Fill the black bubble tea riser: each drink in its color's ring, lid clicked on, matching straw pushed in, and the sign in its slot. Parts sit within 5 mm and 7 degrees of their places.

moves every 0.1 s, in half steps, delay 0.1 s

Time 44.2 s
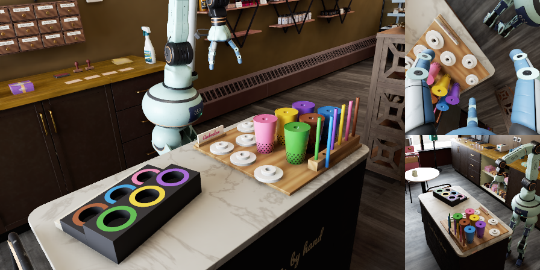C525 R513578596500600501548499588142t500418647i571541647m429541647e473487669

hold
R500492500
R502476499e498480501
R503460498499500498500e499460498
R505454497e499448498
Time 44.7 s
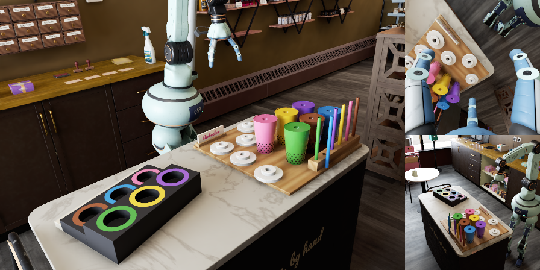C525 R513574596501600501548499588142t500418647i571541647m429541647e473485669

R503464498e499450496
R498476501501500502500e501458494
R495494503
hold
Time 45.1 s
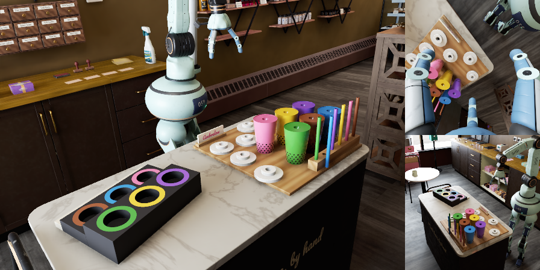C525 R514567596501600501548499588142t500418647i571541647m429541647e473475668

hold
hold
hold
hold
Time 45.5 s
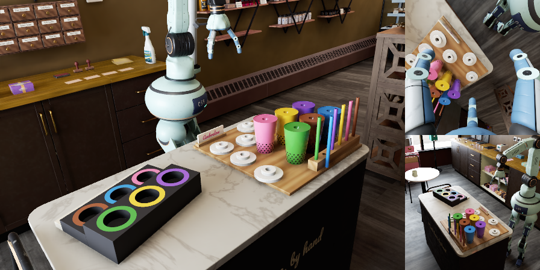C525 R513568597500600501548499588142t500418647i571541647m429541647e473475668

B501498498
R498500501 B503493495
B505489492
B507484488
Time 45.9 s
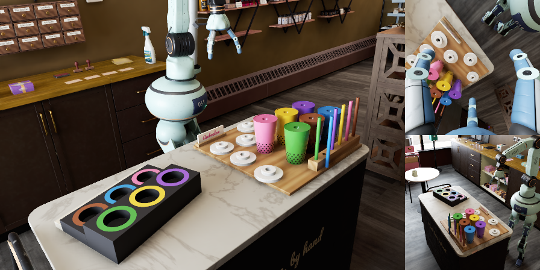C525 R512568595500600501549499587142t500418647i571541647m429541647e473475667

B509480485
B511477482
B512474480
B513470478
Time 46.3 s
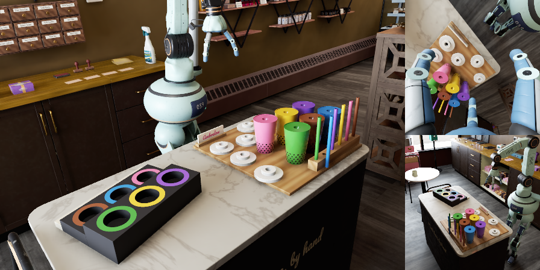C525 R508568582500600501553499585142t500418647i571541647m429541647e472475658

B514468476
B515466474
B516464473
B516462471
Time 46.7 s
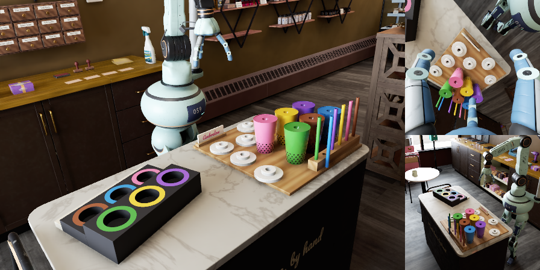C525 R499568564501600501559499580142t500418647i571541647m429541647e470475643

B517462471
B517462471
B516462472
B516463472
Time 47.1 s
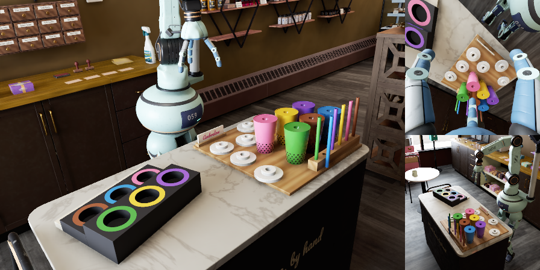C525 R488568544501600501566499575142t500418647i571541647m429541647e465475625

B516464473
B515466474
B513468476
B512471478
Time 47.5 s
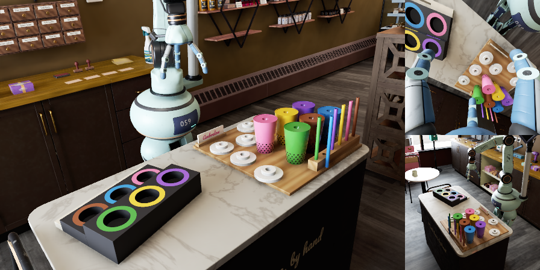C525 R476568526501600501572499569142t500418647i571541647m429541647e459475608

B512475481
B510478483
B508482486
B507486489
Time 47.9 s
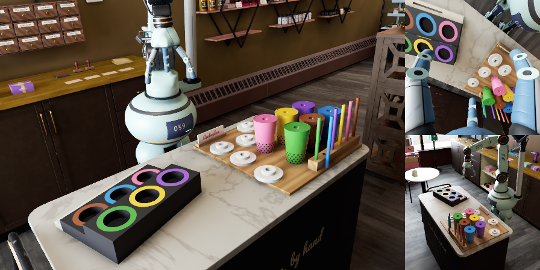C525 R467568515501600501575499566142t500418647i571541647m429541647e454475596

B505490492
B503494495
hold
hold
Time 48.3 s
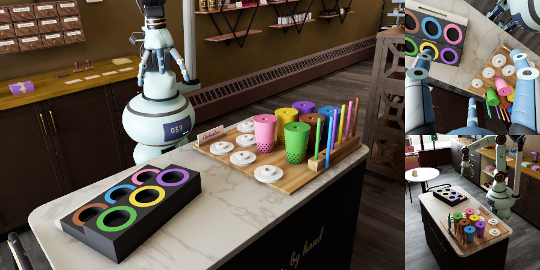C525 R463568510501600501577499564142t500418647i571541647m429541647e452475591

R517506503t500503500i497498500m503498500
R537514501t500512500i490494500m510494500
R559524500i490494500m510494500
R576530500t500510499i491495499m509495499
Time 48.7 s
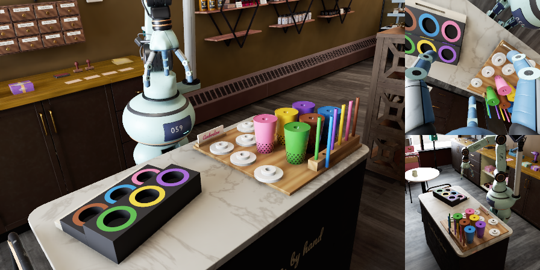C525 R468570510500600501577499564132t500426647i564537647m436537647e452475590

R590534502t500507499i491495499m509495499
R597536502t500505500i496498500m504498500
R602540502499502498500t500505500i496498500m504498500
R602540502t500498501i493496501m507496501
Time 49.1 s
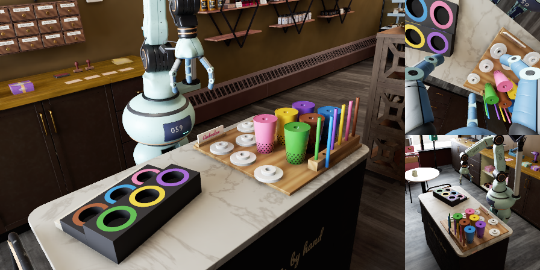C525 R488577511500600501577500563113t500435646i555532647m445532647e455476584

R602540502t500513502i476486499m524486499
R602540502t500503500i499500500m501500500
R603538503t500513499i490494499m510494499
R604538502500502497500t500496499i512507500m488507500
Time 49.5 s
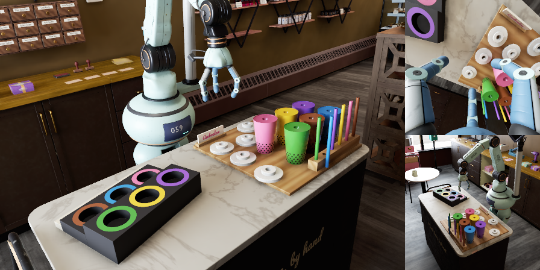C525 R510586511499600500578500563090t500442648i544525647m456525647e464479574

R603540500
R603540500
R603540503
R603540503
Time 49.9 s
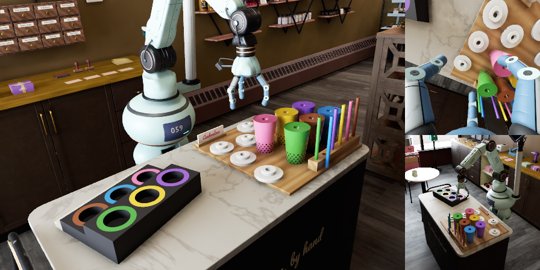C525 R532595512499600501578500562105t500439647i552530647m448530647e477486565

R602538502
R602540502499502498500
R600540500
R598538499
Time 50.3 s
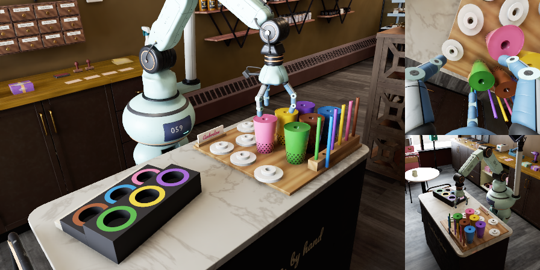C525 R554604513499600501579500562106t500439647i553531647m447531647e492496559

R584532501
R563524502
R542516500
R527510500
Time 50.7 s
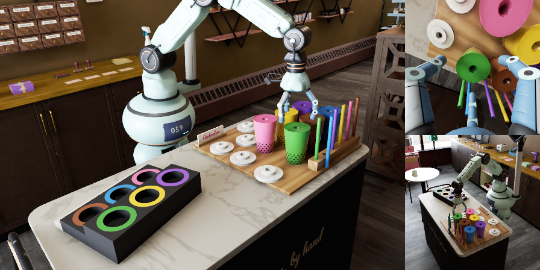C525 R571610513499600500579500562106t500439647i553531647m447531647e505507556

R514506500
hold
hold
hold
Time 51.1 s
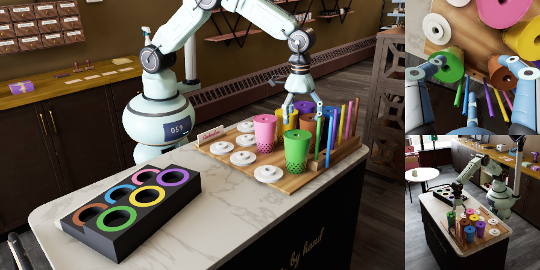C525 R573611513500600500579500562106t500439647i553531647m447531647e507510556

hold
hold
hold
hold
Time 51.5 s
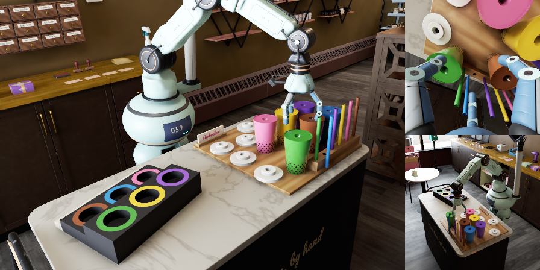C525 R573611513500600500579500562106t500439647i553531647m447531647e507510556

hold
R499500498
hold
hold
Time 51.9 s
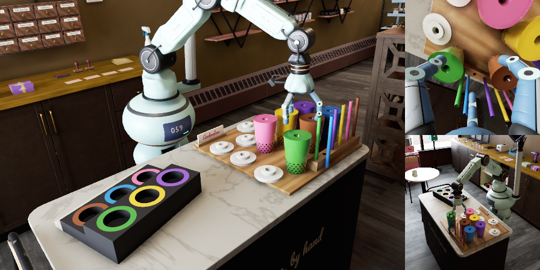C525 R573611513500600500579500562106t500439647i553531647m447531647e507510556

hold
R485498496500504500500
R464498491500510500500
R445498480500516500500
R438498471500522500500
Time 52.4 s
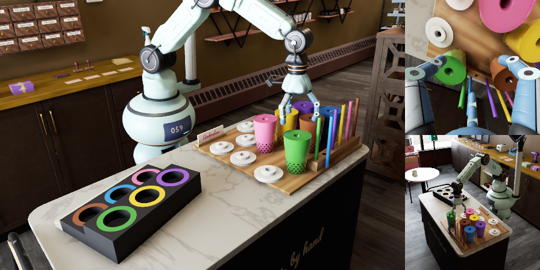C525 R569611512500600500581500559106t500439647i553531647m447531647e505508555

R465498451500528500500
R502496437500530500500
R530500445500524500500
R538500461498516501500
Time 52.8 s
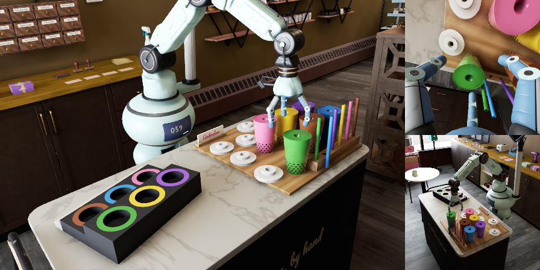C525 R562610502500600500591500542106t500439647i553531647m447531647e501508551

R531498475498508501500
R521498485499504498500
R510500493499502498500
hold
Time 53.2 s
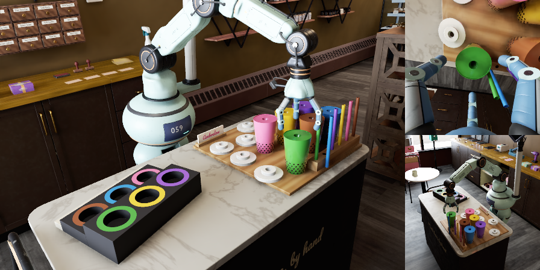C525 R569610496500600500594500534106t500439647i553531647m447531647e506516547

R500500500500500500500
hold
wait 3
R502512503
R502526506
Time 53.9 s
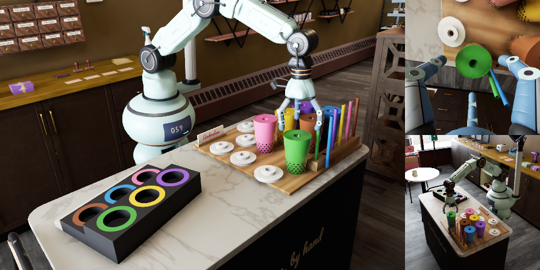C525 R569610496500600500594500534106t500439647i553531647m447531647e506516547

R502536506503500500500
R502538503
R501538502
R500536500
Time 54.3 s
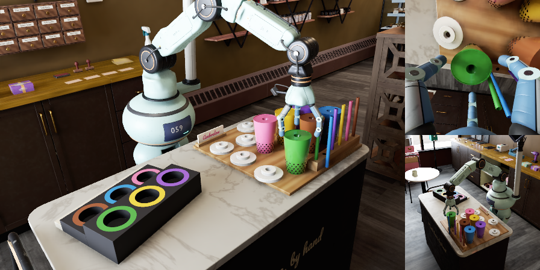C525 R570617497500600501594500534106t500439647i553531647m447531647e507519546

R500530500
R500522500
R500512500
R500504500
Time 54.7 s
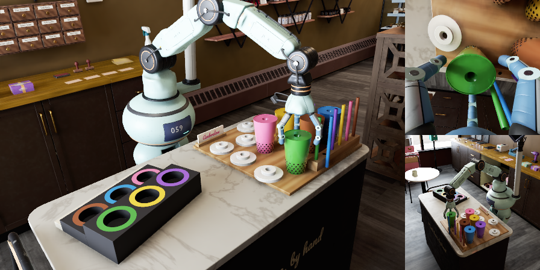C525 R570624497500600501594500534106t500439647i553531647m447531647e509522545

hold
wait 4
Rt500513500i491495500m509495500
hold
Ri491495500m509495500
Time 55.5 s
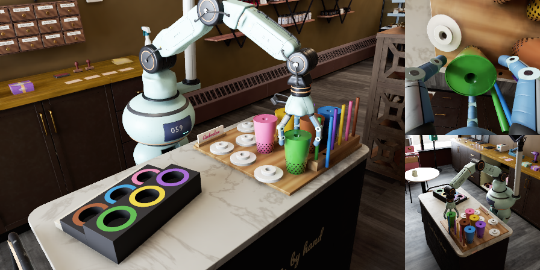C525 R570624497500600501594500534102t500442647i551530647m449530647e509522545

Rt500493500i490494500m510494500
Rt500492500i499500500m501500500
Rt500501500i493496499m507496499
Rt500516498i481489495m519489495
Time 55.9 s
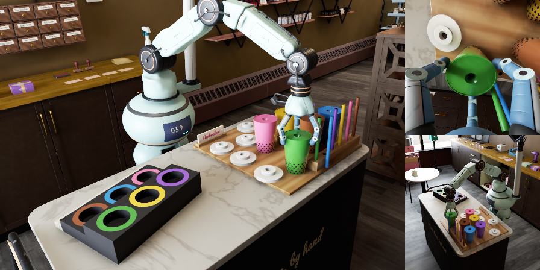C525 R570624497500600501594500534086t500444647i542524647m459524647e509522545

Rt500528495i468482489m531482489
Rt500525495i468482488m532482488
hold
R500490500
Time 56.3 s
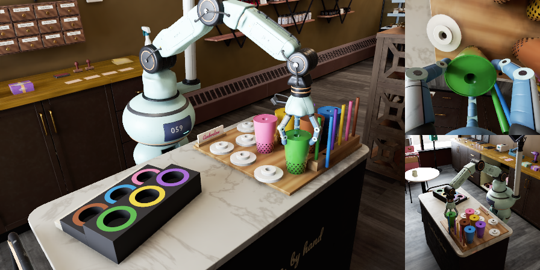C525 R570624497500600501594500534078t500449646i539523646m461522646e509522545

R500472500i469482489
R497448500
R496424501
R477424489500506500500
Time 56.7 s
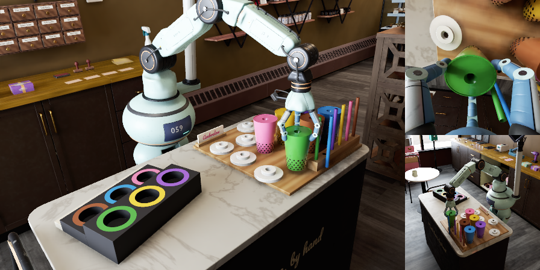C525 R570619497500600501594500534078t500449646i539523646m461522646e508519546

R448440471500514500500
R421464458500520500500
R408480453500524500500
R404490451500526500500
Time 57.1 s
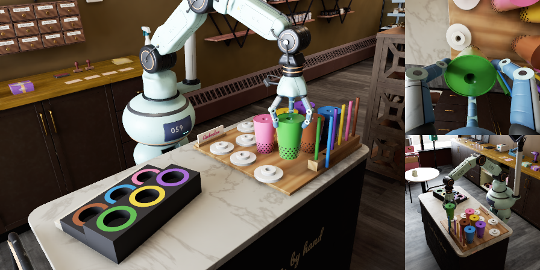C525 R560607491500600501597499526078t500449646i539523646m461522646e500511546

R405494449501526502500m532483489
R405494449501526502500
R405494449498526501500
R406492451498526501500
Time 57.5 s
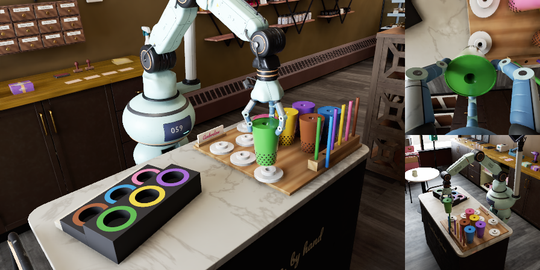C525 R539605480501600501600499506078t500449646i539523646m461522646e490506542

R405492452501526502500
R406492451501526502500
R405494449498526501500
R405494449498526501500
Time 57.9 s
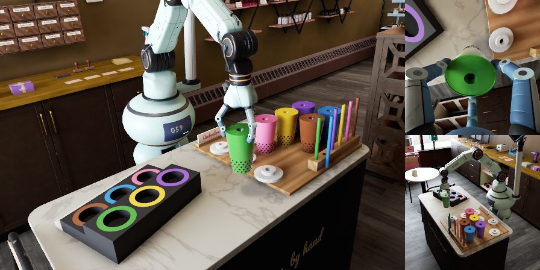C525 R519604469501600501599500486078t500449646i539523646m461522646e480504538

R406492451500526500500
R405492449500528500500
R405494449498528501500
R405494449500526503500i468483489m532484489
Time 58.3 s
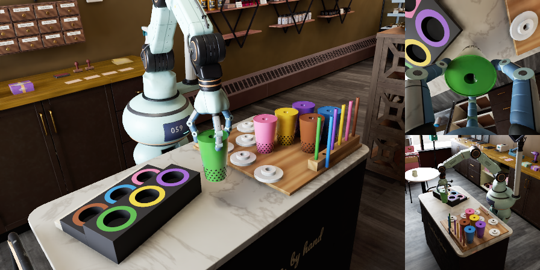C525 R498603458501600501594499466078t500449646i539523646m461522646e471505533

R406494451501526502500
R406492451500526500500
R404492451498526501500
R405492449498526501500
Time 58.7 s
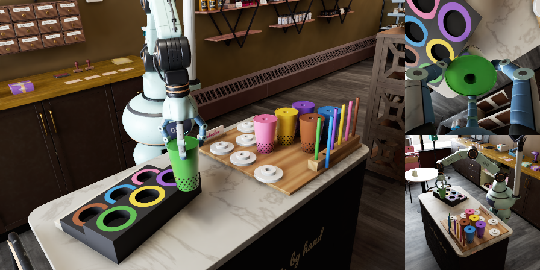C525 R477602447501600501586500448078t500450646i539523646m461523646e463509527

R406494451500526500500
R408494450500526500500
R405492449498526501500
R409492452498524501500
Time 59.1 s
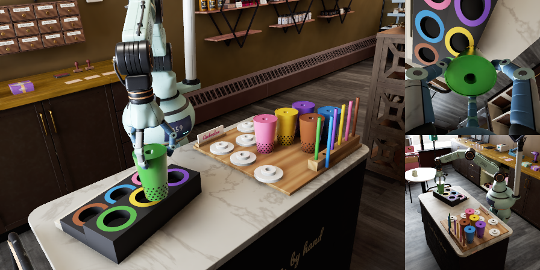C525 R457601436501600501574500432078t500450646i539523646m461522646e453516520

R413494454498524501500
R425502460500520500500
R445512470500514500500
R466518483498508501500
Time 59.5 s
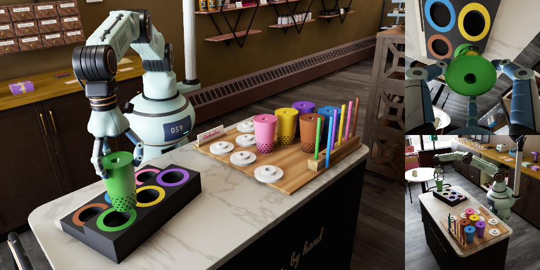C525 R438601426501600501561500421078t500450646i539523646m461523646e443530512

R485518493500504503500
R499512498
R502504499500500500500
Rm533485489
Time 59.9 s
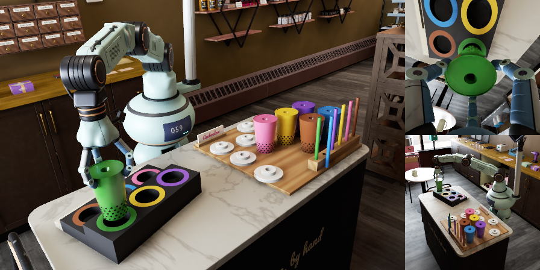C525 R433605424500600501558501418078t500450646i539523646m461523646e441536510

hold
hold
hold
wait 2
R501508502
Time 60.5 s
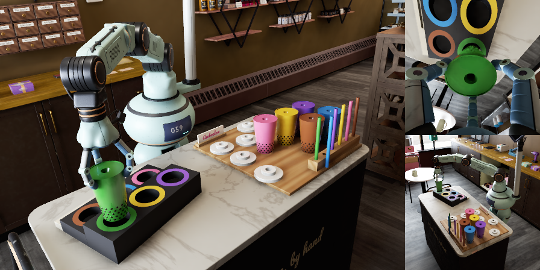C525 R433605424501600501558500418078t500450646i539523646m461523646e441536510

R502520503
R501524502
R500522500
R500526500
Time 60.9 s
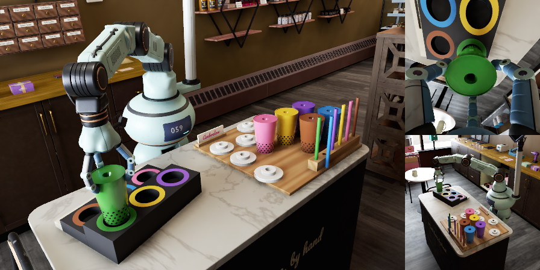C525 R434609424501600501558500418078t500450646i539523646m461523646e441536510

R500528500
R500522500
R500514500i467484489
R500506500
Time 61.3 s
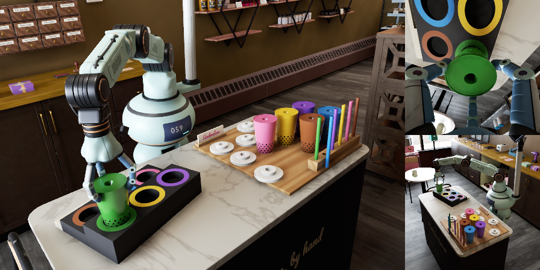C525 R434615424501600501558500418078t500450646i539523646m461523646e441538509

hold
hold
R498502501t500512499i483491497m517492497
R498498501t500499500i500500501m500500501
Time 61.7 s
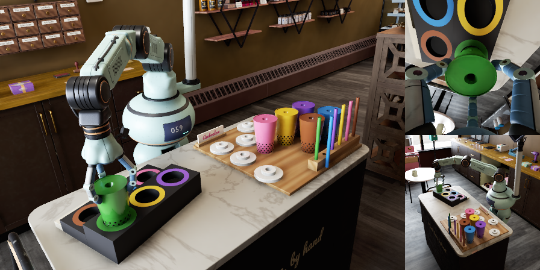C525 R434616424501600501558500418078t500450646i539523646m461523646e441539509

R500484503t500498500i502501500m498501500
R501466502t500496500i503502500m497502500
R505438504t500490500i510505499m490506499
R514426510500502500500t500487500i513507500m487507500
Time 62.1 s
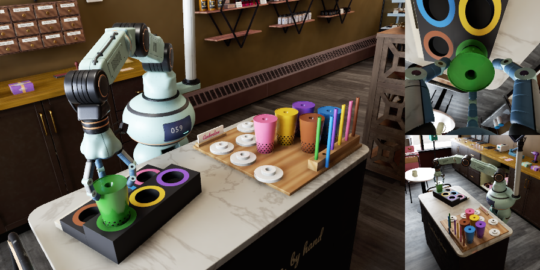C525 R434611424501600501558500418087t500446646i543525647m457526647e441537510

R545448529500504500500t500493500i510505500m489505500
R575482550500506500500t500499500i504502500m495502500
R590498561500508500500t500503500
R591504563500510500500m501499500
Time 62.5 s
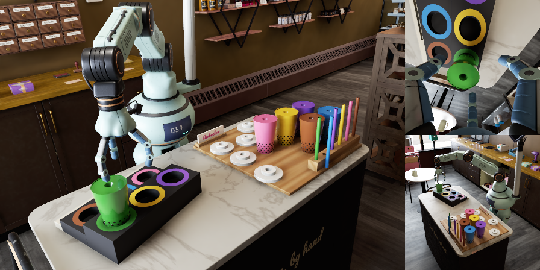C525 R445602432501600500555500416108t500437647i553531647m446531647e446523516

R591506563500508500500
R590506561502508499500
R590506561502508499500
R592506560502508499500
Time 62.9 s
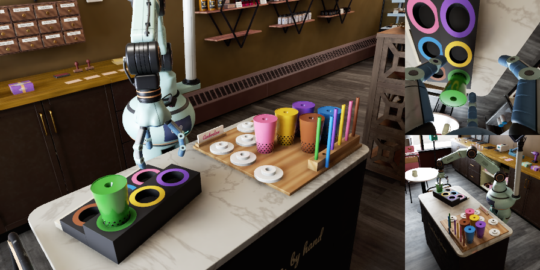C525 R465603445500600500549500413106t500439647i553531647m447530647e456510525

R592506560502510499500
R590506561500510500500
R590506561500508500500
R590506561502508499500
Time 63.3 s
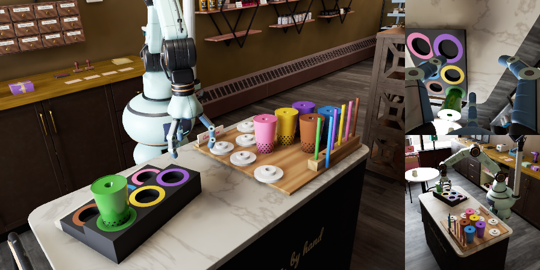C525 R485605458500600500543500410106t500439647i553531647m447530647e465503533

R590506561502508499500
R589506560502508499500
R592506560502508499500
R592506560502508499500
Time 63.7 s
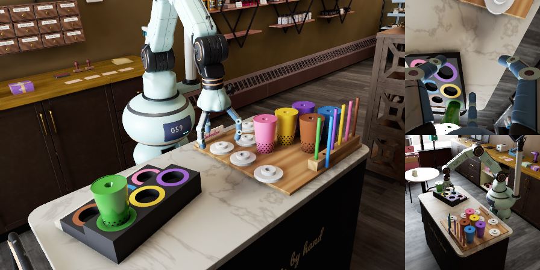C525 R504606472500600501537501407106t500439647i553531647m447530647e473499540

R589506560500508500500
R589506560499510498500
R590506561500510497500
R590504561502508499500
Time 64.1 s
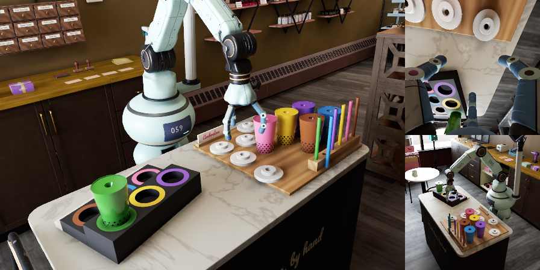C525 R524607485500600500530500405106t500439647i553531647m447530647e481498546

R590506561502508499500
R590506558502508499500
R590506558500508500500
R590506561500508500500
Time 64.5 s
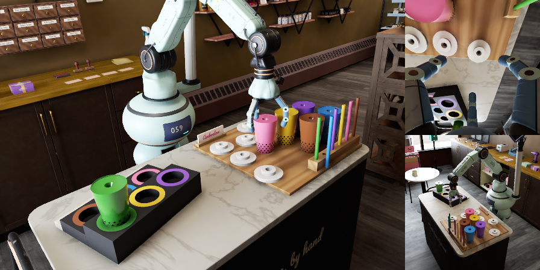C525 R544608499499600501524501403106t500439647i553531647m447530647e490500551

R590506561500510497500
R590506561500510497500
R590506561502508499500
R590506561500508500500
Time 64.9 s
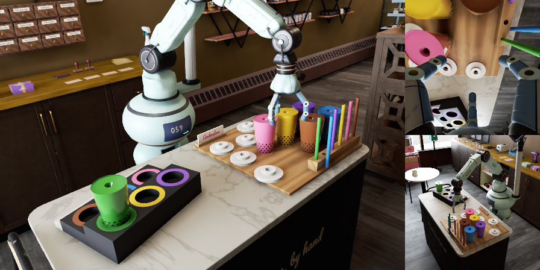C525 R563610512499600501517501402106t500439647i553531647m447530647e500504555

R590506558500508500500
R587504556500508497500
R576504552500508497500
R562504542
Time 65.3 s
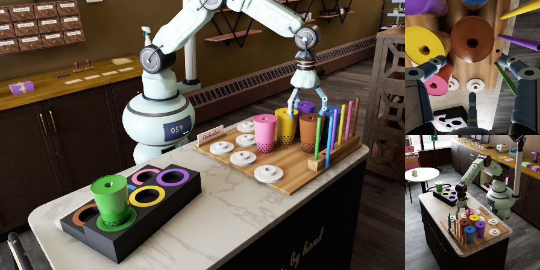C525 R582611525499600501511501401106t500439647i553531647m447530647e511511560

R544504530500504500500
R527502518
R513500508
hold
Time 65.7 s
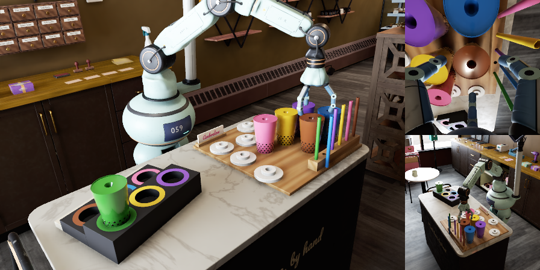C525 R591611531499600501509501400106t500439647i553531647m447530647e517516563

R500500500
hold
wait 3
R500512500
R500524500
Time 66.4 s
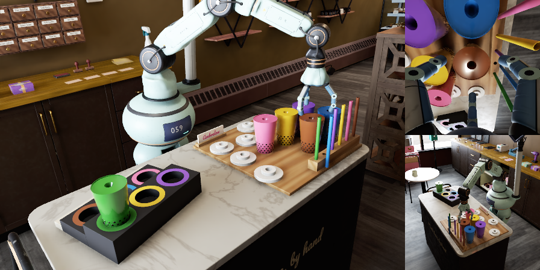C525 R591612531500600501509501400106t500439647i553531647m447530647e517517563

R502534499
R502534499
R500536500502500499500
R500534500
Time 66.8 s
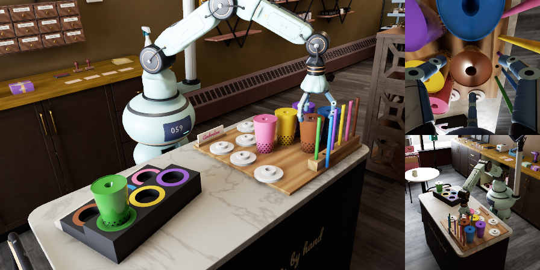C525 R591619531499600501509501400106t500439647i553531647m447530647e518519562

R500526500
R500520500
hold
R500504500
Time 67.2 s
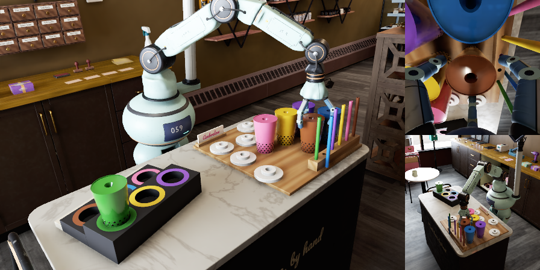C525 R591624531500600501509502400106t500439647i553531647m447530647e520522561

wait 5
Rt500511500i490494500m510494500
hold
Rt500509500i490494500m510494500
Rt500505500i490494500m510494500
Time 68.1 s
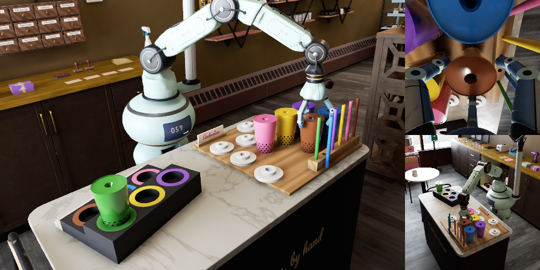C525 R591624531500600501509501400091t500447647i546527647m454526647e520522561

Rt500496500i496498500m504498500
Rt500506500i487492498m514492498
Rt500518497i475485492m526485492
Rt500525495i467482488m533481488
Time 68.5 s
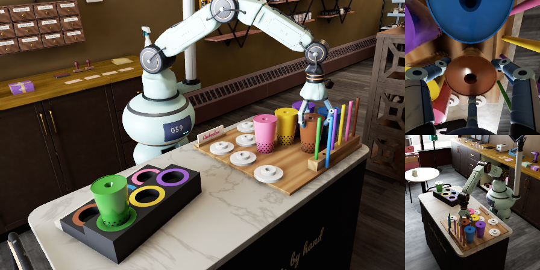C525 R591624531500600501509501400080t500448647i540522647m460522647e520522561

R500490500m532482488
R500472500t500523496
R487458489500502500500
R463452475500506500500
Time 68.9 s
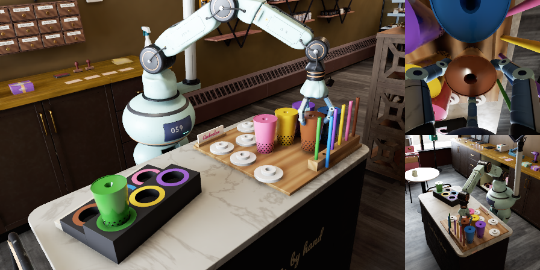C525 R591621531500600501509501400078t500450646i539522646m461522646e519521562

R437458456500508500500
R421470443500508500500
R413476436500510500500
R412478435500510500500
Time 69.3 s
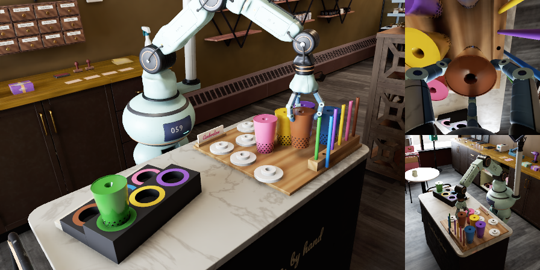C525 R577614520500600501503501400078t500450646i539522646m461522646e511512559

R412478435498510501500
R410478439500510503500
R407478438501510502500
R408478440500510500500
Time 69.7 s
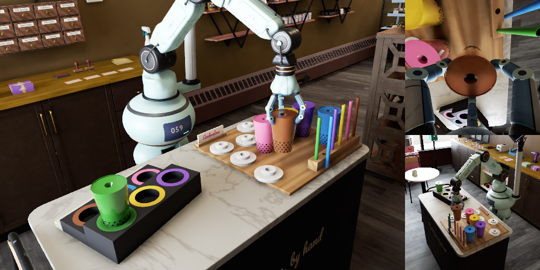C525 R558609506500600501495501400078t500450646i539522646m461522646e499504554

R408478440498512501500
R407478441500512503500
R406478444501510502500
R405478445500510500500
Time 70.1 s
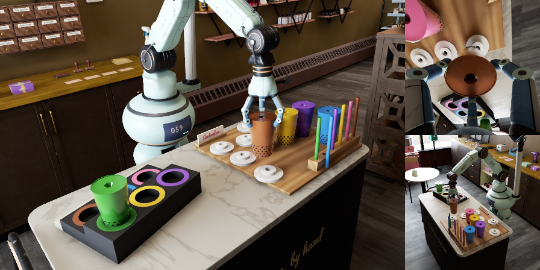C525 R538605493500600501487501401078t500450646i539522646m461522646e489499550

R405476445498510501500
R403476446498510501500
R404478451500510500500
R402478452501512502500
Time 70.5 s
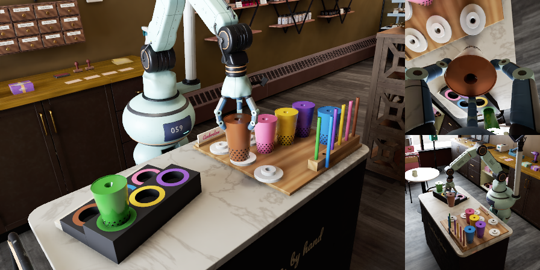C525 R517601481501600501479501402078t500450646i539522646m461522646e479496548

R402478452500512503500
R402478452498510501500
R399476454500510500500
R398476457501510502500
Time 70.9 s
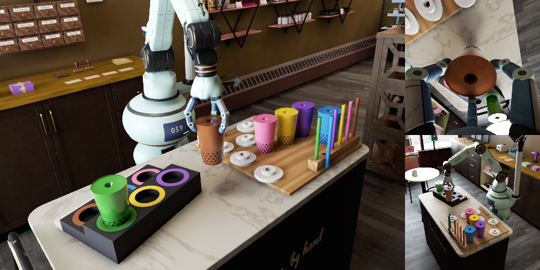C525 R495596471501600501471501404078t500450646i539522646m461522646e470494545

R401478457500510503500
R399478458498510501500i468484489m532483489
R399478461498510501500
R397478462501512502500
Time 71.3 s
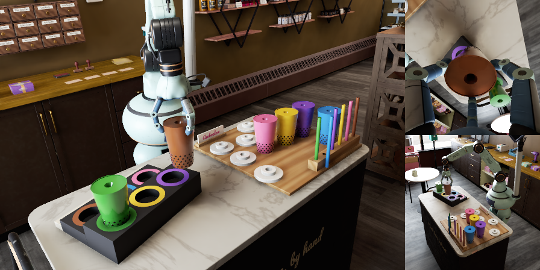C525 R473592461501600501464501407078t500450646i539522646m461522646e461495541

R397478462501512502500
R399478464498510501500
R398478467498510501500
R396478468500510500500
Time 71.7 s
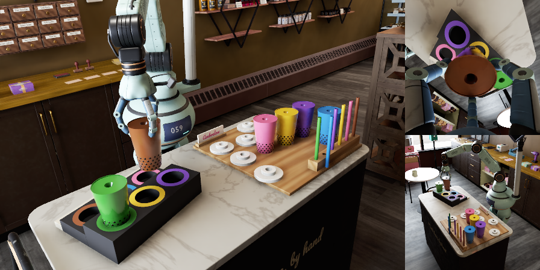C525 R451588453501600501457501410078t500450646i539522646m461522646e452497537

R395478469500510500500
R395478469500510503500
R394486472500510503500
R396500471500510500500
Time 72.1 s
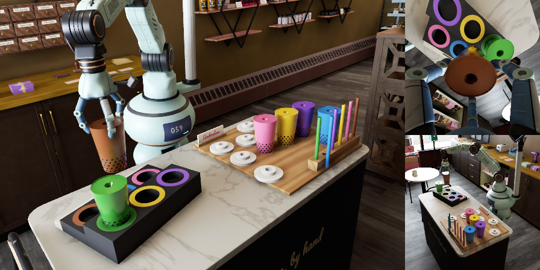C525 R428583446501600501450501414078t500450646i539522646m461522646e442502531

R408526474500510500500
R427560480498508501500
R455586488498504501500
R481596494
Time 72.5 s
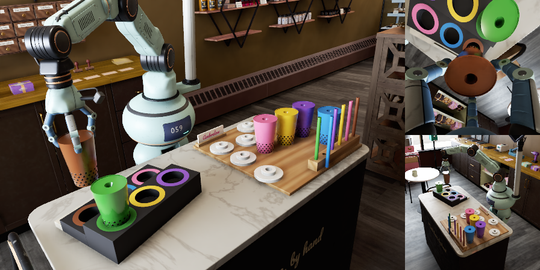C525 R409593441501600501444502417078t500450646i539522646m461522646e432512524

R496592498
R502576499
R503554500
R501532502
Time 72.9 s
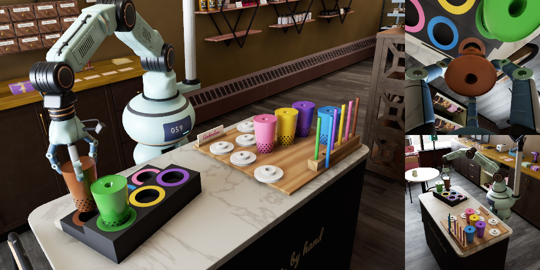C525 R408611441501600501444502417078t500450646i539522646m461522646e430519520

R501514502
R500504500
hold
hold
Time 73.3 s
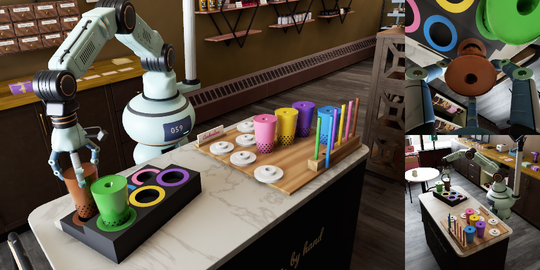C525 R408615441501600501444501417078t500450646i539522646m461522646e430520519

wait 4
R501504502
R501514502
R500520500
R500522500
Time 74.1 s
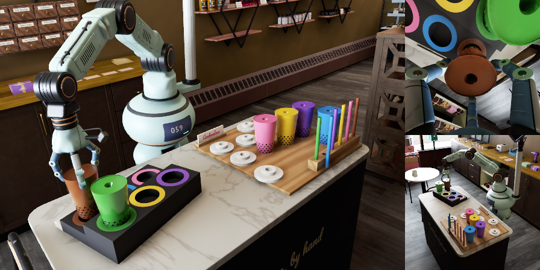C525 R408617441501600501444501417078t500450646i539522646m461522646e430521519

R500526500
R500528500
R500522500i468485489m533484489
R500514500
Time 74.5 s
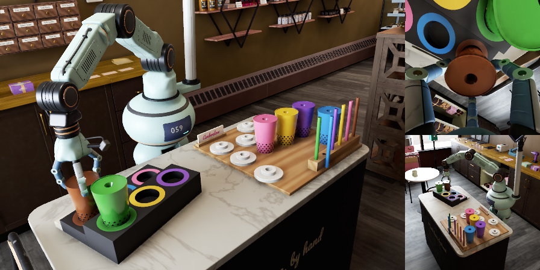C525 R408623441501600501444501417078t500450646i539522646m461522646e429524517

R501506502
hold
hold
R498500501
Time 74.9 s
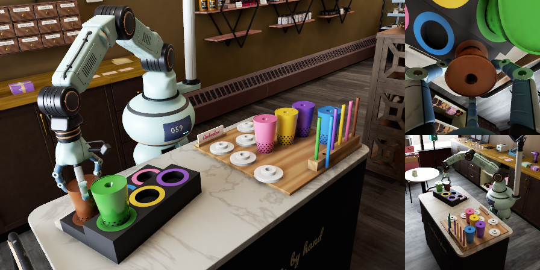C525 R408625441501600501444501417078t500450646i539522646m461523646e429524517

R498502501t500517497i475488493m525487493
Rt500506500i491496499m509495499
R500498500t500499500i501500500m499500500
R500482500t500497500i502501500m497501500
R501464504t500495500i504502500m496502500
R507444524t500487500i513508500m487508500
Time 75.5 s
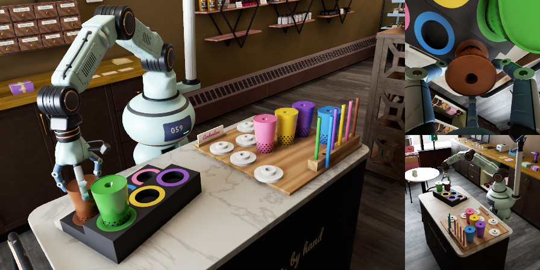C525 R408624441501600501444501417083t500448647i541524646m458524647e429524517

R515434546t500488500i514508500m486508500
R531432561t500495500i510506500m492505500
R547440567502498499500t500501500i502502500
R573462561502494499500t500503500i499499500m501499500
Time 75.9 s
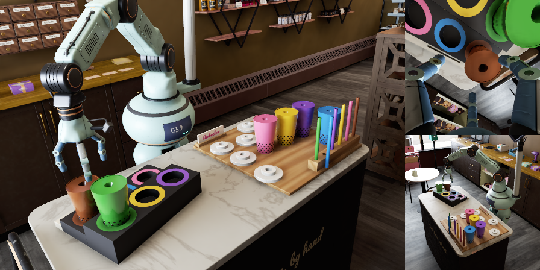C525 R411610449501600500444501417110t500436647i554531647m446531647e433510526

R591486553502492499500i498499500
R601500549503492500500
R601504546503492500500
R601504546500490500500m501500500
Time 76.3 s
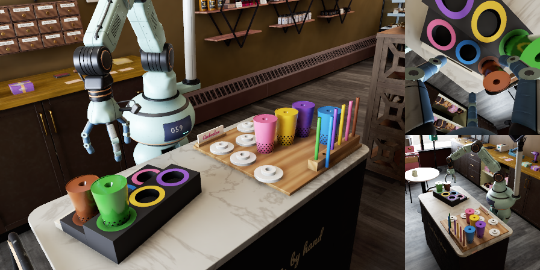C525 R430605462501600501448501414107t500439647i553531647m446531647e443498536

R601504546499490498500
R601504546502492499500
R600504544502492499500
R601504546502490499500
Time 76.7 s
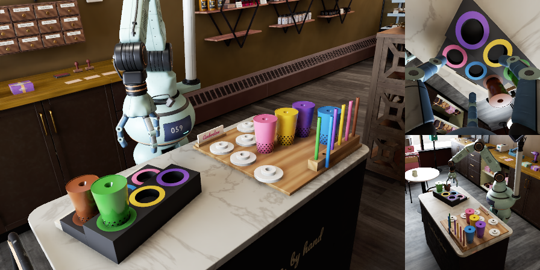C525 R452606472500600501454501411107t500439647i553531647m447531647e452493543

R601502546500490497500
R600502547500492497500
R601502546500492500500
R600504544500492500500
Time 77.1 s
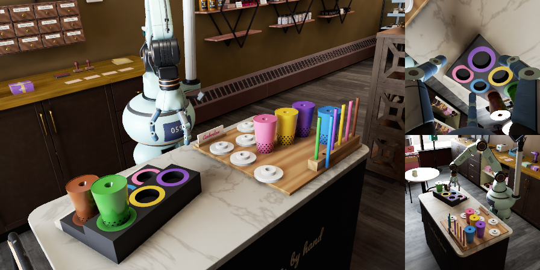C525 R474607482501600501460501408107t500439647i553531647m447531647e461489549

R601504546502492499500
R601504546500490497500
R601504546500490497500
R601502546502492499500
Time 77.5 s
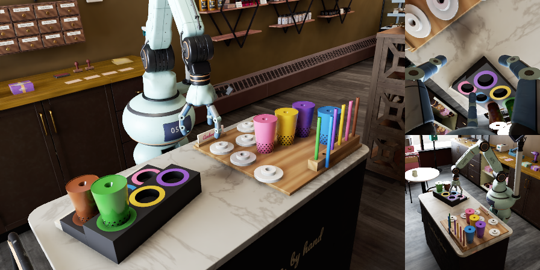C525 R495608492500600501467501406107t500439647i553531647m447531647e469489553

R601504546502492499500
R601504546500492497500
R601504546500490497500
R600502544500490500500
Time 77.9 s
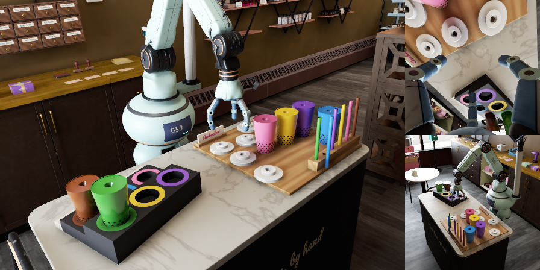C525 R518609502500600501472501404107t500439647i553531647m447531647e478490556

R601502546500492500500
R603502545500492497500
R601504546502492499500
R601504546502490499500
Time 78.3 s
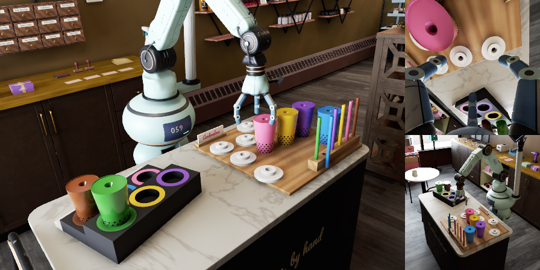C525 R540609512500600501479501402107t500439647i553531647m447531647e488493559

R601504546500490497500
R601502546499492498500
R601502546500492500500
R601504546502492499500
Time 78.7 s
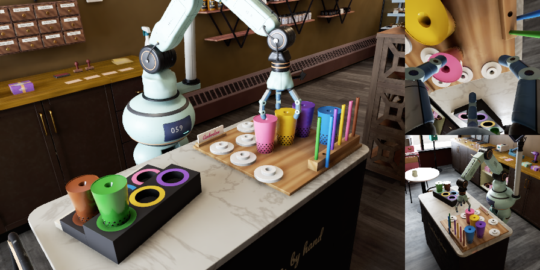C525 R562610522499600501486501401107t500439647i553531647m447531647e499500561

R601504546500492497500
R600504544499492498500
R600502544500490500500
R598504545502490499500
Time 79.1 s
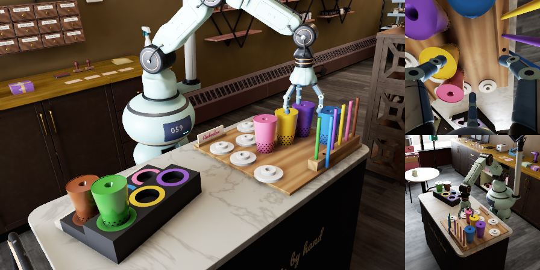C525 R584611532499600501492501400107t500439647i553531647m447531647e512510564

R597504544500492497500
R587502539499494498500
R575502533499494498500
R555502525
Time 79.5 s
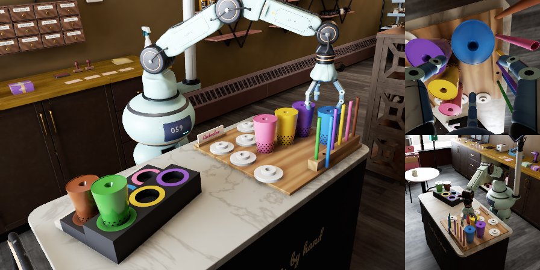C525 R604611542499600501498501400107t500439647i553531647m447531647e525525568

R535502515502498499500
R516500506
hold
R500498500
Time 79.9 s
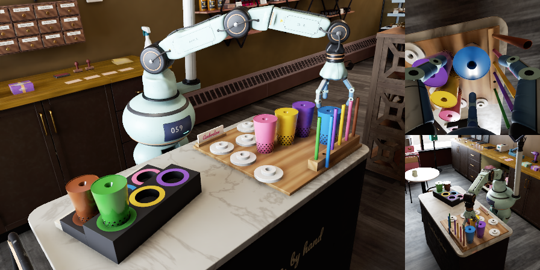C525 R613612546499600501500501400107t500439647i553531647m447531647e530536570

hold
hold
hold
hold
R500512500
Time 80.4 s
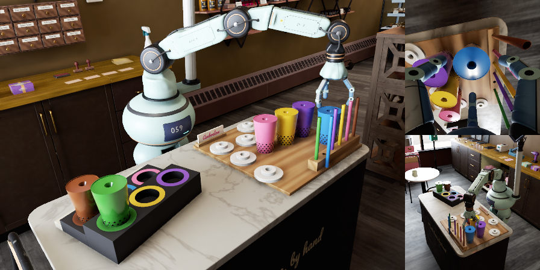C525 R613612546500600501500501400107t500439647i553531647m447531647e530536570

R502524499499498498500
R502532499
R502534499
R500536500
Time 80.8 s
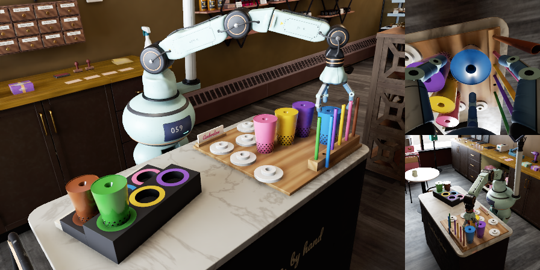C525 R613617546500600501501501400107t500439647i553531647m447531647e531537570

R500534500
R500528500
R500520500
R500510500
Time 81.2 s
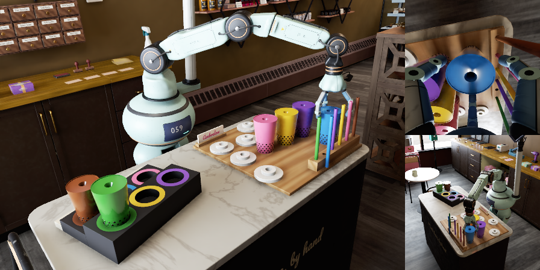C525 R613623546500600501501501400107t500439647i553531647m447531647e531540569

hold
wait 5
Rt500511500i490494500m510494500
hold
Rt500510500i490494500m510494500
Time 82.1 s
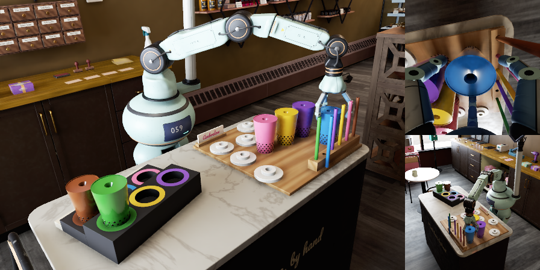C525 R613624546500600501501501400102t500441647i551530647m449530647e532540569

Rt500505500i490494500m510494500
Rt500496500i497498500m503498500
Rt500505500i487493498m513492498
Rt500518497i475486493m526485492
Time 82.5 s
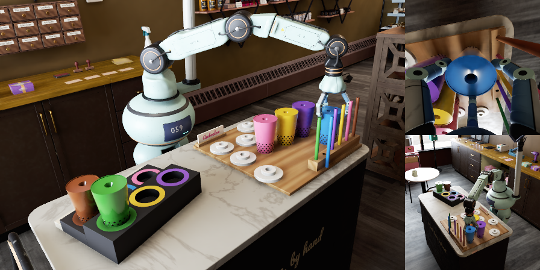C525 R613624546500600501501501400082t500448647i541523647m458524647e531540569

Rt500525495i468482488m534481488
R501490502
R500472500t500523496m532482489
R499446498
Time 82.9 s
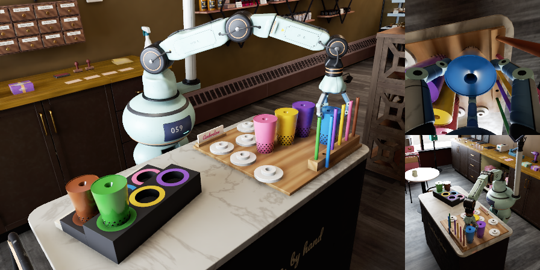C525 R613624546500600501501501400078t500450646i539522646m461522646e532540569

R493418497
R473418482500504500500
R441442461500508500500
R416468444501510502500
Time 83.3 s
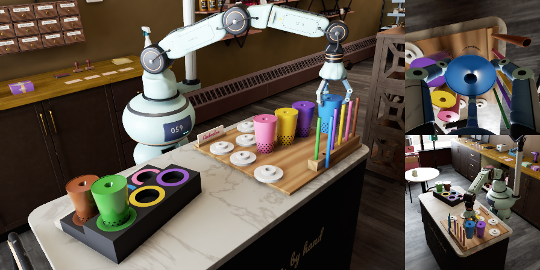C525 R611610544500600501500501400078t500450647i539521646m461522646e528532569

R407484441501510502500
R406492439498512501500
R404494438498512501500
R407494441501510502500
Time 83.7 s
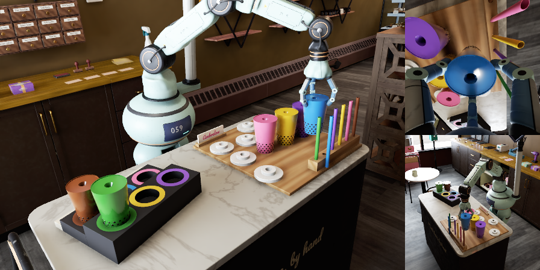C525 R592606531500600501492501400078t500450647i539521646m461522646e515514564

R405494442501510502500
R402492442500512500500
R402492445500512500500
R400492446498512501500
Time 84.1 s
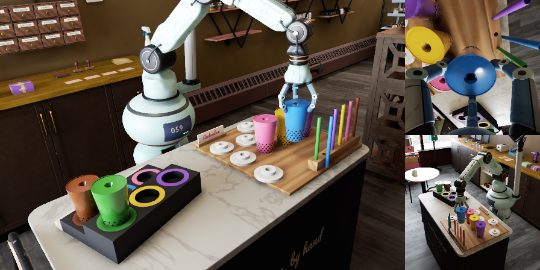C525 R571605519501600501484501401078t500450646i539521646m461522646e503504559

R403494446500512503500
R401494447501512502500
R400494448500512500500i468484489
R396492451498512501500
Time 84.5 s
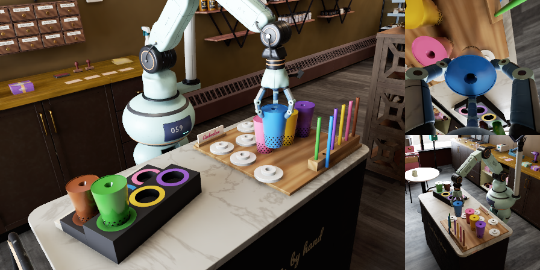C525 R552604508500600501476501403078t500450647i539521646m461522646e492498556

R398492452500510503500
R397494455501510502500
R398494457500512500500
R398494457498512501500
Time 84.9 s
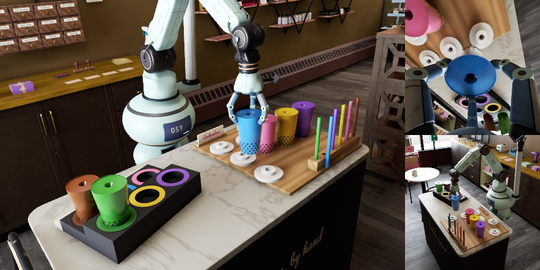C525 R527603496501600501467501406078t500450646i539522646m460522646e481493554

R397492458500512503500
R395494459501512502500
R395492462500512500500
R394492465498512501500
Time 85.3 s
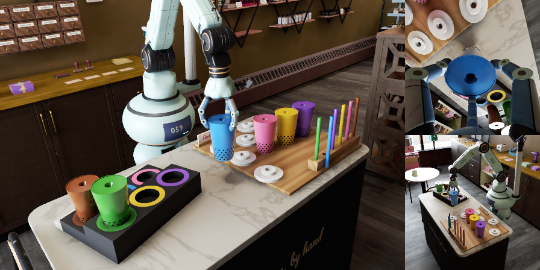C525 R505602487501600501458501409078t500450646i539522646m460522646e472491552

R394492465500512503500
R394494465500512503500
R392494466501510502500
R393494470500510500500
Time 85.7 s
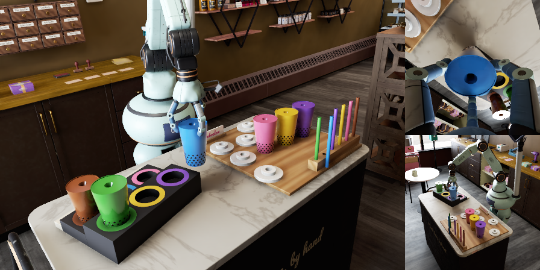C525 R482601479501600501450501413078t500450646i539522646m460522646e463490549

R393494470498512501500
R393494473500512503500
R391494474500512503500
R391492474498512501500
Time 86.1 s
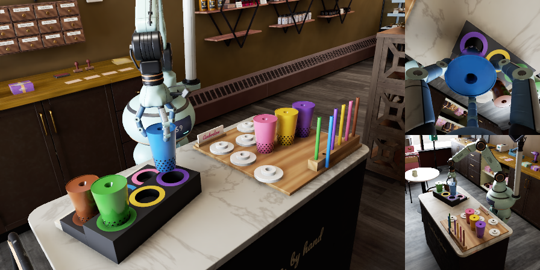C525 R458600472501600501443501418078t500450646i539522646m460522646e455490546

R391494474500512500500
R397506475500510500500
R406530478501510502500
R431548485500508503500
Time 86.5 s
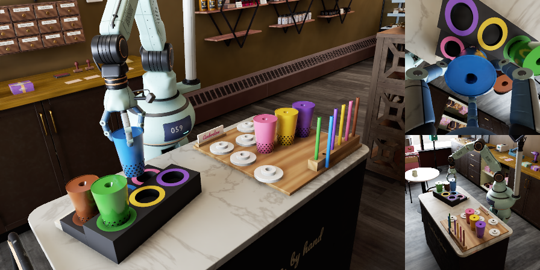C525 R435601467502600501436501423078t500450646i539522646m460522646e445493541

R463556492
R488548496
R497532500
R500516500500500500500
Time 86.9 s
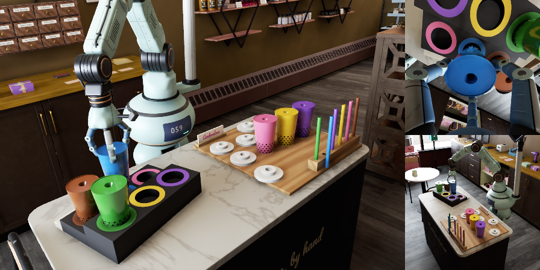C525 R424612464501600500434501425078t500450646i539522646m460522646e440499535

hold
hold
hold
hold
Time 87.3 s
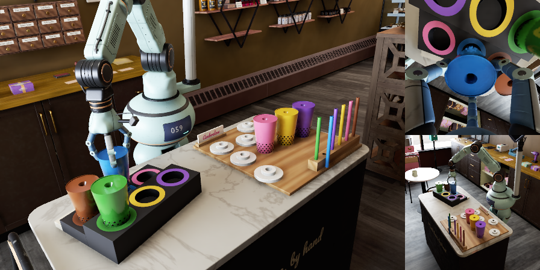C525 R424614464501600501434501425078t500450646i539522646m460522646e440500534

Rm532483489
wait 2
R500506500
R500516500
R500522500
R500522500
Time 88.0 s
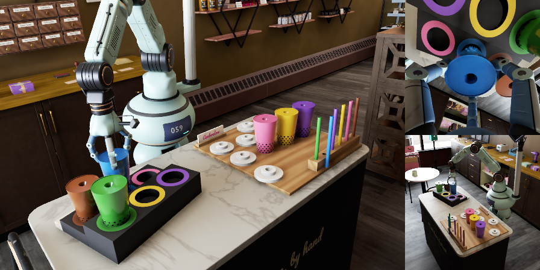C525 R424617464501600501434501425078t500450646i539522646m461522646e440501533

R500526500
R500528500
R500524500
R500516500
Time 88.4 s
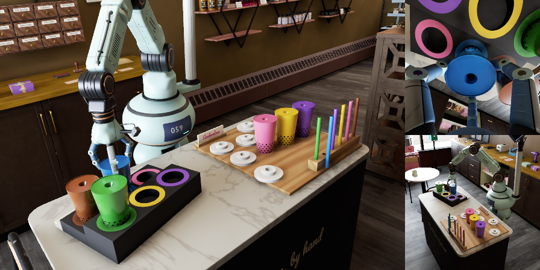C525 R424622464501600501434501425078t500450646i539522646m461522646e439504530

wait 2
R500502500
hold
R500504500t500517497i476488493m525487493
R500502500t500506500i491496499m509495499
R500498500t500499500i501500500m499500500
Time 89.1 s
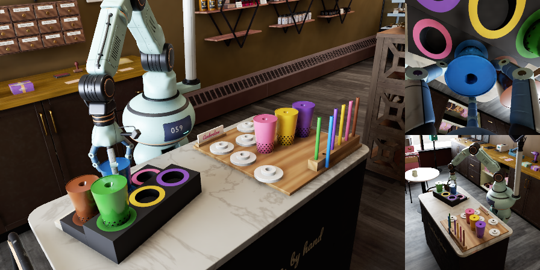C525 R424624464501600500434501425078t500450646i539522646m460523646e439505529

R500484500t500497500i503501500m498501500
R501466502t500495500i504502500m496502500
R505440504t500487500i514508500m487508500
R517426510500496500500t500488500i515509500m487508500
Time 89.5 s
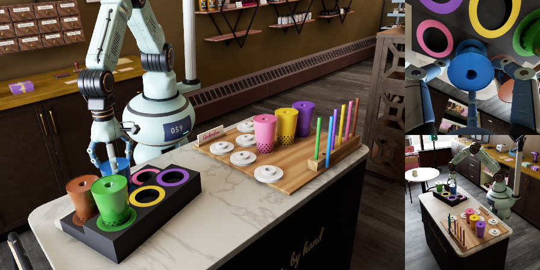C525 R424619465501600501434501425088t500445647i543524646m456525647e439503531

R548446527502490499500t500496500i510506500m491505500
R580480544502484499500i502502500m498501500
R596496552500480500500t500503500m501499500
R598500555500480500500i498499500m502499500
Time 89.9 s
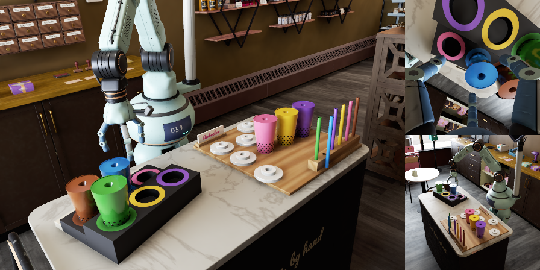C525 R437610471501600500441501420109t500438647i554531647m446531647e445495539

R597502557502480499500
R595502555502480499500
R594502553500480500500
R597502554502480499500
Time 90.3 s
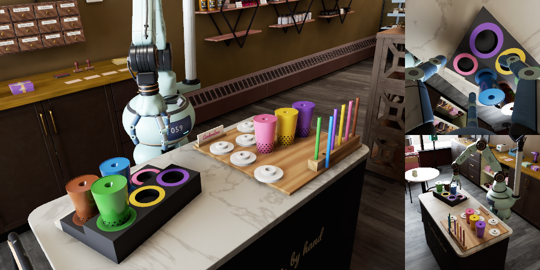C525 R458610483500600500453500412107t500439647i553531647m447530647e454489548

R597502554502480499500
R595502555502480499500
R597502554502480499500
R596502552500480497500
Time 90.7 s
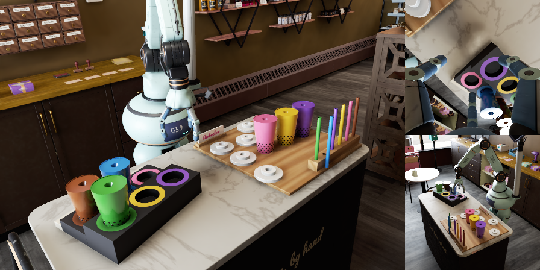C525 R479610495500600501468501405106t500439647i553530647m447530647e462486555

R595500555500480497500
R598500555500480500500
R597502554500480500500
R596502552502480499500
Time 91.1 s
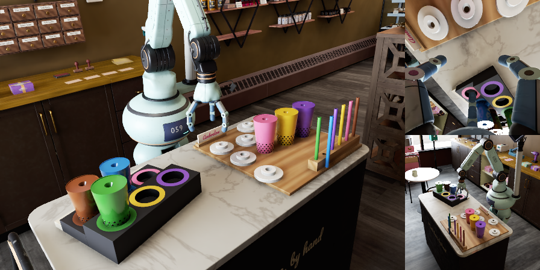C525 R500611507499600500482500402106t500439647i553530647m447530647e469485560

R594502553502480499500
R595502555500480497500
R597500554500480497500
R597500554502480499500
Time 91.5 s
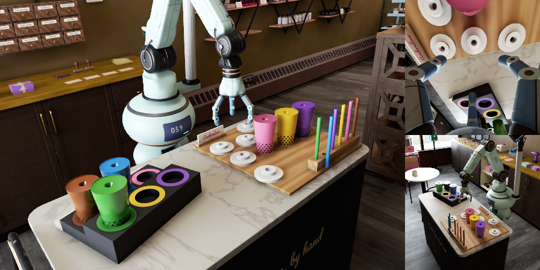C525 R521611519499600500497500400106t500439647i553530647m447530647e477486564

R596502552502480499500
R592502550502480499500
R577500543502484499500
R563500537500488497500
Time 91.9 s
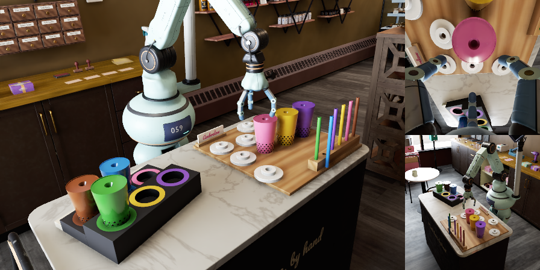C525 R541611531499600501512501401106t500439647i553530647m447530647e486489566

R542502524500492497500
R528500515500494500500
hold
R504500502
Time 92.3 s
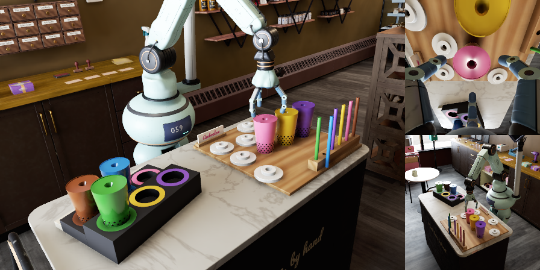C525 R549611536499600500518501402106t500439647i553530647m447530647e491491568

hold
hold
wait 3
R502512499
R502524499
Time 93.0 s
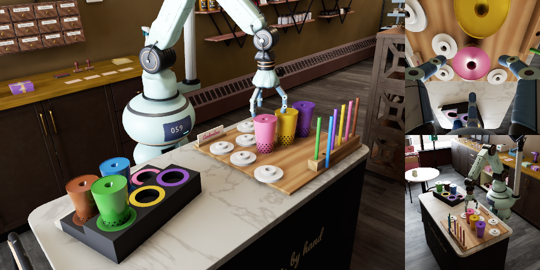C525 R549612536499600501518501402106t500439647i553530647m447530647e492492568

R502532499502500499500
R502536499
R500536500
R500534500
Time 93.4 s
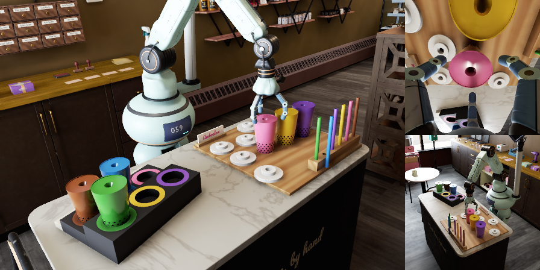C525 R550619535500600501518501402106t500439647i553530647m447530647e495494566

R500528500
R500520500
R500510500
hold
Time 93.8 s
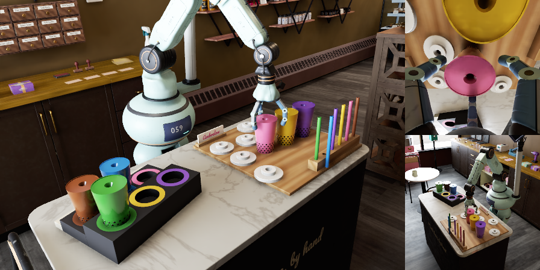C525 R550624535500600501518501402106t500439647i553530647m447530647e498497564

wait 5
Rt500511500i490494500m510495500
hold
Rt500509500i490494500m510494500
Rt500493500i490494500m510494500
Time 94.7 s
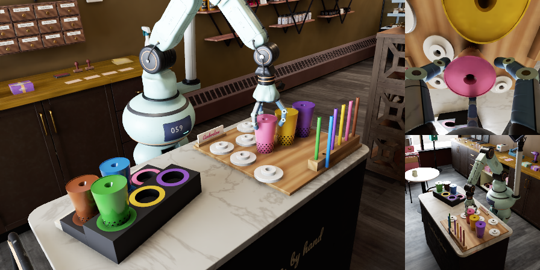C525 R550624536500600501518501402088t500447647i545526647m455526647e498497564

Rt500496500i497498500m503498500
Rt500509499i486492497m515491497
Rt500524497i474485492m528484492
Rt500527496i468482488m533481488
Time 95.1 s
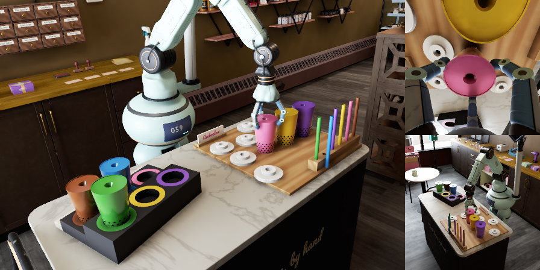C525 R550624535500600501518501402081t500447647i539522646m460523647e498497564

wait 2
R500490500
R498474501
R493452497m531480488
R483430493
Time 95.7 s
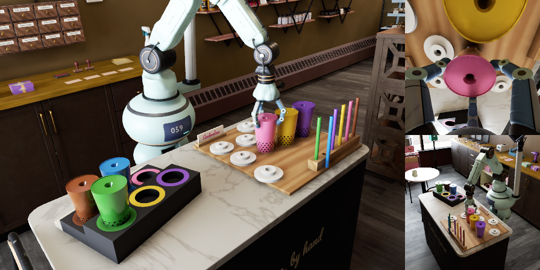C525 R550622535500600501518501402079t500448646i538522646m461523646e497496565

R457436481500504500500
R426462469500508500500
R408480460500510500500
R401486457500510500500
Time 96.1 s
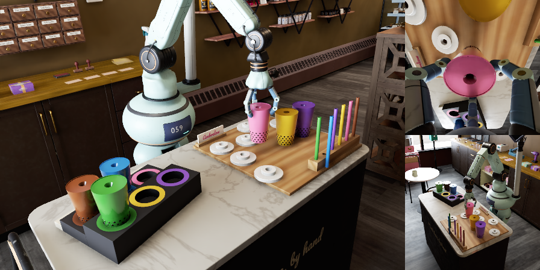C525 R543611533500600501516501401079t500448646i538522646m461523646e487489567

R401488457500510503500
R401488457500510503500
R401486457498510501500
R401486457500510500500
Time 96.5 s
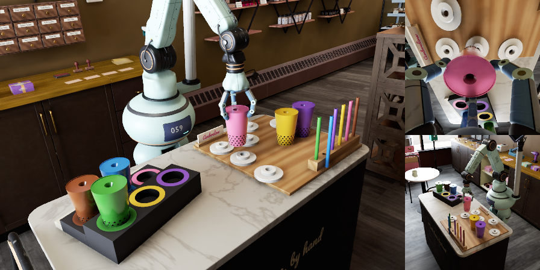C525 R519608522500600501508501400079t500448646i538522646m461523646e475484567

R401486457501510502500
R400488456500510503500
R403488456498510501500
R401486457498510501500
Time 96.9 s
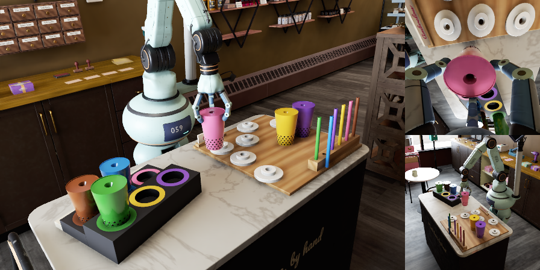C525 R498606513501600501500501400079t500448646i538522646m461523646e466482567

R401486457500510503500
R403486456500510503500
R403486456500510503500
R403486456501510502500
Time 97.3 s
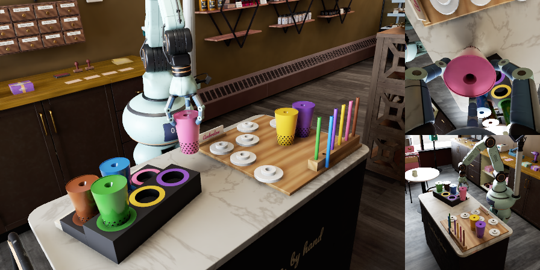C525 R476603503501600501493501400079t500448646i538522646m461523646e459481565

R402488455500510500500
R400490456498510501500
R407502458500508503500
R419526462500508503500
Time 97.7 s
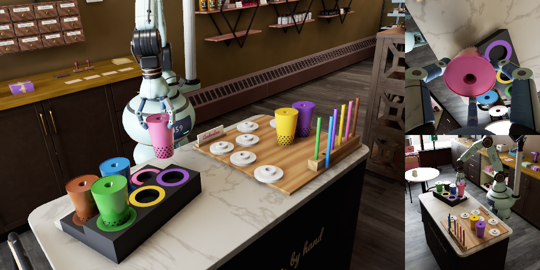C525 R455601494502600501485501401078t500448646i538522646m461523646e453482561

R440546471
R467552484
R488544494498502501500
R499530498
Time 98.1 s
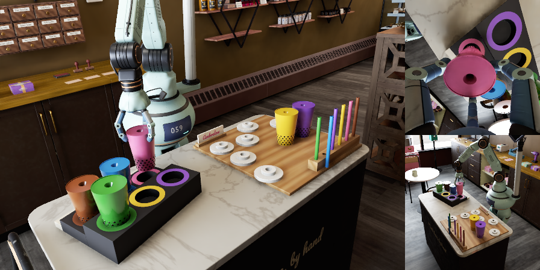C525 R442609488501600501481501402078t500448646i538522646m461523646e449487551

R501516502
hold
hold
R500498500
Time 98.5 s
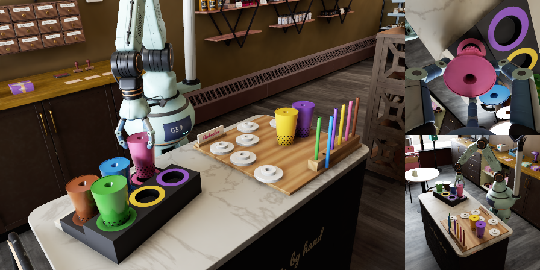C525 R441614488501600500481500402078t500448646i538522646m461523646e449489548

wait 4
R502506499503500500500
R500516497i469484489m531479488
R500522497
R500522500
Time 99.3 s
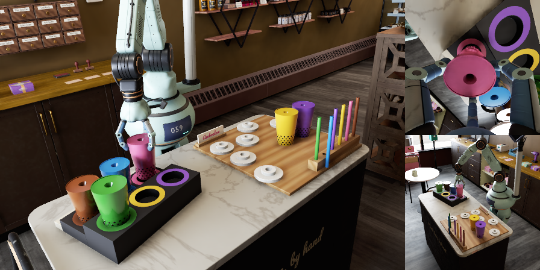C525 R441616488501600501481502402078t500448646i538522646m461523646e448490546

R501526502
R500528500
R500522500
R500516500
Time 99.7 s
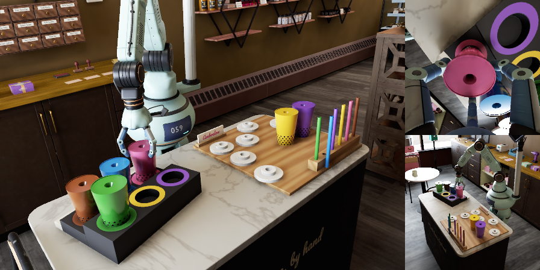C525 R441622487501600501481502402078t500448646i537522646m460523646e448492543

hold
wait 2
R500502500t500519498i477487493m525485493
R500498500t500506500i492495499m509495499
R501484502t500499500i501500500m499500500
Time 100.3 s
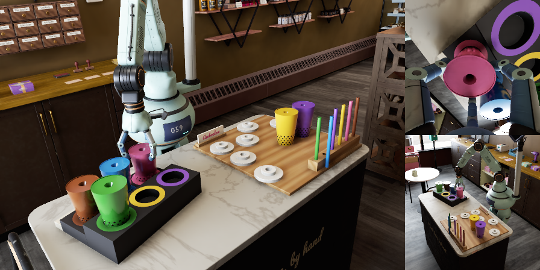C525 R441624487501600501481501402079t500448646i537522646m460523646e448493541

R501464502t500497500i502501500m498501500
R505438504t500495500i504502500m496502500
R517426510500498500500t500488500i515509500m487507500
R550446526500494500500t500492500m489506500
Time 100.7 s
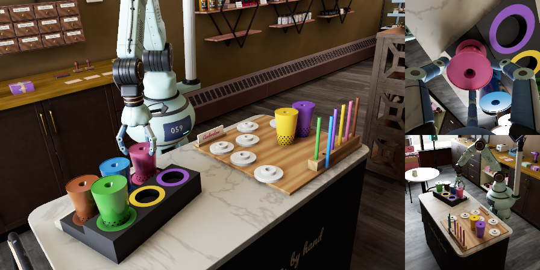C525 R442617488501600501481501402086t500444647i540524646m457525647e449490546

R584480539500492500500t500498500i510505500m493504500
R600496544500490500500t500503500
R601500546500490500500
R600502547502490499500
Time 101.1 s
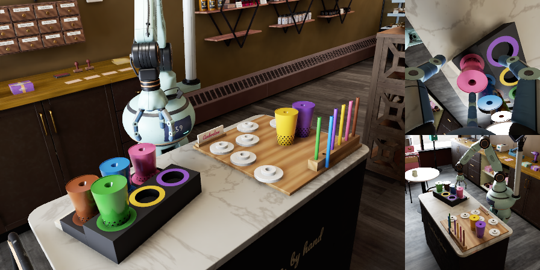C525 R457610495500600501486501401107t500438647i553531647m447530647e455485556

R601502549502490499500
R600502547502490499500
R604502546500490497500
R602502548500490497500
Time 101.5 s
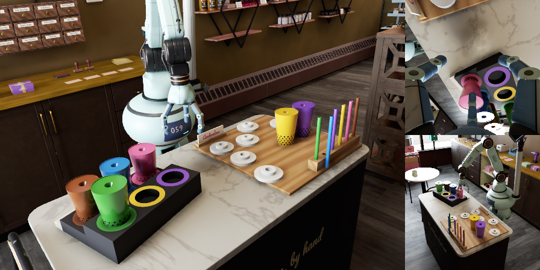C525 R479610505499600501494501400106t500439647i553530647m447530647e462483562

R600502547500490497500
R602502548502490499500
R602502548502490499500
R602502548500490497500
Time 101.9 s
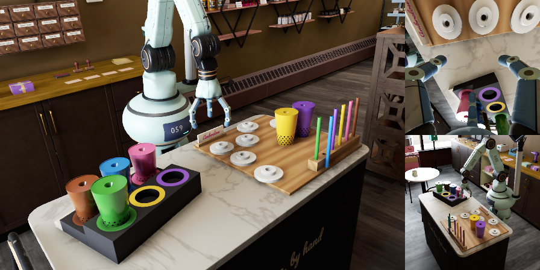C525 R501610516499600501501501400106t500439647i553530647m447530647e469483565

R601502546500490497500
R601502546502490499500
R601502546502490499500
R604502546500490497500
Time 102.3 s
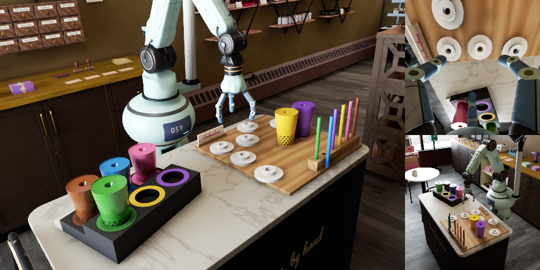C525 R523611526499600501509501400106t500439647i553530647m447530647e478485567

R602502548500490497500
R602500548502490499500
R601500546502490499500
R601502546500490497500
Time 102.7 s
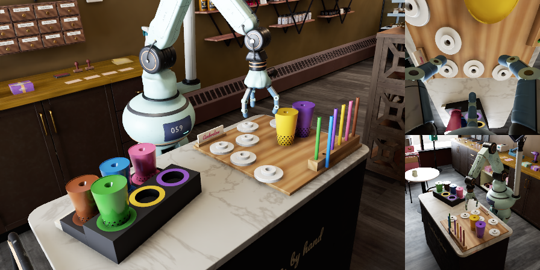C525 R545611537499600501516501401106t500439647i553530647m447530647e489490569

R596502545499490498500
R581500538500492500500
R565500530502494499500
R547502521
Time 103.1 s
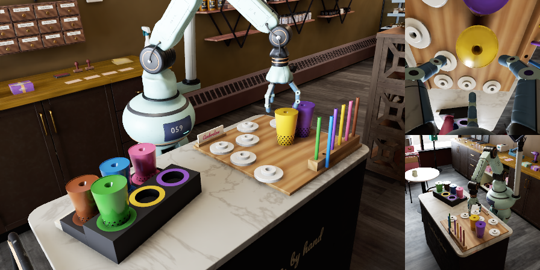C525 R565611546499600501523501403106t500439647i553530647m447530647e500496571

R529502514500498497500
R515500507
R504500502500498500500
hold
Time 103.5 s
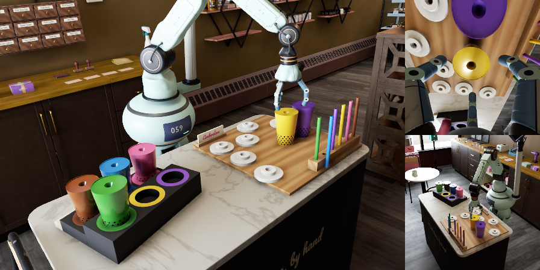C525 R573612550500600501525501403106t500439647i553530647m447530647e504499572

hold
hold
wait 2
R499516498
R499534498
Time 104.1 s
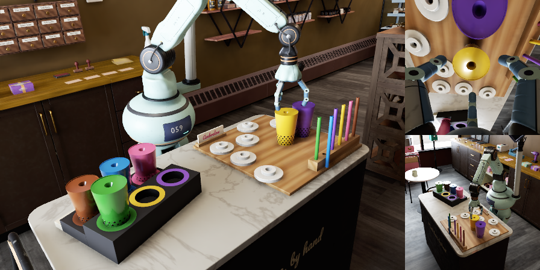C525 R572612550499600501526501403106t500439647i553530647m447530647e504499572

R499544498
R500544500499502498500
R500538500
R500530500500500500500
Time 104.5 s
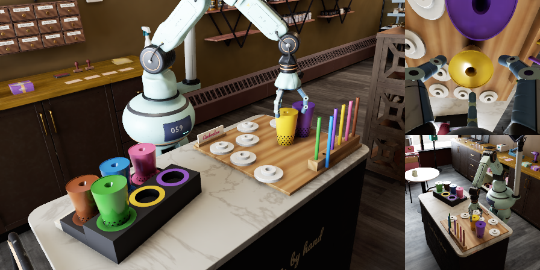C525 R572620549500600501525501403106t500439647i553530647m447530647e508502571

R500516500
hold
R500500500
hold
hold
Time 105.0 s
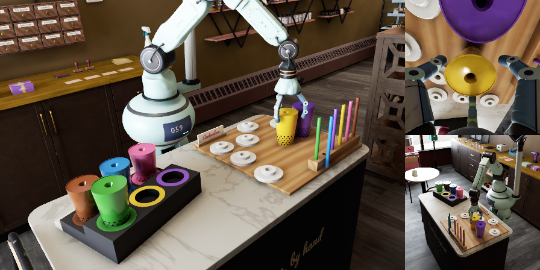C525 R572624549500600501525501403106t500439647i553530647m447530647e509504570

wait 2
Rt500512500i490495500m509495500
Rt500513500
Ri490495500m509495500
Rt500493500i490494500m510495500
Rt500493500i499499500m501500500
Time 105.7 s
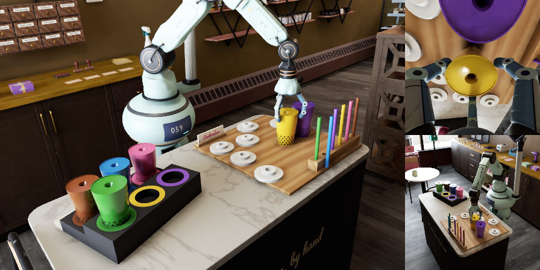C525 R572624549500600501525501403086t500449647i544526647m455526647e509504570

Rt500502500i493495499m508496499
Rt500517498i480488495m520489495
Rt500532494i465480487m535480487
Rt500529494i465481486m534480486
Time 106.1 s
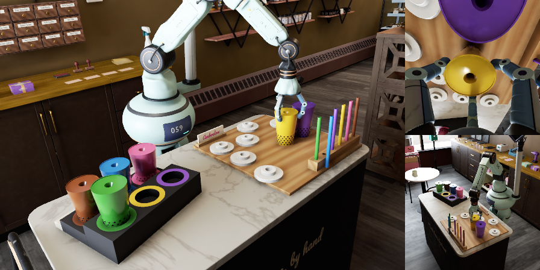C525 R572624549500600501525501403080t500447647i539522647m461523647e509504570

hold
R500488500
R500472500
R489460491
R467456474500504500500
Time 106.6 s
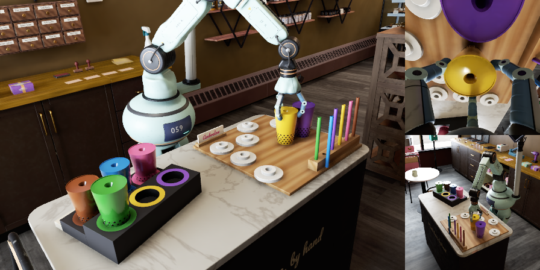C525 R572622549500600501525501403077t500449646i538522646m462522646e508503571

R444464456500506500500
R428474440500508500500
R418482433500510500500
R417484431500510500500
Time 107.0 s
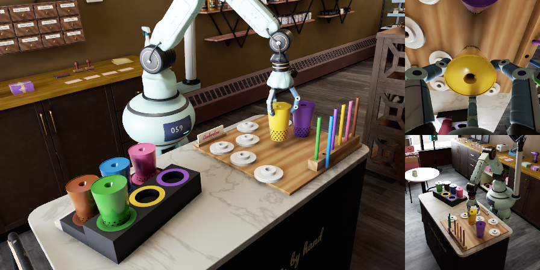C525 R562615541500600501521501402077t500449646i538522646m462522646e500497568

R417484431500510500500
R417484431498510501500
R417484431500508503500
R418484433501508502500
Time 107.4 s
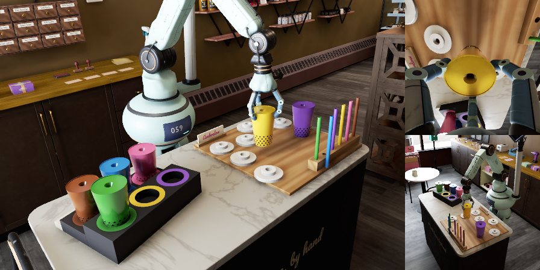C525 R544612525501600501514501401077t500449646i538522646m462522646e489492564

R417482431500510500500
R418484433498510501500m534482487
R417484434500510503500
R417484431500510503500
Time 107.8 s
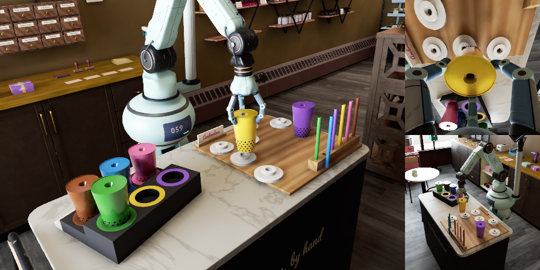C525 R526609511501600501507501400077t500449646i538522646m462522646e480489560

R417482431498510501500
R417484431498510501500
R417484431498508501500
R420484432500508500500
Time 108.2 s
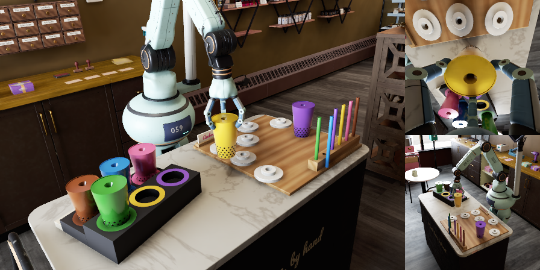C525 R508606496501600501500501400077t500449646i538522646m462523646e473489555

R418484433500510500500
R417484431498510501500
R418484433500510503500
R421484433500510503500
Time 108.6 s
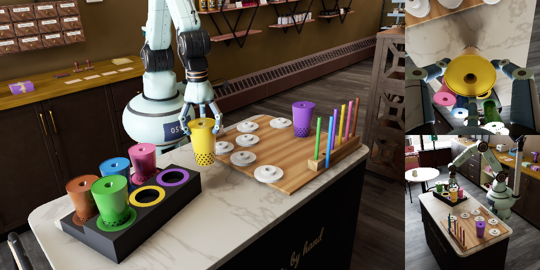C525 R490603481501600501493501400077t500449646i538522646m462523646e466490549

R420484432498510501500
R418484433500508500500
R418482433500508500500
R418482433498510501500
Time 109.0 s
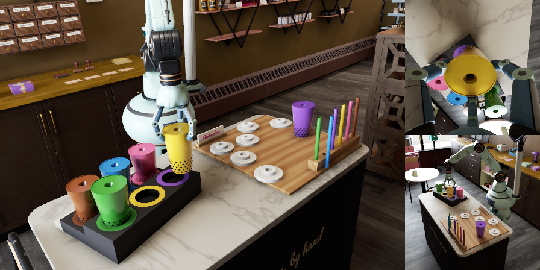C525 R472600466501600501486502401077t500449646i538522646m462523646e460495541

R419488435498510501500
R423498437498510501500
R440514450
R462532468500504500500
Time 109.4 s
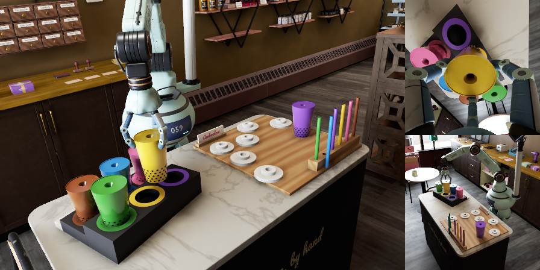C525 R455598451501600501479501402077t500449646i538522646m462523646e453502532

R484536487
R495528496
R500514500498500501500
R501504502
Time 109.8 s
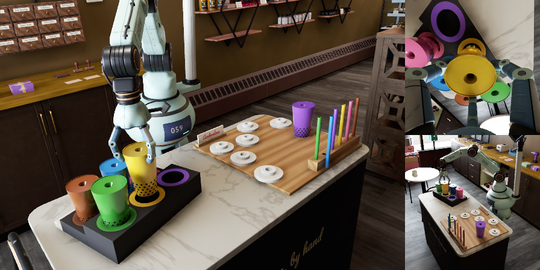C525 R449605447502600501477502403077t500449646i538522646m462523646e450507527

R501498502
hold
hold
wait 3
R500506500
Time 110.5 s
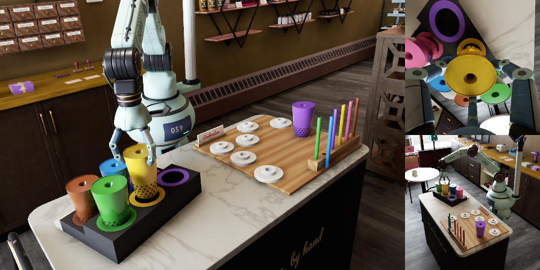C525 R449606447501600501477501403077t500449646i538522646m462523646e450507527

R500516500
R500520500
R500522500
R500526500
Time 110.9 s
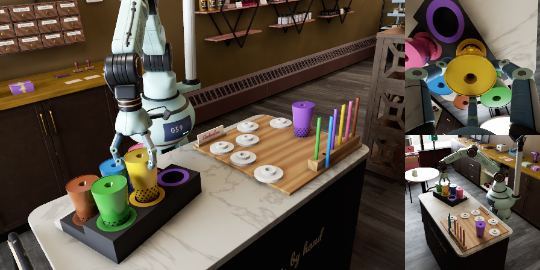C525 R449610447501600501477501403077t500449646i538522646m462523646e450508526

R500528500
R500524500
R500516500
hold
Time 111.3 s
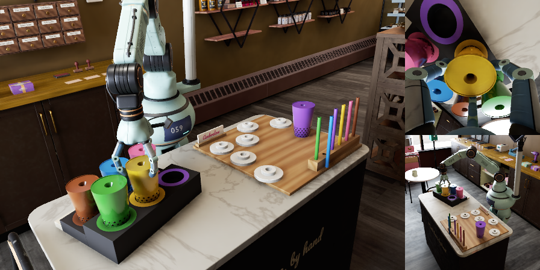C525 R449616447501600501477501403077t500449646i538522646m462523646e450511524

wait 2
R500502500t500514499i481490496m518490496
R500498500t500499500i499500500m500500501
R498484501t500498500i502501500m498501500
R498466501t500496500i503502500m497502500
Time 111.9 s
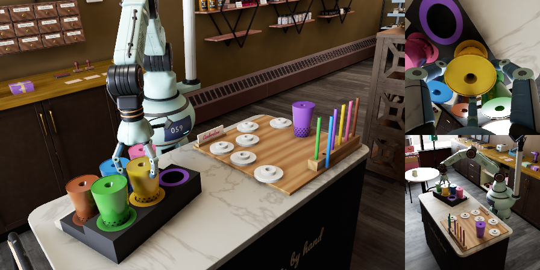C525 R449615447501600501477501403080t500448646i540523647m460524647e450511523

R502440503t500491500i511506500m489506499
R513428511t500487500i514508500m485508500
R540448533501496502500t500493500i511506500m489506500
R568478555501492502500t500499500i504502500m496502500
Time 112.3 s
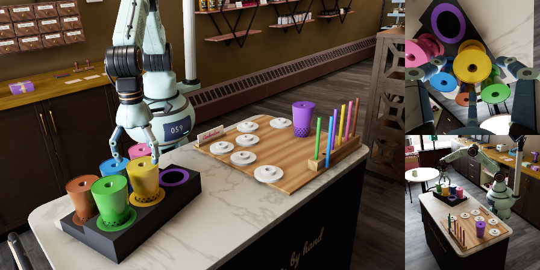C525 R451603449501600500477501403106t500436647i551530647m448530647e451506528

R581498565500492500500t500503500
R584506570502492499500t500503500
R583508569502490499500
R582506567502490499500
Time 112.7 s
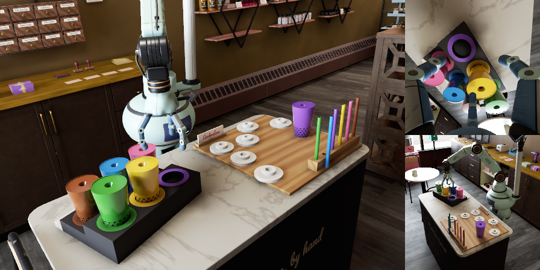C525 R469603463500600501484501401107t500439646i553531647m447531647e458498537

R582506567502492499500
R583506569500492500500
R585506568500490500500
R585506568502490499500
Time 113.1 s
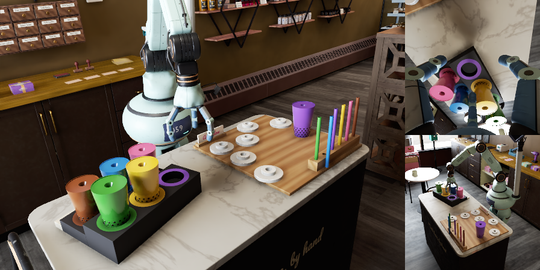C525 R487604478500600500491500400107t500439646i553531647m447531647e465492546

R582506567502492499500
R582504567502492499500
R583506569502492499500
R585506568500490497500
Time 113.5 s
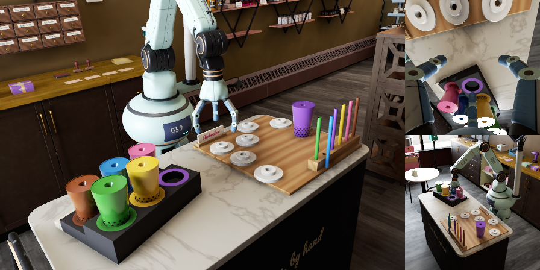C525 R505605493500600501497501400107t500439646i553531647m447531647e471490553

R582506567500490497500
R582506567502492499500
R585506568500492500500
R585506568500490500500
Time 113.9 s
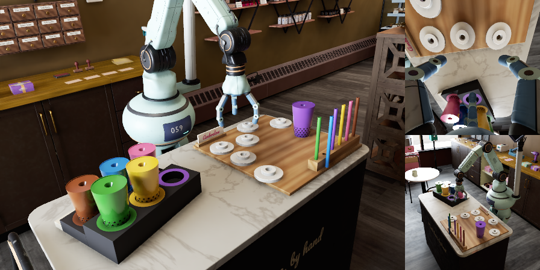C525 R523606507500600501504501400107t500439646i553531647m447531647e478489559

R583506569502490499500
R581506565502492499500
R583506566502492499500
R583506569502492499500
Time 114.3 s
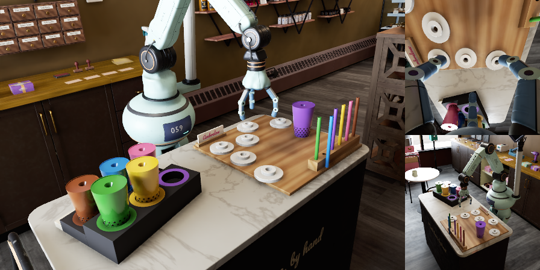C525 R541608522499600501511501401107t500439646i553531647m447531647e486490563

R584506570500490497500
R582506567500490497500
R583504566502492499500
R585506568502492499500
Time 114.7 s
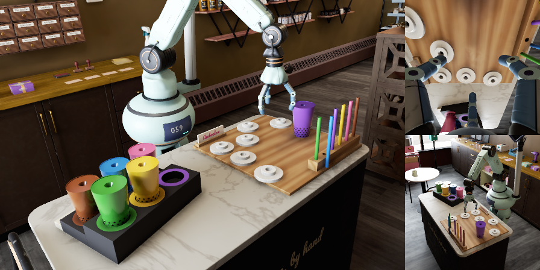C525 R559609537500600501518501402107t500439646i553531647m447531647e495494568

R583506569500490500500
R582506567500490500500
R581506565502492499500
R579506567500492497500
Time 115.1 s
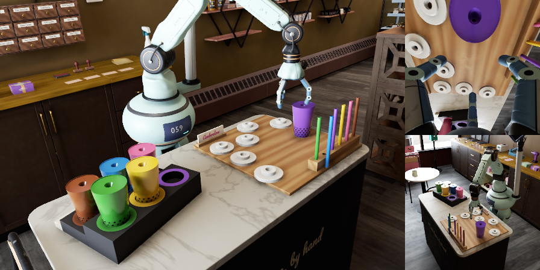C525 R577610552499600501524501403107t500439646i553531647m447531647e506500573

R569504556500494497500
R555504547502494499500
R539502531
R525502521500498500500
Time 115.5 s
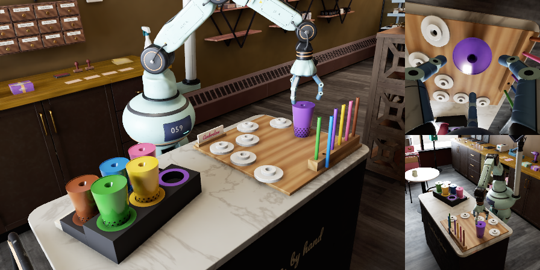C525 R591611564499600501529501404107t500439646i553531647m447531647e515507578

R513500511
hold
hold
hold
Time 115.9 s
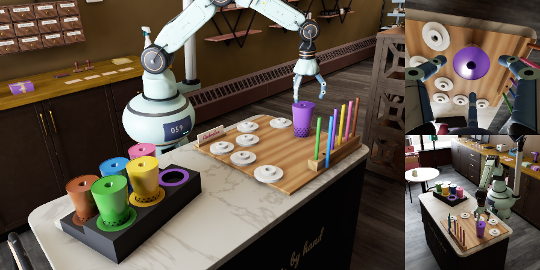C525 R593611566499600501529501404107t500439646i553531647m447531647e517509579

hold
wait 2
R500512500
R500526500499498498500
R500534500
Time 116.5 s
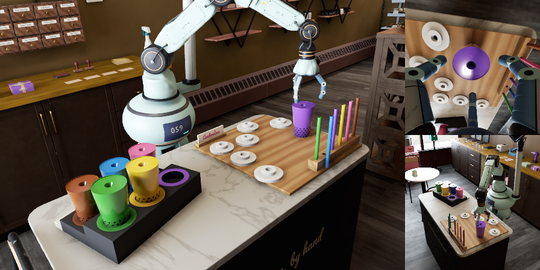C525 R593612565499600501529501404107t500439646i553531647m447531647e517509579

R501534502
R500536500
R500536500
R502528499
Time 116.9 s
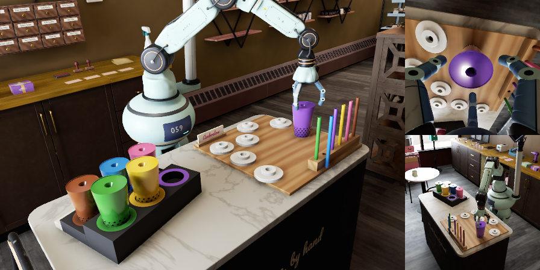C525 R593619566500600501530501405107t500439646i553531647m447531647e519512578

R502520499
R500510500
hold
hold
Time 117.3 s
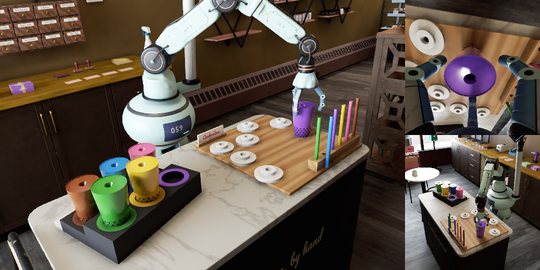C525 R593625565500600501530501405107t500439646i553531647m447531647e521514578

R500500500
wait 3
Rt500511500i490495500m510494500
hold
Rt500509500i490494500m510494500
Rt500501500i490494500m510494500
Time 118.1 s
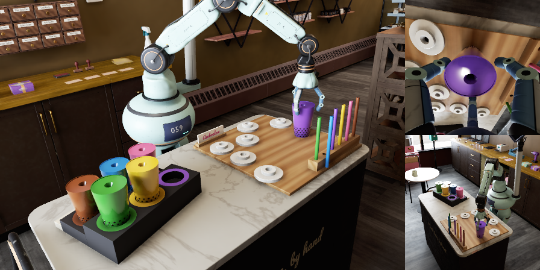C525 R593625565500600500530501405089t500448647i545527647m455526647e521514578

R500500500t500495500i498498500m503498500
Rt500505500i488493498m512493498
Rt500518498i476486493m524486493
Rt500526496i468482488m533481488
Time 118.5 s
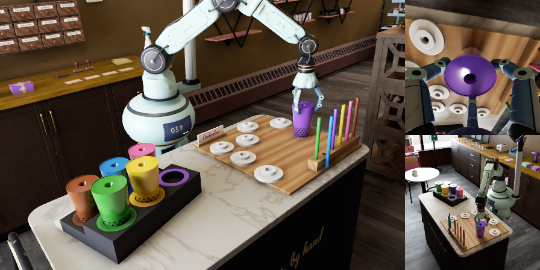C525 R593625565500600500530501405080t500448647i539522647m460522647e521514578

hold
hold
R500490500
R500472500
R486458490500502500500
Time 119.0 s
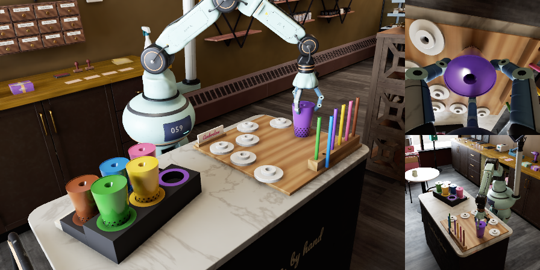C525 R593624565500600500530501405077t500449647i538521646m461522646e521514578

R460456472500504500500
R438466453500506500500
R420478442501510502500
R410484436501510502500
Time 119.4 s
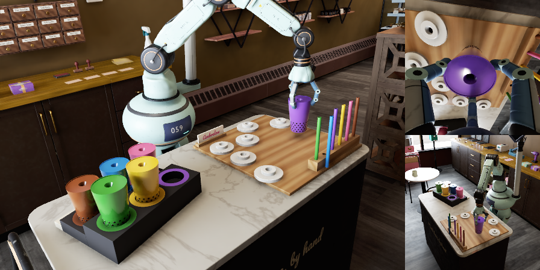C525 R586616560500600500528500404077t500449647i538521646m461522646e514506576

R409486434500510500500
R409486434500510500500
R411486433500510500500
R411486433500510503500
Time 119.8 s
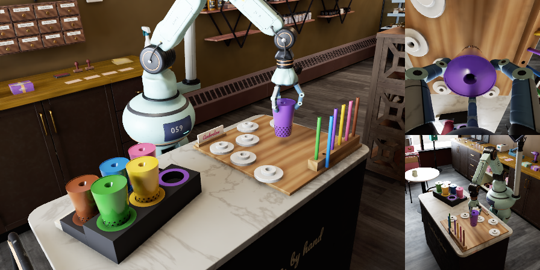C525 R567614546501600501520501402077t500449647i538521646m461522646e502497571

R411486433500510503500
R409488434498510501500
R409488434500510500500
R409486434501512502500
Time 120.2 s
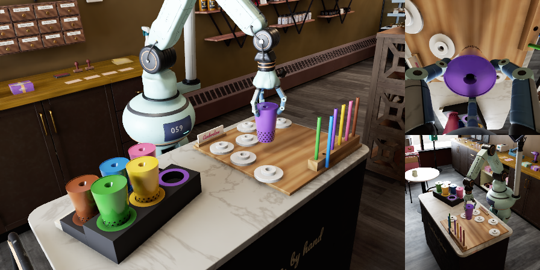C525 R547611531501600501512501401077t500449647i538521646m461522646e490491566

R411486433500512503500
R411486433498510501500
R409486434498510501500
R409486434500510503500
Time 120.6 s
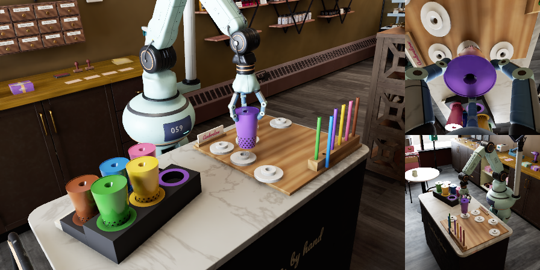C525 R528609516501600501504501400077t500449647i538521646m461522646e480488563

R411486433500510503500
R412486435500510500500i469484489m532483488
R411486433500510500500
R411486433498510501500
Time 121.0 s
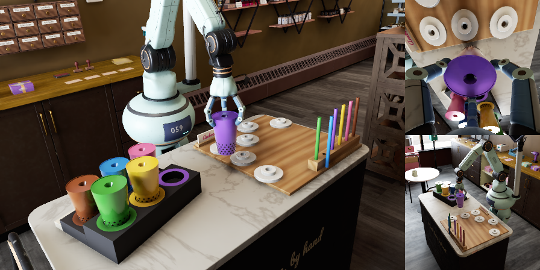C525 R508606502501600501497501400077t500449647i538521646m461522646e472487559

R411488433500510503500
R412488435500510503500
R411486433498512501500
R409486434498512501500
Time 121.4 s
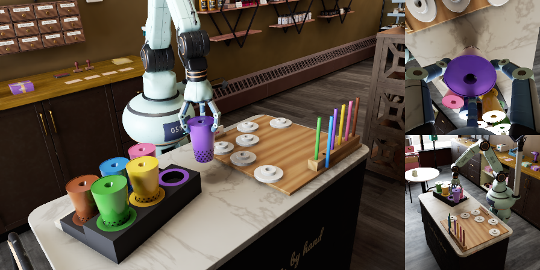C525 R489604488501600501489502401077t500449647i538521646m462522646e466488553

R413486436498510501500
R426494444498508501500
R443506457501506502500
R464516474501504502500
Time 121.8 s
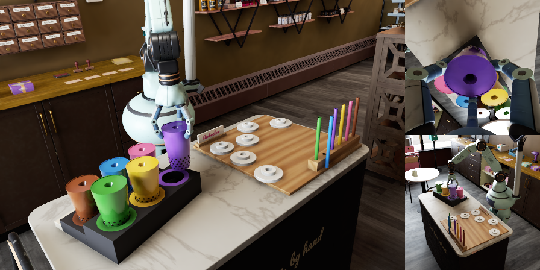C525 R470602474501600501482501402077t500449647i538522646m462522646e459491546

R485518489
R498512497
hold
R501498502
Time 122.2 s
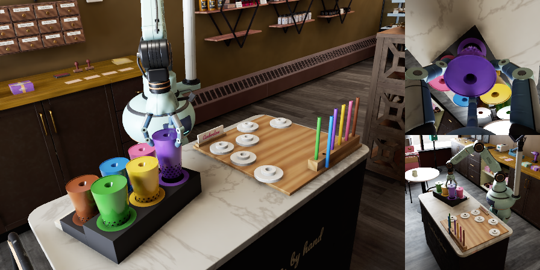C525 R466606470501600501480502402077t500449647i538522646m462522646e458494542

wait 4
Ri468485489
hold
hold
R500506500
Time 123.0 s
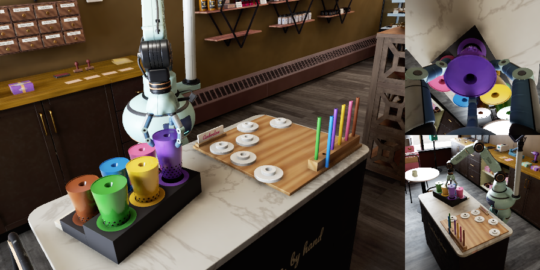C525 R466606471501600501480501402077t500449647i538522646m461522646e458494542

R500516497
R500522497
R500522500499500498500
R501526502
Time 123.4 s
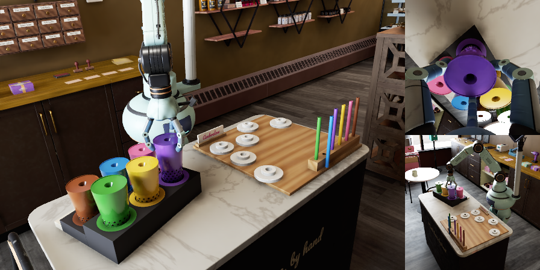C525 R466610470501600501480501402077t500449647i538522646m461522646e458495540

R500528500
R500524500
R500516500
hold
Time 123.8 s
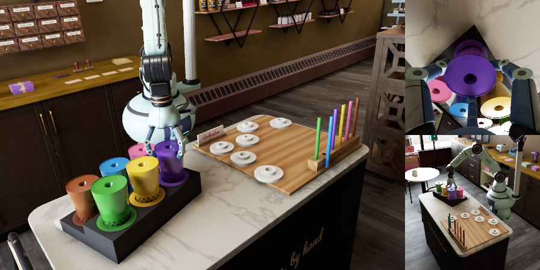C525 R466616470501600501480501402077t500449647i538522646m461522646e458497538

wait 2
R498502501t500512499i484492497m517491497
R498498501t500500501i500500501m500500501
R500484500t500498500i502501500m498501500
R500466500t500496500i503502500m497502500
R500440500t500490499i511506499m489506499
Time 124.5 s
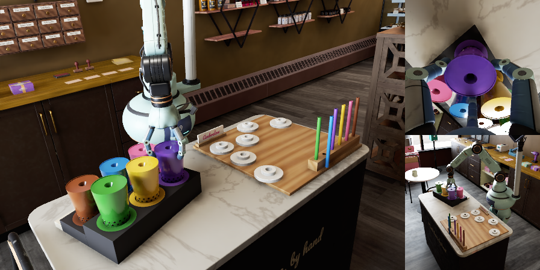C525 R466615470501600501480501402082t500447647i540523647m459523647e458497538

R503426508t500490499i512507499m488507499
R516440533501498502500t500494500i509505500m491505500
R533466560t500501500i503502500m497502500
R544502576501498502500t500504500
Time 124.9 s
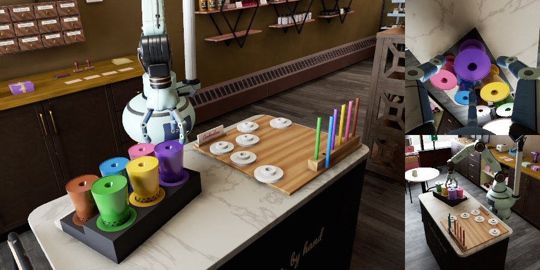C525 R467602473501600501480501402105t500437646i551529646m448530646e458491546

R549526583501496502500m501499500
R548538586
R550538587502496499500
R550538587502496499500
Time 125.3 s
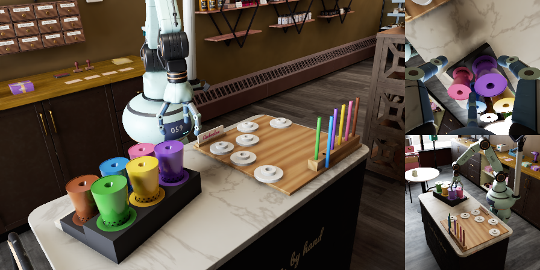C525 R477605491499600501482501402103t500441646i552530646m448530646e462486555

R550538587503496500500
R550538587
R548536586503498500500
R550538587503496500500
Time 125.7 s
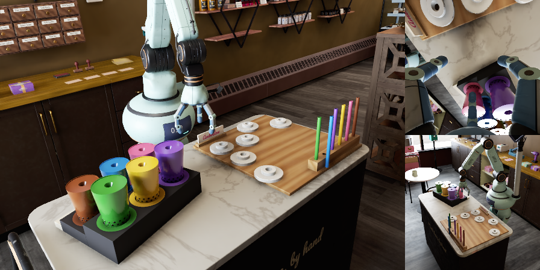C525 R488613510499600502485501401103t500441646i552530646m448529646e466484561

R550538587
R550538587500496500500
R550538585502496499500
R546544578
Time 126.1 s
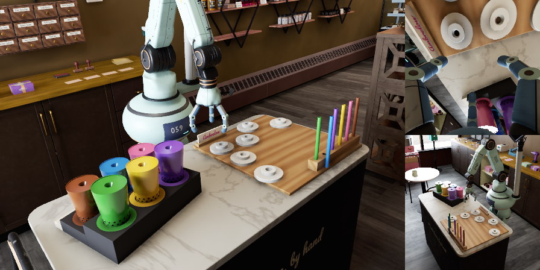C525 R499622529497600502488501401103t500441646i552530646m448529646e472484565

R540552570502498499500
R527554545
R513550522
R506538508502500499500
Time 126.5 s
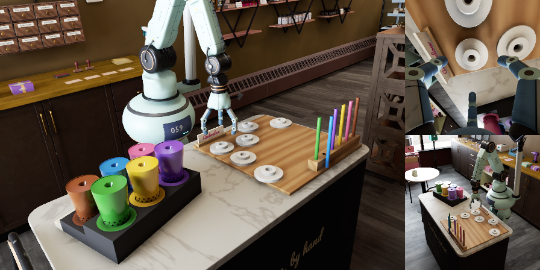C525 R507632544497600502489502401103t500441646i552530646m448529646e483489564

R501524502
R500512500
hold
hold
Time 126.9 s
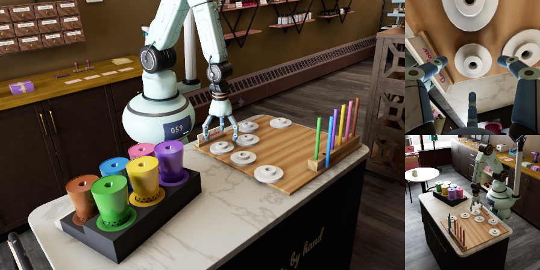C525 R507638545497600503489502401103t500441646i552530646m448529646e487492560

hold
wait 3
R500512500t500511500i489494500m511494500
R500526500
R502534499i489494500m511494500
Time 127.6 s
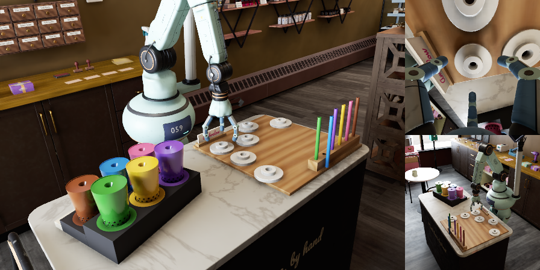C525 R507639545497600503489503401098t500443646i550529646m450528647e488493560

R502536499t500505500i496497500m504498500
R500530500i497498500m503499500
R500522500i496498500m504498500
R500512500t500510499i485491497m516491497
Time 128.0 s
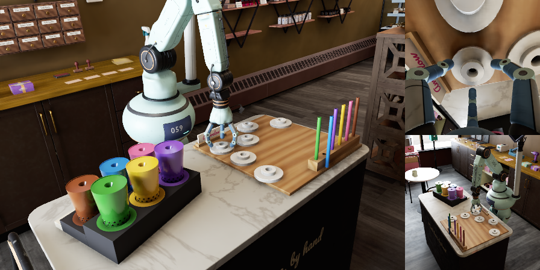C525 R507646545497600503489503401077t500453646i540523647m460523647e493498555

Rt500505500i493496499m506496499
Rt500499500i504502500m496502500
hold
Ri507504501
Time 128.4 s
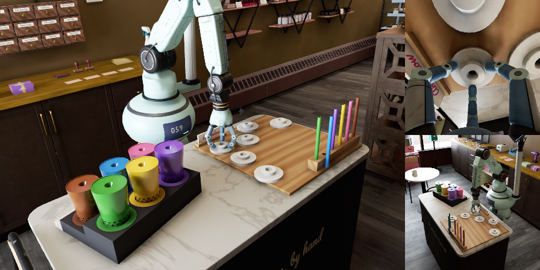C525 R507648545497600503489502401062t500459646i532519645m468519646e494500554

hold
hold
hold
Rt500512500i490494500m510494500
hold
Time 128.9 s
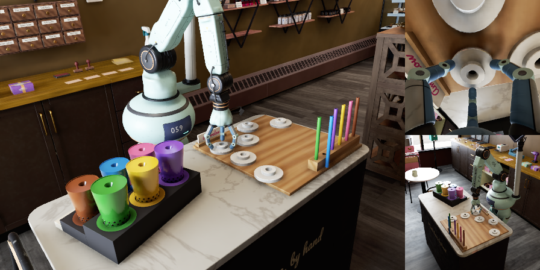C525 R507648545497600503489502401073t500455646i539522646m461522646e494500554

Rt500512500i490494500m510494500
Rt500511500i490494500m510494500
Rt500510500i490494500m510494500
Rt500504499i494497498m506497498
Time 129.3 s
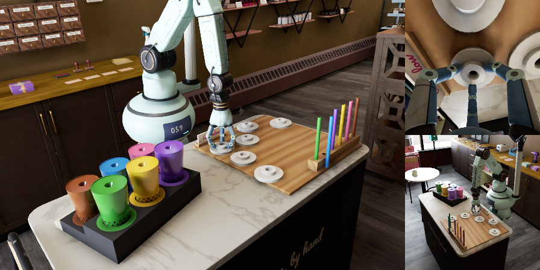C525 R507648545497600503489502401046t500470647i527516647m473516647e494500554

R500502500501500502500t500513494i481489491m518490491
R500502500t500523488i470483481m529483482
R500490500t500525487i468482480m531482481
R500472500t500524488i469482481m531484482
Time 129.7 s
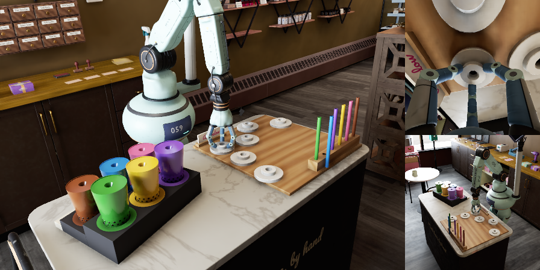C525 R507648545497600503489503401043t500472646i526515646m474514646e494500554

R500450500t500523489
R498426501
R497408500
R493398497
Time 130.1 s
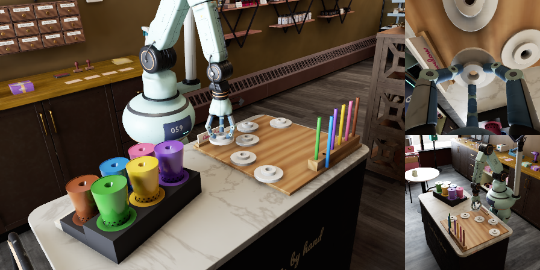C525 R507635545497600503490503401042t500472645i526515646m474514646e487492561

R480400489
R459410477500504500500
R436430462500506500500
R418458450501506502500
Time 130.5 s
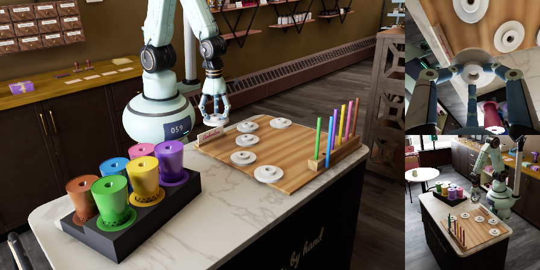C525 R501614541498600503488503401042t500472645i526515646m474514646e470480574

R411482443500508503500
R407494438500510503500
R407498434500508503500
R408500433500508503500
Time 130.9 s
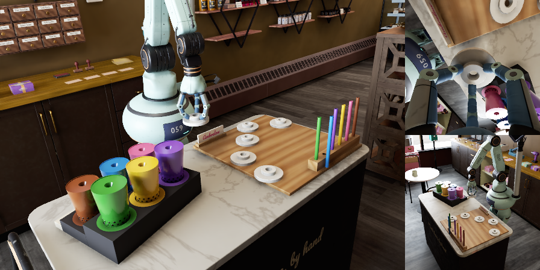C525 R482610529498600504482503402042t500472645i526515646m474514646e461478576

R410500432498508501500
R411498430498508501500
R414498426500510503500
R414500424500510503500
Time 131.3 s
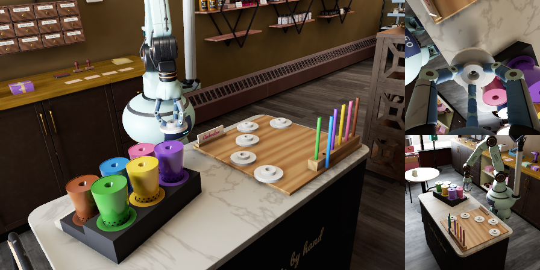C525 R463609514499600504476503403042t500472645i526515646m474514646e457479569

R419500420500508503500
R421498419500508503500m531485483
R424498417498508501500
R425498416498510501500
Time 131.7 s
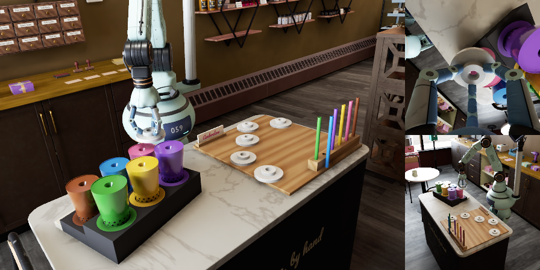C525 R446608497499600504470504405042t500472645i526515646m474514646e452483558

R429498413498510501500
R430498412498508501500
R434498410498508501500
R438498409500508503500
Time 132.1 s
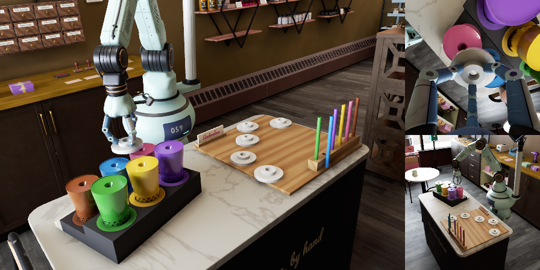C525 R430608478500600504463504407042t500472645i526515646m474515646e445490545

R440498408498508501500
R442498404498508501500
R446498406498508501500
R449498407498508501500
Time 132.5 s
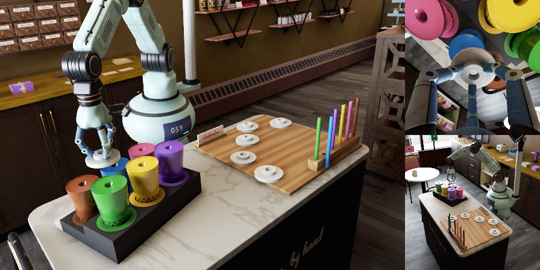C525 R418607458499600505458504409042t500472645i526515646m474515646e438502532

R455502419498508501500
R467514440498506501500
R481522462
R490522483
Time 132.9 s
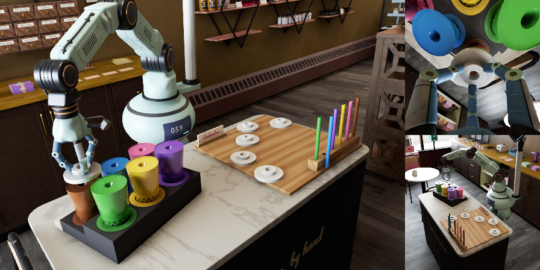C525 R409609442499600505453504412042t500472645i526515646m474515646e431517520

R497514495
hold
hold
hold
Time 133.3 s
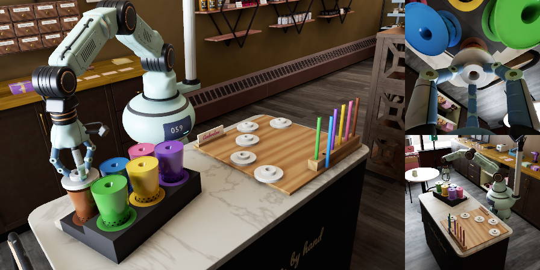C525 R408612441499600504453503412042t500472645i526515646m474515646e430521519

hold
Rt500522490i469481481m532486483
hold
hold
R501510502499500498500
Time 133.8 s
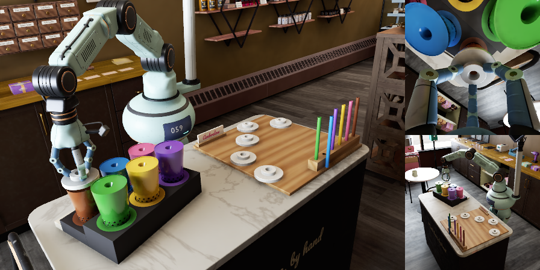C525 R408612441499600504453503412043t500472645i526515646m475515646e431521519

R502520503
R502522503
R501520502
R500520500i468482481m530484483
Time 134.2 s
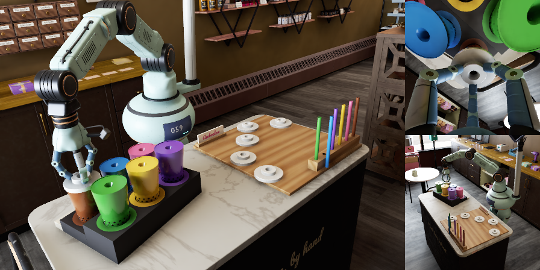C525 R409615442500600504454503412043t500472645i527514646m475515645e430521518

R500522500
R500524500
R502532499
R502538499t500523489i468483482m529483483
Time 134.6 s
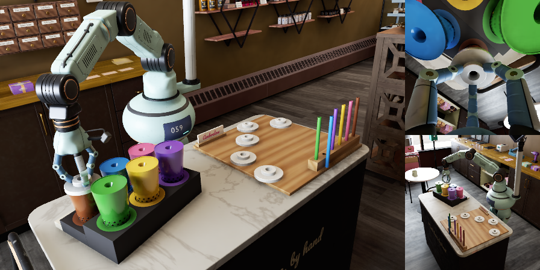C525 R408617442500600503454502411042t500472645i527514645m475515645e430522518

R502536499
R502522499
R502506499
R502502499
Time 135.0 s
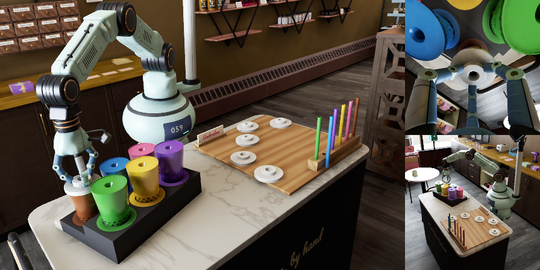C525 R408618442500600502454502411042t500472644i527514645m475514645e430522518

hold
hold
Rt500512496i483491494m516491494
R500500500t500499500i500499500m501500500
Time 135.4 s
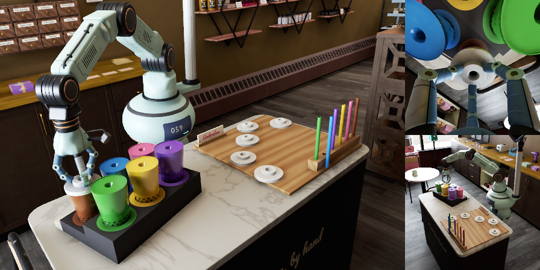C525 R409617442500600503454503411042t500472645i527514645m475514645e430522518

R500486500t500498500i502501500m499501500
R500468500t500496500i503502500m497502500
R503438500t500493500i505504500m494504500
R511424505t500493501m493504501
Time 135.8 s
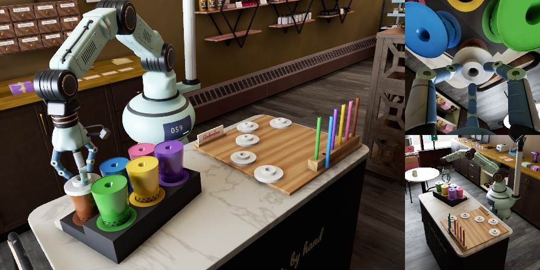C525 R409614442500600503454503411047t500469645i529515646m473515645e430521519

R540436515500496500500t500495501i504503501
R573460527500492500500t500497501i502502501m497502501
R593482535500490500500
R600496537500490500500m499501500
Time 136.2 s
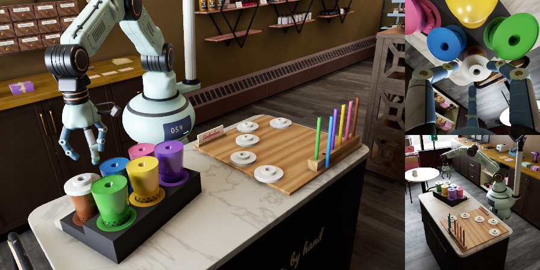C525 R417601445500600503456502410061t500462646i534519646m467519646e436511524

R603502538502490499500
R603504538502490499500t500499500
R601504536499490498500m499500500
R601502536499490498500
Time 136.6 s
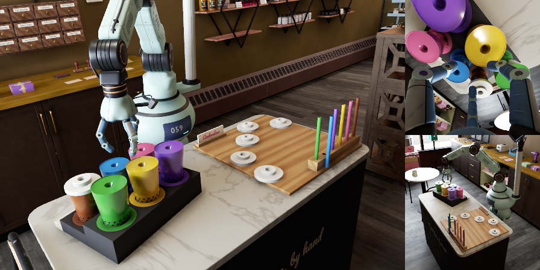C525 R442601454499600503464502407063t500461646i534520647m466520646e447503531

R603502538502490499500
R603504538502488499500
R601504536499488498500
R601504536499490498500
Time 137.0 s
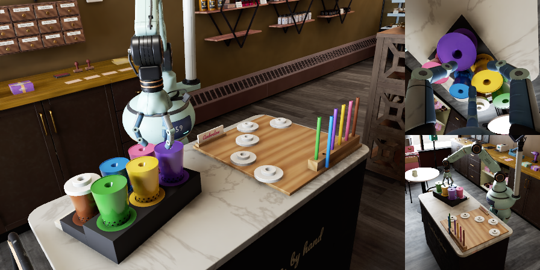C525 R464602462499600502472502404063t500460646i534520647m466520646e456498537

R601502536500490497500
R601504536502490499500
R603502538500490500500
R600502537499490498500
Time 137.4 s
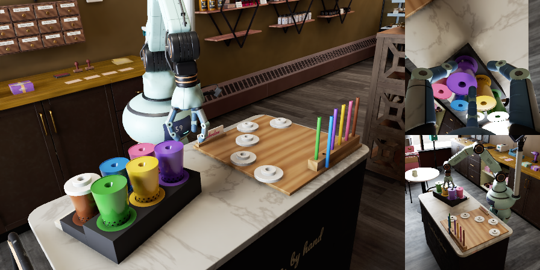C525 R486602470499600502479502402063t500460646i534520647m465520646e465496541

R603502538500488497500
R604504536500488497500
R603504535499490498500
R601504536499490498500
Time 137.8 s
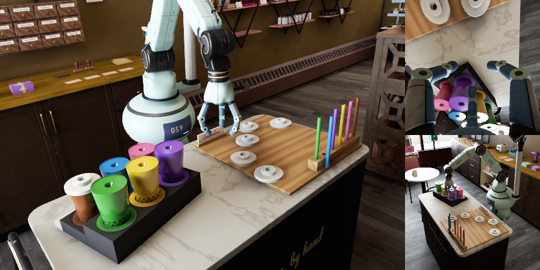C525 R509603478499600501488501401063t500460646i534520647m465520646e474496545

R600504537499490498500
R600508537502490499500
R596522535502490499500
R591542531499490498500
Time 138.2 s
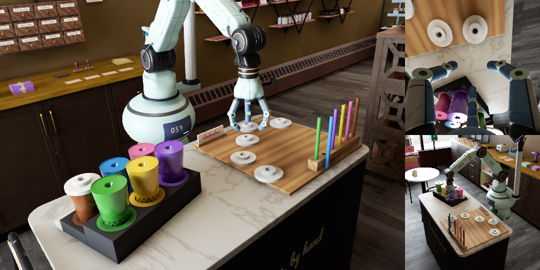C525 R531604486499600501495501400064t500460646i534520647m465520646e484499547

R571568524499492498500
R548588515
R525598507500498497500
R510596503
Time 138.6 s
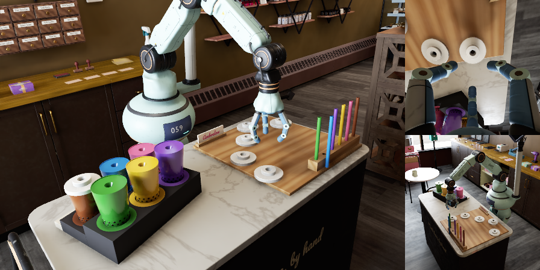C525 R544620491499600501500501400064t500460646i534520647m465520646e494507545

R501582502
R500564500
R499542498
R498524501
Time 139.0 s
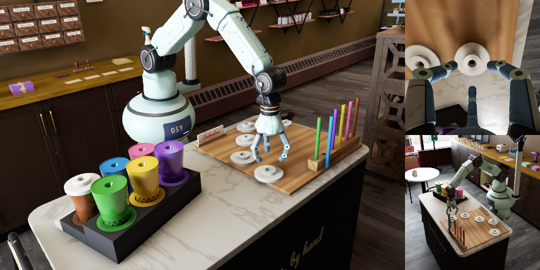C525 R545637491500600501500501400064t500460646i534520647m465520646e499516540

R498510501
R500504500
hold
hold
hold
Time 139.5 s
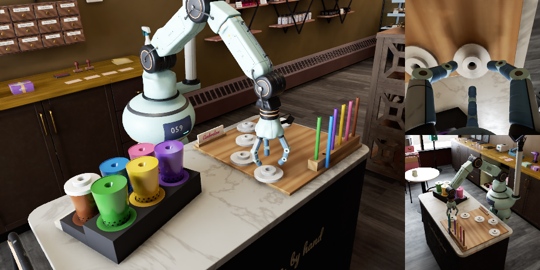C525 R545639491500600501500501400064t500460646i534520647m465520646e500518539

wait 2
R498512501
R498528501
R500536500
R500536500
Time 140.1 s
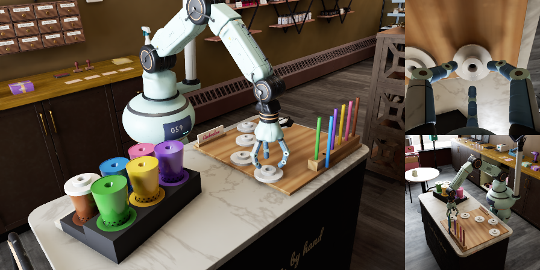C525 R545643491500600501500501400064t500460646i534520647m465520646e500520538

R500530500
R500524500
hold
R500504500
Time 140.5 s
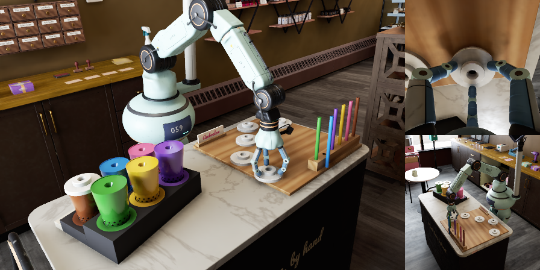C525 R544649491500600501500501400064t500460646i534520647m465520646e502524536

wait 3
Ri501501500
R500500500501500502500
hold
hold
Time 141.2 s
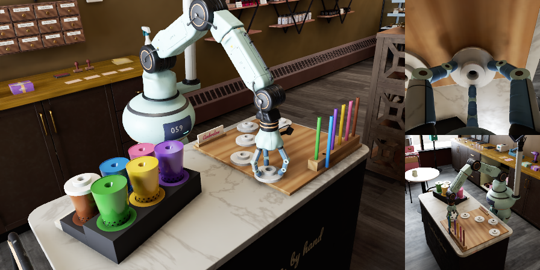C525 R544649491500600501500501400064t500460646i535520647m465520646e502524536

Rt500505500i495497500m505497500
Rt500511500i490494500m510494500
Rt500511500i490494500m510494500
Rt500511500i489494500m510494500
Rt500503499i495497498m505497498
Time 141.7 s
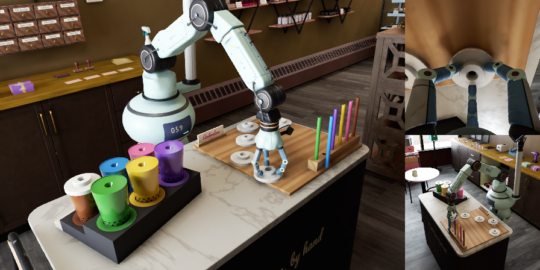C525 R544649491500600501500501400048t500469646i528516647m472516647e502524536

Rt500513495i483490492m518489492
Rt500523489i472484483m529483483
Rt500525488i470483482m531482481
R500496500i471484483
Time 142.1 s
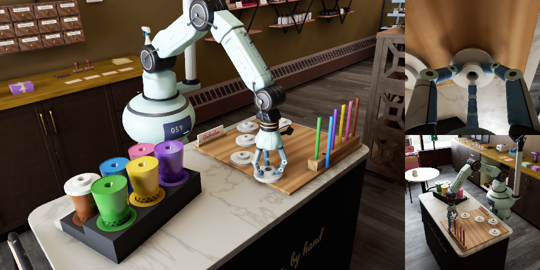C525 R544649491500600501500501400043t500470646i525514646m474515646e502524536

R500482500
R500464500m530481481
R499440498
R491424494
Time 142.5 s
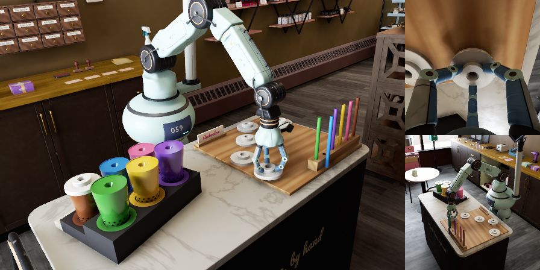C525 R545645491500600501500501400042t500471646i525514646m474515646e501522537

R470426472
R450440447500502500500
R437452432
R431462427500502500500i471485483m530480481
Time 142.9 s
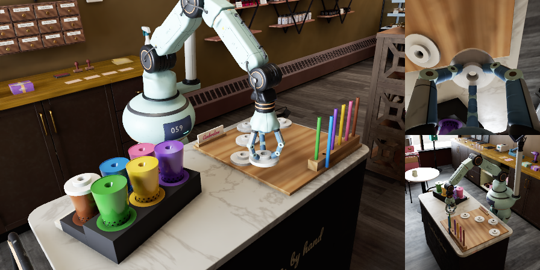C525 R539630485500600501499501400042t500471646i525514646m474515646e495514538

R429466428500502500500
R426468430
R423468429500504503500
R421468433
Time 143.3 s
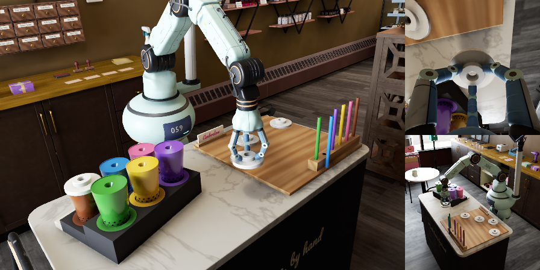C525 R523622469501600501498501400042t500471646i525514645m474515646e486513533

R419466435500502500500
R417464439500502500500i471486484
R417466441498504501500
R416466444498504501500
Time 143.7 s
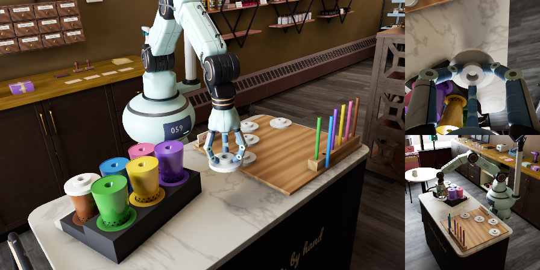C525 R506614455500600502496502400042t500471646i525514645m474515646e477514528

R414468448
R411468450500502500500
R408466453500504500500
R407464455
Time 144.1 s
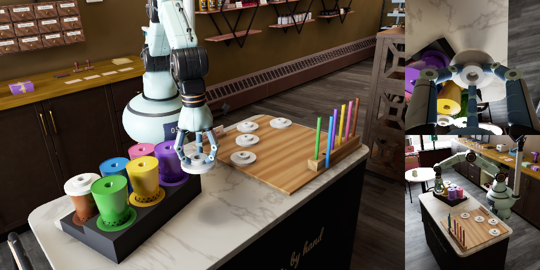C525 R487607444501600501494501400042t500471646i525514646m474515646e467515523

R408466460498502501500
R406468461
R403468463500504500500
R401468467
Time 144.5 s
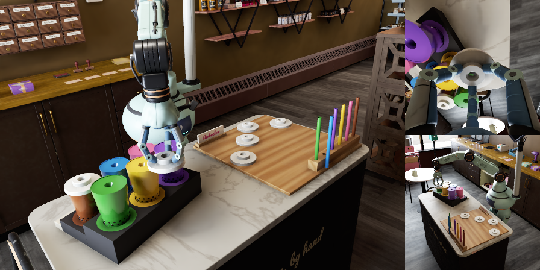C525 R467600434501600500492501400042t500471646i525514646m474515646e457519519

R400468470i471486484m530479481
R403472473500502503500
R409494476500504503500
R418520477
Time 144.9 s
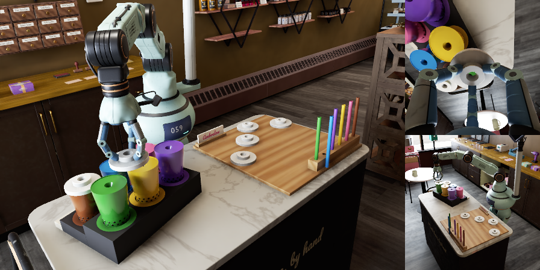C525 R448594428501600501490501400043t500471646i524514645m474515646e447526514

R448542485500502500500
R478550493
R493540497
R499526498
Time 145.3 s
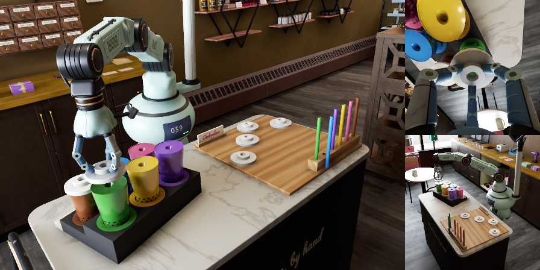C525 R433600424501600501488501401043t500471646i524514645m473514646e440534511

R502510499
hold
hold
R500500500
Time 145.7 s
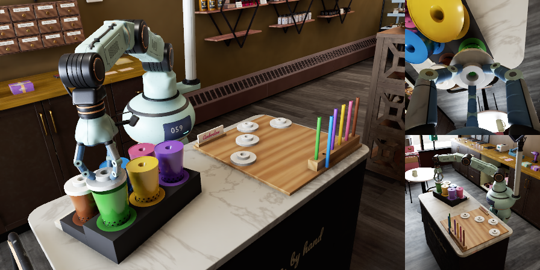C525 R433604424501600501488501401043t500471646i524514645m473514646e440535510

hold
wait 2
R501510502
R504518502i472486485m530480481
R504520502
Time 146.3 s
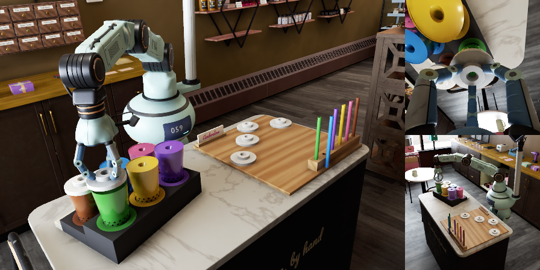C525 R433604424501600501488501401043t500471646i524514645m473514646e441535510

R503520500
R500522500
R500522500
R500524500
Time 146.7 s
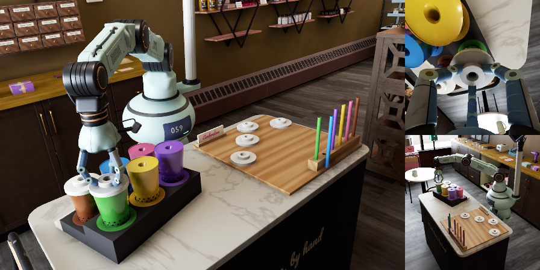C525 R433609425501600501488501401043t500471645i524515645m473514646e441535510

R499532498
R499538498i472483483m531483483
hold
R500522500
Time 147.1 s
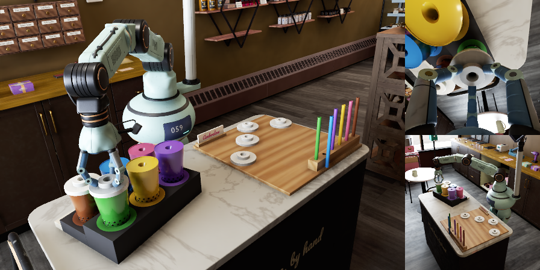C525 R433609425500600500488500401043t500471645i524515645m473515645e441535510

R500508500
R500504500
R500504500
hold
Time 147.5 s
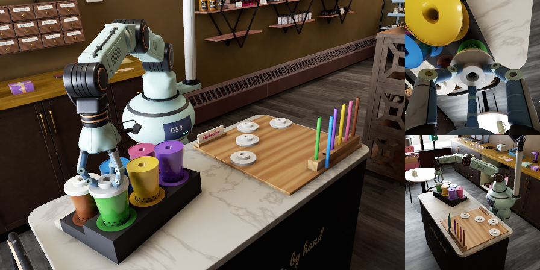C525 R433609425500600500488500401042t500471645i524515645m473515645e441535510

hold
R500502500t500512496i485491494m517491494
R500500500t500501500i499500500m501500500
R500486500t500498500i502501500m498501500
R501468502t500496500i503502500m497502500
R507444510t500493500i507504500m495503500
R516438523500498500500t500493501i508504501m495503501
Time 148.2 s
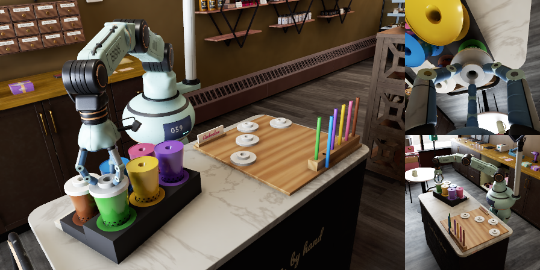C525 R434606425501600501488501401048t500469645i526516645m471516646e441534511

R537462549500494500500t500494501
R555492574500490500500
R564508587500490500500m499501500
R565512589502490499500m499501500
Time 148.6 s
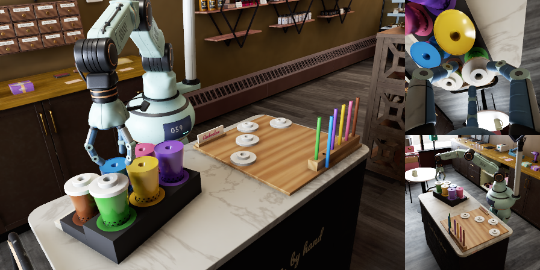C525 R441598434501600500492500400062t500461646i534520646m467519647e446516520

R564512587502490499500
R566512586503490500500
R566512586503490500500
R566512586502490499500
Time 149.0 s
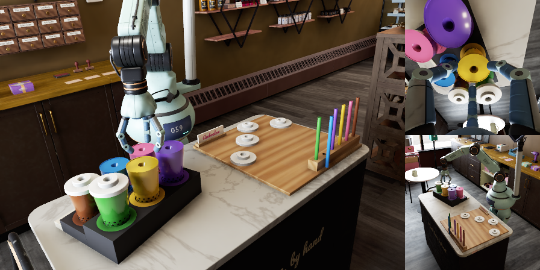C525 R455600453500600500500500400063t500461646i534520646m466520647e453501533

R564512587502492499500
R563512585502492499500
R565512584500490500500
R566512586500490500500
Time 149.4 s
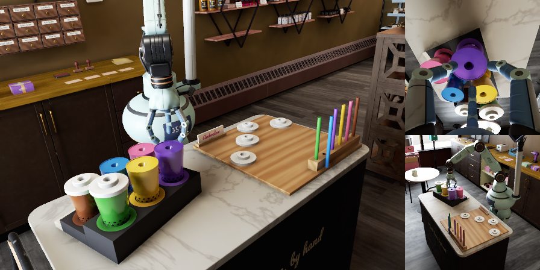C525 R469603472500600500506500400063t500461646i534520646m466520647e459492545

R566510586502490499500
R565510584502490499500
R565510584503490500500
R565512584503490500500
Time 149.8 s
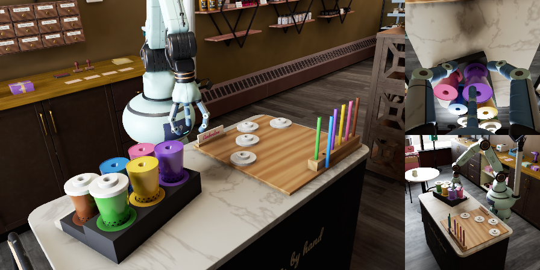C525 R483605491500600500514500401063t500461646i534520646m466520647e464486556

R566512586502490499500
R565510584500490497500
R563510585502490499500
R563512585502492499500
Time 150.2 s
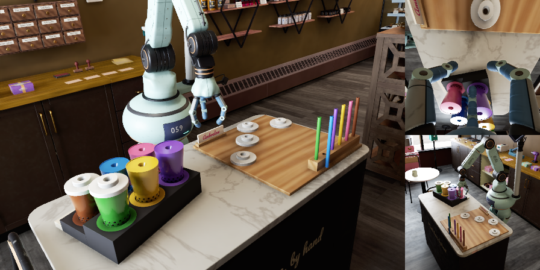C525 R498607509500600500521500402063t500461646i534520646m466520647e467483564

R565512584502492499500
R566510586502490499500
R567510585502490499500
R566512586502490499500
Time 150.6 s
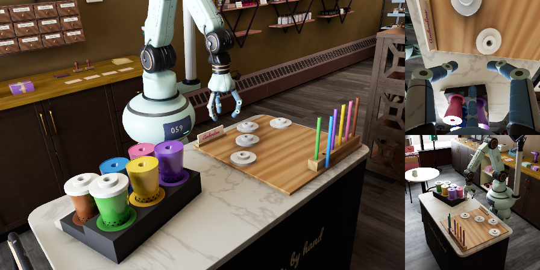C525 R511609528499600500528500404063t500461646i534520646m466520647e471482571

R565516584502490499500
R562520581502490499500
R559538576502492499500
R555558567502494499500
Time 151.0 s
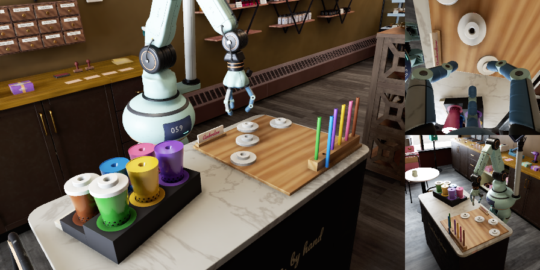C525 R525613547499600500535500406063t500461646i534520646m466520647e478483575

R541576547502494499500
R526584530
R512578514
R503562505
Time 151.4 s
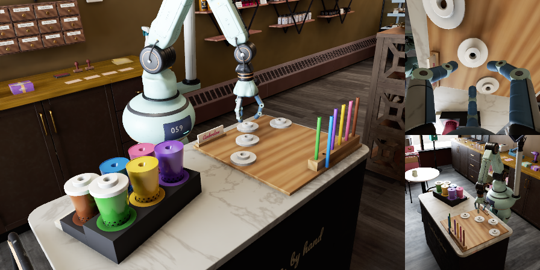C525 R534628558499600500539501408063t500461646i534520646m466520647e492490573

R500542500
R500524500
R500510500
hold
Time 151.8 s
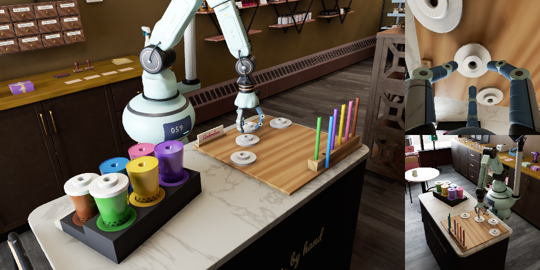C525 R534638559499600500539501408063t500461646i534520646m466520647e500496570

hold
hold
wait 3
R500514500
R500528500
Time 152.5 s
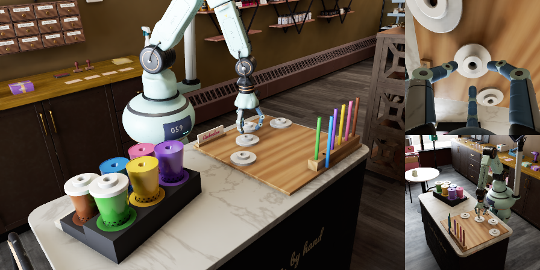C525 R534638559499600500539501408063t500461646i534520646m466520647e500496570

R502538499500498500500
R502538499
R500532500
R500522500
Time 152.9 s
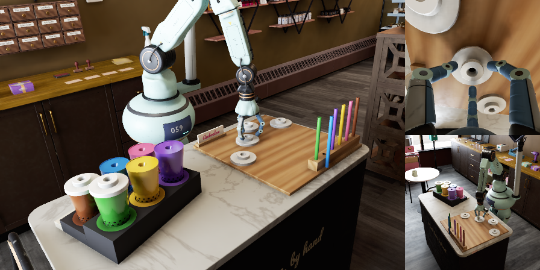C525 R535646558499600500540501408063t500461646i534520646m466520647e505501568

R500512500
hold
hold
hold
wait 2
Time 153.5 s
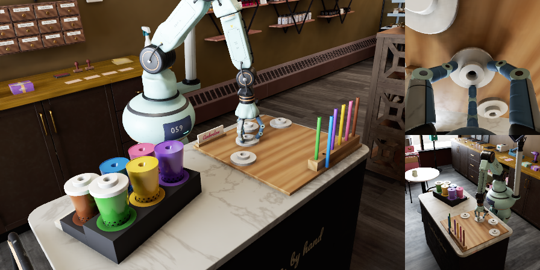C525 R535648558499600500540500408063t500461646i534520646m466520646e507503567

hold
Rt500511500i490494500m510494500
hold
Rt500511500i490494500m510494500
Rt500503499i496497499m504497499
Rt500513495i483490493m516491493
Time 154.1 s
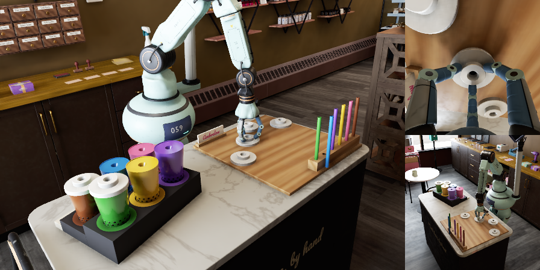C525 R535648558499600500540500408046t500469647i527516647m473516647e507503567

Rt500523489i472483484m528484484
R500492500t500526488i469482481m531483482
R500474500
R497452500t500524489m530482482
R494430499
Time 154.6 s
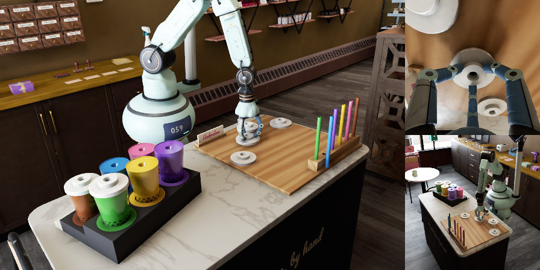C525 R535646558499600500540501408043t500471646i526514646m475515646e505501568

R477426489500504500500
R446438472501508502500
R422454459501510502500
R412466455500512500500
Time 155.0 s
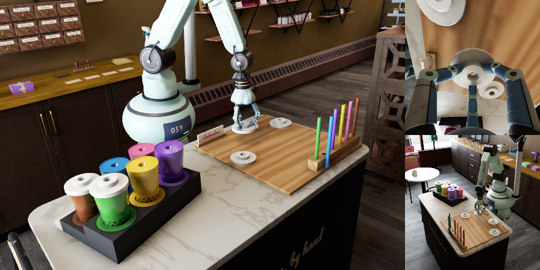C525 R529631556500600501537501407043t500471646i526514646m474515646e492491571

R408474453500512500500
R408476450498512501500
R409476447500512503500
R409476444500514503500
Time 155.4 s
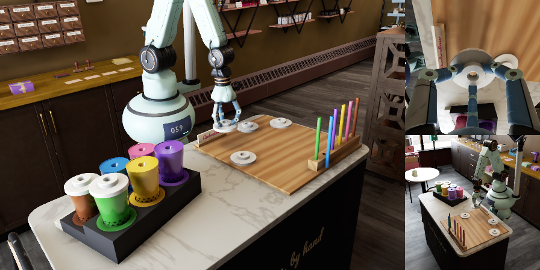C525 R509625545501600501529501404043t500471646i526514646m474515646e478484570

R411478443500512503500
R413476439498512501500
R413476439498514501500
R413476436500514503500
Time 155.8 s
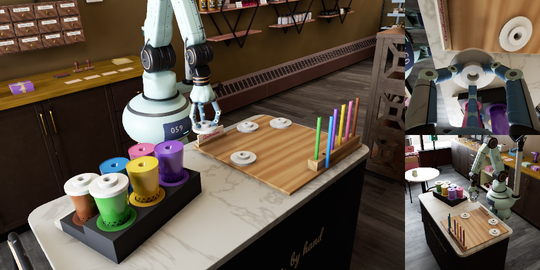C525 R490620533501600501520501402043t500471646i526514646m474515646e466481570

R417476434500512503500
R419474430500512503500
R419474427500512503500
R422476428498512501500
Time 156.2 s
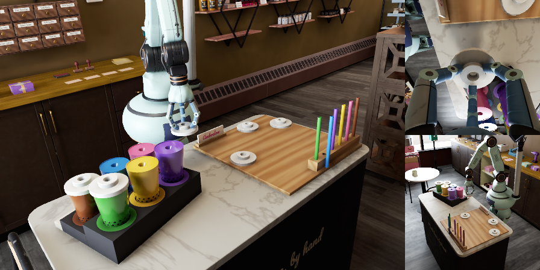C525 R472614519501600501510501400043t500471646i526514646m474515646e459480568

R424476427498514501500i469484482
R427476424500514503500
R427476422500512503500
R429476420500512503500
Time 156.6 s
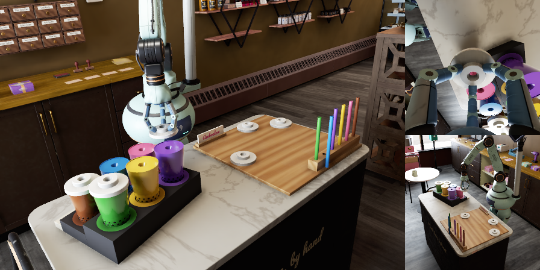C525 R456609504501600501500501400043t500471646i525515646m474515646e454482563

R431476419498512501500
R433476420498512501500
R435476419498514501500
R435476416498514501500
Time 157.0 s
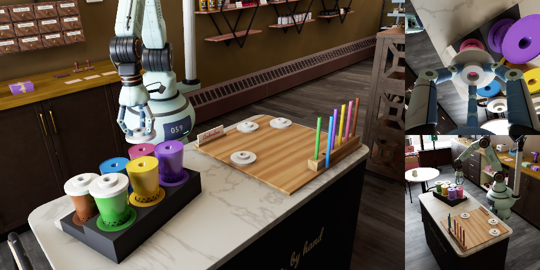C525 R441603486501600501491501400043t500471646i525515646m474515646e449486553

R441492420498512501500
R448518427498510501500
R461538445500508500500
R478550469
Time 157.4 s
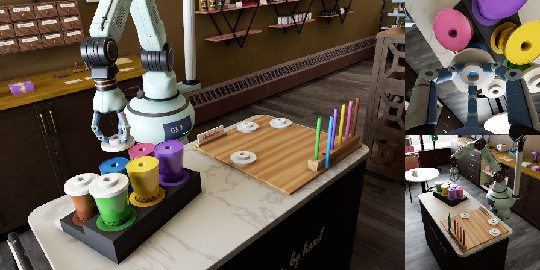C525 R427602469501600501482501402043t500471646i525515646m474515646e442493541

R492546489498502501500
R499532498
R501516502
hold
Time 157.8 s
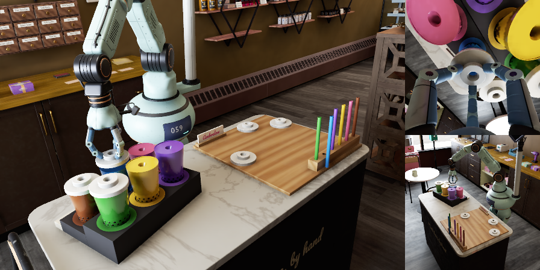C525 R424611465501600501480501402043t500471646i525515646m474515646e440499535

hold
hold
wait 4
R503510500
R504518502
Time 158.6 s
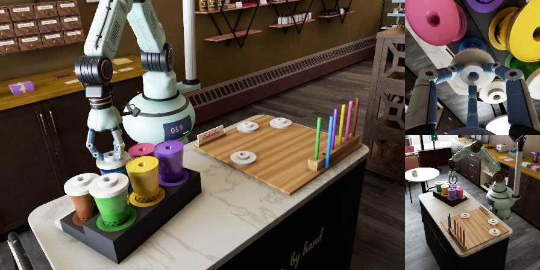C525 R425612465501600501480501402043t500471646i525515646m474515646e440499535

R501522502498500501500
R500520500
R500520500
R500520500
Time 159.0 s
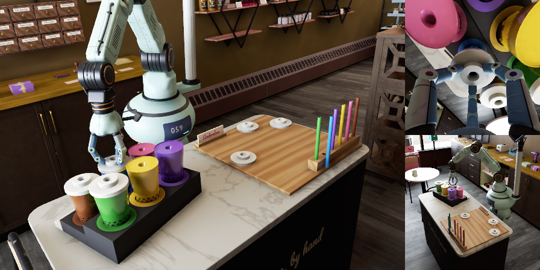C525 R425616465500600500480500402043t500471646i525515646m474515646e440500533

R500526500
R500534500
R502538499
R502538499i470483483
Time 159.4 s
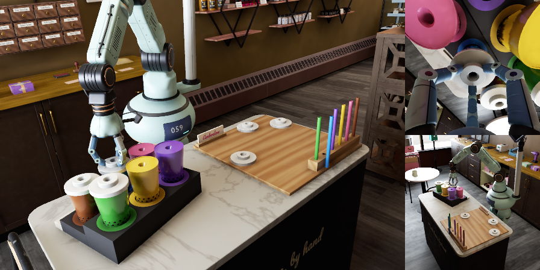C525 R425617465500600499480499402043t500471645i525515645m474515645e440501533

R502524499
R502508499
R502506499
hold
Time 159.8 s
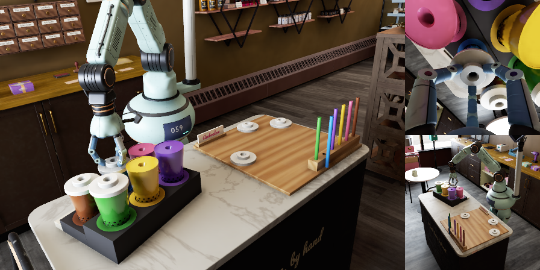C525 R425617465500600500480500402043t500471645i525514645m474515645e440501533

R501504502
hold
Rt500518493i477487489m524487489
Rt500506498i492495497m509495497
R501500502t500499500i501500500m499500500
R502490503t500497500i502501500m497501500
R504478512t500495500i504502500m496502500
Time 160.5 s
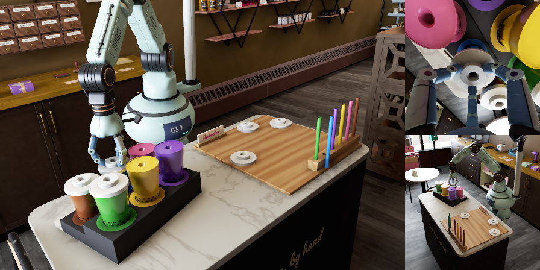C525 R425617465500600500480500402045t500470645i526515645m473515645e440501533

R506464540t500492501i507504501m494504501
R510460566i507504501m494504501
R516456582m496503501
R522456587
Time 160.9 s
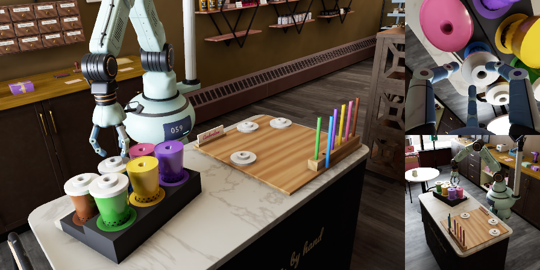C525 R426611473500600500480500402060t500462646i532518646m467519646e442494541

R540468587503498500500
R559484580503496500500
R578506562502494499500
R588524545502492499500
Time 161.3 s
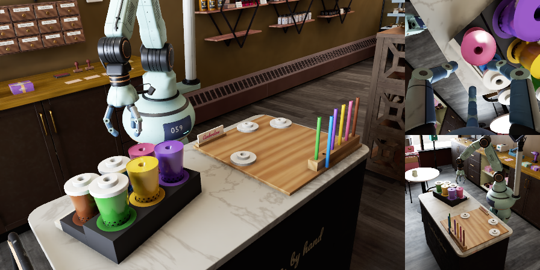C525 R435604492500600500481500402063t500461646i534520646m465520647e447484557

R595534533502492499500
R595536526502492499500
R597538527502492499500
R597540527502492499500
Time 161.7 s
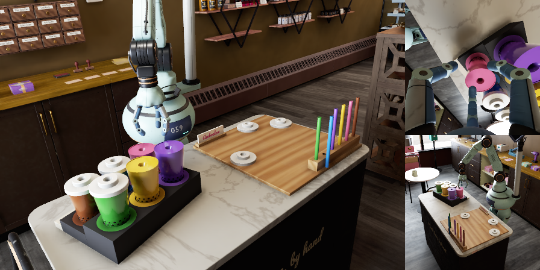C525 R454610500500600500486500401064t500461646i534520646m465520647e454483559

R596538528500494497500
R596538528500494497500
R595538526499492498500
R595538526499492498500
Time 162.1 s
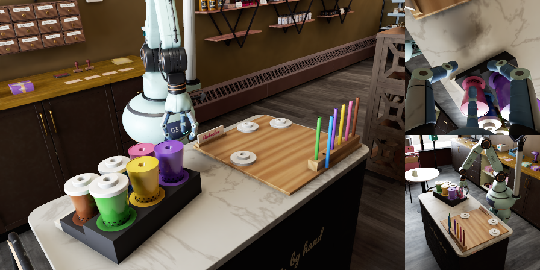C525 R476618506500600501492501400064t500461646i535520646m465520647e463485557

R597538527500492497500
R597538527502492499500
R595538526502492499500
R595538526500492497500
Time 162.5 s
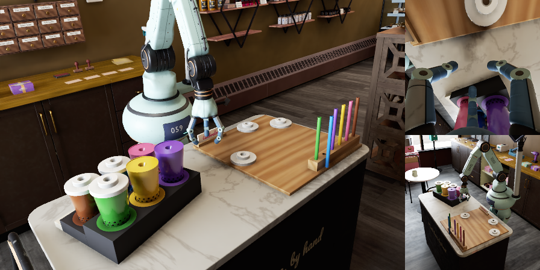C525 R496627512499600501498501400064t500461646i535520646m465520647e474490553

R595536526500494497500
R589534525499494498500
R575530520499494498500
R558524516
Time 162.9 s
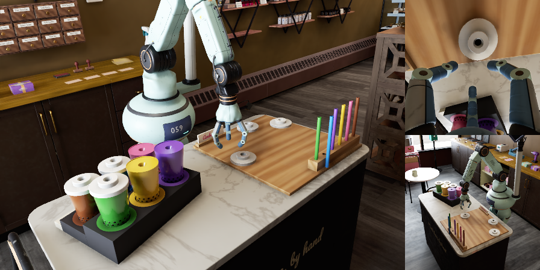C525 R516635518499600501503501400064t500461646i535520646m465520647e487497552

R540516511502496499500
R525508507
R512504504
hold
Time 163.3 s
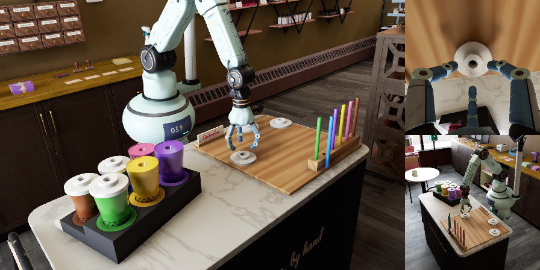C525 R526638521499600501506501400064t500461646i535520646m465520647e493501552

hold
hold
hold
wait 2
R500514500
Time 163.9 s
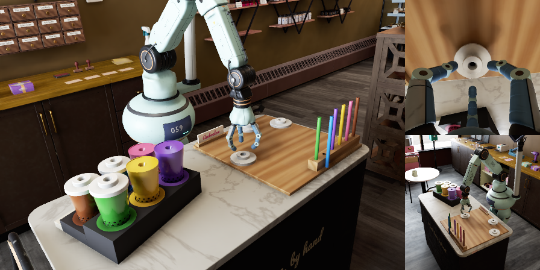C525 R526639521500600501506501400064t500461646i535520646m465520647e493501551

R500528500
R500536500
R500534500
R500530500
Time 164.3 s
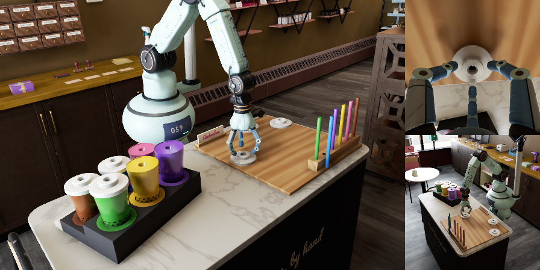C525 R526645521499600501506501400064t500461646i535520646m465520647e495504549

R500524500
hold
R500504500
hold
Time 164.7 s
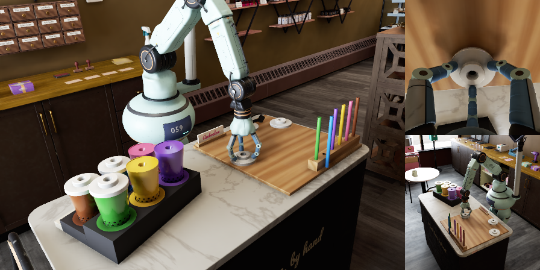C525 R526649521499600501506501400064t500461646i535520646m465520647e497508547

hold
R500500500
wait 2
Rt500511500i490494500m510494500
hold
Rt500511500i490494500m510494500
Rt500503499i496498498m504497498
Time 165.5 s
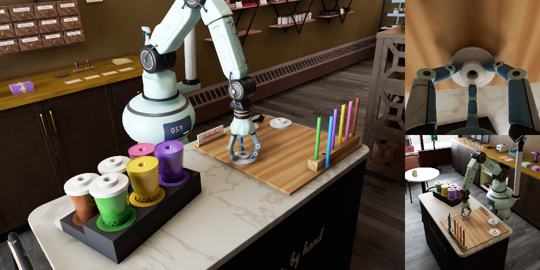C525 R526649521499600501506501400049t500468646i528516647m472517647e497508547

Rt500512495i483490493m516491493
Rt500522490i472483484m527484484
R500492500t500525488i469482482m531483482
R500474500t500524489
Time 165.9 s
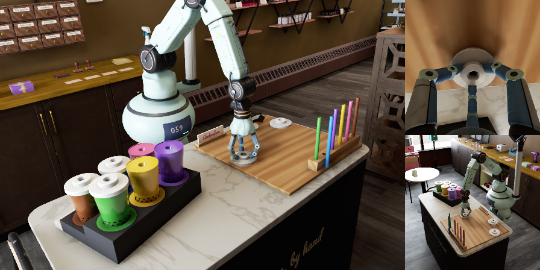C525 R526649521499600501506501400044t500471646i526515646m474515646e497508547

R500452500i470482482m529484484
R498430501i470481482
R498414501
R500402500
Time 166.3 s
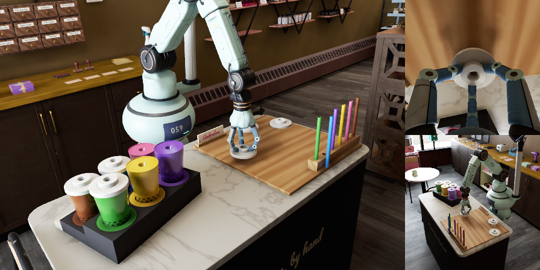C525 R526639521500600501506501400043t500471645i526516646m474514645e493501551

R498396497
R493394493
R480402482500502500500m530485484
R463414465
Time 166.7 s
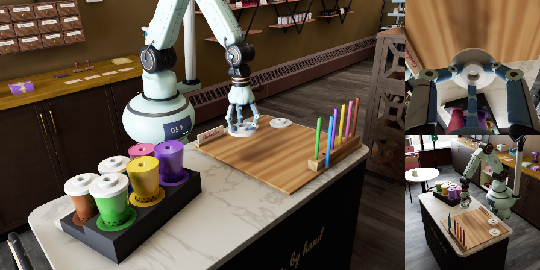C525 R525617520500600501506501400043t500471645i526515646m474514645e482490561

R447434449
R433458437501502502500
R426480430
R424490427498502501500
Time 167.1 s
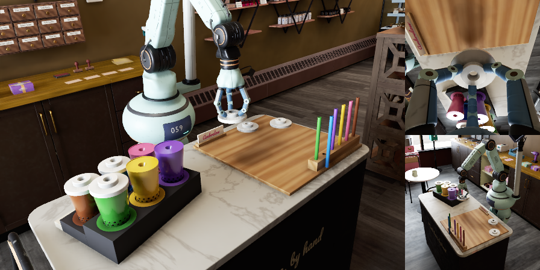C525 R515602510500600501505501400043t500471645i526515646m475514645e473485564

R422496425498502501500
R422498425
R424498427500502500500
R424496427498504501500
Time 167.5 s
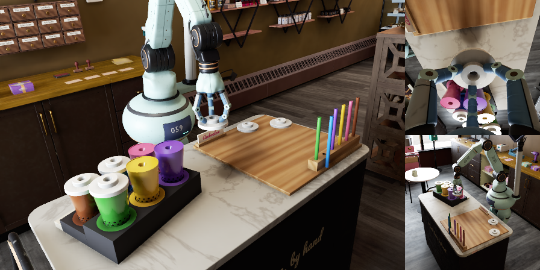C525 R498600494501600501503501400043t500471645i526515646m475514645e468486558

R422498425
R424498427498502501500i470480482m530486484
R424498427
R424496427500502500500
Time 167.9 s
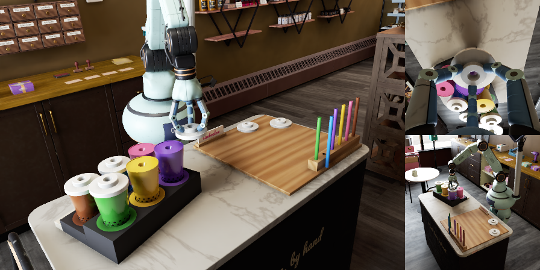C525 R481600478501600501501501400043t500471645i526515646m475515645e463490549

R422496425500504503500
R421496426
R425496428498502501500
R427496432
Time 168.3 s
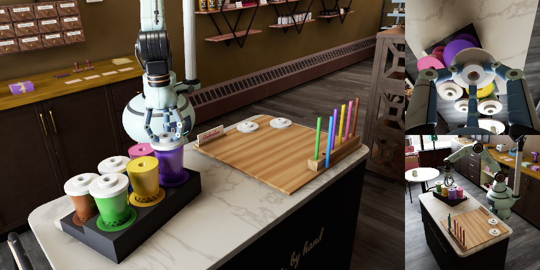C525 R464599462500600501500501400043t500471645i527515646m475515645e457496539

R440504442500502500500
R454516456
R473522472
R489522488
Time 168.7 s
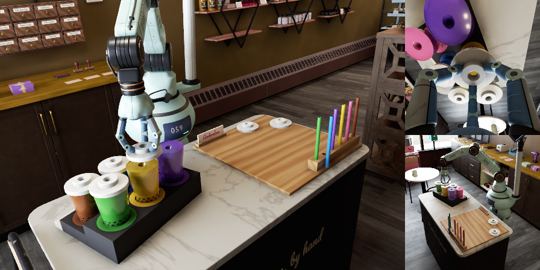C525 R451600449501600502499502400043t500471645i527515646m475515645e451504529

R499514498
R501506502
hold
hold
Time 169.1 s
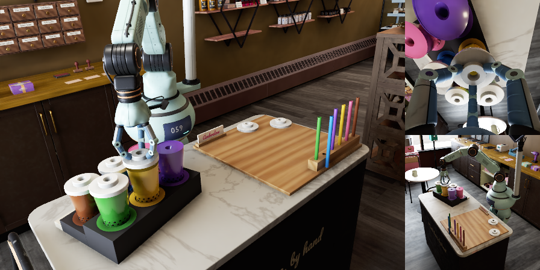C525 R450603448501600501498501400043t500471645i527515646m475515645e450506527

hold
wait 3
R501510502
R500518503
R500522503
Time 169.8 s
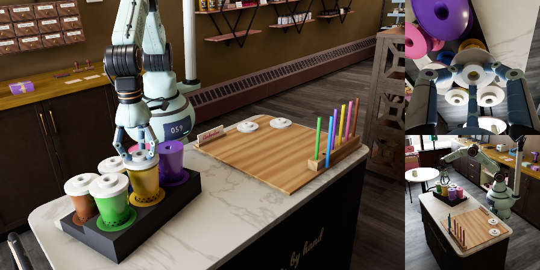C525 R450605448501600501498501400043t500471645i527515646m475515645e451506527

R500520500
R502520499
R500522500
R500524500i469481482m529485485
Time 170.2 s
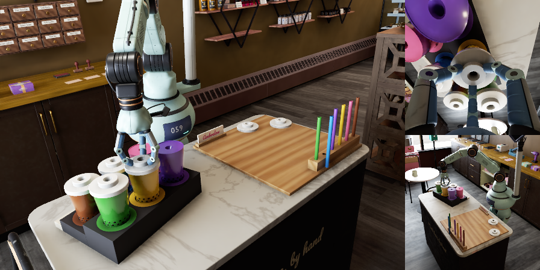C525 R450608448501600501498501400043t500471645i527514646m475515645e451508526

R500532500500500500500i469483482m529483483
R500538500
R502538499
R502524499
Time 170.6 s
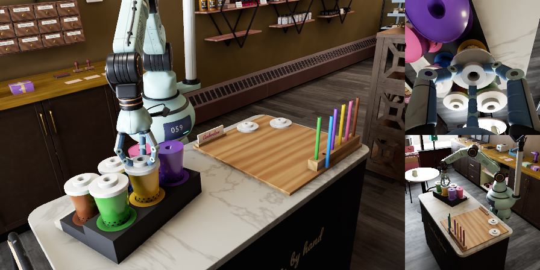C525 R450609448501600500498500400043t500471645i527515645m475515645e450508526

R502508499
R500504500
hold
hold
R502502499t500512496i484491494m516491494
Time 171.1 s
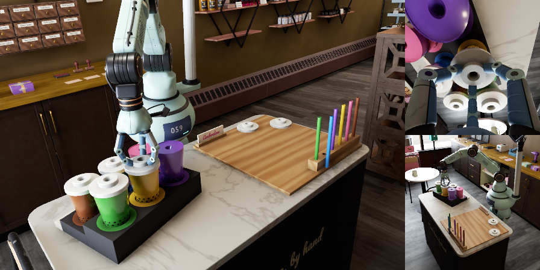C525 R450609448501600500499500400043t500471645i526515645m475515645e451508527

R502500499t500499500i499500500m501500500
R500486500t500498500i502501500m498501500
R501466502t500497500i503502500m497502500
R502436503t500494500i505503500m494504500
R506424513500498500500t500493501m493504501
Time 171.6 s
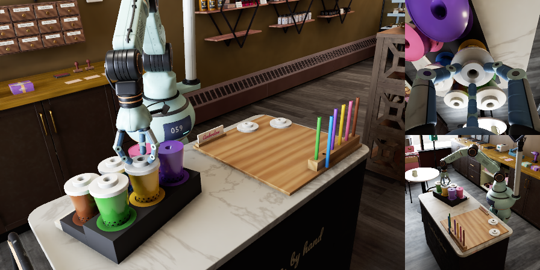C525 R450605448501600500498500400048t500468645i528516645m473515645e451506528

R524446541500494500500t500494501i504503501
R544480572500488500500
R555508588501484502500i502501501
R559522593503484500500
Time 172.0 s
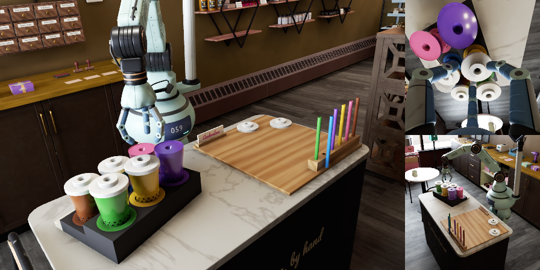C525 R453594454501600500502500400061t500462646i533519646m467519646e453497537

R558528592502484499500i501501500
R556528590500484500500
R557528594500484500500
R557528594502484499500
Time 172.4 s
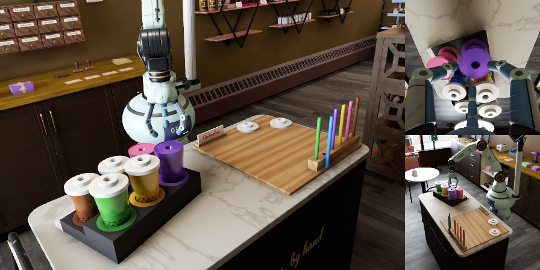C525 R467600476500600500515500401063t500461646i534520647m466519646e458489549

R556528590502484499500
R556528590502484499500
R556526590502482499500
R556526590502482499500
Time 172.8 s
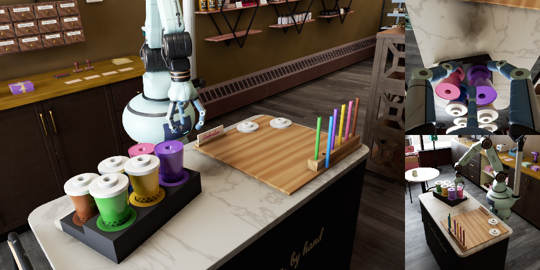C525 R480606497500600500527500404063t500461646i535520646m466519646e462484559

R558526592502484499500
R558526592502484499500
R558526592502484499500
R558528592502484499500
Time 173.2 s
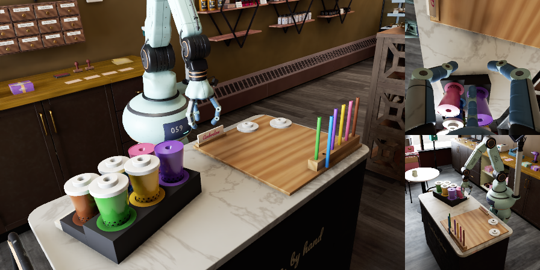C525 R492611517500600500539500408063t500461646i535520646m466519646e465482567

R556528590500484500500
R558528592502484499500
R559526593502482499500
R558526592502482499500
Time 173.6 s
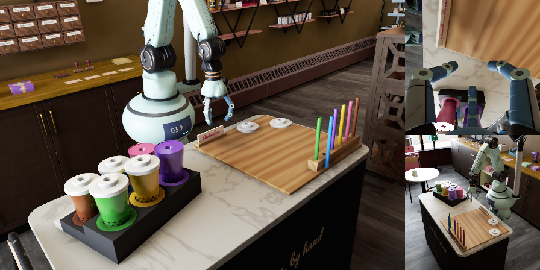C525 R504617537500600500550500414063t500461646i535520646m466519646e471481572

R558528592502484499500
R559528590502484499500
R560528592502484499500
R560528592502484499500
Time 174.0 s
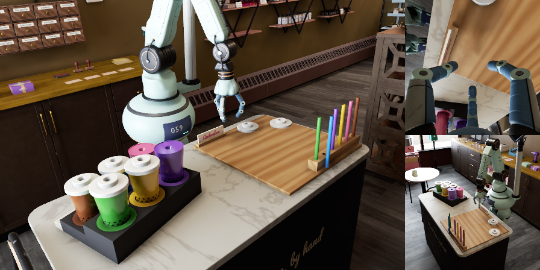C525 R517623557499600499561500421063t500461646i535520646m466519646e480483576

R559526590502484499500
R559526590502484499500
R556526590502484499500
R555526584502486499500
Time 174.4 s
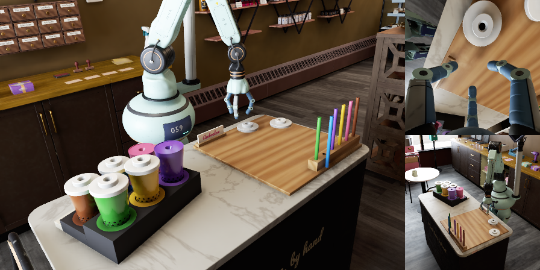C525 R529629577499600499570500429063t500461646i535520646m466519646e491487582

R545532566503490500500
R531534544503492500500
R516530523
R505522507
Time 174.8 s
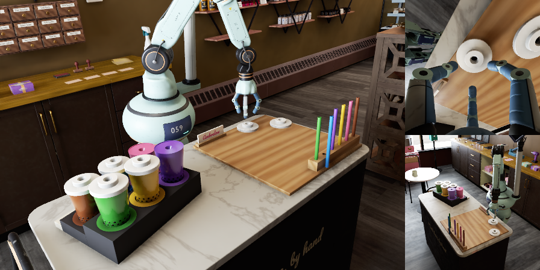C525 R538635591498600500576501435063t500461646i535520646m466519646e502493589

R500512500
hold
hold
hold
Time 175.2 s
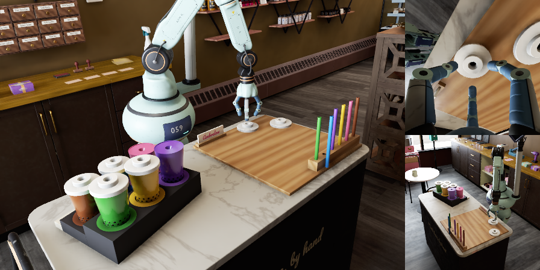C525 R539638592499600500576501435063t500461646i535520646m466519646e505495589

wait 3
R501514502
R501528502
R503536500500500497500
R502536499
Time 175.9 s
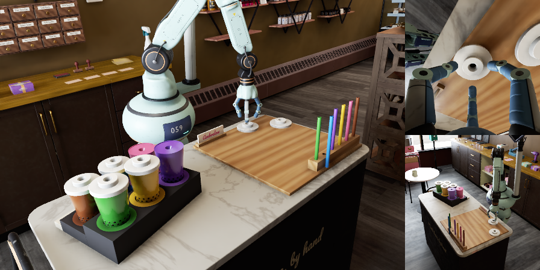C525 R539641593499600500576501436063t500461646i535520646m466519646e507497589

R500532500500500500500
R500522500
R500512500
hold
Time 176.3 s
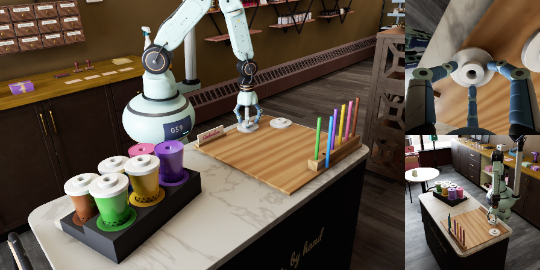C525 R539648592499600500576501436063t500461646i535520646m466519646e512502588

hold
hold
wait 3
Rt500511500i490494500m510495500
hold
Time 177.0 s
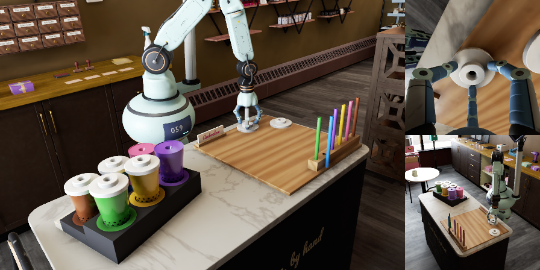C525 R539648592500600500577500436062t500461646i534520646m466519646e513502588

Rt500511500i490494500m510494500
Rt500501500i499499500m500499500
Rt500509497i487493495m512493495
Rt500519491i475486487m524486487
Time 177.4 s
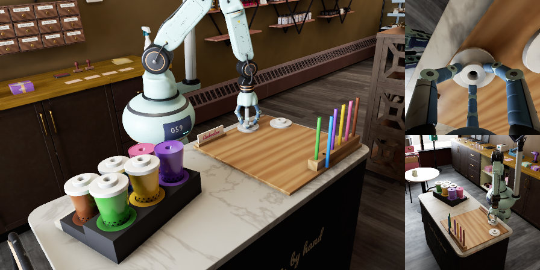C525 R539648592500600500576500436047t500469647i528516647m473516647e513502588

Rt500526488i468481481m532482481
hold
R500490500
R500474500
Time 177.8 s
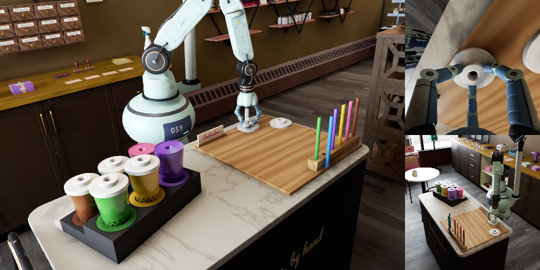C525 R539648592500600500576500436043t500472646i526515646m475514645e513502588

R494454495m530484483
R487438485500502500500
R472440461500508500500
R455456434500514500500
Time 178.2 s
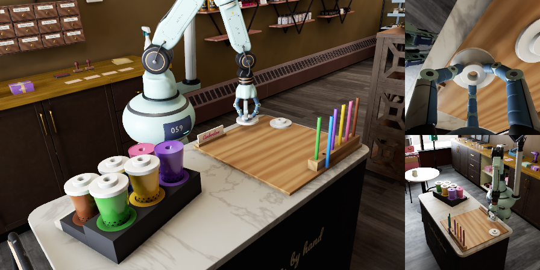C525 R537637590500600500576500435043t500472646i526515646m475514645e505495588

R444470417500518500500
R440476412500518500500
R439476414498518501500
R437476415500518503500
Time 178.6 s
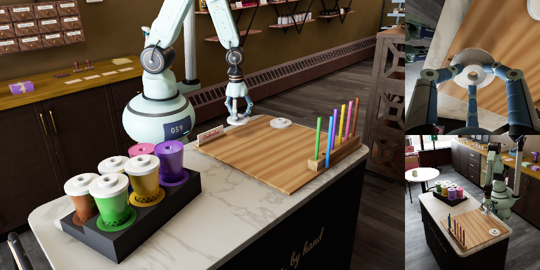C525 R525631572501600501567500425043t500472646i526515646m475514645e492488580

R437474415498518501500
R434474414498518501500
R431476417498518501500
R429476418498520501500m531485483
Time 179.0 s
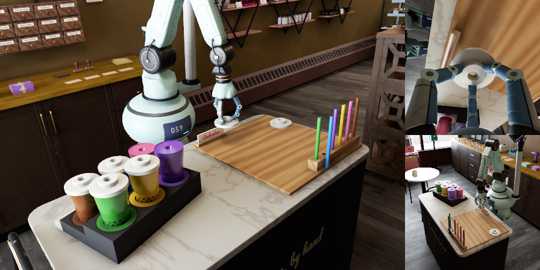C525 R511625554501600501556500417043t500472646i526515646m475514645e480484574

R429474418500520503500
R429474418500518503500
R426476420498518501500
R426476423498518501500
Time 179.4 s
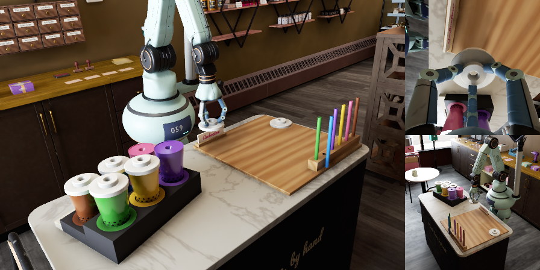C525 R496619537501600502544501410043t500472645i526515646m475515645e469481571

R426474423498518504500
R423474422498518504500
R422476425498518501500
R422476428498520501500
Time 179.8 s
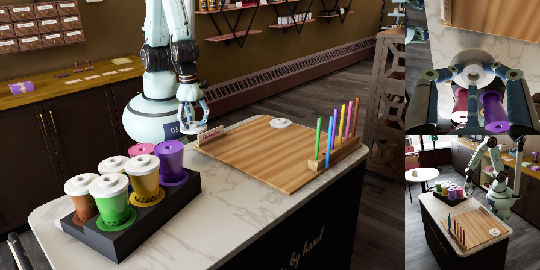C525 R480614521501600501531501405043t500472645i526515646m475515645e462480569

R418474429500520503500
R416474430500518503500
R417476431500518503500
R418476433500518503500
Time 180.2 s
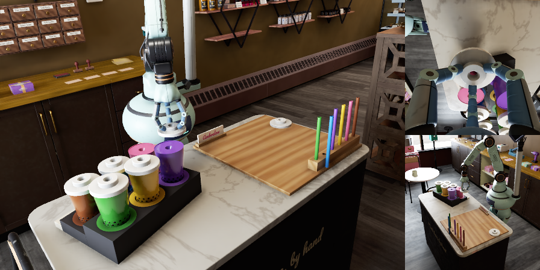C525 R464609507501600501519501402043t500472645i526515646m475515645e456481565

R419480435500518503500
R420486436498518501500
R434506449498514501500
R457530467500508503500
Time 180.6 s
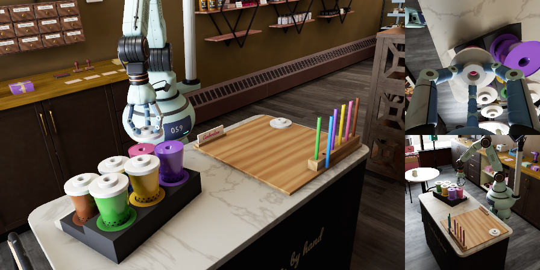C525 R445605492501600500504500400043t500472645i526515646m475515645e451483558

R481538484501504502500
R495530493
R500518500
R501508502498500501500
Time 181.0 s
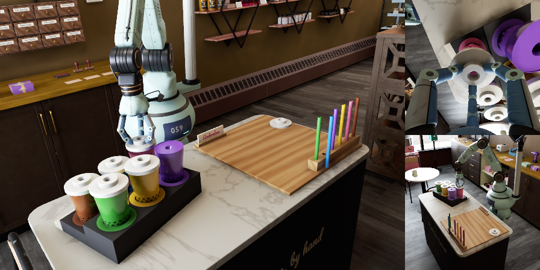C525 R441612488501600501501501400043t500472645i526515646m475515645e449487550

hold
hold
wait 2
Rm531486483
hold
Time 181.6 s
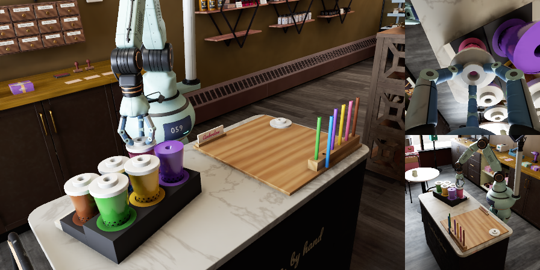C525 R441612489500600501501501400043t500472645i526515646m475515645e449488550

hold
R500508503
R501516504
R501520502
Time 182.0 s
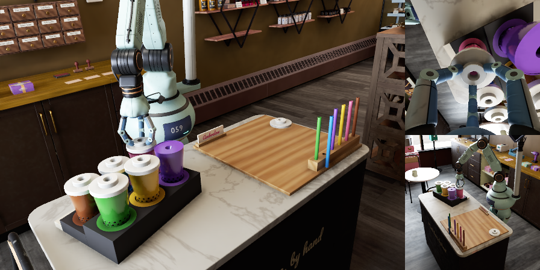C525 R441613489500600501501501400043t500472645i527515646m475515645e449488550

R500520500
R500520500
R500520500
R501524502
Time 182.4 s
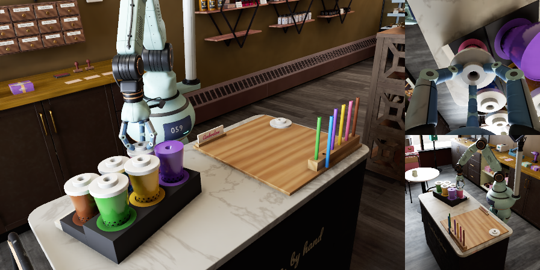C525 R441617489501600500501500400043t500472645i526515646m475515645e449489547

R500532500500500500500i469482482m530482483
R500536500
R503538500
R503524500
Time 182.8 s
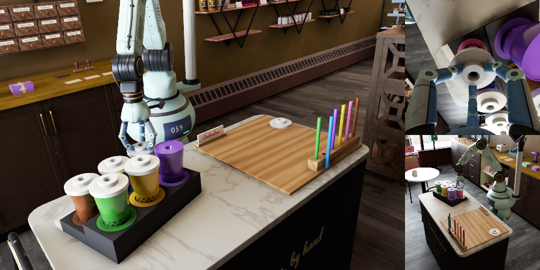C525 R441617489501600500501500400043t500472645i526515645m475515645e448489547

R501508502
R501504502
hold
hold
R503504500t500512496i483490494m516491494
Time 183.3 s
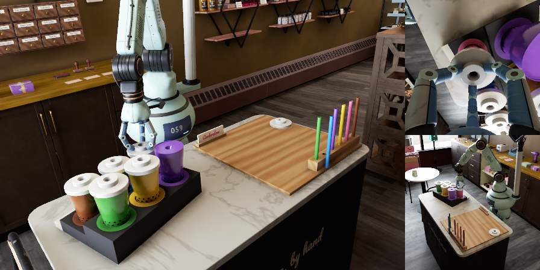C525 R441617489501600500502500400043t500472645i526515645m475515645e448489547

R501500502t500499500i499500500m501500500
R501486502t500498500i502501500m498501500
R502470503t500496500i503502500m497502500
R510448507t500493500i506503500m494504500
R523440518500496500500t500492501m493504501
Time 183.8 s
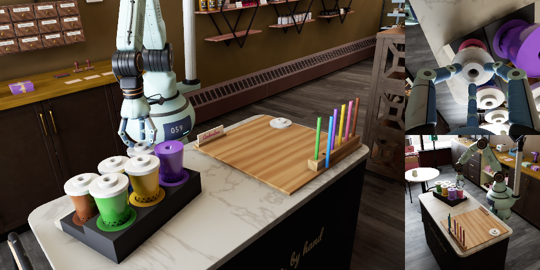C525 R442613489501600500501500400049t500468645i529516646m472516645e449488549

R547466538500492500500i504503501
R569502556500488500500t500497501
R582518564500486500500
R583522566502486499500i501500500
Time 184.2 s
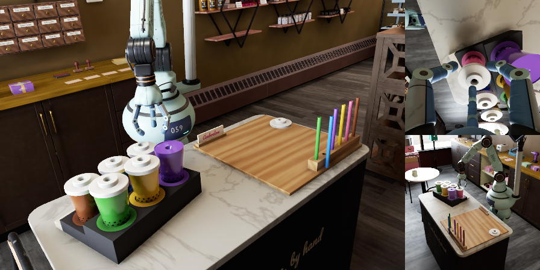C525 R453608499500600500508500400062t500461646i534520647m466519646e453483559

R583522566502486499500
R582520564502486499500
R582520564502486499500
R582522564500486497500
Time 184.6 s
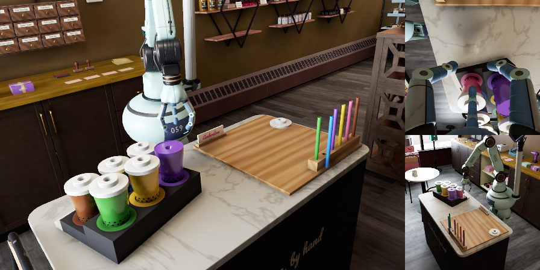C525 R471612513500600500519500402063t500461647i535520647m466520646e458481566

R583522566500486497500
R583522566502486499500
R583520566502486499500
R585520565502486499500
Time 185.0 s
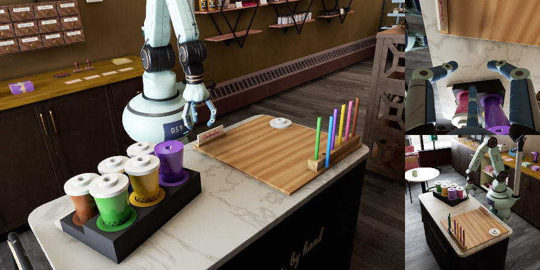C525 R489617527499600500529500404063t500461647i535520647m466520646e464481569

R583522566502484499500
R585522565500484497500
R585520565500486497500
R585520565502486499500
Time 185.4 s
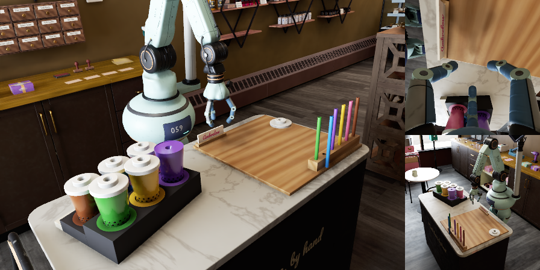C525 R507621542499600500540500408063t500461647i535520647m466520646e473482571

R583522566502486499500
R585522565502486499500
R585520565502486499500
R585520565502486499500
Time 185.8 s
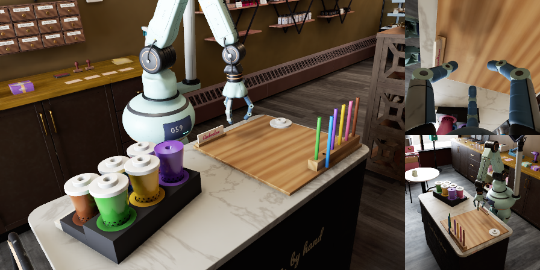C525 R525626556499600500549500413063t500461647i535520647m466520646e485486573

R586522566500486497500
R583522566500486497500
R582520564502486499500
R584520563502486499500
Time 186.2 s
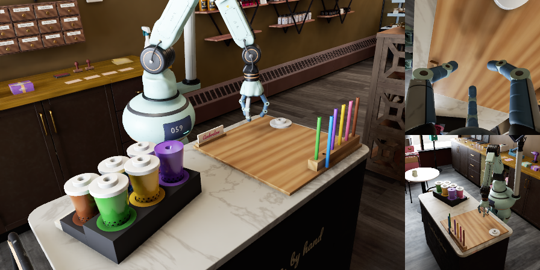C525 R543630570499600499558500419063t500461647i535520647m466520646e497492578

R585522565502486499500
R583522566502486499500
R582520564502486499500
R578518562502486499500
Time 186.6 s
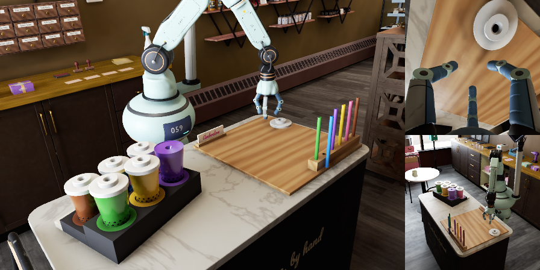C525 R561635585499600500567501425063t500461647i535520647m466520646e509500585

R568516555502488499500
R554514542500490497500
R538510529500494497500
R524506520500496500500
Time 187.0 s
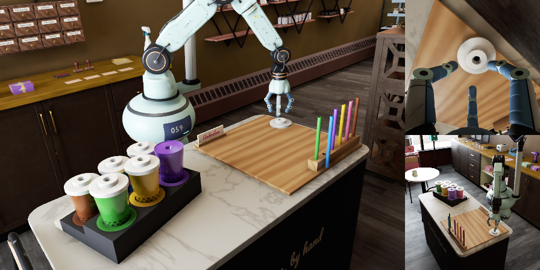C525 R575638596499600500573501431063t500461647i535520647m466520646e518508591

R511502509
R504500502
hold
hold
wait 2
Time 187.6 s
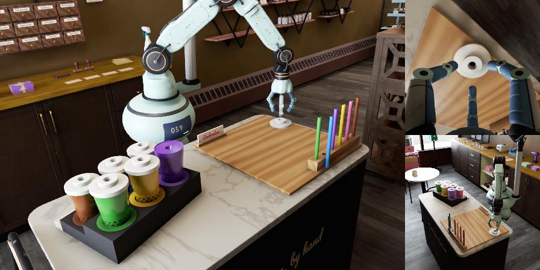C525 R577639597499600500574501432063t500461647i535520647m466520646e520510593

hold
R500514500
R500528500502500499500
R500536500
R500536500
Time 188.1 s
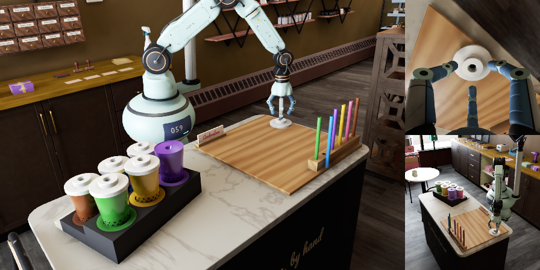C525 R577642597499600501573501432063t500461647i535520647m466520646e521512593

R500532500
R500524500
hold
hold
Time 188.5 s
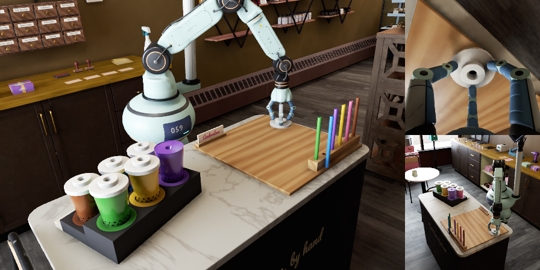C525 R577649597499600501573501432063t500461647i535520646m466520646e524516593

hold
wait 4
Rt500512500i490494500m510494500
hold
Rt500512500i489494500m510494500
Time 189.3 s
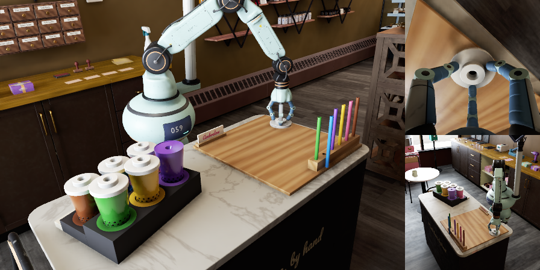C525 R577649597500600501573501432053t500467647i531517647m470517647e524516593

Rt500502499i497499499m502499499
R500502500t500511496i485492494m514492494
Rt500521490i474485485m527485485
Rt500526487i468481481m532482481
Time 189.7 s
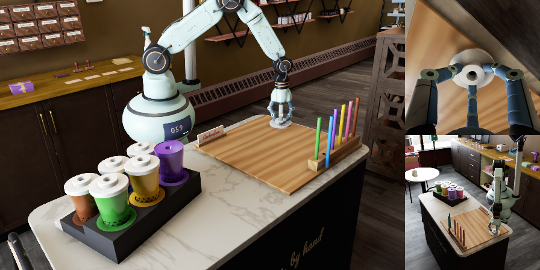C525 R577649597500600501573501432045t500471646i527515646m473515646e524516593

Rt500525488i469482482
R500490500
R500474500
R489462488500502500500
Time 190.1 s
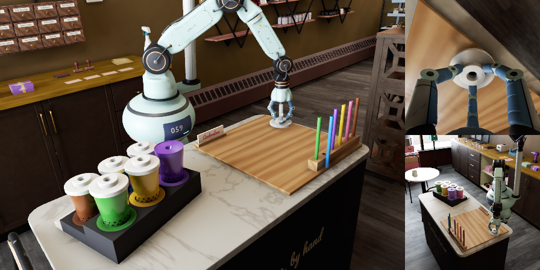C525 R577647597500600501573501432043t500472646i526515646m474515646e524516593

R470458468500506500500
R453460448500508500500
R440466432500510500500
R433470423498512501500
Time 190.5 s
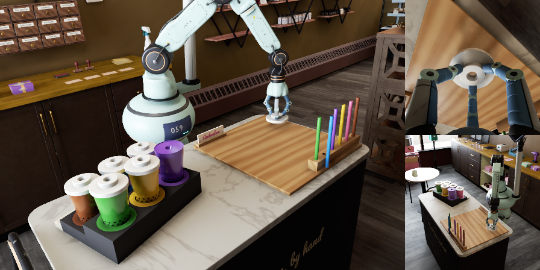C525 R570639589500600501570500429043t500472646i526515646m474515646e518507589

R430470422500514503500
R430470422501514502500
R431472424500512500500
R430470422498512501500
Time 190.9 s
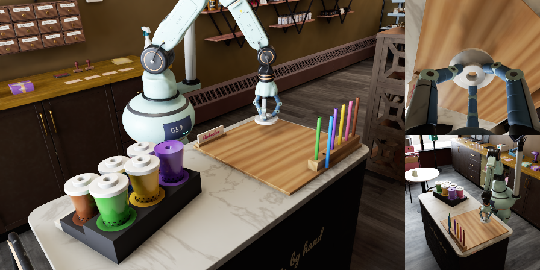C525 R555632572501600501563501422043t500472646i526515646m474515646e507498580

R430470422498512501500
R432470421498512501500
R432470421500514503500
R430470422500514503500
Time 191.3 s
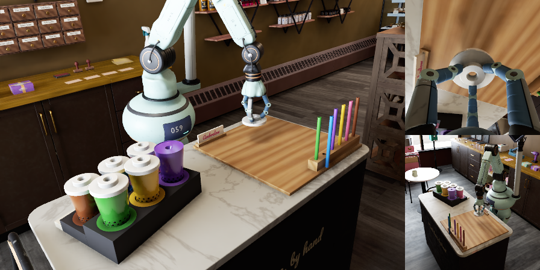C525 R540625555501600501555500417043t500472646i526515646m474515646e494491573

R430470422498512501500
R433470423498512501500
R432470421498514501500
R430472422498514501500
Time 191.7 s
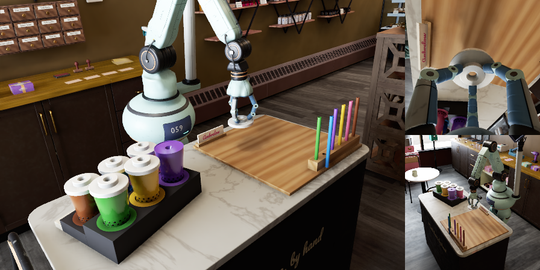C525 R525619538501600501547501412043t500472646i526515646m474515646e483487569

R430470422498512501500
R432470421500512503500
R433470423500512503500
R432470421498512501500
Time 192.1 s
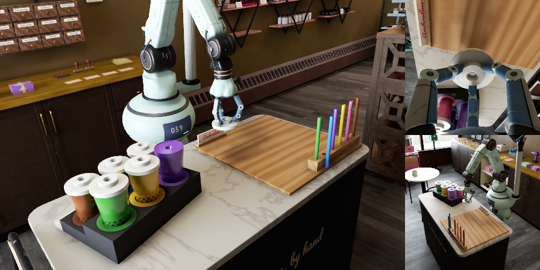C525 R510612521501600501538501408043t500472646i526515646m474515646e474484566

R432470421498514501500
R430470422498514501500
R433470423498512501500
R432470421500512503500
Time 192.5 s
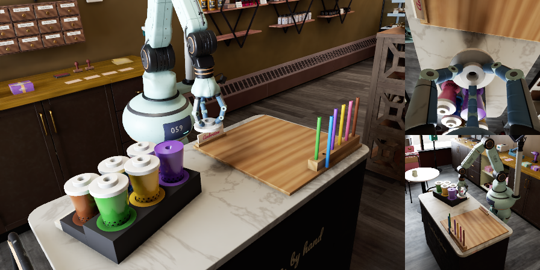C525 R496607506501600501530501405043t500472646i526515646m474515646e467484563

R432470421500512503500
R431472424498514501500m531481482
R431470424498514501500
R433474423500512500500
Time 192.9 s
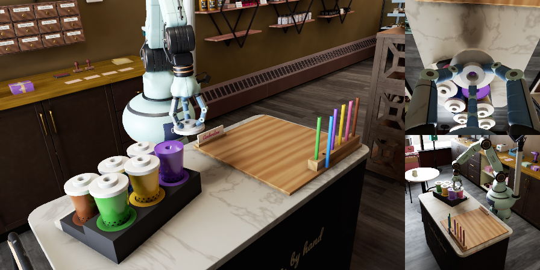C525 R480599487501600501519501402043t500472646i526515646m474515646e462485557

R434482424500512500500
R446502438498510501500
R468528462
R486538483498502501500
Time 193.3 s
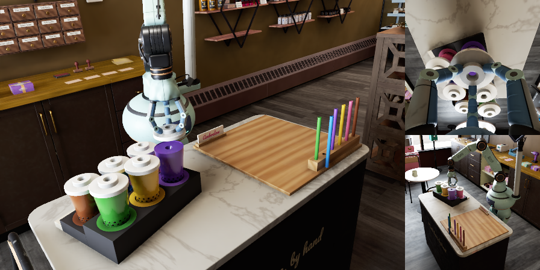C525 R468597474502600501512501401043t500472646i526515646m474515646e458489548

R495528493
R500516500
R501506502
hold
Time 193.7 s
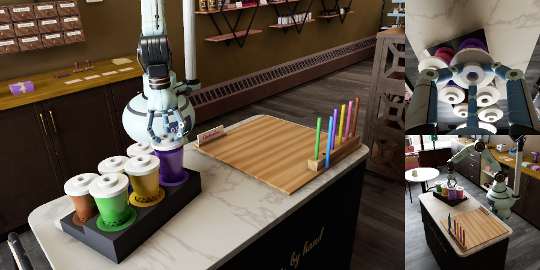C525 R466603471501600501511500401043t500472646i526515646m474515646e458492544

R500500500
hold
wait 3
R501510502
R504518502501500502500i470481483
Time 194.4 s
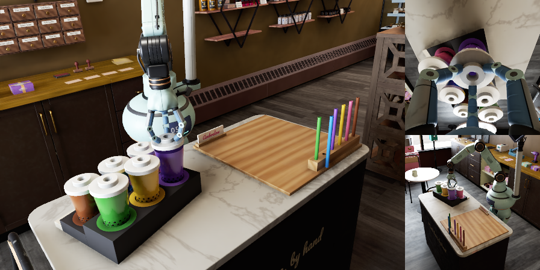C525 R466603471501600500511500401043t500472646i526515646m474515646e458492544

R503522500
R502520499
R500520500
R500520500
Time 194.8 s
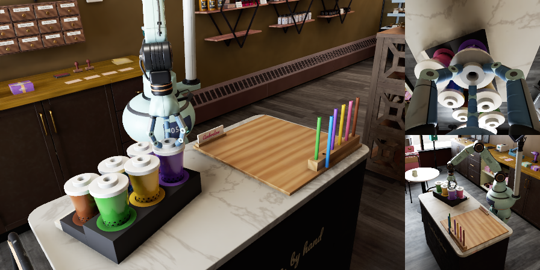C525 R466608472500600501511501401043t500472646i526515646m474515646e458494542

R501524502
R500532500i469482482m531482482
R500538500
hold
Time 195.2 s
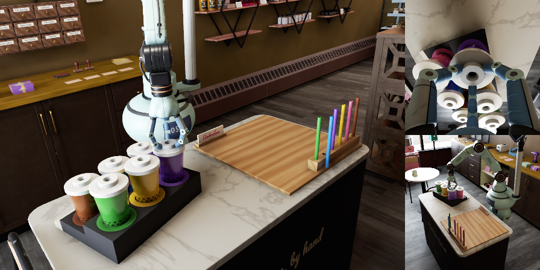C525 R466609472500600500511500401043t500472645i526515645m474515645e458494541

R501522502
R501508502
R501504502
hold
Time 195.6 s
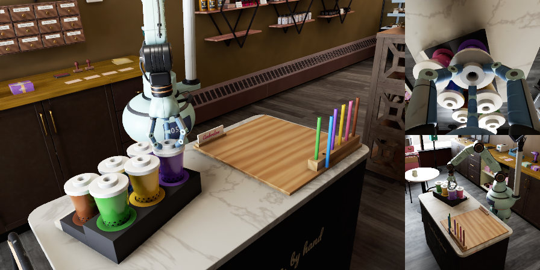C525 R466609472500600501511501401043t500472645i526515645m474515645e458494542

hold
R500502500t500513496i484491494m517490494
R500500500t500499500i499500500m501500500
R501486502t500498500i502501500m498501500
R506472501t500496500i503502500m497502500
R526462506499498498500
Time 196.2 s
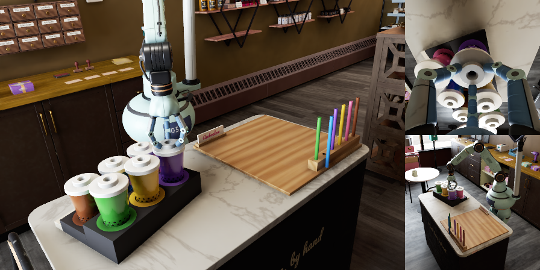C525 R466607472500600501511501401048t500469645i528516646m472516646e458494542

R551466513499496498500t500497500i502501500m498501500
R579480518499494498500t500497501i502501501m498501501
R597494519499492498500t500497501i502501501m498501501
R605500521499492498500i502501501
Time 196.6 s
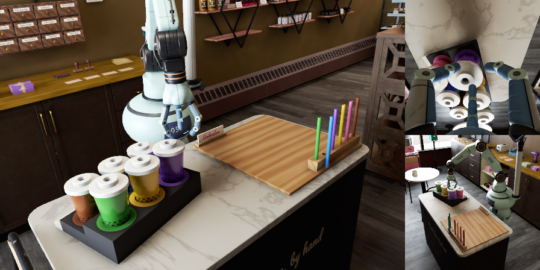C525 R479601474501600500515500401054t500465646i530517646m470518646e462491547

R605500521499492498500
R605498521500492497500t500499500
R607498522499492496500
R604500522498492497500
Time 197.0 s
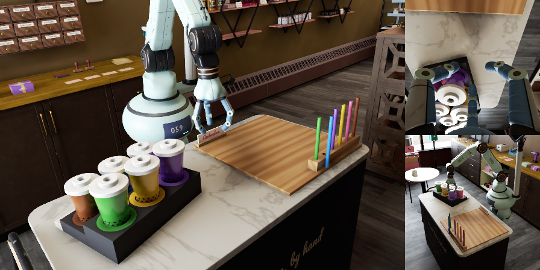C525 R503600479502600499521499402056t500464646i531518647m469518647e470492548

R604498522498492497500m499501500
R604498522498492497500
R604500522498492497500
R604498522499492496500
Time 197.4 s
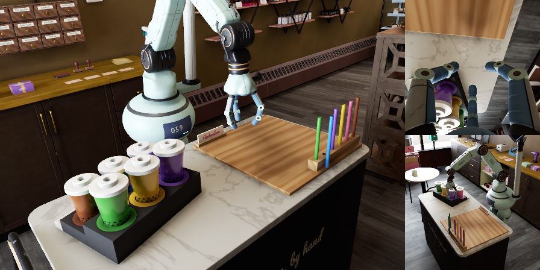C525 R526600484503600498526497404057t500463646i531518647m468519647e479495549

R604498522500492497500
R604498522499492498500
R605500521498492497500
R605500521498492497500
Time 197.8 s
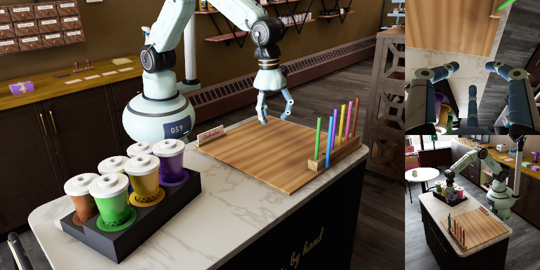C525 R548600489505600497532496405057t500463646i531518647m468519647e490500549

R607498522498492497500
R605498521498492497500
R605498521498492497500
R601500522498492497500
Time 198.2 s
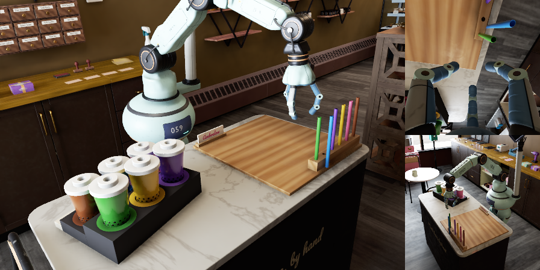C525 R572599494506600496538494408057t500463646i531518647m468519647e501510549

R597500519498492497500
R583500517500492497500
R566500514500494497500
R546498509
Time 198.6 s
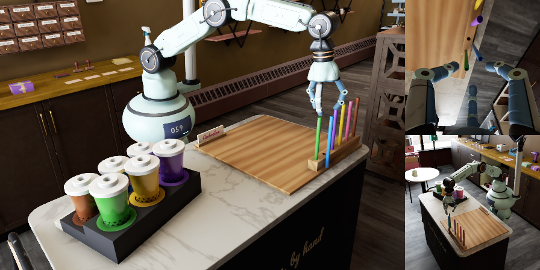C525 R591599498508600496543493410057t500463646i531518647m468519647e514524549

R531498505499498498500
hold
R504500499
hold
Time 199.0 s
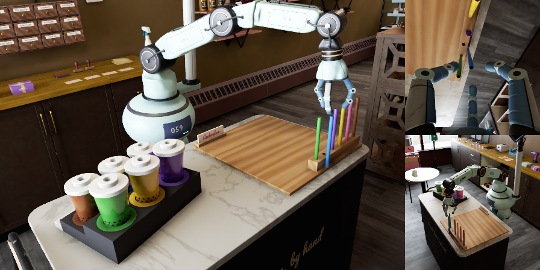C525 R597599499508600496544492411057t500463646i531518647m468519647e518532549

R500502500
hold
hold
hold
R500514500t500510500i496497500m504497500
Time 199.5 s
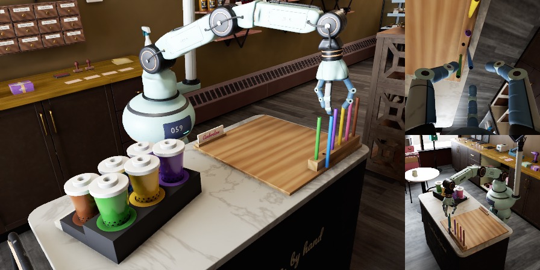C525 R597599499509600496544492411057t500463646i531518647m468519647e518532549

R500530500
R500538500t500505500i496498500m504497500
R501540502t500503500i495498500m504497500
R501542502t500501500i496498500m504498500
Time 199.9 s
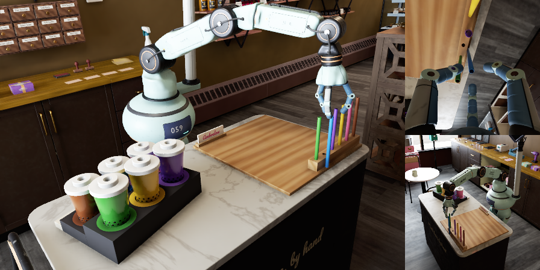C525 R597604499508600496544492411046t500472646i528516647m472516647e519533549

R500540500t500501500i499499500m501499500
R500532500499500498500t500508498i491495497m509495497
R500524500t500501500i499499500m501500500
R500512500t500506498i491495497m509495497
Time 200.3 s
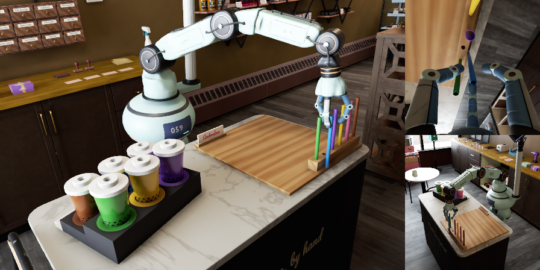C525 R597613499509600495544492411038t500474646i523513646m476514646e519534549

Rt500496501i503502501m498501501
Rm498501501
hold
hold
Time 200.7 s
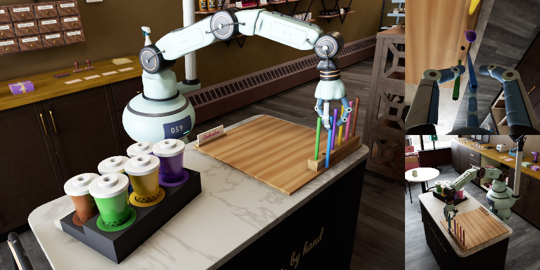C525 R597614499509599495544492411034t500475646i521512646m478512646e519535549

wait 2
Rt500505500i497498500m504498500
hold
Rt500505500i496498500m504498500
Rt500505500i496498500m504498500
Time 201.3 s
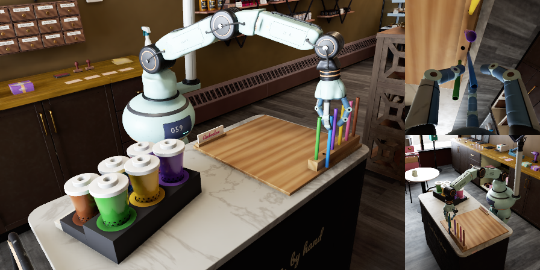C525 R597614499509599495544492411032t500477647i522512646m479512646e519535549

Rt500505500i496498500m504498500
Rt500505500i496498500m504498500
Rt500505500i496498500m504498500
Rt500505500i496498500m504498500
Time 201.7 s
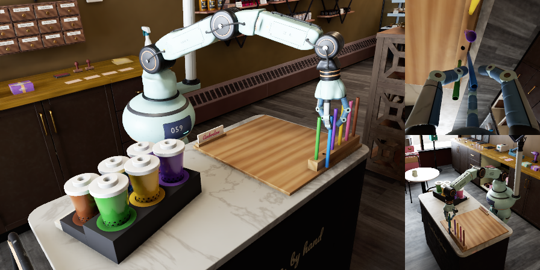C525 R597614499509599495544492411022t500483646i517510646m484510646e519535549

Rt500505500i496498500m504497500
Rt500505500i496498500m504497500
Rt500505500i496497500m504497500
Rt500505500i496497500m504497500
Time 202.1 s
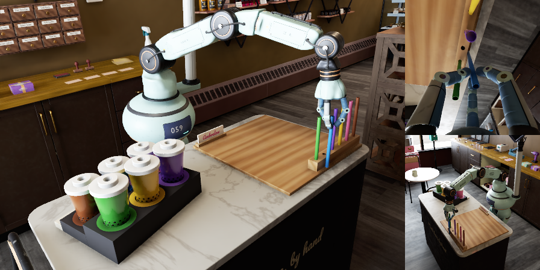C525 R597614499509599495544492411011t500489647i513508646m488507647e519535549

Rt500503499i496497498m504498498
Rt500508495i489493493m512493493
Rt500514491i482489487m519489487
Rt500515490i481489486m520489486
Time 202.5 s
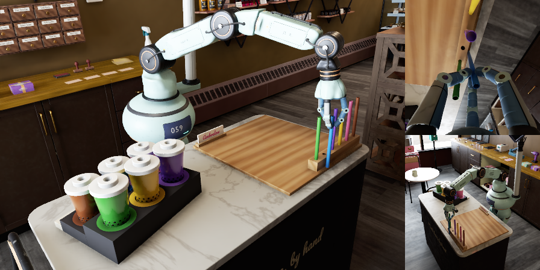C525 R597614499509599495544492411007t500491647i512507647m489506647e519535549

R500492500i481490487
R500476500t500514492m519490487
R500460500
R498452501
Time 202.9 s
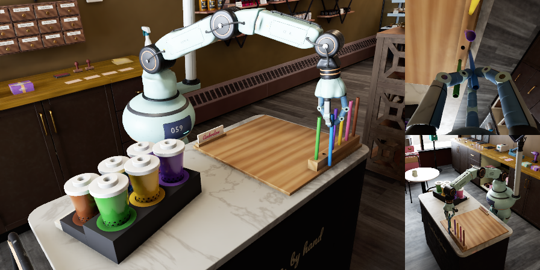C525 R597612499509599495544492411006t500492645i511506646m490505646e519534549

R492444506
R478440513
R463430521
R449422524
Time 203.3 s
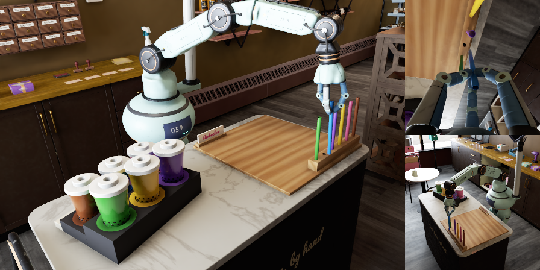C525 R595602500509599495544492411006t500492646i511506646m490505646e516526551

R432424519501502502500
R419438506501504502500
R407454493501506502500
R401468482501508502500
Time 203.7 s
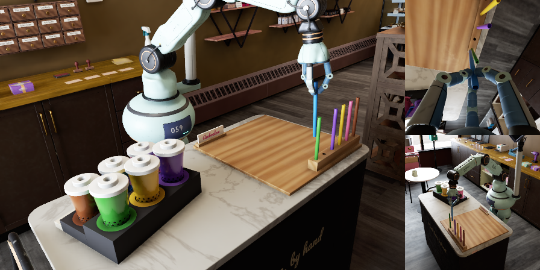C525 R581585504509599495543491410006t500492646i511506646m490505646e504507556

R398478474501508502500
R398482474501508502500
R397482475501508502500i482490488m520491487
R397480475501510502500
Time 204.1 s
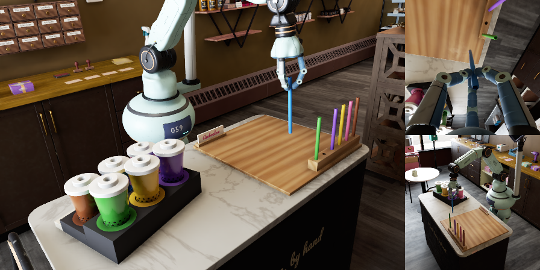C525 R559579499509599495537492408006t500492646i511506646m490505646e490495558

R398480474501510502500
R398480474500508503500
R397482475500508503500
R397480475501508502500
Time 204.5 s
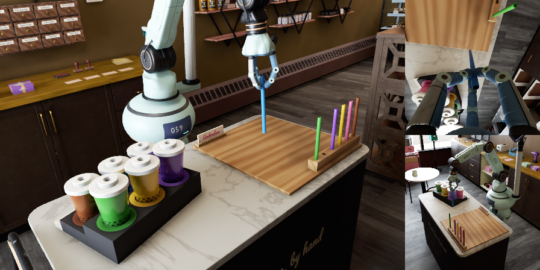C525 R537575493508600495531492405006t500492646i511506646m490505646e477487561

R398480474501508502500
R398482474500508503500
R398482474500508503500
R398480474501508502500
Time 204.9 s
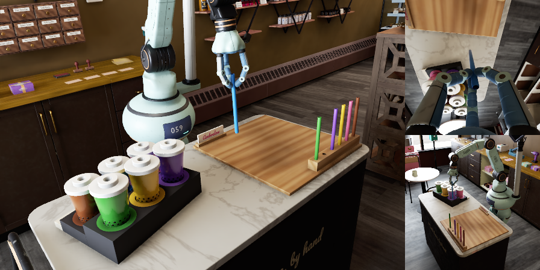C525 R517571488508600494526493404006t500492646i511506646m490505646e468483564

R398480474501510502500
R398480474501510502500
R398482474500508503500
R399480476500508503500
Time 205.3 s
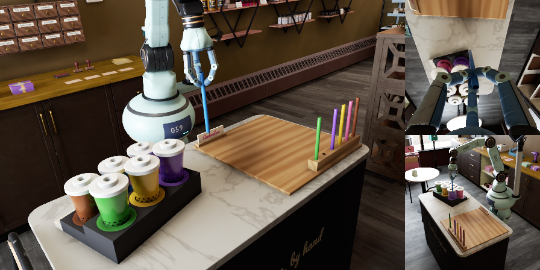C525 R492566482507600495519493402006t500492646i511506646m490505646e461481566

R398480474501508502500
R398480474501508502500
R398482474500508503500
R398480474500508503500
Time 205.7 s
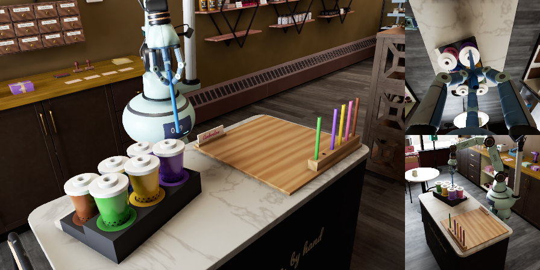C525 R469562476507600495513494401006t500492646i511506646m490505646e455481565

R399480476501510502500
R398482474501510502500
R397486472500508503500
R398494474500508503500
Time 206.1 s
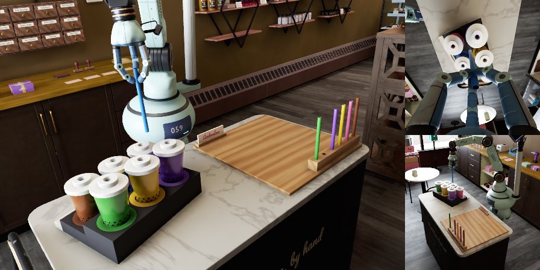C525 R447558471506600494506494400006t500492646i511506646m490505646e450482561

R411516478501508502500
R427548480501506502500
R451566486
R477564495498502501500
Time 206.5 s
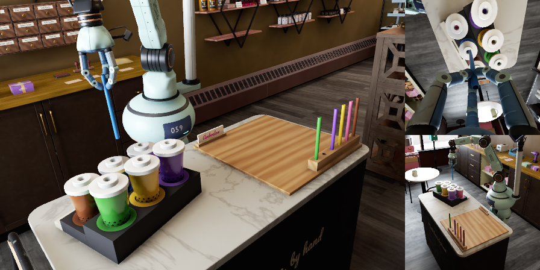C525 R427562466505600495501495400006t500492646i511506646m490505646e443486553

R493550500t500513492i481490488m520492487
R500530500
R502516499
R500506500
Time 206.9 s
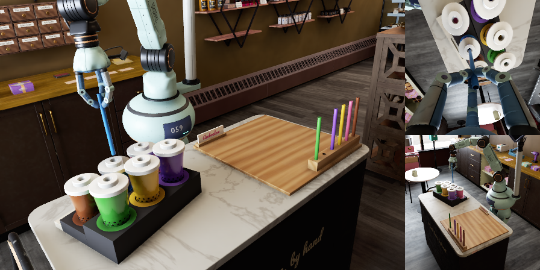C525 R424573465505600494500494400006t500492645i511506646m490505646e442487551

hold
R500500500
hold
hold
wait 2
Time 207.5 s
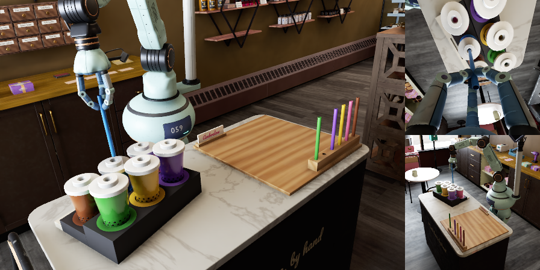C525 R424574465505600494500494400006t500492645i511506646m490505646e442487550

R500510503498500501500
R501520504497500502500
R501526504497500502500
R501530502
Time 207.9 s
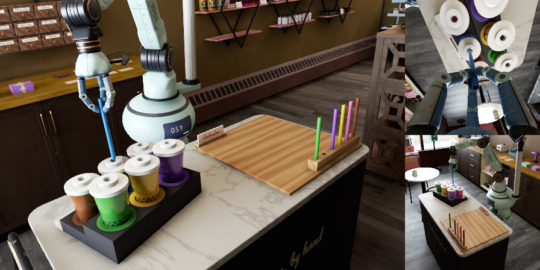C525 R424576465504600493500493400006t500492645i511506646m490505646e442487551

R500538500
R499546498
R499560498
R502572499
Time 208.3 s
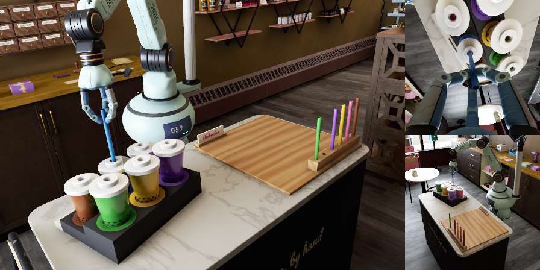C525 R424584465503600492500492400006t500492645i511506646m490505646e442488549

R502580499
R500580500
R500568500
R500552500
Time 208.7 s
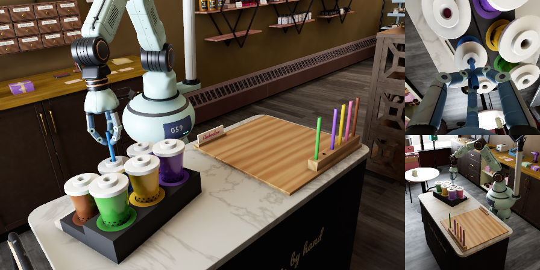C525 R424603465503600493500493400006t500492645i511506646m490505646e441492543

R500540500
R500528500t500512493i480491488m521492486
R500514500
hold
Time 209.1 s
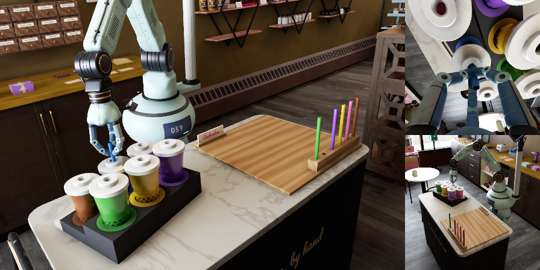C525 R424610465503600492500492400005t500492645i511507646m491506646e440495539

hold
Rt500509495i485493491m516493490
R500502500t500503499i495497498m506498498
R500488500t500499500i501500500m499500500
R500468500t500497500i502501500m497501500
R500440500t500495499i504502499m496502499
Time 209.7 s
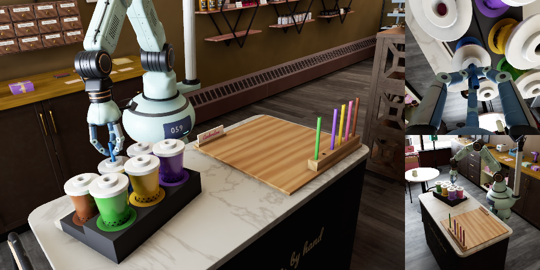C525 R424609465503600492500492400008t500491646i512507646m489506646e440495539

R507422503t500488500i508505500m492505500
R541442510500496500500
R580472517499494498500t500493501i503502501m495503501
R603494520498492497500
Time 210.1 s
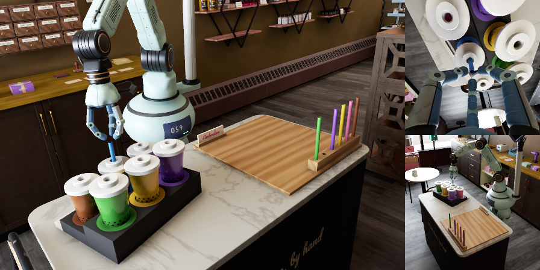C525 R428596466503600492501492400025t500480646i519511646m483510646e443490546

R608500521498492497500
R608504521498492497500
R608504521498492497500
R605504521499492496500
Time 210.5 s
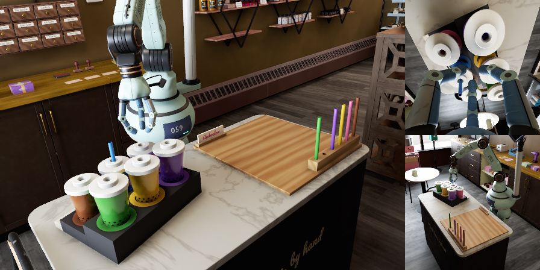C525 R451595471505599490507490401028t500478646i519511646m481511646e451487551

R607504522499492496500
R608504521498492497500
R608502521498492497500
R607502522498492497500
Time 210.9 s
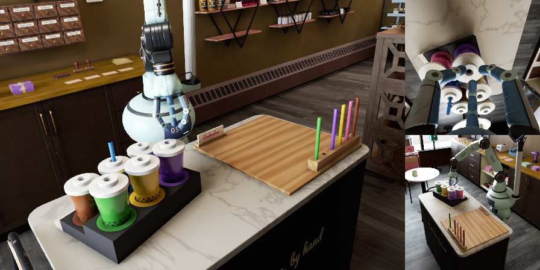C525 R474596475507599489512488401028t500478646i519511646m481511646e458486555

R607504522498492494500
R607504522498490494500
R607504520498490497500
R608504521498492497500
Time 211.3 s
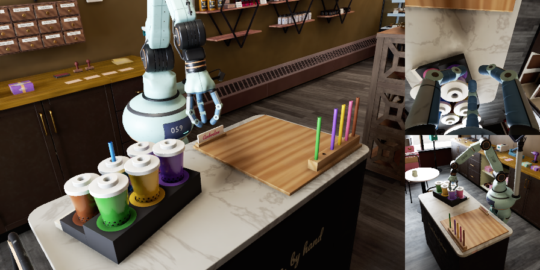C525 R498597480510599488518487403028t500478646i519511646m481511646e466486556

R608504521499492496500
R605502521499492496500
R608502521497492495500
R607504522497492495500
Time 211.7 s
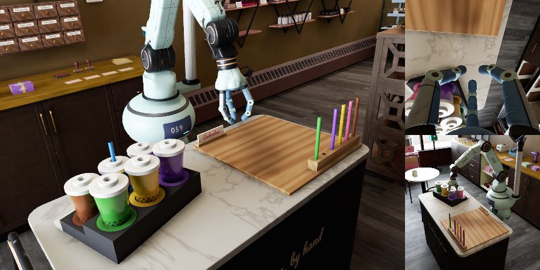C525 R521597485513598488524485404028t500478646i519511646m481511646e474489556

R608504521498492497500
R607504520498492497500
R608502521498492494500
R607502522499492496500
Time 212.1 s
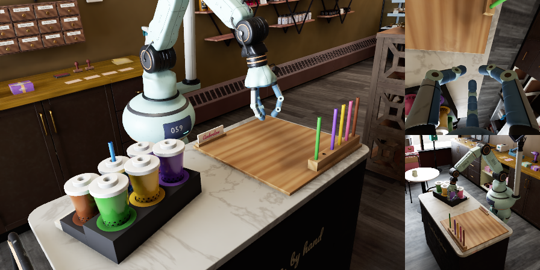C525 R545598490515598486529482406028t500478646i519511646m481511646e484494555

R607502522498492497500
R605504521497492495500
R603504520497492495500
R589502518498492497500
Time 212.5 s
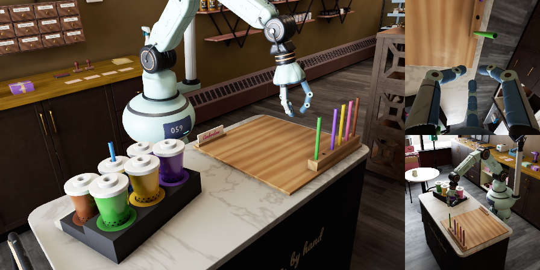C525 R568599495518597486534480408028t500478646i519511646m481511646e496501554

R571502514
R551502510500496497500
R532500507
R515500504499498498500
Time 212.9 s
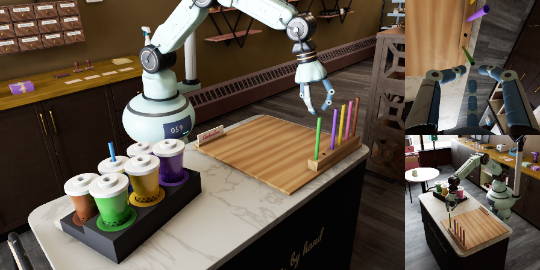C525 R584599498520597486538479410028t500478646i519511646m481511646e504509554

hold
R500500500
hold
hold
hold
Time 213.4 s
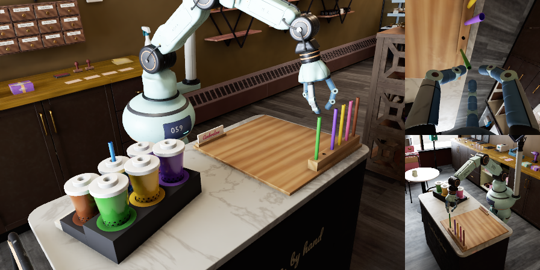C525 R586599498521597486539479410028t500478646i519511646m481511646e505509554

hold
R500514500
R502530499
R502540499
R500540500
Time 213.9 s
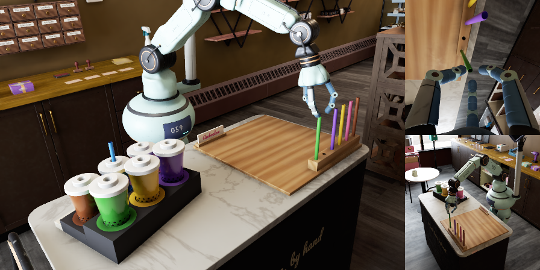C525 R586602498521597486539479410028t500478646i519511646m481511646e506511554

R500540500
R500540500
R500534500
R500524500
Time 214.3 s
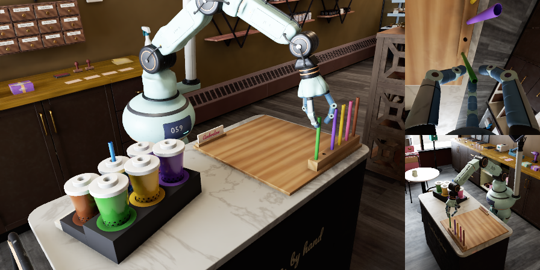C525 R586612498521597486539479410028t500478646i519511646m481511646e508514552

R500514500
hold
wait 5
Rt500504500i496497500m504498500
hold
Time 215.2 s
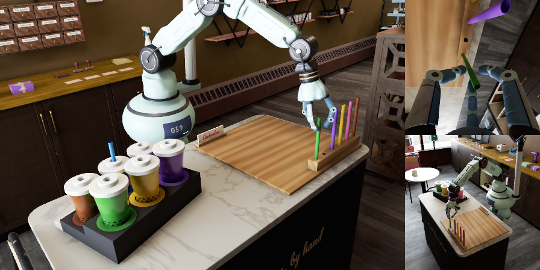C525 R587615498521597486539479410028t500478646i519511646m481511646e509515552

Rt500504500i496497500m504498500
Rt500504500i496498500m504498500
Rt500504500i496498500m504498500
Rt500504500i496498500m504497500
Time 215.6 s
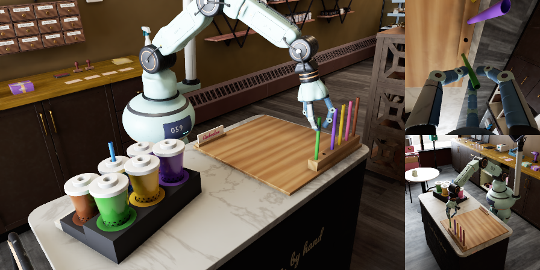C525 R587615498521597486539479410018t500483646i515508647m485509647e509515552

Rt500504500i495498500m504497500
Rt500504500i495497500m505497500
Rt500501500i499499499m501500499
Rt500505497i492495495m508495495
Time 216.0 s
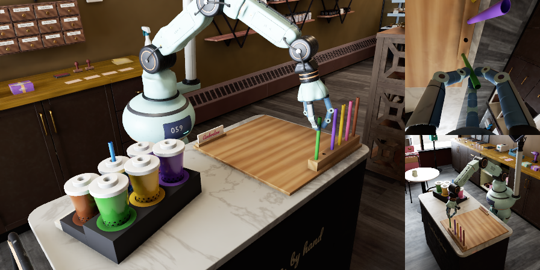C525 R587615498521597486539479410010t500487647i511506647m489506647e509515552

Rt500511494i485491490m516491490
Rt500515491i480489486m520488486
R500490500m519489487
R500474500
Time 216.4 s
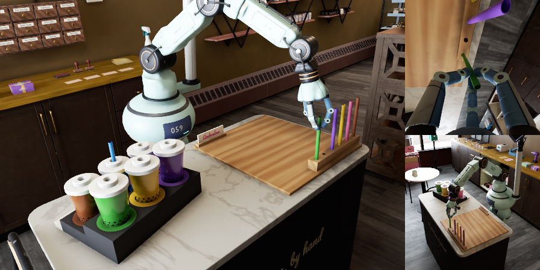C525 R586615498521597486539479410007t500488646i509505646m490505646e509515552

R500458500
R500450500
R496440498
R493430497500502500500
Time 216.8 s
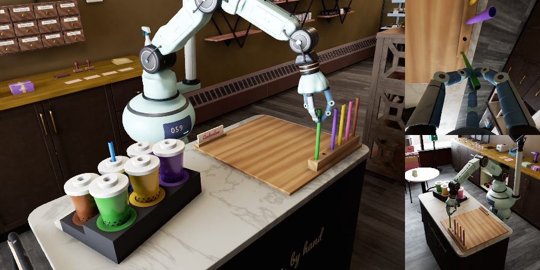C525 R586607498521597486539479410006t500489645i509505646m490505646e507512553

R471434486500504500500
R438452471500508500500
R412468459501510502500
R403474453501512502500
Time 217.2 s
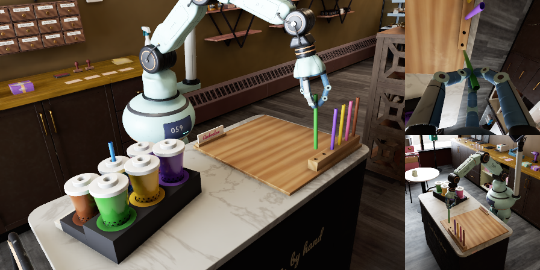C525 R580594495521597485536478409006t500489645i509505646m490505646e500505554

R402478452501512502500
R400478453501512502500
R404480455501512502500
R403478453501514502500
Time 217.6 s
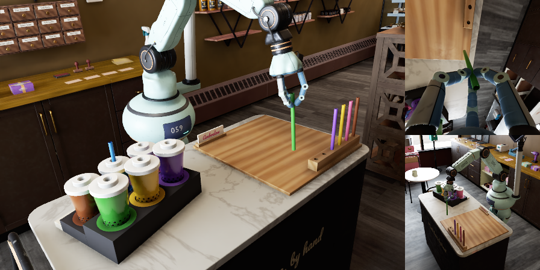C525 R559588485519597484528479406006t500489645i509505646m490505646e489497553

R403478453501514502500
R403480453502512503500
R403480453502512503500
R403478453501512502500
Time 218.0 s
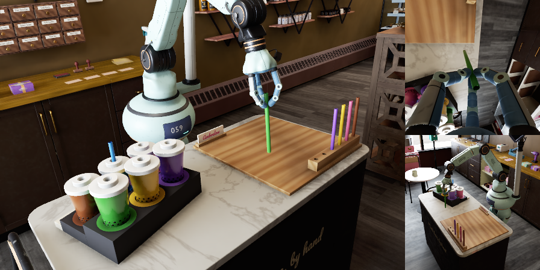C525 R537584475517597484519481404006t500489645i509505646m490505646e479493552

R404478455501512502500
R402478455501514502500
R403480453501514502500i482489488
R403478453501512502500
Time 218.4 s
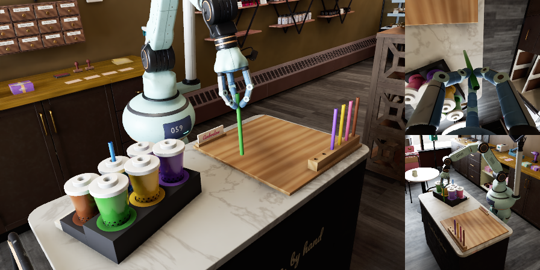C525 R516579464515597483509482402006t500489645i509505646m490505646e471491550

R403478453501512502500
R404478455501512502500
R403478453500512503500
R403480453500514503500
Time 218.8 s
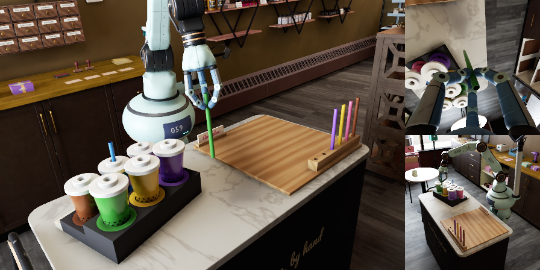C525 R495574454513598483501483401006t500489645i509505646m490505646e464491547

R403480453501514502500
R403478453501512502500
R403478453501512502500
R403478453501512502500
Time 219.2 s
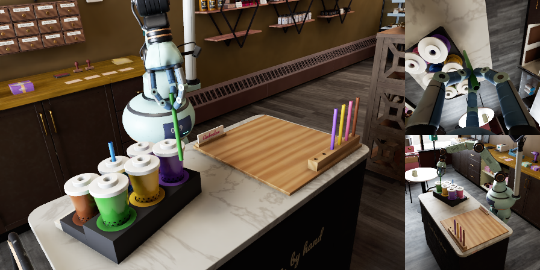C525 R473570444511598483491484402006t500489645i509505646m490505646e457494541

R403480453501512502500
R403480453501514502500
R406478454500514503500
R407478455500512503500
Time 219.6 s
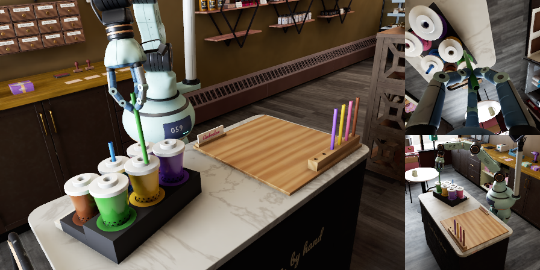C525 R452565434509598483482485403006t500489645i509505646m490505646e449502532

R419488462501510502500
R439506470501508502500
R462516481
R483518490
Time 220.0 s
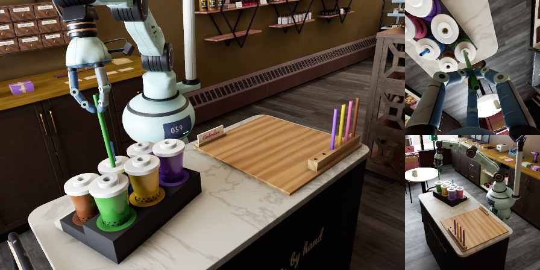C525 R435563426506598484475486404006t500489645i509505646m490505646e441513522

R496514498
hold
hold
hold
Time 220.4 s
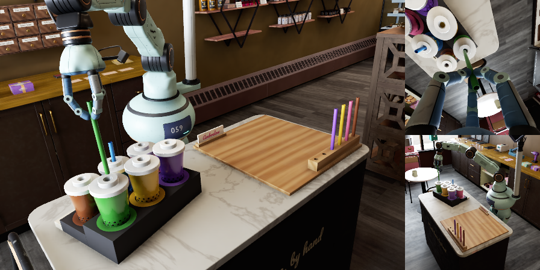C525 R433565424506598483475485404006t500489645i509505646m490505646e440515521

hold
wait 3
R503508498498500501500
R503518498497500502500
R503526498497500502500
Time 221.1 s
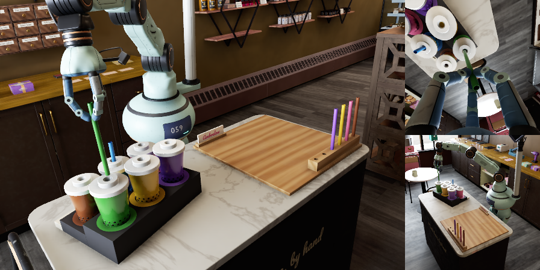C525 R433567424505598482475484405006t500489645i509505646m490505646e440514521

R502530499
R500536500
R500544500
R500560500
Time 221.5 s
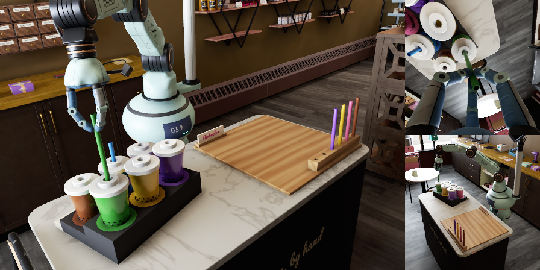C525 R433574424504598481475483405006t500489645i509505646m490505646e441513522

R502576499
R502584499
R500580500
R498568501
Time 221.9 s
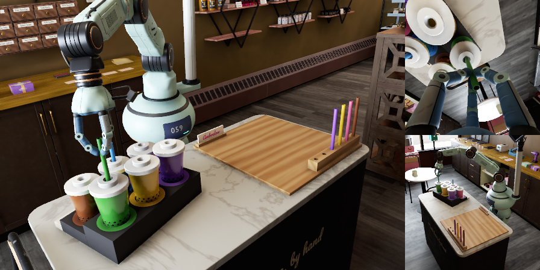C525 R433590424504598482475483405006t500489645i509505646m490505646e441514522

R500554500
R500540500
R500526500
R500512500
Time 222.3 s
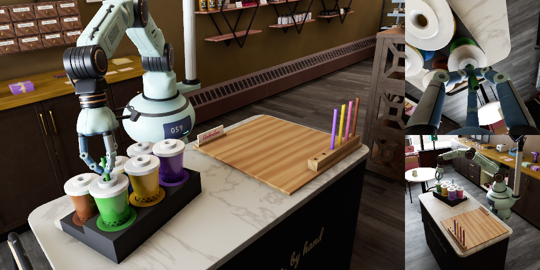C525 R433601424504598481475483405006t500489645i509505646m490505646e441517520

R500506500
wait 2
Rt500507497i491495495m510494494
R500502500t500500501i499500500m501500500
R500490500t500498500i502501500m498501500
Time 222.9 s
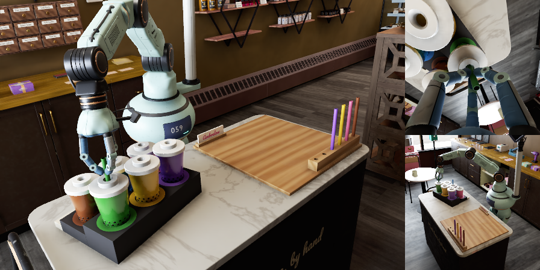C525 R433601424504598481475483405007t500489646i509506646m490506646e441517520

R500474500t500496500i503502500m497502500
R500450500t500491499i508504499m493504499
R498432501t500491500i508505500m492505500
R498432501t500495501m494503501
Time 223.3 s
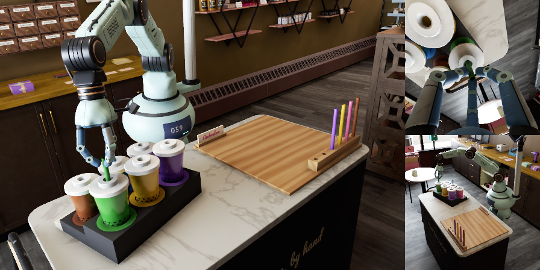C525 R433594424504598481475483405019t500482646i514508646m485508646e441515521

R500440500i503502501
R500454500
R500470500
R500488500t500499500
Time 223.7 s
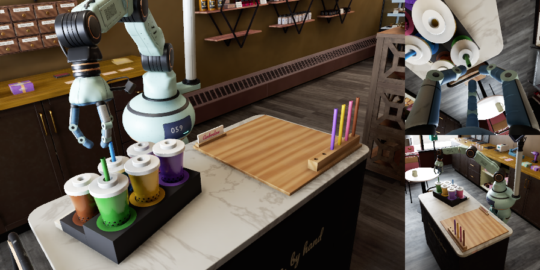C525 R433582424504598481475483405028t500479647i519511646m481511647e441513522

hold
R500500500
hold
hold
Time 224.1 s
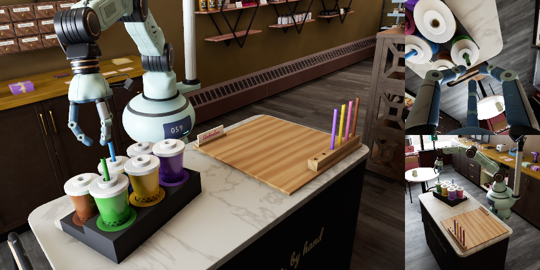C525 R433581424504598481475483405029t500478647i519511647m481511647e441513522

hold
B500502500
B501508499
B501517499
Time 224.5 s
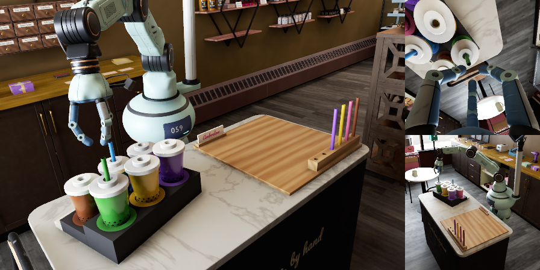C525 R433581424504598481475483405029t500478647i519511647m481511647e441513523

B501524498
B502527498
B502527498
B501523499
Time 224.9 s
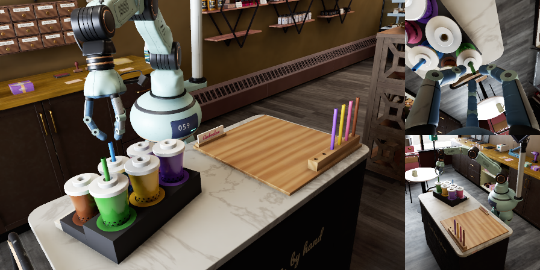C525 R441581431504598481474483405029t500478647i519511647m481511647e448513528

B501515499
B500506500
hold
hold
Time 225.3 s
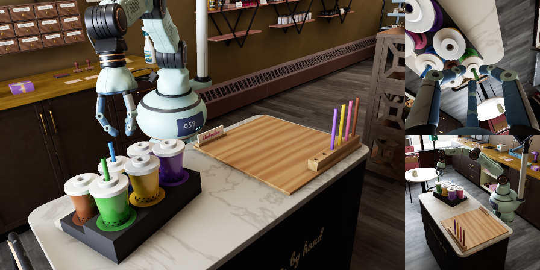C525 R446581434504598481474483405029t500478647i519511647m481511647e454513532

hold
hold
hold
hold
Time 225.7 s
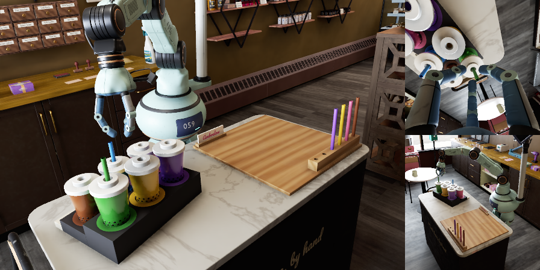C525 R445581434504598481474483405029t500478647i519511647m481511647e454513532

hold
R516502508500496500500
R536504519500494500500
R556504531498490501500
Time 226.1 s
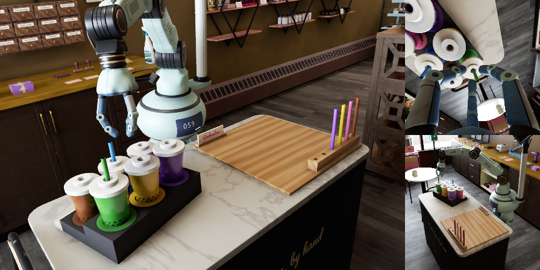C525 R447582435505598481476483404029t500478647i519511647m481511647e454512533

R571506541498486501500
R582508547500484500500
R592510550499482498500
R595510551499482498500
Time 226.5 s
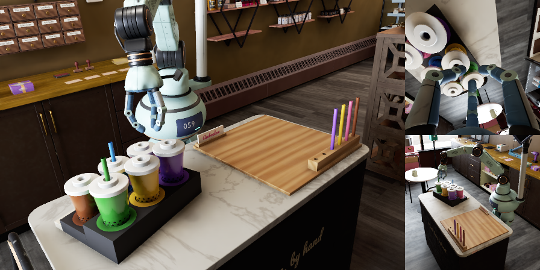C525 R463583444506598481486482403029t500478647i519511647m481511647e461503540

R594508553500482500500
R594508553500480500500
R596510552500480500500
R595510551500480500500
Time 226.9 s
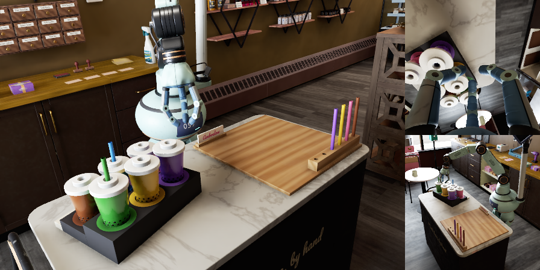C525 R484585456509598481500481402029t500478647i519511647m481511647e469495549

R596510552499480498500
R594508553499480498500
R594508553500480500500
R596510552500480500500
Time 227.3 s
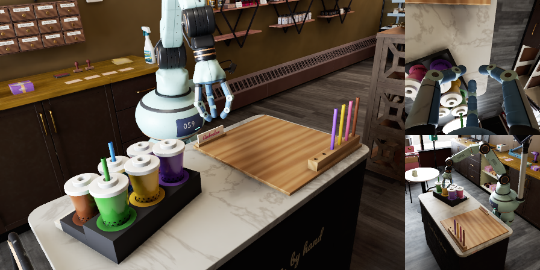C525 R505587467511598481515480403029t500478647i519511647m481511647e476491556

R596510552499480498500
R593508552499480498500
R594510553500480500500
R596510552500480500500
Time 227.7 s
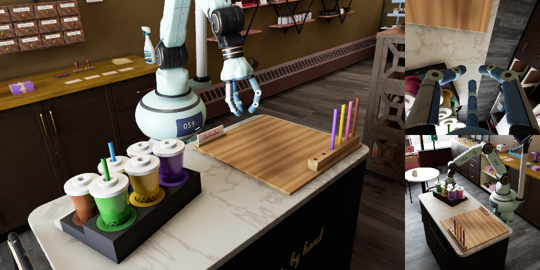C525 R526589479514597482529479407029t500478647i519511647m481511647e483490561

R595510551499480498500
R593510552499480498500
R594510553499480498500
R596508552497480500500
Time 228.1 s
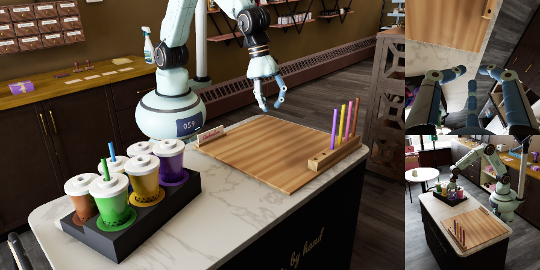C525 R547591490516597483543478412029t500478647i519511647m481511647e490491564

R596508552497478500500
R596510552500480500500
R595510551500480500500
R595508551499480498500
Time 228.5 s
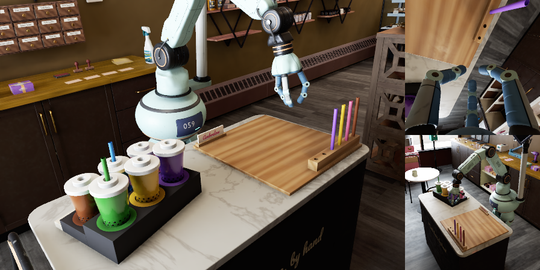C525 R568593502518597485556477420029t500478647i519511647m481511647e499493566

R596508552499480498500
R596510552499480498500
R596510552499480498500
R596510552499480498500
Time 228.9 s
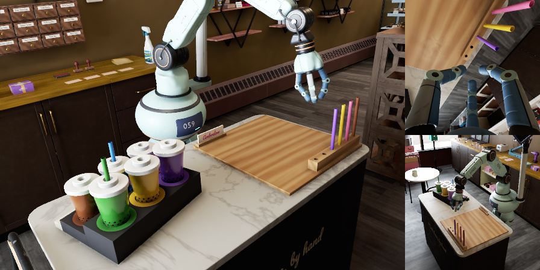C525 R588595513520597487567476430029t500478647i519511647m481511647e509499568

R596510552499480498500
R596508552497482500500
R593508552498482501500
R593510552500482500500
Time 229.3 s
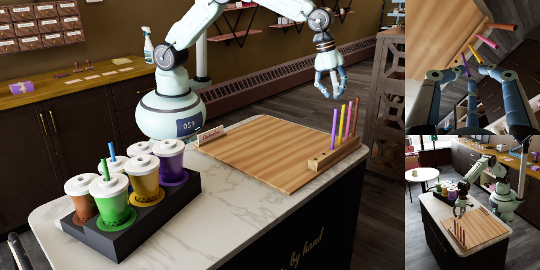C525 R607597523522597488575476439029t500478647i519511647m481511647e521507570

R592510550499482498500
R583508544499484498500
R568506537499486498500
R548504527499490498500
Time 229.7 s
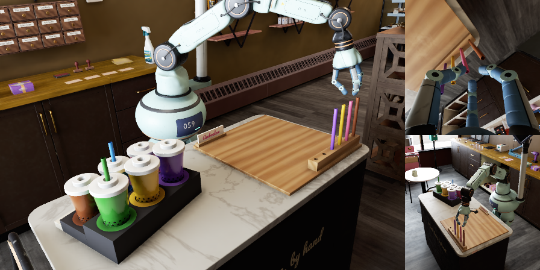C525 R628599535523597491584476451029t500478647i519511647m481511647e533520573

R532502517499494498500
R516502508
hold
hold
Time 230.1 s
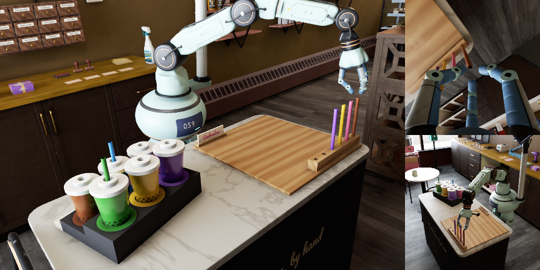C525 R634600539523597491585475454029t500478647i519511647m481511647e538528575

hold
hold
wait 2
R502514499
R502528499
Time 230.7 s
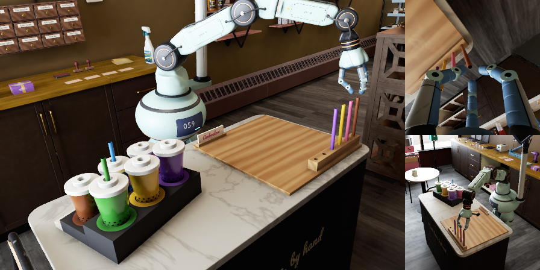C525 R634600539524597491585475454029t500478647i519511647m481511647e538528575

R502538499
R500540500
R500542500500498500500
R500538500
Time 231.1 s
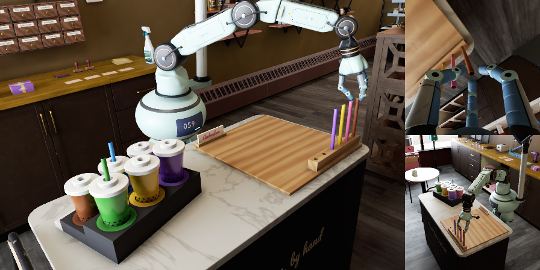C525 R634607538524597491585475454029t500478647i519511647m481511647e539530574

R500532500
R500524500
R500514500
hold
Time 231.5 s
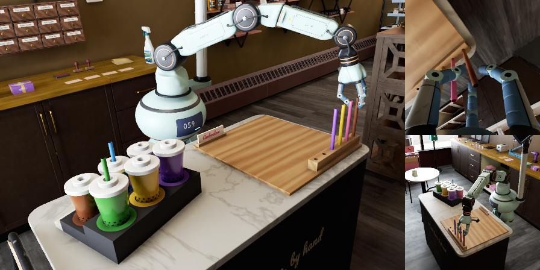C525 R634614538524597491586475455029t500478647i519511647m481511647e540532574

hold
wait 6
R501500502
hold
hold
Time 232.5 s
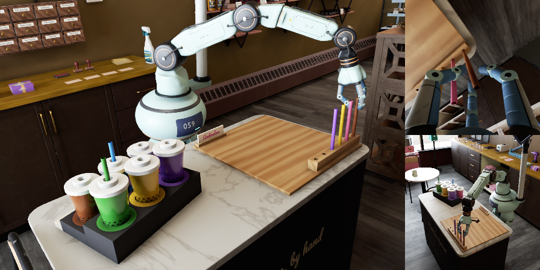C525 R634615539524597491586475455029t500478647i519511647m481511647e540532574

hold
Rt500505500i496497500m505497500
hold
Rt500505500i496497500m505497500
Rt500505500i495498500m505497500
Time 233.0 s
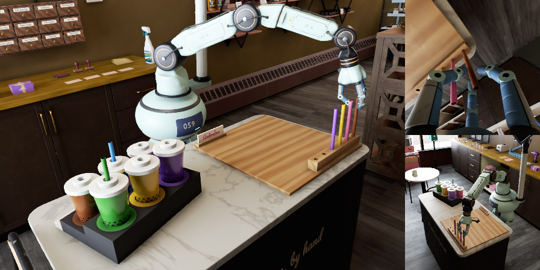C525 R634615539524597491586475455021t500482647i516509647m484509647e540532574

Rt500505500i495498500m505497500
Rt500505500i495498500m505497500
Rt500505500i495497500m506497500
Rt500501500i499499500m502499499
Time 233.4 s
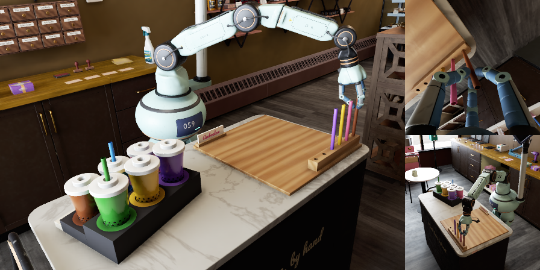C525 R634615539524597491586475455010t500487647i512507647m489506648e540532574

Rt500506497i491495495m510495494
Rt500512493i484490489m517491488
Rt500516490i480488485m521488485
Rt500515491m520489486
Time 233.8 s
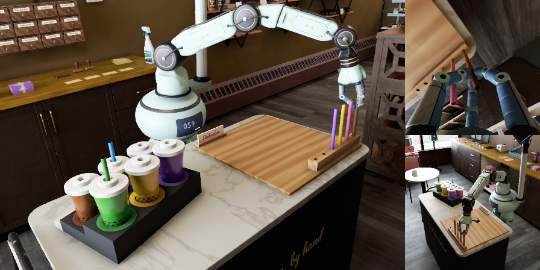C525 R634615539524597491586475455007t500489646i510506646m491505647e540532574

R500490500i481489487
R500474500
R500458500
R498450501
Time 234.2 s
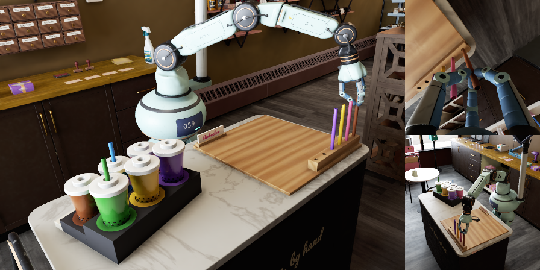C525 R634611539524597491586475455006t500489646i510506646m491505646e539532574

R488444504
R473436510
R456426514
R440418513501502502500
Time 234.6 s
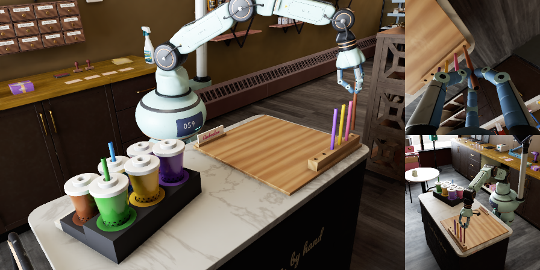C525 R630598540524597491586475455006t500489646i510506646m491505646e536523575

R425426502501504502500
R412446484501506502500
R404464468501508502500
R401478457501510502500
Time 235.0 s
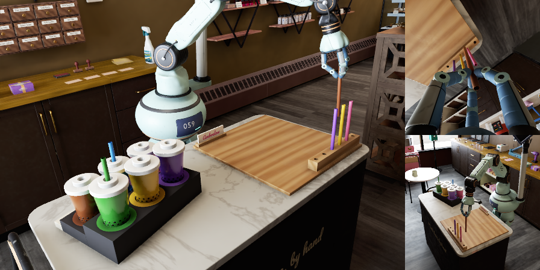C525 R613584539524597491584475452006t500489646i510506646m491505646e522505578

R402484455501510502500
R402486455501510502500
R400486453501512502500
R400486453502512503500
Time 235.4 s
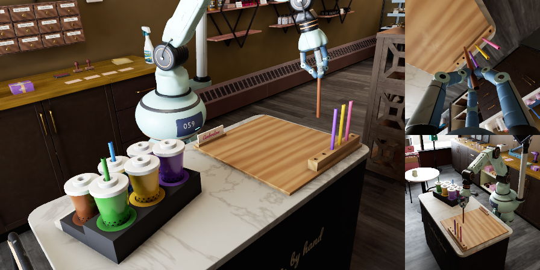C525 R592580529523597490580475445006t500489646i510506646m491505646e507493577

R400486453502510503500
R400488453500510503500
R400486453500510503500
R400486453501510502500
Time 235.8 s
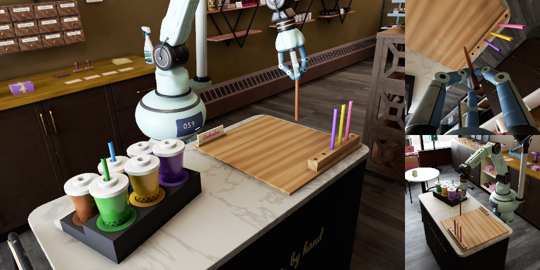C525 R570577518521597488575476439006t500489646i510506646m491505646e494486578

R400486453501512502500
R400486453500512503500
R400486453500510503500
R400486453501510504500
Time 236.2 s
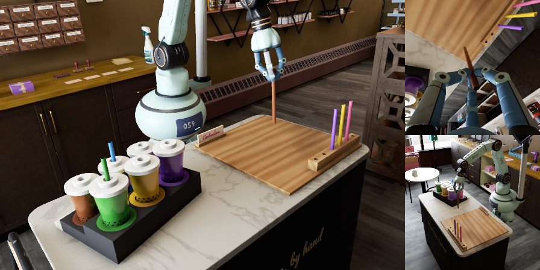C525 R548574508520597487570477433006t500489646i510506646m491505646e484482579

R402486455502512503500
R402486455501512502500
R400486453500510503500
R400486453500510503500
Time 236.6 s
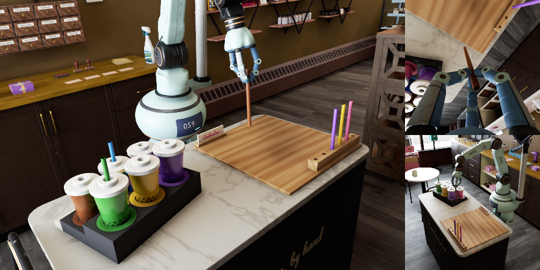C525 R526571498518597487565478427006t500489646i510506646m491505646e477480579

R400486453500512503500
R400486453501512502500
R403486453501510502500
R400486453500510503500
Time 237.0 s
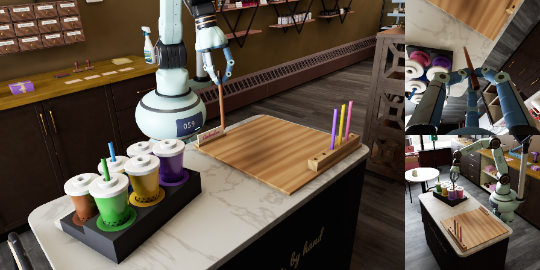C525 R504568487517598486559479422006t500489646i510506646m491505646e472480577

R402486452500512503500
R400486453500512503500
R400486453501512502500
R403486453501510502500
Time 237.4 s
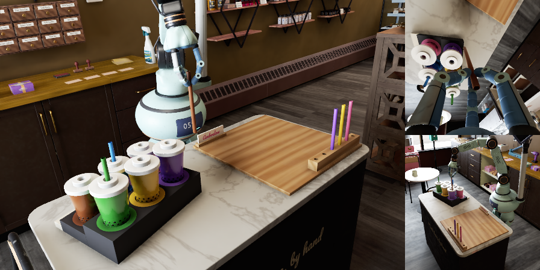C525 R483564477515598485552480417006t500489646i510506646m491505646e468482572

R402486452500510503500
R402486455500512503500
R402486455501512502500
R400486453501510502500
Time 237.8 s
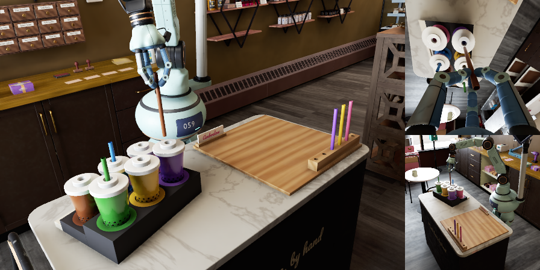C525 R461561467513598485545481413006t500489646i510506646m491505646e462485564

R399486451500510503500
R400486453500512503500
R400486453498512501500
R402486452500510500500
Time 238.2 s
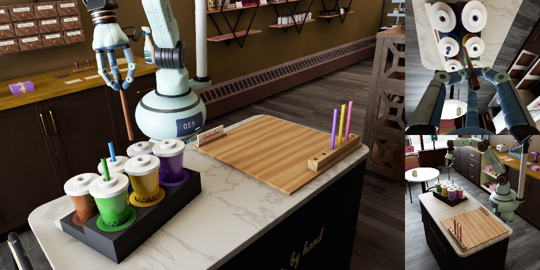C525 R439558456511598484538481410006t500489646i510506646m491505646e454492553

R402490452501510502500
R402498452500512503500
R410518456498510501500
R426550464500508500500t500514492i482488487
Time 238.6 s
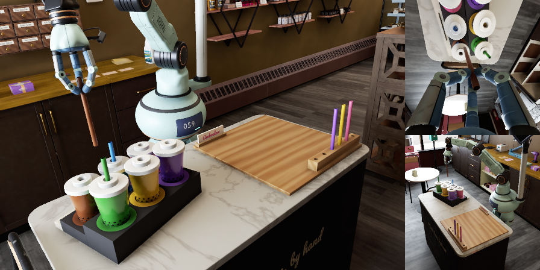C525 R420556447509598484532482407006t500489646i510506646m491505646e441506539

R450568474
R475568486
R492552496498502501500
R500532500
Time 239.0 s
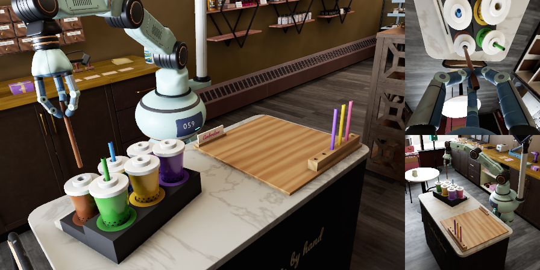C525 R408571442509598484529482406006t500489646i510506646m491505646e434518533

R500516500
hold
R500502500
hold
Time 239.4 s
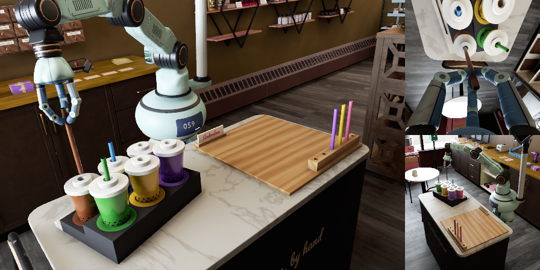C525 R408574442508598484528482406006t500489646i510506646m491505646e434517533

hold
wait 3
R500510497498500501500
R499520496496500501500
R499526498
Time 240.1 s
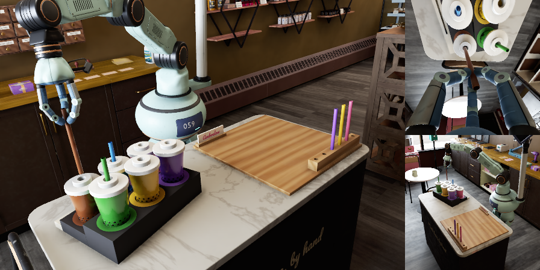C525 R408575441508598483528481406006t500489646i510506646m491505646e435516533

R500530500
R500536500
R500544500
R500560500
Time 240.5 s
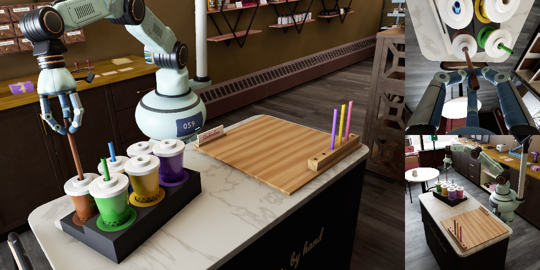C525 R408581441508598482528480406006t500489646i510506646m491505646e435515534

R499576498
R499582498
R500580500
R500568500
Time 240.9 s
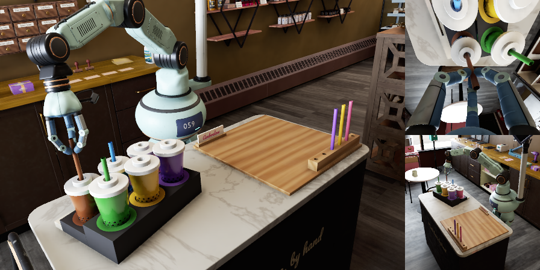C525 R408597441508598482528480406006t500489646i510506646m491505646e435518532

R500554500
R500538500
R500528500
R500514500
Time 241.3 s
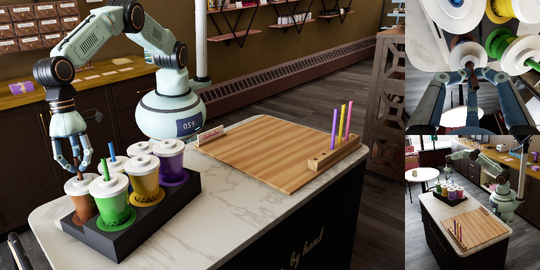C525 R408609441508598482528480406006t500489646i510506646m491505646e434521530

hold
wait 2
Rt500507496i490494494m510494494
R502502499t500499500i499500500m501500500
R502488499t500498500i502501500m498501500
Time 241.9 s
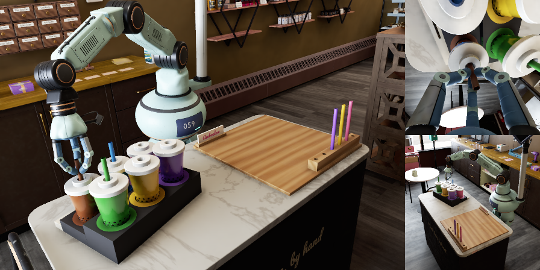C525 R408610441508598481528480406006t500489646i510506646m491505646e434522530

R500468500t500496500i503502500m497502500
R500440500t500491500i508504500m491505500
R507424503t500491500i508504500m491506500
R538442515t500495500i505503500m494504500
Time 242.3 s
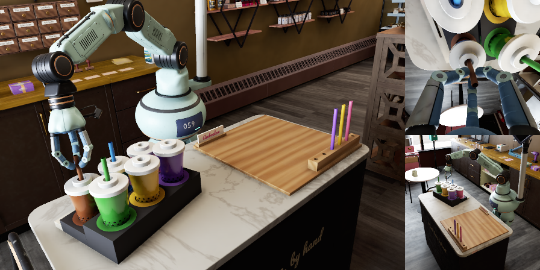C525 R408603441508598482528480406016t500484646i514508646m487507646e435519531

R574470528501498502500
R596490535503498500500
R601498536503498500500
R601502536504498502500
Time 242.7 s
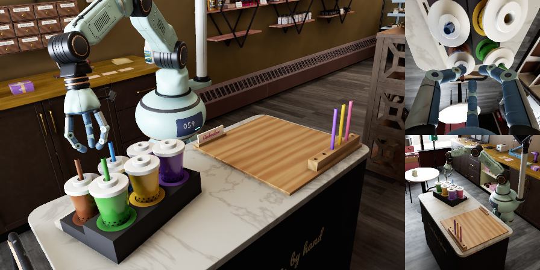C525 R422595446508598482529481406028t500478646i519511646m481511646e443508537

R603502538
R603504538504500499500
R600502537504500499500
R603502538504498499500
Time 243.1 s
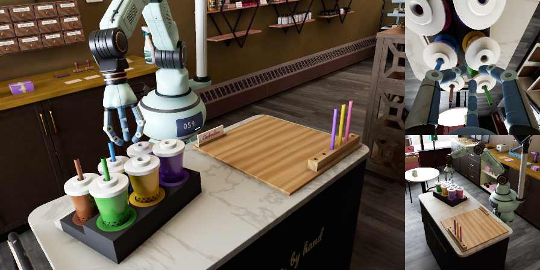C525 R444595454506599484530483406028t500478646i519511646m481511646e454500544

R600502537503498500500
R603504538504498502500
R601504536
R601502536504498499500
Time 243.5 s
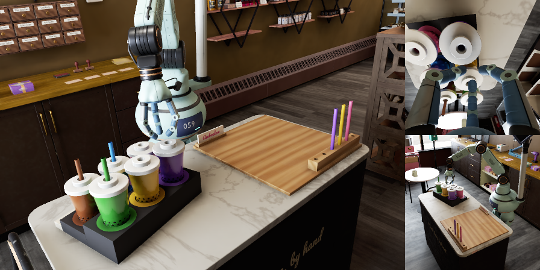C525 R466596463505599487531486406028t500478646i519511646m481511646e464495549

R600502537
R603502538503498500500
R601502536503500500500
R603502538504500499500
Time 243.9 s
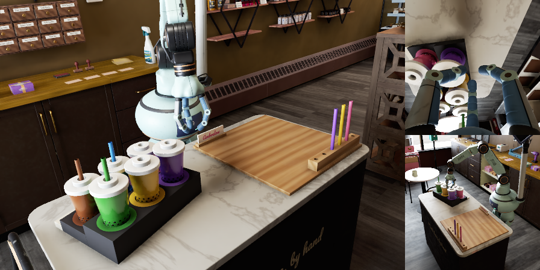C525 R488596471505599489532488406028t500478646i519511646m481511646e473492554

R601502536504498499500
R601502536503498500500
R603502538503498500500
R603502538503498500500
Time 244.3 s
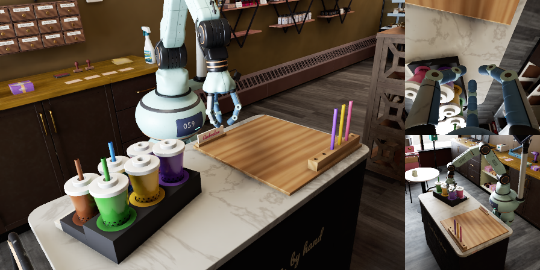C525 R510597479504600491533490406028t500478646i519511646m481511646e481492557

R601504536504500499500
R601504536504500499500
R603504538503498500500
R603502538503498500500
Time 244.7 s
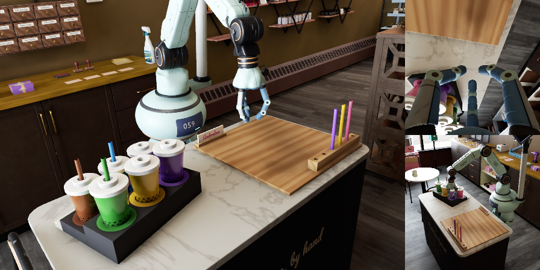C525 R532598487503600494533493406028t500478646i519511646m481511646e491495558

R600502537
R601502536503498500500
R603502538504498499500
R601502536504500499500
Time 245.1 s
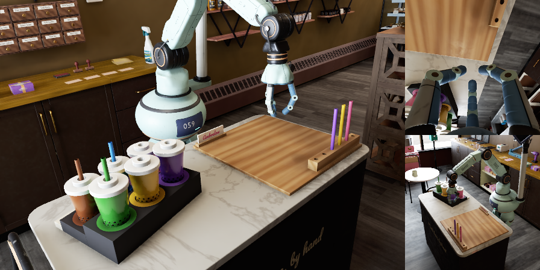C525 R555598495501600496534495406028t500478646i519511646m481511646e501500559

R601502536503500500500
R603504538503498500500
R601504536503498500500
R601502536503498500500
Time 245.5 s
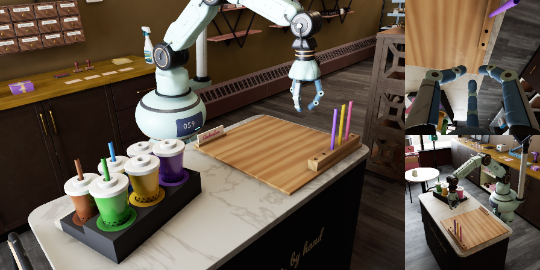C525 R577599504501600498535498406028t500478646i519511646m481511646e513508559

R599502535
R586502532503500500500
R570502526
R552502517502500499500
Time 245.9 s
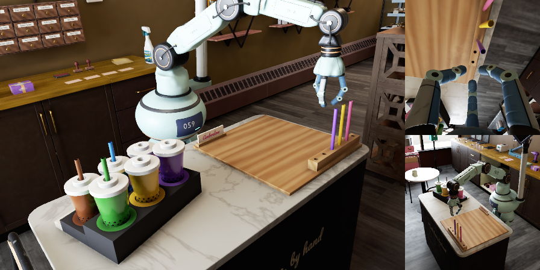C525 R598599511499600500536500407028t500478646i519511646m481511646e527523560

R533500511
R516500506
hold
hold
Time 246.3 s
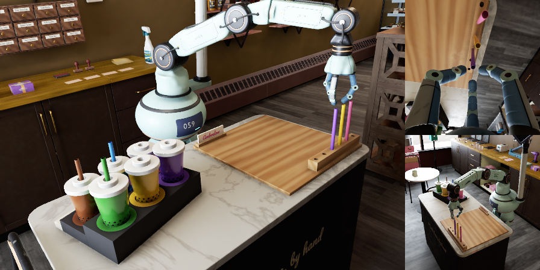C525 R606599514499600501536501407028t500478646i519511646m481511646e532532560

hold
R500500500
hold
hold
R502514499
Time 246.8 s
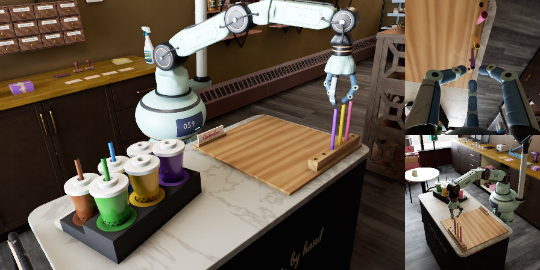C525 R606599514500600501536501407028t500478646i519511646m481511646e532532560

R502530499502498499500
R500538500
R500540500500500500500
R500540500
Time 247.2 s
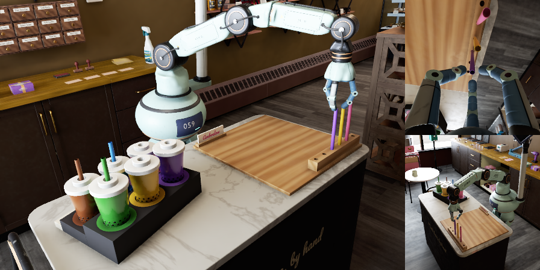C525 R606605514500600502536501407028t500478646i519511646m481511646e532533560

R500540500
R500532500
R500524500
R500514500
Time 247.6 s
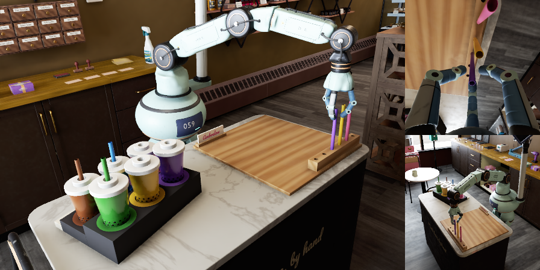C525 R606613514500600501536501407028t500478646i519511646m481511646e533535559

hold
hold
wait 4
Rt500504500i497498500m504498500
hold
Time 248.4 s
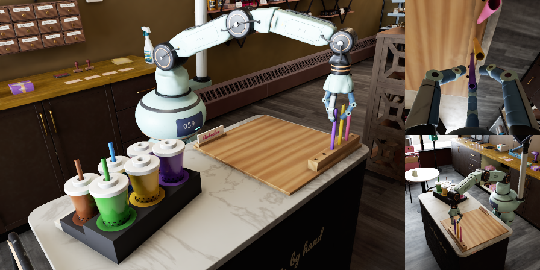C525 R606614514500600501536501407028t500479646i519511646m481511646e533535559

Rt500504501m504498500
Rt500504501i497498501m504497500
Rt500504500i497498500m504497500
Rt500505500i496498500m504497500
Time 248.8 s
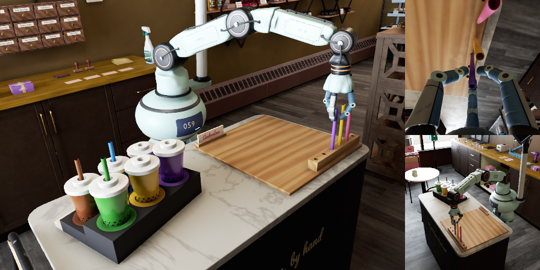C525 R606614514500600501536501407018t500484647i515509647m486508647e533535559

Rt500505500i495497500m505498500
Rt500505500m505498500
Ri498499500m505498500
Rt500506497i493496496m507496496
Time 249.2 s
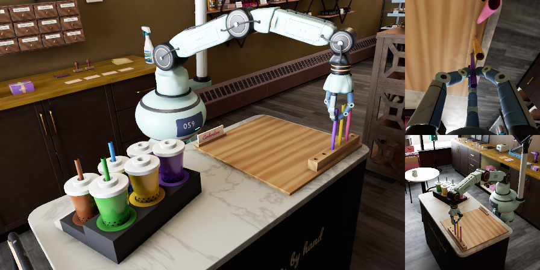C525 R606614514500600501536501407009t500489647i512507647m489506648e533535559

Rt500511493i485491490m514491490
Rt500516490i479488485m520488484
R500492500m520489486
R500474500i481489487m519490487
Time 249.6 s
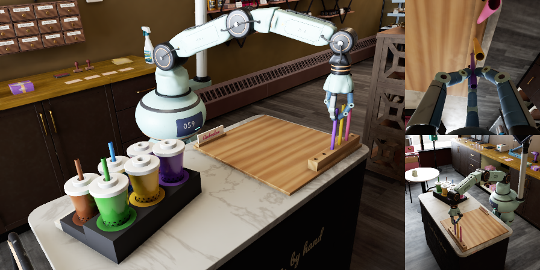C525 R606614514500600501536501407006t500490646i511506646m491505646e533535559

R500458500t500514492
R500450500
R492448499
R475446493
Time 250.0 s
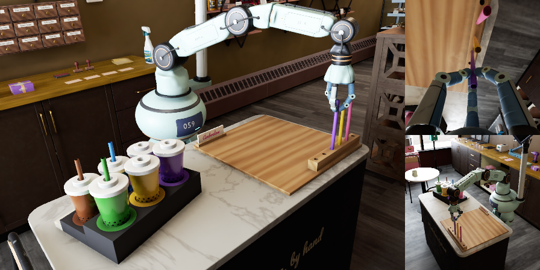C525 R606605514500600501536501407006t500490646i511506646m491505646e533533560

R451452486500502500500
R422462477500504500500
R403468471501506502500
R398470470501506502500
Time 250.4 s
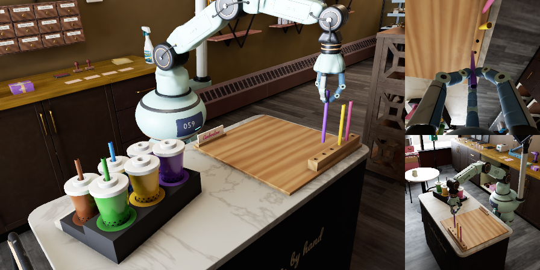C525 R593596510500600501534501406006t500490646i511506646m491505646e525520560

R398472470500506500500
R400472470500506500500
R400472470
R400472470501504502500
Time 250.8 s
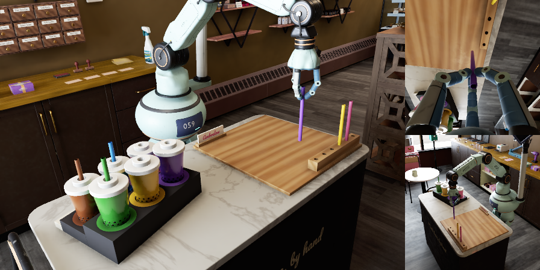C525 R571589504501600501530501405006t500490646i511506646m491505646e510505560

R400472470500506503500
R400472470500506503500
R400472470500506500500
R399472468500506500500
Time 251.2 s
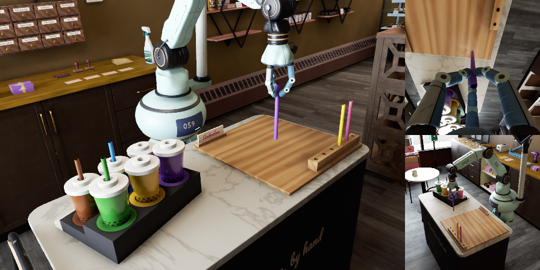C525 R549583497501600501526501404006t500490646i511506646m491505646e498496561

R399472468501506502500
R399472468
R399472468500504503500
R400472470500506503500
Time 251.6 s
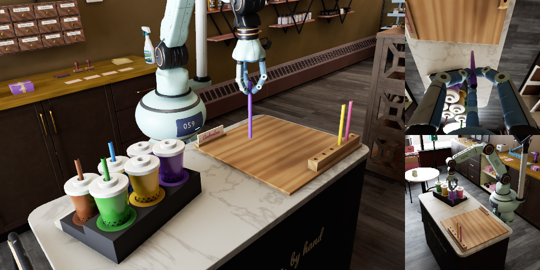C525 R527577490501600502523501403006t500490646i511506646m491505646e487490563

R400472470500506500500
R400470470500506500500
R400472470500506503500
R399472468500506503500
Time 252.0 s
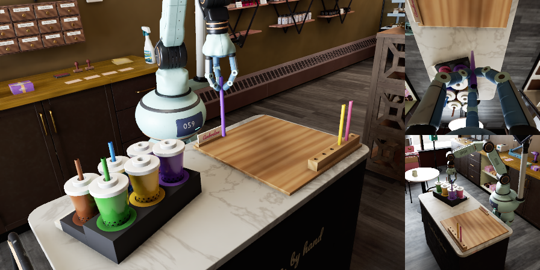C525 R505571483501600501518501402006t500490646i511506646m491505646e478487563

R399472468
R399472468500506500500
R400472470501506502500
R406472471500506503500
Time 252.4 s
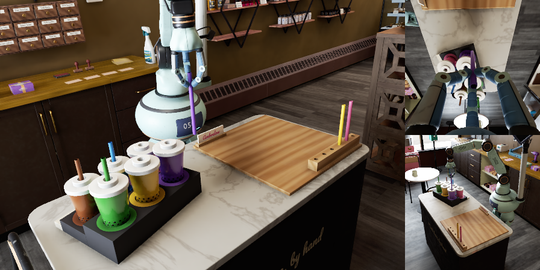C525 R483565476502600501514501401006t500490646i511506646m491505646e471487562

R418482475
R437500481500502500500
R462514488500502500500
R484518494
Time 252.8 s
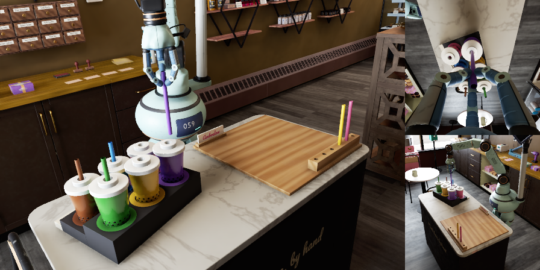C525 R467562471502600501512501401006t500490646i511506646m491505646e465489558

R497514500
R500506500
hold
Rm520491487
hold
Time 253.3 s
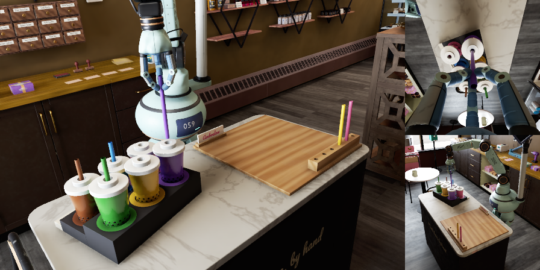C525 R466565471501600501511501401006t500490646i511506646m491505646e465489557

hold
hold
hold
R498510501
R497518500500500497500
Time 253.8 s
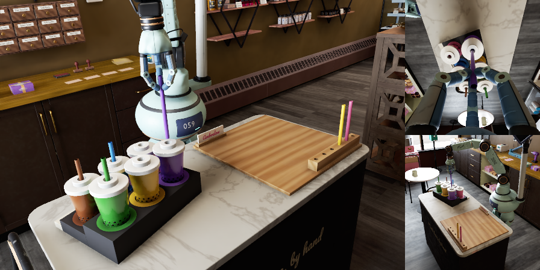C525 R466565471501600501511501401006t500490646i511506646m491505646e465489557

R497526500
R497530500
R500536500
R501544502
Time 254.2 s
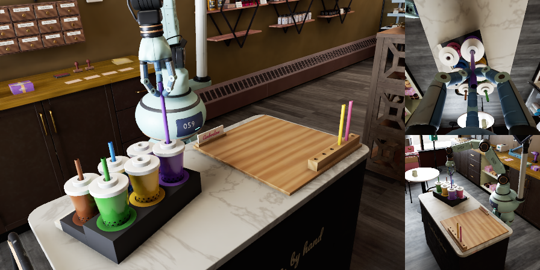C525 R466570471502600501511501401006t500490646i511506646m491505646e464490556

R500560500
R499574498
R502582499
R502580499
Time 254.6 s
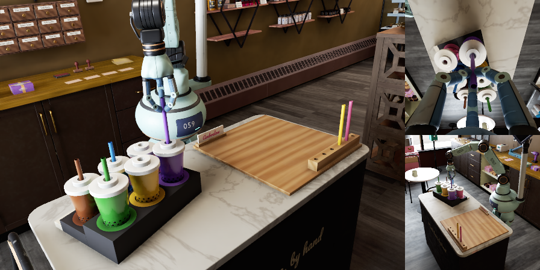C525 R466583471502600501511501401006t500490646i511506646m491505646e465492553

R500568500
R500554500
R500538500
R500526500
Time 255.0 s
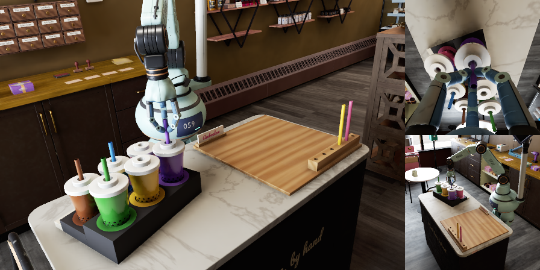C525 R466598471502600502511501401006t500490646i511506646m491505646e465495549

R500514500
R500506500
hold
hold
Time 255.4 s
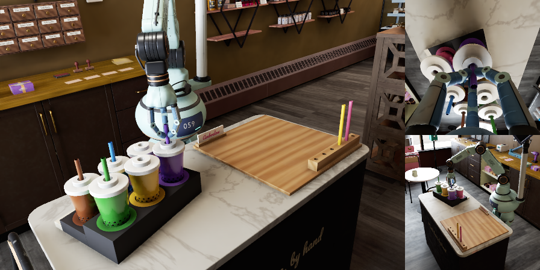C525 R466601471502600501511501401006t500490646i511506646m491505646e465496547

R500504500t500507496i490494494m510495494
R500500500t500499500i499500500m501500500
R500488500t500498500i502501500m498501500
R500470500t500496500i503502500m497502500
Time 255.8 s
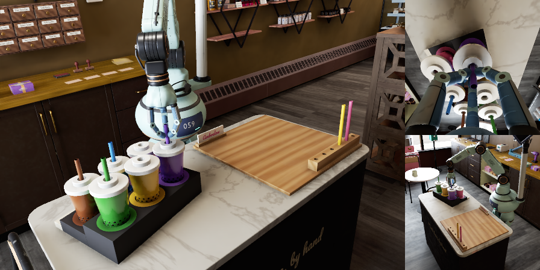C525 R466600471502600501511501401009t500489646i512507646m490506647e465496548

R501442502t500491500i508504500m492505500
R507426503t500490500i508505500m491505500
R536444513500498500500t500493500i505503500m494504500
R571472524499496498500i501501500
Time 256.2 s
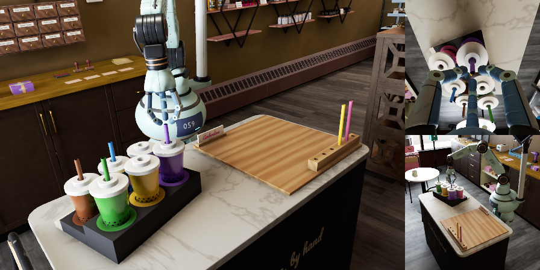C525 R467588472502600501511501401026t500479646i519511646m482510646e465493551

R591494531499496498500
R600506534499496498500
R600510534499496498500
R599510533499496498500
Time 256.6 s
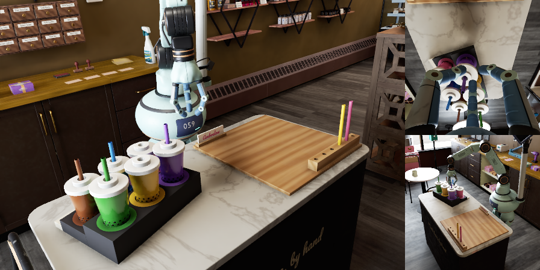C525 R487587478503600500515499401028t500478646i519511646m481511646e471490557

R600510534500496497500
R600510534500496497500
R600510534499496498500
R600510534498496497500
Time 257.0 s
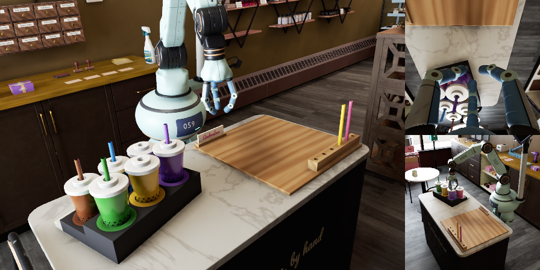C525 R509589486503600499517499402028t500478646i519511646m481511646e479489561

R600508534499496496500
R600508534500496497500
R600510534499496498500
R599510533499496498500
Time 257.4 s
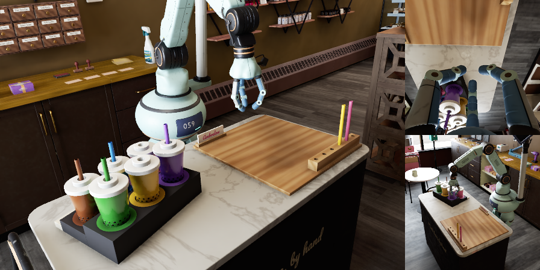C525 R531591494504600499520498402028t500478646i519511646m481511646e487490562

R600510534499494496500
R602510533
R599508533499496498500
R600510534499496498500
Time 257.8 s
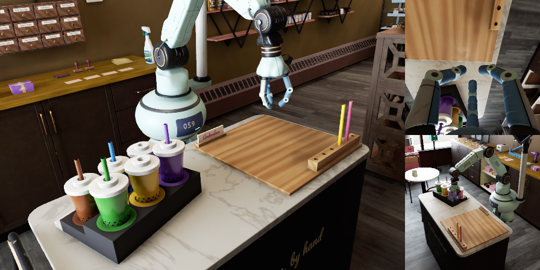C525 R553593501505600498523497403028t500478646i519511646m481511646e496494563

R600510534499496498500
R600510534498496497500
R602510533499496496500
R600508534500496497500
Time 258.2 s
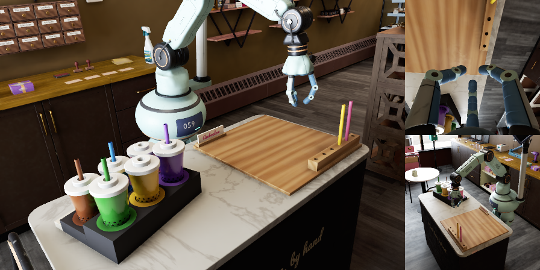C525 R575596508506600497526495404028t500478646i519511646m481511646e507500563

R600510534499496498500
R600510534498496497500
R598510534498496497500
R594508532499496498500
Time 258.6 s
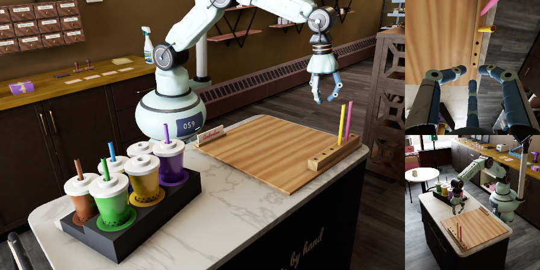C525 R596598516507600497529495405028t500478646i519511646m481511646e520510564

R581508528499496498500
R564506521500496497500
R545504515
R529504509
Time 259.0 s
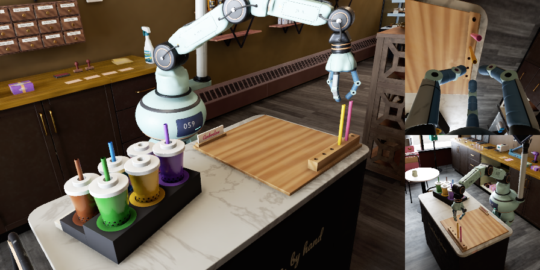C525 R613599522508600497532494405028t500478646i519511646m481511646e531524565

R513502505499500498500
hold
hold
hold
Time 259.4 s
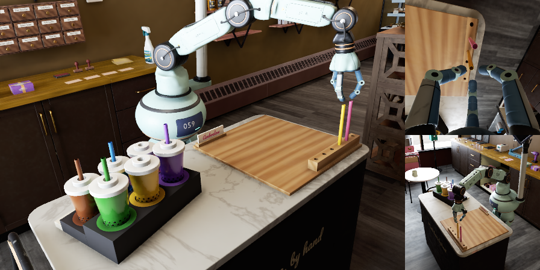C525 R615599523509600496532494406028t500478646i519511646m481511646e533527566

hold
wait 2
R502514499
R502530499
R502538499
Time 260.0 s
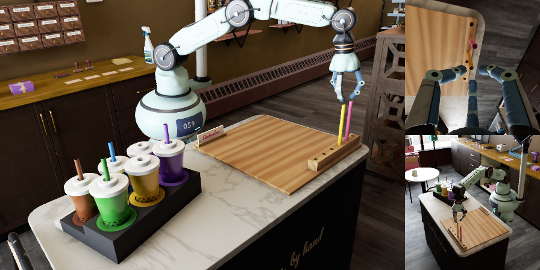C525 R615600522509600496532493406028t500478646i519511646m481511646e533528566

R502538499
R500538500
R500538500
R500532500
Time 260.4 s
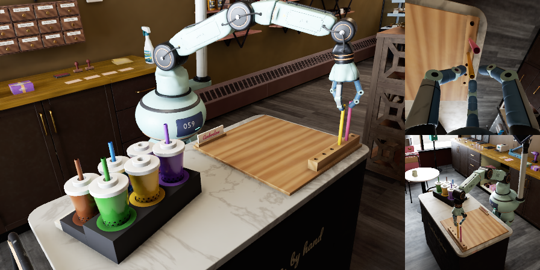C525 R616609522509600496532494405028t500478646i519511646m481511646e534530565

R500526500
R500514500
R500504500
hold
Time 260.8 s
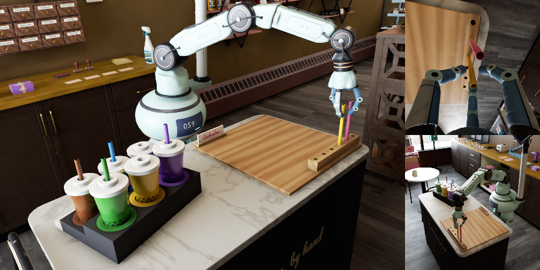C525 R615614522509600496532494405028t500478646i519511646m481511646e535532565

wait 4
Rt500504500i496498500m504497500
hold
Ri496498500
Rt500504500i496497500m504498500
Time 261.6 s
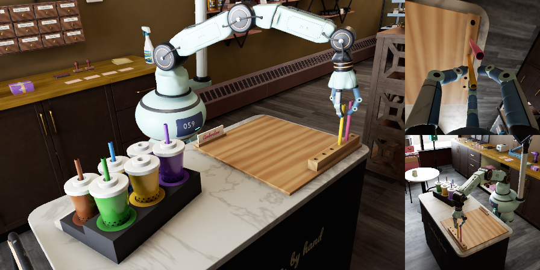C525 R616614522509600496532494405021t500481646i516510646m484509646e535532565

Ri496498500m504498500
Rt500504500i496497500m504498500
Rt500504500i496498500m504498500
Ri496497500m504498500
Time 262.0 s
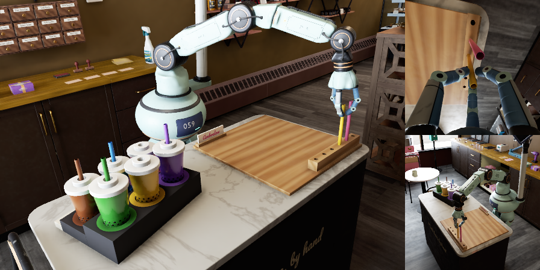C525 R616614522509600496532494405012t500485646i512507647m488507647e535532565

Rt500504500i496497500m504497500
Rt500502499i496497498m504497498
Rt500508495i488493492m512493492
Rt500514492i481490487m518489487
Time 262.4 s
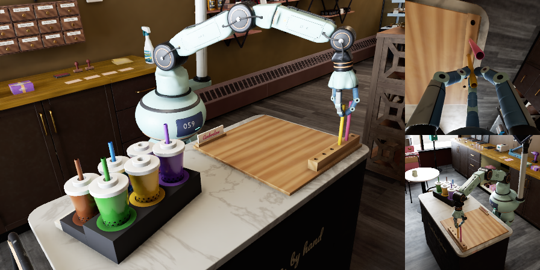C525 R615614522509600496532494405008t500487647i510505647m490506647e535532565

R500492500t500515491i481490486m519489486
R500474500m518490487
R500460500t500514492i482490487
R498452501
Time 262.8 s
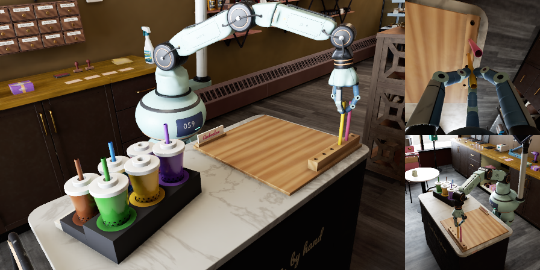C525 R616611522509600496532493405006t500488645i509505646m491505646e535531565

R490448497
R477446489
R453452479500502500500
R425466467501506502500
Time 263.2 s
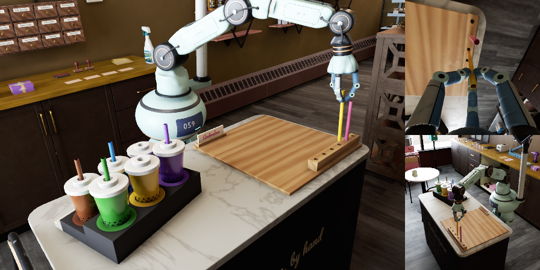C525 R612600521509600496532493405006t500488645i509505646m491505646e532525565

R408474460501508502500
R403478456500508500500
R403478456500506500500
R401478457501506502500
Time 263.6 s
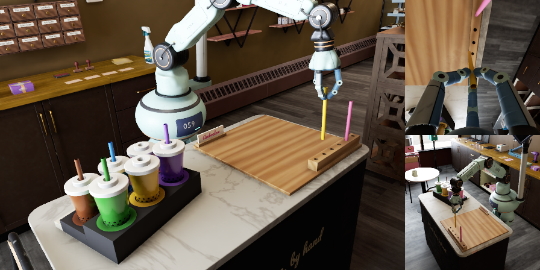C525 R593594512509599496527493404006t500488645i509505646m491505646e520511564

R403476456500508503500
R404476458500508503500
R404478458501508502500
R403478456501506502500
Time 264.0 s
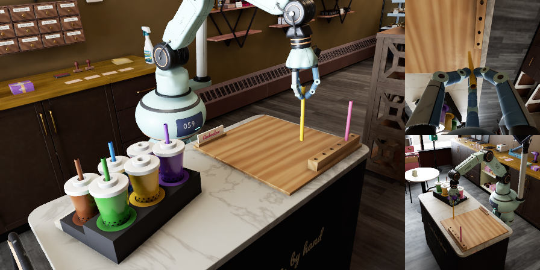C525 R571589503508600495521494403006t500488645i509505646m491505646e507501563

R406478457501506502500
R404476458500508503500
R404476458500508503500
R404478458501508502500
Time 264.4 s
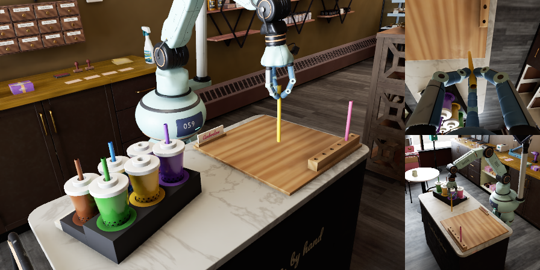C525 R550584493508600495516494401006t500488645i509505646m491505646e496494562

R406478457501508502500
R403476456498506501500
R404478458498506501500m517489488
R404478458501508502500
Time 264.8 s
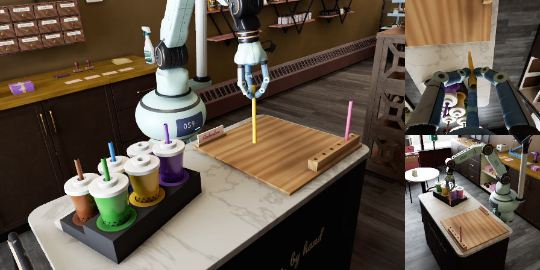C525 R529579483508600495511494401006t500488645i509505646m491505646e487491561

R406476457501508502500
R406478457500508503500
R403478456500508503500
R404478458501508502500
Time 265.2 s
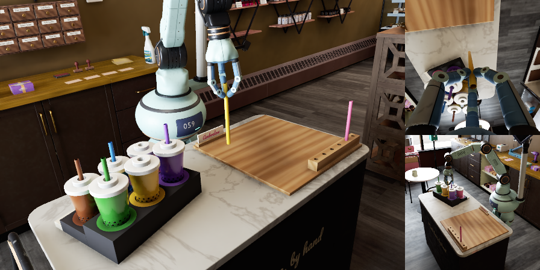C525 R508574474507600495505495400006t500488645i509505646m491505646e479490559

R406476457500508500500
R406476457500506500500
R403478456500506503500
R404478458500508503500
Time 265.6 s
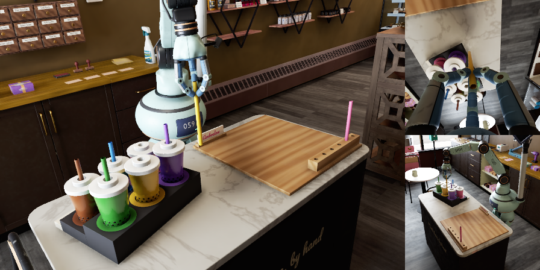C525 R487569465507600495500495400006t500488645i509505646m491505646e472492554

R403478456501508502500
R406478457501508502500
R407478458498508501500
R409478459498506501500
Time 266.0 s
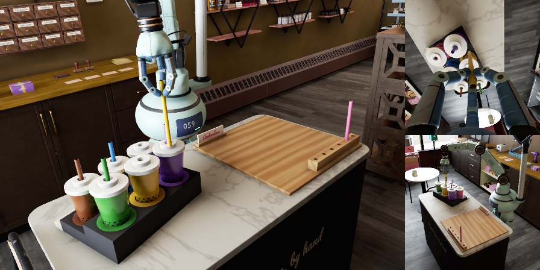C525 R467564455506600495494496400006t500488645i509505646m491505646e464497546

R420488463500506503500
R440504471
R464514484500502500500
R485518493
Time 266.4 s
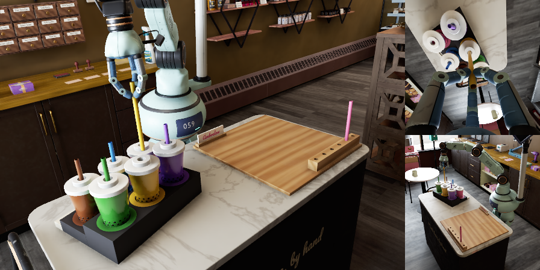C525 R451562448505600495491496401006t500488645i509505646m491505646e457504539

R496514498
hold
hold
hold
hold
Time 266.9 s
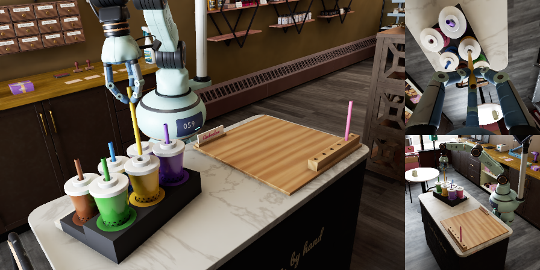C525 R450565448505600495490495401006t500488645i509505646m491505646e456506538

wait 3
R502508499
R500518497
R500526497
R502530499
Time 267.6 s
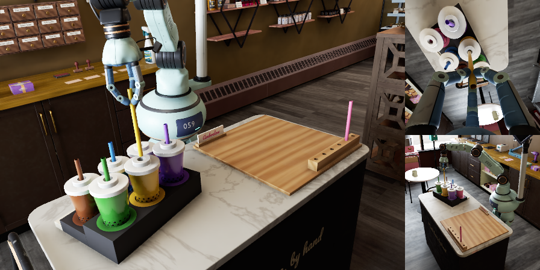C525 R450567447505600495490495401006t500488645i509505646m491505646e456506537

R500538500
R500544500
R500560500
R500574500
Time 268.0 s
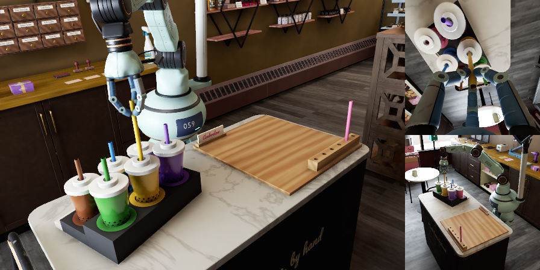C525 R450575447505600495490496401006t500488645i509505646m491505646e456506537

R500582497
R500580497
R500568500499500498500
R500552500
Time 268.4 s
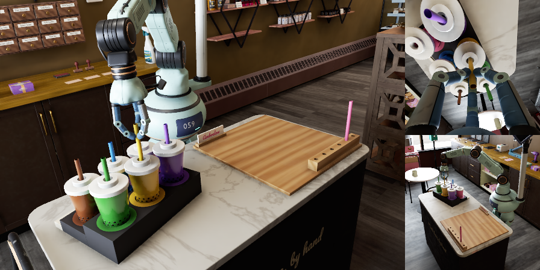C525 R450592447505600495490496401006t500488645i509505646m491505646e456509535

R500538500
R500528500
R500514500
R500504500
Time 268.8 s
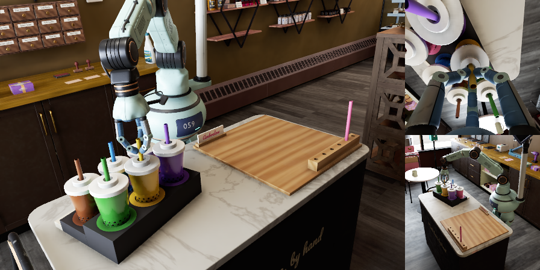C525 R450601447506600495490495401006t500488645i509505646m491505646e456511533

hold
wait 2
Rt500507497i491495495m509494495
R500500500t500499500i499500500m501500500
R500484500t500498500i502501500m498501500
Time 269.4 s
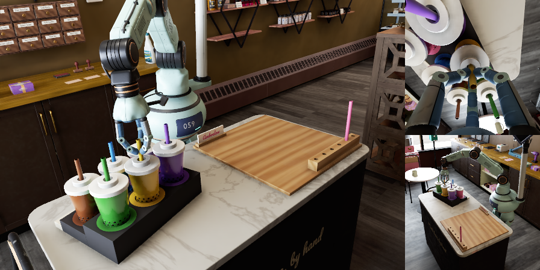C525 R450601447506600494490495401006t500488645i509505646m491505646e456511533

R500464500t500496500i503502500m497502500
R498436501t500492500i508505500m492505500
R506424505t500491500i508505500m491505500
R542446522500498500500t500495500m494504500
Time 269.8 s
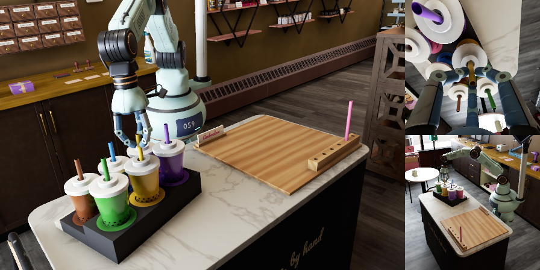C525 R450593447506600494490495401015t500483646i513507646m487507646e456509535

R580478537500494500500t500499501
R598498545500494500500
R601506549499494498500
R601510549500494497500
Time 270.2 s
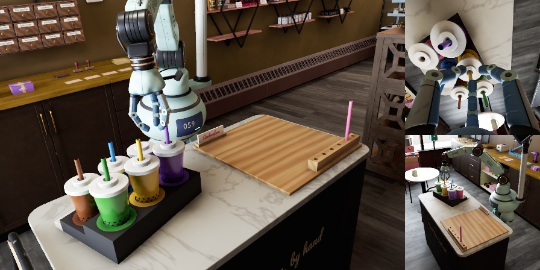C525 R464586454506600494493495400028t500478646i519511646m481511646e463501542

R600508547500494497500
R602508548500494497500
R602508548499492498500
R600508547500492500500
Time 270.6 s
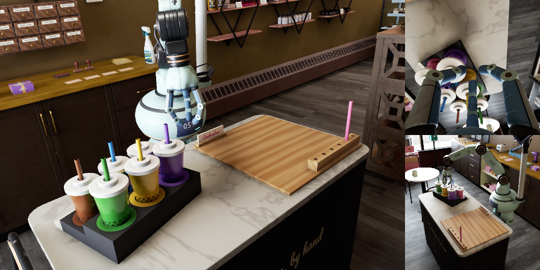C525 R486588464507600494498494400028t500478647i519511646m481511646e471495550

R601510549502494499500
R601508549500494497500
R600508547500494497500
R600508547500492497500
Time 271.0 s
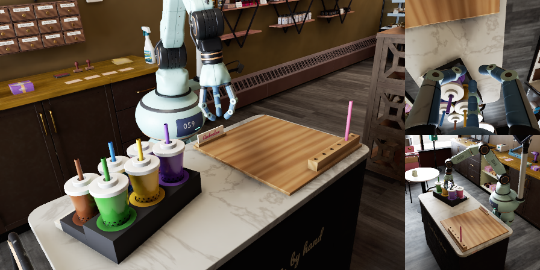C525 R508590475508600494503494400028t500478647i519511646m481511646e479493555

R601508546499492498500
R602508548499494498500
R601508549500494497500
R600508547500494497500
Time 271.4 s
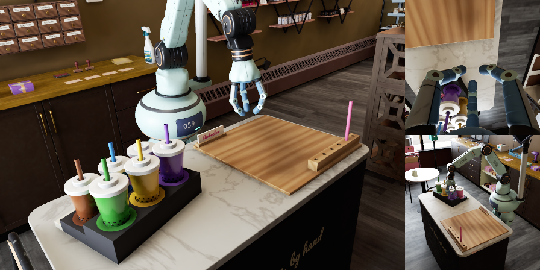C525 R530592485508599494508493401028t500478647i519511646m481511646e487493559

R600508547500494497500
R602508548500494497500
R602508548499492498500
R601508546499492498500
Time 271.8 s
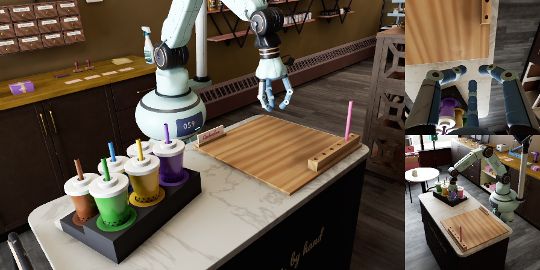C525 R552594496510599495512493401028t500478647i519511646m481511646e496495562

R601510549500494497500
R600508547500494497500
R600508547498494497500
R600508547498494497500
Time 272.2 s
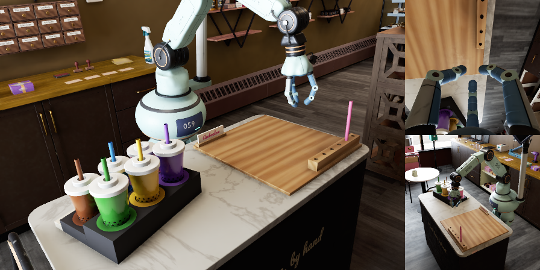C525 R574595506511599495517493402028t500478647i519511646m481511646e507500564

R601508549500494497500
R601508546500492497500
R601508546499492498500
R600508547499494498500
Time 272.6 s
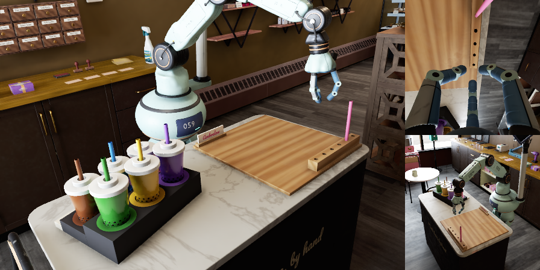C525 R596597517512599494522492403028t500478647i519511646m481511646e519508566

R598508548500494497500
R585508540
R572506532499496498500
R552504525499496498500
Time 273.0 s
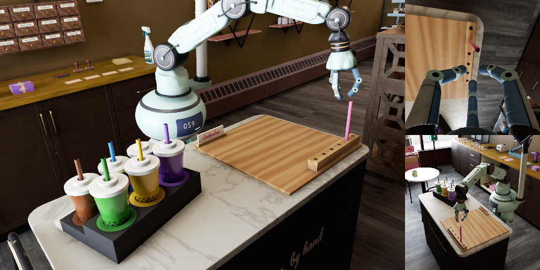C525 R617599527513599495526491404028t500478647i519511646m481511646e532522569

R533502516
R515500507
hold
hold
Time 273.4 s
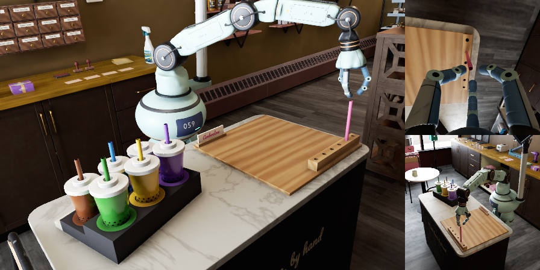C525 R625600531513599494528491404028t500478647i519511646m481511646e537531570

hold
hold
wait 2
R500516497
R500530497
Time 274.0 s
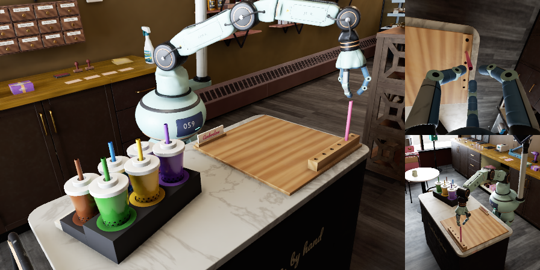C525 R625599531513599494528491404028t500478647i519511646m481511646e537531570

R500538500
R500540500
R500540500499498498500
R500540500
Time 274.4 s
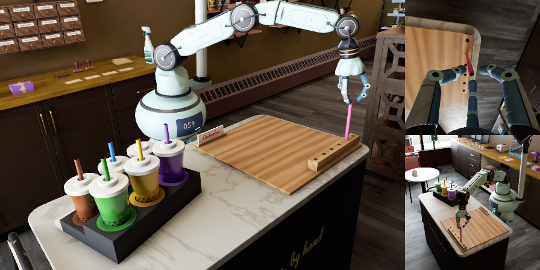C525 R625607530513599494528491404028t500478647i519511646m481511646e538532569

R500532500
R500526500
R500512500
hold
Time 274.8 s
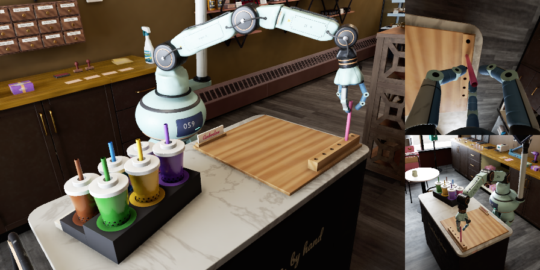C525 R625614530514599494528490405028t500478647i519511646m481511646e538534569

hold
R500500500
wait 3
Rt500505500i497498501m503498501
hold
Rt500505500i496498500m504497500
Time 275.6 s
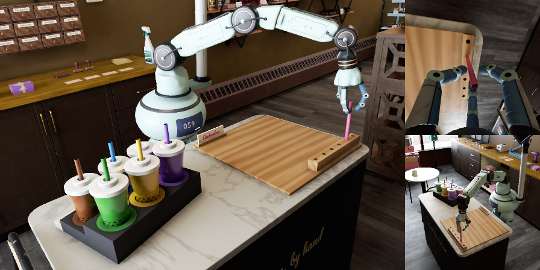C525 R625615530514599494528490405025t500481647i518510647m482511647e538534569

Rt500505500i495497500m505497500
Rt500505500i495497500m505497500
Rt500505500i495497500m505497500
Rt500505500i495497500m505497500
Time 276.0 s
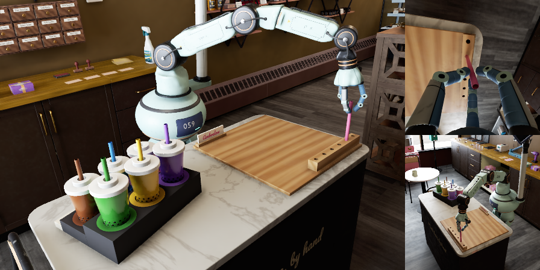C525 R625615530514599494528490405013t500487647i513507647m487507647e538534569

Rt500505500i495497500m505497500
Rt500504498i495497497m505497497
Rt500509494i487493491m513492491
Rt500515490i480489485m520488485
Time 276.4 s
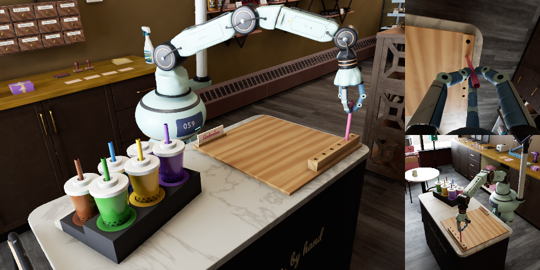C525 R625615530514599494528490405008t500489647i511506648m489506648e538534569

Rt500515491i480489486m520488486
R500490500
R500474500
R500458500
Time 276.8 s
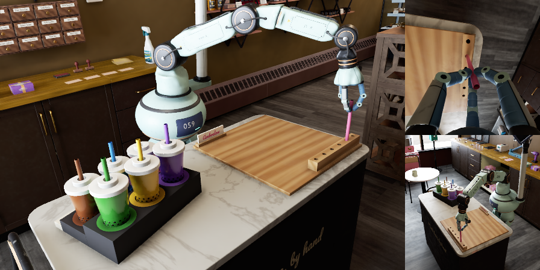C525 R625613530514599494528490405006t500490646i510506646m490506646e538534569

R500450500
R490448497500502500500
R471448494
R445456488501506502500
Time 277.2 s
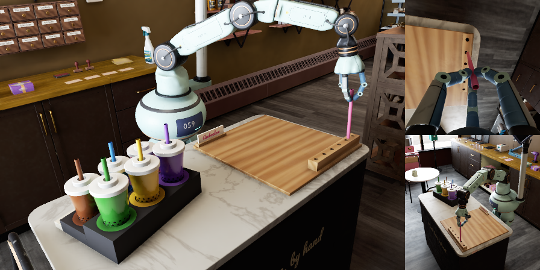C525 R623603530514599494528490404006t500490646i510506646m490506646e537530570

R416470481501508502500
R396480478501508502500
R392482476500510500500
R393482478501510502500
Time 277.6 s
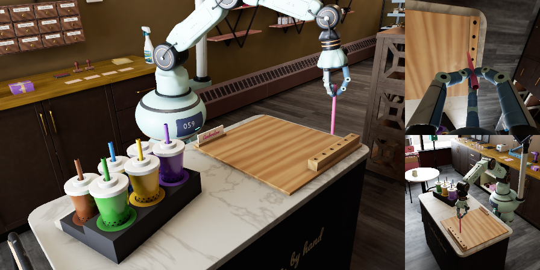C525 R605596526514599494522491403006t500490646i510506646m490506646e525512570

R393482478501510502500
R395484476501510502500
R394484475501510502500
R392482476501510502500
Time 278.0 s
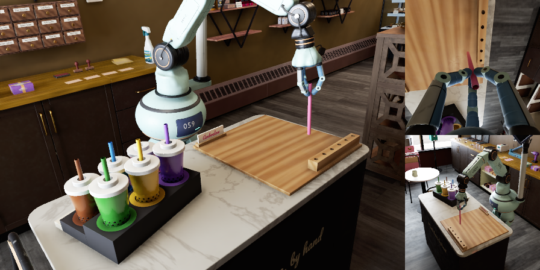C525 R582592520513599493515491402006t500490646i510506646m490506646e509497571

R393482478501510502500
R395482476501510502500
R394482475501510504500
R392482476501510504500
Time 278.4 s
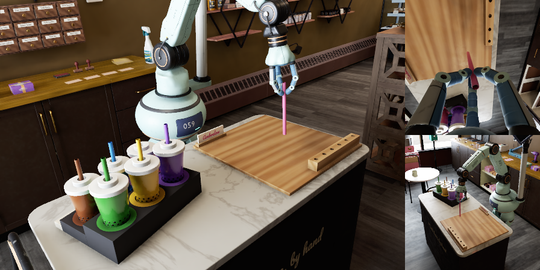C525 R558588515513599493507492401006t500490646i510506646m490506646e495488573

R392482476501510502500
R394482475501510502500
R395482476500510503500
R395482476500510503500
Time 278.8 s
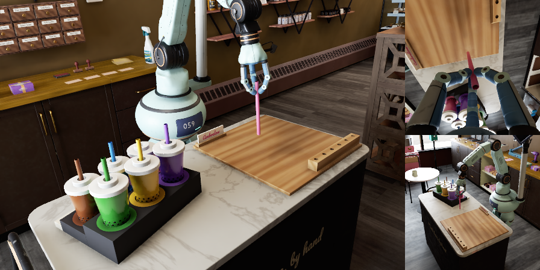C525 R535584510511599492500492400006t500490646i510506646m490506646e483483577

R395482476501510502500
R392482476501510502500
R392482476500510503500
R395482476501510504500
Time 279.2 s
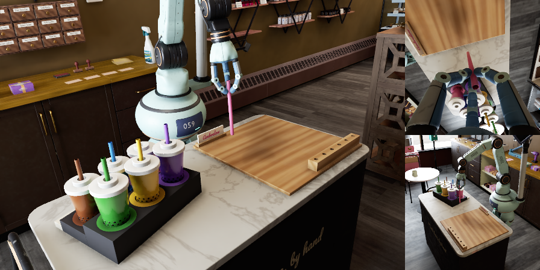C525 R512580505511599492493492401006t500490646i510506646m490506646e475479581

R394482475502510503500
R394484475501510502500
R394482475500510503500
R393482478500510503500
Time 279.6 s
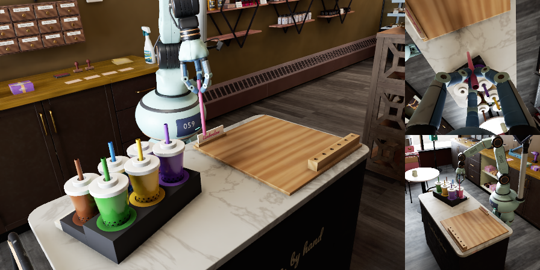C525 R489577499510599492485493401006t500490646i510506646m490506646e469478583

R395482476501510502500
R397482475501510502500
R394482475500510503500
R395484476501510504500
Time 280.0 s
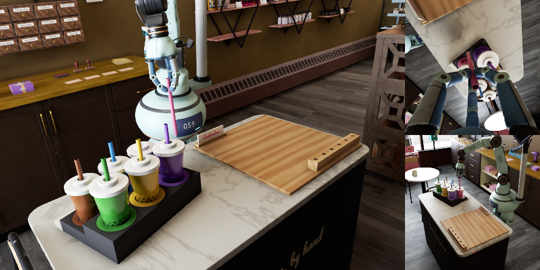C525 R466572494509599491478494403006t500490646i510506646m490506646e465478582

R398484477501510504500
R412490479501508502500
R432504484501506502500
R457516488500504503500
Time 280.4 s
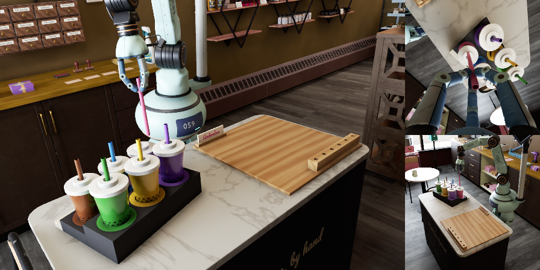C525 R445570489508599492472494404006t500490646i510506646m490506646e460480577

R484520494
R497514500
hold
R500502500
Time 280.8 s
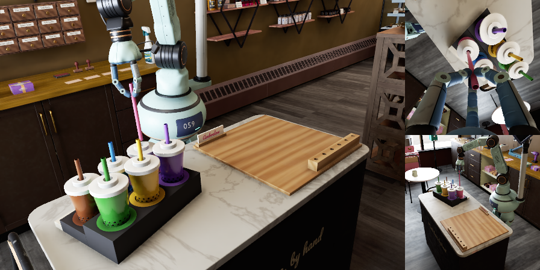C525 R441573488506599491471493405006t500490646i510506646m490506646e458481574

hold
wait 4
R500510500497500500500
R501520502496500501500
R501526502
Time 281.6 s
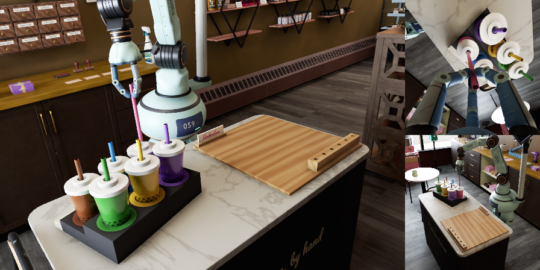C525 R441574488506599491471493405006t500490646i510506646m490506646e458481574

R500530500
R499536498
R500546500
R501560502
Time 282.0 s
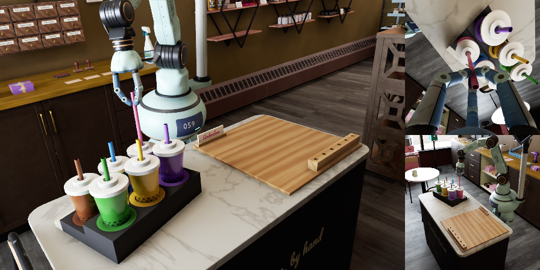C525 R441581488506599489471491405006t500490646i510506646m490506646e458481572

R500574500
R500582500
R499582498i482489488m520488486
R499568498
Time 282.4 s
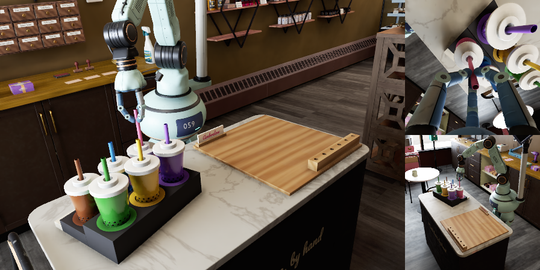C525 R441596489506599489471492405006t500490646i510506646m490506646e457484565

R500554500
R500538500
R501526502
R501514502
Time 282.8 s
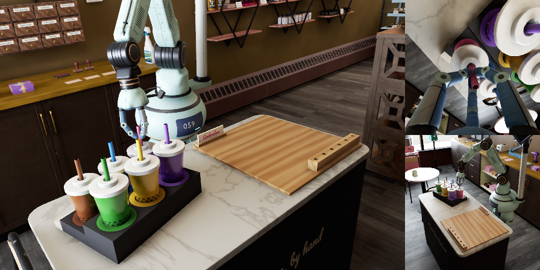C525 R441609489506599489471492405006t500490646i510505646m490506646e455488559

hold
hold
hold
Rt500507496i490495495m510494494
R500502500t500499500i499500500m501500500
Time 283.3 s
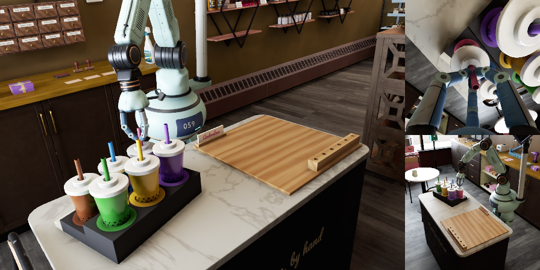C525 R441610489506599489471491405006t500490646i510505646m491506646e455488558

R500490500t500498500i502501500m498501500
R500474500t500496500i503502500m497502500
R500450500t500491500i508505500m492505500
R500432500t500490500i508505500m492505500
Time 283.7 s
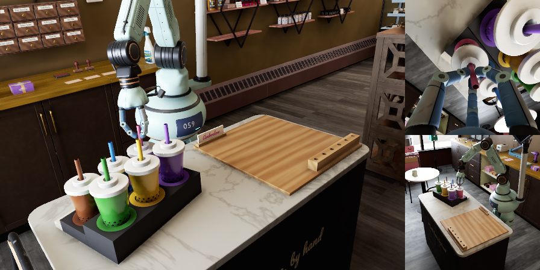C525 R441606489506599489471491405013t500486646i513507646m488507646e456488560

R500430500t500493500i505503500m494503500
R500440500
R500456500
R500470500
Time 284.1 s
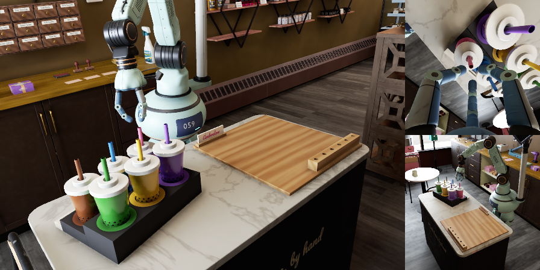C525 R441592489506599489471491405028t500478646i519511646m481511647e457484567

hold
R500496500
hold
hold
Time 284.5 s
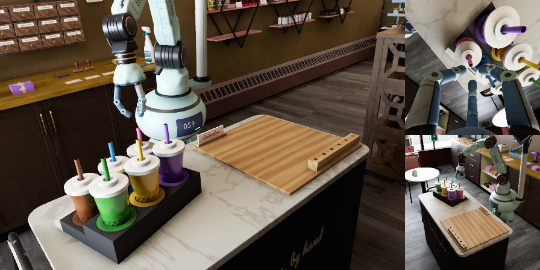C525 R441589489506599489471491405028t500478646i519511646m481511647e457483569

hold
hold
B495500500
B483500500
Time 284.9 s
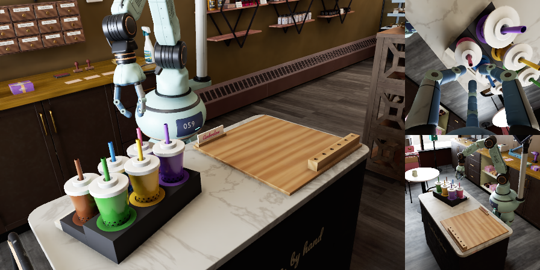C525 R441589489506599489471491405028t500478646i519511646m481511647e457483569

B468500500
B455501500
B447501501
B446501501
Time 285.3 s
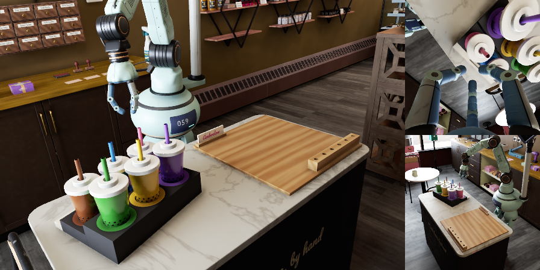C525 R432589501506599489471492405028t500478646i519511646m481511647e450483578

B451501501
B461501500
B475501500
B490500500
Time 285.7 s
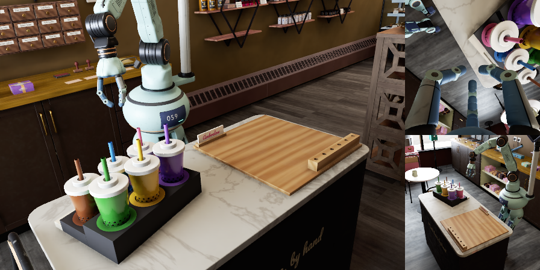C525 R420589517506599489471491405028t500478646i519511646m481511647e437483595

hold
hold
hold
hold
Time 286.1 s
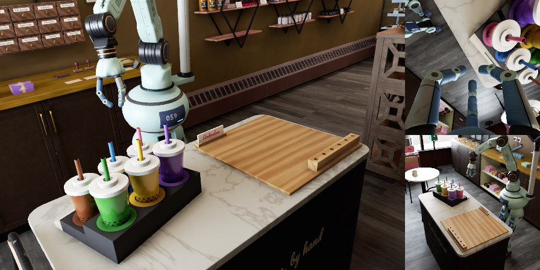C525 R420589516506599489471491405028t500478646i519511646m481511647e435483597

hold
hold
hold
hold
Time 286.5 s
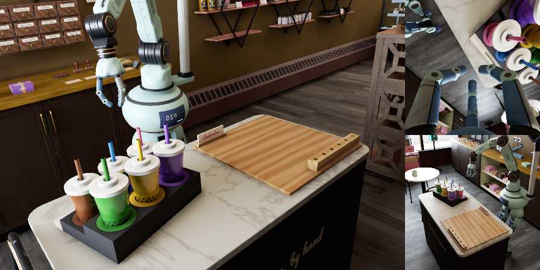C525 R420589517506599489471491405028t500478646i519511646m481511647e435483597

hold
R513506508500496500500
R529516516501490502500
R546524526501484502500
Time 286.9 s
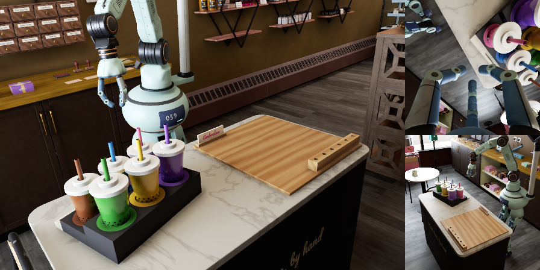C525 R421590518506599489473491404028t500478646i519511646m481511647e436483597

R559532534501480502500
R570538544502476503500
R578542548502472503500
R581544548504470502500
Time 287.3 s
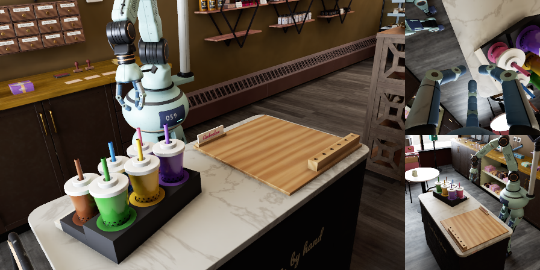C525 R435598526505600492489492401028t500478646i519511646m481511647e440481600

R582544550504470502500
R582544550503470500500
R582544550503470500500
R581544548504470502500
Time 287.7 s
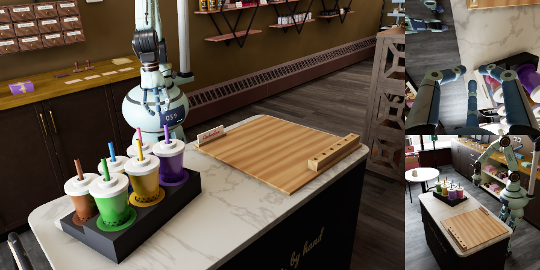C525 R453607537505600495512494401028t500478646i519511646m481511647e445481601

R581544548502470503500
R582544550501470502500
R582544550503470500500
R582544550504470502500
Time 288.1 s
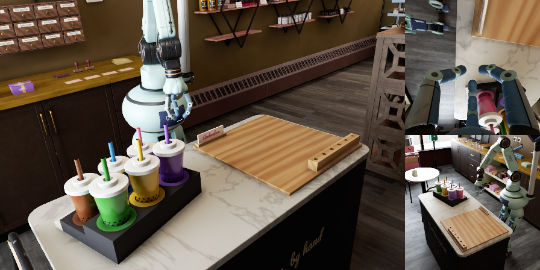C525 R468615547503600497531496405028t500478646i519511646m481511647e452483600

R582544547504472502500
R580542547503472500500
R574540546503474500500
R562534539503478500500
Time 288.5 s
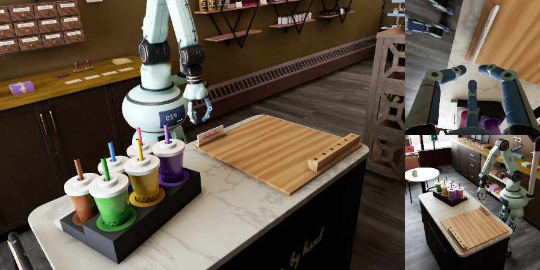C525 R487626559501600499554499416028t500478646i519511646m481511647e463487596

R551526530503482500500
R536518519500488500500
R521510512500494500500
R509504506
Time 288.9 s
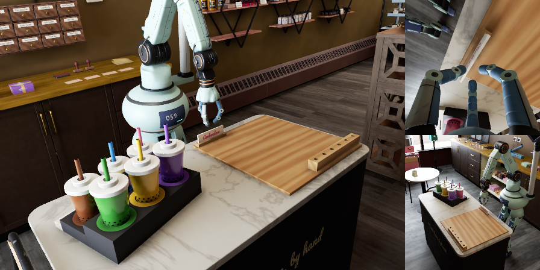C525 R497631565499600500563501422028t500478646i519511646m481511647e471491595

hold
R500500500
hold
hold
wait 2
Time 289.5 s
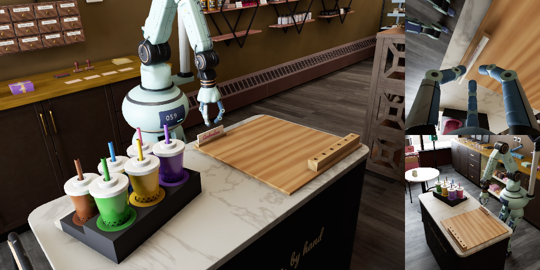C525 R498632565500600501563501423028t500478646i519511646m481511647e472491595

R500516500500498500500
R499532498
R500540497
R502540499
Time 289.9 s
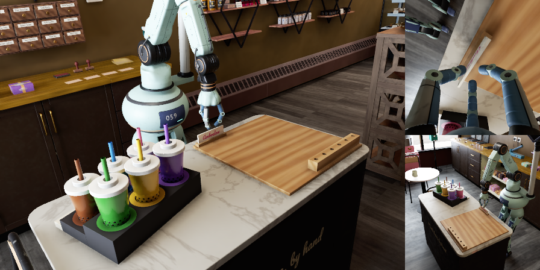C525 R498636565500600501564501423028t500478646i519511646m481511647e474493593

R500534500
R500526500
R500514500
R500506500
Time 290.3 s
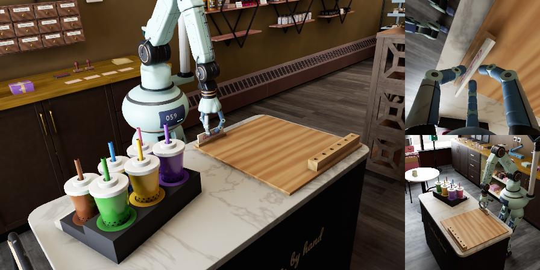C525 R498643565499600501564501423028t500478646i519511646m481511647e478498588

hold
hold
R500500500502500499500
hold
hold
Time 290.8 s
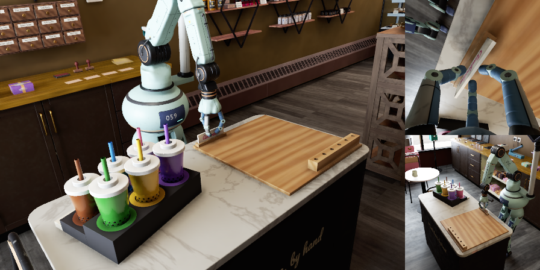C525 R498643565500600501564501423028t500478646i519511646m481511647e478498588

hold
Rt500504500i496498500m504498500
hold
Ri496498500m504498500
Rt500504501i496498500m504497500
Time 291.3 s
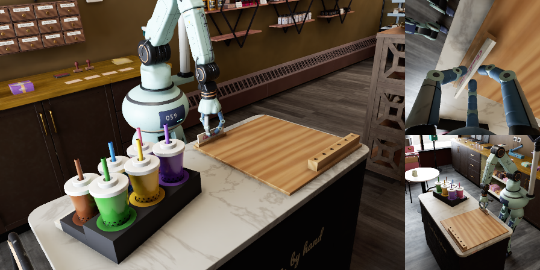C525 R498643565500600501564501423023t500481646i517509647m483510647e478499587

Ri496498500m504497500
Rt500504500i496498500m504497500
Rt500506500i496498500m505498500
Ri496497500m505498500
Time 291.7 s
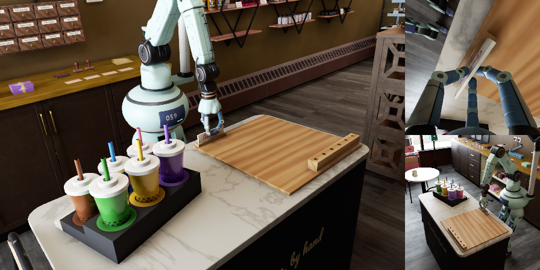C525 R498643565500600501564501423014t500485647i513507647m487507647e478498587

Rt500500499i496497500m503499500
Rt500499499i495497499m500499499
R500500500i494496499
Rt500505499i496497498m504497498
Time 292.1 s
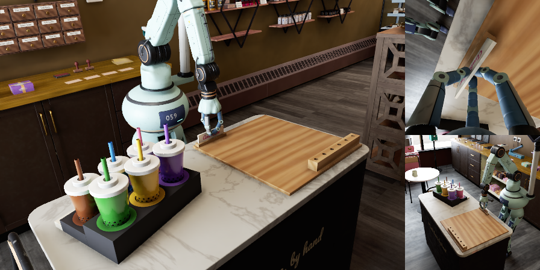C525 R498643565500600501564501423008t500486647i509506647m491506647e478498587

Rt500511495i491494493m512493493
Rt500517491i485490488m519489488
R500490500t500517490i483488486m518488487
R500474500i484488488m516489489
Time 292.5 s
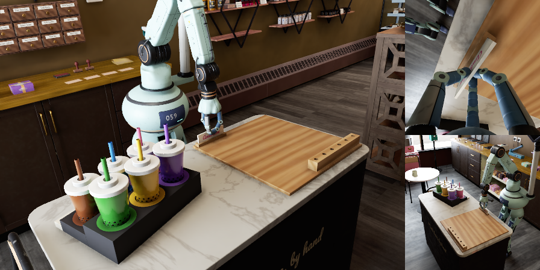C525 R498643565500600501564501423003t500488646i506505646m494505645e478498587

R497458500m515489489
R493446497t500516492
R470448485500498500500m515488489
R437466466497496500500
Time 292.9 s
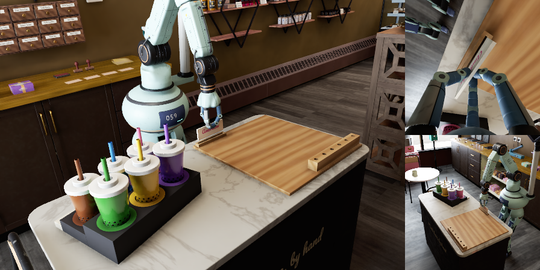C525 R497635564500600501564501423002t500488646i506504645m495504645e473493592

R415480452497494500500
R406482447499494498500
R405482445499494498500
R405484442498494501500
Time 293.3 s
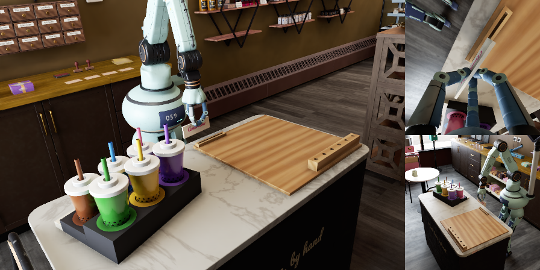C525 R481629555502600500567499426002t500488646i506504645m495504645e462489592

R407484438498494501500t500517490i485487488m514487489
R410482436497494500500
R410482432497492500500
R415482428498492501500
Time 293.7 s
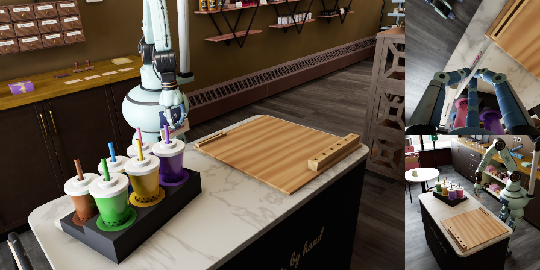C525 R464625544503600499570497428002t500488646i506504645m495504645e451488589

R420482425498494501500
R423482422497494500500
R425484421497494500500i486487489m513487489
R428482419497494500500
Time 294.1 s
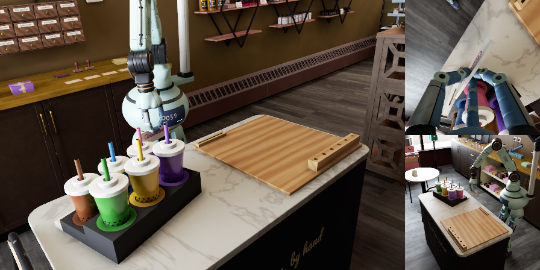C525 R443621526505600498574495433002t500488646i506504645m495504645e443491583

R432482414497494500500
R435482411497494500500
R439482411497494500500
R440482408497494500500
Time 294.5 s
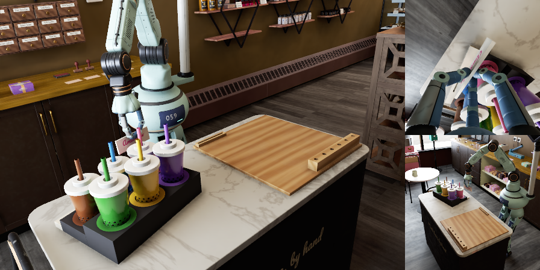C525 R428617507506600497577493436002t500488646i506504645m495504645e435497575

R444486407497494500500
R447492405497494500500i487487489m512486489
R455514412497494500500
R461548427497496500500
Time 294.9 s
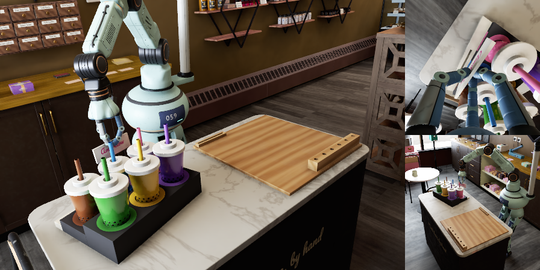C525 R416614487507600497580492440002t500487646i506504645m495504645e428509564

R475568451497498500500
R490566475
R497552492
R500534500i488487490m512486490
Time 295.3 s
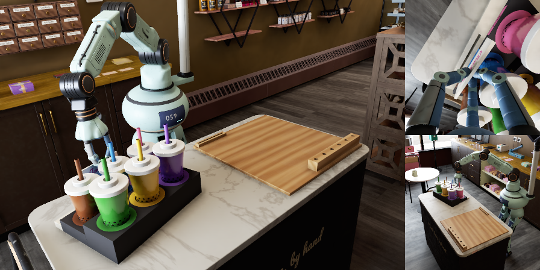C525 R410627476508600496581491442002t500487646i506504645m494504645e424524554

R501520502
hold
hold
hold
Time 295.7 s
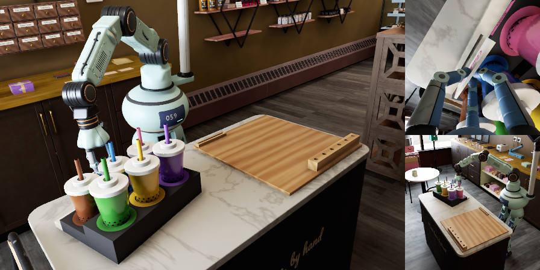C525 R410632476508600496581491442002t500487646i506503645m495503645e423526553

Ri488487490m511486490
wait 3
R498510501
R497522500i489487491m510486491
R496532501
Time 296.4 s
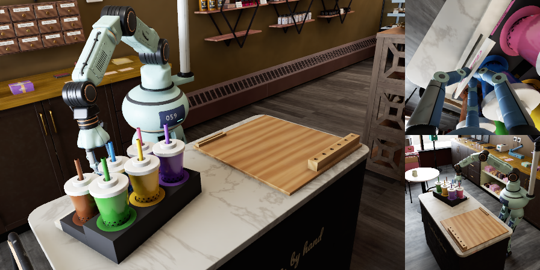C525 R410632476508600495581491442002t500487647i506503645m495503645e423526553

R497534502
R497528502
R498520501500502500500
R498516501t501519489m509485491
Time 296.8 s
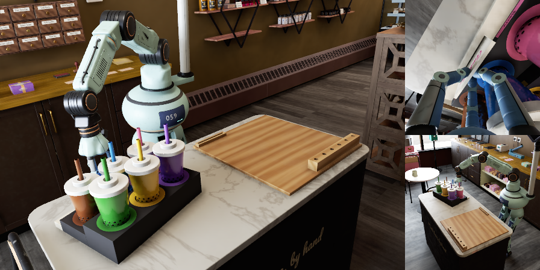C525 R409639476508600495581491442002t500487647i506503646m494503645e423530551

R500512500
R500510500
R500508500t500517491i482490487m517490488
R500506500
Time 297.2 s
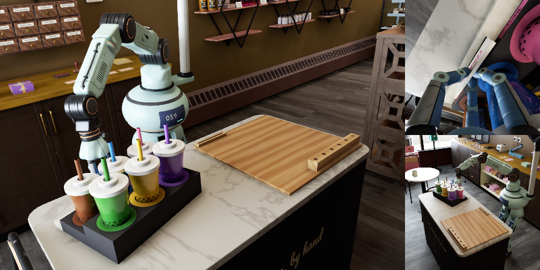C525 R409642476508600495580491441002t500487647i506503646m494503645e422532551

R500502500
hold
hold
R502500499498500497500
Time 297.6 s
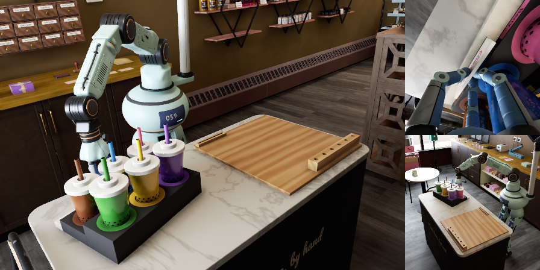C525 R409643477508600495580491441002t500487646i506504646m495504645e422532550

R502502499494500492500
R502504499492500489500
R502504499491500487500
R502504499490500485500
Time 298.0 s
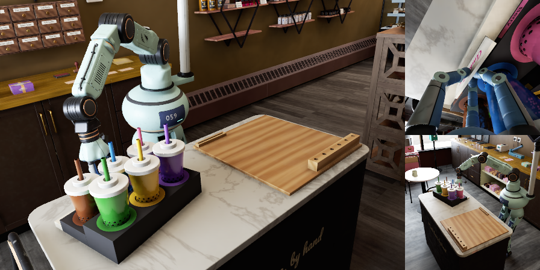C525 R409643476513599492580485442002t500487646i506504646m495504645e421532551

R502504499491500487500
R501506502491498487500t500516492m517488487
R500508500491498487500
R502508499492500489500
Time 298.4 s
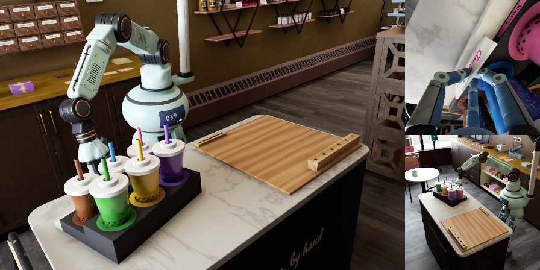C525 R410644476522596485578473443002t500488646i506505646m495505645e418531552

R502508499493502490500
hold
hold
hold
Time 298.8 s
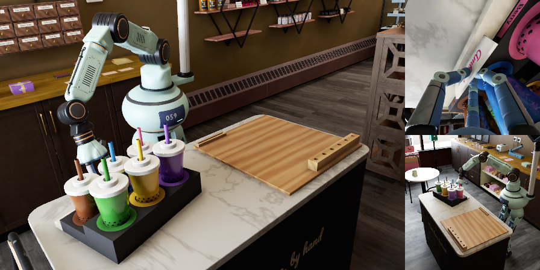C525 R410645476528594481576466444002t500488646i506505646m495505646e415531552

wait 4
Rt500513493i485490488m514490489
Rt500503497i497497495m502497496
Rt500491500i511505500m488505500
Rt500487501i516508501m483507501
Rt500486501i518508502m482508502
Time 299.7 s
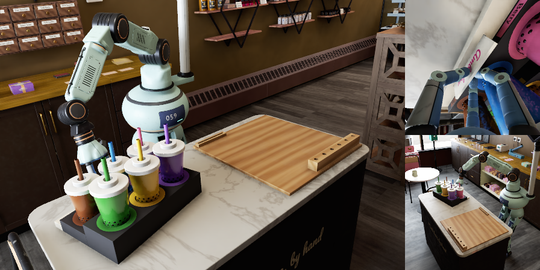C525 R410645476528594481576466444012t500483645i510507645m490507645e416531552

Rt500492501i510505501m490505502
Rt500498500
Rm500501500
R500492500i499500500m501500500
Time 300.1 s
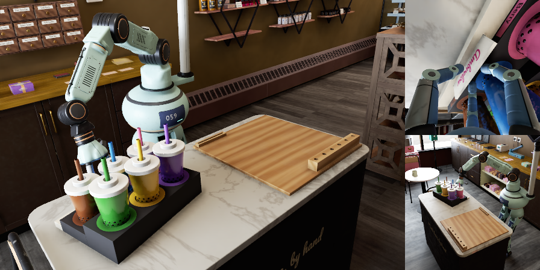C525 R410645476528594481576466444038t500473647i523513647m477513647e416531552

R500476500
R500460500
R501450502
R493436507
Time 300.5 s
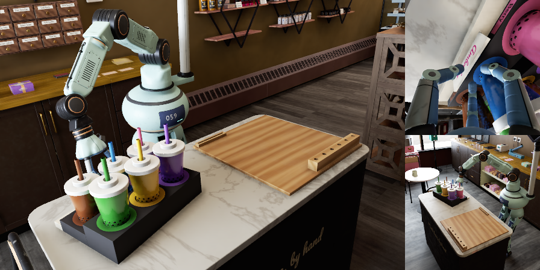C525 R410639476528594480576466445037t500474646i522513647m478513647e416528554

R479422515
R469418522
R467426523
R474442519
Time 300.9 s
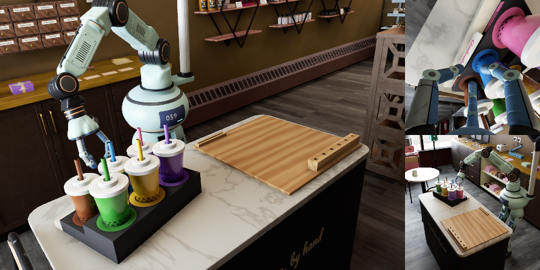C525 R405623479528594480576465445036t500474646i522513647m478513647e416518559

R482462513
R490480507
hold
R498498501
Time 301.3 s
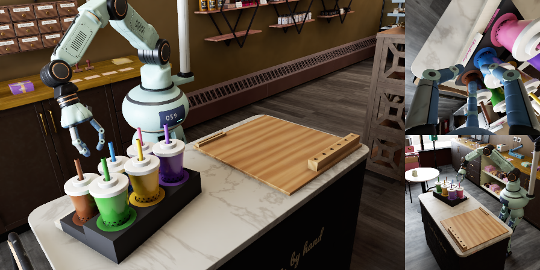C525 R402615482528594480576466445036t500474646i522513647m478513647e415513564

hold
hold
hold
hold
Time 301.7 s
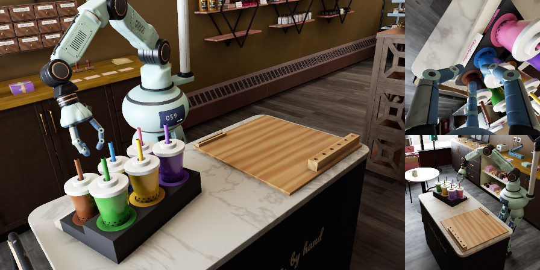C525 R402615482528594481576466445036t500474646i522513647m478513647e414513564

hold
hold
hold
hold
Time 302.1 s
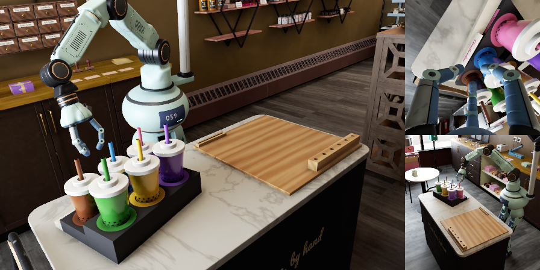C525 R402615482528594481576466445036t500474646i522513647m478513647e414513564

done
